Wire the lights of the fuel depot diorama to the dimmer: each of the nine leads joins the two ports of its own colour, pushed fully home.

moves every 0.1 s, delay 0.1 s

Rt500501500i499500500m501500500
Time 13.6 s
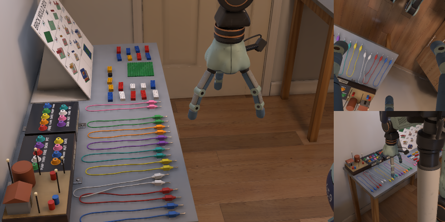C532 R527623466499600500505500400142t500418647i571541647m429541647e608529472

R500500500501501500500t500512500i490494500m510494500
R500500501501503499500
R500500502502505498500t500511499i491495499m509495499
R500500503503507497500t500507499i491495499m509495499
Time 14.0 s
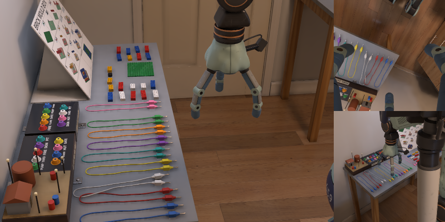C532 R527623466500600501501501400126t500429647i561535647m439535647e607529472

R500501503504510496500t500506500i490495500m510495500
R500501504505512495500t500505500i490494500m510494500
R500501505506514494500t500506500i489494500m511494500
R501501505507515494500t500507500i490494500m510494500
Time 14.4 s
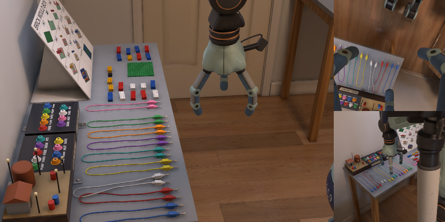C532 R527623468508599507486508401105t500437647i551529647m449529647e604530471

R500501505507515494500t500508500i490494500m510494500
R500501505507515494500t500508500i490494500m510494500
R500501505506514494500t500508500i490494500m510494500
R501501505506514494500t500509500i490494500m510494500
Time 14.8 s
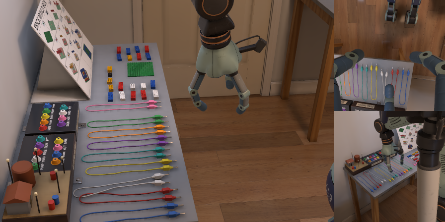C532 R528624471519597514465521409080t500446646i539523647m461523647e597532470

R501502506507515494500t500510500i490494500m510494500
R500501506507515494500t500512500i490494500m510494500
R500501505506515494500t500512500i489494500m511494500
R500501505506515494500t500512500i489494500m511494500
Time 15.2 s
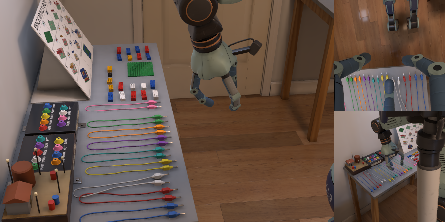C532 R528624473532593518447533422054t500459647i527516647m473516647e590534470

R500501506507515494500t500512500i495497500m505497500
R500502506507515494500t500512500i495497500m505497500
R500502506506514494500t500512500i497498500m503498500
R501501506506514494500t500504498i492495497m508495497
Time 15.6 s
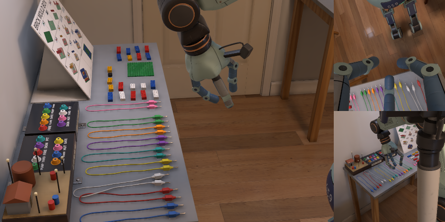C532 R529624476544588518435545439032t500474647i519511647m481511647e582537470

R501501506507515494500t500516493i477486487m523486487
R500501506507515494500t500505498i493496497m507496497
R500502506506515493500t500513495i487493492m513493492
R500502506506515494500t500495503i506505504m494505504
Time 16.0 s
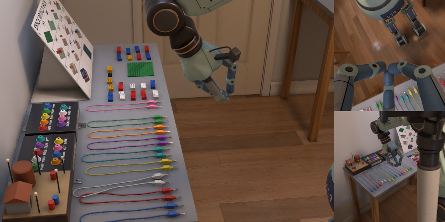C532 R529625478556582515428557460004t500485643i507503641m493503641e575541470

R501501506506515494500t500494504i510507505m490507505
R501501506506514494500
R500502506506513495500
R500501505505511495500
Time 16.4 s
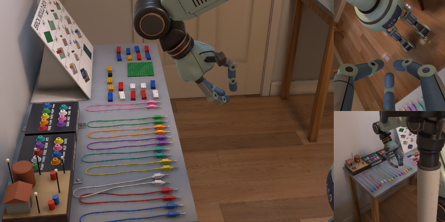C532 R530625481566575508427566482020t500480646i515509646m485509646e569545472

R501500503504508496500
R501501502503506498500
R500501501501504499500
R500500501501503499500
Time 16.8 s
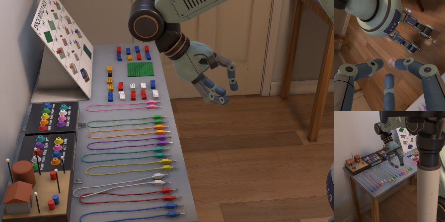C532 R530625482570572504429570494023t500480647i517510646m483510646e566547474

R500500501
hold
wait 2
B502497500
B506493501
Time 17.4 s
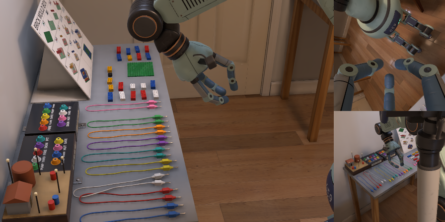C532 R530625482570571503429570497023t500480647i517510646m483510646e565547474

B511488502
B515483503
B519479504
B522475504
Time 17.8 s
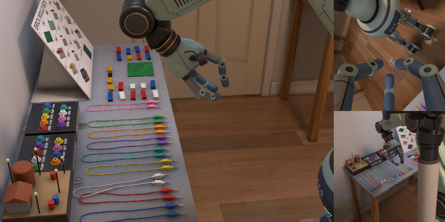C532 R524625487570571504429570496023t500480647i517510646m483510646e561547478

B525472505
B528469505
B529467505
B531465506
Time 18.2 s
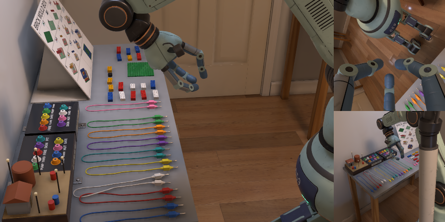C532 R514625497570571505429570495023t500480647i517510646m483510646e549547489

B532464506
B532464506
B532464506
B531465506
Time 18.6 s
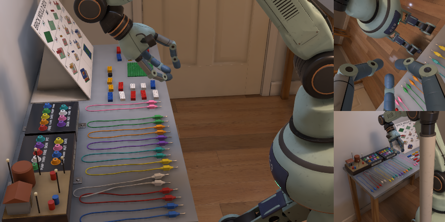C532 R498625510570571506429570494023t500480647i517510646m483510646e534547503

B530466506
B528469505
B526471505
B523475504
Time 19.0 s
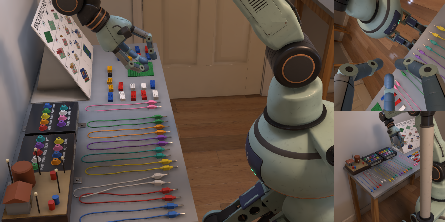C532 R483625522570571507429570492023t500480647i517510646m483510646e519547516

B519478504
B516482503
B512486502
B508491502
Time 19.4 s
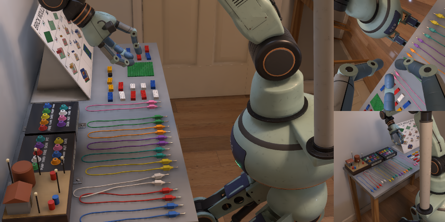C532 R473625530570571508430570492023t500480647i517510646m483510646e509547525

hold
hold
hold
hold
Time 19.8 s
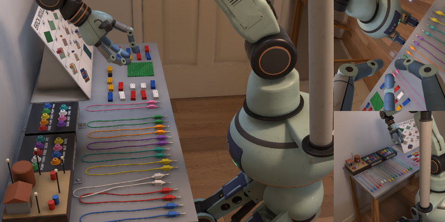C532 R471625532570571508430570491023t500480647i517510646m483510646e507547526

hold
R500509500
R501518499
R501527499
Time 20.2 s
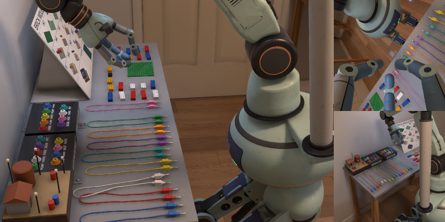C532 R471627532570571508429570491023t500480647i517510646m483510646e507548526

R501534500
R502540500
R502541499500500500500
R501537499
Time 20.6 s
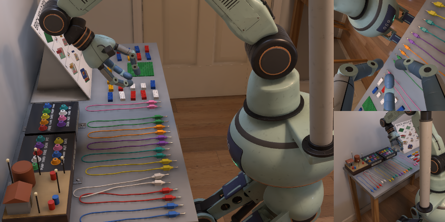C532 R472641532570571508430571492023t500480647i517510646m483510646e501552526

R501532499
R501524499
R501515500
R501507500
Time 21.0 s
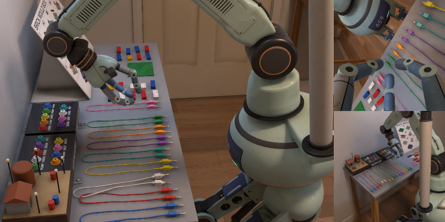C532 R472656531571570508430571492023t500480647i517510646m483510646e496558526

R501503500
R500501500
hold
hold
R506501500
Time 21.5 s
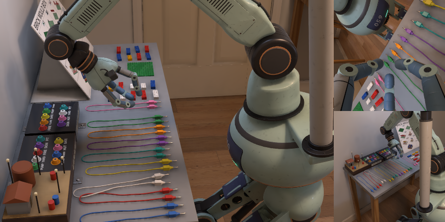C532 R472658532570571508430571492023t500480647i517510646m483510646e495558526

R513504499
R516514499
R515524499
R512529500500501500500
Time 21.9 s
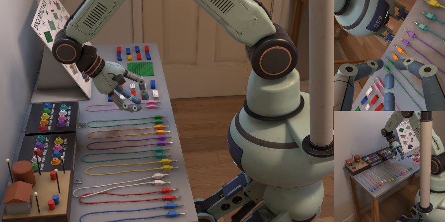C532 R478662531570571508430571492023t500480647i517510646m483510646e496557526

R509529500
R506523500
R504516499
R502508500
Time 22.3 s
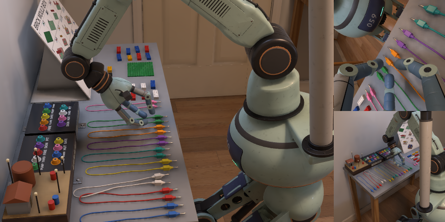C532 R481673531570571508430571492023t500480647i517510646m483510646e492562526

hold
R500500500
hold
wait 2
R505508499
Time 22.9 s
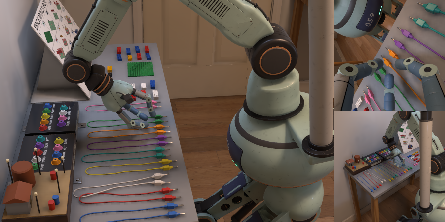C532 R482675531570571508430571492023t500480647i517510646m483510646e491563526

R509517497
R510517497500501500500
R511514498
R511509499
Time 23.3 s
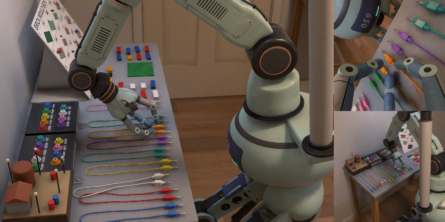C532 R485681530571571507430571493023t500480647i517510646m483510646e490565525

R511505500
R510502501
R509502501
R506503500
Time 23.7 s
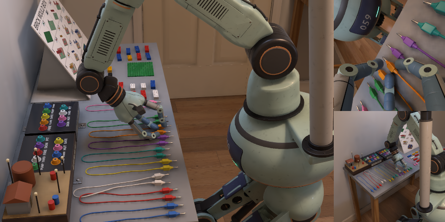C532 R490683530570571507430571493023t500480647i517510646m483510646e490565525

R503504500
R501504500i501501501m499501501
hold
Ri502504502m499504502
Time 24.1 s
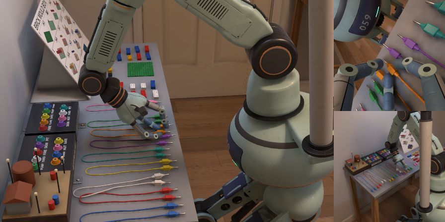C532 R491684530570571507430571493021t500480647i516507645m484507645e490565525

Rm498504502
Rt500492500i489496500m511496500
Ri480491490m522490486
Ri482492490m521491486
Ri485496491m517495487
Ri485501494m515500492
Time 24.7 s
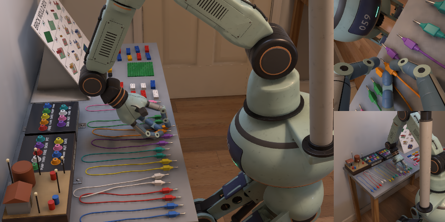C532 R491685530570571507430571493017t500472647i511501644m490500643e490565525

Rm515500492
hold
hold
hold
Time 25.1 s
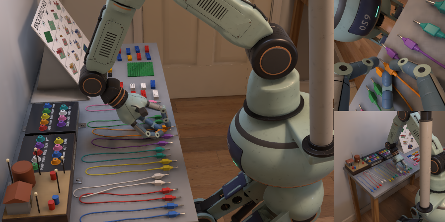C532 R491685530570571507430571493017t500472647i511502645m490501643e490565525

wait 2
Ri488501497m513499494
Ri479494487m520495489
Ri479494486
hold
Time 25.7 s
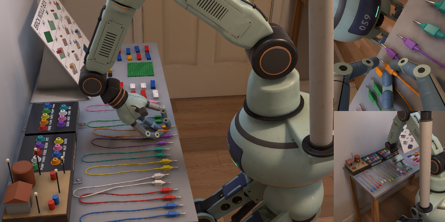C532 R491685530570571507430571493017t500472647i511502645m490502643e490565525

Ri480497488
hold
hold
hold
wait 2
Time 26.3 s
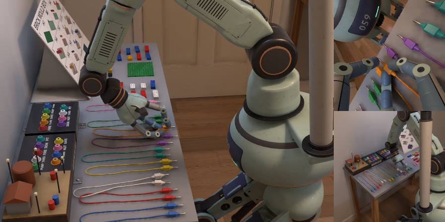C532 R491685530570571507430571493017t500472647i511499643m490499643e490565525

R500490500500500501500
R499479499500500503500
R493471495499500509500
R485467489498500514500
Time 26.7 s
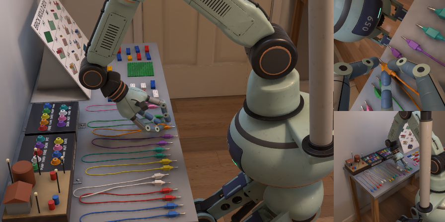C532 R490679530567574507427568493017t500472647i511499643m490499643e493561525

R475470481498500516500
R467477475498500517500
R463481473498500517500
R463481473498500518500
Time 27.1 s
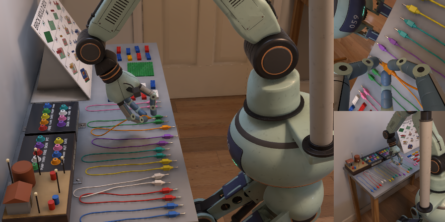C532 R478667521547588505412547491017t500472647i511499643m490499643e506548523

R463481473498500519500
R463481473498500518500
R463483473498500518500
R463484473498500519500
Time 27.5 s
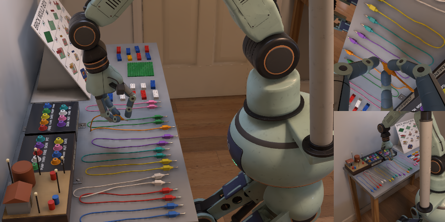C532 R461658508521598502403521490017t500472647i511499643m490499643e513544520

R463485472498500519500
R462486472498500518500
R461490471497500518500
R461493471497500519500
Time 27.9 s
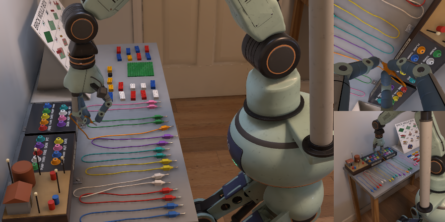C532 R443652496493600500401493489017t500472647i511499643m490499643e516542517

R463500473498500518500
R468508476498500517500
R476518482498499514500
R487525490499499510500
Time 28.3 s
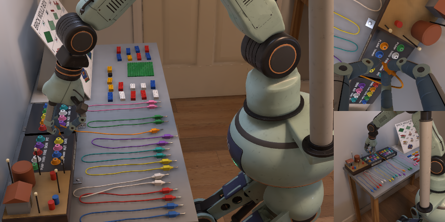C532 R427653484468595496406468490017t500472647i511499643m490499643e514544513

R495525495500500506500
R498519498
R500512500
R500505501
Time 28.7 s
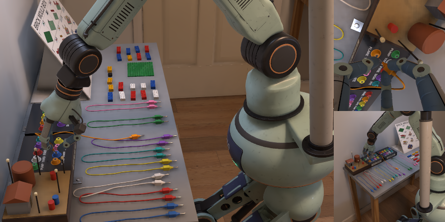C532 R424662482461592496408461490017t500472647i511499643m490499643e509548510

hold
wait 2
R499501501
R497502502
R496503503
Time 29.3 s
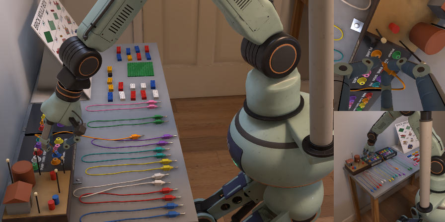C532 R424663482461592496408461490017t500472647i511499643m490499643e509548510

R496503503
R498503502
R499504501
R499506501
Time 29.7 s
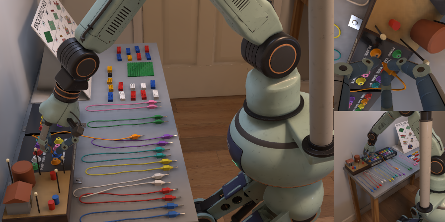C532 R423664483461592496408461490017t500472647i511499643m490499643e507549510

R499506501
R498505501
R498504502
R498503502
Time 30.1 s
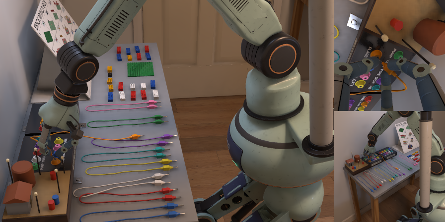C532 R422667484462592496408461490017t500472647i511499643m490499643e506551510

R498503501
R499504501
R500504501500500499500
R501501501500500494500
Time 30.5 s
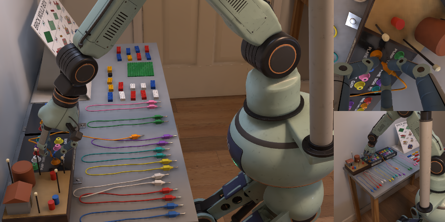C532 R421668484462592496408461490017t500472647i511499643m490499643e505552510

R502499501501500489500
R503499501502500487500
R504499500501500487500
R504500500501500487500
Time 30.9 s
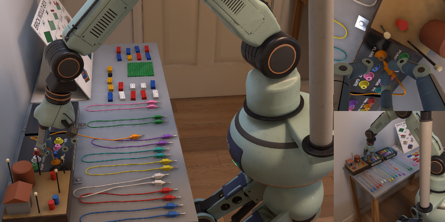C532 R423668485477597497403477490017t500472647i510500643m490499643e502554510

R504500500501500487500
R504500500501500487500
R504501500501500488500
R502504500501500493500
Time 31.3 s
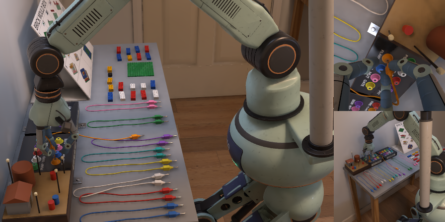C532 R425668484496600499401496489017t500472647i510501644m489498643e498558509

R500505501
R501506501
R501505500
R500504500
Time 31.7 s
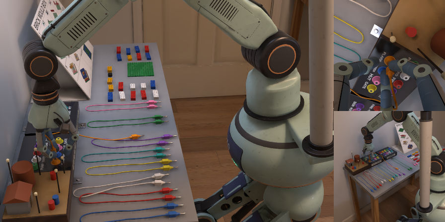C532 R426669485500600499401500489017t500472647i510501644m490498642e496561508

hold
hold
hold
hold
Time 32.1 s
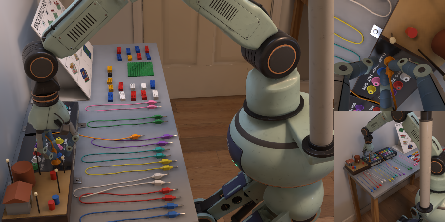C532 R426670485500600499401500489017t500472647i510501644m490497642e495561508

hold
hold
hold
hold
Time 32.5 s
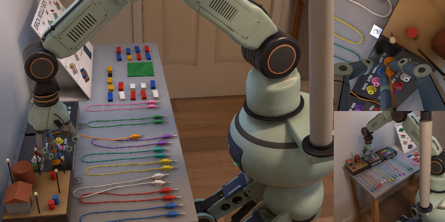C532 R426670485500600499401500489017t500472647i511502644m490497642e495561508

R500499501t500505500i503506503m497511505
R500498501
R500495500t500505500m497510504
R499492499t500501500i499502501m501504501
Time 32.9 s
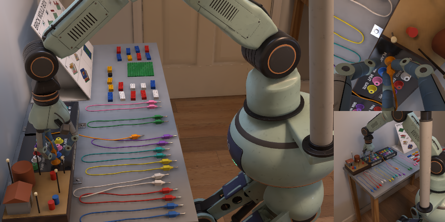C532 R426670485500600499401500489018t500475647i513505646m488503645e496561508

R499486499t500504500i504504500m495505500
R499482499t500503500i504503500m494505500
R499487499m494504500
Rm498501500
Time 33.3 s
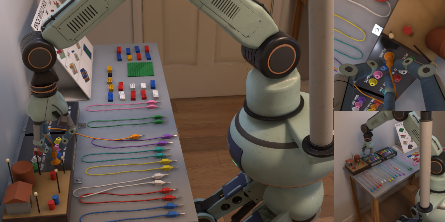C532 R425663484500600499401500489023t500480647i516509647m483510647e497559509

R500500500
Rm501499500
hold
Rt500505500i496497500m504497500
Rm504497500
Rt500505500i495497500m504497500
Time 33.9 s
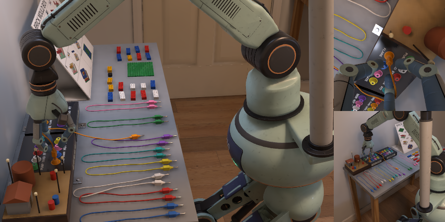C532 R425663484500600499401500489024t500480647i517510647m483510647e498559509

Rt500505500i495497500m505497500
Rt500505500i495497500m505498500
Rt500505500i495497500m505498500
Rt500505500i495497500m505497500
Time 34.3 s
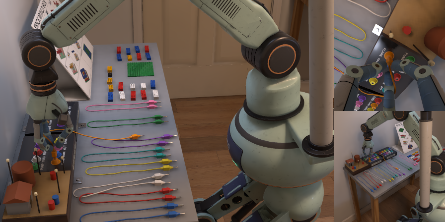C532 R425663484500600499401500489010t500488647i511506647m488506647e498559509

Rt500505500i495497500m505497500
Rt500505500i495497500m505497500
Rt500506499i494497499m506497499
Rt500507499i495498499m507496499
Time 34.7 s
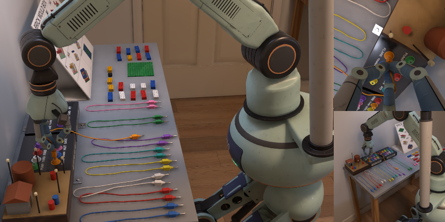C532 R425663484500600499401500489001t500492648i507504648m492504648e498559509

Rt500504498i495498498m505498498
Rt500519488i476487483m523487483
R500502500t500533475i461478462m538478462
R500503500t500541464i454474444m545474444
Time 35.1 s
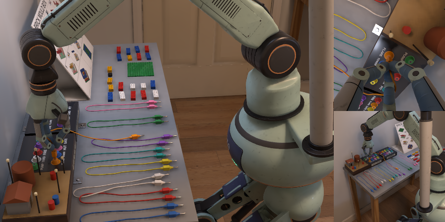C532 R425663484500600499401500489000t500493648i504502647m493504648e498559509

R500505500t500540465i458476447
R500507500t500539466m543475446
R501509500m543476447
R501511500
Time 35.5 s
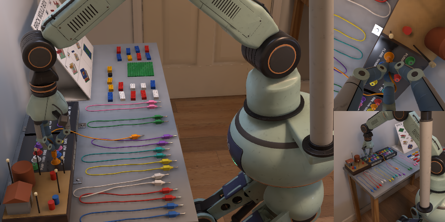C532 R425664484499600499401499489000t500494647i504502647m495502647e497559509

R501513500
R500514500
R500515500
hold
R500516500
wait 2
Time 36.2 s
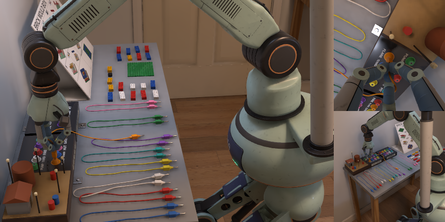C532 R426664484499600499401499489000t500494647i504502647m495502647e497559509

R500517500
R501519500
R501520500
R501521500
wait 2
R501523500
R501525500
R501526500
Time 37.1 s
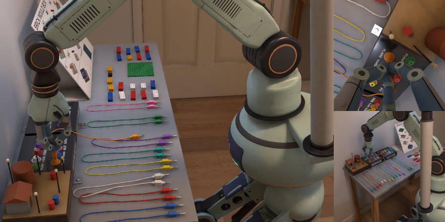C532 R426664484498600499401498489000t500494647i504502647m495502647e497559509

R501527500i457476448m543476448
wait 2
R502519500t500536470i460478455m540478455
R502512500t500519486i477488479m524488479
R501505500t500495497i503502497m498502497
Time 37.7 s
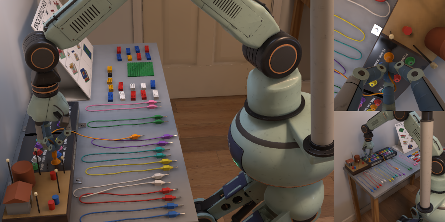C532 R426664484498600499401498489000t500494647i504502646m495502647e497559509

R501497500t500487499i513508500m488508500
R501487501t500485500i514509501m486509501
R501480502500500499500t500490502i514509502m487509502
R506476507501499494500t500497501i505504501m495504501
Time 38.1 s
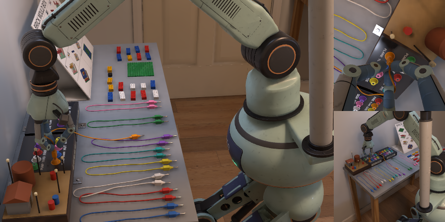C532 R426662484500600499401500489016t500483646i513507646m487507646e498558509

R513476515502498489500i500501500m500501500
R521486525502498486500i498499500m502499500
R528498531502498484500
R531507534503499482500
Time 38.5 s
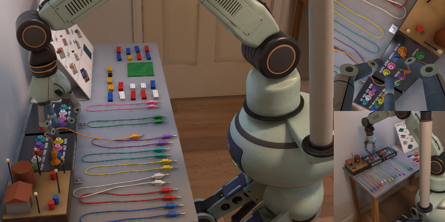C532 R430653489511599501401511487026t500480647i518511646m482511646e500556512

R531512534503498482500
R529518532503498482500
R528522531503498482500
R527526529503498482500
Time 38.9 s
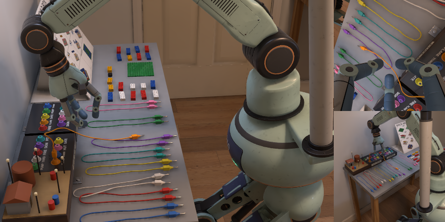C532 R446657506539592506409539486025t500480647i517510646m483510647e496558516

R525528527503498483500
R523527525503498484500
R520525522503498486500
R515519516502499490500
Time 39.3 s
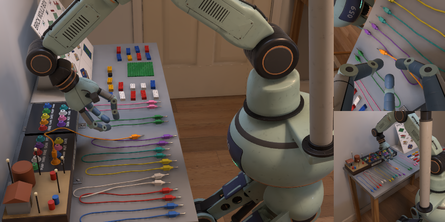C532 R457667517558580510421559485025t500480647i517510646m483510647e488567519

R510512510501499493500
R506506506
hold
hold
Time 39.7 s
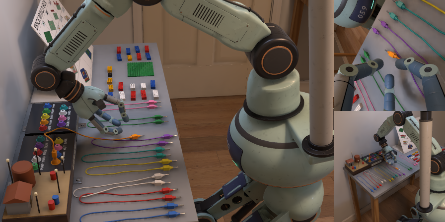C532 R463675524569571513431570485025t500480647i517510646m483510647e484573521

hold
R504503499500497500500
R510507499500493499500
R514509499501490499500
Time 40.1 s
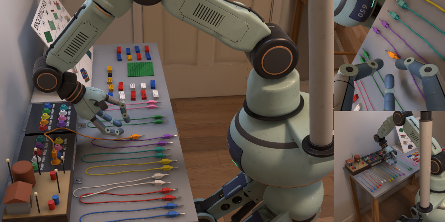C532 R464675524569571514431570484025t500480647i517510646m483510647e485573520

R516510499501488500500
R515510499500490500500
R511510499500493500500
R507510500
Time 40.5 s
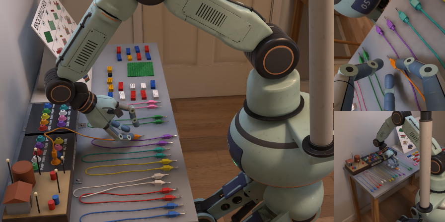C532 R471680524566570526435571474025t500480647i517510646m483510647e486571516

R505509501
R503508501
R501506501
R501504500
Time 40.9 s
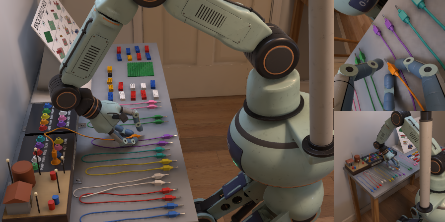C532 R472683524565570528435571473023t500480647i517509646m483509646e486572515

R501503500
Ri500503501
Ri500504502m500504502
Rt500492500i490497501m510497501
Ri481491491m519492492
Rm517493492
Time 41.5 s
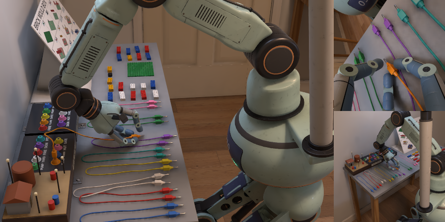C532 R472684524565570528435571473022t500480647i516507646m483507646e485573515

Ri486496493m513497493
Ri488501495m513500495
hold
hold
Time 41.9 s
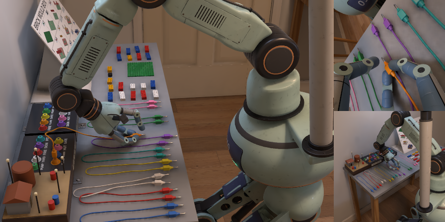C532 R473684524565570528435571473018t500472647i511501645m489502645e485573515

hold
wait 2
Ri481493487m519493487
Ri480493486m520493487
hold
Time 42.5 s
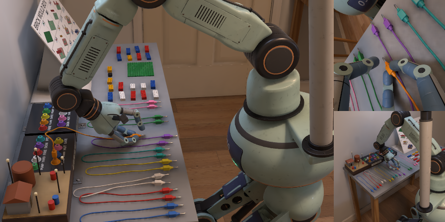C532 R473684524566570528435571473018t500472647i511502645m489503646e485573515

Ri480498489m519497489
Ri481499490
hold
hold
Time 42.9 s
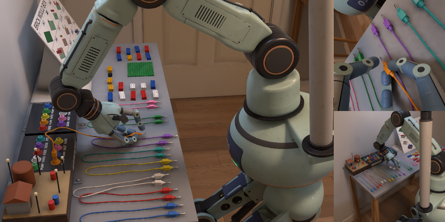C532 R473684524566570528435571473017t500472647i510499643m489500644e485573515

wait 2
R500491500500500502500
R499480500499500504500
R495471501498502508500
R489466502497503513500
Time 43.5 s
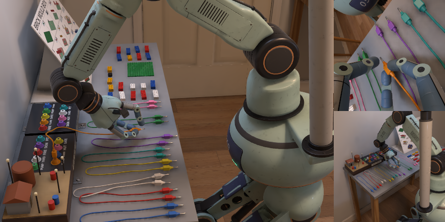C532 R472680524563572527433569472017t500472647i510499643m489500644e488569516

R480465502496503516500
R472468503495504517500
R466471503495504517500
R465473503496504517500
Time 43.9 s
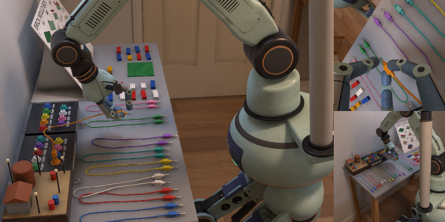C532 R462664525543588518416547473017t500472647i510499643m489500644e499555520

R463475503496504517500
R463478503495504517500
R461483504495504518500
R459486504496504518500
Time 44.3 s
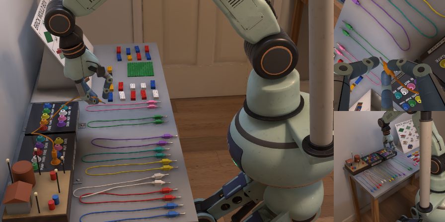C532 R445654526520597510406522476017t500472647i510499643m489500644e506549523

R458490504496504518500
R458493503495504518500
R457495504495504518500
R458498504496504518500
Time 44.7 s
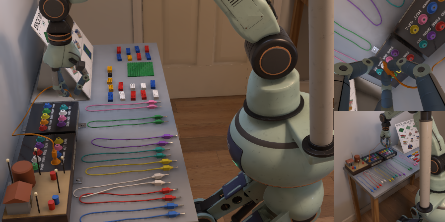C532 R425650527494600502402494481017t500472647i510499643m489500644e506548526

R460506503496504518500
R465515503496503517500
R476523503496503515500
R488528501497502511500
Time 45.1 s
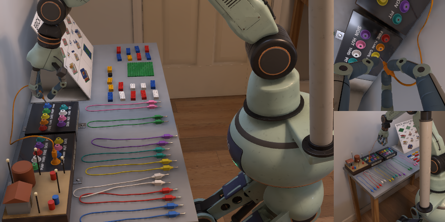C532 R408653529469595497406469488017t500472647i510499643m489500644e503550527

R495525500499501506500
R499520499
R500512499
R500504500
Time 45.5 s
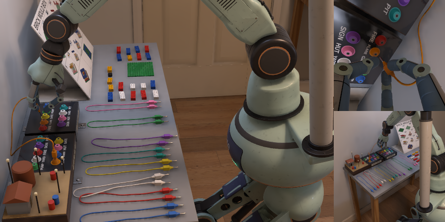C532 R405663529462592496408462490017t500472647i510499643m489500644e500554528

hold
R500501500
hold
hold
hold
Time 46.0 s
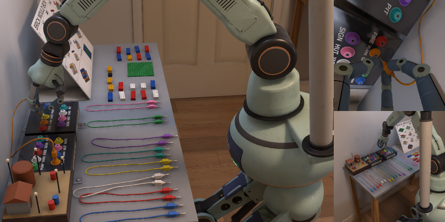C532 R405663529462592496408462490017t500472647i510499643m489500644e499554528

R501501501
R502503502
R502504502
R502505502
R502505502
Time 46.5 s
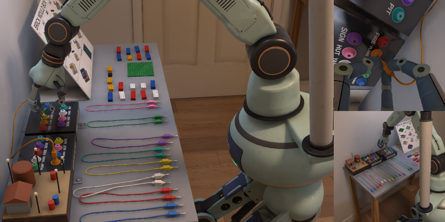C532 R406664529462592496408462490017t500472647i510499643m489500644e499554528

R500504502
R499504502
R498504502
R498503502
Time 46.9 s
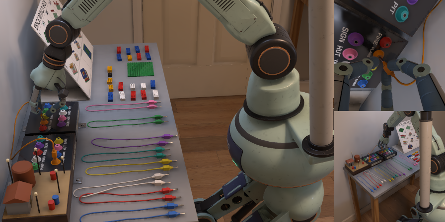C532 R406666530462592496408462490017t500472647i510499643m489500644e498555529

R499503501
R500503500500500499500
R500502500500500494500
R501501500501500489500
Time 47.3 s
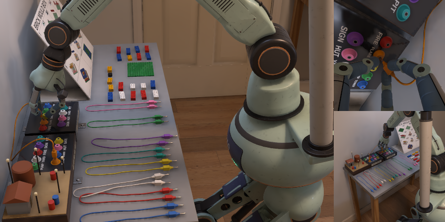C532 R406668531464593496408463490017t500472647i510499643m489500644e497556529

R502500500501500487500
R502500500501500487500
R502501500502500487500
R502501500502500487500
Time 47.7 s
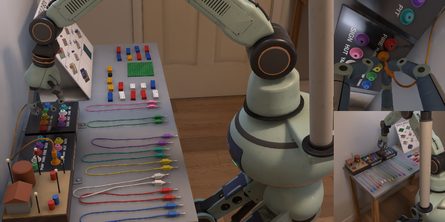C532 R406667531481598498402481489017t500472647i510500643m489500644e493561529

R502501500501500487500
R502502499501500488500
R501504499
R501507499500500498500
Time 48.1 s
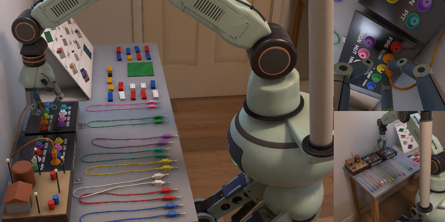C532 R408667531499600500401499489017t500472647i510500643m489500644e487568528

R502507500
R501507500
hold
R500503499
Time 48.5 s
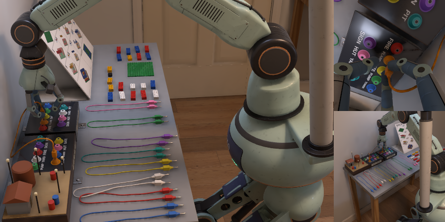C532 R408669531499600500401499489017t500472647i510500643m489500644e486569528

hold
hold
hold
hold
hold
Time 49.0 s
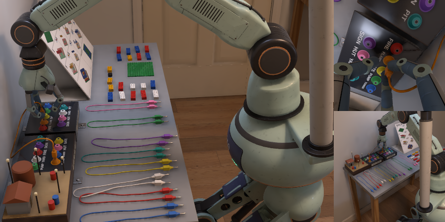C532 R408669531499600500401499489017t500472647i510500643m489500644e486569528

hold
hold
hold
hold
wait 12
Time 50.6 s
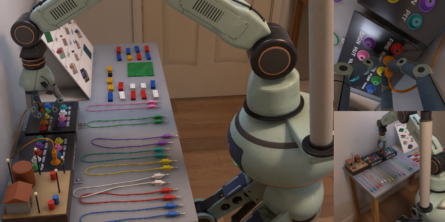C532 R408670531499600500401499489017t500472647i510500643m489500644e486570528

R500500500t500505500i499506502m501506502
R501499500t500506500i504508504m498508503
R501496500t500506500
R499492499t500505500i506508502m495507501
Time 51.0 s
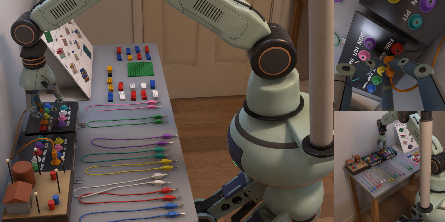C532 R408669531500600500401500489018t500477647i512504645m487505646e486569528

R499486499t500503500m494505500
R500483499m496503500
R501488500i501501500
hold
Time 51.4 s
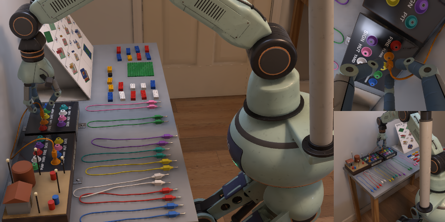C532 R408663530499600500401499489024t500480647i517510647m482510646e488567528

hold
hold
Rt500506500i496497500m504498500
hold
Rt500506500i496497500m504497500
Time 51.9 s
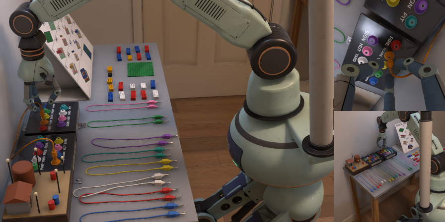C532 R408663531499600500401499489020t500483647i516509647m484510647e488567528

Rt500506500i495497500m504497500
Rt500505500i495498500m504497500
Rt500506500i495497500m504498500
Rt500506500i495497500m505498500
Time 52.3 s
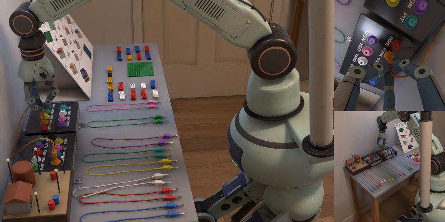C532 R408663531499600500401499489008t500490647i510506647m488506647e488567528

Rt500505500i495497500m505498500
Rt500506500i495497500m505497500
Rt500506499i494496499m505497499
Rt500504499i493496499m506496499
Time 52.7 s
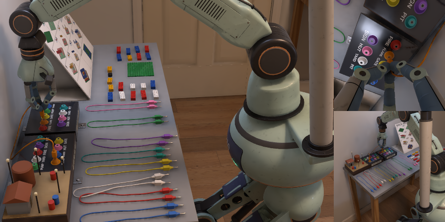C532 R408663531499600500401499489000t500494648i507504648m492505648e488567528

Ri496498498m503498498
Rt500510495i489494493m510494494
R500502500i489494493m511494494
R500504500
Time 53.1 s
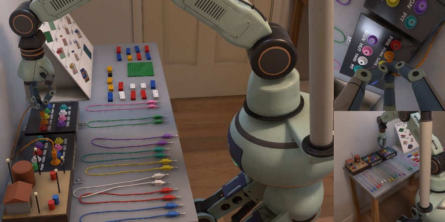C532 R408662531499600499401499489000t500495648i506504648m492505648e488566528

R500506500t500510495
R500509500
R501512500
R501514500
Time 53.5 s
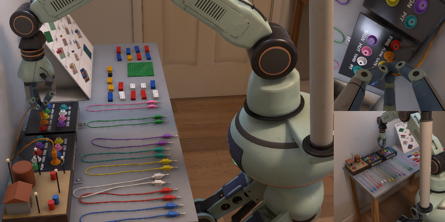C532 R408663531499600500401499489000t500496648i506504648m492505648e488567528

R501516500
R501517500
hold
R501517500
hold
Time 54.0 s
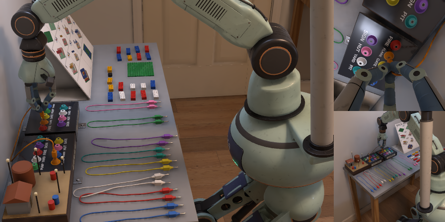C532 R408664531498600500401498489000t500496648i507504648m492506648e488567528

hold
R501519500
R501520500
R501522500
hold
R501523500
Rt500510495i487492493m512492494
Rt500511495i486491492m513491493
Rt500512494i485490491m514490492
R501522500t500513493i484490490m515490491
R502518500i483489489m516489490
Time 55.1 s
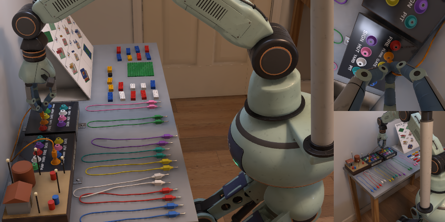C532 R408664530497600499401497489000t500496648i507505648m492506647e488567528

R502515500t500514492i482489488m517488489
R502511500t500511494i486491492m513491493
R502506500t500509496i489493494m510493495
R502508500
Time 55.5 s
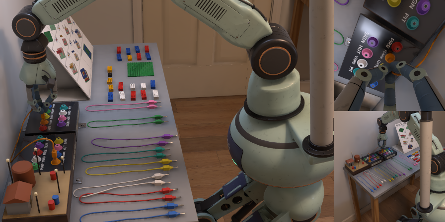C532 R409665530499600499401498489000t500496647i507504648m492506647e488566528

R501511500
R501513500
R501515500
R501516500
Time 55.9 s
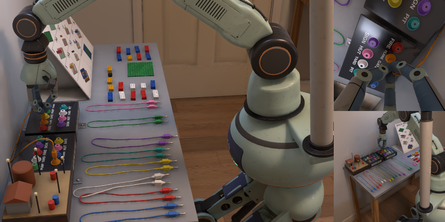C532 R409665530498600500401498489000t500497648i507505648m492506648e489566528

R501517500
R501518500
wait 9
Rt500510495i487492493m512491494
Rt500511494i486491492m513491493
Rt500512494i485491492m514490492
Rt500513493i484490490m515490491
Rt500510495i487492493m512491494
Rt500509496i488493494m510492495
hold
Rt500510495i487492493m512492494
Rt500511494i486491492m513491493
Ri485491492m514490492
Rt500512493i484490490m515490491
Rt500513493i483489490m516489491
Ri484490490m515490491
R501517500t500509496i489493494m510492495
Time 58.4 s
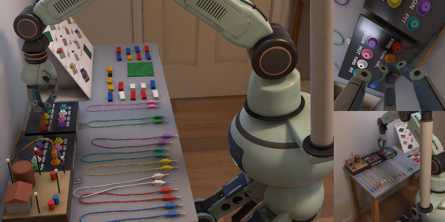C532 R409665530498600499401497489000t500496648i507504648m492506647e489566528

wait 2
Rt500510495i487492493m512492494
R501516500
R501511500t500502497i494496496m505495496
R501506500t500490499i504502498m496501498
R501501500t500484499i510505499m491504499
R501494500t500484500i511507500m490505500
R500484500t500491500
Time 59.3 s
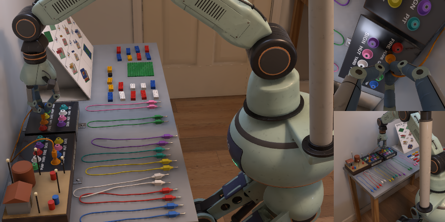C532 R409665530499600499401499489007t500489646i510505646m489507646e489566528

R504477499500500498500i504502500m497502500
R513474497501500494500m499500500
R524476493501500490500
R537487488501500487500
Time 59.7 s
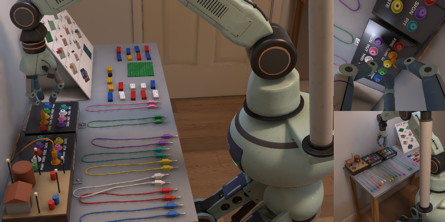C532 R412656530503600500401503489025t500480646i518510646m482510646e491563528

R546498486501500485500
R550504486502500484500
R550507485502501484500
R549511485501501485500
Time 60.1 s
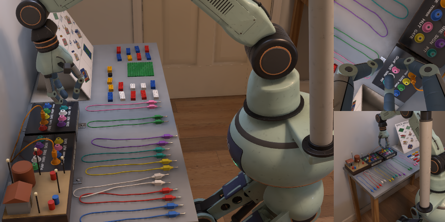C532 R431653524524597502403524490025t500480646i518510646m482510646e496558525

R548516485501500485500
R547520486501500484500
R545523486501501484500
R544525487501501485500
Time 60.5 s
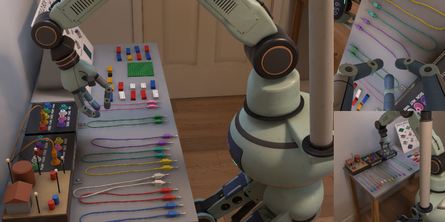C532 R453659518544589504411545491025t500480646i518510646m482510646e497556522

R543524487501500485500
R540523488501500486500
R534520490501501488500
R526515492501501491500
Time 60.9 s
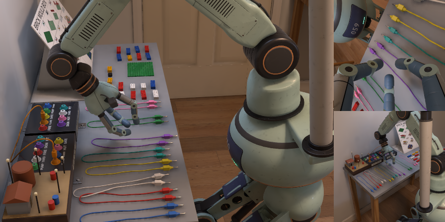C532 R471669513561579505422562492025t500480646i518510646m482510646e494561518

R517510495501500494500
R508505498
hold
hold
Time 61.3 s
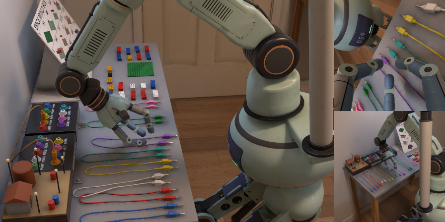C532 R481674510570571506429570494025t500480646i518510646m482510646e492564516

R504508498
R508516496
R509517496500499499500
R509514497
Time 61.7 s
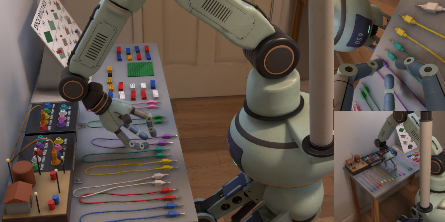C532 R483678509570571506429571494025t500480646i518510646m482510646e491565515

R511509498
R512505500
R510502501
R508502500
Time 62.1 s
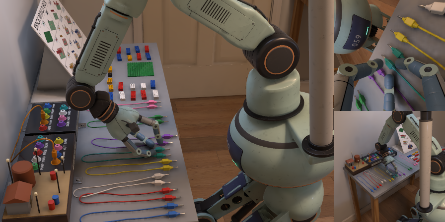C532 R487682508571570507430571493025t500480646i518510646m482510646e490566514

R505503500
R503504500
R501504500
R501502500i500501501m500501501
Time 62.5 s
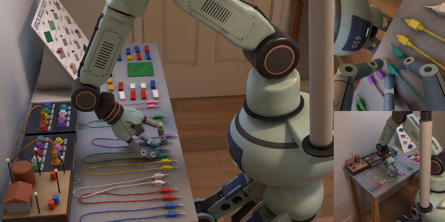C532 R490684509571570506430571493024t500480646i517509646m482509646e490566514

hold
Ri500503501m500502501
Ri500503501m500503501
Ri500504501
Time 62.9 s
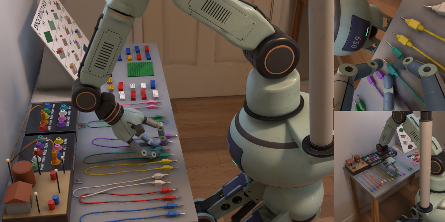C532 R490684508571571506430571493023t500480646i517508646m483508646e490566514

Rt500492500i487494498m513494498
Ri481491492m519491492
hold
Ri487495493m513495493
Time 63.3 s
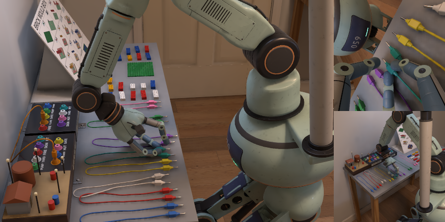C532 R490684508571570506430571493017t500473646i511503645m489503645e490566514

Ri487499494m513499494
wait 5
Ri484495490m514496492
Ri479494486m521494486
hold
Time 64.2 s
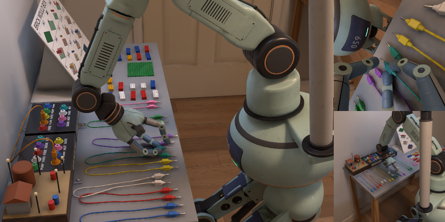C532 R490684509571570506430571493018t500472646i511502645m489502645e490566514

Rm521496487
Ri480498488m520497488
hold
Ri480498489
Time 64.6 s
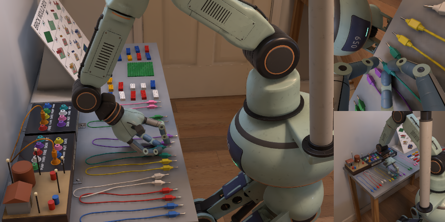C532 R490684509571570506430571493017t500472646i510499643m489500643e490566514

hold
hold
R500490500499500502500
R498479501499500504500
R492470506499500509500
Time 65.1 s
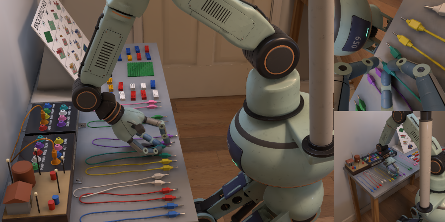C532 R490682508570571506429570493017t500472646i510499643m489499643e491564514

R483466511499500513500
R472470517499500516500
R462476522499500517500
R458478524498500518500
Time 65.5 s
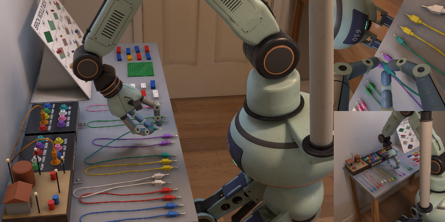C532 R482669513555583505417556492017t500472646i510499643m489499643e503551519

R459480524498500518500
R460480523499499518500
R459480523499499518500
R458481524498500519500
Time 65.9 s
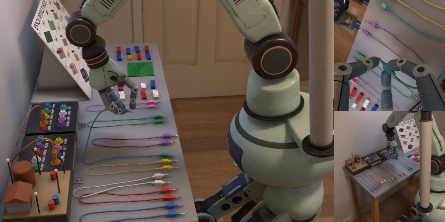C532 R463660524531595502405531490017t500472646i510499643m489499643e510545525

R458483525498500519500
R458486525499500519500
R457489525499500518500
R456491525499500518500
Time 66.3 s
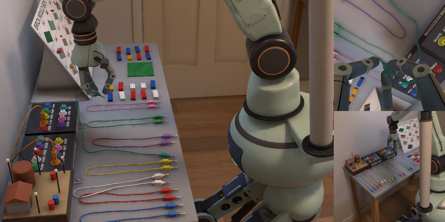C532 R444652534503600499401503490017t500472646i510499643m489499643e514543529

R457494525498500519500
R460503523498500519500
R464513521499500517500
R476523514499500514500
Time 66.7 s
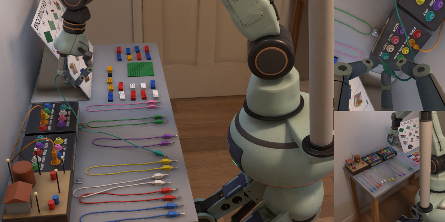C532 R424650545476597497404476490017t500472646i510499643m489499643e512544533

R488528506499500510500
R496526502
R499520500500500502500
R500512500
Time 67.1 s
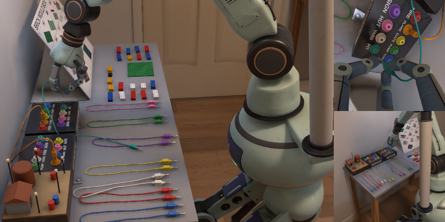C532 R416659549462593495408462490017t500472646i510499643m489499643e506549536

R500505500
hold
R500501500
hold
hold
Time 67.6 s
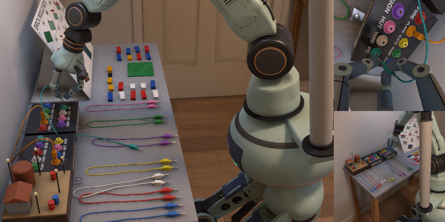C532 R416663549461592495408461490017t500472646i510499643m489499643e504550536

hold
R500501500
R500504500
R500506499
R500506499
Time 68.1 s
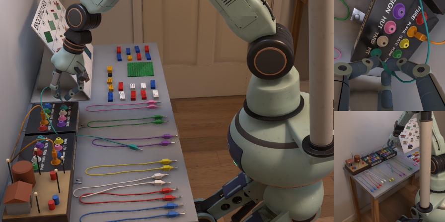C532 R416664549461592495408461490017t500472646i510499643m489499643e504550536

R499504501
R498504502
R497504502
R498504502
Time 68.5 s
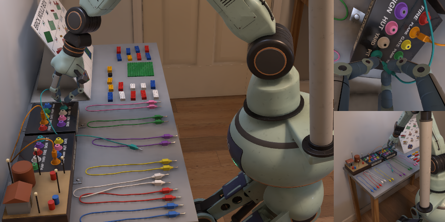C532 R415667550461592495408461490017t500472646i510499643m489499643e503551536

R499503501
R499503500
R500501500500500495500
R502499500501500489500
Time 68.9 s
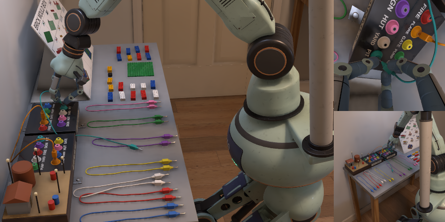C532 R415668550461592495408461490017t500472646i510499643m489499643e502552537

R503499500502500487500
R504500500502500487500
R504500501501500487500
R504500501501500487500
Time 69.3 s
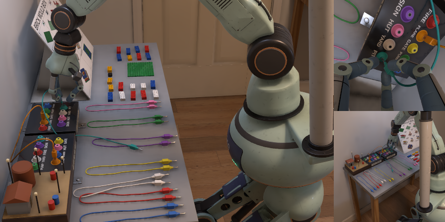C532 R417667550481598498403480489017t500472646i510499643m489500643e498555536

R504501500502500487500
R503501500502500488500
R502503500501500492500
R501506500
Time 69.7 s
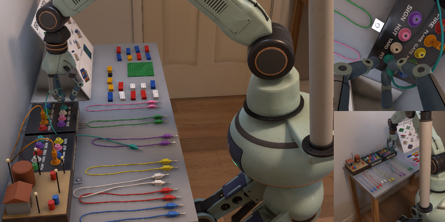C532 R419667551498600500401498489017t500472646i510499643m489500643e494561536

R501506500
R500504500
R500503500
hold
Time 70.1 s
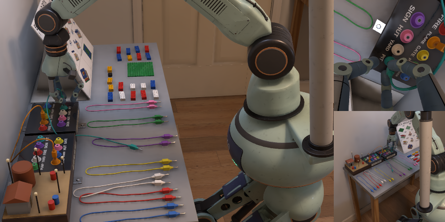C532 R419669551500600500401500489017t500472646i510499643m489499643e492562536

R500502500
hold
hold
hold
hold
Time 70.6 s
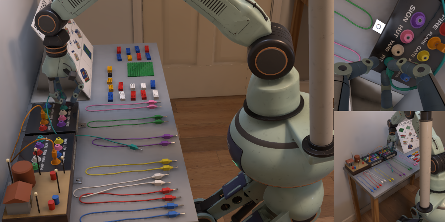C532 R419670550500600500401500489017t500472646i510499643m489499643e492562536

hold
hold
R500499500t500505500i503508503m497509504
R500498500
R499494500t500505500i502508503
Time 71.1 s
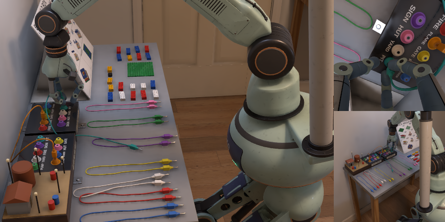C532 R419670550500600500401500489017t500474646i512501644m488501644e492562536

R498491500t500505500
R499486500i504504501m496503500
R499482500
R499488500
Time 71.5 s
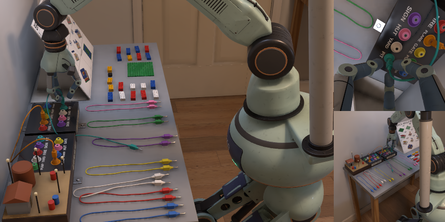C532 R419665550500600500401500489020t500480646i514508647m485508646e493561536

R500496500
hold
hold
Rt500505500i495497499m504498500
hold
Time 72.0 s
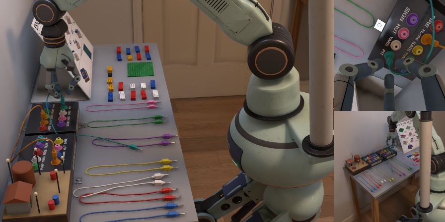C532 R419663550500600500401500489023t500480646i517510647m483510646e494560536

Ri495497500
Rt500505500i496498500m504498500
Ri496498500m504498500
Rt500504500i496497500m504498500
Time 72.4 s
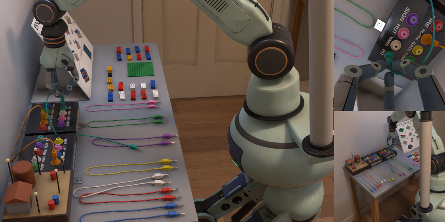C532 R419663550500600500401500489011t500487646i511507647m487507647e494560536

Rt500505500i496497500m504497500
Rt500505500i496497500m504497500
Rt500505500i495497500m504497500
Rt500505500i495497500m505498500
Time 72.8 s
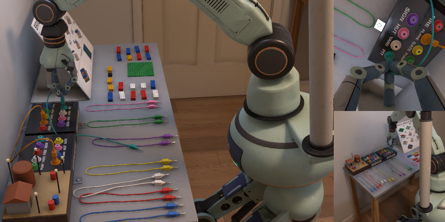C532 R419663550500600500401500489002t500492647i507504647m491505647e494560536

Rt500505500i494497500m505497500
Rt500507499i493497499m506497499
Rt500510495i488493493m512494493
Rt500526483i469482474m531483475
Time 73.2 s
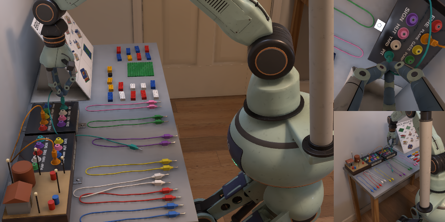C532 R419662550499600500401499489000t500493649i506503649m492504649e494560536

Rt500538469i457475451m543475453
Rt500541464i456474443m545474445
Rt500540465m544474446
Rm542475448
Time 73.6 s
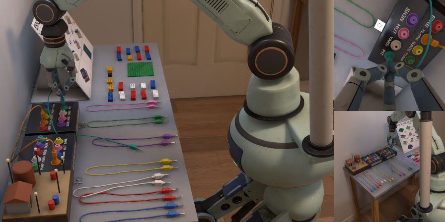C532 R419662550500600500401500489000t500495647i504504648m495503647e494560536

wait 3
R499501500
R500502500
R500505500
R500507500
R501510500
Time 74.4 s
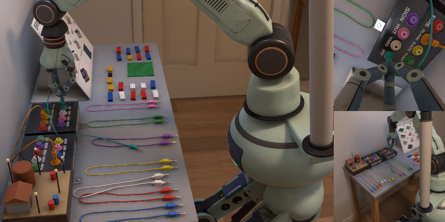C532 R419663550499600500401499489000t500495647i504504648m495503647e494560536

R501512500
R501512500t500539466i456473444
R501513500t500537469i458474449m541476452
R501514500t500534473i460475455m539477458
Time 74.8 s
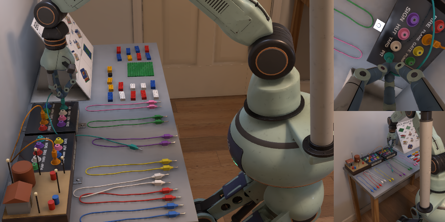C532 R419664550499600500401499489000t500496647i504504648m495503647e494560536

Rt500531477i463477462m536479465
R501514500t500527481i466479468m532481471
Rt500524484i470481474m528483476
Rt500520488i474484480m524486482
Rt500516491i479486485m519488487
Rt500514493i482488488m517490489
R501510500t500507495i489492491m510493492
R501506500t500494498i502499496m498500497
R501501500t500486499i512504498m490505499
R501495500t500485500i513505499m488506500
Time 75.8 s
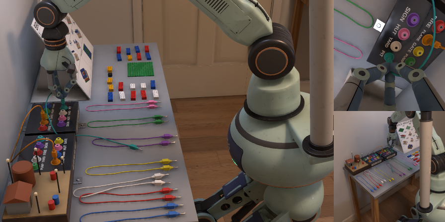C532 R419664550499600500401499489000t500494646i505505647m494504646e494560536

R501486500i513506500m487507502
R501479500500501499500t500496500i506503500m494504501
R507476495499504495500i502501500m498501500
R515477489498507490500i499500500m501499500
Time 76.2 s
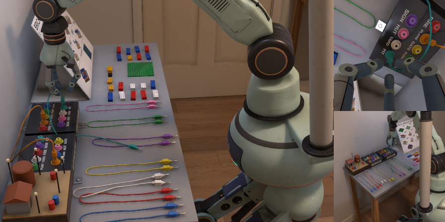C532 R419659550500600500401500490026t500480646i518510646m482511647e496558536

R523486482497509487500m501499500
R530496478497510486500
R533504477497510485500
R533508477497511484500
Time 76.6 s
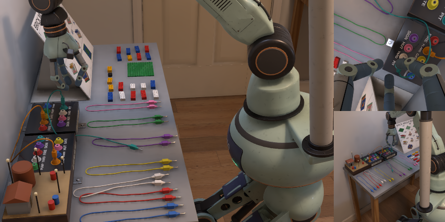C532 R429653543517598495401517502025t500480646i518510646m482510647e497556534

R531512477497511484500
R530515478497511485500
R530519479497511485500
R529521480496511485500
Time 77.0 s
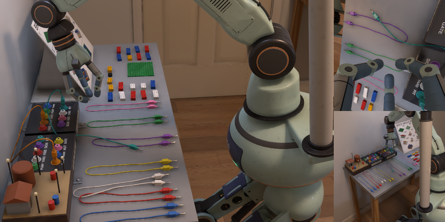C532 R444657533537592486410539517024t500480646i518510646m483510647e496558532

R528523480496511485500
R527524481497510486500
R524523483497509487500
R522520485497509488500
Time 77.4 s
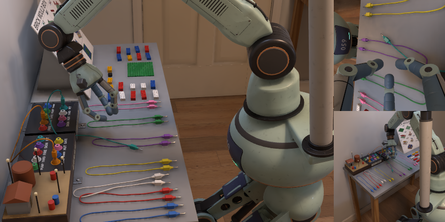C532 R456666525552582476423557527024t500480646i518510646m483510647e491563532

R517515488498507491500
R511510492499505494500
R506505496
hold
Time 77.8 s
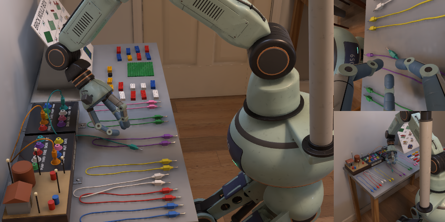C532 R465674518561571466437570534024t500480646i518510646m483510647e487568532

hold
R506506495500499499500
R512512490500497499500
R513514489
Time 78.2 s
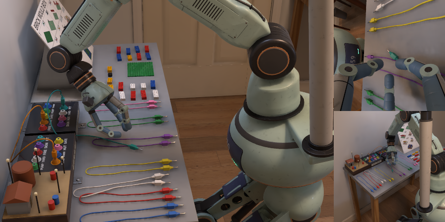C532 R467675517562571466438571534024t500480646i518510646m483510647e487568531

R511514491500498500500
R508513494
R505510496
R503508498
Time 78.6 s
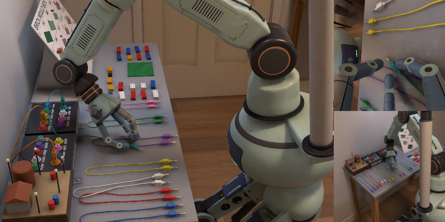C532 R471681513564570468437571532024t500480646i518510646m483510647e486570529

R501506499
R500504500
hold
Ri500503502m500503501
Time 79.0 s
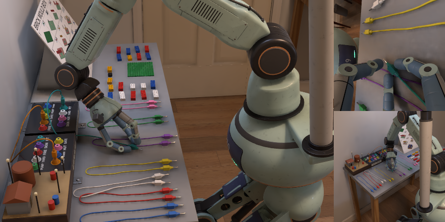C532 R472684512564570468437571532023t500480646i517508646m483508646e485571529

hold
Rt500492501i490497501m510497501
Ri478490487m519491492
Ri479491486m518492492
Ri483494487m513497493
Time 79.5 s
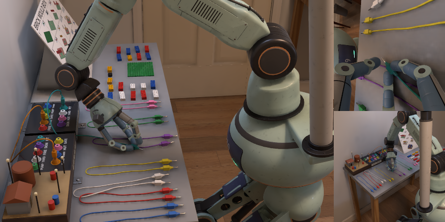C532 R472684512564570468437571532017t500473647i510502644m488503646e485571529

Ri485499491m514502494
Rm514503495
hold
hold
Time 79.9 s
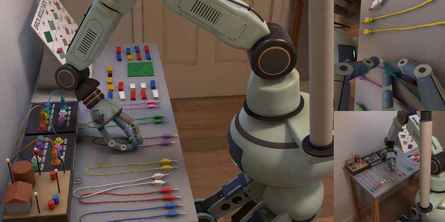C532 R472684512564570468437571532018t500472647i510502643m488502645e485572529

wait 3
Ri481494489m521493486
Ri480493489m522493486
hold
Ri480496489m520497489
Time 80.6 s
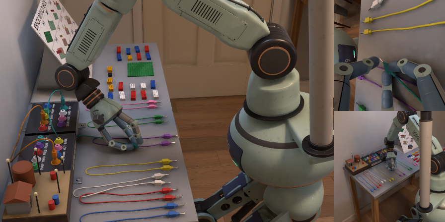C532 R472684512564570468437571532017t500472647i510500643m489500644e485572529

Ri480498489m520499489
hold
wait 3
R500491500500499501500
R500481500500499503500
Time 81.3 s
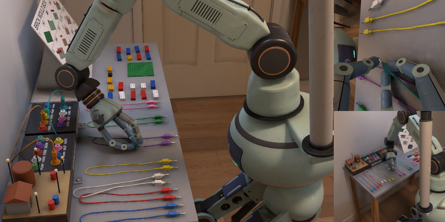C532 R472684512564570468437571532017t500472647i509499643m488499644e485572529

R497474500501497508500
R492469499502495512500
R485468498503494514500
R478470498503493515500
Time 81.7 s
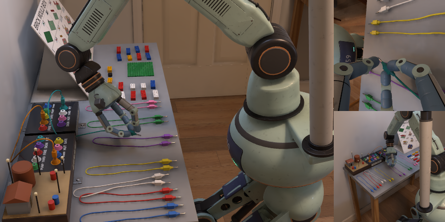C532 R470674512556578472428563530017t500472647i509499643m488499644e493561527

R473472498503493516500
R472474497503493516500
R470475497503493516500
R468478497503493516500
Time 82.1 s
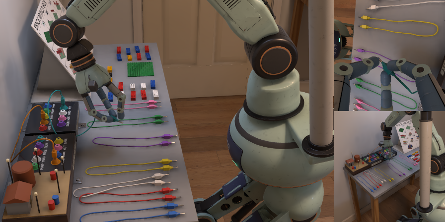C532 R459661511539590481413542524017t500472647i509499643m488499644e503551525

R467482497503493516500
R465485497503493517500
R464488497502493517500
R464491496502493516500
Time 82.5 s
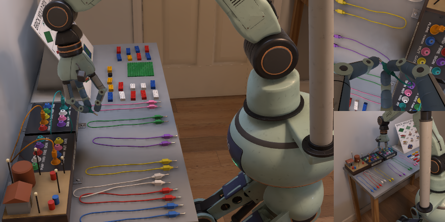C532 R443653510517598488403518515017t500472647i509499643m488499644e507547523

R463493497503493516500
R462495497503493517500
R463497497503493517500
R464499497503494517500
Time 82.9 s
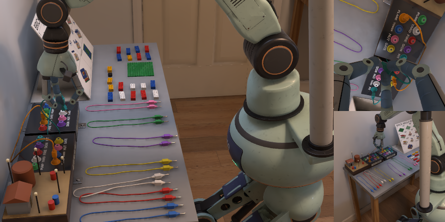C532 R424649509490599493401490503017t500472647i509499643m488499644e507548522

R467508497503494517500
R471517497503493516500
R481523498502494513500
R491525499501496509500
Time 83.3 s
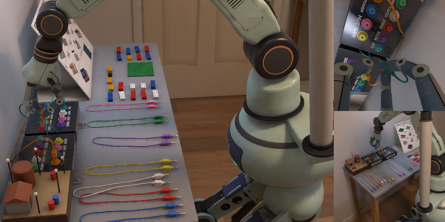C532 R411652508470595495405470493017t500472647i509499643m488499644e504550520

R497523500500499505500
R499519500500500502500
R500511500
R500504500
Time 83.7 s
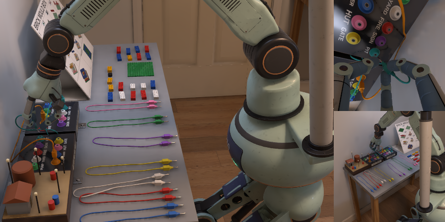C532 R408662507462592495408462490017t500472647i509499643m488499644e501553520

R500501500
hold
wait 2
R499502501
R499505502
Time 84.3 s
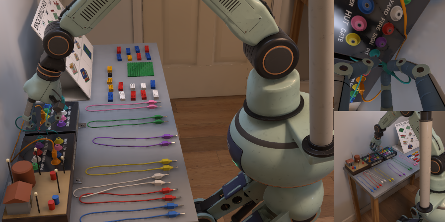C532 R408663507462592495408462490017t500472647i509499643m488499644e500553520

R500506502
R500506502
R499505502
R498504502
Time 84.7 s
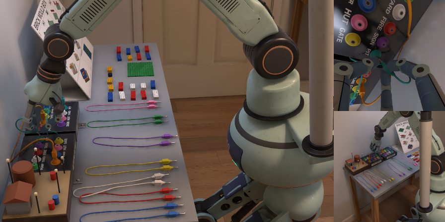C532 R407665508462592495408462490017t500472647i509499643m488499644e499555520

R498504502
R498504502
R499503501
R499503501
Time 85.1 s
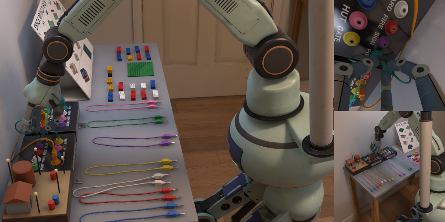C532 R407667509462592495408462490017t500472647i509499643m488499644e498556520

R500502501501500497500
R502500500501500491500
R503499500501500488500
R504499500502500487500
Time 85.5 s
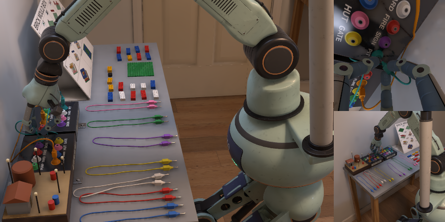C532 R407668509468595496406467490017t500472647i509499643m488499644e497557520

R504500500502500487500
R504500500502500487500
R503501500502500487500
R503501500501500487500
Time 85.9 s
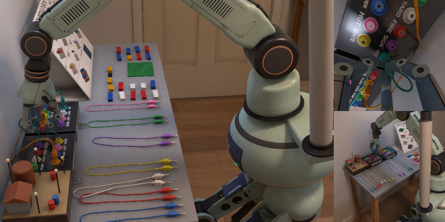C532 R409667509487599499401487489017t500472647i509500643m488500644e492562519

R503503500501500491500
R501505500
R500506500
R500506500
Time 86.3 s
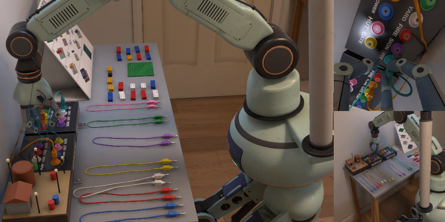C532 R410668509499600500401499489017t500472647i509499643m488500644e488568518

R500505500
hold
hold
hold
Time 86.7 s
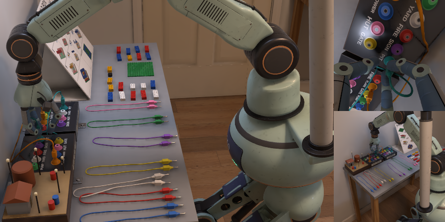C532 R410669509499600500401499489017t500472647i509499643m488500644e488568518

hold
hold
hold
R500502500t500502500i484500493m516500493
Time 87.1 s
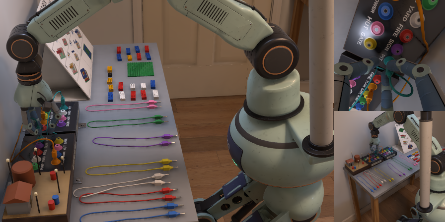C532 R410669509499600500401499489017t500472647i509498643m488500644e488568518

R500501500t500506500i503509504m498508503
R500499500
R500496500t500506499
R499492500i507508502m495506501
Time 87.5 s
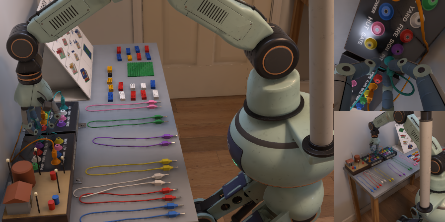C532 R411669509499600500401500489017t500477647i512503645m487505646e488568518

R499487500t500502500i507507501
R499484500i505504500m497502500
R499489500i501501500
Ri499499500
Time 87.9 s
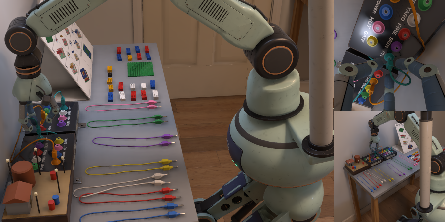C532 R410664509499600500401499489025t500480647i518511647m483510647e489566519

hold
hold
Rt500506500i495497500m504497500
Ri495497500
Rt500506500i495496500m504497500
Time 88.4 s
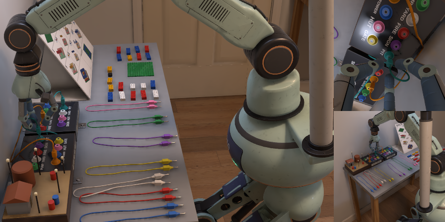C532 R410663509499600500401499489020t500483647i515510647m484509647e490566519

Rt500506500i495496500m505497500
Rt500506500i495497500m505497500
Rt500506500i495497500m505497500
Rt500506500i494497500m505497500
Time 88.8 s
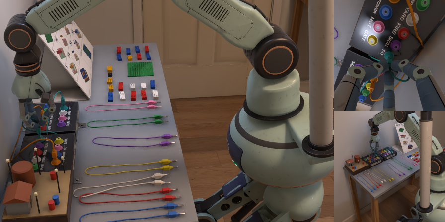C532 R410663509499600500401499489008t500489647i510506647m489506647e490566519

Rt500506500i494497500m505497500
Rt500506499i494496499m506497499
R500500500t500507499i493496498m507497499
Rt500509495i488493493m511494493
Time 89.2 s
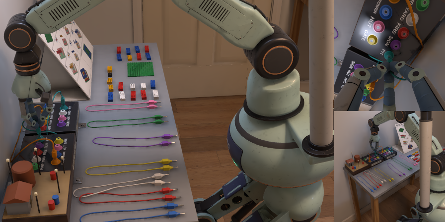C532 R410663509499600500401499489000t500494648i506504649m492505648e490566519

Rt500525484i470482475m530483476
Rt500537470i457475452m542476454
Rt500540466i456474446m544474448
R500503500t500534472i460476456m538477459
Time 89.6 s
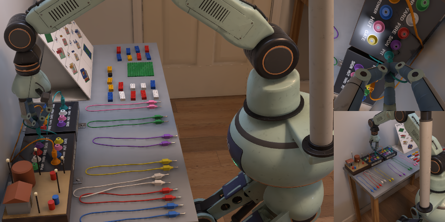C532 R410663509499600500401499489000t500496648i505504648m495504647e490566519

R500506500t500532476i462477461m536478464
R500509500t500534474i461476458m538477461
R501512500500500499500t500533474
R501515500t500530478i464478465m534480468
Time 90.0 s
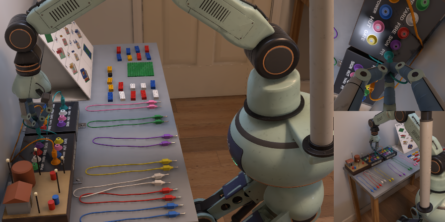C532 R410663509499600500401499489000t500496648i505504648m494504647e490566519

R501517500t500527481i468480471m531482473
R500514500t500523485i472483477m527484479
Rt500519488i476485482m522487484
R500515500t500515492i481488487m517490489
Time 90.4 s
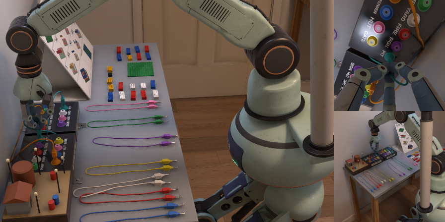C532 R411664509499600500401499489000t500495648i505504648m494504647e489566519

Rt500511495i487491492m512493494
Rt500510496i489493494m509495495
hold
Rt500510495
hold
R499514501
hold
R500511500t500506496i492495495m506497496
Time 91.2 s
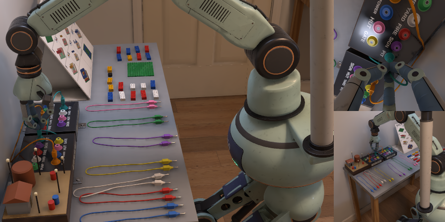C532 R411664509499600500401499489000t500495648i505503648m494503647e489566519

R500507500t500496498i501501498m498502499
R499503501t500488499i510505499m491506500
R500497501t500486500i512507500m489507501
R500489500t500490500i512508500m489508501
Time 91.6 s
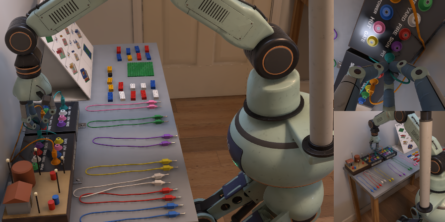C532 R411665509500600500401500489007t500487647i510505646m490505646e489566519

R500482500i506504500m494504501
R506477501500500497500m498501500
R515474503501500493500
R528481506501500490500i499500500
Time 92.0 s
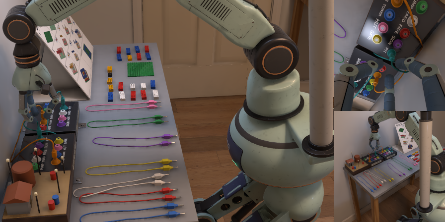C532 R413656510503600500401503489025t500480647i518510646m482510647e491564519

R539494509501500488500
R545501510501500487500
R547504510502500487500
R547507509502500486500
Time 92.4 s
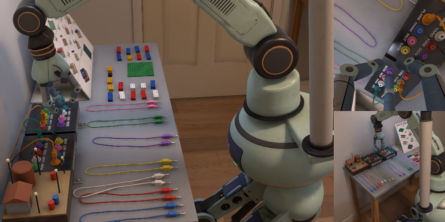C532 R430653514520598502403520489024t500480647i517510646m482510647e496558520

R546510509501500486500
R545513510501500486500
R544516510502500486500
R543519509502500486500
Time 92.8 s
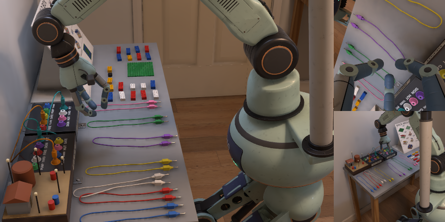C532 R449657518537593504408537490024t500480647i517510646m482510647e500554522

R543521509501500486500
R542521509501500487500
R542521509502500487500
R539519508502500487500
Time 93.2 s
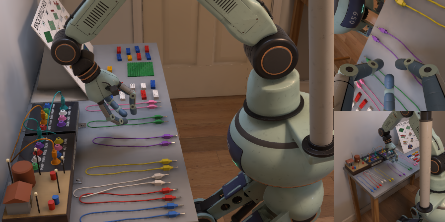C532 R471667522557582506418557491024t500480647i517510646m482510647e498555522

R534517507501500489500
R527514505501500491500
R519510504501500494500
R511506502500500497500
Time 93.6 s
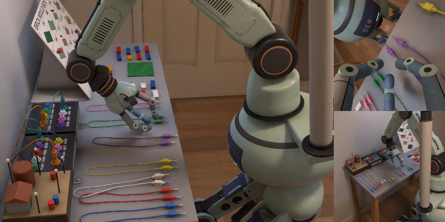C532 R484673525568573507427568492024t500480647i517510646m482510647e495559523

hold
hold
R508505499500500499500
R517511499
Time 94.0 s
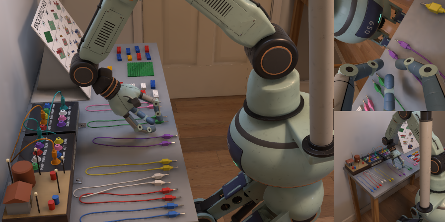C532 R487675525570571507429570492024t500480647i517510646m482510647e494560523

R519514499
R515513499500501500500
R510512499
R506510499
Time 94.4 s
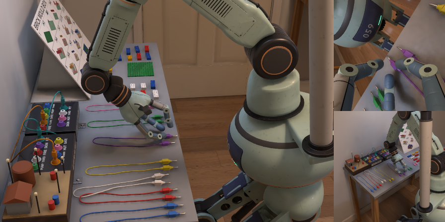C532 R494680525571570507430571493024t500480647i517510646m482510647e493561523

R503508500
R502507500
hold
hold
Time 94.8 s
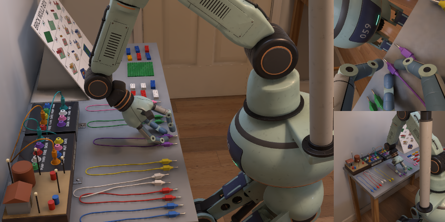C532 R495684525571571507430571493022t500480647i516509646m483508646e491563522

Ri502502501
Ri502503501m500503501
Rt500491500i489495500m510496501
Ri481490491m519491492
Rt500493500m517492492
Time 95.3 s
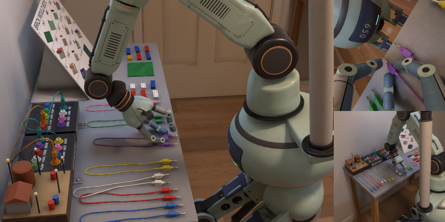C532 R496684525570571507430571493021t500479647i515508646m484507646e491563522

Ri486494491m514494492
Ri487499494m513499494
hold
hold
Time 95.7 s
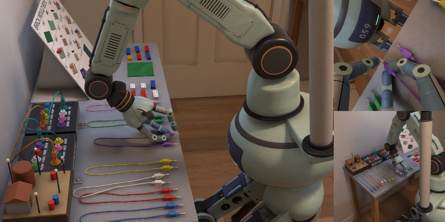C532 R496684525571571507430571493018t500472647i510501644m488501645e491563522

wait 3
Ri480494487m520494487
Ri479494486m521494486
hold
Ri480497488m521497488
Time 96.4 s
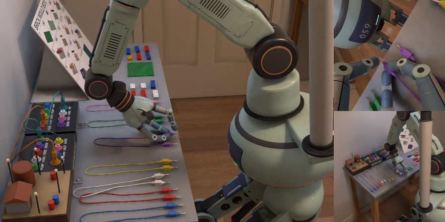C532 R496684525571571507430571493017t500472647i510499643m489500644e491563522

Rm520498489
hold
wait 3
R500491500500500501500
R499480500500500504500
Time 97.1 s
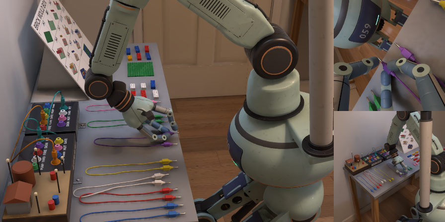C532 R496684525571571507430571493017t500472647i510499643m489499643e491563522

R492471500499500509500
R483467501498500513500
R471471501498500516500
R461476501498500517500
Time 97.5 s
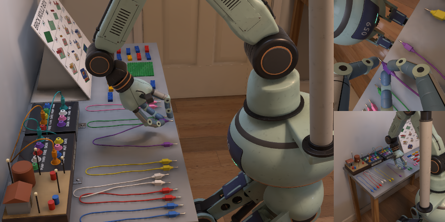C532 R490671525558581505419559492017t500472647i510499643m489499643e502552523

R457479502499500518500
R457481502499500518500
R457481501498499518500
R456481501498499518500
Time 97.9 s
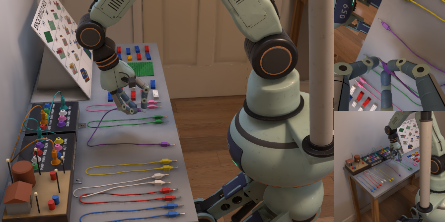C532 R470662526534594503407535490017t500472647i510499643m489499643e511544525

R457482501498500518500
R456483501498500519500
R455484502498500519500
R456486502498500518500
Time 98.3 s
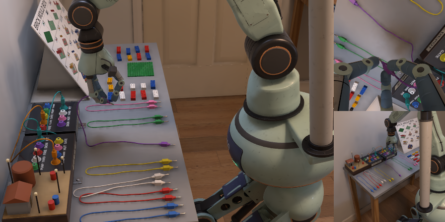C532 R450654526507600500401507489017t500472647i510499643m489499643e516541526

R455489501498500518500
R454493501498500519500
R457502502498500519500
R462512501499500517500
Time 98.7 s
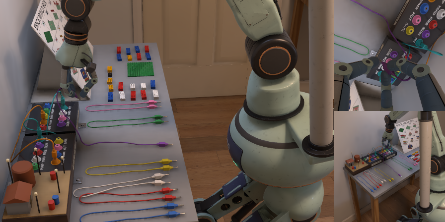C532 R429650526480598497403480489017t500472647i510499643m489499643e515542527

R475521501499500514500
R488527500499500511500
R495525500
R498520499
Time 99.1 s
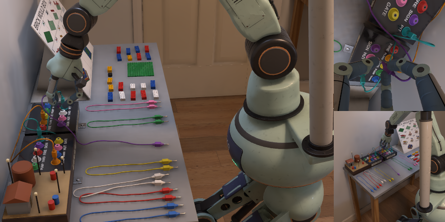C532 R419657527463593496408463490017t500472647i510499643m489499643e510545527

R500512499
R500505500
hold
hold
hold
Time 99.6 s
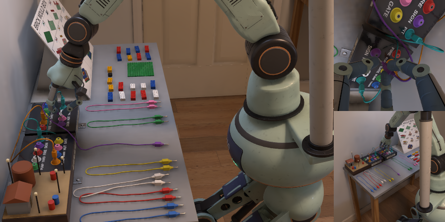C532 R418663527462592496408462490017t500472647i510499643m489499643e507547527

R500502501
R499504501
R499505501
R499505501
R499506501
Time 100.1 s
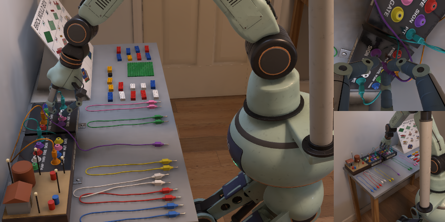C532 R418664527462592496408462490017t500472647i510499643m489499643e506548527

R498505501
R497504502
R498503502
R498503501
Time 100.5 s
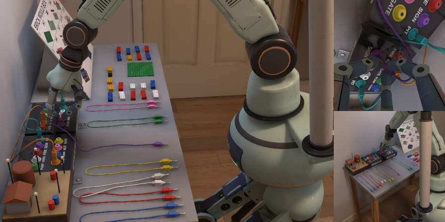C532 R417667528462592496408462490017t500472647i510499643m489499643e504550527

R499504501
hold
R501501500500499495500
R503500500501499489500
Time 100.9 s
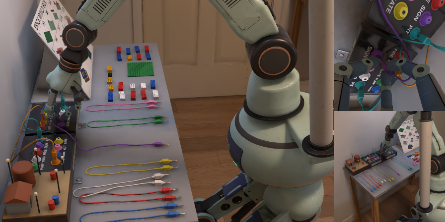C532 R417668528462592496408462490017t500472647i510499643m489499643e503550528

R503500500502500487500
R504499500502500487500
R504500500501500487500
R504500501501500487500
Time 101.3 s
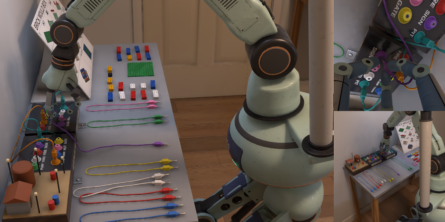C532 R418667528476597497404476489017t500472647i510499643m489499644e500553527

R505501501502500487500
R504501500501500488500
R502504500501500492500
R501506500
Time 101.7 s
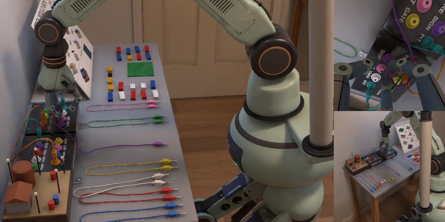C532 R421667528497600499401497488017t500472647i510499643m489499644e495558527

R501507500
R501507500
hold
hold
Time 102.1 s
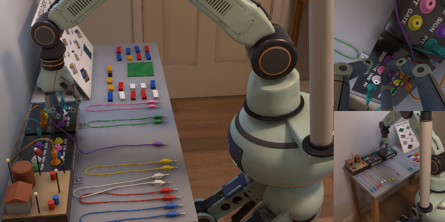C532 R421669528500600500401500488017t500472647i510499642m489499643e494559527

R500501500t500505500i504509504m498509503
R500499500
R500496500t500506500i503508504
R499493500t500501500i500504501m500503501
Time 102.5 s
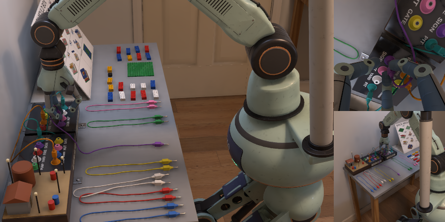C532 R421668528500600500401500488018t500475647i512504645m487504645e494559527

R499488500t500504500i505504501m496504501
R500485500t500503500i505504500
R500490500m497502500
Ri502501500
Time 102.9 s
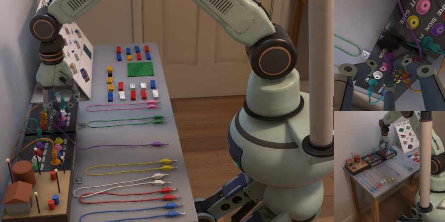C532 R421664528500600500401500488022t500479647i516509647m484509647e496557527

hold
hold
Rt500505500i496498500m504498500
hold
Rt500505500i496498500m504498500
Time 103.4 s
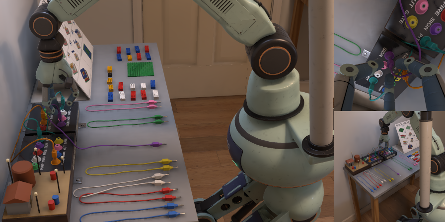C532 R421663528500600500401500488022t500481647i517510647m484509646e496557527

Rt500505500i496497500m504497500
Rt500505500i496497500m504497500
Rt500505500i495497500m504497500
Rt500505500i495498500m505498500
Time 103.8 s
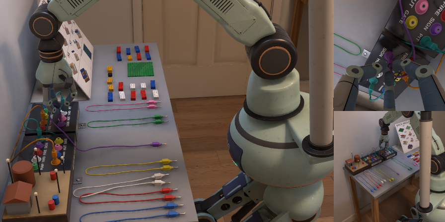C532 R421663528500600500401500488010t500488647i512507647m489506647e496557527

Rt500505500i495498500m505498500
Rt500505500i495497500m505497500
Rt500506500i495497500m505497500
Rt500506499i494496499m502499499
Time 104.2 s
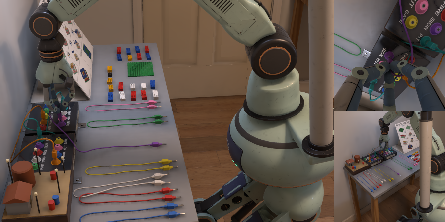C532 R421663528500600500401500488002t500493647i509505647m492505647e496557527

Rt500507496i491495495m508495495
Rt500509495i488494493m512494493
hold
Rt500508496m511494495
hold
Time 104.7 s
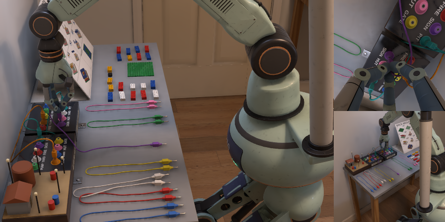C532 R421663528500600500401500488000t500495647i507504648m494504647e496557527

R500503500
R500506500
R501509500
R501512500
R501514500
R501515500
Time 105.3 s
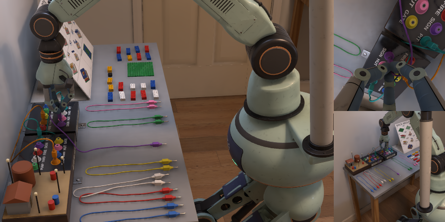C532 R421664528499600500401499488000t500495647i507504648m494503648e496557527

R500514500
R500512500
hold
R500512499
hold
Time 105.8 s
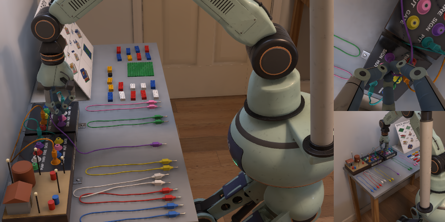C532 R421665528499600500401499488000t500496647i508503648m493502648e496558527

hold
R499509500i489494495
R499505500t500502498i494497496m506499496
R500502500t500492499i503502498m497504498
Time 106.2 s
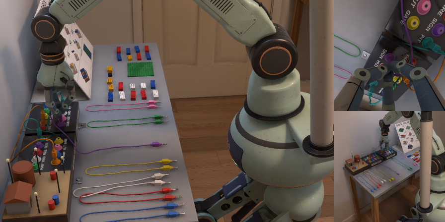C532 R421665528499600500401499488000t500496647i507503648m493501648e496558527

R500497500t500486500i509506499m491508499
R500488500t500485500i510507499m490509499
R501480500i509506500m491507500
R509475498500500495500t500496500i504503501m496503500
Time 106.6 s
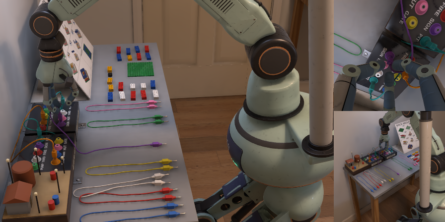C532 R421661528500600500401500488019t500482646i515508646m485509646e497557527

R519474495501500489500i501501501
R532485492502500485500
R543500491502500483500t500501500
R548509490502500482500
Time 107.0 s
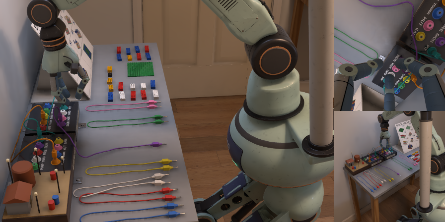C532 R430653526513599501402513489025t500479647i518510647m483510646e500554526

R547515489502500482500
R545520489502500482500
R544523490502500482500
R543525491502500482500
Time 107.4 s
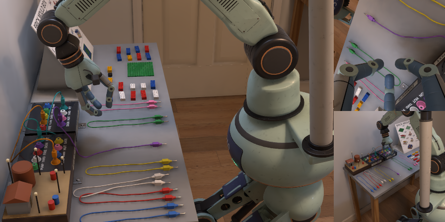C532 R454660521541591505410542490024t500480646i517510647m483510646e500554523

R542526491502500482500
R538524491501500484500
R533521492501500486500
R526515494501500489500
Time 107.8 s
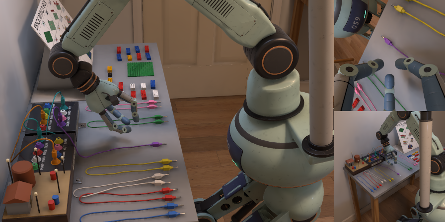C532 R472671517563578507423563491024t500480646i517510647m483510646e494560520

R518511496501500492500
R509506498
hold
hold
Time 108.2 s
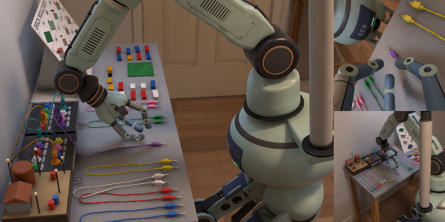C532 R479675516570571508430570492024t500480646i517510647m483510646e491564518

R508505499500501500500
R517511498500502500500
R518513497500502500500
R515513498500502500500
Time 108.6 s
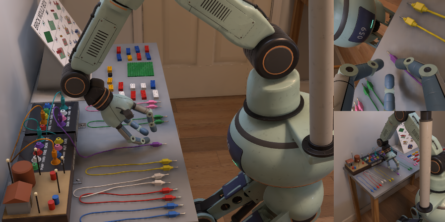C532 R484678515570571507429570493024t500480646i517510647m483510646e491564518

R510512499
R506510499
R503508499
R502507500
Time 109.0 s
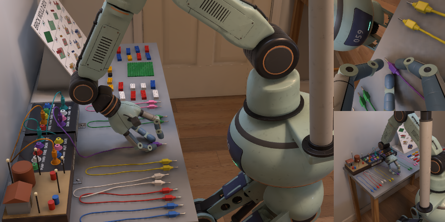C532 R487682515570571506429571494024t500480646i517510647m483510646e490565518

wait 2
Ri500503501m499502501
Rm499502502
Rt500491500i490496500m510496501
Ri481491491m518491492
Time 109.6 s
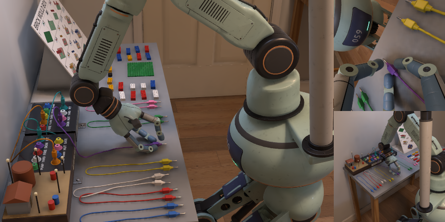C532 R488684515570571506429571494022t500480647i517507646m484508646e489566517

Ri483492492m516492492
Ri486494492m513494492
R500500500i487499494m513499494
hold
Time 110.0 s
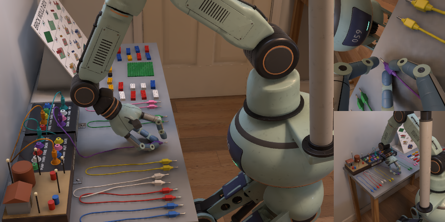C532 R488684515570571506429571494018t500472647i511501644m489501644e489566517

hold
hold
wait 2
Ri480495487m519494488
Ri479494485m521494486
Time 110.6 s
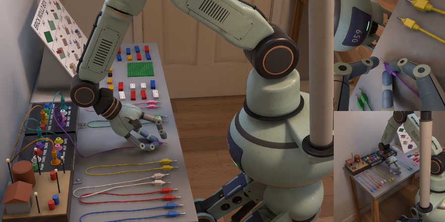C532 R488684515570571506429571494018t500472646i511501644m489502645e489566517

Ri479495486
Ri480497488m521497488
hold
hold
hold
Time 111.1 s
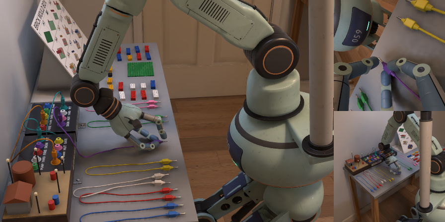C532 R488684515570571506429571494017t500472646i510499643m489499643e489566517

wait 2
R500491500499500501500
R499481500499500503500
R495473499498498507500
R488468498497497511500
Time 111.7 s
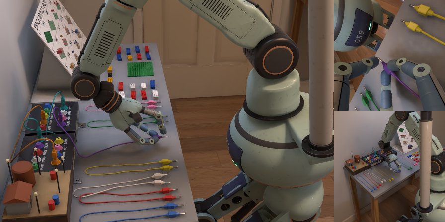C532 R488680515569573505428569493017t500472646i510499643m489499643e492563518

R476469496497496514500
R466474494496496515500
R462477493496496515500
R461478493496496516500
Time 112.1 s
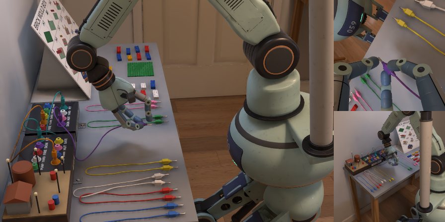C532 R475666513550587504415550485017t500472646i510499643m489499643e503551519

R461478492496496516500
R461479492496496517500
R460481493496496517500
R459483493496496516500
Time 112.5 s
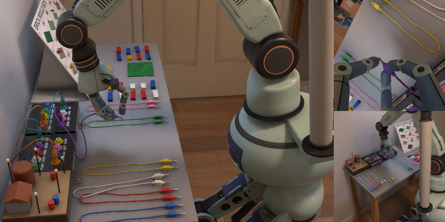C532 R459658509530595502407529478017t500472646i510499643m489499643e509546520

R458486492495496516500
R458489492495496516500
R457491493496496517500
R457493493496496517500
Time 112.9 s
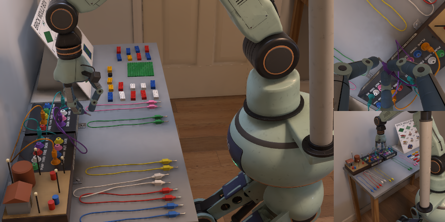C532 R438651505503600495405502470017t500472646i510499643m489499643e510545520

R456495492496496517500
R457498492496496516500
R462508493496496516500
R468518494496497515500
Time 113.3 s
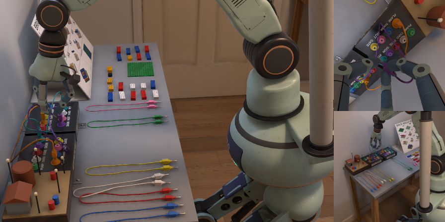C532 R420649502482598490409480465017t500472646i510499643m489499643e507548520

R480525497497497512500
R491527499498498509500
R497524499
R499518499
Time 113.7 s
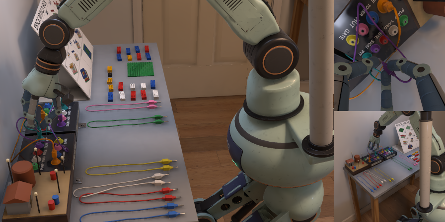C532 R410659500465592484416461462017t500472646i510499643m489499643e503552520

R500511499
R500504500
hold
R500501500
hold
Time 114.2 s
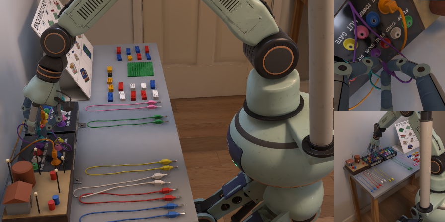C532 R409663500465592484416461462017t500472646i510499643m489499643e500554519

R500500500
hold
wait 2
R499503500
R499505500
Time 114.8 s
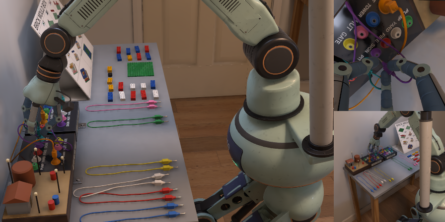C532 R409663500465592484416461462017t500472646i510499643m489499643e500554519

R499506501
R499506501
R499505500
R498504500
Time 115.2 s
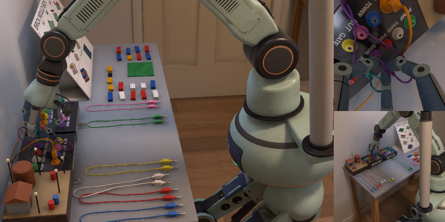C532 R409666500465592484416461462017t500472646i510499643m489499643e499555519

R497504501
R497504502
R498503501
R499503500
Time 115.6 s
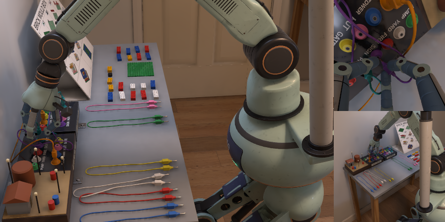C532 R408667501465592484416461462017t500472646i510499643m489499643e498556519

R500502500501500497500
R501500501503500492500
R503499501505500489500
R503499501505499488500
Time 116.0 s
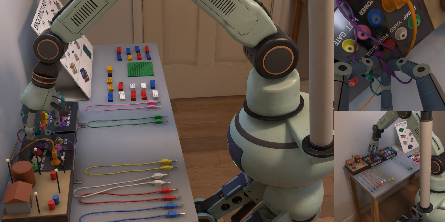C532 R408668501472595487413469461017t500472646i510499643m489499643e496558519

R503500501505500488500
R504500502506500488500
R504500502506500488500
R503500501505500488500
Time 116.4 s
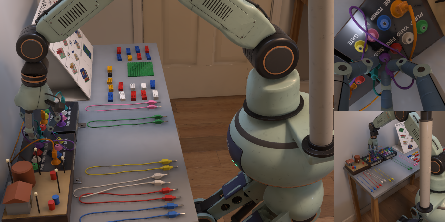C532 R410667502490599495409489459017t500472646i510499643m489500644e492563517

R502502501504500492500
R501504500502500496500
R501506500
R501506500
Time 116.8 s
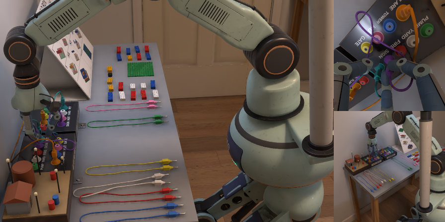C532 R411668502500600500409500459017t500472646i510499643m489500644e488568515

R501505500
hold
hold
R500501500t500503500i493504498m508503498
R500499500t500505500i504509504m498508503
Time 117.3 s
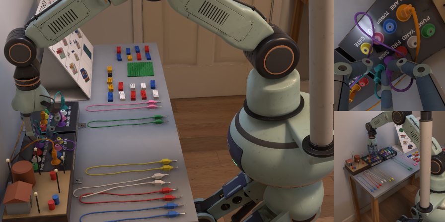C532 R411669502500600500409500459017t500472646i510499643m489500643e488569515

R500496500
R500493499t500505500
R499488499t500501500i500502500m501502500
R499484499t500503500i504503500m495504500
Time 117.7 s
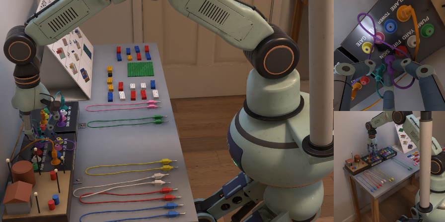C532 R411668502500600500409500459019t500476646i513507646m487506646e489568516

R500489500
hold
Rt500501500m498501500
hold
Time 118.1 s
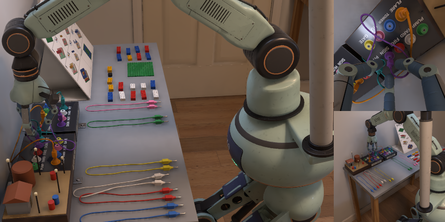C532 R411663502500600500409500459024t500480646i517510646m483510646e490566516

Rt500505500i497498500m504498500
hold
Rt500505500i496498500
Rt500505500i496498500m504497500
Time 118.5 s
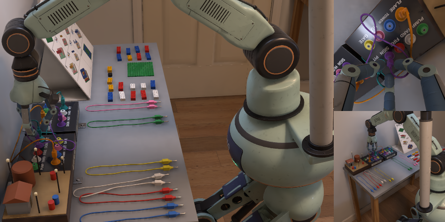C532 R411663502500600499409500459018t500484646i515509646m485509646e490566516

Rt500505500i496498500m504497500
Rt500505500i496498500
Rt500505500i496498500m504497500
Rt500505500i496498500m504497500
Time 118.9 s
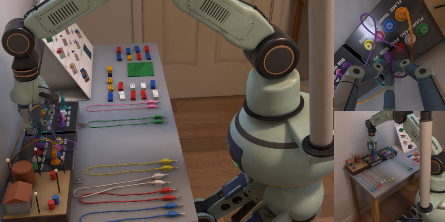C532 R411663502500600499409500459008t500490646i511506646m489507647e490566516

Rt500505500i496498500m504497500
Rt500505500i496497500m505497500
Rt500505500i496497500m505497500
R500500500t500506499i495497499m506496499
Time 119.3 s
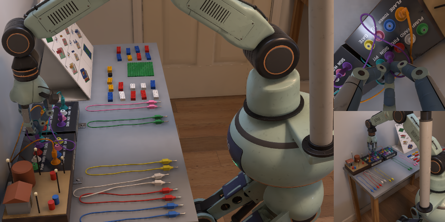C532 R411663502500600499409500459000t500494647i508505647m492505648e490566516

Ri494496499m502498499
Rt500503498i493496498
Rt500503498i495497498
Rt500518490i480488485m522487485
R500502500t500516491i483490487m520489487
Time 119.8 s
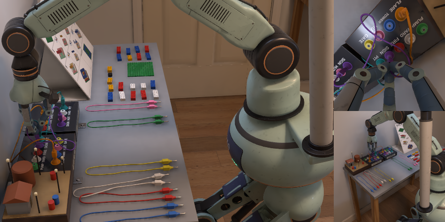C532 R411663502500600499409500459000t500494648i506504648m492505648e490566516

R500505500t500511494i489493492m514492492
R500507500t500510495i490493493m512492493
R501510500t500508496i491493494m511493494
R501513500
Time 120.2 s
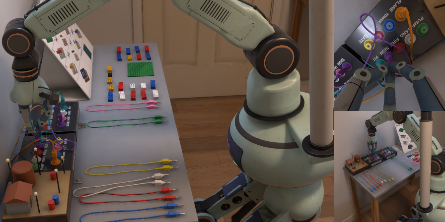C532 R411663502500600499409500459000t500496647i506505648m493505648e490566516

R500513500
R500512500i491494495
R500513500
hold
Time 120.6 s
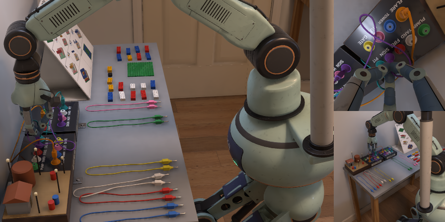C532 R412665502499600499409499459000t500496647i506504647m493505648e489567516

R499513500
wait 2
R499509500t500506497i493495496m509494495
R499505500t500497499i500500498m501498498
R499501500t500488499i508504499m493503498
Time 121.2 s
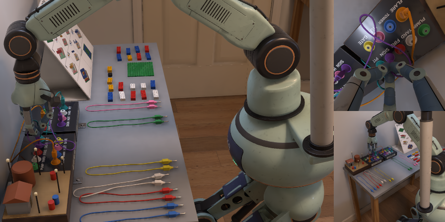C532 R412664502499600499409499459000t500495647i506504647m493505648e489567516

R500497500t500485499i511506499m490505499
R500488500t500487500i511507500m489506500
R501480501i507505501m493504501
R508475505501501497500t500498500i503502500m497502500
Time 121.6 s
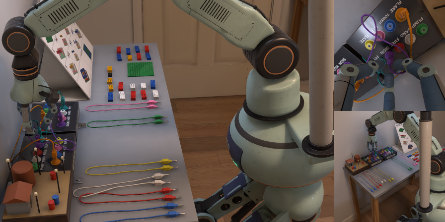C532 R411661502500600499409500459022t500481646i516509646m484509646e490566516

R517474511502503492500
R528483519503504489500
R537496524503505488500
R541502526504505487500
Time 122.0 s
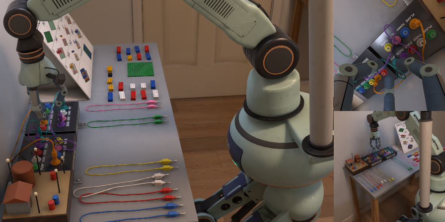C532 R421652508512599502408512463025t500480646i518510646m482510646e494561518

R542504527504505486500m501500500
R542507527504505486500
R541510526504505487500
R540514526503505487500
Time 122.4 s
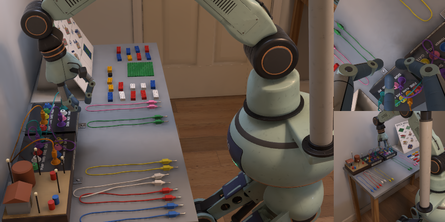C532 R438654519529596506409529471025t500480646i518510646m483510646e497556522

R540516525503504486500
R539519525504504486500
R537521524504505487500
R538523524504505487500
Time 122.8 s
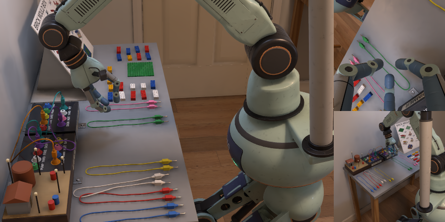C532 R456661530547588508415548479024t500480646i518510646m483510646e497556525

R537522523504505487500
R533520521503504489500
R529518519503503490500
R523513514502503492500
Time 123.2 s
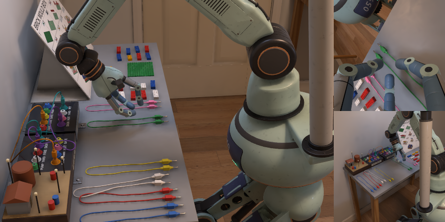C532 R474671541565576508425565488024t500480646i518510646m483510646e493561530

R516509510502502494500
R508505505
hold
hold
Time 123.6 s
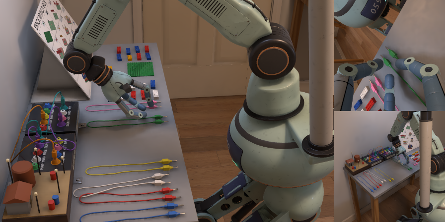C532 R480675545570571508430571492024t500480646i518510646m483510646e491564532

hold
R504508498500501500500
R509516496
R511516496
R511513497
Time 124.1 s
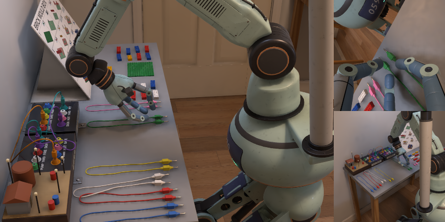C532 R481677544570571507430571492024t500480646i518510646m483510646e490565532

R511509498
R511505499
R510502500
R509502501
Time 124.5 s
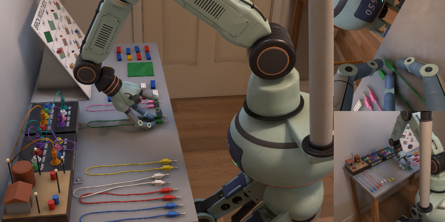C532 R487682543570571507430571492024t500480646i518510646m483510646e489565532

R506503501
R503504500
R501504500i500500501
Ri500501501m499501501
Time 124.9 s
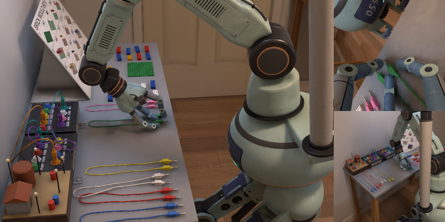C532 R489684543570571507430571492023t500480646i517509646m483509646e490565532

hold
Ri500503502m499503502
Rt500492500i490496501m509496501
Ri482491492m519491491
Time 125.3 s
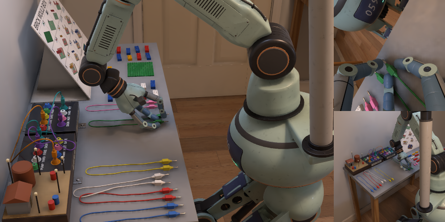C532 R489684543570571507429570492022t500480646i517508646m484508646e489565532

Ri484492492
Ri487497493m514495492
Ri487501495m513500494
Rm512501495
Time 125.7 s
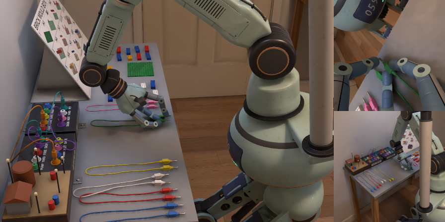C532 R490684543570571507430571492017t500472646i511501645m490501644e489565532

hold
hold
hold
hold
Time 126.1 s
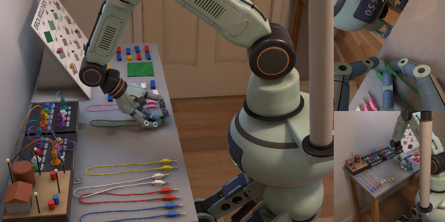C532 R490684543570571507430571492018t500472646i511503645m489503645e489565532

Ri481493487m519493488
Ri480493486m520493486
Ri480494487m520493487
Ri481497489m520497488
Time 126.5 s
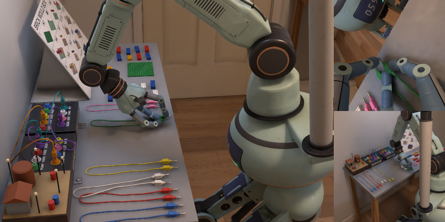C532 R490684543570571507430571492017t500472646i511499643m490499643e489565532

Ri481499490m519499489
hold
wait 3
R500490500500500501500
R499480499500500503500
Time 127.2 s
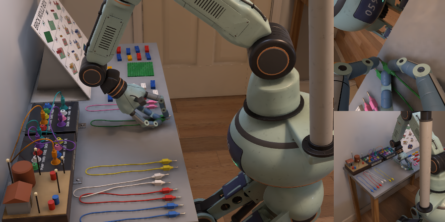C532 R490684543570571507430571492017t500472646i511499643m490499643e489565532

R493472495499500507500
R486467488499500510500
R477470480499500513500
R469477474498501514500
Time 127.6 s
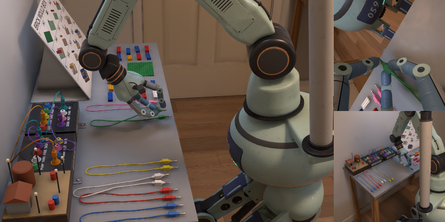C532 R487675542564576507424565492017t500472646i511499643m490499643e498555530

R465480471498501514500
R464480470498500515500
R464481470498500515500
R465482471498500515500
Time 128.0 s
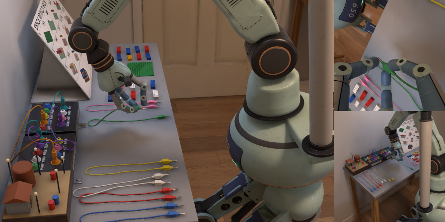C532 R471663528544590504411544490017t500472646i511499643m490499643e507548526

R465482471498500515500
R465483470498500515500
R464485469498500515500
R464487469498500515500
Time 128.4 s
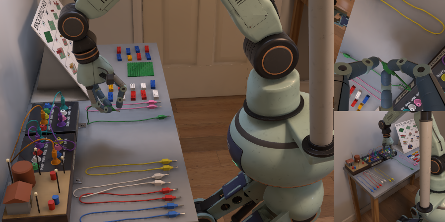C532 R455655515522597502403523489017t500472646i511499643m490499643e511545522

R463490469498500515500
R463492469498500515500
R462494469498500515500
R463495469498500516500
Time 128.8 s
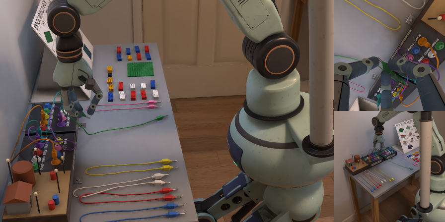C532 R438650501501600500401500489017t500472646i511499643m490499643e511545518

R462496468498500516500
R464498469499500515500
R467507472499500515500
R472517476498500514500
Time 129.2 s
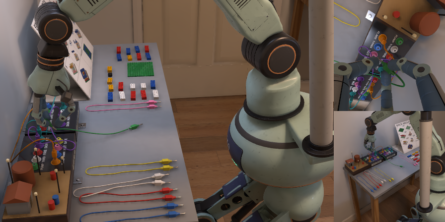C532 R423648488481598498402481489017t500472646i511499643m490499643e508548513

R482523484498500511500
R491527492499500508500
R497525497
R498518498
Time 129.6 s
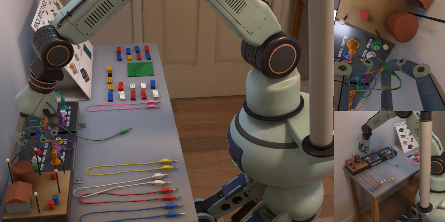C532 R411657479462593496408462490017t500472646i511499643m490499643e503553509

R499511500
hold
R501501501500500501500
hold
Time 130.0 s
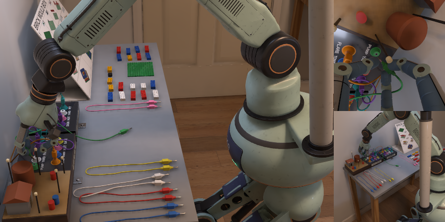C532 R411662478462592496408461490017t500472646i511499643m490499643e501556508

R500500500
hold
hold
hold
R499502500
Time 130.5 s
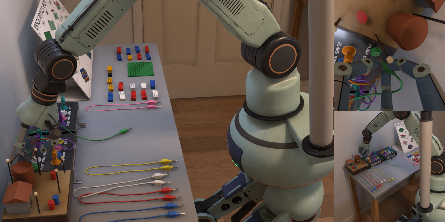C532 R411663478461592496409460490017t500472646i511499643m490499643e501555508

R499505500
R499506500
R499506500
R498505500
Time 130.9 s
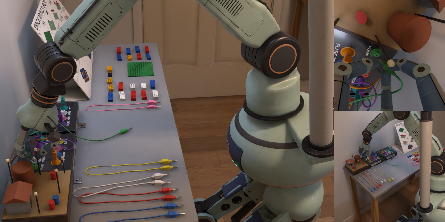C532 R410665478461592496409461490017t500472646i511499643m490499643e501556507

R498505501
R498504501
R498504502
R498504502
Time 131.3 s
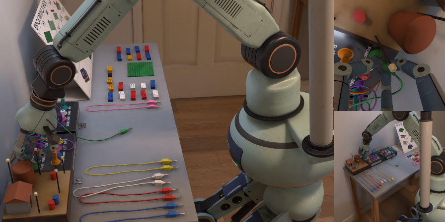C532 R410667479461592496409461490017t500472646i511499643m490499643e499558507

R499504501
R500504501500500498500
R502502501501500493500
R503501501502500489500
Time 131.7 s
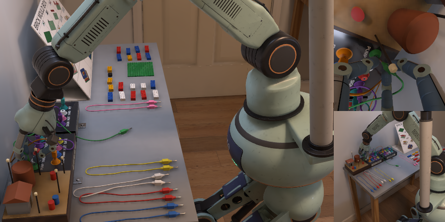C532 R409667479462592495408461490017t500472646i511500643m490500643e498558507

R503500501501500487500
R503499501501500487500
R504499500502500487500
R505500500502500486500
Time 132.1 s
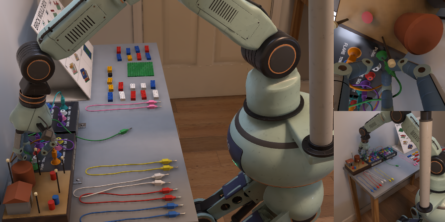C532 R411667480481598498402481490017t500472646i511501644m490500643e495563507

R504501500501499486500
R503502500501499488500
R502504500501500493500
R501506500
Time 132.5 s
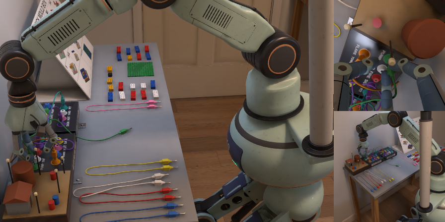C532 R413667479499600499401499489017t500472646i511502644m490499642e489570505

R501506500
R500506501
hold
hold
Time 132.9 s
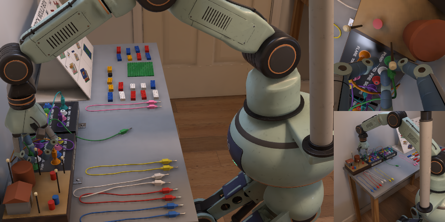C532 R414669480500600500401500489017t500472646i511501644m490498641e489572505

hold
R500501500
hold
hold
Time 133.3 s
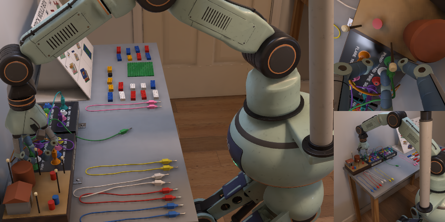C532 R414670480500600500401500489017t500472646i511502644m490498641e488572505

hold
R500499500t500504500i502506502m495511505
R500497500i502506502
R499495500t500504500i502506502
R498492500t500504500m498505502
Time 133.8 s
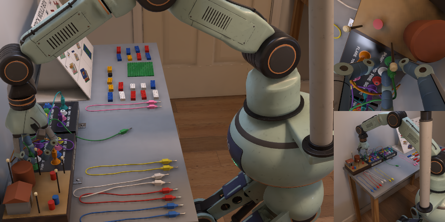C532 R414669480500600500401500489018t500474646i512503645m488501643e489571505

R499487500t500504500
R499484499i504503501m497502501
R500489499t500502500m496503500
hold
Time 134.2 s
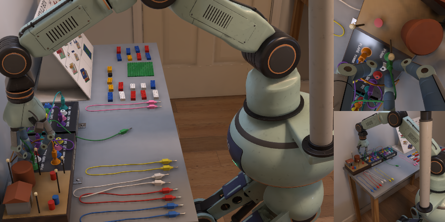C532 R413664479500600500401500489020t500479646i514508646m485508646e490570505

R500500500m497502500
Ri501500500
Rt500504501i495497500m503499501
Rt500504500m504498500
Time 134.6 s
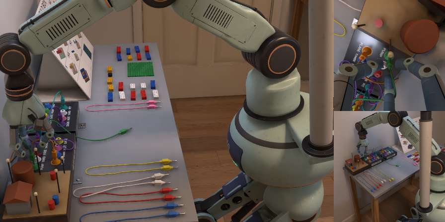C532 R413663479500600500401500489025t500480646i517510647m482511646e490569505

Rt500505500
Rt500506500i495497500m505497500
Ri495497500m504497500
Rt500505500i495497500m504497500
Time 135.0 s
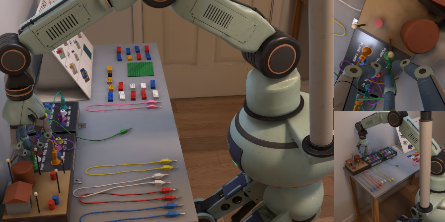C532 R413663479500600500401500489014t500486647i512507647m485508647e490569505

Rt500505500i494497500m505497500
Rt500505500i495497500m505498500
Rt500505500i494496499m505497500
Rt500506500i498498499m506497500
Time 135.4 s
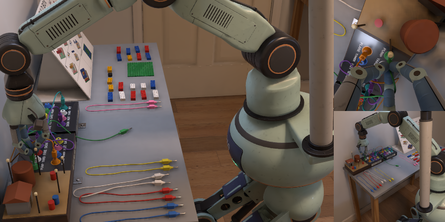C532 R413663479500600500401500489002t500492647i506504648m490505647e490569505

Rt500507499m507497499
Ri496498498m504499498
Rt500508495i487493493m511494493
Rt500508495
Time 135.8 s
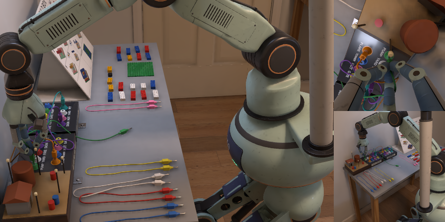C532 R413662479500600500401500489000t500494648i507504648m492505649e490569505

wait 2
R500502500
R500505500
R500508500
R501511500
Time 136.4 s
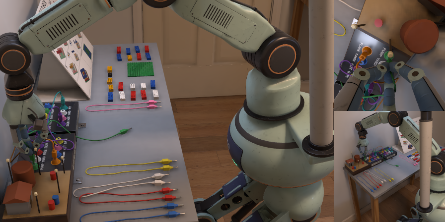C532 R413663479500600500401500489000t500494648i505503648m492505648e490569505

R501513500
R501514500
R501515500
R501516500
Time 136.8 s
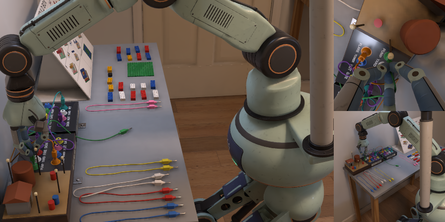C532 R413664479499600499401499489000t500495647i505503648m491505647e490570505

hold
R500512501
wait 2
R500509501t500506497i491495495m510495495
R500505501t500498499i499500498m502499498
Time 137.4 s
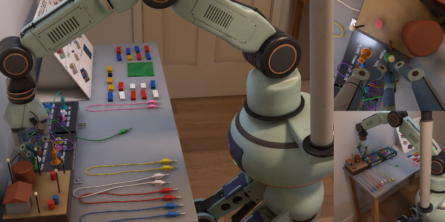C532 R414665479499600499401499489000t500494647i505502648m491504647e490570505

R500501501t500489499i508506499m494504499
R500497500t500486499i511508499m491506499
R500488500t500488500i512509500m490506500
R500480501500500499500i507505500m494504500
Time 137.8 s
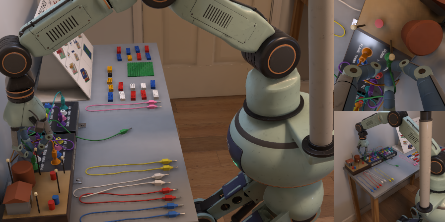C532 R414664479500600500401500489015t500483646i513507646m486508646e490570505

R505474507502497495500t500498500i503502500m498502500
R511473514503494491500
R519483523504492489500i500499500
R527496531505491487500
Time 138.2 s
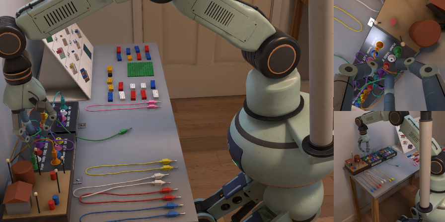C532 R416654483507600502401507484025t500480646i517511646m482510646e491567507

R530501534506491485500m500499500
R531503535506491485500
R530507534506490486500
R530511534506490486500
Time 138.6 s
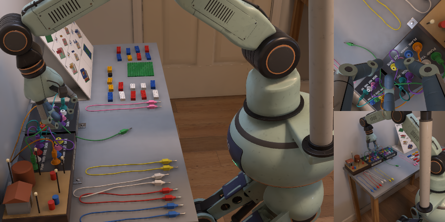C532 R429653497526596512408528473024t500480646i517510646m482510646e492564511

R529516532506491485500
R528520531506491485500
R526525529506490485500
R525528528506490486500
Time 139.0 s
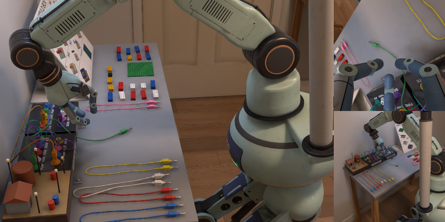C532 R444661514545585527423552463024t500480646i517510646m482510646e491565513

R522527524505491487500
R519525521504493489500
R514519515504494492500
R510512510503496494500
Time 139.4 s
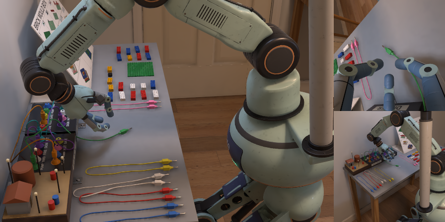C532 R453671523555575538438566458024t500480646i517510646m482510646e486572513

R505506505
R502502502500499499500
hold
hold
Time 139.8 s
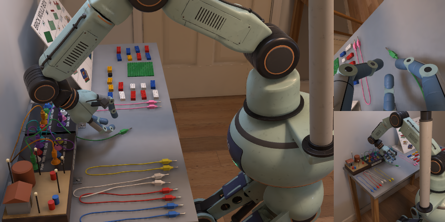C532 R456674527557571542444571458024t500480646i517510646m482510646e485574513

R506504502
R512509506500499501500
R515511507500498501500
R515511507
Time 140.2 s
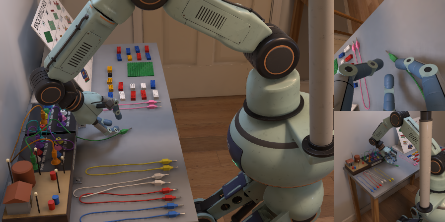C532 R459677528556571542444570457024t500480646i517510646m482510646e485573513

R512511506500499500500
R508510504
R504509502
R502508501
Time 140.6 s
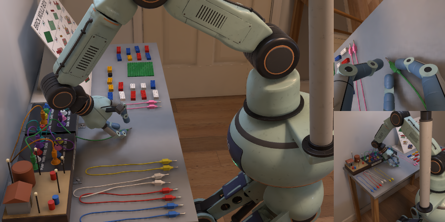C532 R464681530556571543444571456024t500480646i517510646m482510646e486572514

R502506501
R501505501
hold
Ri500502501m500502501
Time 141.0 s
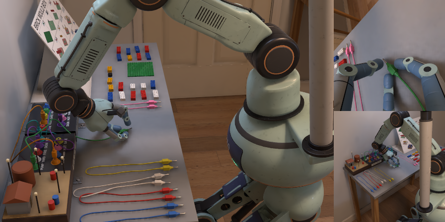C532 R464684531556571543444571456023t500480646i517508646m483508646e485574514

Ri500503501
Ri500504502m500504502
Rt500492501i490497501m510496501
Ri481491492m519491492
Rt500493500i483492492m517492492
Ri487496493m513496493
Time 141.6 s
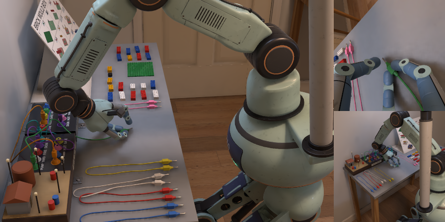C532 R464684531556571543444571456017t500473647i511503646m489503646e485574514

Ri488501495m513500495
R500500500
Rm513500494
hold
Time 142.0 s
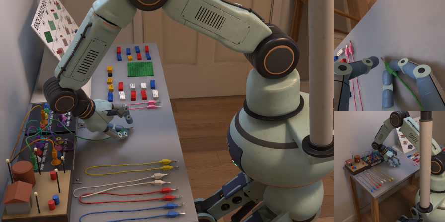C532 R464684531556571543444571456018t500471646i511503645m489503646e485574514

hold
hold
Ri481493487m518493487
Ri480492486m519493487
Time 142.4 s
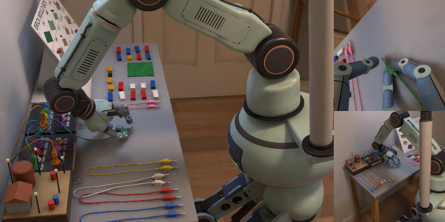C532 R464684531556571543444571456018t500471646i511503645m489503645e485574514

Ri480493487
Ri480497489m518498490
Ri481499490m519500490
hold
hold
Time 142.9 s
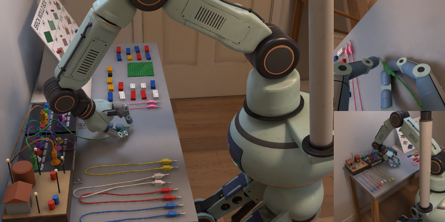C532 R464684531556571543444571456017t500471646i511499643m490499643e485574514

hold
hold
R500491500500500501500
R500482500499501503500
R498474501497503507500
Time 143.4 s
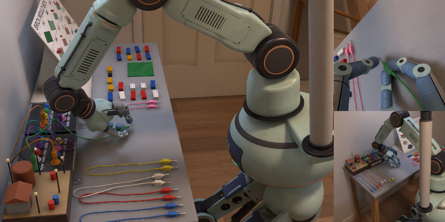C532 R464683531555571543444570456017t500472646i511499643m490499643e486573514

R494469502496505511500
R487467504495506514500
R482468505494507515500
R478470506494507515500
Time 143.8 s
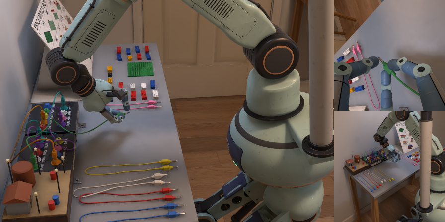C532 R462672531548580537433560457017t500472646i511499643m490499643e495560518

R475472507494506515500
R473474507494506515500
R471477508494507515500
R468481508494507515500
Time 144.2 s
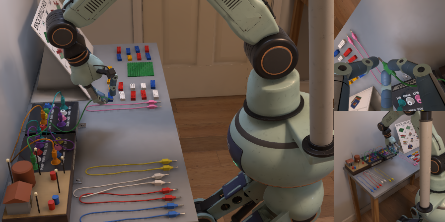C532 R450658534528593523416536460017t500472646i511499643m490499643e503551523

R466486509494507515500
R465489509494507516500
R465492509494506516500
R464494509494506516500
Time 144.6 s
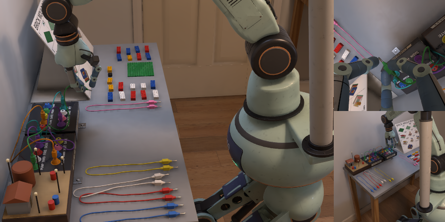C532 R434651537508599512406512468017t500472646i511499643m490499643e506548527

R464496509494507515500
R465498509494507515500
R465500509494506516500
R468508508494506516500
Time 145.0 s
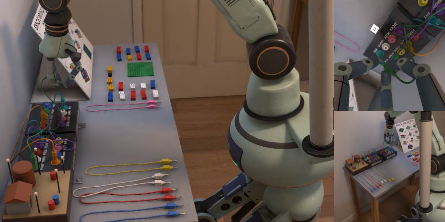C532 R418649541486599503403487477017t500471646i511499643m490499643e504549531

R473518506494506515500
R483524504495505512500
R492525503497504509500
R497523501498502505500
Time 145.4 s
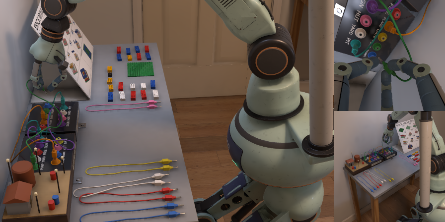C532 R405655544465594497407465488017t500471646i511499643m490499643e501553534

R499518499
R499511499
R499504500
hold
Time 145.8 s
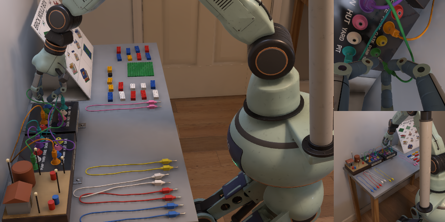C532 R404662544461592496408461490017t500472646i511499643m490499643e498555534

hold
hold
R500502500
R500504501
R500505501
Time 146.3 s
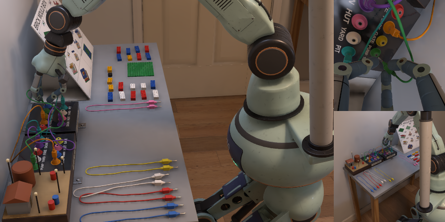C532 R404663544461592496408461490017t500472646i511499643m490499643e498555534

R500506501
R500506501
R499505501
R498505502
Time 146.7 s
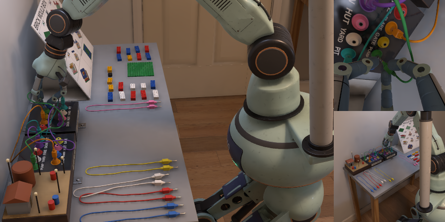C532 R404665545461592496408461490017t500472646i511499643m490499643e497557535

R498504502
R498504502
R499504502
R499504501
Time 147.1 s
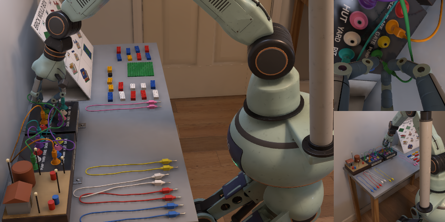C532 R403667545461592496408461490017t500472646i511499643m490499643e496558535

R500503500500500497500
R502501500501500492500
R503499501501500488500
R503499501501500487500
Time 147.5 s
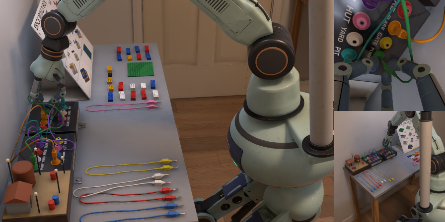C532 R403668545467594496406467490017t500472646i511500643m490500643e494560535

R504500500502500487500
R504500500502499487500
R504501501501499487500
R504501501501500487500
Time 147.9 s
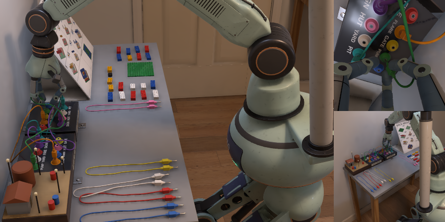C532 R405667545486599499402486489017t500472646i511501644m490501644e490565535

R503502501501500490500
R501505500
R500506500
R500506500
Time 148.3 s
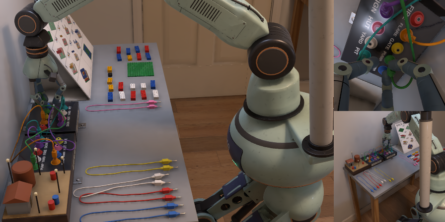C532 R407668546499600500401499489017t500472646i511501644m490501643e486571535

R500505500
hold
hold
R500501500t500503500i494504499m505504499
R500499500t500505500i503507503m497507503
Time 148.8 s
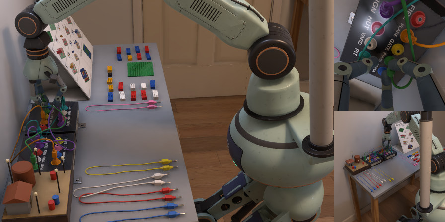C532 R407669546499600500401499489017t500472646i511500643m490500643e485571535

R500496500i502507503m497507503
R499492500t500505500
R498486499t500501500i499502501m500502501
R498483499t500503500i504504500m496503500
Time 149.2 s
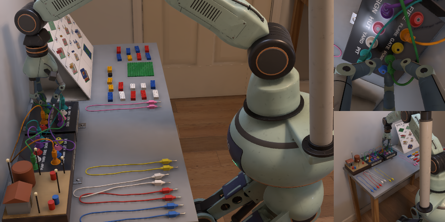C532 R407667546499600500401499489019t500478646i513507646m487507646e486570535

R499489499m496503500
R500496500i504503500
hold
Ri502501500
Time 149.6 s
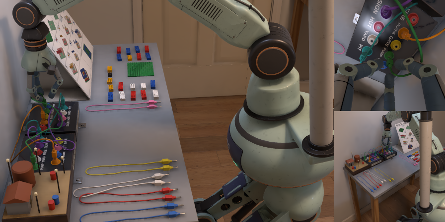C532 R407663545499600500401499489023t500480646i516510646m484510646e487569535

Rt500504500i497498500m504498500
Rm504498500
Rt500504500
Rt500504500i496498500m504498500
Rt500504500i496498500m504498500
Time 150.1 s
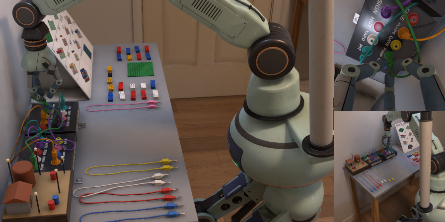C532 R407663545499600500401499489017t500484646i514508646m486508646e487569535

Rt500504500i496498500m504497500
Rt500504500i496498500m504497500
Rt500504500i496498500m504497500
Rt500504500i496497500m504498500
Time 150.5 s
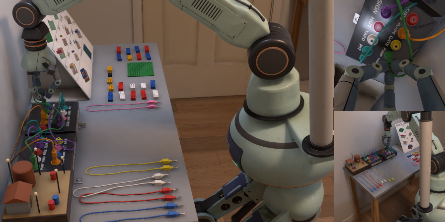C532 R407663545499600500401499489007t500488646i510506647m490506647e487569535

Rt500504500i496497500m504497500
Rt500504500i495497500m505497500
Rt500505500i494497499m505497499
Rt500506500i493497499m507497499
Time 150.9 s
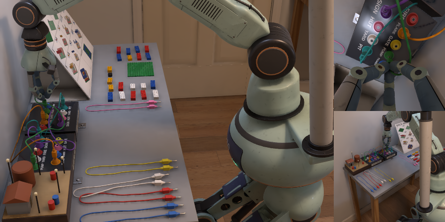C532 R407662545499600500401499489001t500492647i508504648m493504648e487569535

Rt500507499i492496498m507496498
R500502500t500509495i487493493m513493493
R500503500t500525483i468482474m531482474
R500504500t500534473i459477457m541477457
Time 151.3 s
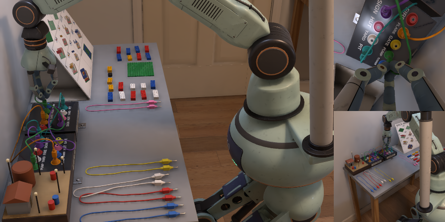C532 R407662545499600500401499489000t500494649i507503649m493504649e487568535

R501506500
R501509500t500532476i460478460m539478461
R501511500t500530478i462479463m538479464
R501514500t500527482i465481469m534481470
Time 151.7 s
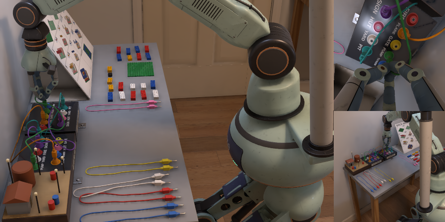C532 R407663545499600500401499489000t500496647i506503649m494503648e487569535

R501515500t500523485i469483475m530483476
R501513500t500519489i474486481m526486482
R501514500t500515492i479489486m521488487
Rt500511495i484492491m515491491
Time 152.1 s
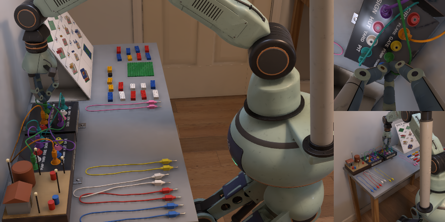C532 R407664546498600500401498489000t500495647i507503649m494503648e487569535

Rt500508496i487494493m513493493
hold
Ri487494493
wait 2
R500510500m513493493
R500506500t500502498i493497495m507496495
R500502500t500492499i503503497m497502497
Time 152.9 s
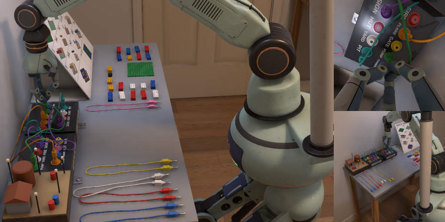C532 R407664546499600500401498489000t500495647i507503649m493504649e487569535

R500497500t500486500i510507498m490506498
R500488500t500485500i511508499m489507499
R502479500500500499500i509506500m490506500
R511475503501500495500t500496500i504503500m495503500
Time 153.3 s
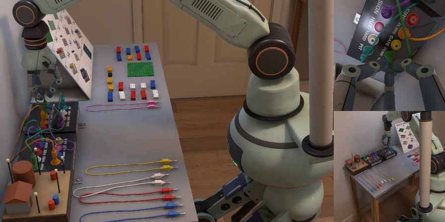C532 R407660546499600500401499489019t500482647i515509646m485509646e487568535

R522476507501500491500m499501500
R534485512501501488500
R543497515501501485500t500501500
R546504515501500484500i500499500
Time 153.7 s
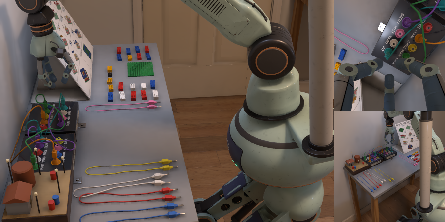C532 R416653549511599501401511490025t500479647i517510646m483510646e491563535

R547507515502500484500
R547510515502501484500
R546515515501501485500
R545520515501500485500
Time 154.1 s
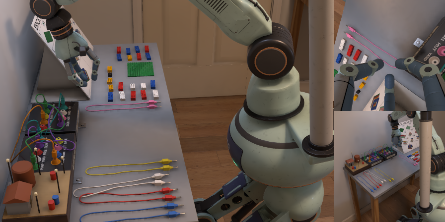C532 R440656556536593503407536491024t500480647i518510646m483510646e494560537

R543522514502500484500
R542524513502500484500
R540525513501501485500
R538523513501501486500
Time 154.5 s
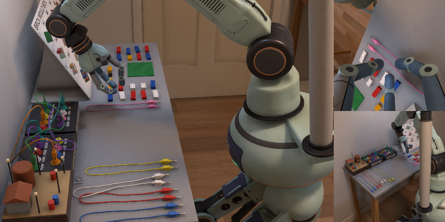C532 R460666563556583505418556492024t500480647i517510646m483510646e492562540

R534521511501500488500
R525516508501500491500
R517511505501500494500
R509505503501500497500
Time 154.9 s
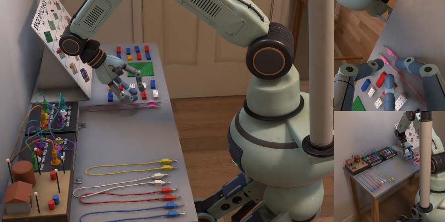C532 R473674567569572505428569494024t500480647i517510646m483510646e489568544

hold
hold
hold
R504509497500500499500
R509517495
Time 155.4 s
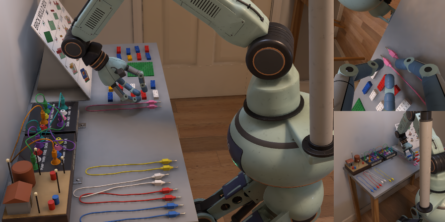C532 R475675568570571506429570494024t500480647i517510646m483510646e489568544

R511517496
R511513497
R511509498
R512505499
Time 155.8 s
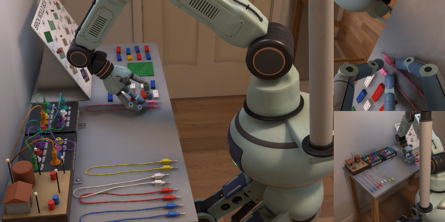C532 R479681566571570506430571494024t500480647i517510646m483510646e487571544

R510502500
R508502501
R506503501
R503504500
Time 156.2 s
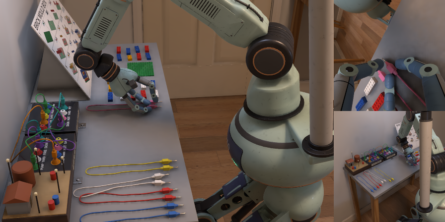C532 R484683566571571506430571495024t500480647i517510646m483510646e488569544

R501504500
Ri500502501
R501502500m499503501
Ri500504502m499503502
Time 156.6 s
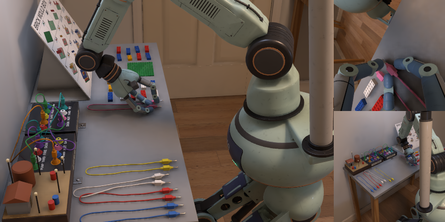C532 R484684566570571506430571495022t500480647i517507646m484508646e488570544

Rt500491500i490497501m511495500
Ri479490488m519491491
hold
Ri484493488
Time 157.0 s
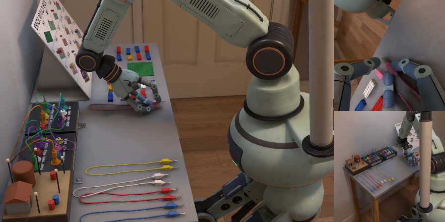C532 R484684566570571506430571495018t500474647i511505646m489504646e488570544

Ri486499492m514499493
Ri486501494m514501494
hold
hold
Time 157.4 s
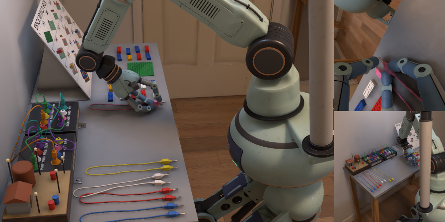C532 R484684566571571506430571495017t500472647i510501643m489501644e488570544

hold
hold
Ri480494488m521495487
Ri479494488m522494486
hold
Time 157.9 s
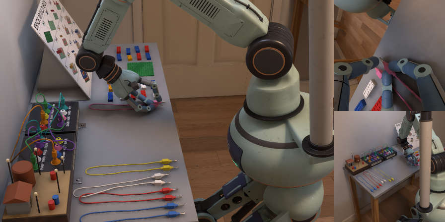C532 R484684566571571506430571495017t500472647i510501643m489501644e488570544

Ri480497488m522496487
Ri480498489
Rm522498488
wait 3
R500490500499500501500
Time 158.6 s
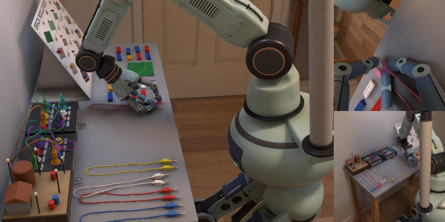C532 R484684566571571506430571495017t500472647i510499643m489499643e488570544

R499480499499500503500
R494472493499500507500
R487467486499500512500
R479470476499500515500
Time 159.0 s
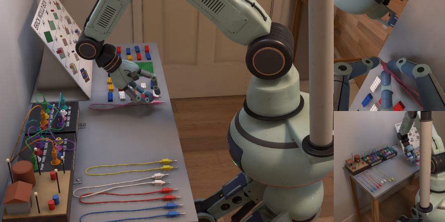C532 R482675564564576505424565493017t500472647i510499643m489499643e493563543

R472476468499500516500
R469480465498500516500
R469482466498500516500
R469482466498500516500
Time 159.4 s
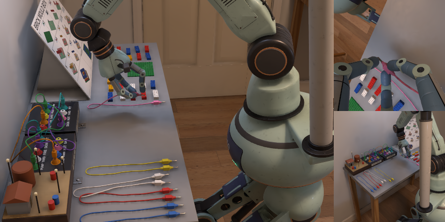C532 R469664550544590503411544492017t500472647i510499643m489499643e503551535

R469481465498500516500
R468482465498500516500
R468483465498500517500
R469485465498499517500
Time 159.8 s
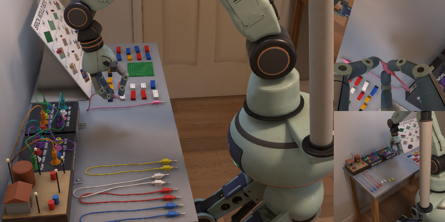C532 R457657536524597502403524491017t500472647i510499643m489499643e511545529

R469487465498499517500
R467489464498500517500
R467490464498500516500
R467492463498500516500
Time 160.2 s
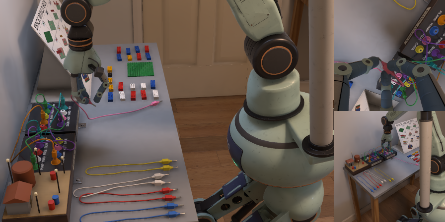C532 R440651518496600499401496490017t500472647i510499643m489499643e515542524

R467496463498500517500
R470505466498499517500
R475514471498499515500
R484523481499500512500
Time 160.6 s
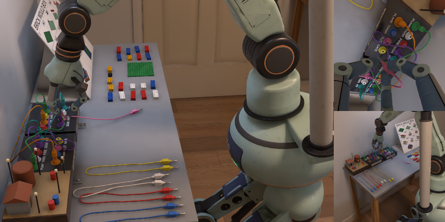C532 R425651502471596496405471489017t500472647i510499643m489499643e515543520

R492528491499500509500
R497525496
R499519498
R500511499
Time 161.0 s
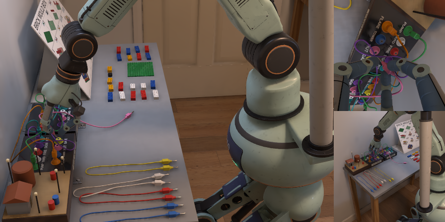C532 R422660498462592495408462490017t500472647i510499643m489499643e510546517

hold
R500501501
hold
hold
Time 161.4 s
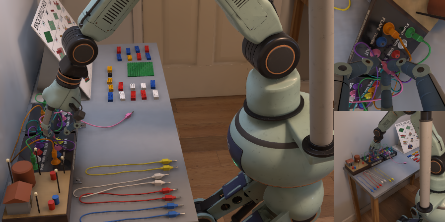C532 R421663498462592495408461490017t500472647i510499643m489499643e508548516

hold
R500501500
R499503501
R499505501
R499506502
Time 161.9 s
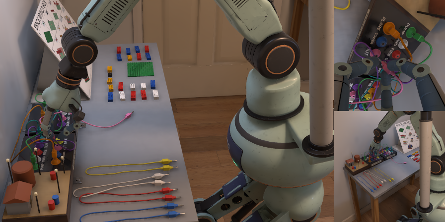C532 R421664498462592495408462490017t500472647i510499643m489499643e508548516

R499505502
R498505502
R498504502
R498504502
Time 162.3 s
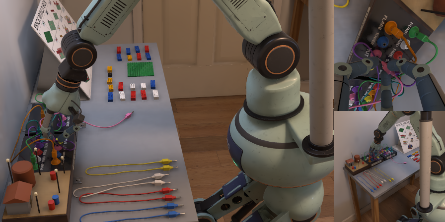C532 R421666499462592495408462490017t500472647i510499643m489499643e506549516

R498503502
R499503501
R500503500501500499500
R501501500501500493500
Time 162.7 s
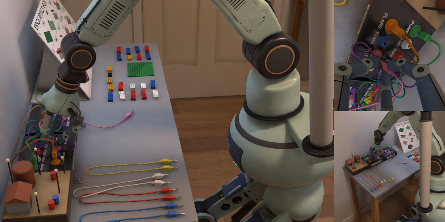C532 R420668499462592495408462490017t500472647i510499643m489499643e505550516

R502499501501500489500
R503499501501500487500
R504499500502500487500
R504500500502500487500
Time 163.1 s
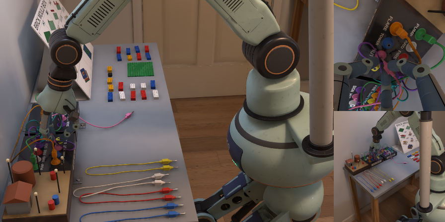C532 R421667499477597497403477489017t500472647i510500643m489500644e503552516

R504500500502500487500
R504500500501500487500
R503502500501500489500
R502504500501500494500
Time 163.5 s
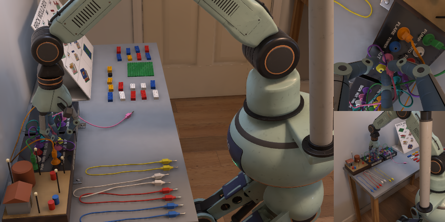C532 R424667499496600499401496489017t500472647i510500643m489500644e498557515

R501506500
R500506500
R500504500
hold
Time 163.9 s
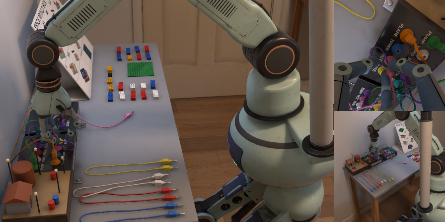C532 R424669499500600500401500489017t500472647i510499643m489499643e496559515

R500503500
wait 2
R500501500t500505500i503508504m498508503
R500499500
R500496500t500505500
R499492499t500505500
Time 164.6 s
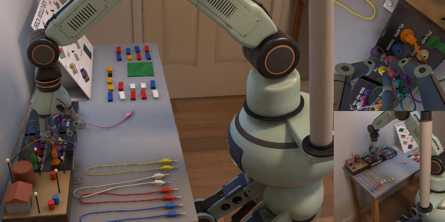C532 R424668500500600500401500489018t500476647i512505646m487505646e496559515

R498487499i505504500m495505500
R499485500m495505500
R500490500m495505500
R500496500m498502500
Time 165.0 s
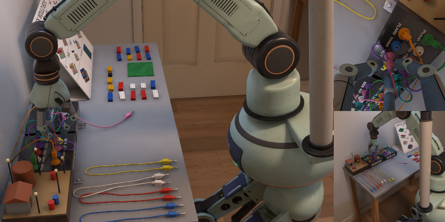C532 R424663499499600500401499489023t500480647i516509646m483510646e497557515

Rm500500501
Rm501499500
Rt500505500i496498500m503497500
Rm504497500
Rt500505500i496498500m504497500
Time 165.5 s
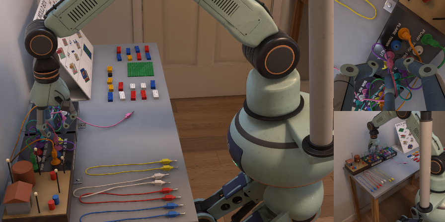C532 R424663499499600500401500489021t500482647i516509647m483510646e498557515

Rt500505500i495498500m504498500
Rt500505500i496498500m505498500
Rt500505500i496497500m505498500
Rt500505500i495497500m505497500
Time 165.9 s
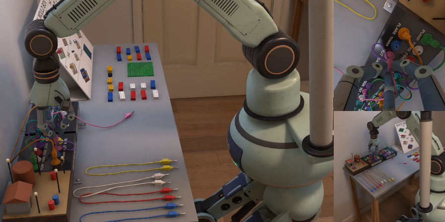C532 R424663499500600500401500489010t500488647i511507647m488507647e498557515

Rt500505500m505497500
Rt500505500i495497500m505497500
Rt500505500i495497500m505497500
Rt500506499i494497499m506496499
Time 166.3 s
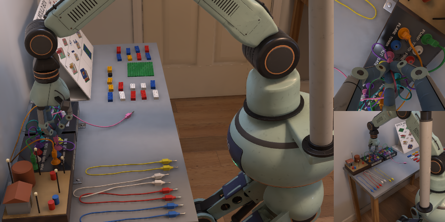C532 R424663499499600500401499489001t500493647i508504648m492505648e498557515

Rt500507499i493496499m507496499
Rt500509495i487493493m512493493
Rt500525484i469483475m530482475
Rt500538469i457476452m543475452
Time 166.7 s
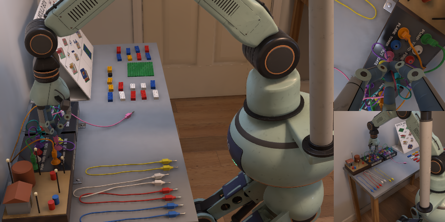C532 R424662499499600500401499489000t500494649i507503649m493504649e498557515

R500502500t500541464i456474444m545473444
R500503500t500539465
R500505500m542474446
R500508500
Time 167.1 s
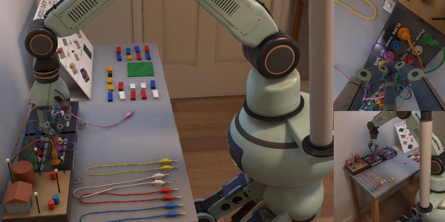C532 R424662499499600500401499489000t500496647i506503648m496504647e498557515

R501511501
R501513501
R500514500
R501514500i456474445
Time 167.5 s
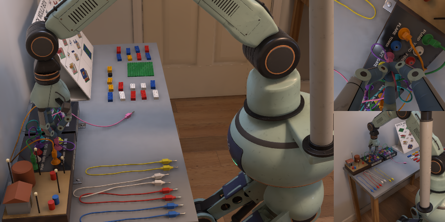C532 R424664499499600500401499489000t500496647i505503648m496504647e497557515

R501514500
R501515500
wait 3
R500511500t500535470i459476453m540475453
R500506500t500517485i476486477m523485477
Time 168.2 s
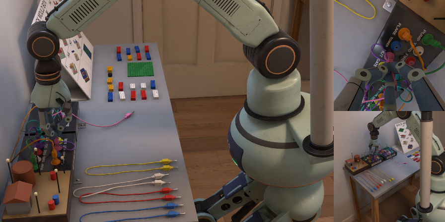C532 R424664499498600500401498489000t500496647i505503648m496504647e497557515

R500501500t500493497i501501495m498500495
R501496499t500485499i511507499m487506499
R501486499t500484501i513508500m485507501
R501477500500499500500t500489502i513507501m489506503
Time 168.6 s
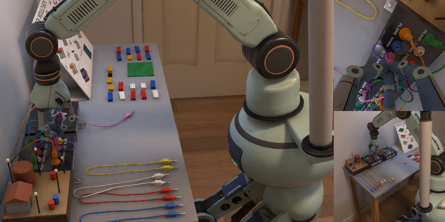C532 R424664500500600500401500489003t500490645i508505646m493505644e497557515

R505476507502496496500t500497501i506503501m495503501
R510477515504493492500i501500500
R517486523505490490500i498499500
R522496529506489489500m501500500
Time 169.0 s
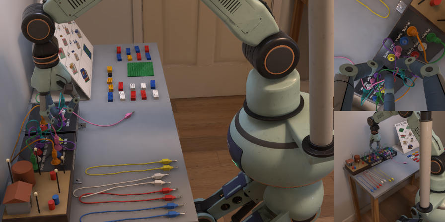C532 R428653504507600504402507481025t500480647i519511646m482510646e500554516

R523502531507488488500
R524505531507488487500
R524508530506488488500
R523511530506488488500
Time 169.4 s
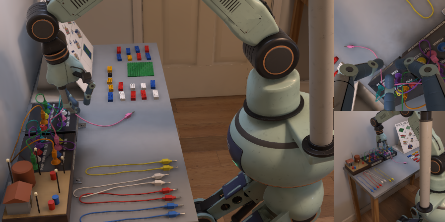C532 R439654518522596516410527466024t500480647i517510646m483510646e501554519

R523514529507488488500
R522516528507488488500
R522519528507488488500
R521521527507488488500
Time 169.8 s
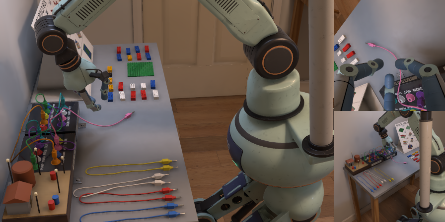C532 R449660531535589531424546454024t500480647i517510646m483510646e499555520

R521521526507488488500
R521521525506488489500
R519520523506489490500
R516517521505491491500
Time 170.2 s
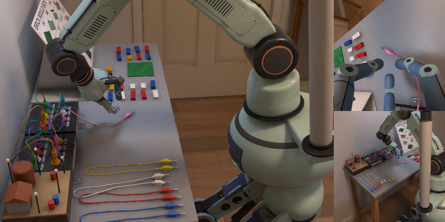C532 R459669544543578546443562447024t500480647i517510646m483510646e494560521

R513513516504493493500
R509509511503495495500
R504504505
hold
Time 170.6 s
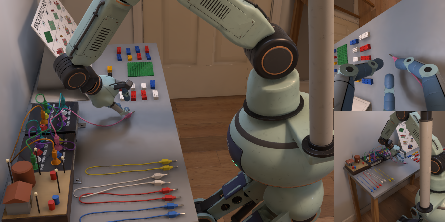C532 R463674550545571554454570446024t500480647i517510646m483510646e491563521

R500500500
hold
R499500499
R495498495500502500500
R490497492500504499500
R487499490500504499500
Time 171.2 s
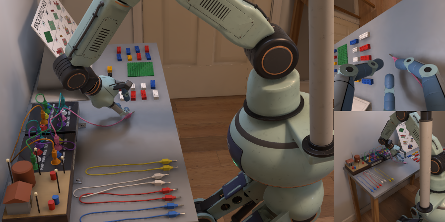C532 R463674549546571554454570446024t500480647i517510646m483510646e491564521

R488502491500503500500
R493503495500502500500
hold
R500500500
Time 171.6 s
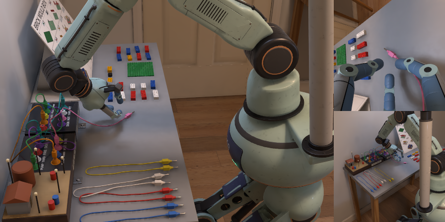C532 R458674546549571551452571449024t500480647i517510646m483510646e488568520

hold
R501501500
R506504504500498500500
R512508509500495500500
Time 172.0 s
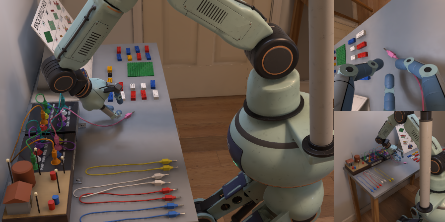C532 R458674546549571551452571449024t500480647i517510646m483510646e488568520

R515510511500493501500
R514511511500493501500
R511510509500495500500
R508510506
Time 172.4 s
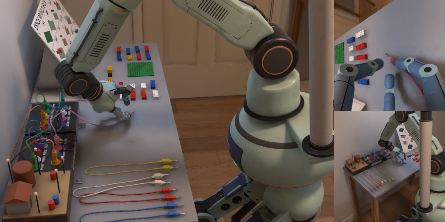C532 R464679550543571556456571445024t500480647i517510646m483510646e489566520

R505509504500499500500
R503508502
R501506501
R500505501
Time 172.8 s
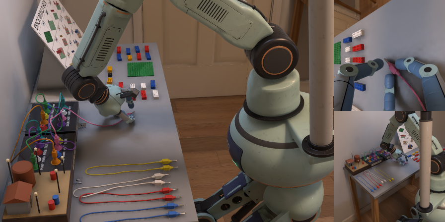C532 R466683552542571557457571443024t500480647i517510646m483510646e489567521

hold
Rm499502501
hold
Ri500503501
Rt500492500i490496501m509496501
Ri481491492m519490491
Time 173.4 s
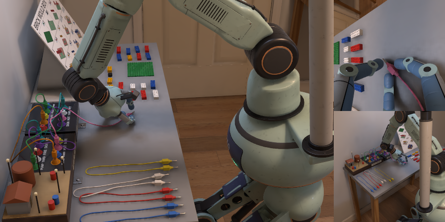C532 R466684552542571557457571443022t500480647i517508646m484508646e488567521

Ri483492492
Ri486494492
Ri487499494m513499494
hold
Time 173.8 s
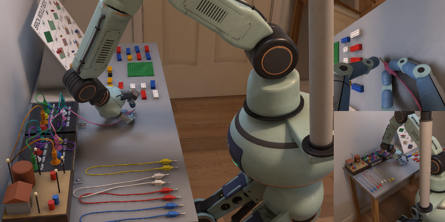C532 R466684553542571557457571444017t500472647i511501645m490501644e488568521

Rm513501495
hold
hold
hold
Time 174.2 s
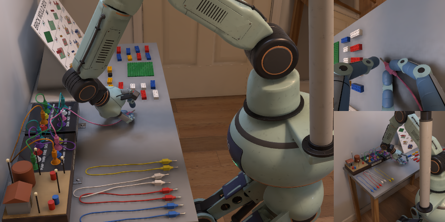C532 R466684553542571557457571444017t500472647i511502645m489502645e488568521

Ri480494487m520494486
Rm521493486
hold
Ri480497488m520497488
Rm520498489
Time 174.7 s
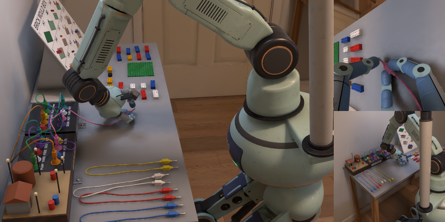C532 R466684553542571557457571444017t500472647i511499644m490499643e488568521

hold
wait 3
R500493500500501501500
R500484500499502503500
R499479500498505506500
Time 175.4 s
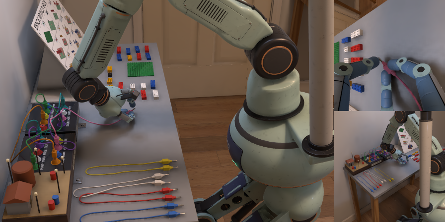C532 R466684553542571557457571444017t500472647i511499644m490499643e489567521

R497477500496509509500
R493476498495510512500
R489476497495511513500
R485477496495511513500
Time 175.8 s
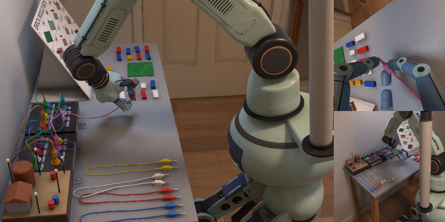C532 R465673552538579548442560446017t500472647i511499644m490499643e497557524

R483479495495511512500
R482481494495511512500
R481481494495512513500
R481482494496511513500
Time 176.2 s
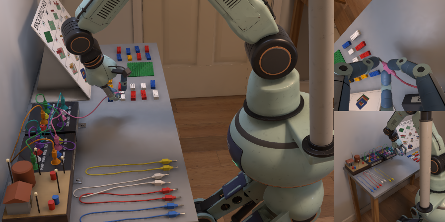C532 R458665550530588537425546452017t500472647i511499644m490499643e504550526

R480483494496511513500
R480484493495511513500
R480486493495511513500
R478487493495511514500
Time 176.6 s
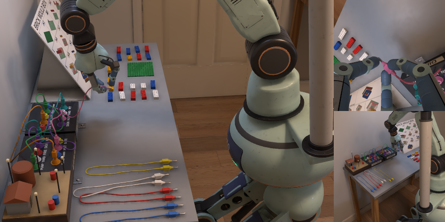C532 R448656546515596525409523466017t500472647i511499644m490499643e509546527

R477488492495511514500
R477490492495511513500
R476492492495511513500
R476494492495511513500
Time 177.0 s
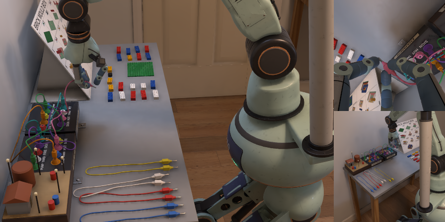C532 R439651543501598518402504479017t500472647i511499644m490499643e512544528

R476496492495511513500
R476499491495511514500
R477503491495511514500
R480511493495511514500
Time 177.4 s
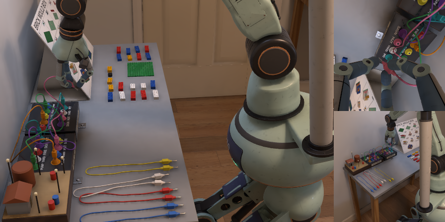C532 R426649538481598511402481499017t500472647i511499644m490499643e512544528

R484518494495510513500
R490520496496508510500
R495521498497506508500
R497520498
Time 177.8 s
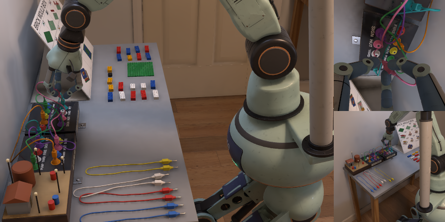C532 R419654536466594508407466514017t500472647i511499644m490499643e510545528

R499516498500501502500
R499510499
hold
R500501501
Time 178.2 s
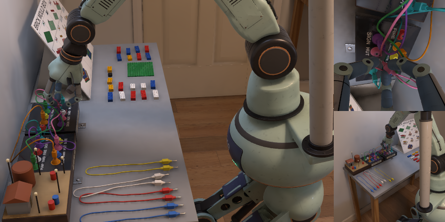C532 R418662535461592508410460519017t500472647i511499644m490499643e507548527

hold
hold
hold
R500501500
R500504500
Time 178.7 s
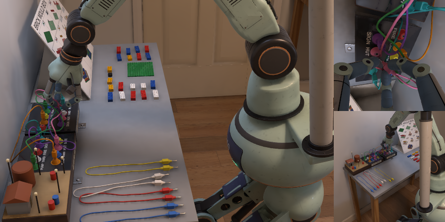C532 R418663535461592508410460519017t500472647i511499644m490499643e507548527

R499505500
R499506500
R499506500
R499505501
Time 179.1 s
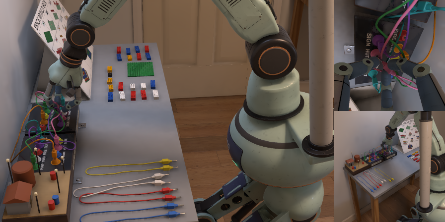C532 R417665535461592508410460519017t500472647i511499644m490499643e505549527

R498504502
R498504503
R499504503
R499504502
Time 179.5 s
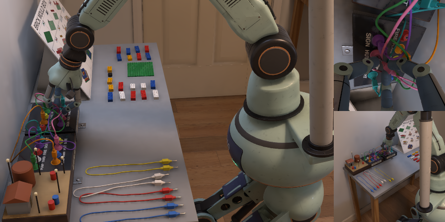C532 R417667536461592508410460519017t500472647i511499643m490499643e504550528

R500503501
R501502500499500496500
R502500500498500490500
R503499500497500487500
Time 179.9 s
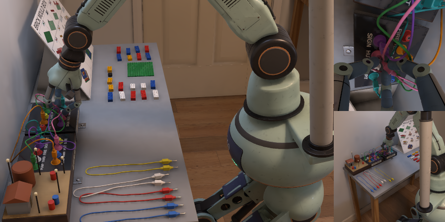C532 R417668537466594507408465519017t500472647i511499643m490499643e503551528

R503499499497500487500
R504500499497500487500
R504500499497500487500
R504500499497500487500
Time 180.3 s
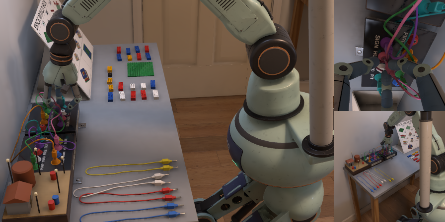C532 R419667536485599503403484520017t500472647i511500644m490499643e499554529

R504501499497500487500
R503503499498500490500
R501505500
R501506500
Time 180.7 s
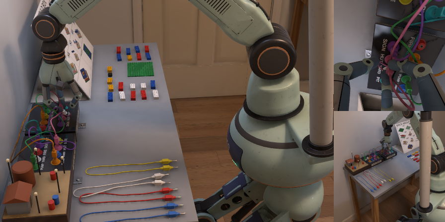C532 R421668536500600499402500521017t500472647i511500644m490499643e494559530

R500506500
R500504500
hold
hold
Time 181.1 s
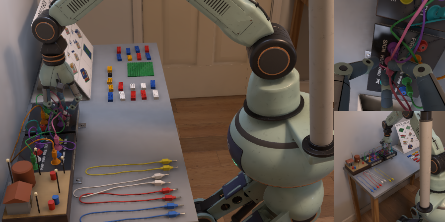C532 R421669536500600499402501520017t500472647i511500643m490499643e493560530

hold
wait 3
R500501500t500505500i498506501m503506501
R500500500i503508504m497508504
R500497500t500506500
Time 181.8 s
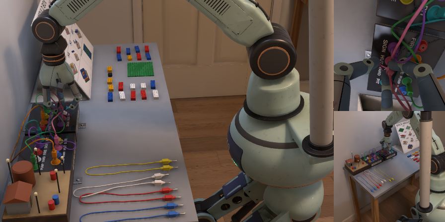C532 R421669535501600499402501520016t500474647i512502644m489501644e493560530

R499492500t500501499i500504501m500503501
R498486500t500503500i505506501m494506501
R498483500m494506500
R499488500i504503500m494505500
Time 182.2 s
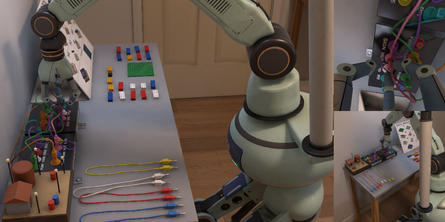C532 R420664535500600500402500520021t500478646i515509647m486508647e495559530

Ri501500500m498501500
Rm500499500
hold
Rt500505500i495497500m504497500
Rm504497500
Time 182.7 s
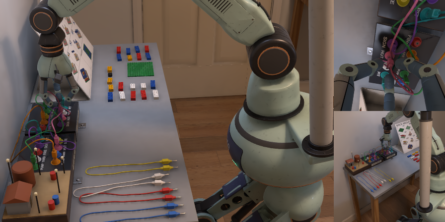C532 R420662535500600500402501520024t500480647i517510647m482510647e496558530

Rt500505500i495497500m505497500
Rt500505500i495497500m505497500
Rt500505500i495497500m505498500
Rt500505500i495497500m505497500
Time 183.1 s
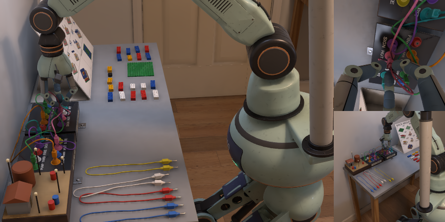C532 R420663535500600500402501520013t500486647i512507647m487507647e495558530

Rt500505500i495497500m505497500
Rt500505500i495497500m505497500
Rt500505500i494497500m505497500
Rt500506500i493496499m506497499
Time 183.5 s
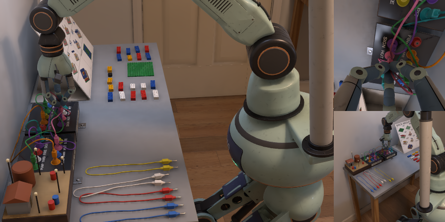C532 R420662535500600500402500520002t500492647i507504648m492504648e496558530

Rt500507499i493496498m507496498
Rt500504498i494497497m505497497
Rt500514492i481489488m519490489
R500502500t500528480i465480468m535481470
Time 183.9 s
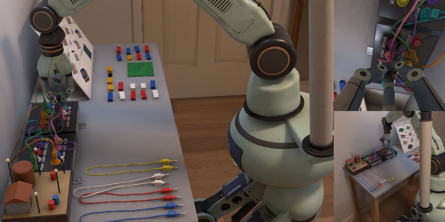C532 R420662535500600500402500520000t500494648i506503649m492504649e496558530

R500503500t500535473i458476455m541477457
R500505500t500533474i460476457m539478460
R500508499t500533474m538478460
R501511499i459475455m538478458
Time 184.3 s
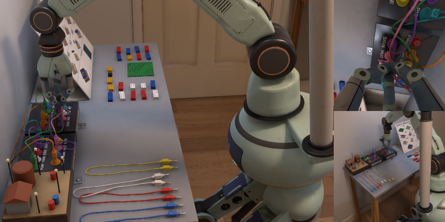C532 R420663535500600500402500520000t500495647i505504648m495503647e495558530

R502513500t500534473i459475454m539477457
R501513500t500535472i458475453m540477456
R501513500t500536471i458475451m541477455
R500514500t500536470i457474450m541477454
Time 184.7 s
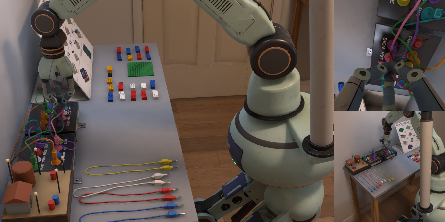C532 R420664535499600500402500520000t500495647i505504648m495502647e495558530

R500515500t500537469i457474448m541476452
Ri456474447m542476451
Rt500538468i456474446m542476450
Rt500538467i456474445m543476449
Rt500539466i455473443m543476447
R500514499t500538466i456474444m543476448
R500510499t500528477i464479462m534481465
R500506500t500505492i489493487m510494489
R500501500t500488499i510505498m490506499
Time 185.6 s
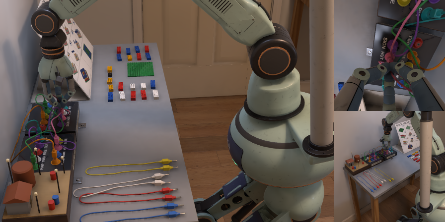C532 R420664535500600500402500520000t500494647i505503648m495502647e495558530

R500495500t500485500i513507499m487508500
R500485500t500488502i515508501m486510502
R502478499500499499500i509505501
R511476493500498495500i503502501m498502501
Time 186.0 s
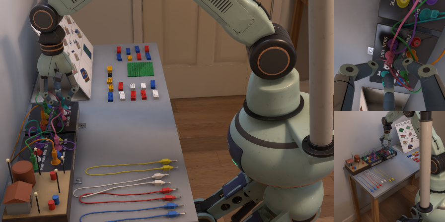C532 R421660535501600500402501520023t500480646i517510646m483510646e496557530

R522477486499497491500i499500500
R532487479499495488500
R540499475499494485500
R543507473499494484500m501499500
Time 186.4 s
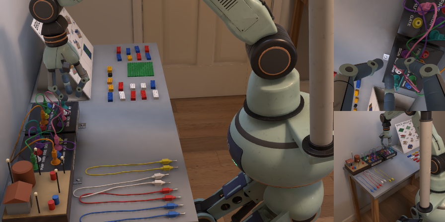C532 R430653530512599499402512515026t500480647i518511647m482511647e500553528

R543511473499495485500
R543515473499495485500
R542517474499494484500
R541519475499494484500
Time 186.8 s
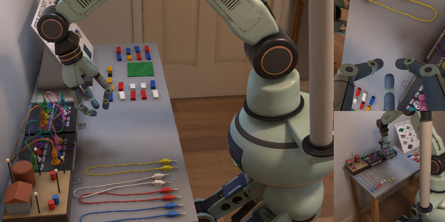C532 R452658517537593501407536506025t500480647i518510646m483510647e502552523

R541521475499495485500
R540521475499495485500
R540521475499494485500
R538519476499495486500
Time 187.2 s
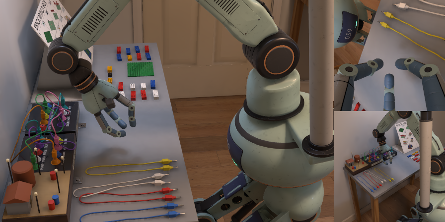C532 R471667505557582504418557497024t500480647i518510646m483510647e498556517

R533516479499496488500
R525513485500497491500
R517509490500498493500
R509504494
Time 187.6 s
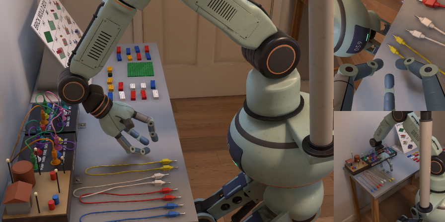C532 R484673497569572508429570493024t500480647i518510646m483510647e495562510

hold
hold
hold
R503510499
R507519498
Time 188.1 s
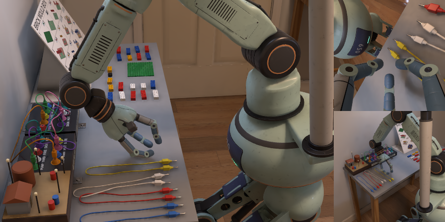C532 R486674496570571508430571492024t500480647i518510646m483510647e494563509

R509518498
R509515499
R510510500
R511505500
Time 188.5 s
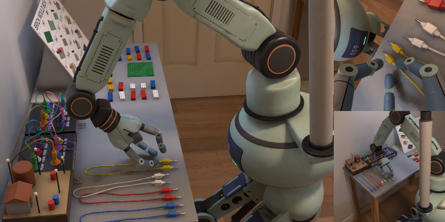C532 R489681496571570508430571492024t500480647i518510646m483510647e492566507

R511503501
R508502501
R505503500
R503505500
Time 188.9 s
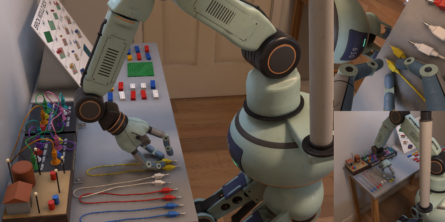C532 R494683496570571508430571492024t500480647i518510646m483510647e492565507

hold
hold
Ri501503502m499504501
hold
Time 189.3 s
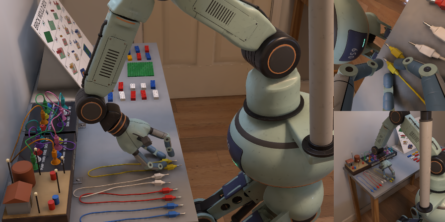C532 R494684496570571507430571492022t500480647i517508645m484507646e492566507

Ri501504502m499505501
hold
Rt500492500i484493496m516493496
Ri480491490m520490490
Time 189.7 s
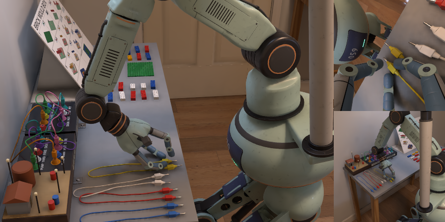C532 R494684496570571507430571492022t500480647i516507646m484508646e492566507

Ri483491491m517491492
Ri485496491m514496492
Ri486499493m514500494
Ri486500494
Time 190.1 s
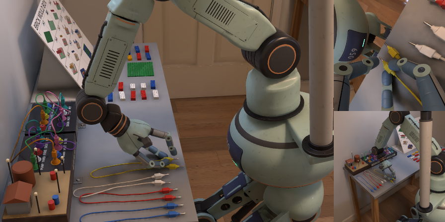C532 R494684496570571508430571492017t500472647i511500644m489501644e492566507

R500500500
hold
hold
hold
Ri482495489m518494489
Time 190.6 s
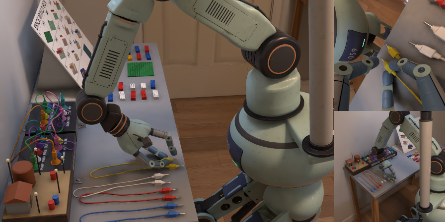C532 R494684496570571508430571492018t500472647i511501644m489502644e492566507

Ri478494486m521493486
Ri478495486
Rm521496487
Ri479498488m521498488
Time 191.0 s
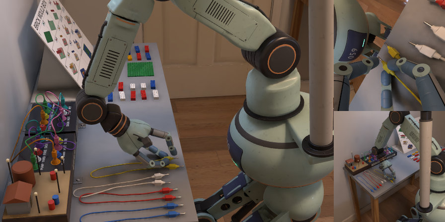C532 R494684496570571508430571492017t500472647i510499643m489499643e492566507

hold
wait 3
R500491500499500501500
R499481501499500503500
R493472504499500507500
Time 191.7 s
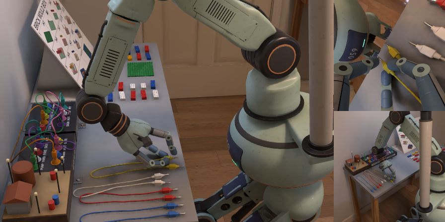C532 R494683496570571507429570492017t500472647i510499643m489499643e493565507

R485467507499500510500
R474471512499500513500
R465477517499500514500
R460479519499500515500
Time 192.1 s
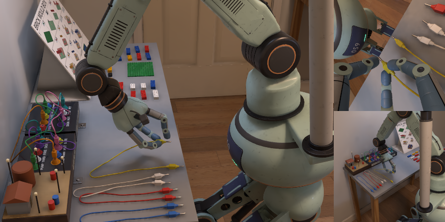C532 R487671499559581506420559491017t500472647i510499643m489499643e503553512

R460481519499500515500
R459481519498500515500
R459481519498499515500
R459482519499500515500
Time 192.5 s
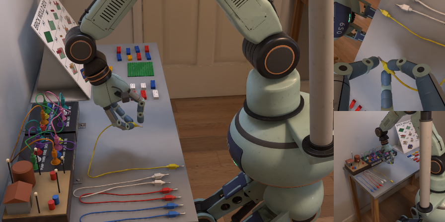C532 R469662508539592503409539490017t500472647i510499643m489499643e508547518

R459483519499500515500
R458485520499500515500
R458488520499500515500
R459490520499500515500
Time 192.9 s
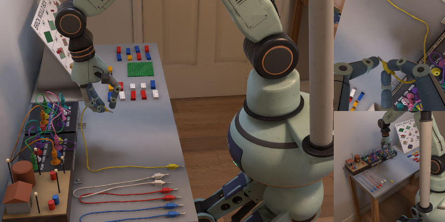C532 R450654516517598501402517489017t500472647i510499643m490499643e511545523

R458492520499500516500
R457494521498500516500
R456495521498500516500
R456496520499500516500
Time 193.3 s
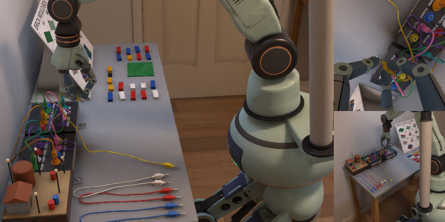C532 R431650525495600499401495489017t500472647i510499643m490499643e509546526

R458499520499500515500
R463508518498500514500
R468518515498500514500
R480524509499500511500
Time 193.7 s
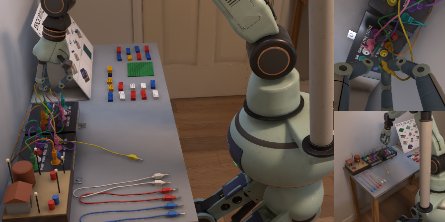C532 R412650534473596496404473489017t500472647i510499643m490499643e505549530

R490527504500501508500
R497524501
R499518500500500502500
R499510500
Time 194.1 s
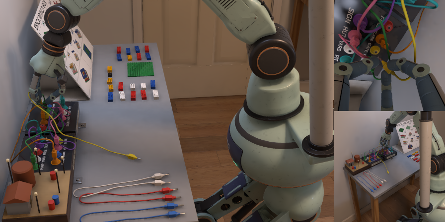C532 R405661537462592496408462490017t500472647i510499643m490499643e500554531

R500504500
R500501500
hold
hold
R500502500
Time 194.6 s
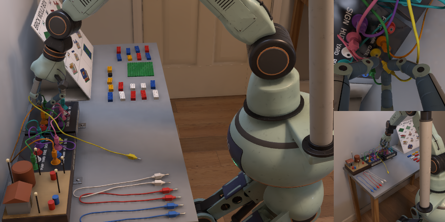C532 R405663537461592496409461490017t500472647i510499643m490499643e499555531

R500504500
R500505501
R499505502
R498505502
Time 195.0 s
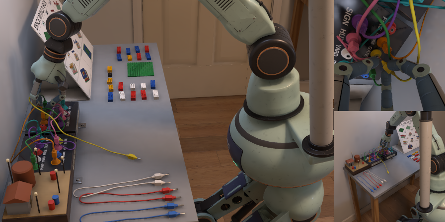C532 R405665537461592496409461490017t500472647i510499643m490499643e498555531

R498505502
R498504502
R498504501
R499504501
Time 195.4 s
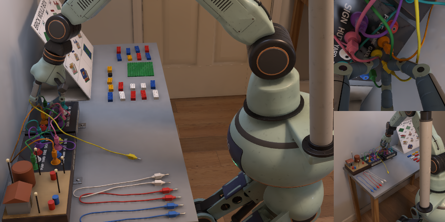C532 R404666538461592496409461490017t500472647i511499643m490499643e497557532

R500502500500500496500
R502500500500500491500
R503500500501500488500
R503500500502500487500
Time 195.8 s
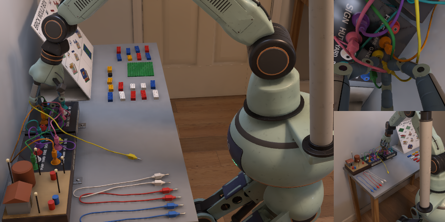C532 R404667538467594496406467490017t500472647i511499643m490500643e495558532

R503500500502500487500
R504501500501500486500
R504501500501500486500
R504501500501500487500
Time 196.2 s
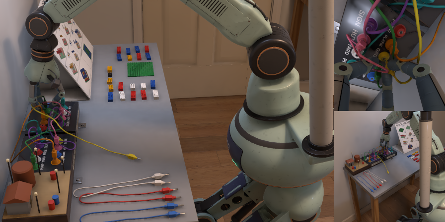C532 R406667538484599498402483489017t500472647i511499643m490501644e490564532

R503503500501500490500
R502505500
R501506500
R502507500
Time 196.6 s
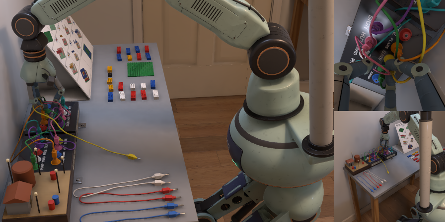C532 R407668538500600499401500489017t500472647i509495641m493508643e486570532

R501507499
hold
hold
hold
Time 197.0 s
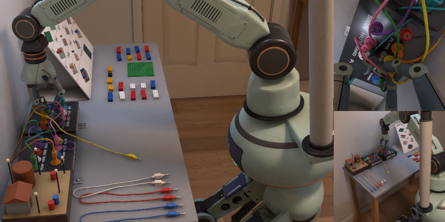C532 R407669538500600499401500489017t500472647i506492639m494509643e486570532

R502501499
R502499499
R501496499
R501492499
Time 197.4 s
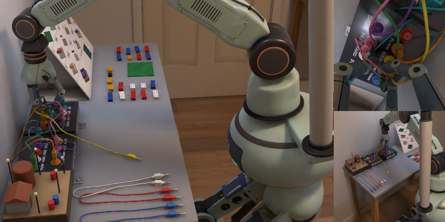C532 R407669538500600499401500489017t500472647i505492638m494510643e486570532

R501488499
R500488500
R499493500
hold
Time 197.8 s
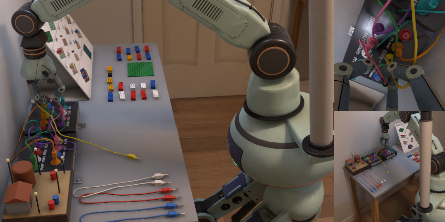C532 R408665538500600499401500489018t500472647i495488631m496510643e487568531

hold
hold
R500489500
R501477500500500499500
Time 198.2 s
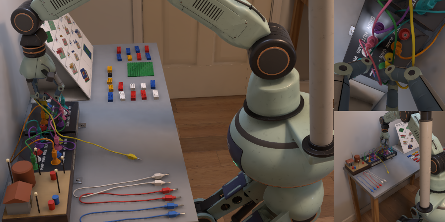C532 R408664538500600499401500489019t500472647i493488629m497510643e487568531

R503467501501500496500
R508462502501500493500
R524470502501500490500
R540483504501500487500
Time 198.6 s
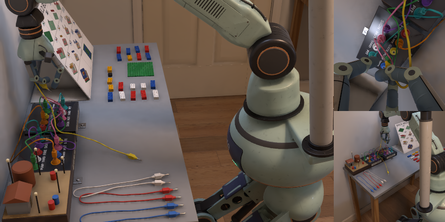C532 R411649539507600500401507489019t500472647i492488629m497510643e489565531

R547493505501500486500
R549499505501500486500
R551501504502500486500
R551501504502499486500
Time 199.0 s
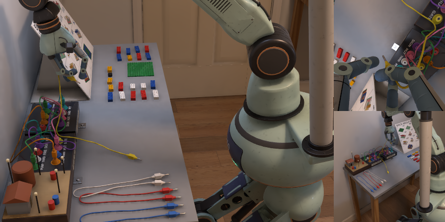C532 R432646541527596502404527490019t500472647i492488629m497510643e496558531

R550501504501499486500
R550501505501500487500
R550501505502500487500
R550502505502500486500
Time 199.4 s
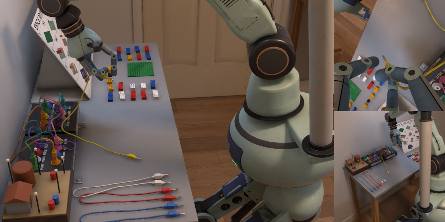C532 R455646543545589504411545490019t500472647i492488629m497510643e502551531

R546511504501500486500
R540522503501500486500
R524536502501500486500
R508546500501500487500
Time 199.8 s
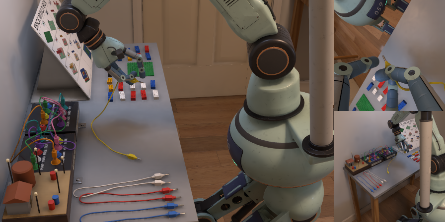C532 R474653545562578506422562491019t500472647i492488629m497510643e504550531

R501547500502500488500
R500542500502500490500
R500534500501500493500
R500527499500500496500
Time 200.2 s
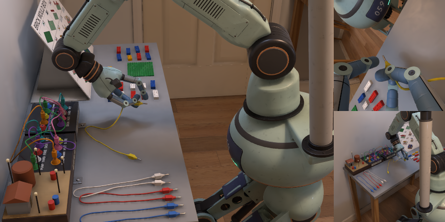C532 R475672545575566508434575493019t500472647i492488629m497510643e489566532

R500520499500500498500
R500514500
R500508500
hold
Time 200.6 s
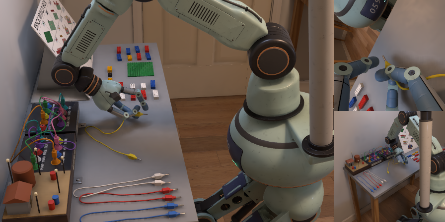C532 R475680545577564508437577493019t500472647i492488629m497510643e483574532

hold
R500500500
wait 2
R500503500
R500506500
R500506500
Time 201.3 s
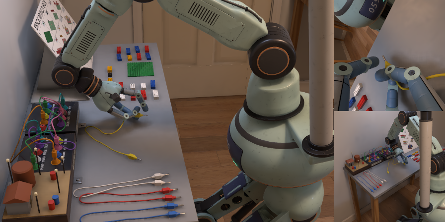C532 R475681545576564508436577493019t500472647i492488629m497510643e483575533

R500505500
R500503500
hold
hold
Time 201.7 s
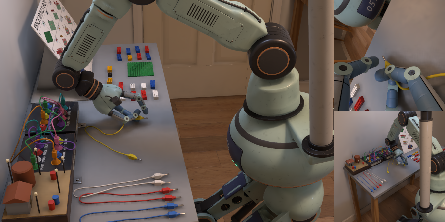C532 R475683545576564508436577493019t500472647i492488629m497510643e482577533

Ri500503502m510490492
Ri499502501m504497498
Ri500501500m499500500
Rt500503500i500501500m500501500
Rt500505500
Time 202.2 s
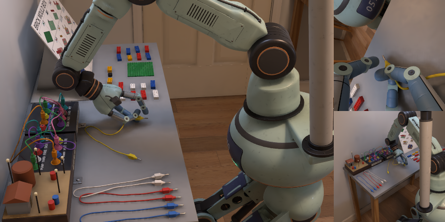C532 R475683545576564508436577493020t500472647i493487629m497510643e482577533

Rt500505500
Rm501499499
hold
Ri500501501m501498499
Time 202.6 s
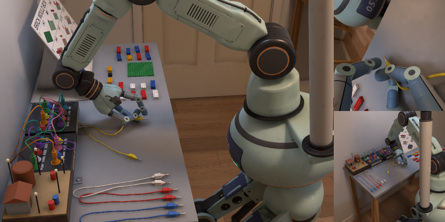C532 R475683545576564508436577493017t500476647i493487628m496511644e482577533

hold
Ri500502501
Rm502498498
hold
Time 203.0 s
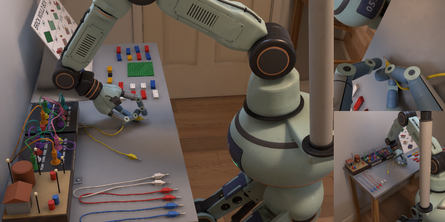C532 R475683545576564508436577493017t500477647i493487629m496511644e482577533

hold
Rm503497498
hold
hold
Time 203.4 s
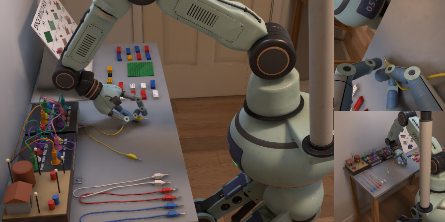C532 R475683545576564508436577493017t500477647i493488629m496511643e482577533

Ri501502501
Rm504497498
hold
Rm504496498
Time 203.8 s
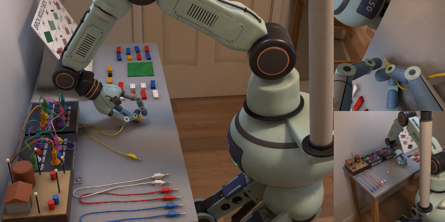C532 R475683545576564508436577493016t500477647i493488628m496511643e482577533

hold
Ri500502502m503496497
hold
Ri500503502
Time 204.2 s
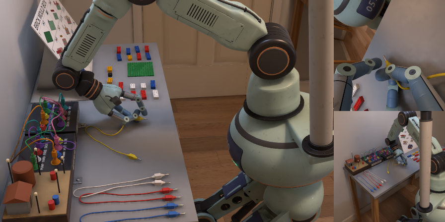C532 R475683545576564508436577493016t500477647i493488629m497510643e482577533

hold
Ri500503502
Rm504495497
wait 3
Ri500503502
hold
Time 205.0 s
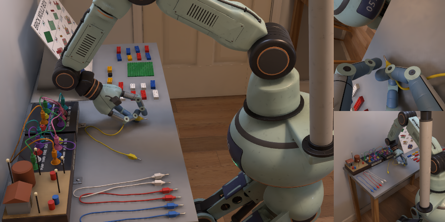C532 R475683545576564508436577493016t500477647i493488629m496510643e482577533

hold
Ri500504502m505495496
hold
Rm505494496
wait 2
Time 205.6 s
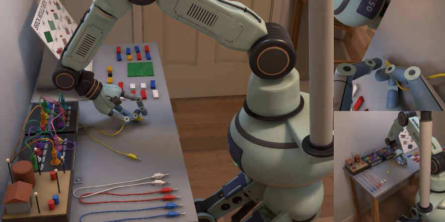C532 R475683545576564508436577493016t500477647i493488629m496510643e482577533

Ri500504502
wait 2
Rt500491500i516515509m491501498
Ri531526515m484502500
Rt500494500i540532517m480504501
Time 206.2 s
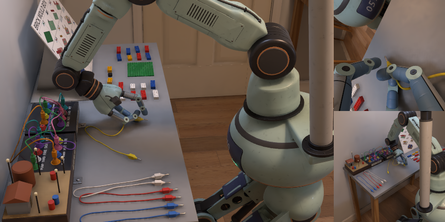C532 R475683545576564508436577493017t500473647i499493632m492512643e482577533

Ri529524511m483503503
Ri524522508m491503503
Ri519520506
Ri507509503m499502502
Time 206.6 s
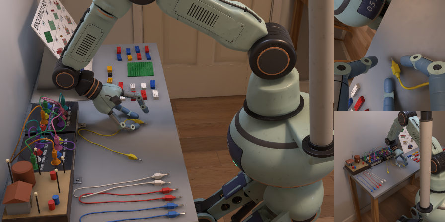C532 R475683545576564508436577493044t500469647i527514645m475513645e482576533

Ri505509503m499502502
Ri504509503
Rm498502502
Ri504510503m498503501
Ri503510503
hold
Rm498504501
Ri503511502
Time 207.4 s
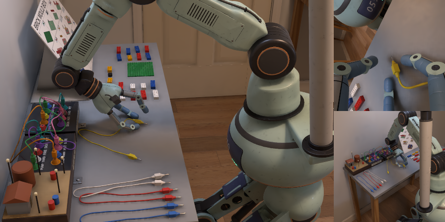C532 R474682544576564507436577493045t500469647i528514647m474514647e482576533

hold
Ri502511502m499504501
Rm499505501
hold
R501502500t500511500i490498501m505499500
R501499500i490496500m505498500
R501495501t500506499i494498499m506498499
R500490501t500503500i495496499m505497500
R500490500500501500500t500501500i498498499m501499500
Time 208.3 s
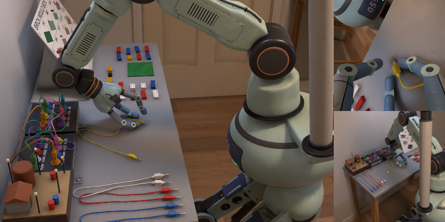C532 R475681545576564508436577493031t500479647i520512647m478513647e483575533

R499493501500503500500t500507498i491494497m507496497
R497495502500506501500t500501500i499499500m503498500
R496494503500509502500
R494492505501512502500
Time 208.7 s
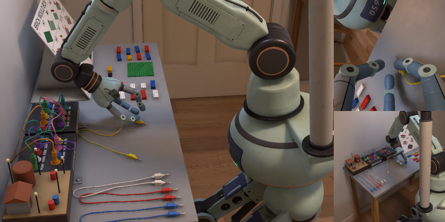C532 R474678545576565504435576496020t500483646i514508645m483510645e484573534

R492491506501514502500
R491493507500515503500
R491495507500515503500
R491497507501514503500
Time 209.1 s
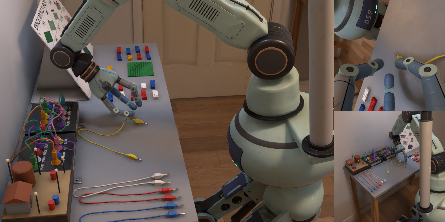C532 R471674547573568489433574510023t500481647i517510647m483510647e486572539

R492500506501512502500
R494502504500509502500
R496502503500506501500
R498502502
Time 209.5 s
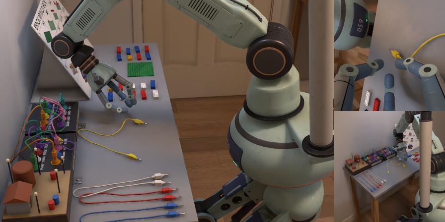C532 R467674549567570477433571523023t500481647i517510647m483510647e486572544

R500501501500501500500
hold
hold
hold
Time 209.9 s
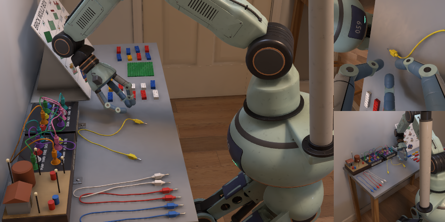C532 R467674550566570475434571524023t500481647i517510647m483510647e486572545

R505504495500497500500
R511509491500494500500
R514511489500493500500
R513511489500493501500
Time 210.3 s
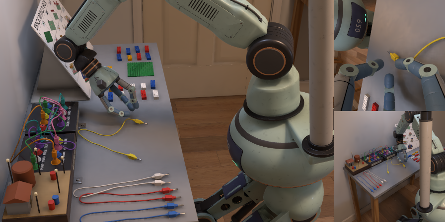C532 R470677547568570479433571521023t500481647i517510647m483510647e486572543

R510510492500495501500
R508510494500497500500
R505509497
R502507499
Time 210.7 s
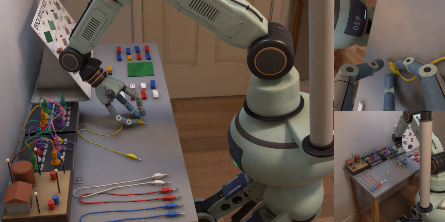C532 R474682544569571484431571516023t500481647i517510647m483510647e486571540

R501506500
R501505500
R501504500i500501500
hold
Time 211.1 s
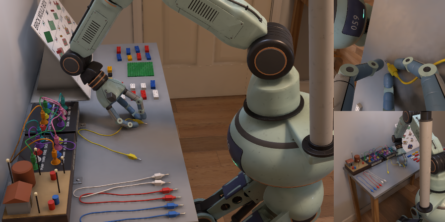C532 R475684544569571483431571516021t500481647i517508646m484507646e485573540

Ri500504501m499504501
Ri501504501
Ri501505502m498505501
Rm498506501
R500501500495500501500i501506502
R500500501491500502500m498507502
R500500502489500502500i502506502
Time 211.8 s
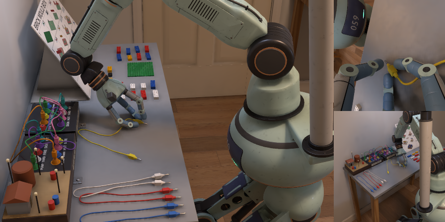C532 R475684544569571483431571515021t500481647i516508646m483507646e485573541

R500500502488500502500
R499500501488500502500m498508502
R499501501488500502500i502502500
R500501501488501502500i500498499m499509502
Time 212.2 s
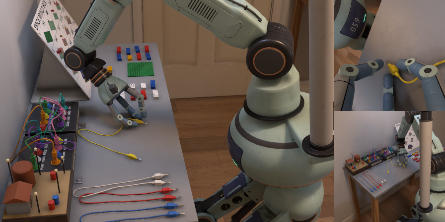C532 R475683544566568470429570502024t500481647i517513648m483507646e485574545

R500501501488501502500i500497499m499510503
R500502500492500502500i499497499m499511503
hold
Rm499513502
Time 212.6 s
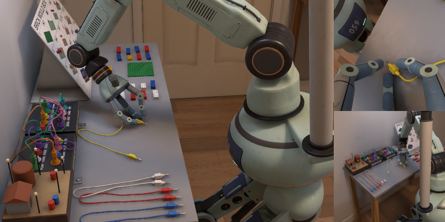C532 R474682545564565460427568493024t500481647i518512647m483506646e485575549

Ri500499500
Rt500491500i491494500m501503500
Ri479487488m502502500
Ri479487487m520492491
Ri482490487m519493491
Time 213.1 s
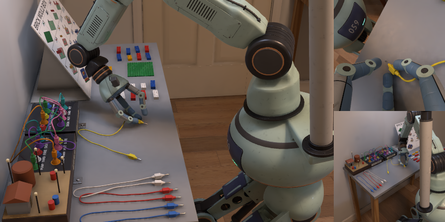C532 R474682545564566460426567493023t500476647i514508647m483506646e485575549

Ri480491483
Ri487497489
Ri495502497
Ri503504504
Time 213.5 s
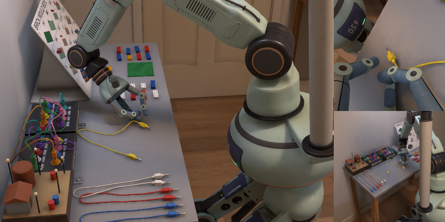C532 R475683544564565460426567492013t500472647i489492627m499502640e485575549

Ri504504506
Ri504504505
Rt500503498m503496497
Rt500505496
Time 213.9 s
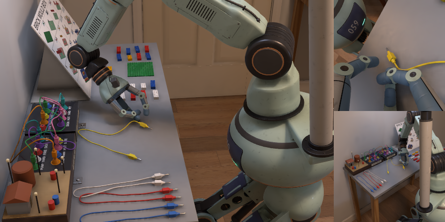C532 R475683544564565459426567492013t500471647i489492628m500502640e485575549

Rt500506496
Rt500478503i523515517m485506506
R500496500t500463503i528517519m483508507
R500492500
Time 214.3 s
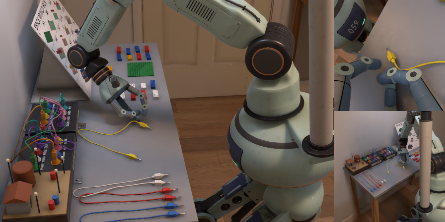C532 R475683544564565459426567492012t500473644i492494630m498503641e485575549

R500486500t500481499
R500482499t500492499i505504502
R498485492502502499500t500498500
R495489482505504498500t500502500m499500500
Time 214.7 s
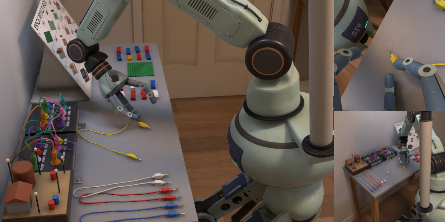C532 R474678544564565459426567492049t500439647i516509646m484510647e487571548

R492489471508506497500t500508500
R490488462510508496500t500513500
R488490455512509496500t500514500
R488496452512509496500t500512500
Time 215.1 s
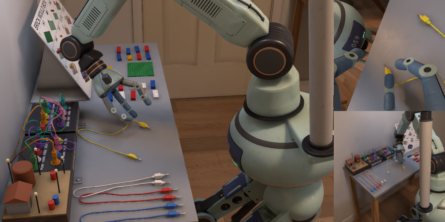C532 R471672532563567461429570506047t500445647i517510646m483510647e489567540

R488503454511509496500t500512500
R489507461510509497500t500512500
R492507470508507498500t500512500
R495506479505505499500t500512500
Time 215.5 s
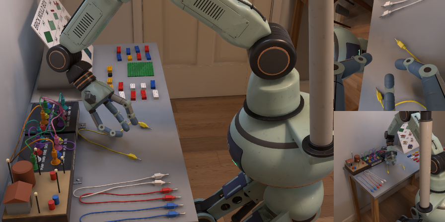C532 R466672513562570465436571528036t500461647i517510646m483510647e488567530

R497504490t500512500
Rt500512500
R500500501500500500500t500508496i489493494m512493494
Rt500504500i501500500m500501500
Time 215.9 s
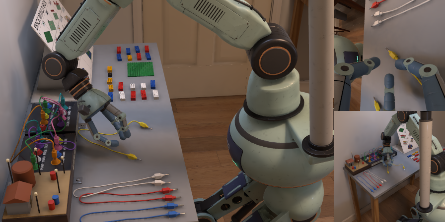C532 R465674507562571466438571534028t500474647i517510646m483510647e487568527

R501501499t500507497i492495496m508495496
R507506495t500501502i506503503m494503503
R512511491500501500500t500503498i496498498m504498498
R513513489t500497502i506504503m494503503
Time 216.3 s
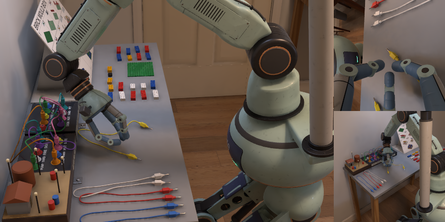C532 R465675507562571466438571534014t500482645i512507644m489507644e487568526

R511514491t500498501
R507512494i505503502m495503502
R504510497
R503509499
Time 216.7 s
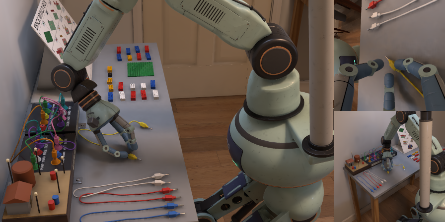C532 R470681502562571466438571535021t500480646i516509646m484509647e486569524

R502507499
hold
hold
Ri501503501m499503501
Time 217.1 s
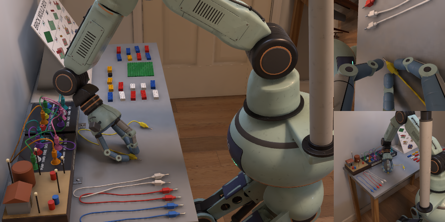C532 R471684502561571465438570535022t500480646i517508646m483508646e486571524

Ri501503502
Rt500491500i490496501m510496501
R501502500500500499500i481491491m519491492
Rt500493500i483492491m517492492
Ri487496492m513496493
Ri488500494m513501494
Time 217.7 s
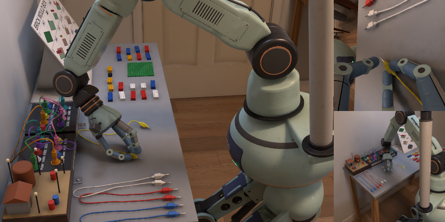C532 R472684502562570465439571535018t500472646i511501644m489501645e485571524

Ri488501495
Rm512501495
hold
hold
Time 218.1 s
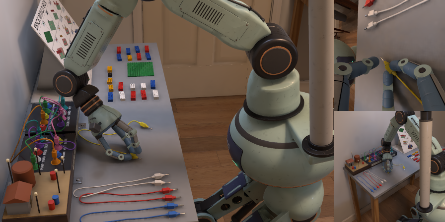C532 R472684502562570465439571535018t500472646i511503645m489503645e485571524

hold
Ri481493488m519493487
Ri480492487m520492486
Ri480493487m520493487
Ri480497489m520497489
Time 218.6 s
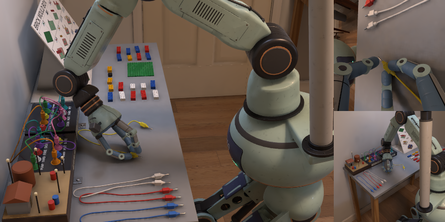C532 R472684502562570465439571535017t500472646i510499643m489499643e485571524

hold
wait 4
R500491500500500501500
R499480500500499503500
R496472502502496508500
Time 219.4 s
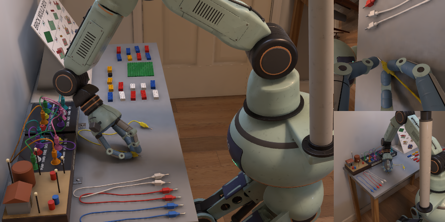C532 R471683502562571465438571535017t500472646i510499643m489499643e486570524

R491467504503494512500
R483467509503493514500
R475469513503493515500
R471471515503493516500
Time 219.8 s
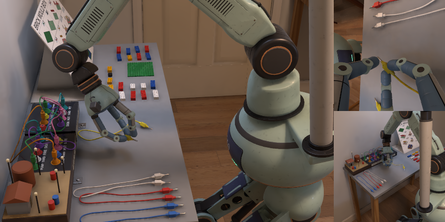C532 R467669504551581473425558531017t500472646i510499643m489499643e496557524

R470472516503492517500
R469476516504492516500
R467479517504492516500
R466483518503493516500
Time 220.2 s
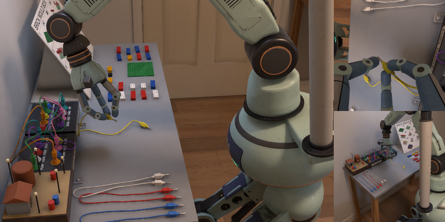C532 R455658510535592480411539525017t500472646i510499643m489499643e504550525

R464485519503493516500
R464490520504493516500
R463493520504492517500
R463495520503492517500
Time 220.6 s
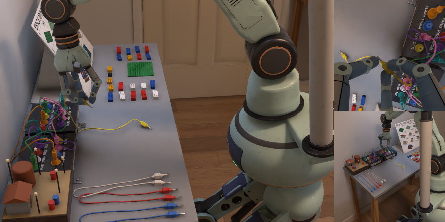C532 R437651520511599489402512515017t500472646i510499643m489499643e506548526

R463496520503493517500
R463497520504493516500
R463499520504493516500
R466508519503493517500
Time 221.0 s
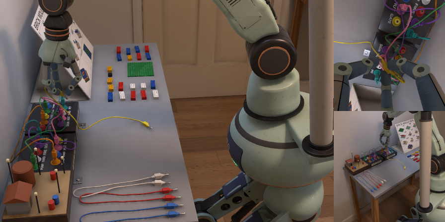C532 R422649528490599493401490505017t500472646i510499643m489499643e506549528

R471517516503493516500
R481523511503494513500
R490527506502496510500
R496524502501498506500
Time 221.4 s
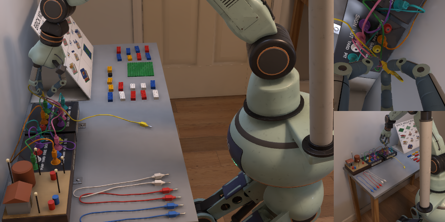C532 R407655536466594496406466492017t500472646i510499643m489499643e502552531

R499519500
R500511500
R500504500
R500501500
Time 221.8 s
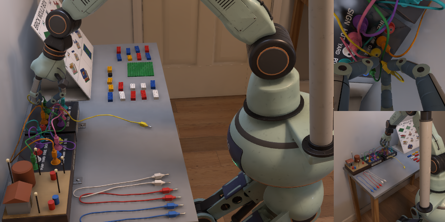C532 R405663536461592496408461490017t500472646i510499643m489499643e499554531

R500501500
hold
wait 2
R499501501
R498503501
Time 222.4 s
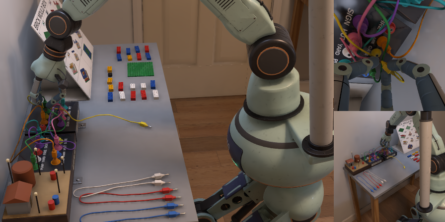C532 R405663536461592496408461490017t500472646i510499643m489499643e499554531

R498505501
R498506500
R498505501
R498504502
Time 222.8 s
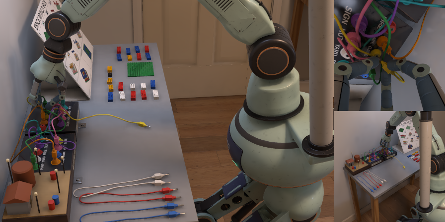C532 R404665537461592496408461490017t500472646i510499643m489499643e498556531

R498504502
R498504502
R499504501
R499504501
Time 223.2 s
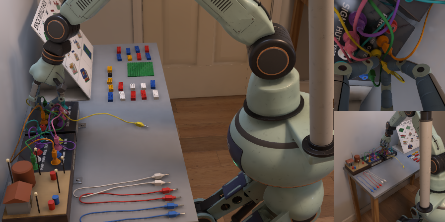C532 R403667538461592496408461490017t500472646i510499643m489499643e496557532

R501502500500500496500
R502499500501500490500
R503499500501500487500
R503500500501500487500
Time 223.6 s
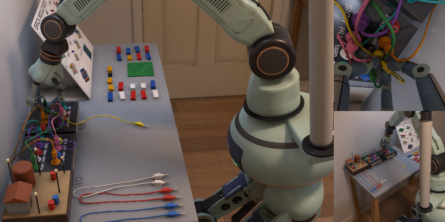C532 R404667538468595496406468490017t500472646i510499643m489499643e495559532

R504500500502500487500
R505500500502500487500
R504500500501500487500
R504501501501500487500
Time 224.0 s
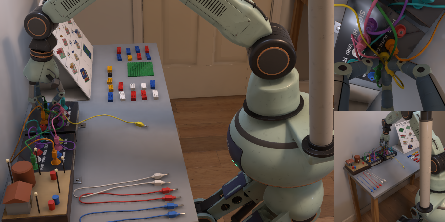C532 R406667538487599499401487489017t500472646i510500643m489501644e490564531

R503503500501500491500
R501505500
R501505500
R501505500
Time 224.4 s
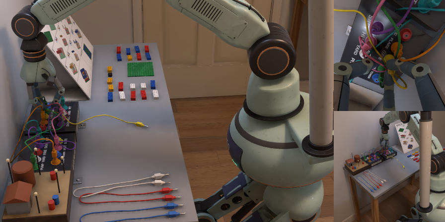C532 R407667538500600500401500489017t500472646i510496642m491505644e486570531

R501505500
hold
hold
R502505500
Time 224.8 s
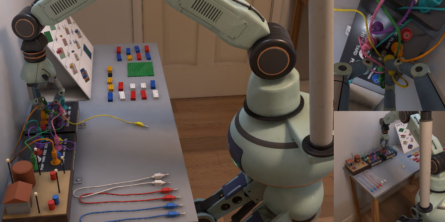C532 R407668538500600500401500489017t500472646i510495642m492506644e486570531

R503505500
R503505500
R502506500
R502506500
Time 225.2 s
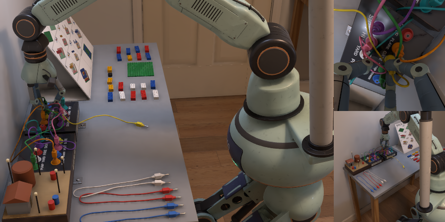C532 R408668538500600500401500489017t500472646i509495642m492508644e486570532

R502506499
hold
R501505499
hold
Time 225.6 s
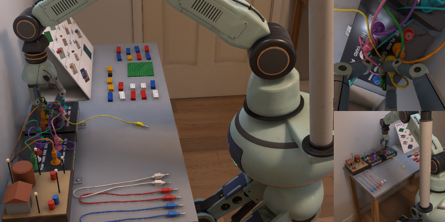C532 R408669539500600500401500489017t500472646i506493640m493509644e486570532

hold
R501502499t500505500i504514504m495498502
R501500499i512517507m494499502
R500497499t500505500m495498502
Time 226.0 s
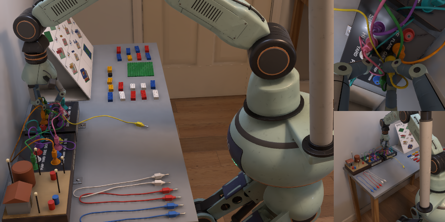C532 R408669539500600500401500489017t500472646i506493640m492510644e486570532

R499493499t500505500m497497501
R497487499i509510504m494499500
R497483499i506508503m494500500
R498488499
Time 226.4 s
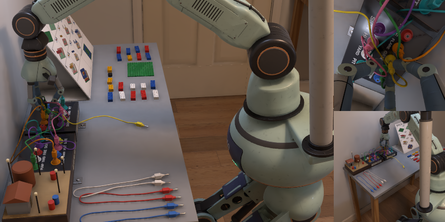C532 R408666538500600500401500489021t500479646i516508645m486509647e487569531

Ri503504502m498501500
Ri501502501
Rm501500500
hold
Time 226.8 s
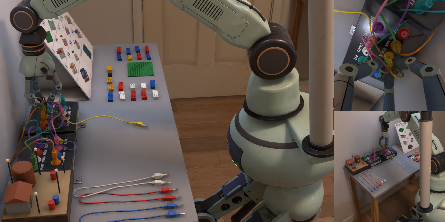C532 R407663538500600500401500489026t500480646i519512647m482510647e487568531

Rt500505500i495497500m504498500
R500500500i495496499m504498500
Rt500505500i494495499m504498500
Rt500505500i495496499m505498500
Rt500505500i495497500m505498500
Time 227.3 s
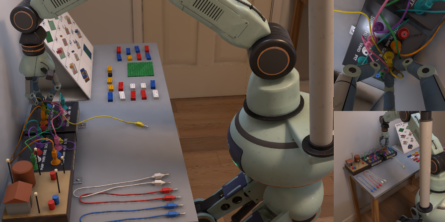C532 R407663538500600500401500489017t500485647i514509647m485508647e487568531

Rt500505500i496497500m505497500
Rt500505500i496497500m505497500
Rt500505500i495497500m505497500
Rt500505500i495497500m506497499
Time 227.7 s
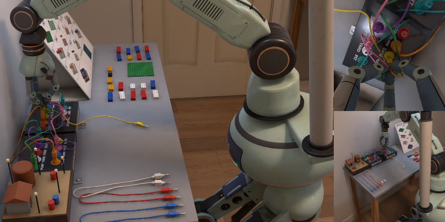C532 R407663538500600500401500489006t500490647i510505647m490506647e487568531

Rt500506500i495497500m506496499
Rt500506499i494496499m507496498
Rt500502499i497498499m508495498
Rt500510495i488493493m513492492
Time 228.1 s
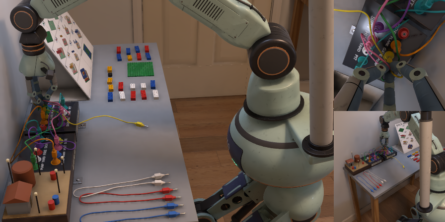C532 R407662538500600500401500489002t500493648i507505648m491505649e487568531

Rt500526483i470482475m531482474
Rt500538470i458476454m543476453
Rt500540466i457475447m545474446
Rt500537469i459476452m542475450
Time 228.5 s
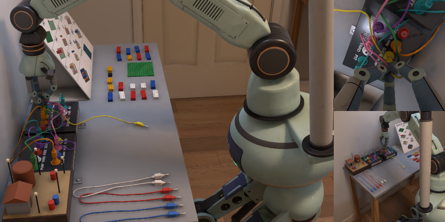C532 R407663538500600500401500489000t500495647i505503647m494505648e487568531

Rt500532475i463478461m538477459
Ri463478460
Rt500535471i460477454m541475453
Rt500538467i458475448m543474446
hold
R500502500
R500505500
R500508500
R500511500
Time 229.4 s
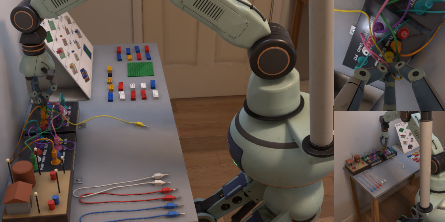C532 R407663538500600500401500489000t500496647i505503647m495505648e487568531

R500513500
R500513500
R500514500t500536469i459476451m542475449
R500515500t500533473i461477458m539476456
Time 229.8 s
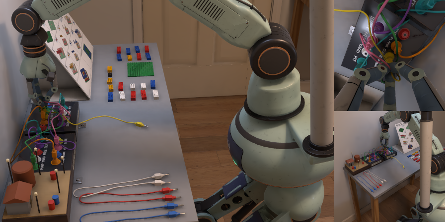C532 R408664538499600500401499489000t500496647i505503647m495505648e487568531

Rt500530477i464479464m536478462
R500515500t500527481i468481470m533480469
Rt500524485i472483476m529482475
Rt500520488i476486481m525484480
Rt500516491i480488486m520487485
Rt500514493i483490489m517489488
R500511500t500507495i490494493m511493492
R500506500t500495499i502501498m499500497
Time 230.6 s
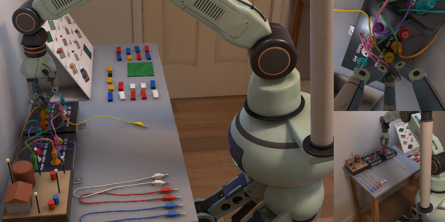C532 R408664538499600500401499489000t500495647i505503647m494504648e487568531

R500502500t500486500i511506500m490505499
R500495500t500485500i512507500m489506499
R500485500t500487500i512508501m489507500
R502479500500501499500t500495500i506504501m494504500
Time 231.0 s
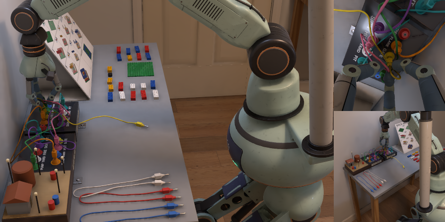C532 R408664538500600500401500489014t500484647i513507646m488507646e487568531

R509476501499503495500t500499500i502501500m498501500
R519476503499505491500t500502500
R531486505498508488500i499499500
R539497505498509486500
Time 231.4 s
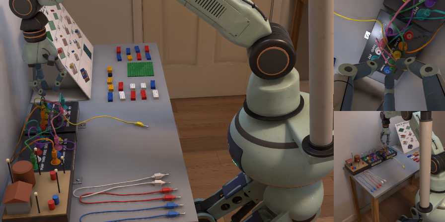C532 R412654539507600499400507493026t500479647i518510646m482510646e490564532

R542502506498509484500
R544506506497509484500
R542509506497509485500
R542513506498510484500
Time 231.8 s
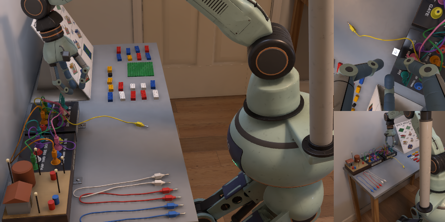C532 R433654541530595492405531508024t500480646i518510647m482510646e493561534

R540518505498510484500
R539521505498509484500
R537524506498509485500
R535526505497509485500
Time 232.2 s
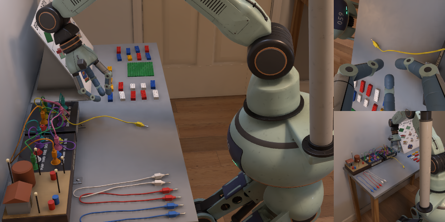C532 R451662544550585483417552520024t500480646i517510647m482510646e492562538

R532525505497508486500
R528522504498507488500
R521516503499506491500
R514511502499504494500
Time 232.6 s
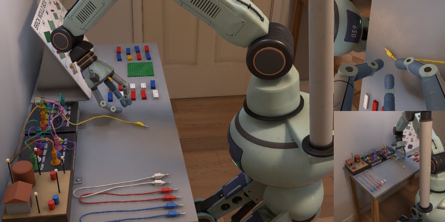C532 R464671545561574474430567526024t500480646i517510647m482510646e488568543

R507506501500502497500
hold
R500500500
hold
R501501499
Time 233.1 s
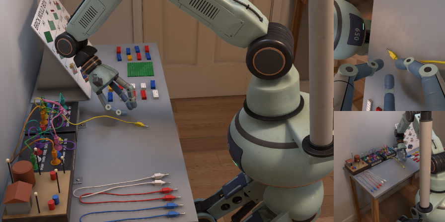C532 R468674546564571471435571529024t500480646i517510647m482510646e487570544

R507506495
R513511492500501499500
R514513491
R513514492
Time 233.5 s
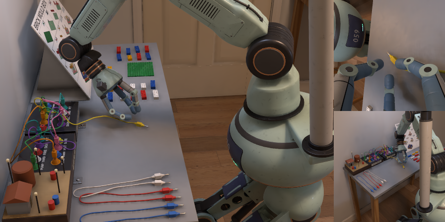C532 R472678543565570471436571529024t500480646i517510647m482510646e487570543

R509512494
R504510497
R502508498
R501507499
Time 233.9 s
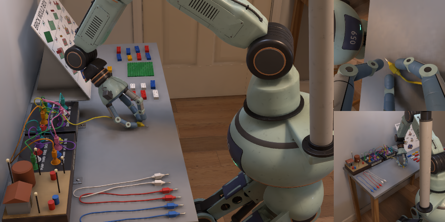C532 R475683541565570471436571529024t500480646i517510647m482510646e486571543

hold
Ri500502501
Ri500503501m501502501
hold
Rt500491500i490496500m510496501
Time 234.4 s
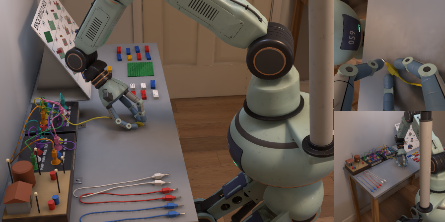C532 R475684541565570471436571529022t500480646i517508646m483508646e486572543

Ri481491491m522490487
Ri483492492
Ri486495492m517493487
Ri485499493m514498491
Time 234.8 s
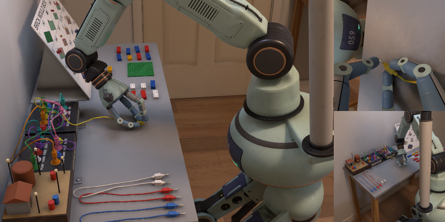C532 R475684541565570471436571529017t500472646i512501645m490501642e486572543

R500500500i485501494m514500493
hold
hold
Rm514498492
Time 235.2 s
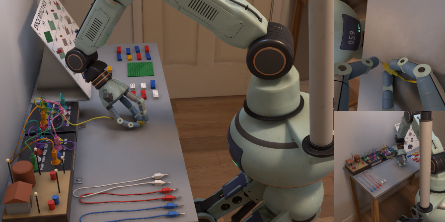C532 R475684541565570471436571529018t500471646i512501645m490502643e486572543

hold
hold
Ri480495487m519494489
Ri478494486m520494489
Ri479495487
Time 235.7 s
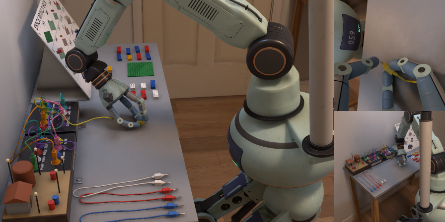C532 R475684541565570471436571529018t500471646i512501644m490502643e486572543

Ri479497488
Rm519498489
hold
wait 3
R500491500500500502500
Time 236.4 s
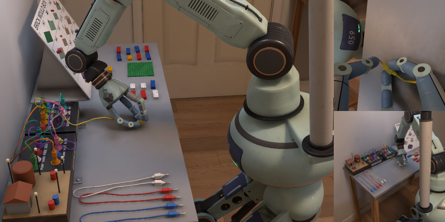C532 R475684541565570471436571529017t500471646i512499644m491499642e486572543

R499481500501500504500
R496472497503499508500
R491468493504497512500
R483469488505497515500
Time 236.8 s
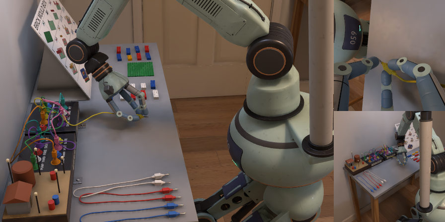C532 R474677541560575473431566530017t500471646i512499644m491499642e491564541

R475472483506497517500
R471475481506497517500
R470476480505497517500
R470477480505497517500
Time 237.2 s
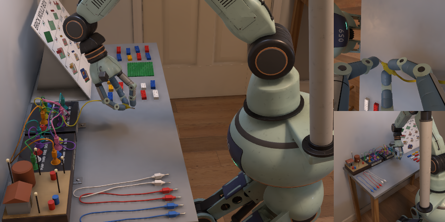C532 R464664534541590482416544531017t500471646i512499644m491499642e502551533

R470479480505497517500
R470481480505497517500
R468483479506497518500
R467486478505497518500
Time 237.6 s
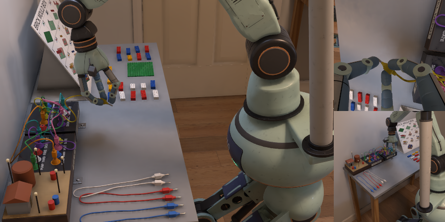C532 R450655525517598491406519529017t500471646i512499644m491499642e511545528

R467488478505497518500
R467491478505498517500
R467495478505497517500
R468505479506497517500
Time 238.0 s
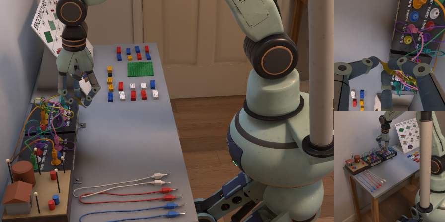C532 R434650516490600500404491526017t500471646i512499644m491499642e514543523

R472514482506497517500
R481522487504498514500
R491526493503498511500
R497525496
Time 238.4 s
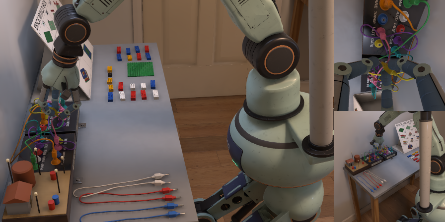C532 R422654508467594507408467520017t500471646i512499644m491499642e511545518

R499519497
R500511499
R500504501
hold
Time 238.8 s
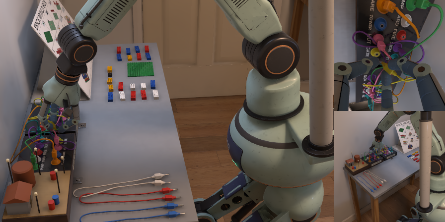C532 R420662506463592508409462519017t500471646i512499643m491499642e508548517

hold
hold
R499501501
R497503501
R496504501
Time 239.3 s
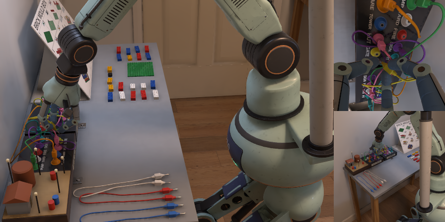C532 R420663507462592508410462519017t500471646i512499643m491499642e507548517

R497504501
R499505501
R499506501
R499506501
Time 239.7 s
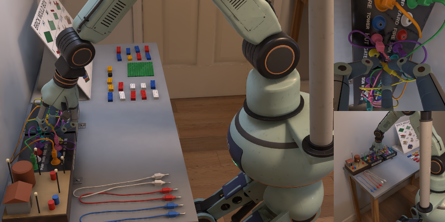C532 R419665507462592508410462519017t500471646i512499643m491499642e506549517

R499505501
R499505501
R499504502
R499504503
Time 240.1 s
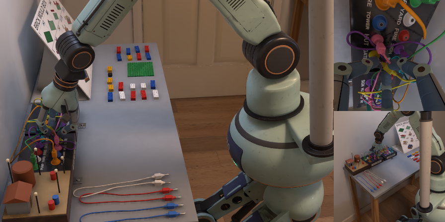C532 R419667508463592508410462519017t500471646i512499643m491499642e504551517

R499504502
R499504501
R500503501500500499500
R502500501499500495500
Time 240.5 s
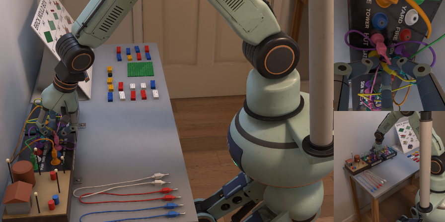C532 R418669508462592508410462519017t500471646i512499643m491499642e503551517

R503498500498500490500
R503498499497500488500
R504499499497500488500
R505499499498500488500
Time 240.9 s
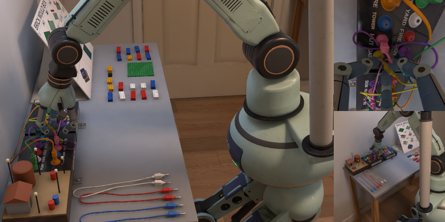C532 R420668508476597504405476520017t500471646i511500644m490499642e502553517

R505500499498500488500
R505500499497500488500
R504500499497500488500
R503503499498500492500
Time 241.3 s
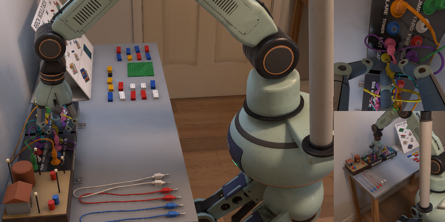C532 R422668508494600501402494520017t500471646i510504644m490497642e498556518

R501505500
R501506500500500499500
R501507500
hold
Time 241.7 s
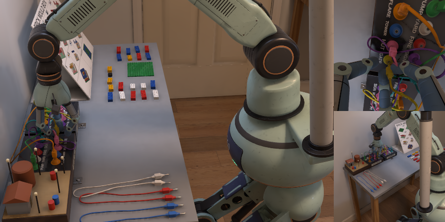C532 R423669507499600499402499520017t500471646i508507643m491494640e495559518

hold
R501503501
hold
hold
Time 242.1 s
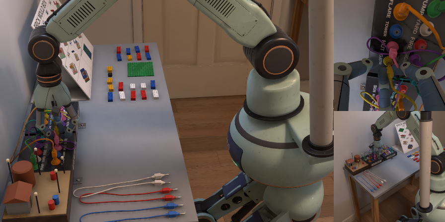C532 R423670507499600499402499520017t500471646i507509643m495491637e495559518

R501501501t500505500i508499503m487519509
R501499501
R500496501
R499492500t500505500
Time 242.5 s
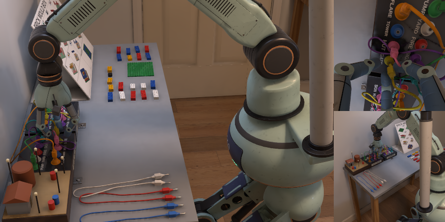C532 R423669507500600499402500520020t500476646i512509646m486504644e495559518

R499486498t500501500i500499500m502501501
R499482498t500505498i494496497m509496497
R500488499t500502500i504502501m499500500
R500496500m497502501
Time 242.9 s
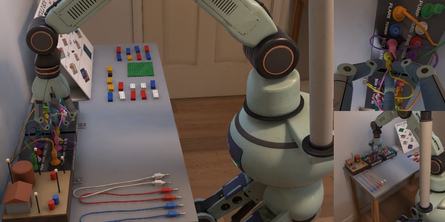C532 R423664507499600499402500520019t500479646i512508645m486508646e497557518

Ri506503502
hold
Rt500504500i496497500m504498500
hold
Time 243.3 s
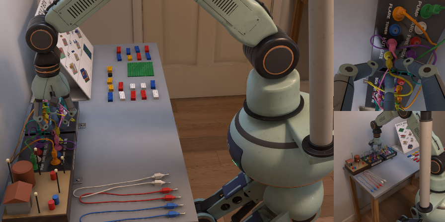C532 R423663507499600499402500520023t500480646i516510647m484510647e497557518

Rt500504500m505497500
Rt500504500i495497500m504497500
Rt500504500i496498500m504497500
Rt500504500i496498500m505497500
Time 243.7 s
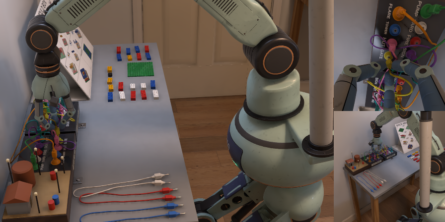C532 R423663507499600499402500520012t500485646i512507647m488507647e497557518

Rt500504500i495497500m505497500
Rt500504500m505497500
Rt500504501i495497500m505497500
Rt500504500i494497499m506497499
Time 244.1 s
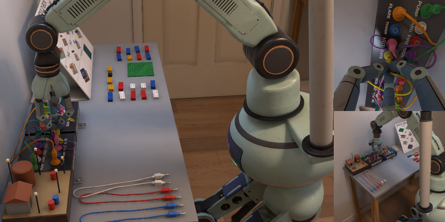C532 R423663507499600499402500520002t500490646i508504647m493504647e497557518

Rt500505500i493497499m502500499
Rt500507499i496499498
Ri497499498
Rt500508495i488493493m512494493
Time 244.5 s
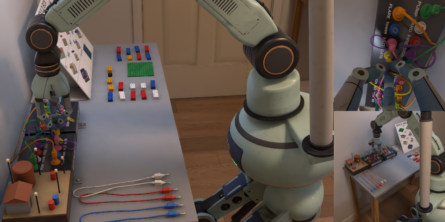C532 R423662507499600499402499520000t500493648i507505649m492504648e498557518

hold
Rm512492494
R500503500t500508496
R501505500
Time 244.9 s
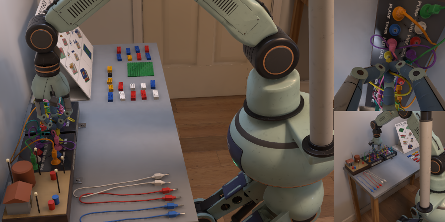C532 R423663507499600499402499520000t500492648i507503648m493503648e497557518

R501508500
R500510499
R500512499
R501511500
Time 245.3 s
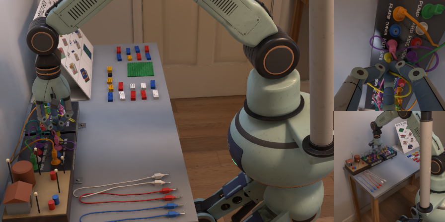C532 R423664507499600499402499520000t500492648i507503648m493503648e497557518

R501511500
R501512500
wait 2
R501508500
R501505500t500503498i493497496m507497496
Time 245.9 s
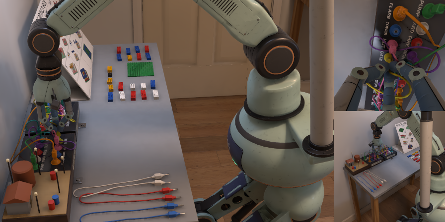C532 R423665507499600499402499520000t500492647i507504648m493503648e497557518

R500501500t500494499i503502498m497503498
R500497500t500489499i509506498m491506498
R500489500t500488500i511507499m490507499
R501480499500500499500t500492500
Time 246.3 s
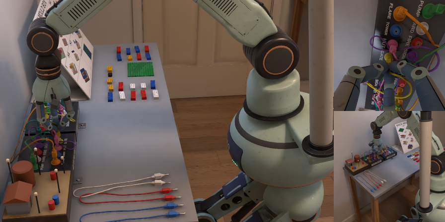C532 R423664507499600499402499520003t500490646i508504647m492504647e497557518

R507475495500498496500t500497500i505503500
R515474489500497492500i501501500
R525483480500495489500
R534496473500494488500
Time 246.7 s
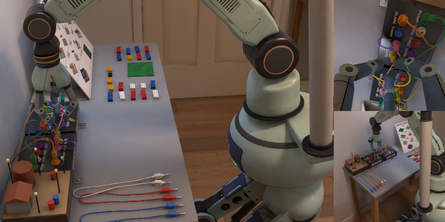C532 R427654504505600499402505518024t500480647i518510646m483510647e500554518

R538503471500494487500
R538506471500494486500
R537510472500495486500
R537514472499495486500
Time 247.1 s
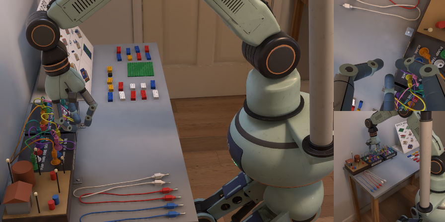C532 R441654494522598501403521510024t500480647i517510646m483510647e502553513

R537516472499494486500
R536518473499494487500
R536519473500494487500
R536519473500494486500
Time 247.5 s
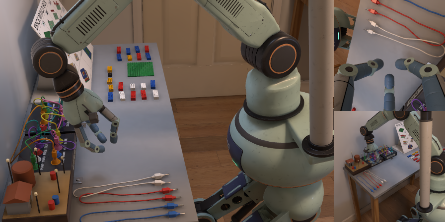C532 R460661480543590503410543500024t500480647i517510646m483510647e500557506

R536519473499495486500
R535519474499495487500
R532518476499495488500
R528516478500496489500
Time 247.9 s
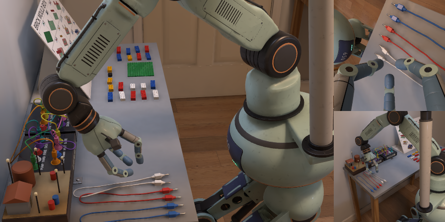C532 R477669468560580508421560493024t500480647i517510646m483510647e497564497

R521512483500497492500
R515508489499498495500
R508504495499499497500
hold
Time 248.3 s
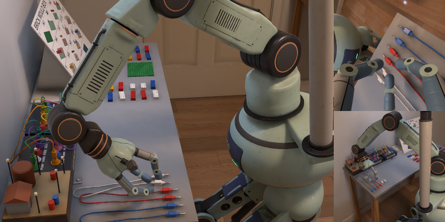C532 R487674461569572511429570489024t500480647i517510646m483510647e496571490

R499500500500500500500
hold
R501501500
R504508499500503500500
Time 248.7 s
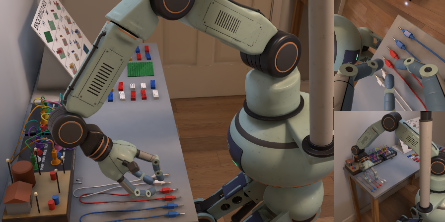C532 R487675460569571511430570488024t500480647i517510646m483510647e495571490

R507516499500506500500
R509517499500505500500
R510513499500504500500
R510509499
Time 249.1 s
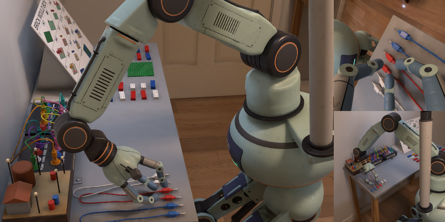C532 R489679460570571508430571492024t500480647i517510646m483510647e494573490

R510505501
R510502501
R509502500
R505503500
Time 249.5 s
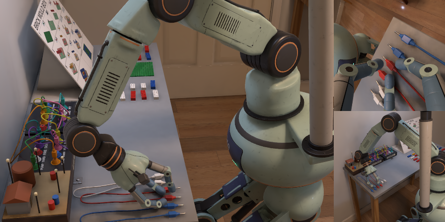C532 R495683460570571506429571494024t500480647i517510646m483510647e495572489

R503505500
hold
Rm500501501
Ri501502501m500502501
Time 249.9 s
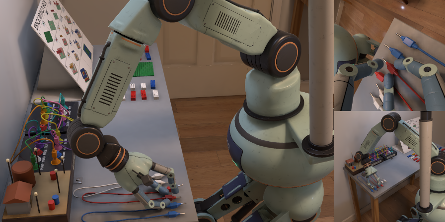C532 R496684460570571506429570494022t500480647i517508646m483508646e495572489

hold
Ri501503502m499503501
Rt500492500i491496501m510496501
Ri481491491m520490490
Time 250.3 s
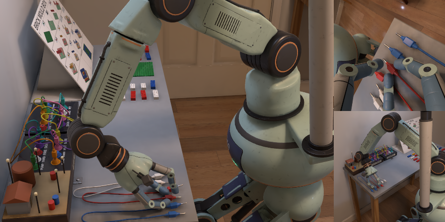C532 R496684460570571506429570494022t500480647i516508646m484508646e495572489

Rm518491491
Ri486495492m514496492
Ri487500494m513501494
hold
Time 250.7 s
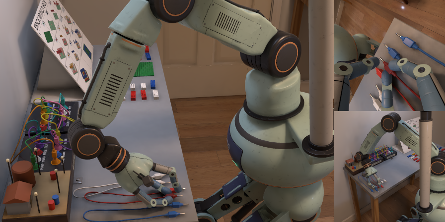C532 R496684460570571506429571494017t500472647i511501644m489501644e495572489

hold
hold
hold
hold
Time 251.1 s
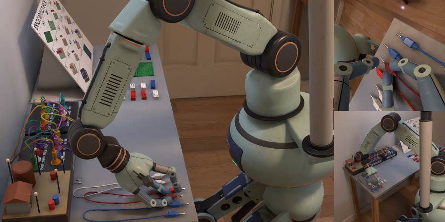C532 R496684460570571506429571494018t500472647i511503644m489502645e495572489

Ri481493488m519494488
Ri479493487m520493487
hold
Ri480497488m520497488
Ri481498489
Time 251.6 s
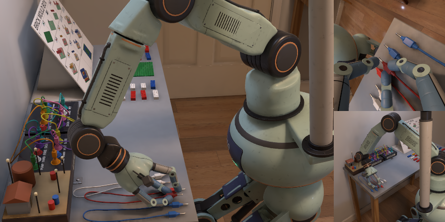C532 R496684460570571506429571494017t500472647i510499643m489499643e495572489

hold
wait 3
R500490500500500501500
R499480501500500503500
R492471504499500508500
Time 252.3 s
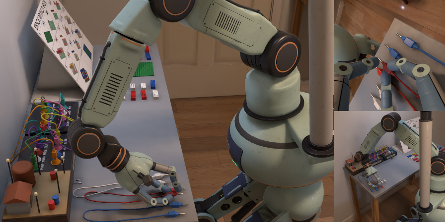C532 R496683460570571506429570494017t500472646i510499643m489499643e496571489

R483466507499499512500
R471469511499499514500
R462475515499500515500
R458478517499500516500
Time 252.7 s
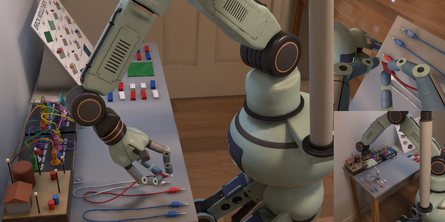C532 R490671462559580505420560492017t500472646i510499643m489499643e503558496

R458478517499499517500
R458478517498499517500
R458480517498500516500
R456482517499500516500
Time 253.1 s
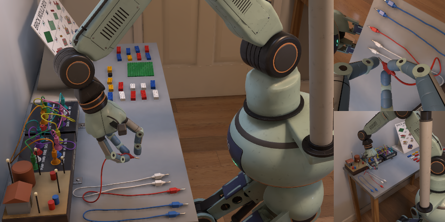C532 R469660470535594503407535491017t500472646i510499643m489499643e508551504

R456484517499499517500
R456486517499499517500
R455489518499500516500
R454491518499500517500
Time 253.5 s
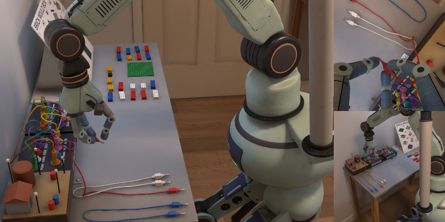C532 R449652478511599501401511490017t500472646i510499643m489499643e510548509

R454494518498500517500
R454495518498500517500
R455497518499499517500
R459505516499499516500
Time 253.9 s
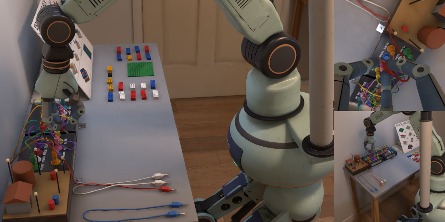C532 R430649485489599498401489490017t500472647i510499643m489499643e509548513

R464515514499500515500
R476523510499500513500
R488527505499500509500
R495526501499500505500
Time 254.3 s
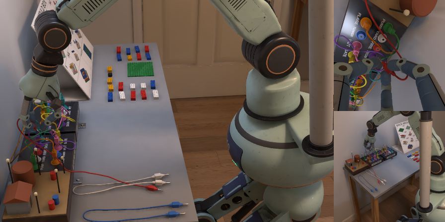C532 R412652492467594497406467490017t500472646i510499643m489499643e505551514

R498520500
R500511500
R500504501
hold
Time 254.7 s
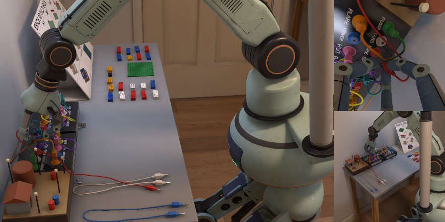C532 R410662493461592496409461490017t500472647i510499643m489499643e502554514

hold
hold
R500502500
R499504501
R499505501
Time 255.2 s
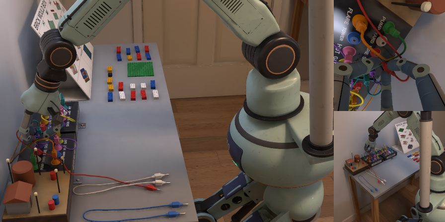C532 R410663493461592496409461490017t500472647i510499643m489499643e501554514

R499506501
R499506501
R499505501
R498504502
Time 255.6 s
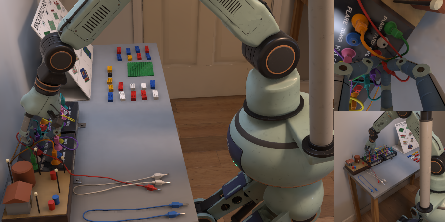C532 R409665493461592496408461490017t500472647i510499643m489499643e500555514

R498504502
R498504502
R498504502
R499504501
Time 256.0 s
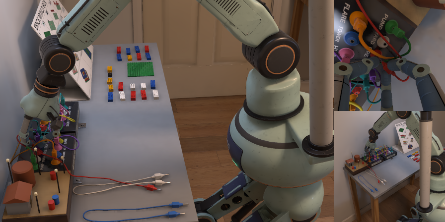C532 R408667494461592496408461490017t500472647i510499643m489499643e499556514

R500504501500500499500
R501502500501500495500
R502500500501499491500
R503500500501497489500
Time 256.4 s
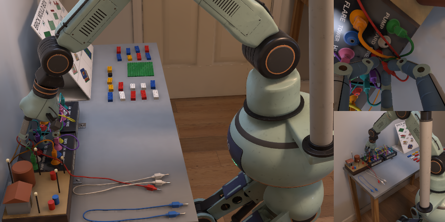C532 R408668494464593496407464490017t500472647i510500643m489499643e498557514

R503500500501495489500
R503500500502493490500
R504500500502491489500
R504501500502491489500
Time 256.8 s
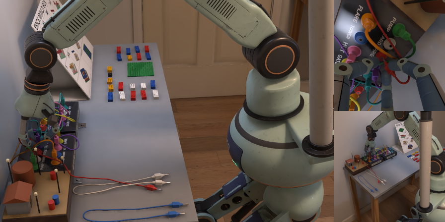C532 R409667494479598496404479482017t500472647i511501643m490500643e494561513

R503501500503491489500
R503501501503491490500
R503502501503491491500
R503504501502492494500
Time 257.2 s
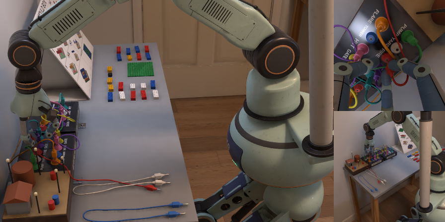C532 R411667494495600498405495468017t500472647i511500643m490500643e490566513

R501507501501493498500
R501507501
R501505500500498500500
hold
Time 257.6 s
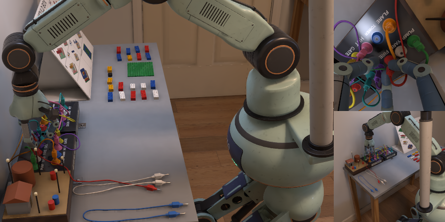C532 R412669495500600500409500459017t500472646i511500643m490500643e488569512

hold
R500503500
hold
hold
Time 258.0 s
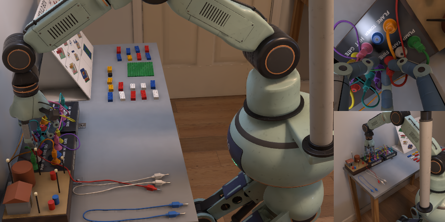C532 R412669495500600500409500458017t500472646i511500643m490499643e488569512

hold
hold
R500501500t500505500i502508503m497508504
R500499500
R500496500t500505500
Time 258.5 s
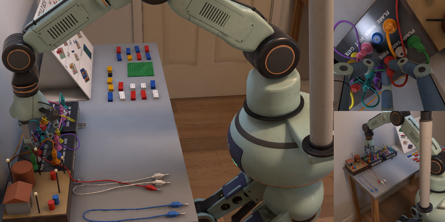C532 R412669495500600500409500458017t500474647i512502645m489502644e488569512

R499493500
R499486499t500503500i505504500m495505500
R500483499i505504500m495503500
R500489500t500502500i504503500m496502500
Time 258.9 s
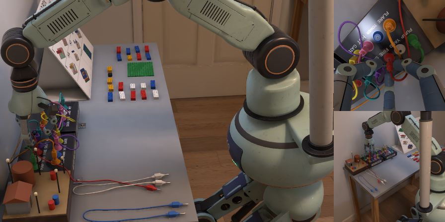C532 R412665494500600500409500459021t500479646i515509646m486509646e489568512

R500496500i501501500
hold
hold
Rt500505500i496498500m504498500
hold
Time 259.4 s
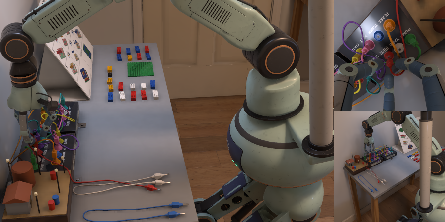C532 R412663494500600500409500459024t500480646i517510646m483510647e490567512

Rt500505500i496498500m504498500
Rt500505500i496497500m505497500
Rt500505500i496497500
Rt500505500i496497500m505497500
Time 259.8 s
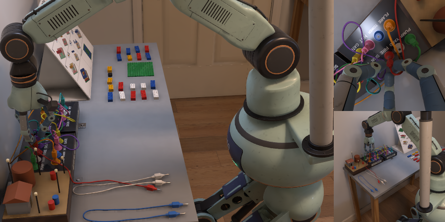C532 R412663494500600500409500459014t500486646i513508646m487507647e490567512

Rt500505500i496498500m505497500
Rt500505500i496498500m505497500
Rt500505500i496498500m505497500
Rt500505500i495497500m506497499
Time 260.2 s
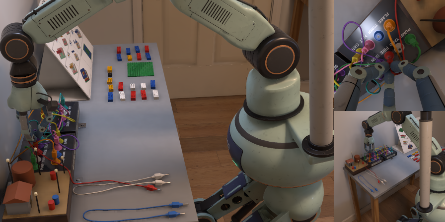C532 R412663494500600500409500459003t500491647i509505647m492505647e490567512

Rt500506500i495497500m506496499
Rt500507499i494496499m507496498
Ri493496498m503498498
Rt500518489i478488485m523487484
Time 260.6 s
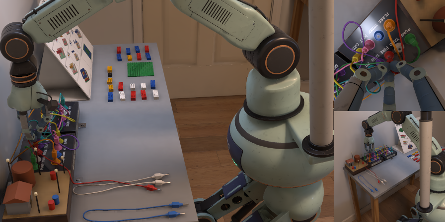C532 R412662494500600500409500459000t500495649i508504649m493504649e490567512

Rt500528480i466480470m535479469
R500503500t500525483i470482475m531481474
R500503500t500525483i470482474m531480473
R500505500t500522486i474484479m528482478
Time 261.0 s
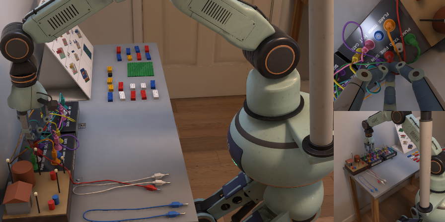C532 R412662494500600500409500459000t500496648i506505648m494505648e490567512

R500508500t500518489i478486484m523485483
R501512500t500514492i483489489m518488488
R501514501t500509495i489492493m512491493
R501515501i490493494
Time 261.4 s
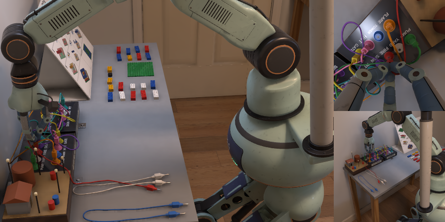C532 R412663494499600500409499459000t500496648i506504648m494505648e490567512

R500513500m512492493
R500514499t500510495
R500514499
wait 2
R500510500t500508496i492495495m510494495
R500506500t500499498i499500497m501499497
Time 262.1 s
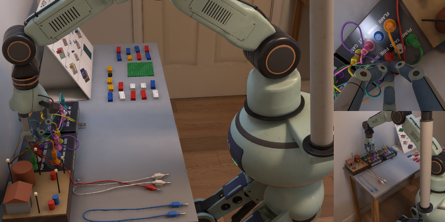C532 R412664495499600500409499459000t500495648i506503648m494503648e490567512

R500502499t500489499i508505499m492504499
R500497499t500486499i511507499m489506499
R500487500t500487499i511507500m488508499
R502479500500501499500t500493500i507504501m493505500
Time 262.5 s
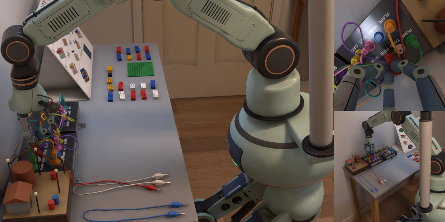C532 R412664494500600500409500459005t500489647i510505646m491504647e490567512

R511475497501502495500t500498500i502502500m497502500
R522476493503503491500
R535486489504505488500
R544497486504506486500
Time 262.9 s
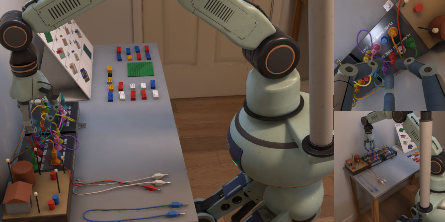C532 R417654493507600502408507461025t500480647i517510646m482510646e493563512

R548503486504506485500
R548505486504505485500
R549510486504505485500
R548514486504506485500
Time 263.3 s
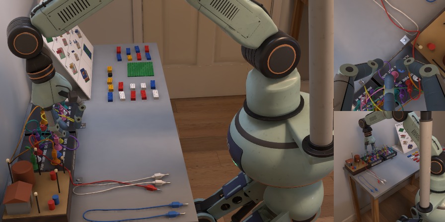C532 R438654487528596506409528470024t500480647i517510646m482510646e497560508

R546518486503506485500
R545522488503506485500
R543524488504506485500
R541525488504506485500
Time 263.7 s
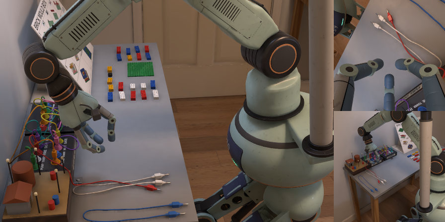C532 R460661481548587508415549480024t500480647i517510646m482510646e497561505

R539524489503505486500
R535522490503504488500
R526517493502504491500
R518511495501503494500
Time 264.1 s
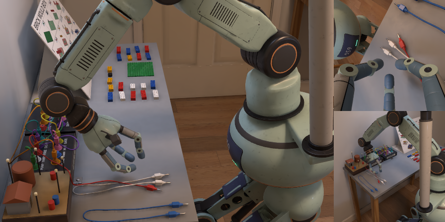C532 R477671477566575509426566490024t500480647i517510646m482510646e494567500

R509505498501501497500
hold
hold
R501503502501503500500
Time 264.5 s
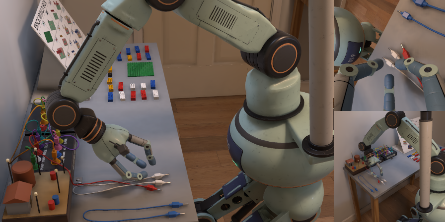C532 R482674475570571508430571492024t500480647i517510646m482510646e493569498

R503507504503505500500
R506510505505503500500
R508512505506501500500
R507511504505500501500
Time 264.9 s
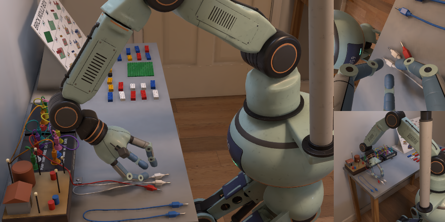C532 R484677477571570508429571499024t500480647i517510646m482510646e492570499

R504508503503500501500
R502505501
R500504498
R500502495
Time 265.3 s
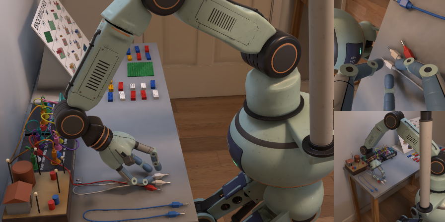C532 R486681478570570512429570502024t500480647i517510646m482510646e492571497

R500501493
R500500491i501500501
R500500490
R499501490
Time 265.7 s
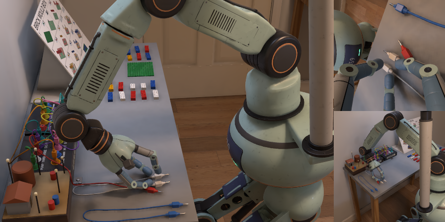C532 R486681475570570512429570502024t500480647i517510646m482510646e492572496

R499501490
R500500490
R500500492
R499500497498500500500
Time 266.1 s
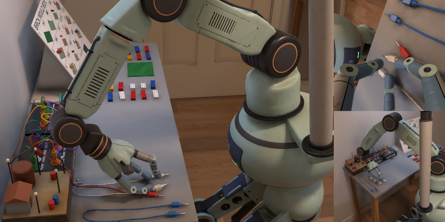C532 R485682471570570512429570502024t500480647i517510647m482510646e492574494

R498500502496500500500
R497500507494500499500
R498500509494500499500
R498501508495500500500
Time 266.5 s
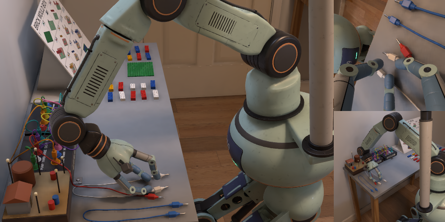C532 R485682471570571509429571499024t500480647i517510647m482510646e491573495

R499501505497500500500
hold
hold
hold
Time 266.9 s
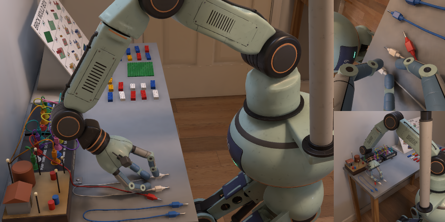C532 R484682473571571504430571495024t500480647i517510647m482510646e491573497

R502497499501497507500
R504495497502494515500
R506494495504493517500
R507496493505494517500
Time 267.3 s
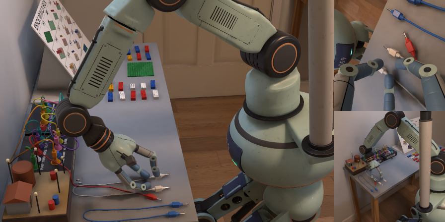C532 R485681473562578508423563493024t500480647i517510647m482510646e495567497

R507498492504495517500
R507500492504496516500
R506503494504496514500
R504504495503496511500
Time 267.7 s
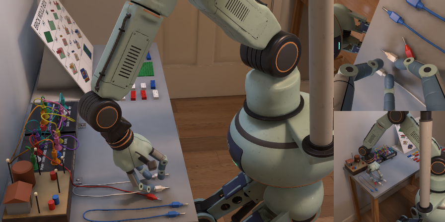C532 R487680470540590518410542490024t500480647i517510647m482510646e505558494

R502504496501498506500
R500503497
R498502496
R497501493500500500500
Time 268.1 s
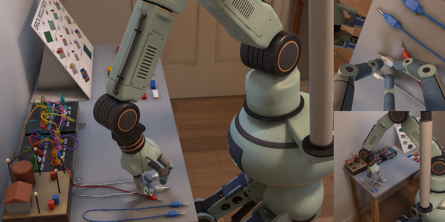C532 R488682468529593521406533488022t500480647i515509646m482510646e508556492

R497501492i504503502
R498501492i505504502
R498501493
R498501494500500499500i506504502
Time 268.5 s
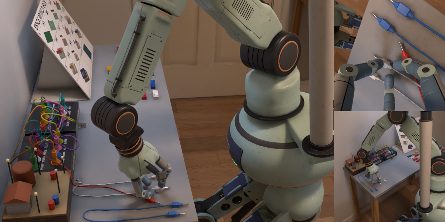C532 R487682465529593521406532487022t500480647i514508646m482510646e508557491

R498500498499500495500i506505502
R499499502498500489500i507505502
R500498506498500485500
R502497507498499483500
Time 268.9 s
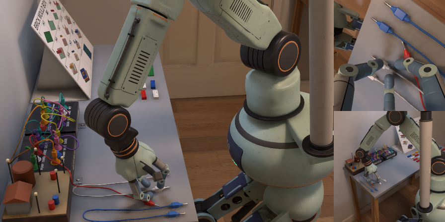C532 R487681464536591520409539487024t500480647i517510646m482510646e506559490

R503497506497498482500
R503498506497497482500i498498500
R501500504498497483500i496498499
R500502502499498485500
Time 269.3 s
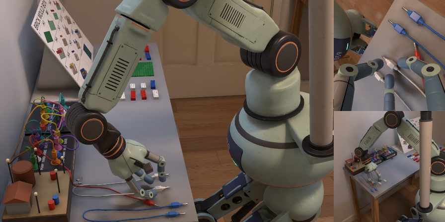C532 R488680467558579518423561482027t500480647i521512647m482510646e499566491

R500502501500499491500i498499499
Ri499499500
hold
hold
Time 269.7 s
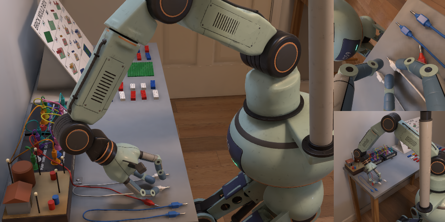C532 R488680468568570519432571480025t500480647i518511646m482510646e494573490

R501503502498503502500
R502505503496505503500
R503505503496505502500
R502506502497504501500
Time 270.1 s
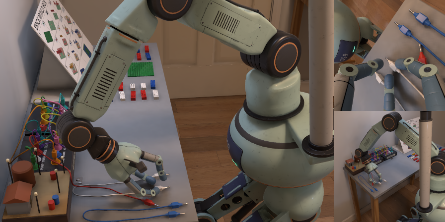C532 R489681468567573514430569481024t500480647i517510647m482510646e494571492

R501505501498502501500
R501504501499501501500
R501503501
R500503500
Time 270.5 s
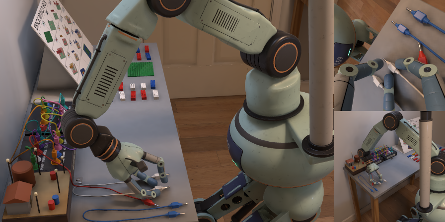C532 R489683469567574509428567481023t500480647i517509647m483508646e494571493

hold
Ri500502500m499504502
Ri500503500
Rm499505503
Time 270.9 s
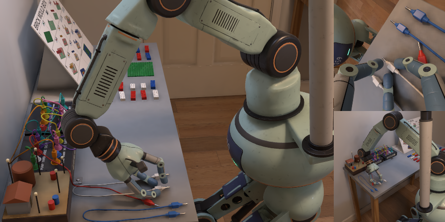C532 R489684469566574509428567481022t500480647i517508646m483507645e494571493

Ri500504501m499506503
Rm498507502
Rt500486500i485493497m515494495
Ri481490492m523490486
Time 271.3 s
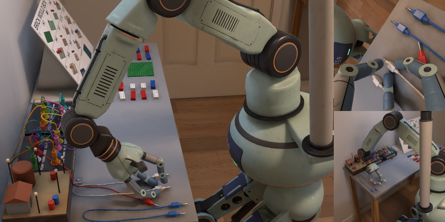C532 R489684469566574509428567481022t500480647i517509646m484507646e494571493

R501502500i484491493m520490487
Ri486495492m517495488
Ri485499493m515499491
Ri485501494
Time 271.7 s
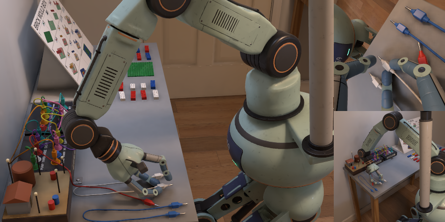C532 R490684469567574509428567481021t500466647i513501645m491500642e494571493

hold
hold
hold
hold
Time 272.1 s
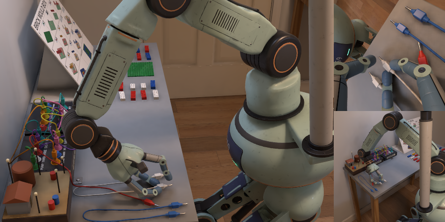C532 R490684469567574509428567481021t500466647i512502645m490501643e494571493

Ri482495489m518496490
Ri478493486m521495488
hold
Ri479496487
Ri479497488m521498489
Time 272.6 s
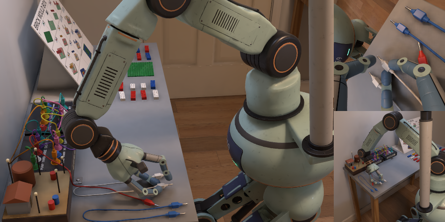C532 R490684469567574509428567481021t500466647i512500644m490499642e494571493

hold
hold
hold
hold
R500490500500500501500
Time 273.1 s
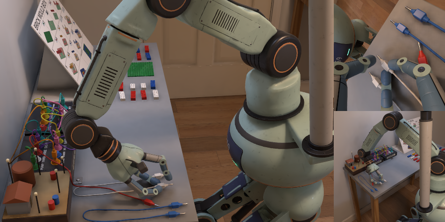C532 R490684469567574509428567481021t500466647i512500644m491499643e494571493

R499479500499501503500
R492470502499501508500
R483465505499501513500
R471466507498502516500
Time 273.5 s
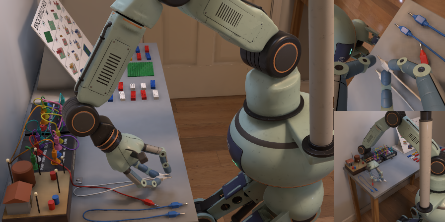C532 R488676469562578508424562481021t500466647i512500644m491499643e498564496

R461471510498502517500
R456474510499502517500
R457475510499501517500
R456477510498501518500
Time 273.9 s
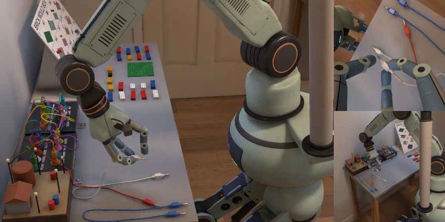C532 R472663473541591504410541483021t500466647i512500644m491499643e506553503

R455479511498502518500
R454482511498502518500
R452485511498502518500
R452489511498502518500
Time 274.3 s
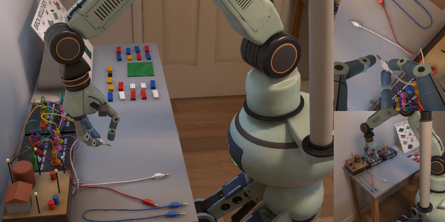C532 R451654477515599500402515484021t500466647i512500644m491499643e510548509

R451492511499502518500
R451494511499501518500
R451498511498501518500
R456506510498502517500
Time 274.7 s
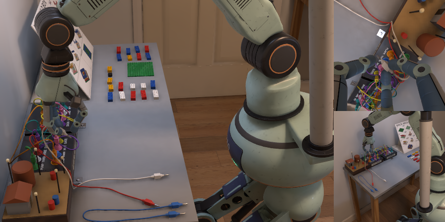C532 R431650482492600498401491487021t500466647i512500644m491499643e508548511

R462516509498502516500
R474524505499501514500
R488528502499501510500
R496526500
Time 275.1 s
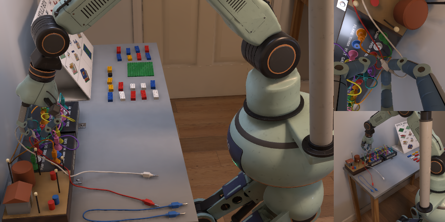C532 R412653486468595496406468490021t500466647i512500644m491499643e504552512

R499520500500500502500
R499512500
hold
hold
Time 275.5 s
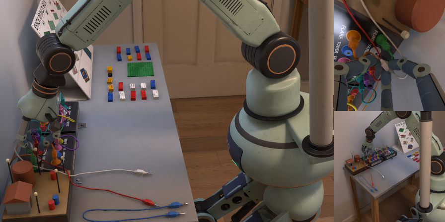C532 R410663486461592496408461490021t500466647i512500644m491499643e501555511

R500501500
hold
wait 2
R500502500
R500503500
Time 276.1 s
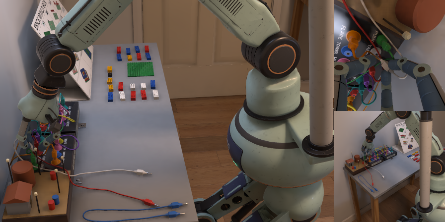C532 R410663486461592496408461490021t500466647i512500644m491499643e501555511

R499504500
R498504501
R498504502
R498505502
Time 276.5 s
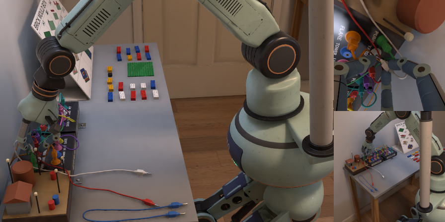C532 R409665486462592496408461490021t500466647i512500644m491499643e500556511

R498505501
R499504500
R500502501500500497500
R502500501501500492500
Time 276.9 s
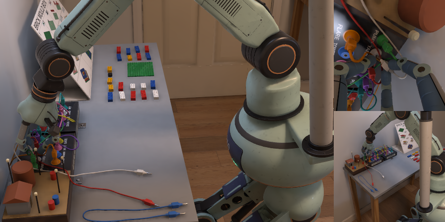C532 R409666487461592496408461490021t500466647i512500644m491499643e499557511

R503500500501500489500
R504500500501500487500
R504500501502500487500
R504500501502500487500
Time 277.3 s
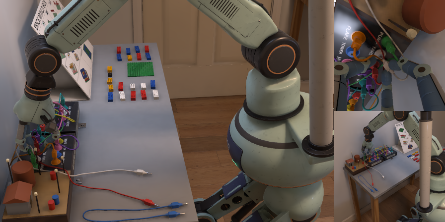C532 R410666487476597497404476490021t500466647i512501644m491500643e496560510

R505500500501500486500
R505501501501500486500
R503503501501500490500
R502505500501500495500
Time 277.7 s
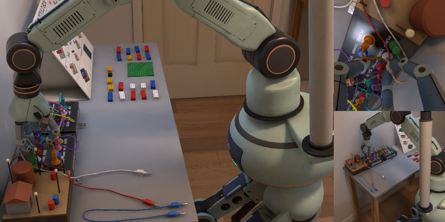C532 R412666487493600499401493489021t500466647i512502644m491500643e491567509

R502507500
R502507501
R501506501
hold
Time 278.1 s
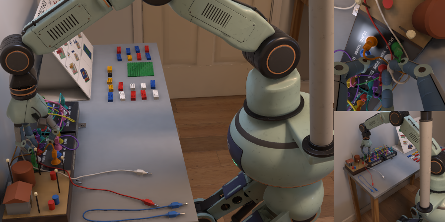C532 R413667487500600500401499489021t500466647i512502644m491500643e489569509

hold
R501502500t500507500i501506502m499506503
R501500500t500513500m497507504
R501498500t500513500i501506502m497507503
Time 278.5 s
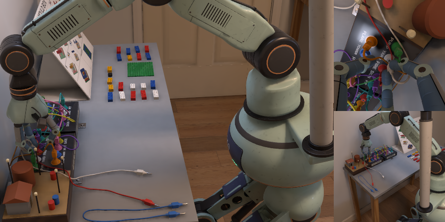C532 R413667487500600500401500489020t500467647i512502644m491500644e489569509

R500496500t500502499i495500499m504501500
R499492500t500503500i504504501m493506501
R499489499t500502500i505504500m492505500
R499491499i506504500m490506500
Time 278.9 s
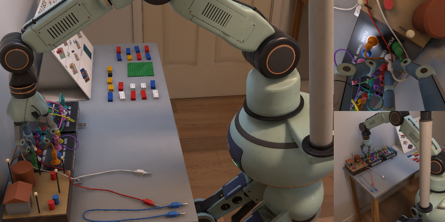C532 R413665487500600500401500489018t500477646i513507646m489507647e490569509

Ri503501500m496502500
Ri500499500m500499500
Ri499499500
Rt500505500i496498500m504497500
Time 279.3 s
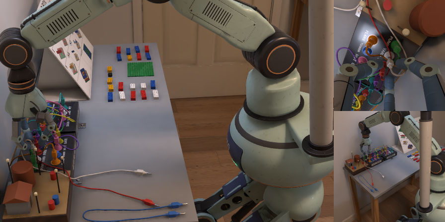C532 R413663487500600500401500489025t500480647i518510647m482511647e490568509

Ri496498500m504498500
Rt500505500i496498500m504498500
Rt500505500i496498500m505498500
Rt500505500i496498500m504498500
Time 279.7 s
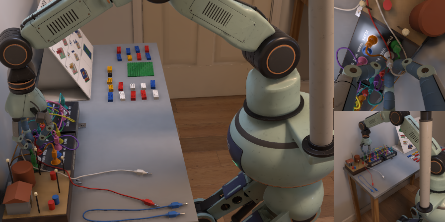C532 R413663487500600500401500489017t500485647i514508647m485508647e490568509

Rt500505500i496498500m504497500
Rt500505500i495497500m505497500
Rt500505500i495497500
Rt500505500i495497500m505497500
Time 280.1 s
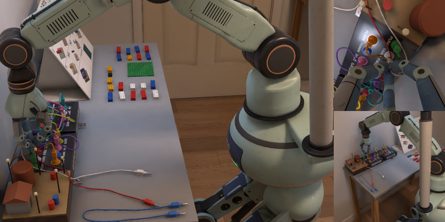C532 R413663487500600500401500489004t500491647i509505647m491505647e490568509

Rt500506500i495497500m505497500
Rt500506499i494497499m506497499
Rt500508496i490494494m510495494
Rt500509495i489494494m511494494
hold
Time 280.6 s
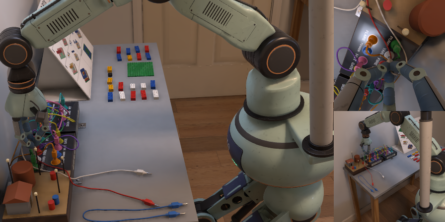C532 R413663487500600500401500489000t500494648i507504648m492504648e490568509

hold
R500502500
R500503500
R501505500
R501508500
R501510500
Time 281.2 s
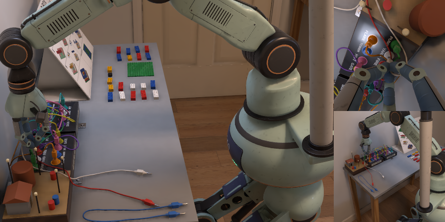C532 R413663487500600500401500489000t500494648i506504648m492504648e490568509

R501513500
R501513500
R500512500
hold
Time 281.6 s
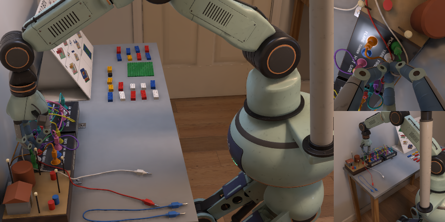C532 R413665487499600500401499489000t500494648i506504648m492504648e490568509

R500513500
hold
hold
R500509500t500507496i492496495m509495495
R500505501t500499498i499500497m502499497
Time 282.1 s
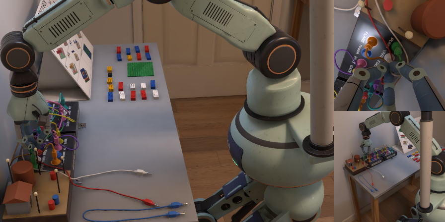C532 R413665487499600500401499489000t500494648i506503647m492504648e490568509

R500502500t500489499i508505499m494504499
R500497500t500486499i511506499m491506499
R500487500t500487500i511507500m490507500
R501479500500501499500t500494500i507504501m493504500
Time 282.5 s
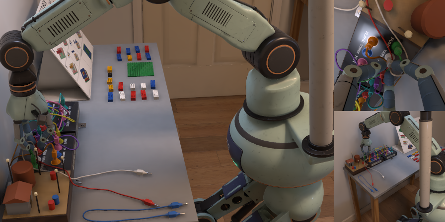C532 R413664487500600500401500489015t500483646i513507646m487507646e490568509

R509475497499503495500i502502501m497502501
R519474492498506491500
R531484488498509488500
R541496484497510486500
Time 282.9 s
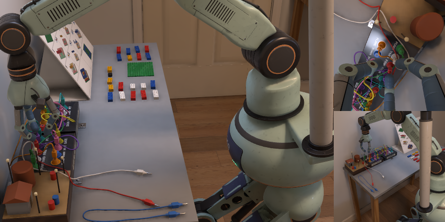C532 R419653484509600497400509496025t500480646i517510647m482510647e492565509

R545501482497510485500
R546504482497510484500
R545508483497511484500
R544512484497511484500
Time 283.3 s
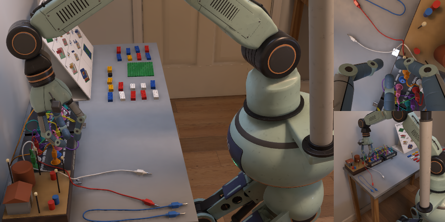C532 R440654477530595490405531510025t500480646i517510647m482510647e496561508

R544517484497510484500
R541521484497510485500
R540525484497511485500
R538527486497510485500
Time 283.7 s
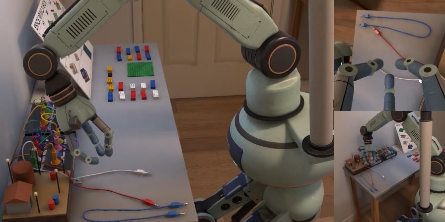C532 R459662469548585480418552523025t500480646i517510647m482510647e497560507

R535526487497510486500
R530523489498509488500
R524518492498506491500
R516512494498504494500
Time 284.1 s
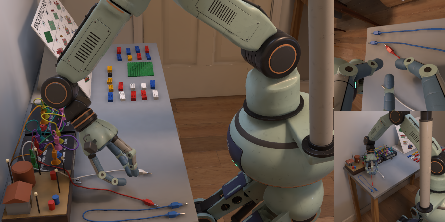C532 R473671464560575471432566531025t500480646i517510647m482510647e493565505

R508506497499502497500
R502502500500501499500
R500500500
hold
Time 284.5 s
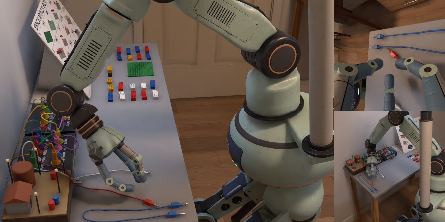C532 R477675462563571467437571532025t500480646i517510647m482510647e492567505

R501500499
R506505495
R512511490
R513514488500499500500
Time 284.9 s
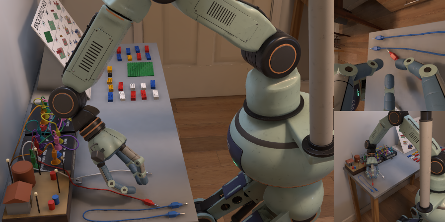C532 R479676461563571467437571532025t500480646i517510647m482510647e492567504

R512514489
R508512493
R504510496
R502508499
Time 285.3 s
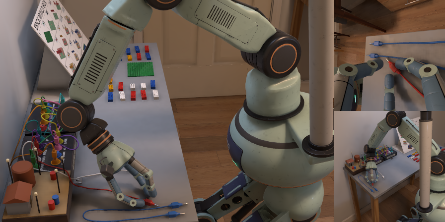C532 R483682457563571468437571532025t500480646i517510647m482510647e492569501

R501506500
R501504500
hold
hold
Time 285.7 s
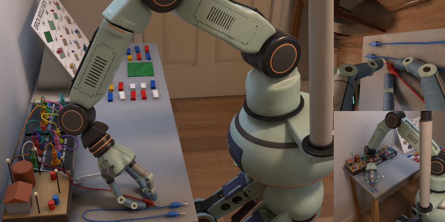C532 R484684457563571468437571532022t500480646i517508646m483508646e491570500

Rt500492500i491496500m510496500
Ri480490490m519491491
Ri482491491m517492492
Ri486495492m514496493
Ri487500494m513500495
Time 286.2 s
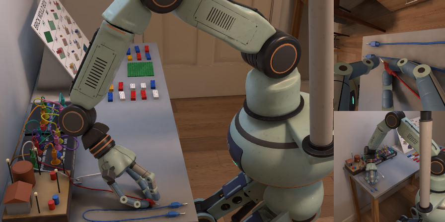C532 R484684456563571468437571532017t500472646i510501644m489501645e491571500

Rm513501495
hold
hold
hold
Ri480494487m520494487
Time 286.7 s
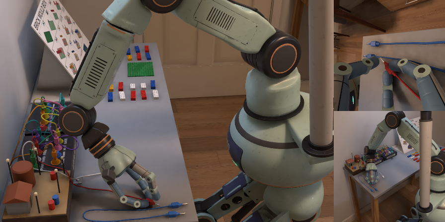C532 R484684457563571468437571532018t500472646i510502644m489503645e491571500

Ri479493486m521493486
hold
Ri480496487m520497488
Ri480498488m520498489
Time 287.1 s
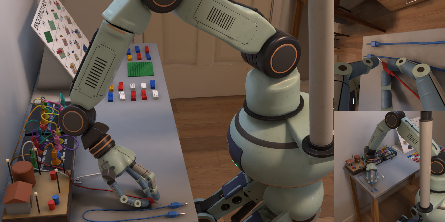C532 R484684457563571468437571532017t500472646i510499643m489499644e491571500

hold
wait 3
R500491500
R499480501501499502500
R494471505502497507500
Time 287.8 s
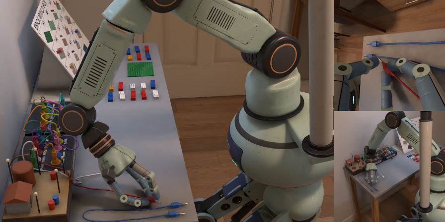C532 R484683456563571468437571532017t500472646i510499643m489499644e492569500

R487466511502495511500
R478468519502494513500
R470473525503493514500
R467477528503493514500
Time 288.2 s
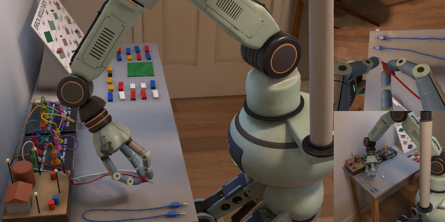C532 R478669462553580473425559529017t500472646i510499643m489499644e500558505

R467478528503493515500
R466478528503494515500
R465478529503494515500
R465481530503493515500
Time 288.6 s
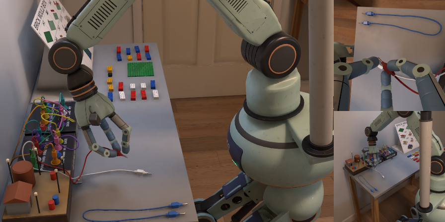C532 R463659474536591481411540523017t500472646i510499643m489499644e505551511

R465485530503493515500
R464488531503494515500
R464491532503494515500
R463493532503493515500
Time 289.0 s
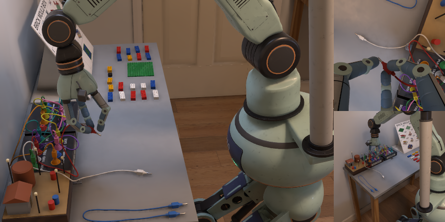C532 R446652488516598488403518515017t500472646i510499643m489499644e509547516

R463495532503493515500
R463497532503494515500
R463497532503494516500
R463497532503494516500
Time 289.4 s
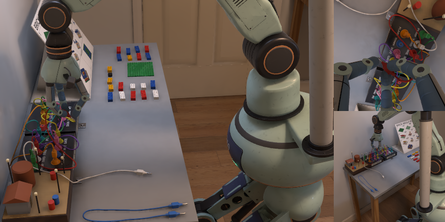C532 R431650501497600492400498506017t500472646i510499643m489499644e508547520

R464499531503494515500
R467508529503494514500
R472517525503494514500
R482524516502496511500
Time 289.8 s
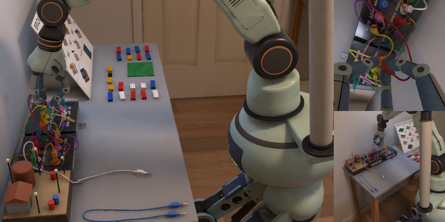C532 R412650517473596495404473495017t500472646i510499643m489499644e506549524

R491527507501497508500
R497525502
R499519501501500502500
R500511501
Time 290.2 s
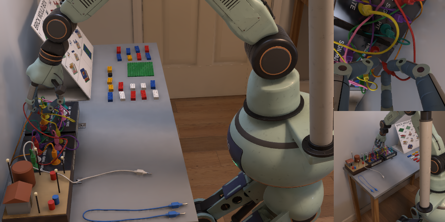C532 R407660521462592495408462490017t500472646i510499643m489499644e501552525

R500504500
R500501500
hold
hold
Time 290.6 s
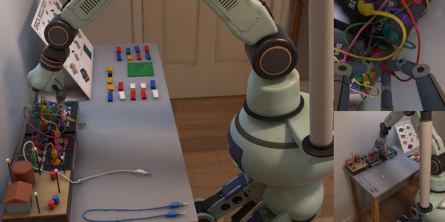C532 R406663521461592496408461490017t500472646i510499643m489499644e500553525

R500502501
R499504501
R499505501
R499505501
R499506501
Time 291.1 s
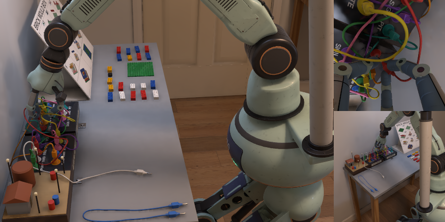C532 R406664522461592496408461490017t500472646i510499643m489499644e499554525

R499505502
R498505502
R498504502
R498504502
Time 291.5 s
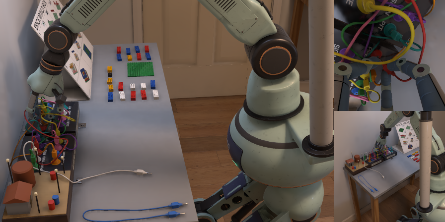C532 R406666522461592496408461490017t500472646i510499643m489499644e498555525

R499504501
R500504500500500499500
R501502500500500495500
R502500500500499491500
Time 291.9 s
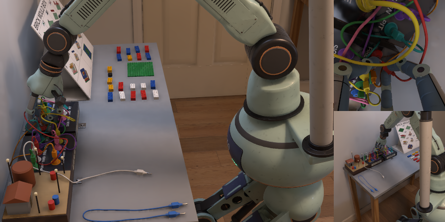C532 R405668523462592496408462490017t500472646i510499643m489499644e497556526

R503500500501497489500
R503500500502495489500
R503500500502493490500
R503500500502491490500
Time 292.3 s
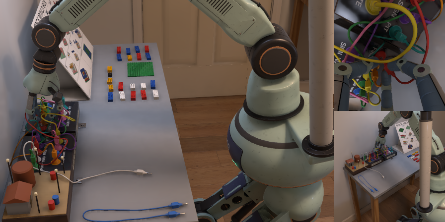C532 R406667523476597496404476485017t500472646i510500643m489500644e494559526

R504501501502491489500
R504501501502491489500
R503501501503491490500
R502501501503491491500
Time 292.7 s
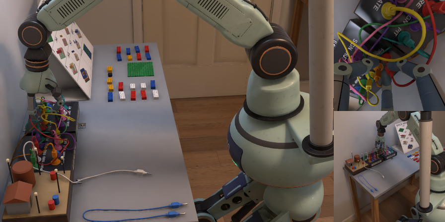C532 R408668523492600497404491472017t500472646i510500643m489500644e490565525

R502504500502492495500
R501505500500493498500
R501505500
R500505500500499500500
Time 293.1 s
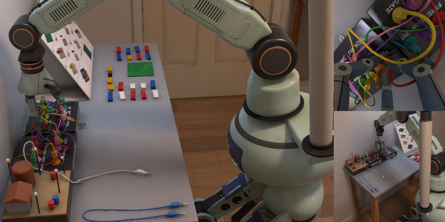C532 R409668523500600499408500460017t500472646i510499643m489501644e487568525

R500504500
hold
hold
hold
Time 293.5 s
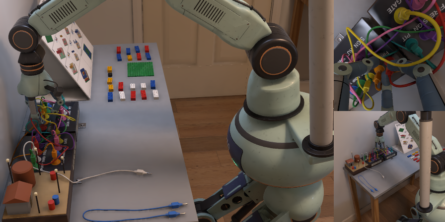C532 R409670523501600500409500459017t500472646i510499643m489500644e487569525

hold
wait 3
R500499500t500504500i504509504m498507503
R500498500
R500495500t500504500
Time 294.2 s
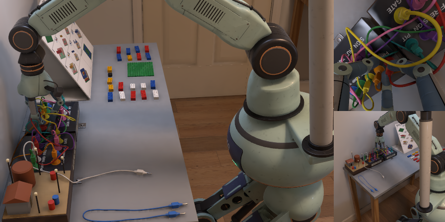C532 R409670523500600500409500459017t500472646i510499643m489501644e487569525

R499491500t500504500
R499486500t500500501i499501500m501501500
R499483500t500503500i504503500m496503500
R500488500
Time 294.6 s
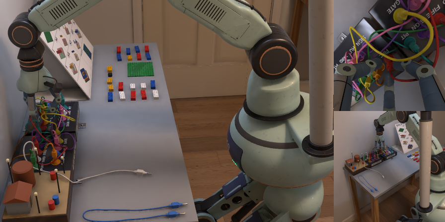C532 R409666523500600500409500459019t500478646i514508646m487507647e488567525

Rt500503500
hold
hold
Rt500505500i496498500m504497500
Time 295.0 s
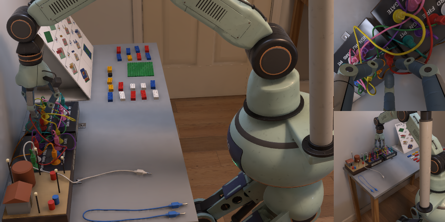C532 R409663523500600500409500459024t500480647i517510646m483510647e489566525

Rt500505500
Rt500505500m505497500
Rt500505500i496498500m505497500
Rt500505500i496498500m505498500
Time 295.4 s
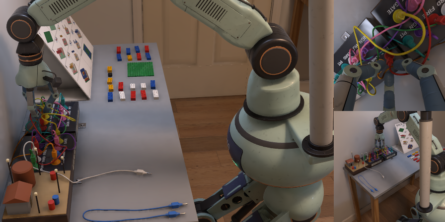C532 R409663523500600499409500459015t500485647i514508646m487507647e489566525

Rt500505500i496498500m505497500
Rt500505500i496497500m505497500
Rt500505500i496497500m505497500
Rt500505500i496497500m505497500
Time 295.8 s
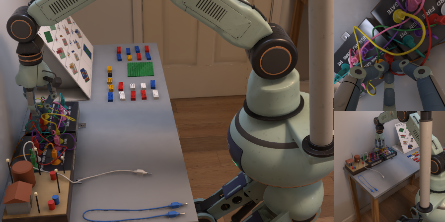C532 R409663523500600499409500459003t500491647i510506647m493504647e489566525

Rt500506500i495498500m506497500
Rt500507499i494497499m506496499
Ri493497499m503498498
Rt500504498
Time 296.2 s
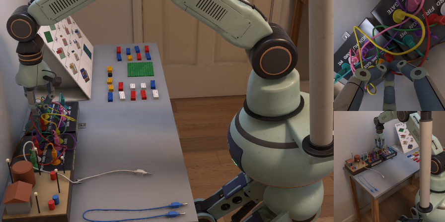C532 R409662523500600499409500459000t500493649i509504648m494504649e489566525

Rt500520488i478488484m524486483
Rt500533476i464479465m539478463
Rt500540464i456475446m547474443
hold
Rt500539465i458475448
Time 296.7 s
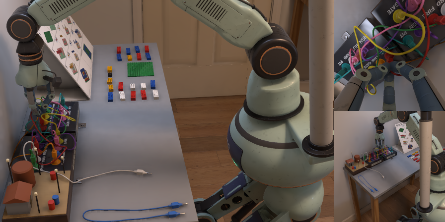C532 R409663523500600500409500459000t500496648i506504647m495504648e489566525

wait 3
R500502500
R500503500
R500506500
R500509500
R501511500
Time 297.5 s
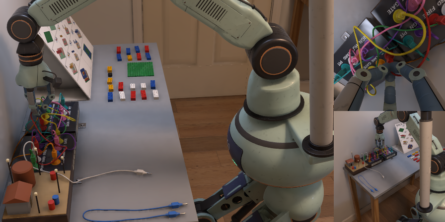C532 R409663523500600499409500459000t500497647i506504647m496504648e488567525

R501512500
R501513501t500537468i459476451m543473447
R501514501t500534472i461477458m541474454
R500515500t500530477i464479464m538475461
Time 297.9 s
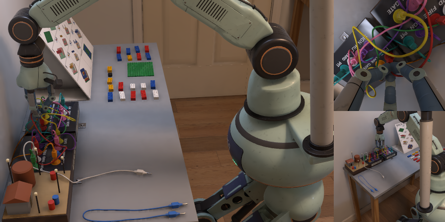C532 R409664523499600499409499459000t500497647i506504647m496505648e488567525

Rt500527480i468481470m535477467
Rt500524484i472483476m531479473
Rt500520488i476485481m527482479
Rt500516491i481488486m522485484
Rt500512494i486490491m517487489
R501516501t500507497i491493495m511490493
R501518501
R501519501
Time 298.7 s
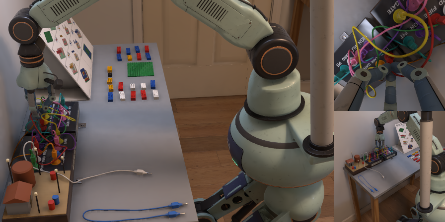C532 R409664523499600499409499459000t500497647i507506647m495506649e488567525

R501520501
R500521500t500507497
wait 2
R500515501t500505498i492493496m509491494
R500509501t500496499i499497497m501496496
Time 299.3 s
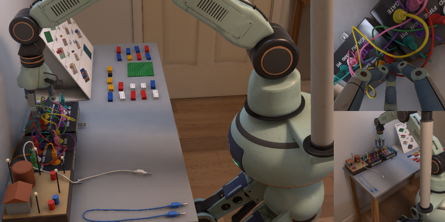C532 R409664523499600499409499459000t500497646i507506647m495506649e488567525

R501503501t500486500i507502499m491502497
R501497501t500484500i510504499m488504498
R501487501t500483501i510505500m486505499
R501479499t500493500i508504500m492503500
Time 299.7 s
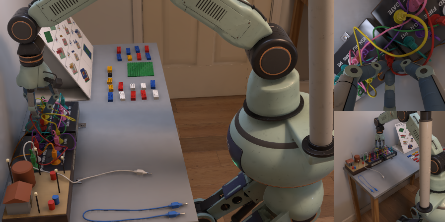C532 R409663523500600499409500459015t500484646i514508646m488508646e489566525

R510476494501503495500t500498500i503501500m497501500
R520476488501506490500
R530485481502508488500i499499500
R538496476502510486500
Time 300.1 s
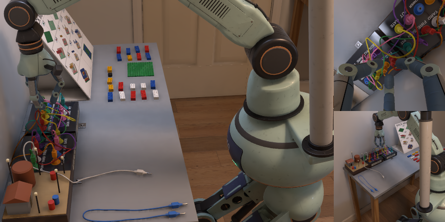C532 R416653520509600500407509465025t500480646i518510646m482510646e491563524

R542501474502510484500
R542504474502510484500
R542507474502510484500
R542510475502511484500
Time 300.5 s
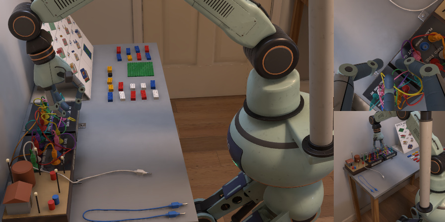C532 R432653510529596501407528478024t500480646i518510646m483510646e494560519

R541516475502511484500
R539521476501510485500
R537525477501510485500
R535527479502510485500
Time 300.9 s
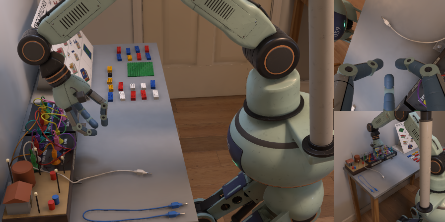C532 R451660499549587497413549494024t500480646i518510646m483510646e493562515

R532527481502509486500
R528524484501509487500
R521518488501507491500
R515513491501505494500
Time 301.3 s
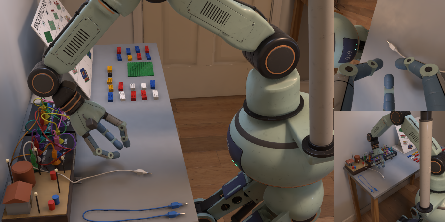C532 R467672490567573491427568508024t500480646i518510646m483510646e489568511

R508507495500502497500
hold
hold
hold
R507506497500501500500
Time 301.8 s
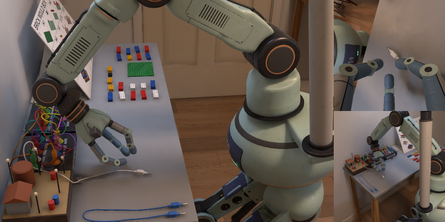C532 R470674488570571489430571510024t500480646i518510646m483510646e488571510

R514512494500502500500
R515514493
R513514494500501500500
R509513496
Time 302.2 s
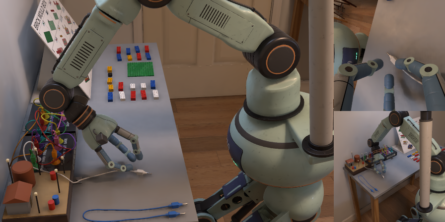C532 R474678486570571488430571512024t500480646i518510646m483510646e488571509

R505510498500501500500
R503508499
R501506500
R501504500
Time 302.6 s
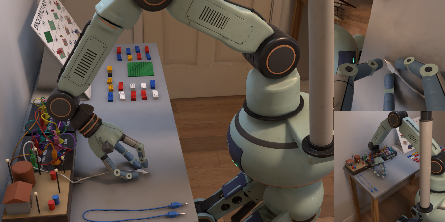C532 R477683484570571487431571512024t500480646i518510646m483510646e487573508

Ri500501501
Ri500503501m500503501
Ri500503502
Rt500492500i490497501m510496501
Ri481492492m518491492
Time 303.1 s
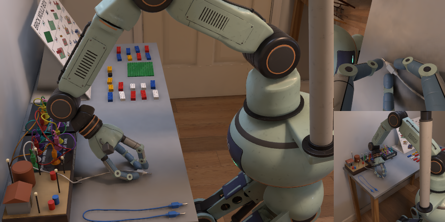C532 R477684484569571487430571512022t500480646i517507646m483508646e487573508

Ri483493492m517492492
Ri487496493m513496493
Ri489500495m513500495
Ri489501496
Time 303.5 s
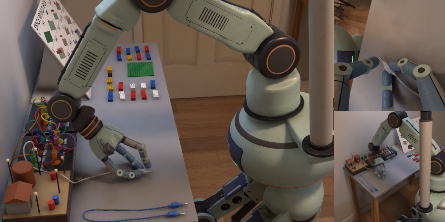C532 R478684484570571487430571512018t500472646i511502645m489502645e487573508

hold
hold
hold
hold
Ri481493487m519493487
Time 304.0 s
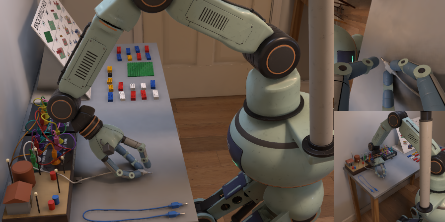C532 R478684484570571487430571512018t500472646i511503646m489503645e487573508

Ri480492486m520492486
Ri480493487m520493487
Ri480497489m519497489
Rm519499490
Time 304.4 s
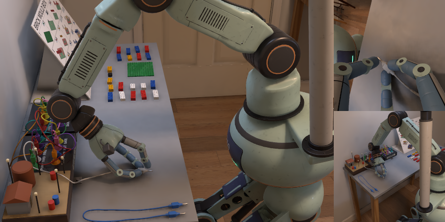C532 R478684484570571487430571512017t500472646i511499643m490499643e487573508

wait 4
R500490500500500501500
R499478499500499502500
R497467496501499505500
R495460491501498508500
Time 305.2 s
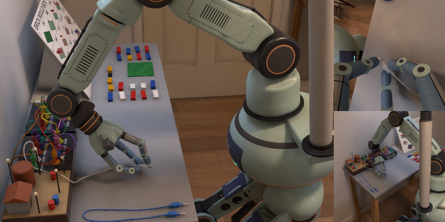C532 R477681484569571487430570512017t500472646i511499643m490499643e489569509

R491457484501498510500
R488457479502498511500
R486457477502498511500
R485456477501498511500
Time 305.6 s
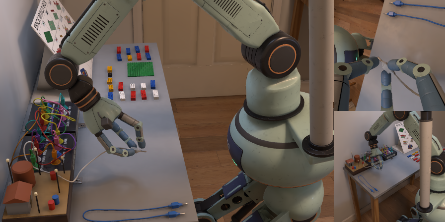C532 R473661478557581491419558511017t500472646i511499643m490499643e500556508

R485456480501498511500
R486455484501498510500
R486455489501498510500
R486456493501498510500
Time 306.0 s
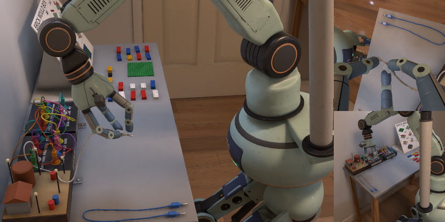C532 R467642469543590494411544510017t500472646i511499643m490499643e510548508

R487460496501498509500
R488464497501499508500
R490469498501499507500
R491472499501499506500
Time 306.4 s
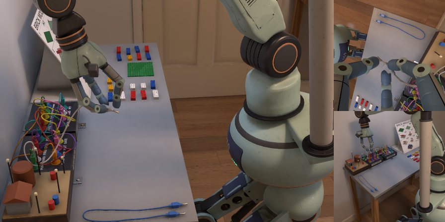C532 R461624467530595496405530508017t500472646i511499643m490499643e516544509

R492476498501499506500
R494480499501499505500
R497489499
R499497500
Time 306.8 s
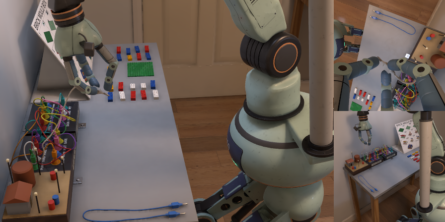C532 R457613467521598498403521507017t500472646i511499643m490499643e519542510

hold
hold
R495498508500499502500
R488496516500499504500
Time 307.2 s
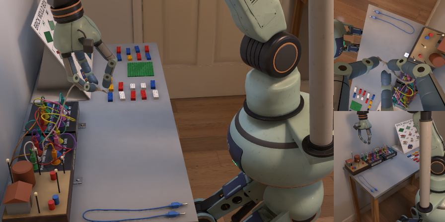C532 R457612467521598498402521507017t500472646i511499643m490499643e519542510

R482494526500498505500
R477493533500498507500
R473493538500498508500
R472495541500497509500
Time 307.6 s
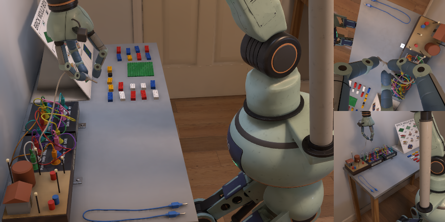C532 R449609477513599498401513504017t500472646i511499643m490499643e520541513

R473499543500497510500
R475504544500498510500
R477510544500498509500
R478515544500497509500
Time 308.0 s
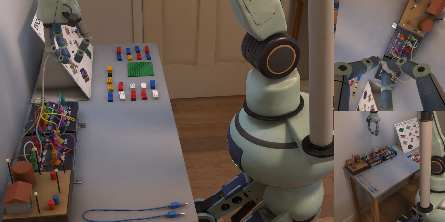C532 R438609493501600498400501501017t500472646i511499643m490499643e520539519

R480519543500497510500
R482521543501498510500
R483524542501498509500
R483527540500497509500
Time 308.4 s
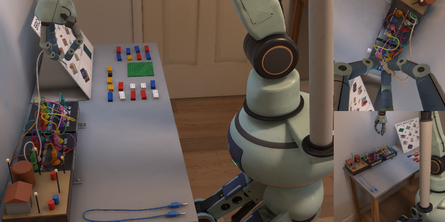C532 R427617515486599498401486497017t500472646i511499643m490499643e521539524

R485531537500497510500
R488535534500498510500
R492540528500498509500
R494546523500498509500
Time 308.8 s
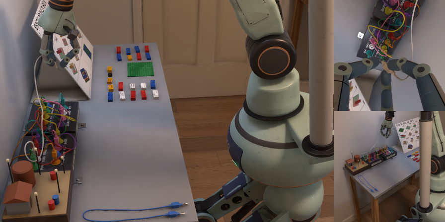C532 R420630532472596496404472493017t500472646i511499643m490499643e518540528

R495547517500498508500
R497544512501498506500
R498538507
R499533504500500501500
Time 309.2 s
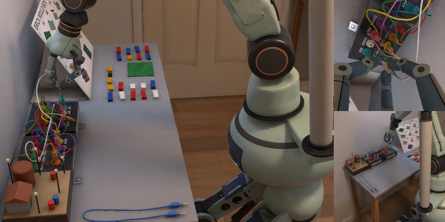C532 R417650540462592495408462489017t500472646i511499643m490499643e512544532

R500525502
R500518501
R500510500
R500504500
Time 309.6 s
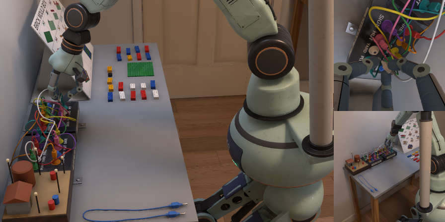C532 R416661542461592495409461489017t500472646i511499643m490499643e506548533

R499501500
hold
R500500500
hold
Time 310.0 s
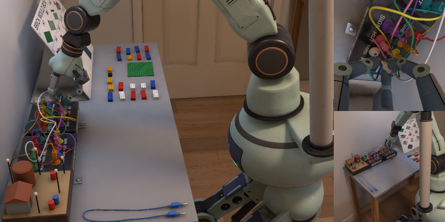C532 R416663542461592495409461489017t500472646i511499643m490499643e505549533

hold
R500501500
R500504500
R500505501
R501505501
R500505501
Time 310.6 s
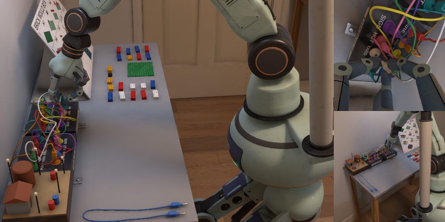C532 R416664542461592495409461489017t500472646i511499643m490499643e505549533

R499505501
R498505502
R498504502
R498504501
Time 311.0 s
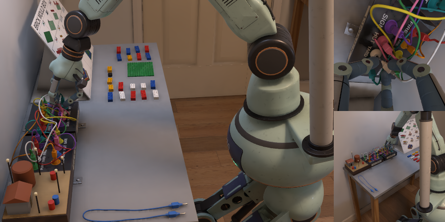C532 R416666543461592495409461489017t500472646i511499643m490499643e503550533

R499504501
R500502500500500497500
R502500500501500491500
R503499500502500488500
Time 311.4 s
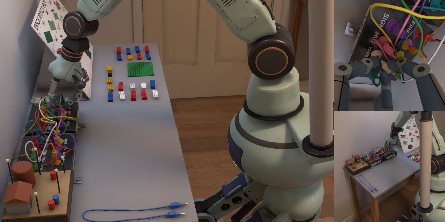C532 R416667543465593495407464489017t500472646i511499643m490499643e502551534

R504499500502500487500
R505499500501500487500
R505500501501500486500
R504501501502500486500
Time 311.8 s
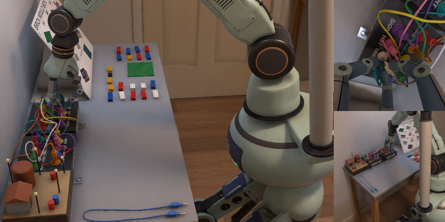C532 R418667543483599498402483489017t500472646i510502644m489501644e499554533

R504501500502500487500
R504502500501500490500
R503505500
R502507500
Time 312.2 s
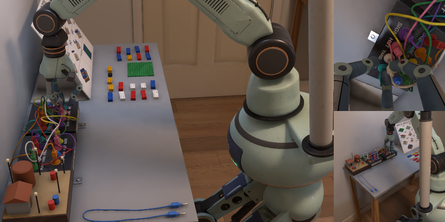C532 R419667543500600500401500489017t500472646i510503644m489501644e494560533

R502507500
R502507499
hold
hold
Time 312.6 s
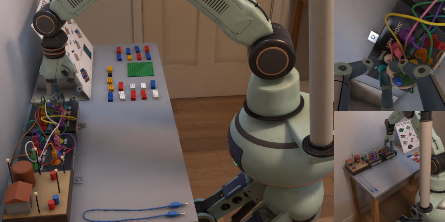C532 R419667543499600500401499489017t500472646i510503644m489500644e493560533

R502505500
R502505500
hold
R503505499
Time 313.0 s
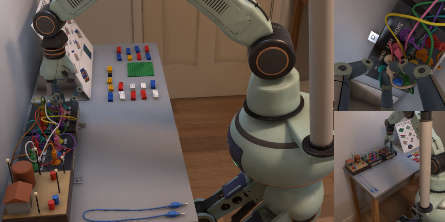C532 R419668543500600500401500489017t500472646i510502644m489500644e493561533

R504506499
R503507500
hold
R503507499
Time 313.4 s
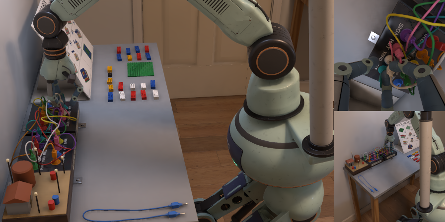C532 R420668543499600500401499489017t500472646i510503644m489500644e493560533

hold
hold
R502504500t500505500i503505503m498507503
R502501500
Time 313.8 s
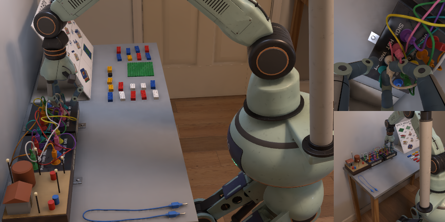C532 R420668543499600500401499489017t500472646i510503644m489501644e493560533

R502498499t500505500
R500494499t500505500i502501501
R498489499i506502500m496504500
R497485499i507502500m495504500
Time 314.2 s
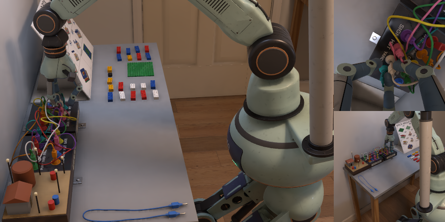C532 R420667543500600500401500489019t500478646i512509647m486507647e494560533

R498489500m496503500
R499496500i502501500m498501500
hold
hold
Rt500505500i496498500m504498500
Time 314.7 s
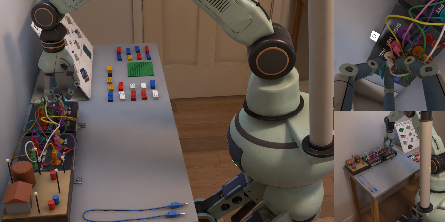C532 R419662543500600500401500489025t500480646i518510647m482510647e495559533

hold
Ri496498500m504498500
Rt500505500i496498500m505497500
Ri496498500
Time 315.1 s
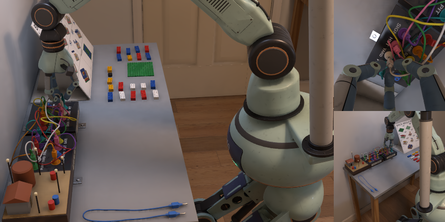C532 R419662543500600500401500489017t500485646i515509647m486508647e495559533

Rt500505500i496498500m505497500
Rt500505500i496497500m505497500
Rt500505500i496497500m505497500
Rt500505500i495497500m505497500
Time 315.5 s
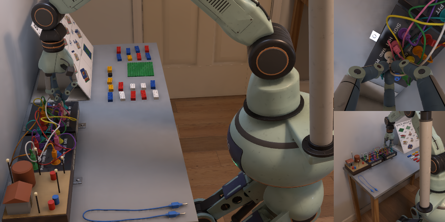C532 R419662543500600500401500489005t500491647i510506647m491505647e495559533

Rt500505500i495497500m505497500
Rt500505499i495497499m506497499
Rt500506500i494497499m507496499
Rt500505499i496498498m504498498
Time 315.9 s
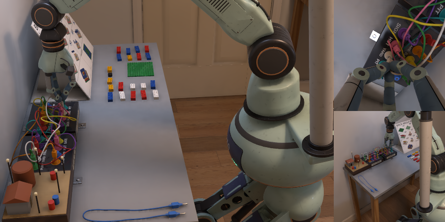C532 R419662543500600500401500489000t500493648i508504648m493504648e495558533

Rt500518490i478488485m522487484
Rt500532476i461478464m538477462
R500502500t500539464i455475445m545473443
R500503500t500538465i456475447
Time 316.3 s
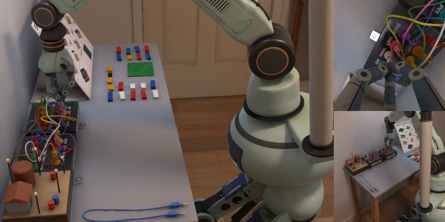C532 R419662543500600500401500489000t500496647i506503647m495504648e495558533

R500505500m544473444
R501508500t500538466
R501511500
R501514501
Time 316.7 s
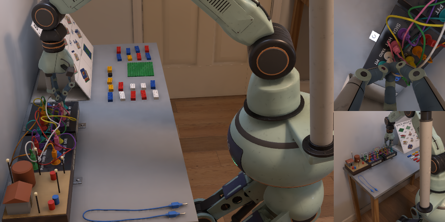C532 R419663543499600500401499489000t500497647i506504647m496505648e495559533

R501516501t500536468i458475451m543473448
R501517501t500534473i460477458m541474455
R500514500t500531476i463479464m538476461
R501514499t500528480i467481470m534479468
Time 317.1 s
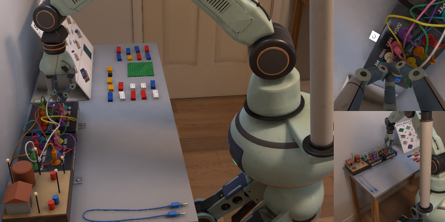C532 R420664543499600500401499489000t500496647i506503647m495504648e494559533

Rt500524484i470483476m531481474
Rt500521487i475485481m526483479
Rt500517490i479488486m522486484
Rt500513493i484491491m517489489
R501513499t500511495i487493493m514491492
R501509499t500505496i493496495m507495494
R501505499t500494498i503502498m496501497
R500501499t500486499i510506500m489506499
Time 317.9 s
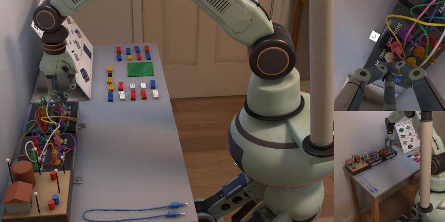C532 R420664543499600500401499489000t500495648i506503647m495504648e495559533

R500495499t500486500i512507501m488507500
R500486500t500490500i512508501m489506500
R501480499t500496500i505503500m495503500
R506476492500500497500i501501500
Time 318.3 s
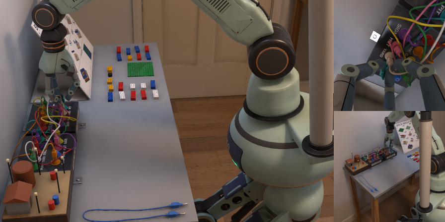C532 R420662543500600500401500489022t500481647i516509647m484509646e496558533

R512475483501500494500
R521485473501500492500t500501500
R527496465501500491500
R530501462501500490500
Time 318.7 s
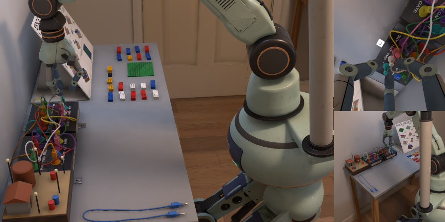C532 R426653536507600501401507489025t500480647i518510647m482510646e500554530

R530502462501500490500
R530504462501501490500
R529505462501501490500
R529507462500500490500
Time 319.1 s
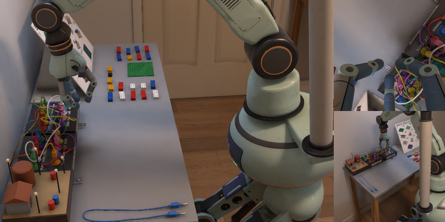C532 R439653519521598503403522490024t500481647i518510647m482510646e502552523

R529509462500500490500
R530511463500500490500
R529513463501500491500
R529514463501500491500
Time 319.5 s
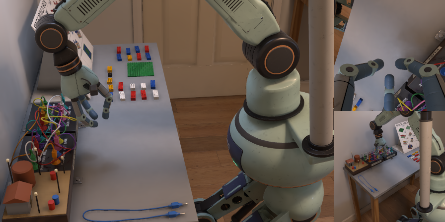C532 R453657502535593504407536490024t500481647i518510647m482510646e502553516

R529513462500500490500
R528513464500500490500
R528513464501500490500
R529514463501500490500
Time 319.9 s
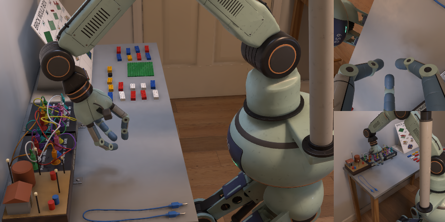C532 R466663486548587506413549490024t500481647i518510647m482510646e500556508

R529514463500501491500
R528513464500501491500
R528513464500500491500
R526512467500500491500
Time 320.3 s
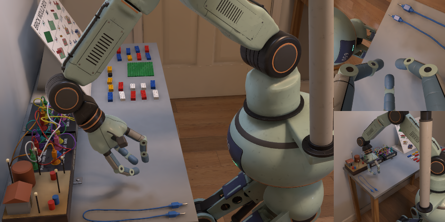C532 R478668471559581507420559492024t500481647i518510647m482510646e498563498

R523511471501500492500
R517508478501501494500
R512505485500501496500
R506503493
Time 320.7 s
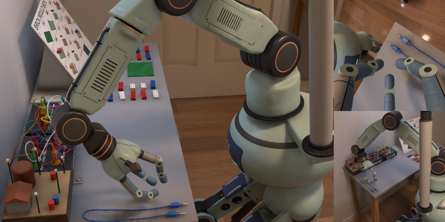C532 R489673457568572508428569492024t500481647i518510647m482510646e497569489

R501501498
R500500500
hold
R500501500
R503509498500497500500
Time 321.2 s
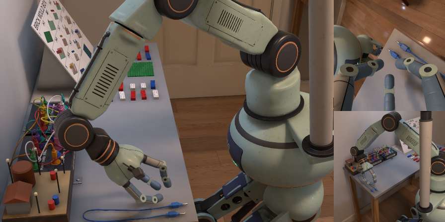C532 R492674455570571508430571493024t500481647i518510647m482510646e497570488

R506517497500495500500
R508518497500496500500
R509514497499497500500
R511509499
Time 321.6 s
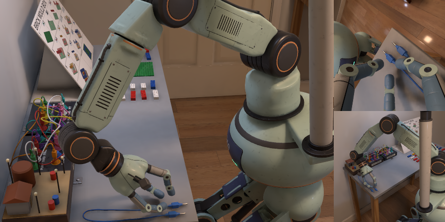C532 R494681453570571511430571489024t500481647i518510647m482510646e496574485

R511505501
R510503502
R508502501
R506503501
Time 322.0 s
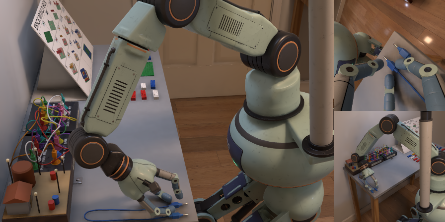C532 R499683454570571512430571488024t500481647i517510647m482510646e497573484

R503504501
R501504500m500500501
hold
R501502500
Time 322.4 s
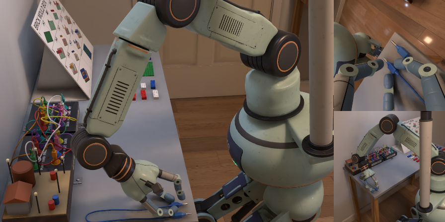C532 R500684454570571511430571488022t500481647i517508646m483508646e497573484

Ri500503501m500503501
Rt500491500i490496501m510496501
Ri481491492m519491492
Ri483492492
Ri487496492m514496492
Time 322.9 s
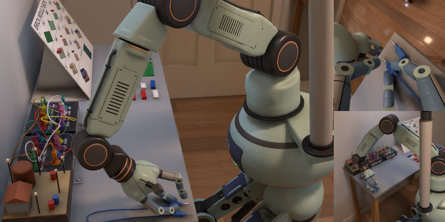C532 R500684454570571511430571488017t500473647i511503646m489503646e497573484

Ri487500494m513500494
hold
Rm512501495
hold
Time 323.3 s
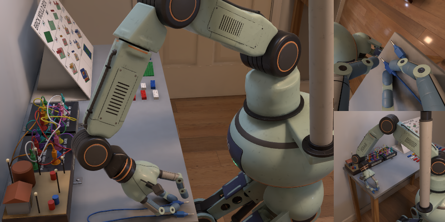C532 R500684454570571512430571488018t500472647i511502645m489502645e497573484

hold
hold
Ri481494487m519494487
Ri480493486m520493486
Ri480494487m520494487
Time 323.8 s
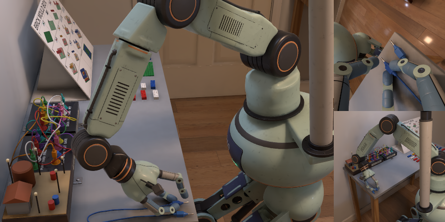C532 R500684454570571512430571488018t500472647i511502645m489502645e497573484

Ri480497489m519497489
Ri481499490m519499490
hold
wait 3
R500491500500500501500
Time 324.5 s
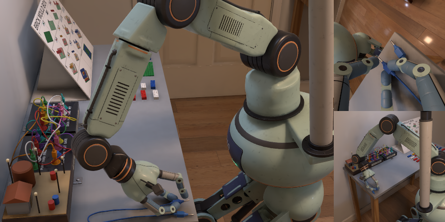C532 R500684454570571512430571488017t500472647i511499643m489499643e497574484

R499480501500500502500
R494472507499500505500
R487469515499500508500
R477473524499500510500
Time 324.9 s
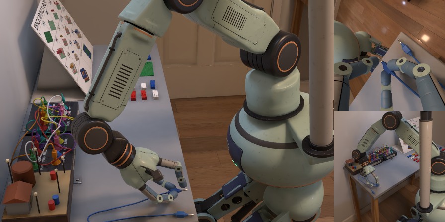C532 R499677455567574511428568487017t500472647i511499643m489499643e501567487

R469480532499501511500
R467485535499501511500
R467486535499500512500
R467485534498500512500
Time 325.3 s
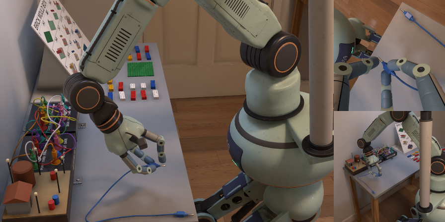C532 R484667470552585508416553487017t500472647i511499643m489499643e505556498

R467485534498500511500
R466486535499500512500
R466486535499500512500
R467486534499500512500
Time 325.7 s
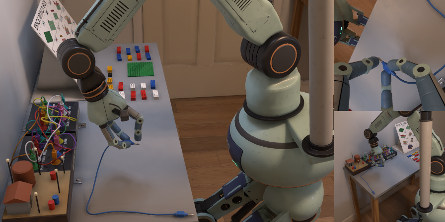C532 R469660485536593505408537486017t500472647i511499643m489499643e508549508

R466486535499501512500
R467487535499501511500
R467489535499500511500
R467491534499500512500
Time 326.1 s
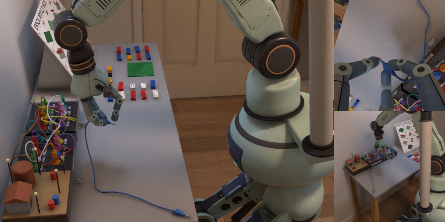C532 R455655499522598503403522486017t500472647i511499643m489499643e511546516

R466492535499501512500
R466494536499501512500
R466496536499500512500
R466496535499500512500
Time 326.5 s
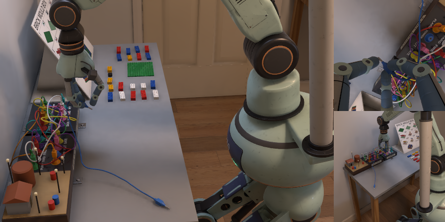C532 R438651517502600500401502487017t500472647i511499643m489499643e511545522

R465497536499501512500
R466497536499501512500
R466497536499501512500
R466497536499501512500
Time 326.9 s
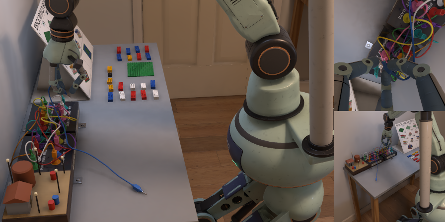C532 R424650531487599498402487488017t500472647i511499643m489499643e508546528

R467499535498500512500
R470508532498500511500
R474517527499501510500
R483524517500501509500
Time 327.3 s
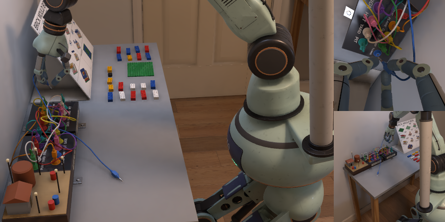C532 R409650546470595496405470489017t500472647i511499643m489499643e503551534

R492527508500500507500
R497524503
R499519501
R500511500
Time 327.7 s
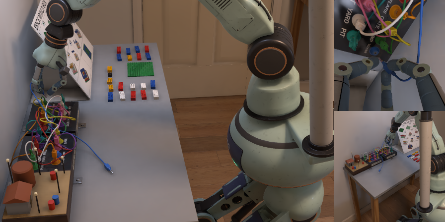C532 R403661551461592495408461489017t500472647i511499643m489499643e498556537

hold
R500500500
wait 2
R500501500
R500503501
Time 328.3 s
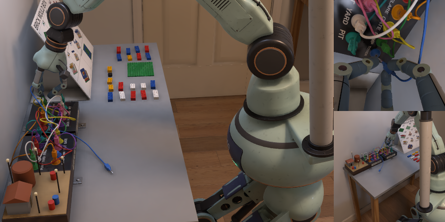C532 R403663551461592495409461489017t500472647i511499643m489499643e497557538

R500504501
R500505501
R499505502
R498505502
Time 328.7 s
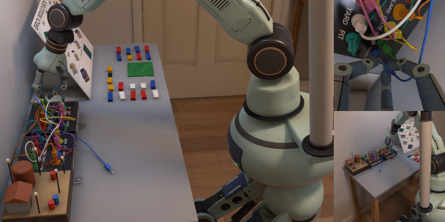C532 R403665552461592495409461489017t500472647i511499643m489499643e496558538

R498504502
R498504502
R498503501
R499503500
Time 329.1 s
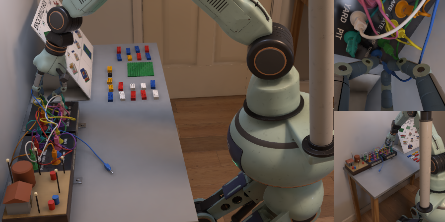C532 R402667553461592495409461489017t500472647i511499643m489499643e495559538

R500502500500500497500
R502501500500500493500
R502500500501502491500
R503499500501504490500
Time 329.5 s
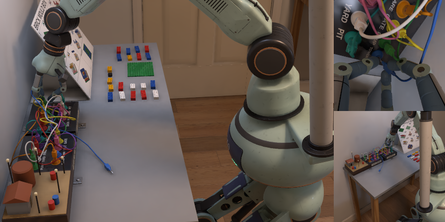C532 R402668553466594495407466489017t500472647i511499643m490499643e494561539

R503500501501506489500
R503500501501508489500
R503500500500509489500
R503500500500509489500
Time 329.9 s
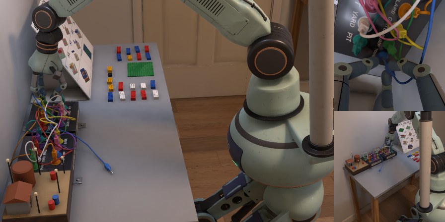C532 R404667553481598499402481498017t500472647i511500643m490500643e490564538

R503501500500509489500
R503501499499509490500
R502502500499509493500
R501505500499508496500
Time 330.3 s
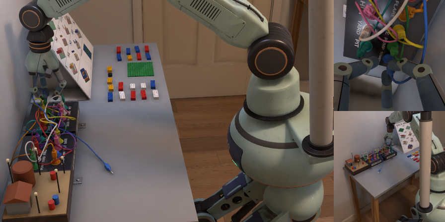C532 R406667553497600500401497512017t500472647i511500643m490500643e486571538

R500506500500506499500
R500506500500503500500
R501505499
hold
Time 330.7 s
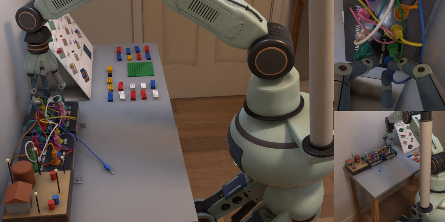C532 R406668553500600500402500521017t500472647i511500643m490500643e485573538

R500504500
hold
hold
R501502500t500505500i503508503m497507503
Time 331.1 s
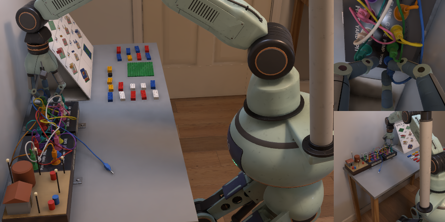C532 R406669553500600500402500521017t500472647i511500643m490500643e485573538

R501499500
R500497500t500505500i502507503
R498493500t500505500
R498488500i505505501m496504501
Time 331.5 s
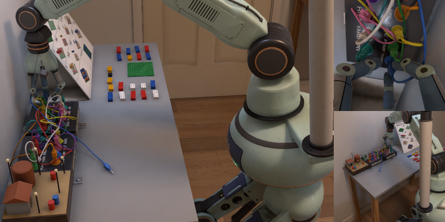C532 R406668553500600499402500521019t500477647i513507646m487506646e485572538

R499485500
R499489500i506504500
Ri504503500
hold
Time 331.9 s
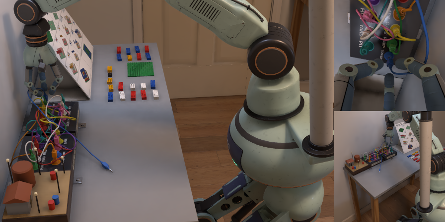C532 R406663553500600499402500521023t500480647i517510647m484509647e486571538

hold
Rt500505500i497499500m505497500
Ri496498500
Rt500505500i496497500m505497500
Rt500505500i496497500m505497500
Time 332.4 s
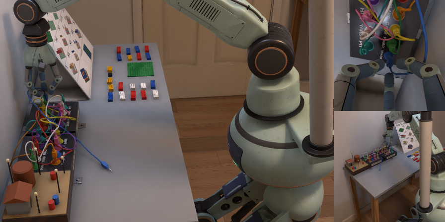C532 R406663553500600499402500521020t500483647i518511647m486508647e486571538

Rt500505500i496497500m505497500
Rt500505500i496497500m505497500
Rt500505500i495497500m506497499
Rt500505500i495498500m506497499
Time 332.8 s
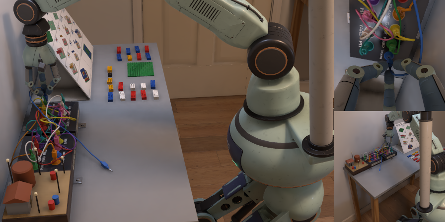C532 R406663553500600499402500521008t500489647i513507647m491505647e486571538

Rt500505500i495498500m505497499
Rt500506500i495497500m505497500
Rt500506499i495497499m506496499
Rt500503499i494497499m502498499
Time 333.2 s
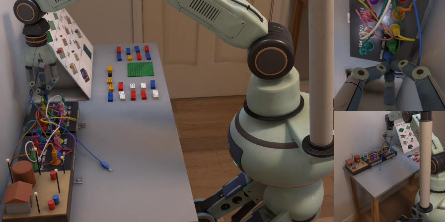C532 R406663553500600499402500521000t500494648i510505648m494504648e486571538

Rt500502498
Rt500509495i489494494m511493493
hold
hold
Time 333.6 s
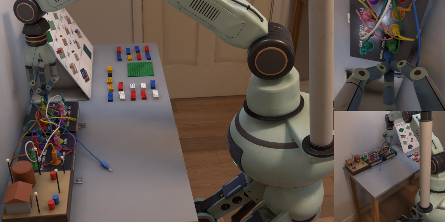C532 R406662553500600499402500521000t500494648i509505648m494503649e486571538

R500503500
R501505500
R501508500
R501511500
R501513500
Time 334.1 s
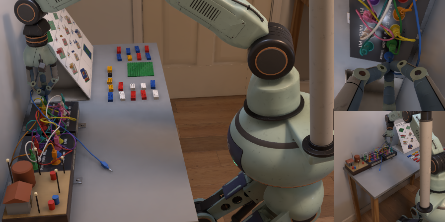C532 R406663553500600499402500521000t500494648i508504648m494503648e486571538

R500512500
R500512499
R500513499
hold
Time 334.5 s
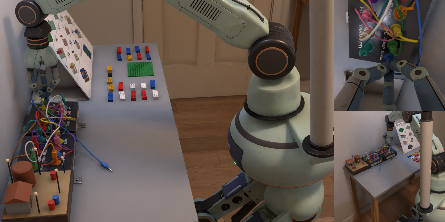C532 R406665553499600500402499521000t500495647i508504648m494503648e486571538

R500513499
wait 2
R499509499t500506497i492496495m510495495
R499506499t500498498i498500497m501500497
R500502499t500489500i506504499m492505499
R500497499t500486500i508506499m489507499
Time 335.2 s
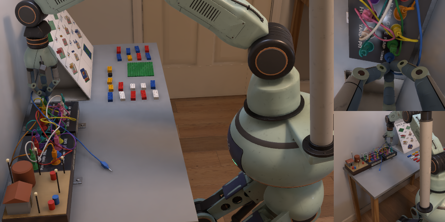C532 R406665553500600500402500521000t500494646i509505647m494503647e486571538

R500488499t500486501i510506501m488508500
R500480499500501499500t500493500i506504500m493505500
R504475495498503497500t500498499i502501500m497502500
R509475488496505494500t500501500
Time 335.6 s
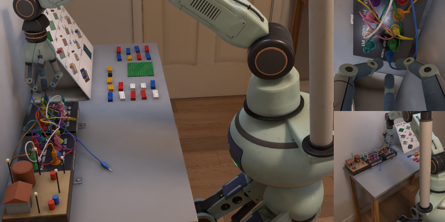C532 R406658552501600499402501522025t500479647i518510646m483510646e487570538

R517483478495508491500
R524494470494510488500
R527500467493510488500
R528502466493510488500
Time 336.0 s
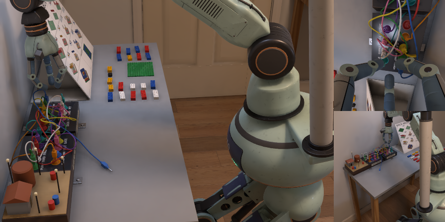C532 R415652542514598490407517533024t500480647i517510646m483510646e488567536

R528503466493510488500
R527505467493510488500
R527509467492510488500
R527513468492511488500
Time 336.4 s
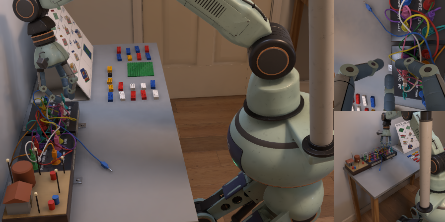C532 R428654526529593477418536544024t500480647i517510646m483510646e490564533

R526517469493510488500
R525520470493510488500
R523524472493510488500
R522526473493510488500
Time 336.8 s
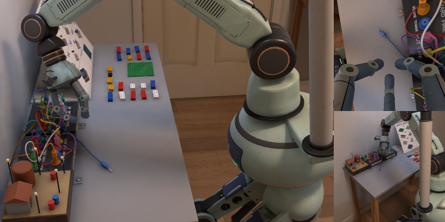C532 R438661514539585464431553550024t500480647i517510646m483510646e489565531

R520524476494509490500
R517521480495508492500
R513516485495507493500
R509511490497504495500
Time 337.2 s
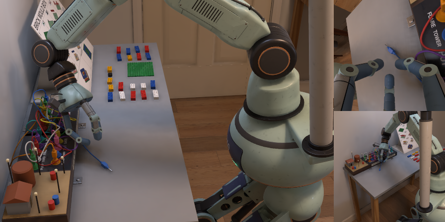C532 R448672502546573449450568553024t500480647i517510646m483510646e486570529

R505506495499502498500
hold
hold
hold
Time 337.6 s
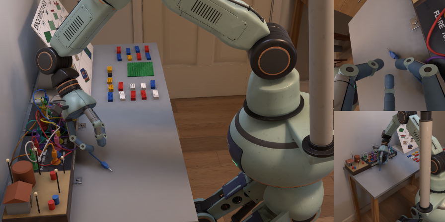C532 R450674500546571447454571553024t500480647i517510646m483510646e485572529

R503506493500498500500
R507513486499497500500
R508515485500497500500
R508514488500498500500
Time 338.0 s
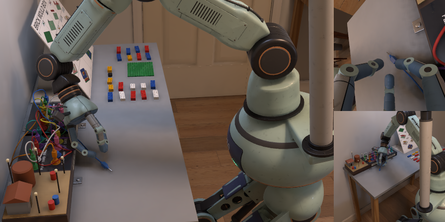C532 R451677497548570447452571552024t500480647i517510646m483510646e484573527

R506513492500499500500
R503511495i500501501
R501509497
R501507498
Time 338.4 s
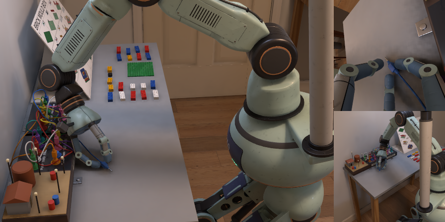C532 R454683493548571448451571551024t500480647i517509647m483510646e483575525

hold
Ri501503501
Ri502504501m500502501
Rm500503502
Rt500491500i491496501m510496501
Ri480490490m522489487
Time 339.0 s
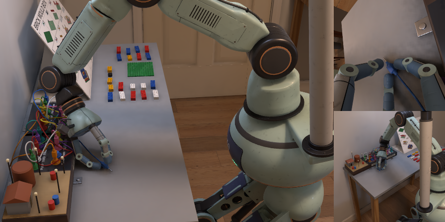C532 R454683493548571448451571551021t500480647i516508646m484508646e483576525

Ri481491490m520490486
R500501500i485496491m517494487
Ri485501494m515500492
Rm515500492
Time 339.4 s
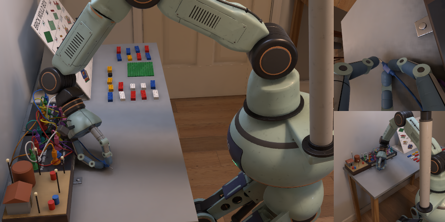C532 R454684492549571448451571551017t500472647i511500644m490500642e482576525

hold
hold
hold
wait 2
Ri480494487m520494489
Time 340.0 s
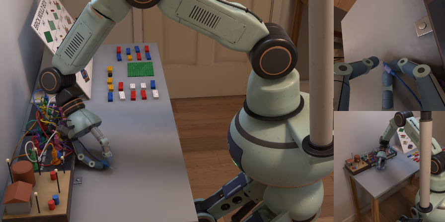C532 R454684493549571448451571551018t500472647i511502645m490502643e482576525

hold
hold
Ri480497488m520497490
Ri479499489
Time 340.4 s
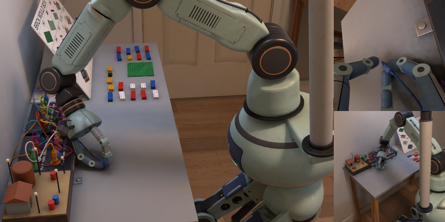C532 R454684493549571448451571551017t500472647i512499644m490499642e482576525

hold
hold
hold
hold
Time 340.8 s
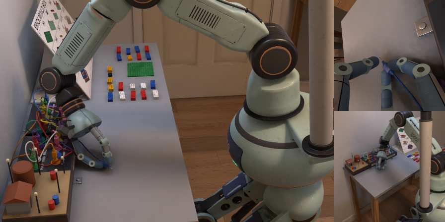C532 R454684493549570448451571551017t500472647i511499644m490499643e482576525

R500492500500499501500
R500484500501498503500
R500480500503495507500
R499479499504492510500
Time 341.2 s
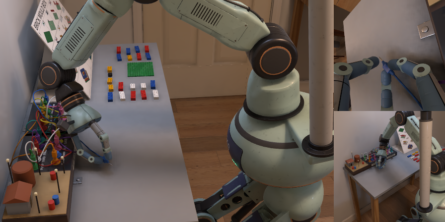C532 R454680493547573450448568551017t500472647i511499644m490499643e484573525

R498477499505491512500
R497476499505490514500
R495476499505490514500
R494476499505490514500
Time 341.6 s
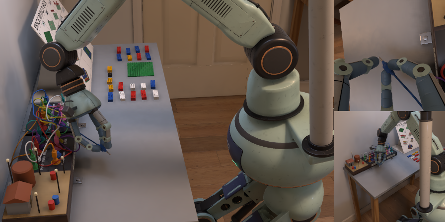C532 R453671493539583460431555547017t500472647i511499644m490499643e493561522

R492477499505490514500
R491478499505490514500
R490479499506490514500
R488480499506490514500
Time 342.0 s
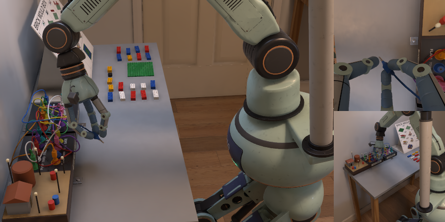C532 R449661492525593472415535539017t500472647i511499644m490499643e503552520

R486482499505490514500
R483484498505490514500
R481487498505491514500
R480490498505491514500
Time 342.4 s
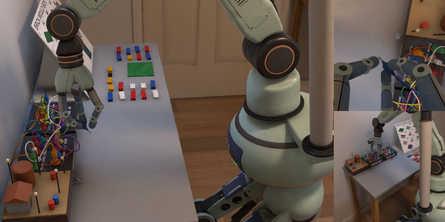C532 R442652492505599484404509525017t500472647i511499644m490499643e510546518

R479492499505490514500
R478495499505490515500
R477500499505490515500
R479505499505490514500
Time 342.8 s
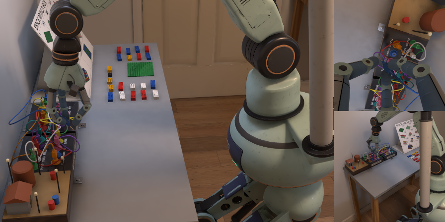C532 R433649492488599490401489512017t500472647i511499644m490499643e513544517

R482511499505490514500
R487517498505491514500
R492519499504493512500
R495519499503494509500
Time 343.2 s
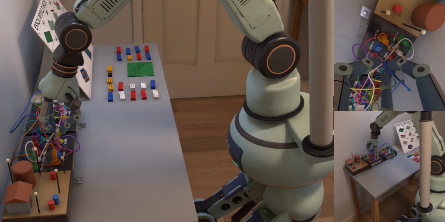C532 R424655491467594495406467494017t500472647i511499644m490499643e512545516

R497518499
R499517499
R500511500
R500504500500500501500
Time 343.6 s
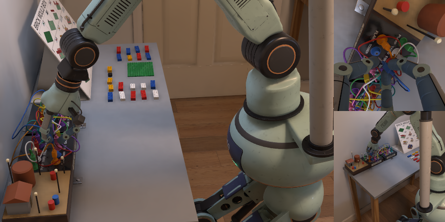C532 R422663491462592495408462490017t500472647i511499644m490499643e509547514

hold
R500500501
hold
hold
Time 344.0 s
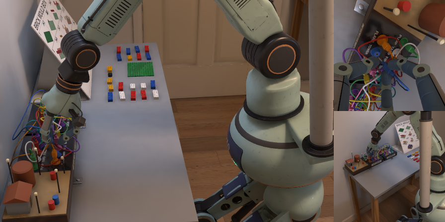C532 R422663491461592495409461490017t500472647i511499644m490499643e508548514

R500500500
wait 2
R500502500
R500505500
R501506499
R500505500
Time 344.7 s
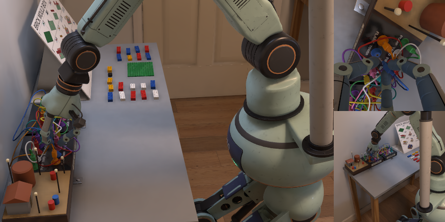C532 R422664491461592495409461490017t500472647i511500644m490499643e508548514

R499505501
R498505502
R497504502
R498503501
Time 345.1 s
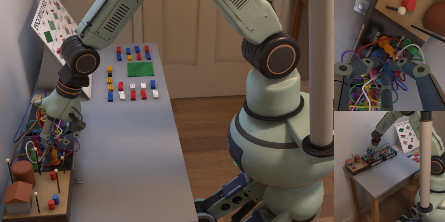C532 R422666492461592495409461490017t500472647i511500644m490499643e507549514

R499503501
R500503501501500496500
R501501501501500490500
R502500500502500487500
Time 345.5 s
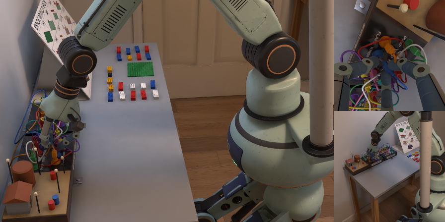C532 R422667492465594496407465490017t500472647i511500644m490499643e505550513

R503499500502500487500
R503500500501500487500
R503500500501500487500
R503501499502500487500
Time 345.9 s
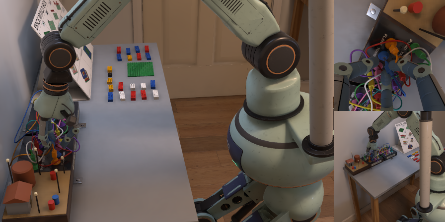C532 R423667492484599498402484489017t500472647i510502644m489499644e501554513

R503501499502500487500
R502503500501500490500
R501505500
R501506500
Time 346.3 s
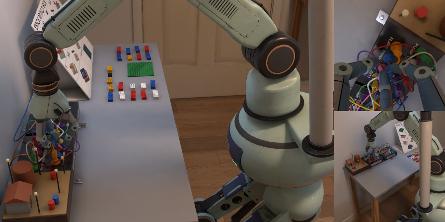C532 R424667492500600500401500489017t500472647i508507644m490496643e496559512

R501506500
R501506500
hold
hold
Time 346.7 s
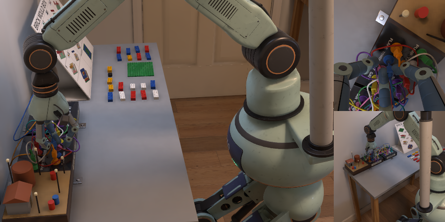C532 R424668492500600500401500489017t500472647i506510644m495492639e495560512

hold
R501501501t500503500i493491495m507509499
R501499501t500506500i507497503m486519509
R501497501
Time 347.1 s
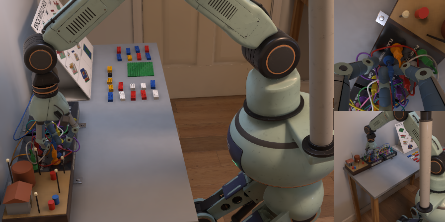C532 R425668492500600499401500489017t500473647i507511644m496492638e495560512

R500493500t500506500
R499488499i507500500m492509504
R499485499i507500500m495507502
R500489499m498503501
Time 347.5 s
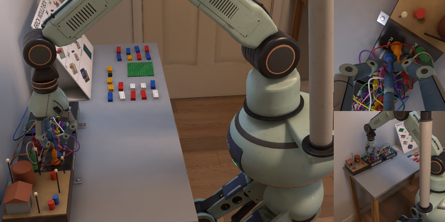C532 R425665492500600500401500489021t500480647i514510647m483508647e497559512

Ri505500500m499502500
hold
Rm500499500
Rt500506500i497498500m505497500
Ri496498500
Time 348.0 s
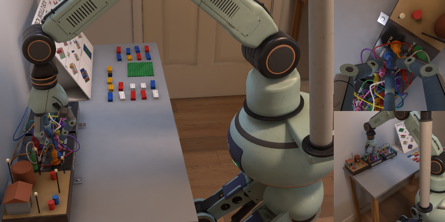C532 R425663492500600500401500489026t500480647i519510647m482511647e497558512

Rt500506500i496498500m505497500
Rt500506500i496497500m505497500
Rt500505500i496497500m505497500
Rt500506500i496497500m505497500
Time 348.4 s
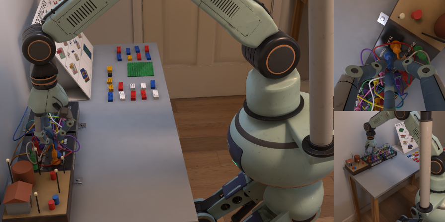C532 R425663492500600500401500489014t500487647i515509647m488508647e497558512

Rt500506500i496497500m505496500
Rt500506500i495497500m505496500
Rt500506499i495497500m506496499
Rt500501499i495497500m501499499
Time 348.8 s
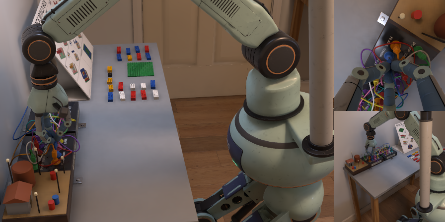C532 R425663492500600500401500489003t500493647i511506647m492505648e497558512

Ri494497499m501499498
Rt500509496i491495495m511493494
hold
R500501500
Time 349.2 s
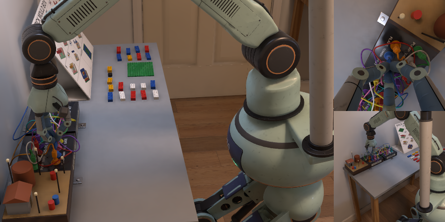C532 R425663492500600500401500489000t500493647i507504648m492504648e497558512

R500502500
R500505500
R500508500
R501510500
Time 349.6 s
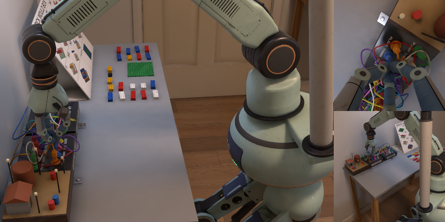C532 R425663492500600500401500489000t500495648i507504647m493505648e497558512

R502512501
R501513501
R500513500
R500511499
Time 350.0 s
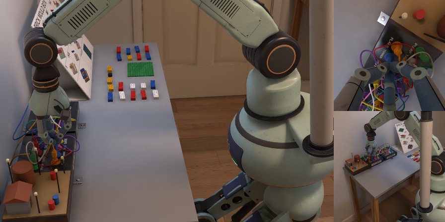C532 R425665492500600500401500489000t500495648i507504647m493505648e497559512

hold
R500512499
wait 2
R500508499t500505497i496497497m508495495
R500505499t500490499i508504499m495502498
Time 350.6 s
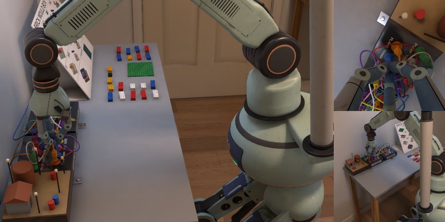C532 R425665492499600500401499489000t500495648i507504647m493505648e497559512

R500501500t500479499i521512500m480511499
R500495500t500469499i525515500m475514499
R500486500t500476500i525514501m478513500
R500479500i519511500m488507500
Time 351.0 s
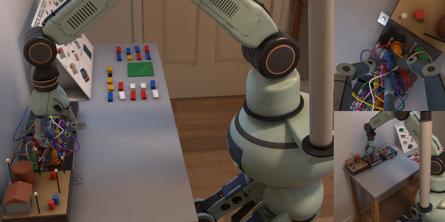C532 R425663492500600500401500489042t500471647i524514646m475514647e497558512

R500470499500500499500i514507499
R502462500500500497500i502501500m499501500
R513461502501500496500i496498500
R526466503501500494500i494497501
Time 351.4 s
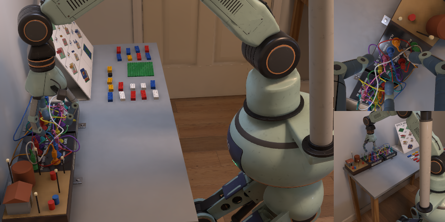C532 R425651492502600500401502489064t500463647i539522646m468519647e501554513

R538475504501500493500
R544484505501500493500
R543488505501500494500
R538490504501500494500i499499500
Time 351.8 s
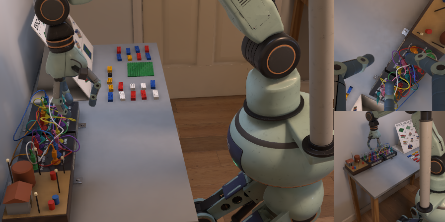C532 R443639494512599501401512489060t500463647i533519647m468519647e511545515

R529493503500500495500
R519496502500500496500
R510498501
hold
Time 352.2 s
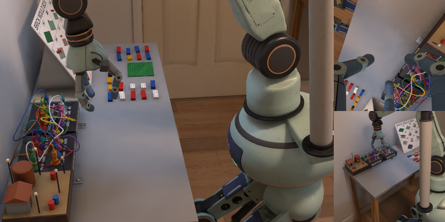C532 R455636495517598502402517489059t500463647i533519647m468519647e519540518

hold
hold
hold
hold
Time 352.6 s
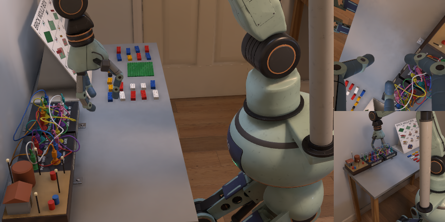C532 R455636495518598502402518489059t500463647i533519647m468519647e520540518

hold
hold
hold
hold
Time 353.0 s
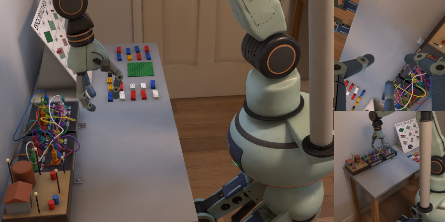C532 R455636495518598502402518489059t500463647i533519647m468519647e520540518

hold
hold
hold
hold
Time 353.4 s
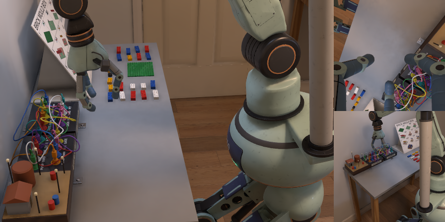C532 R455636495518598502402518489059t500463647i533519647m468519647e520540518

done
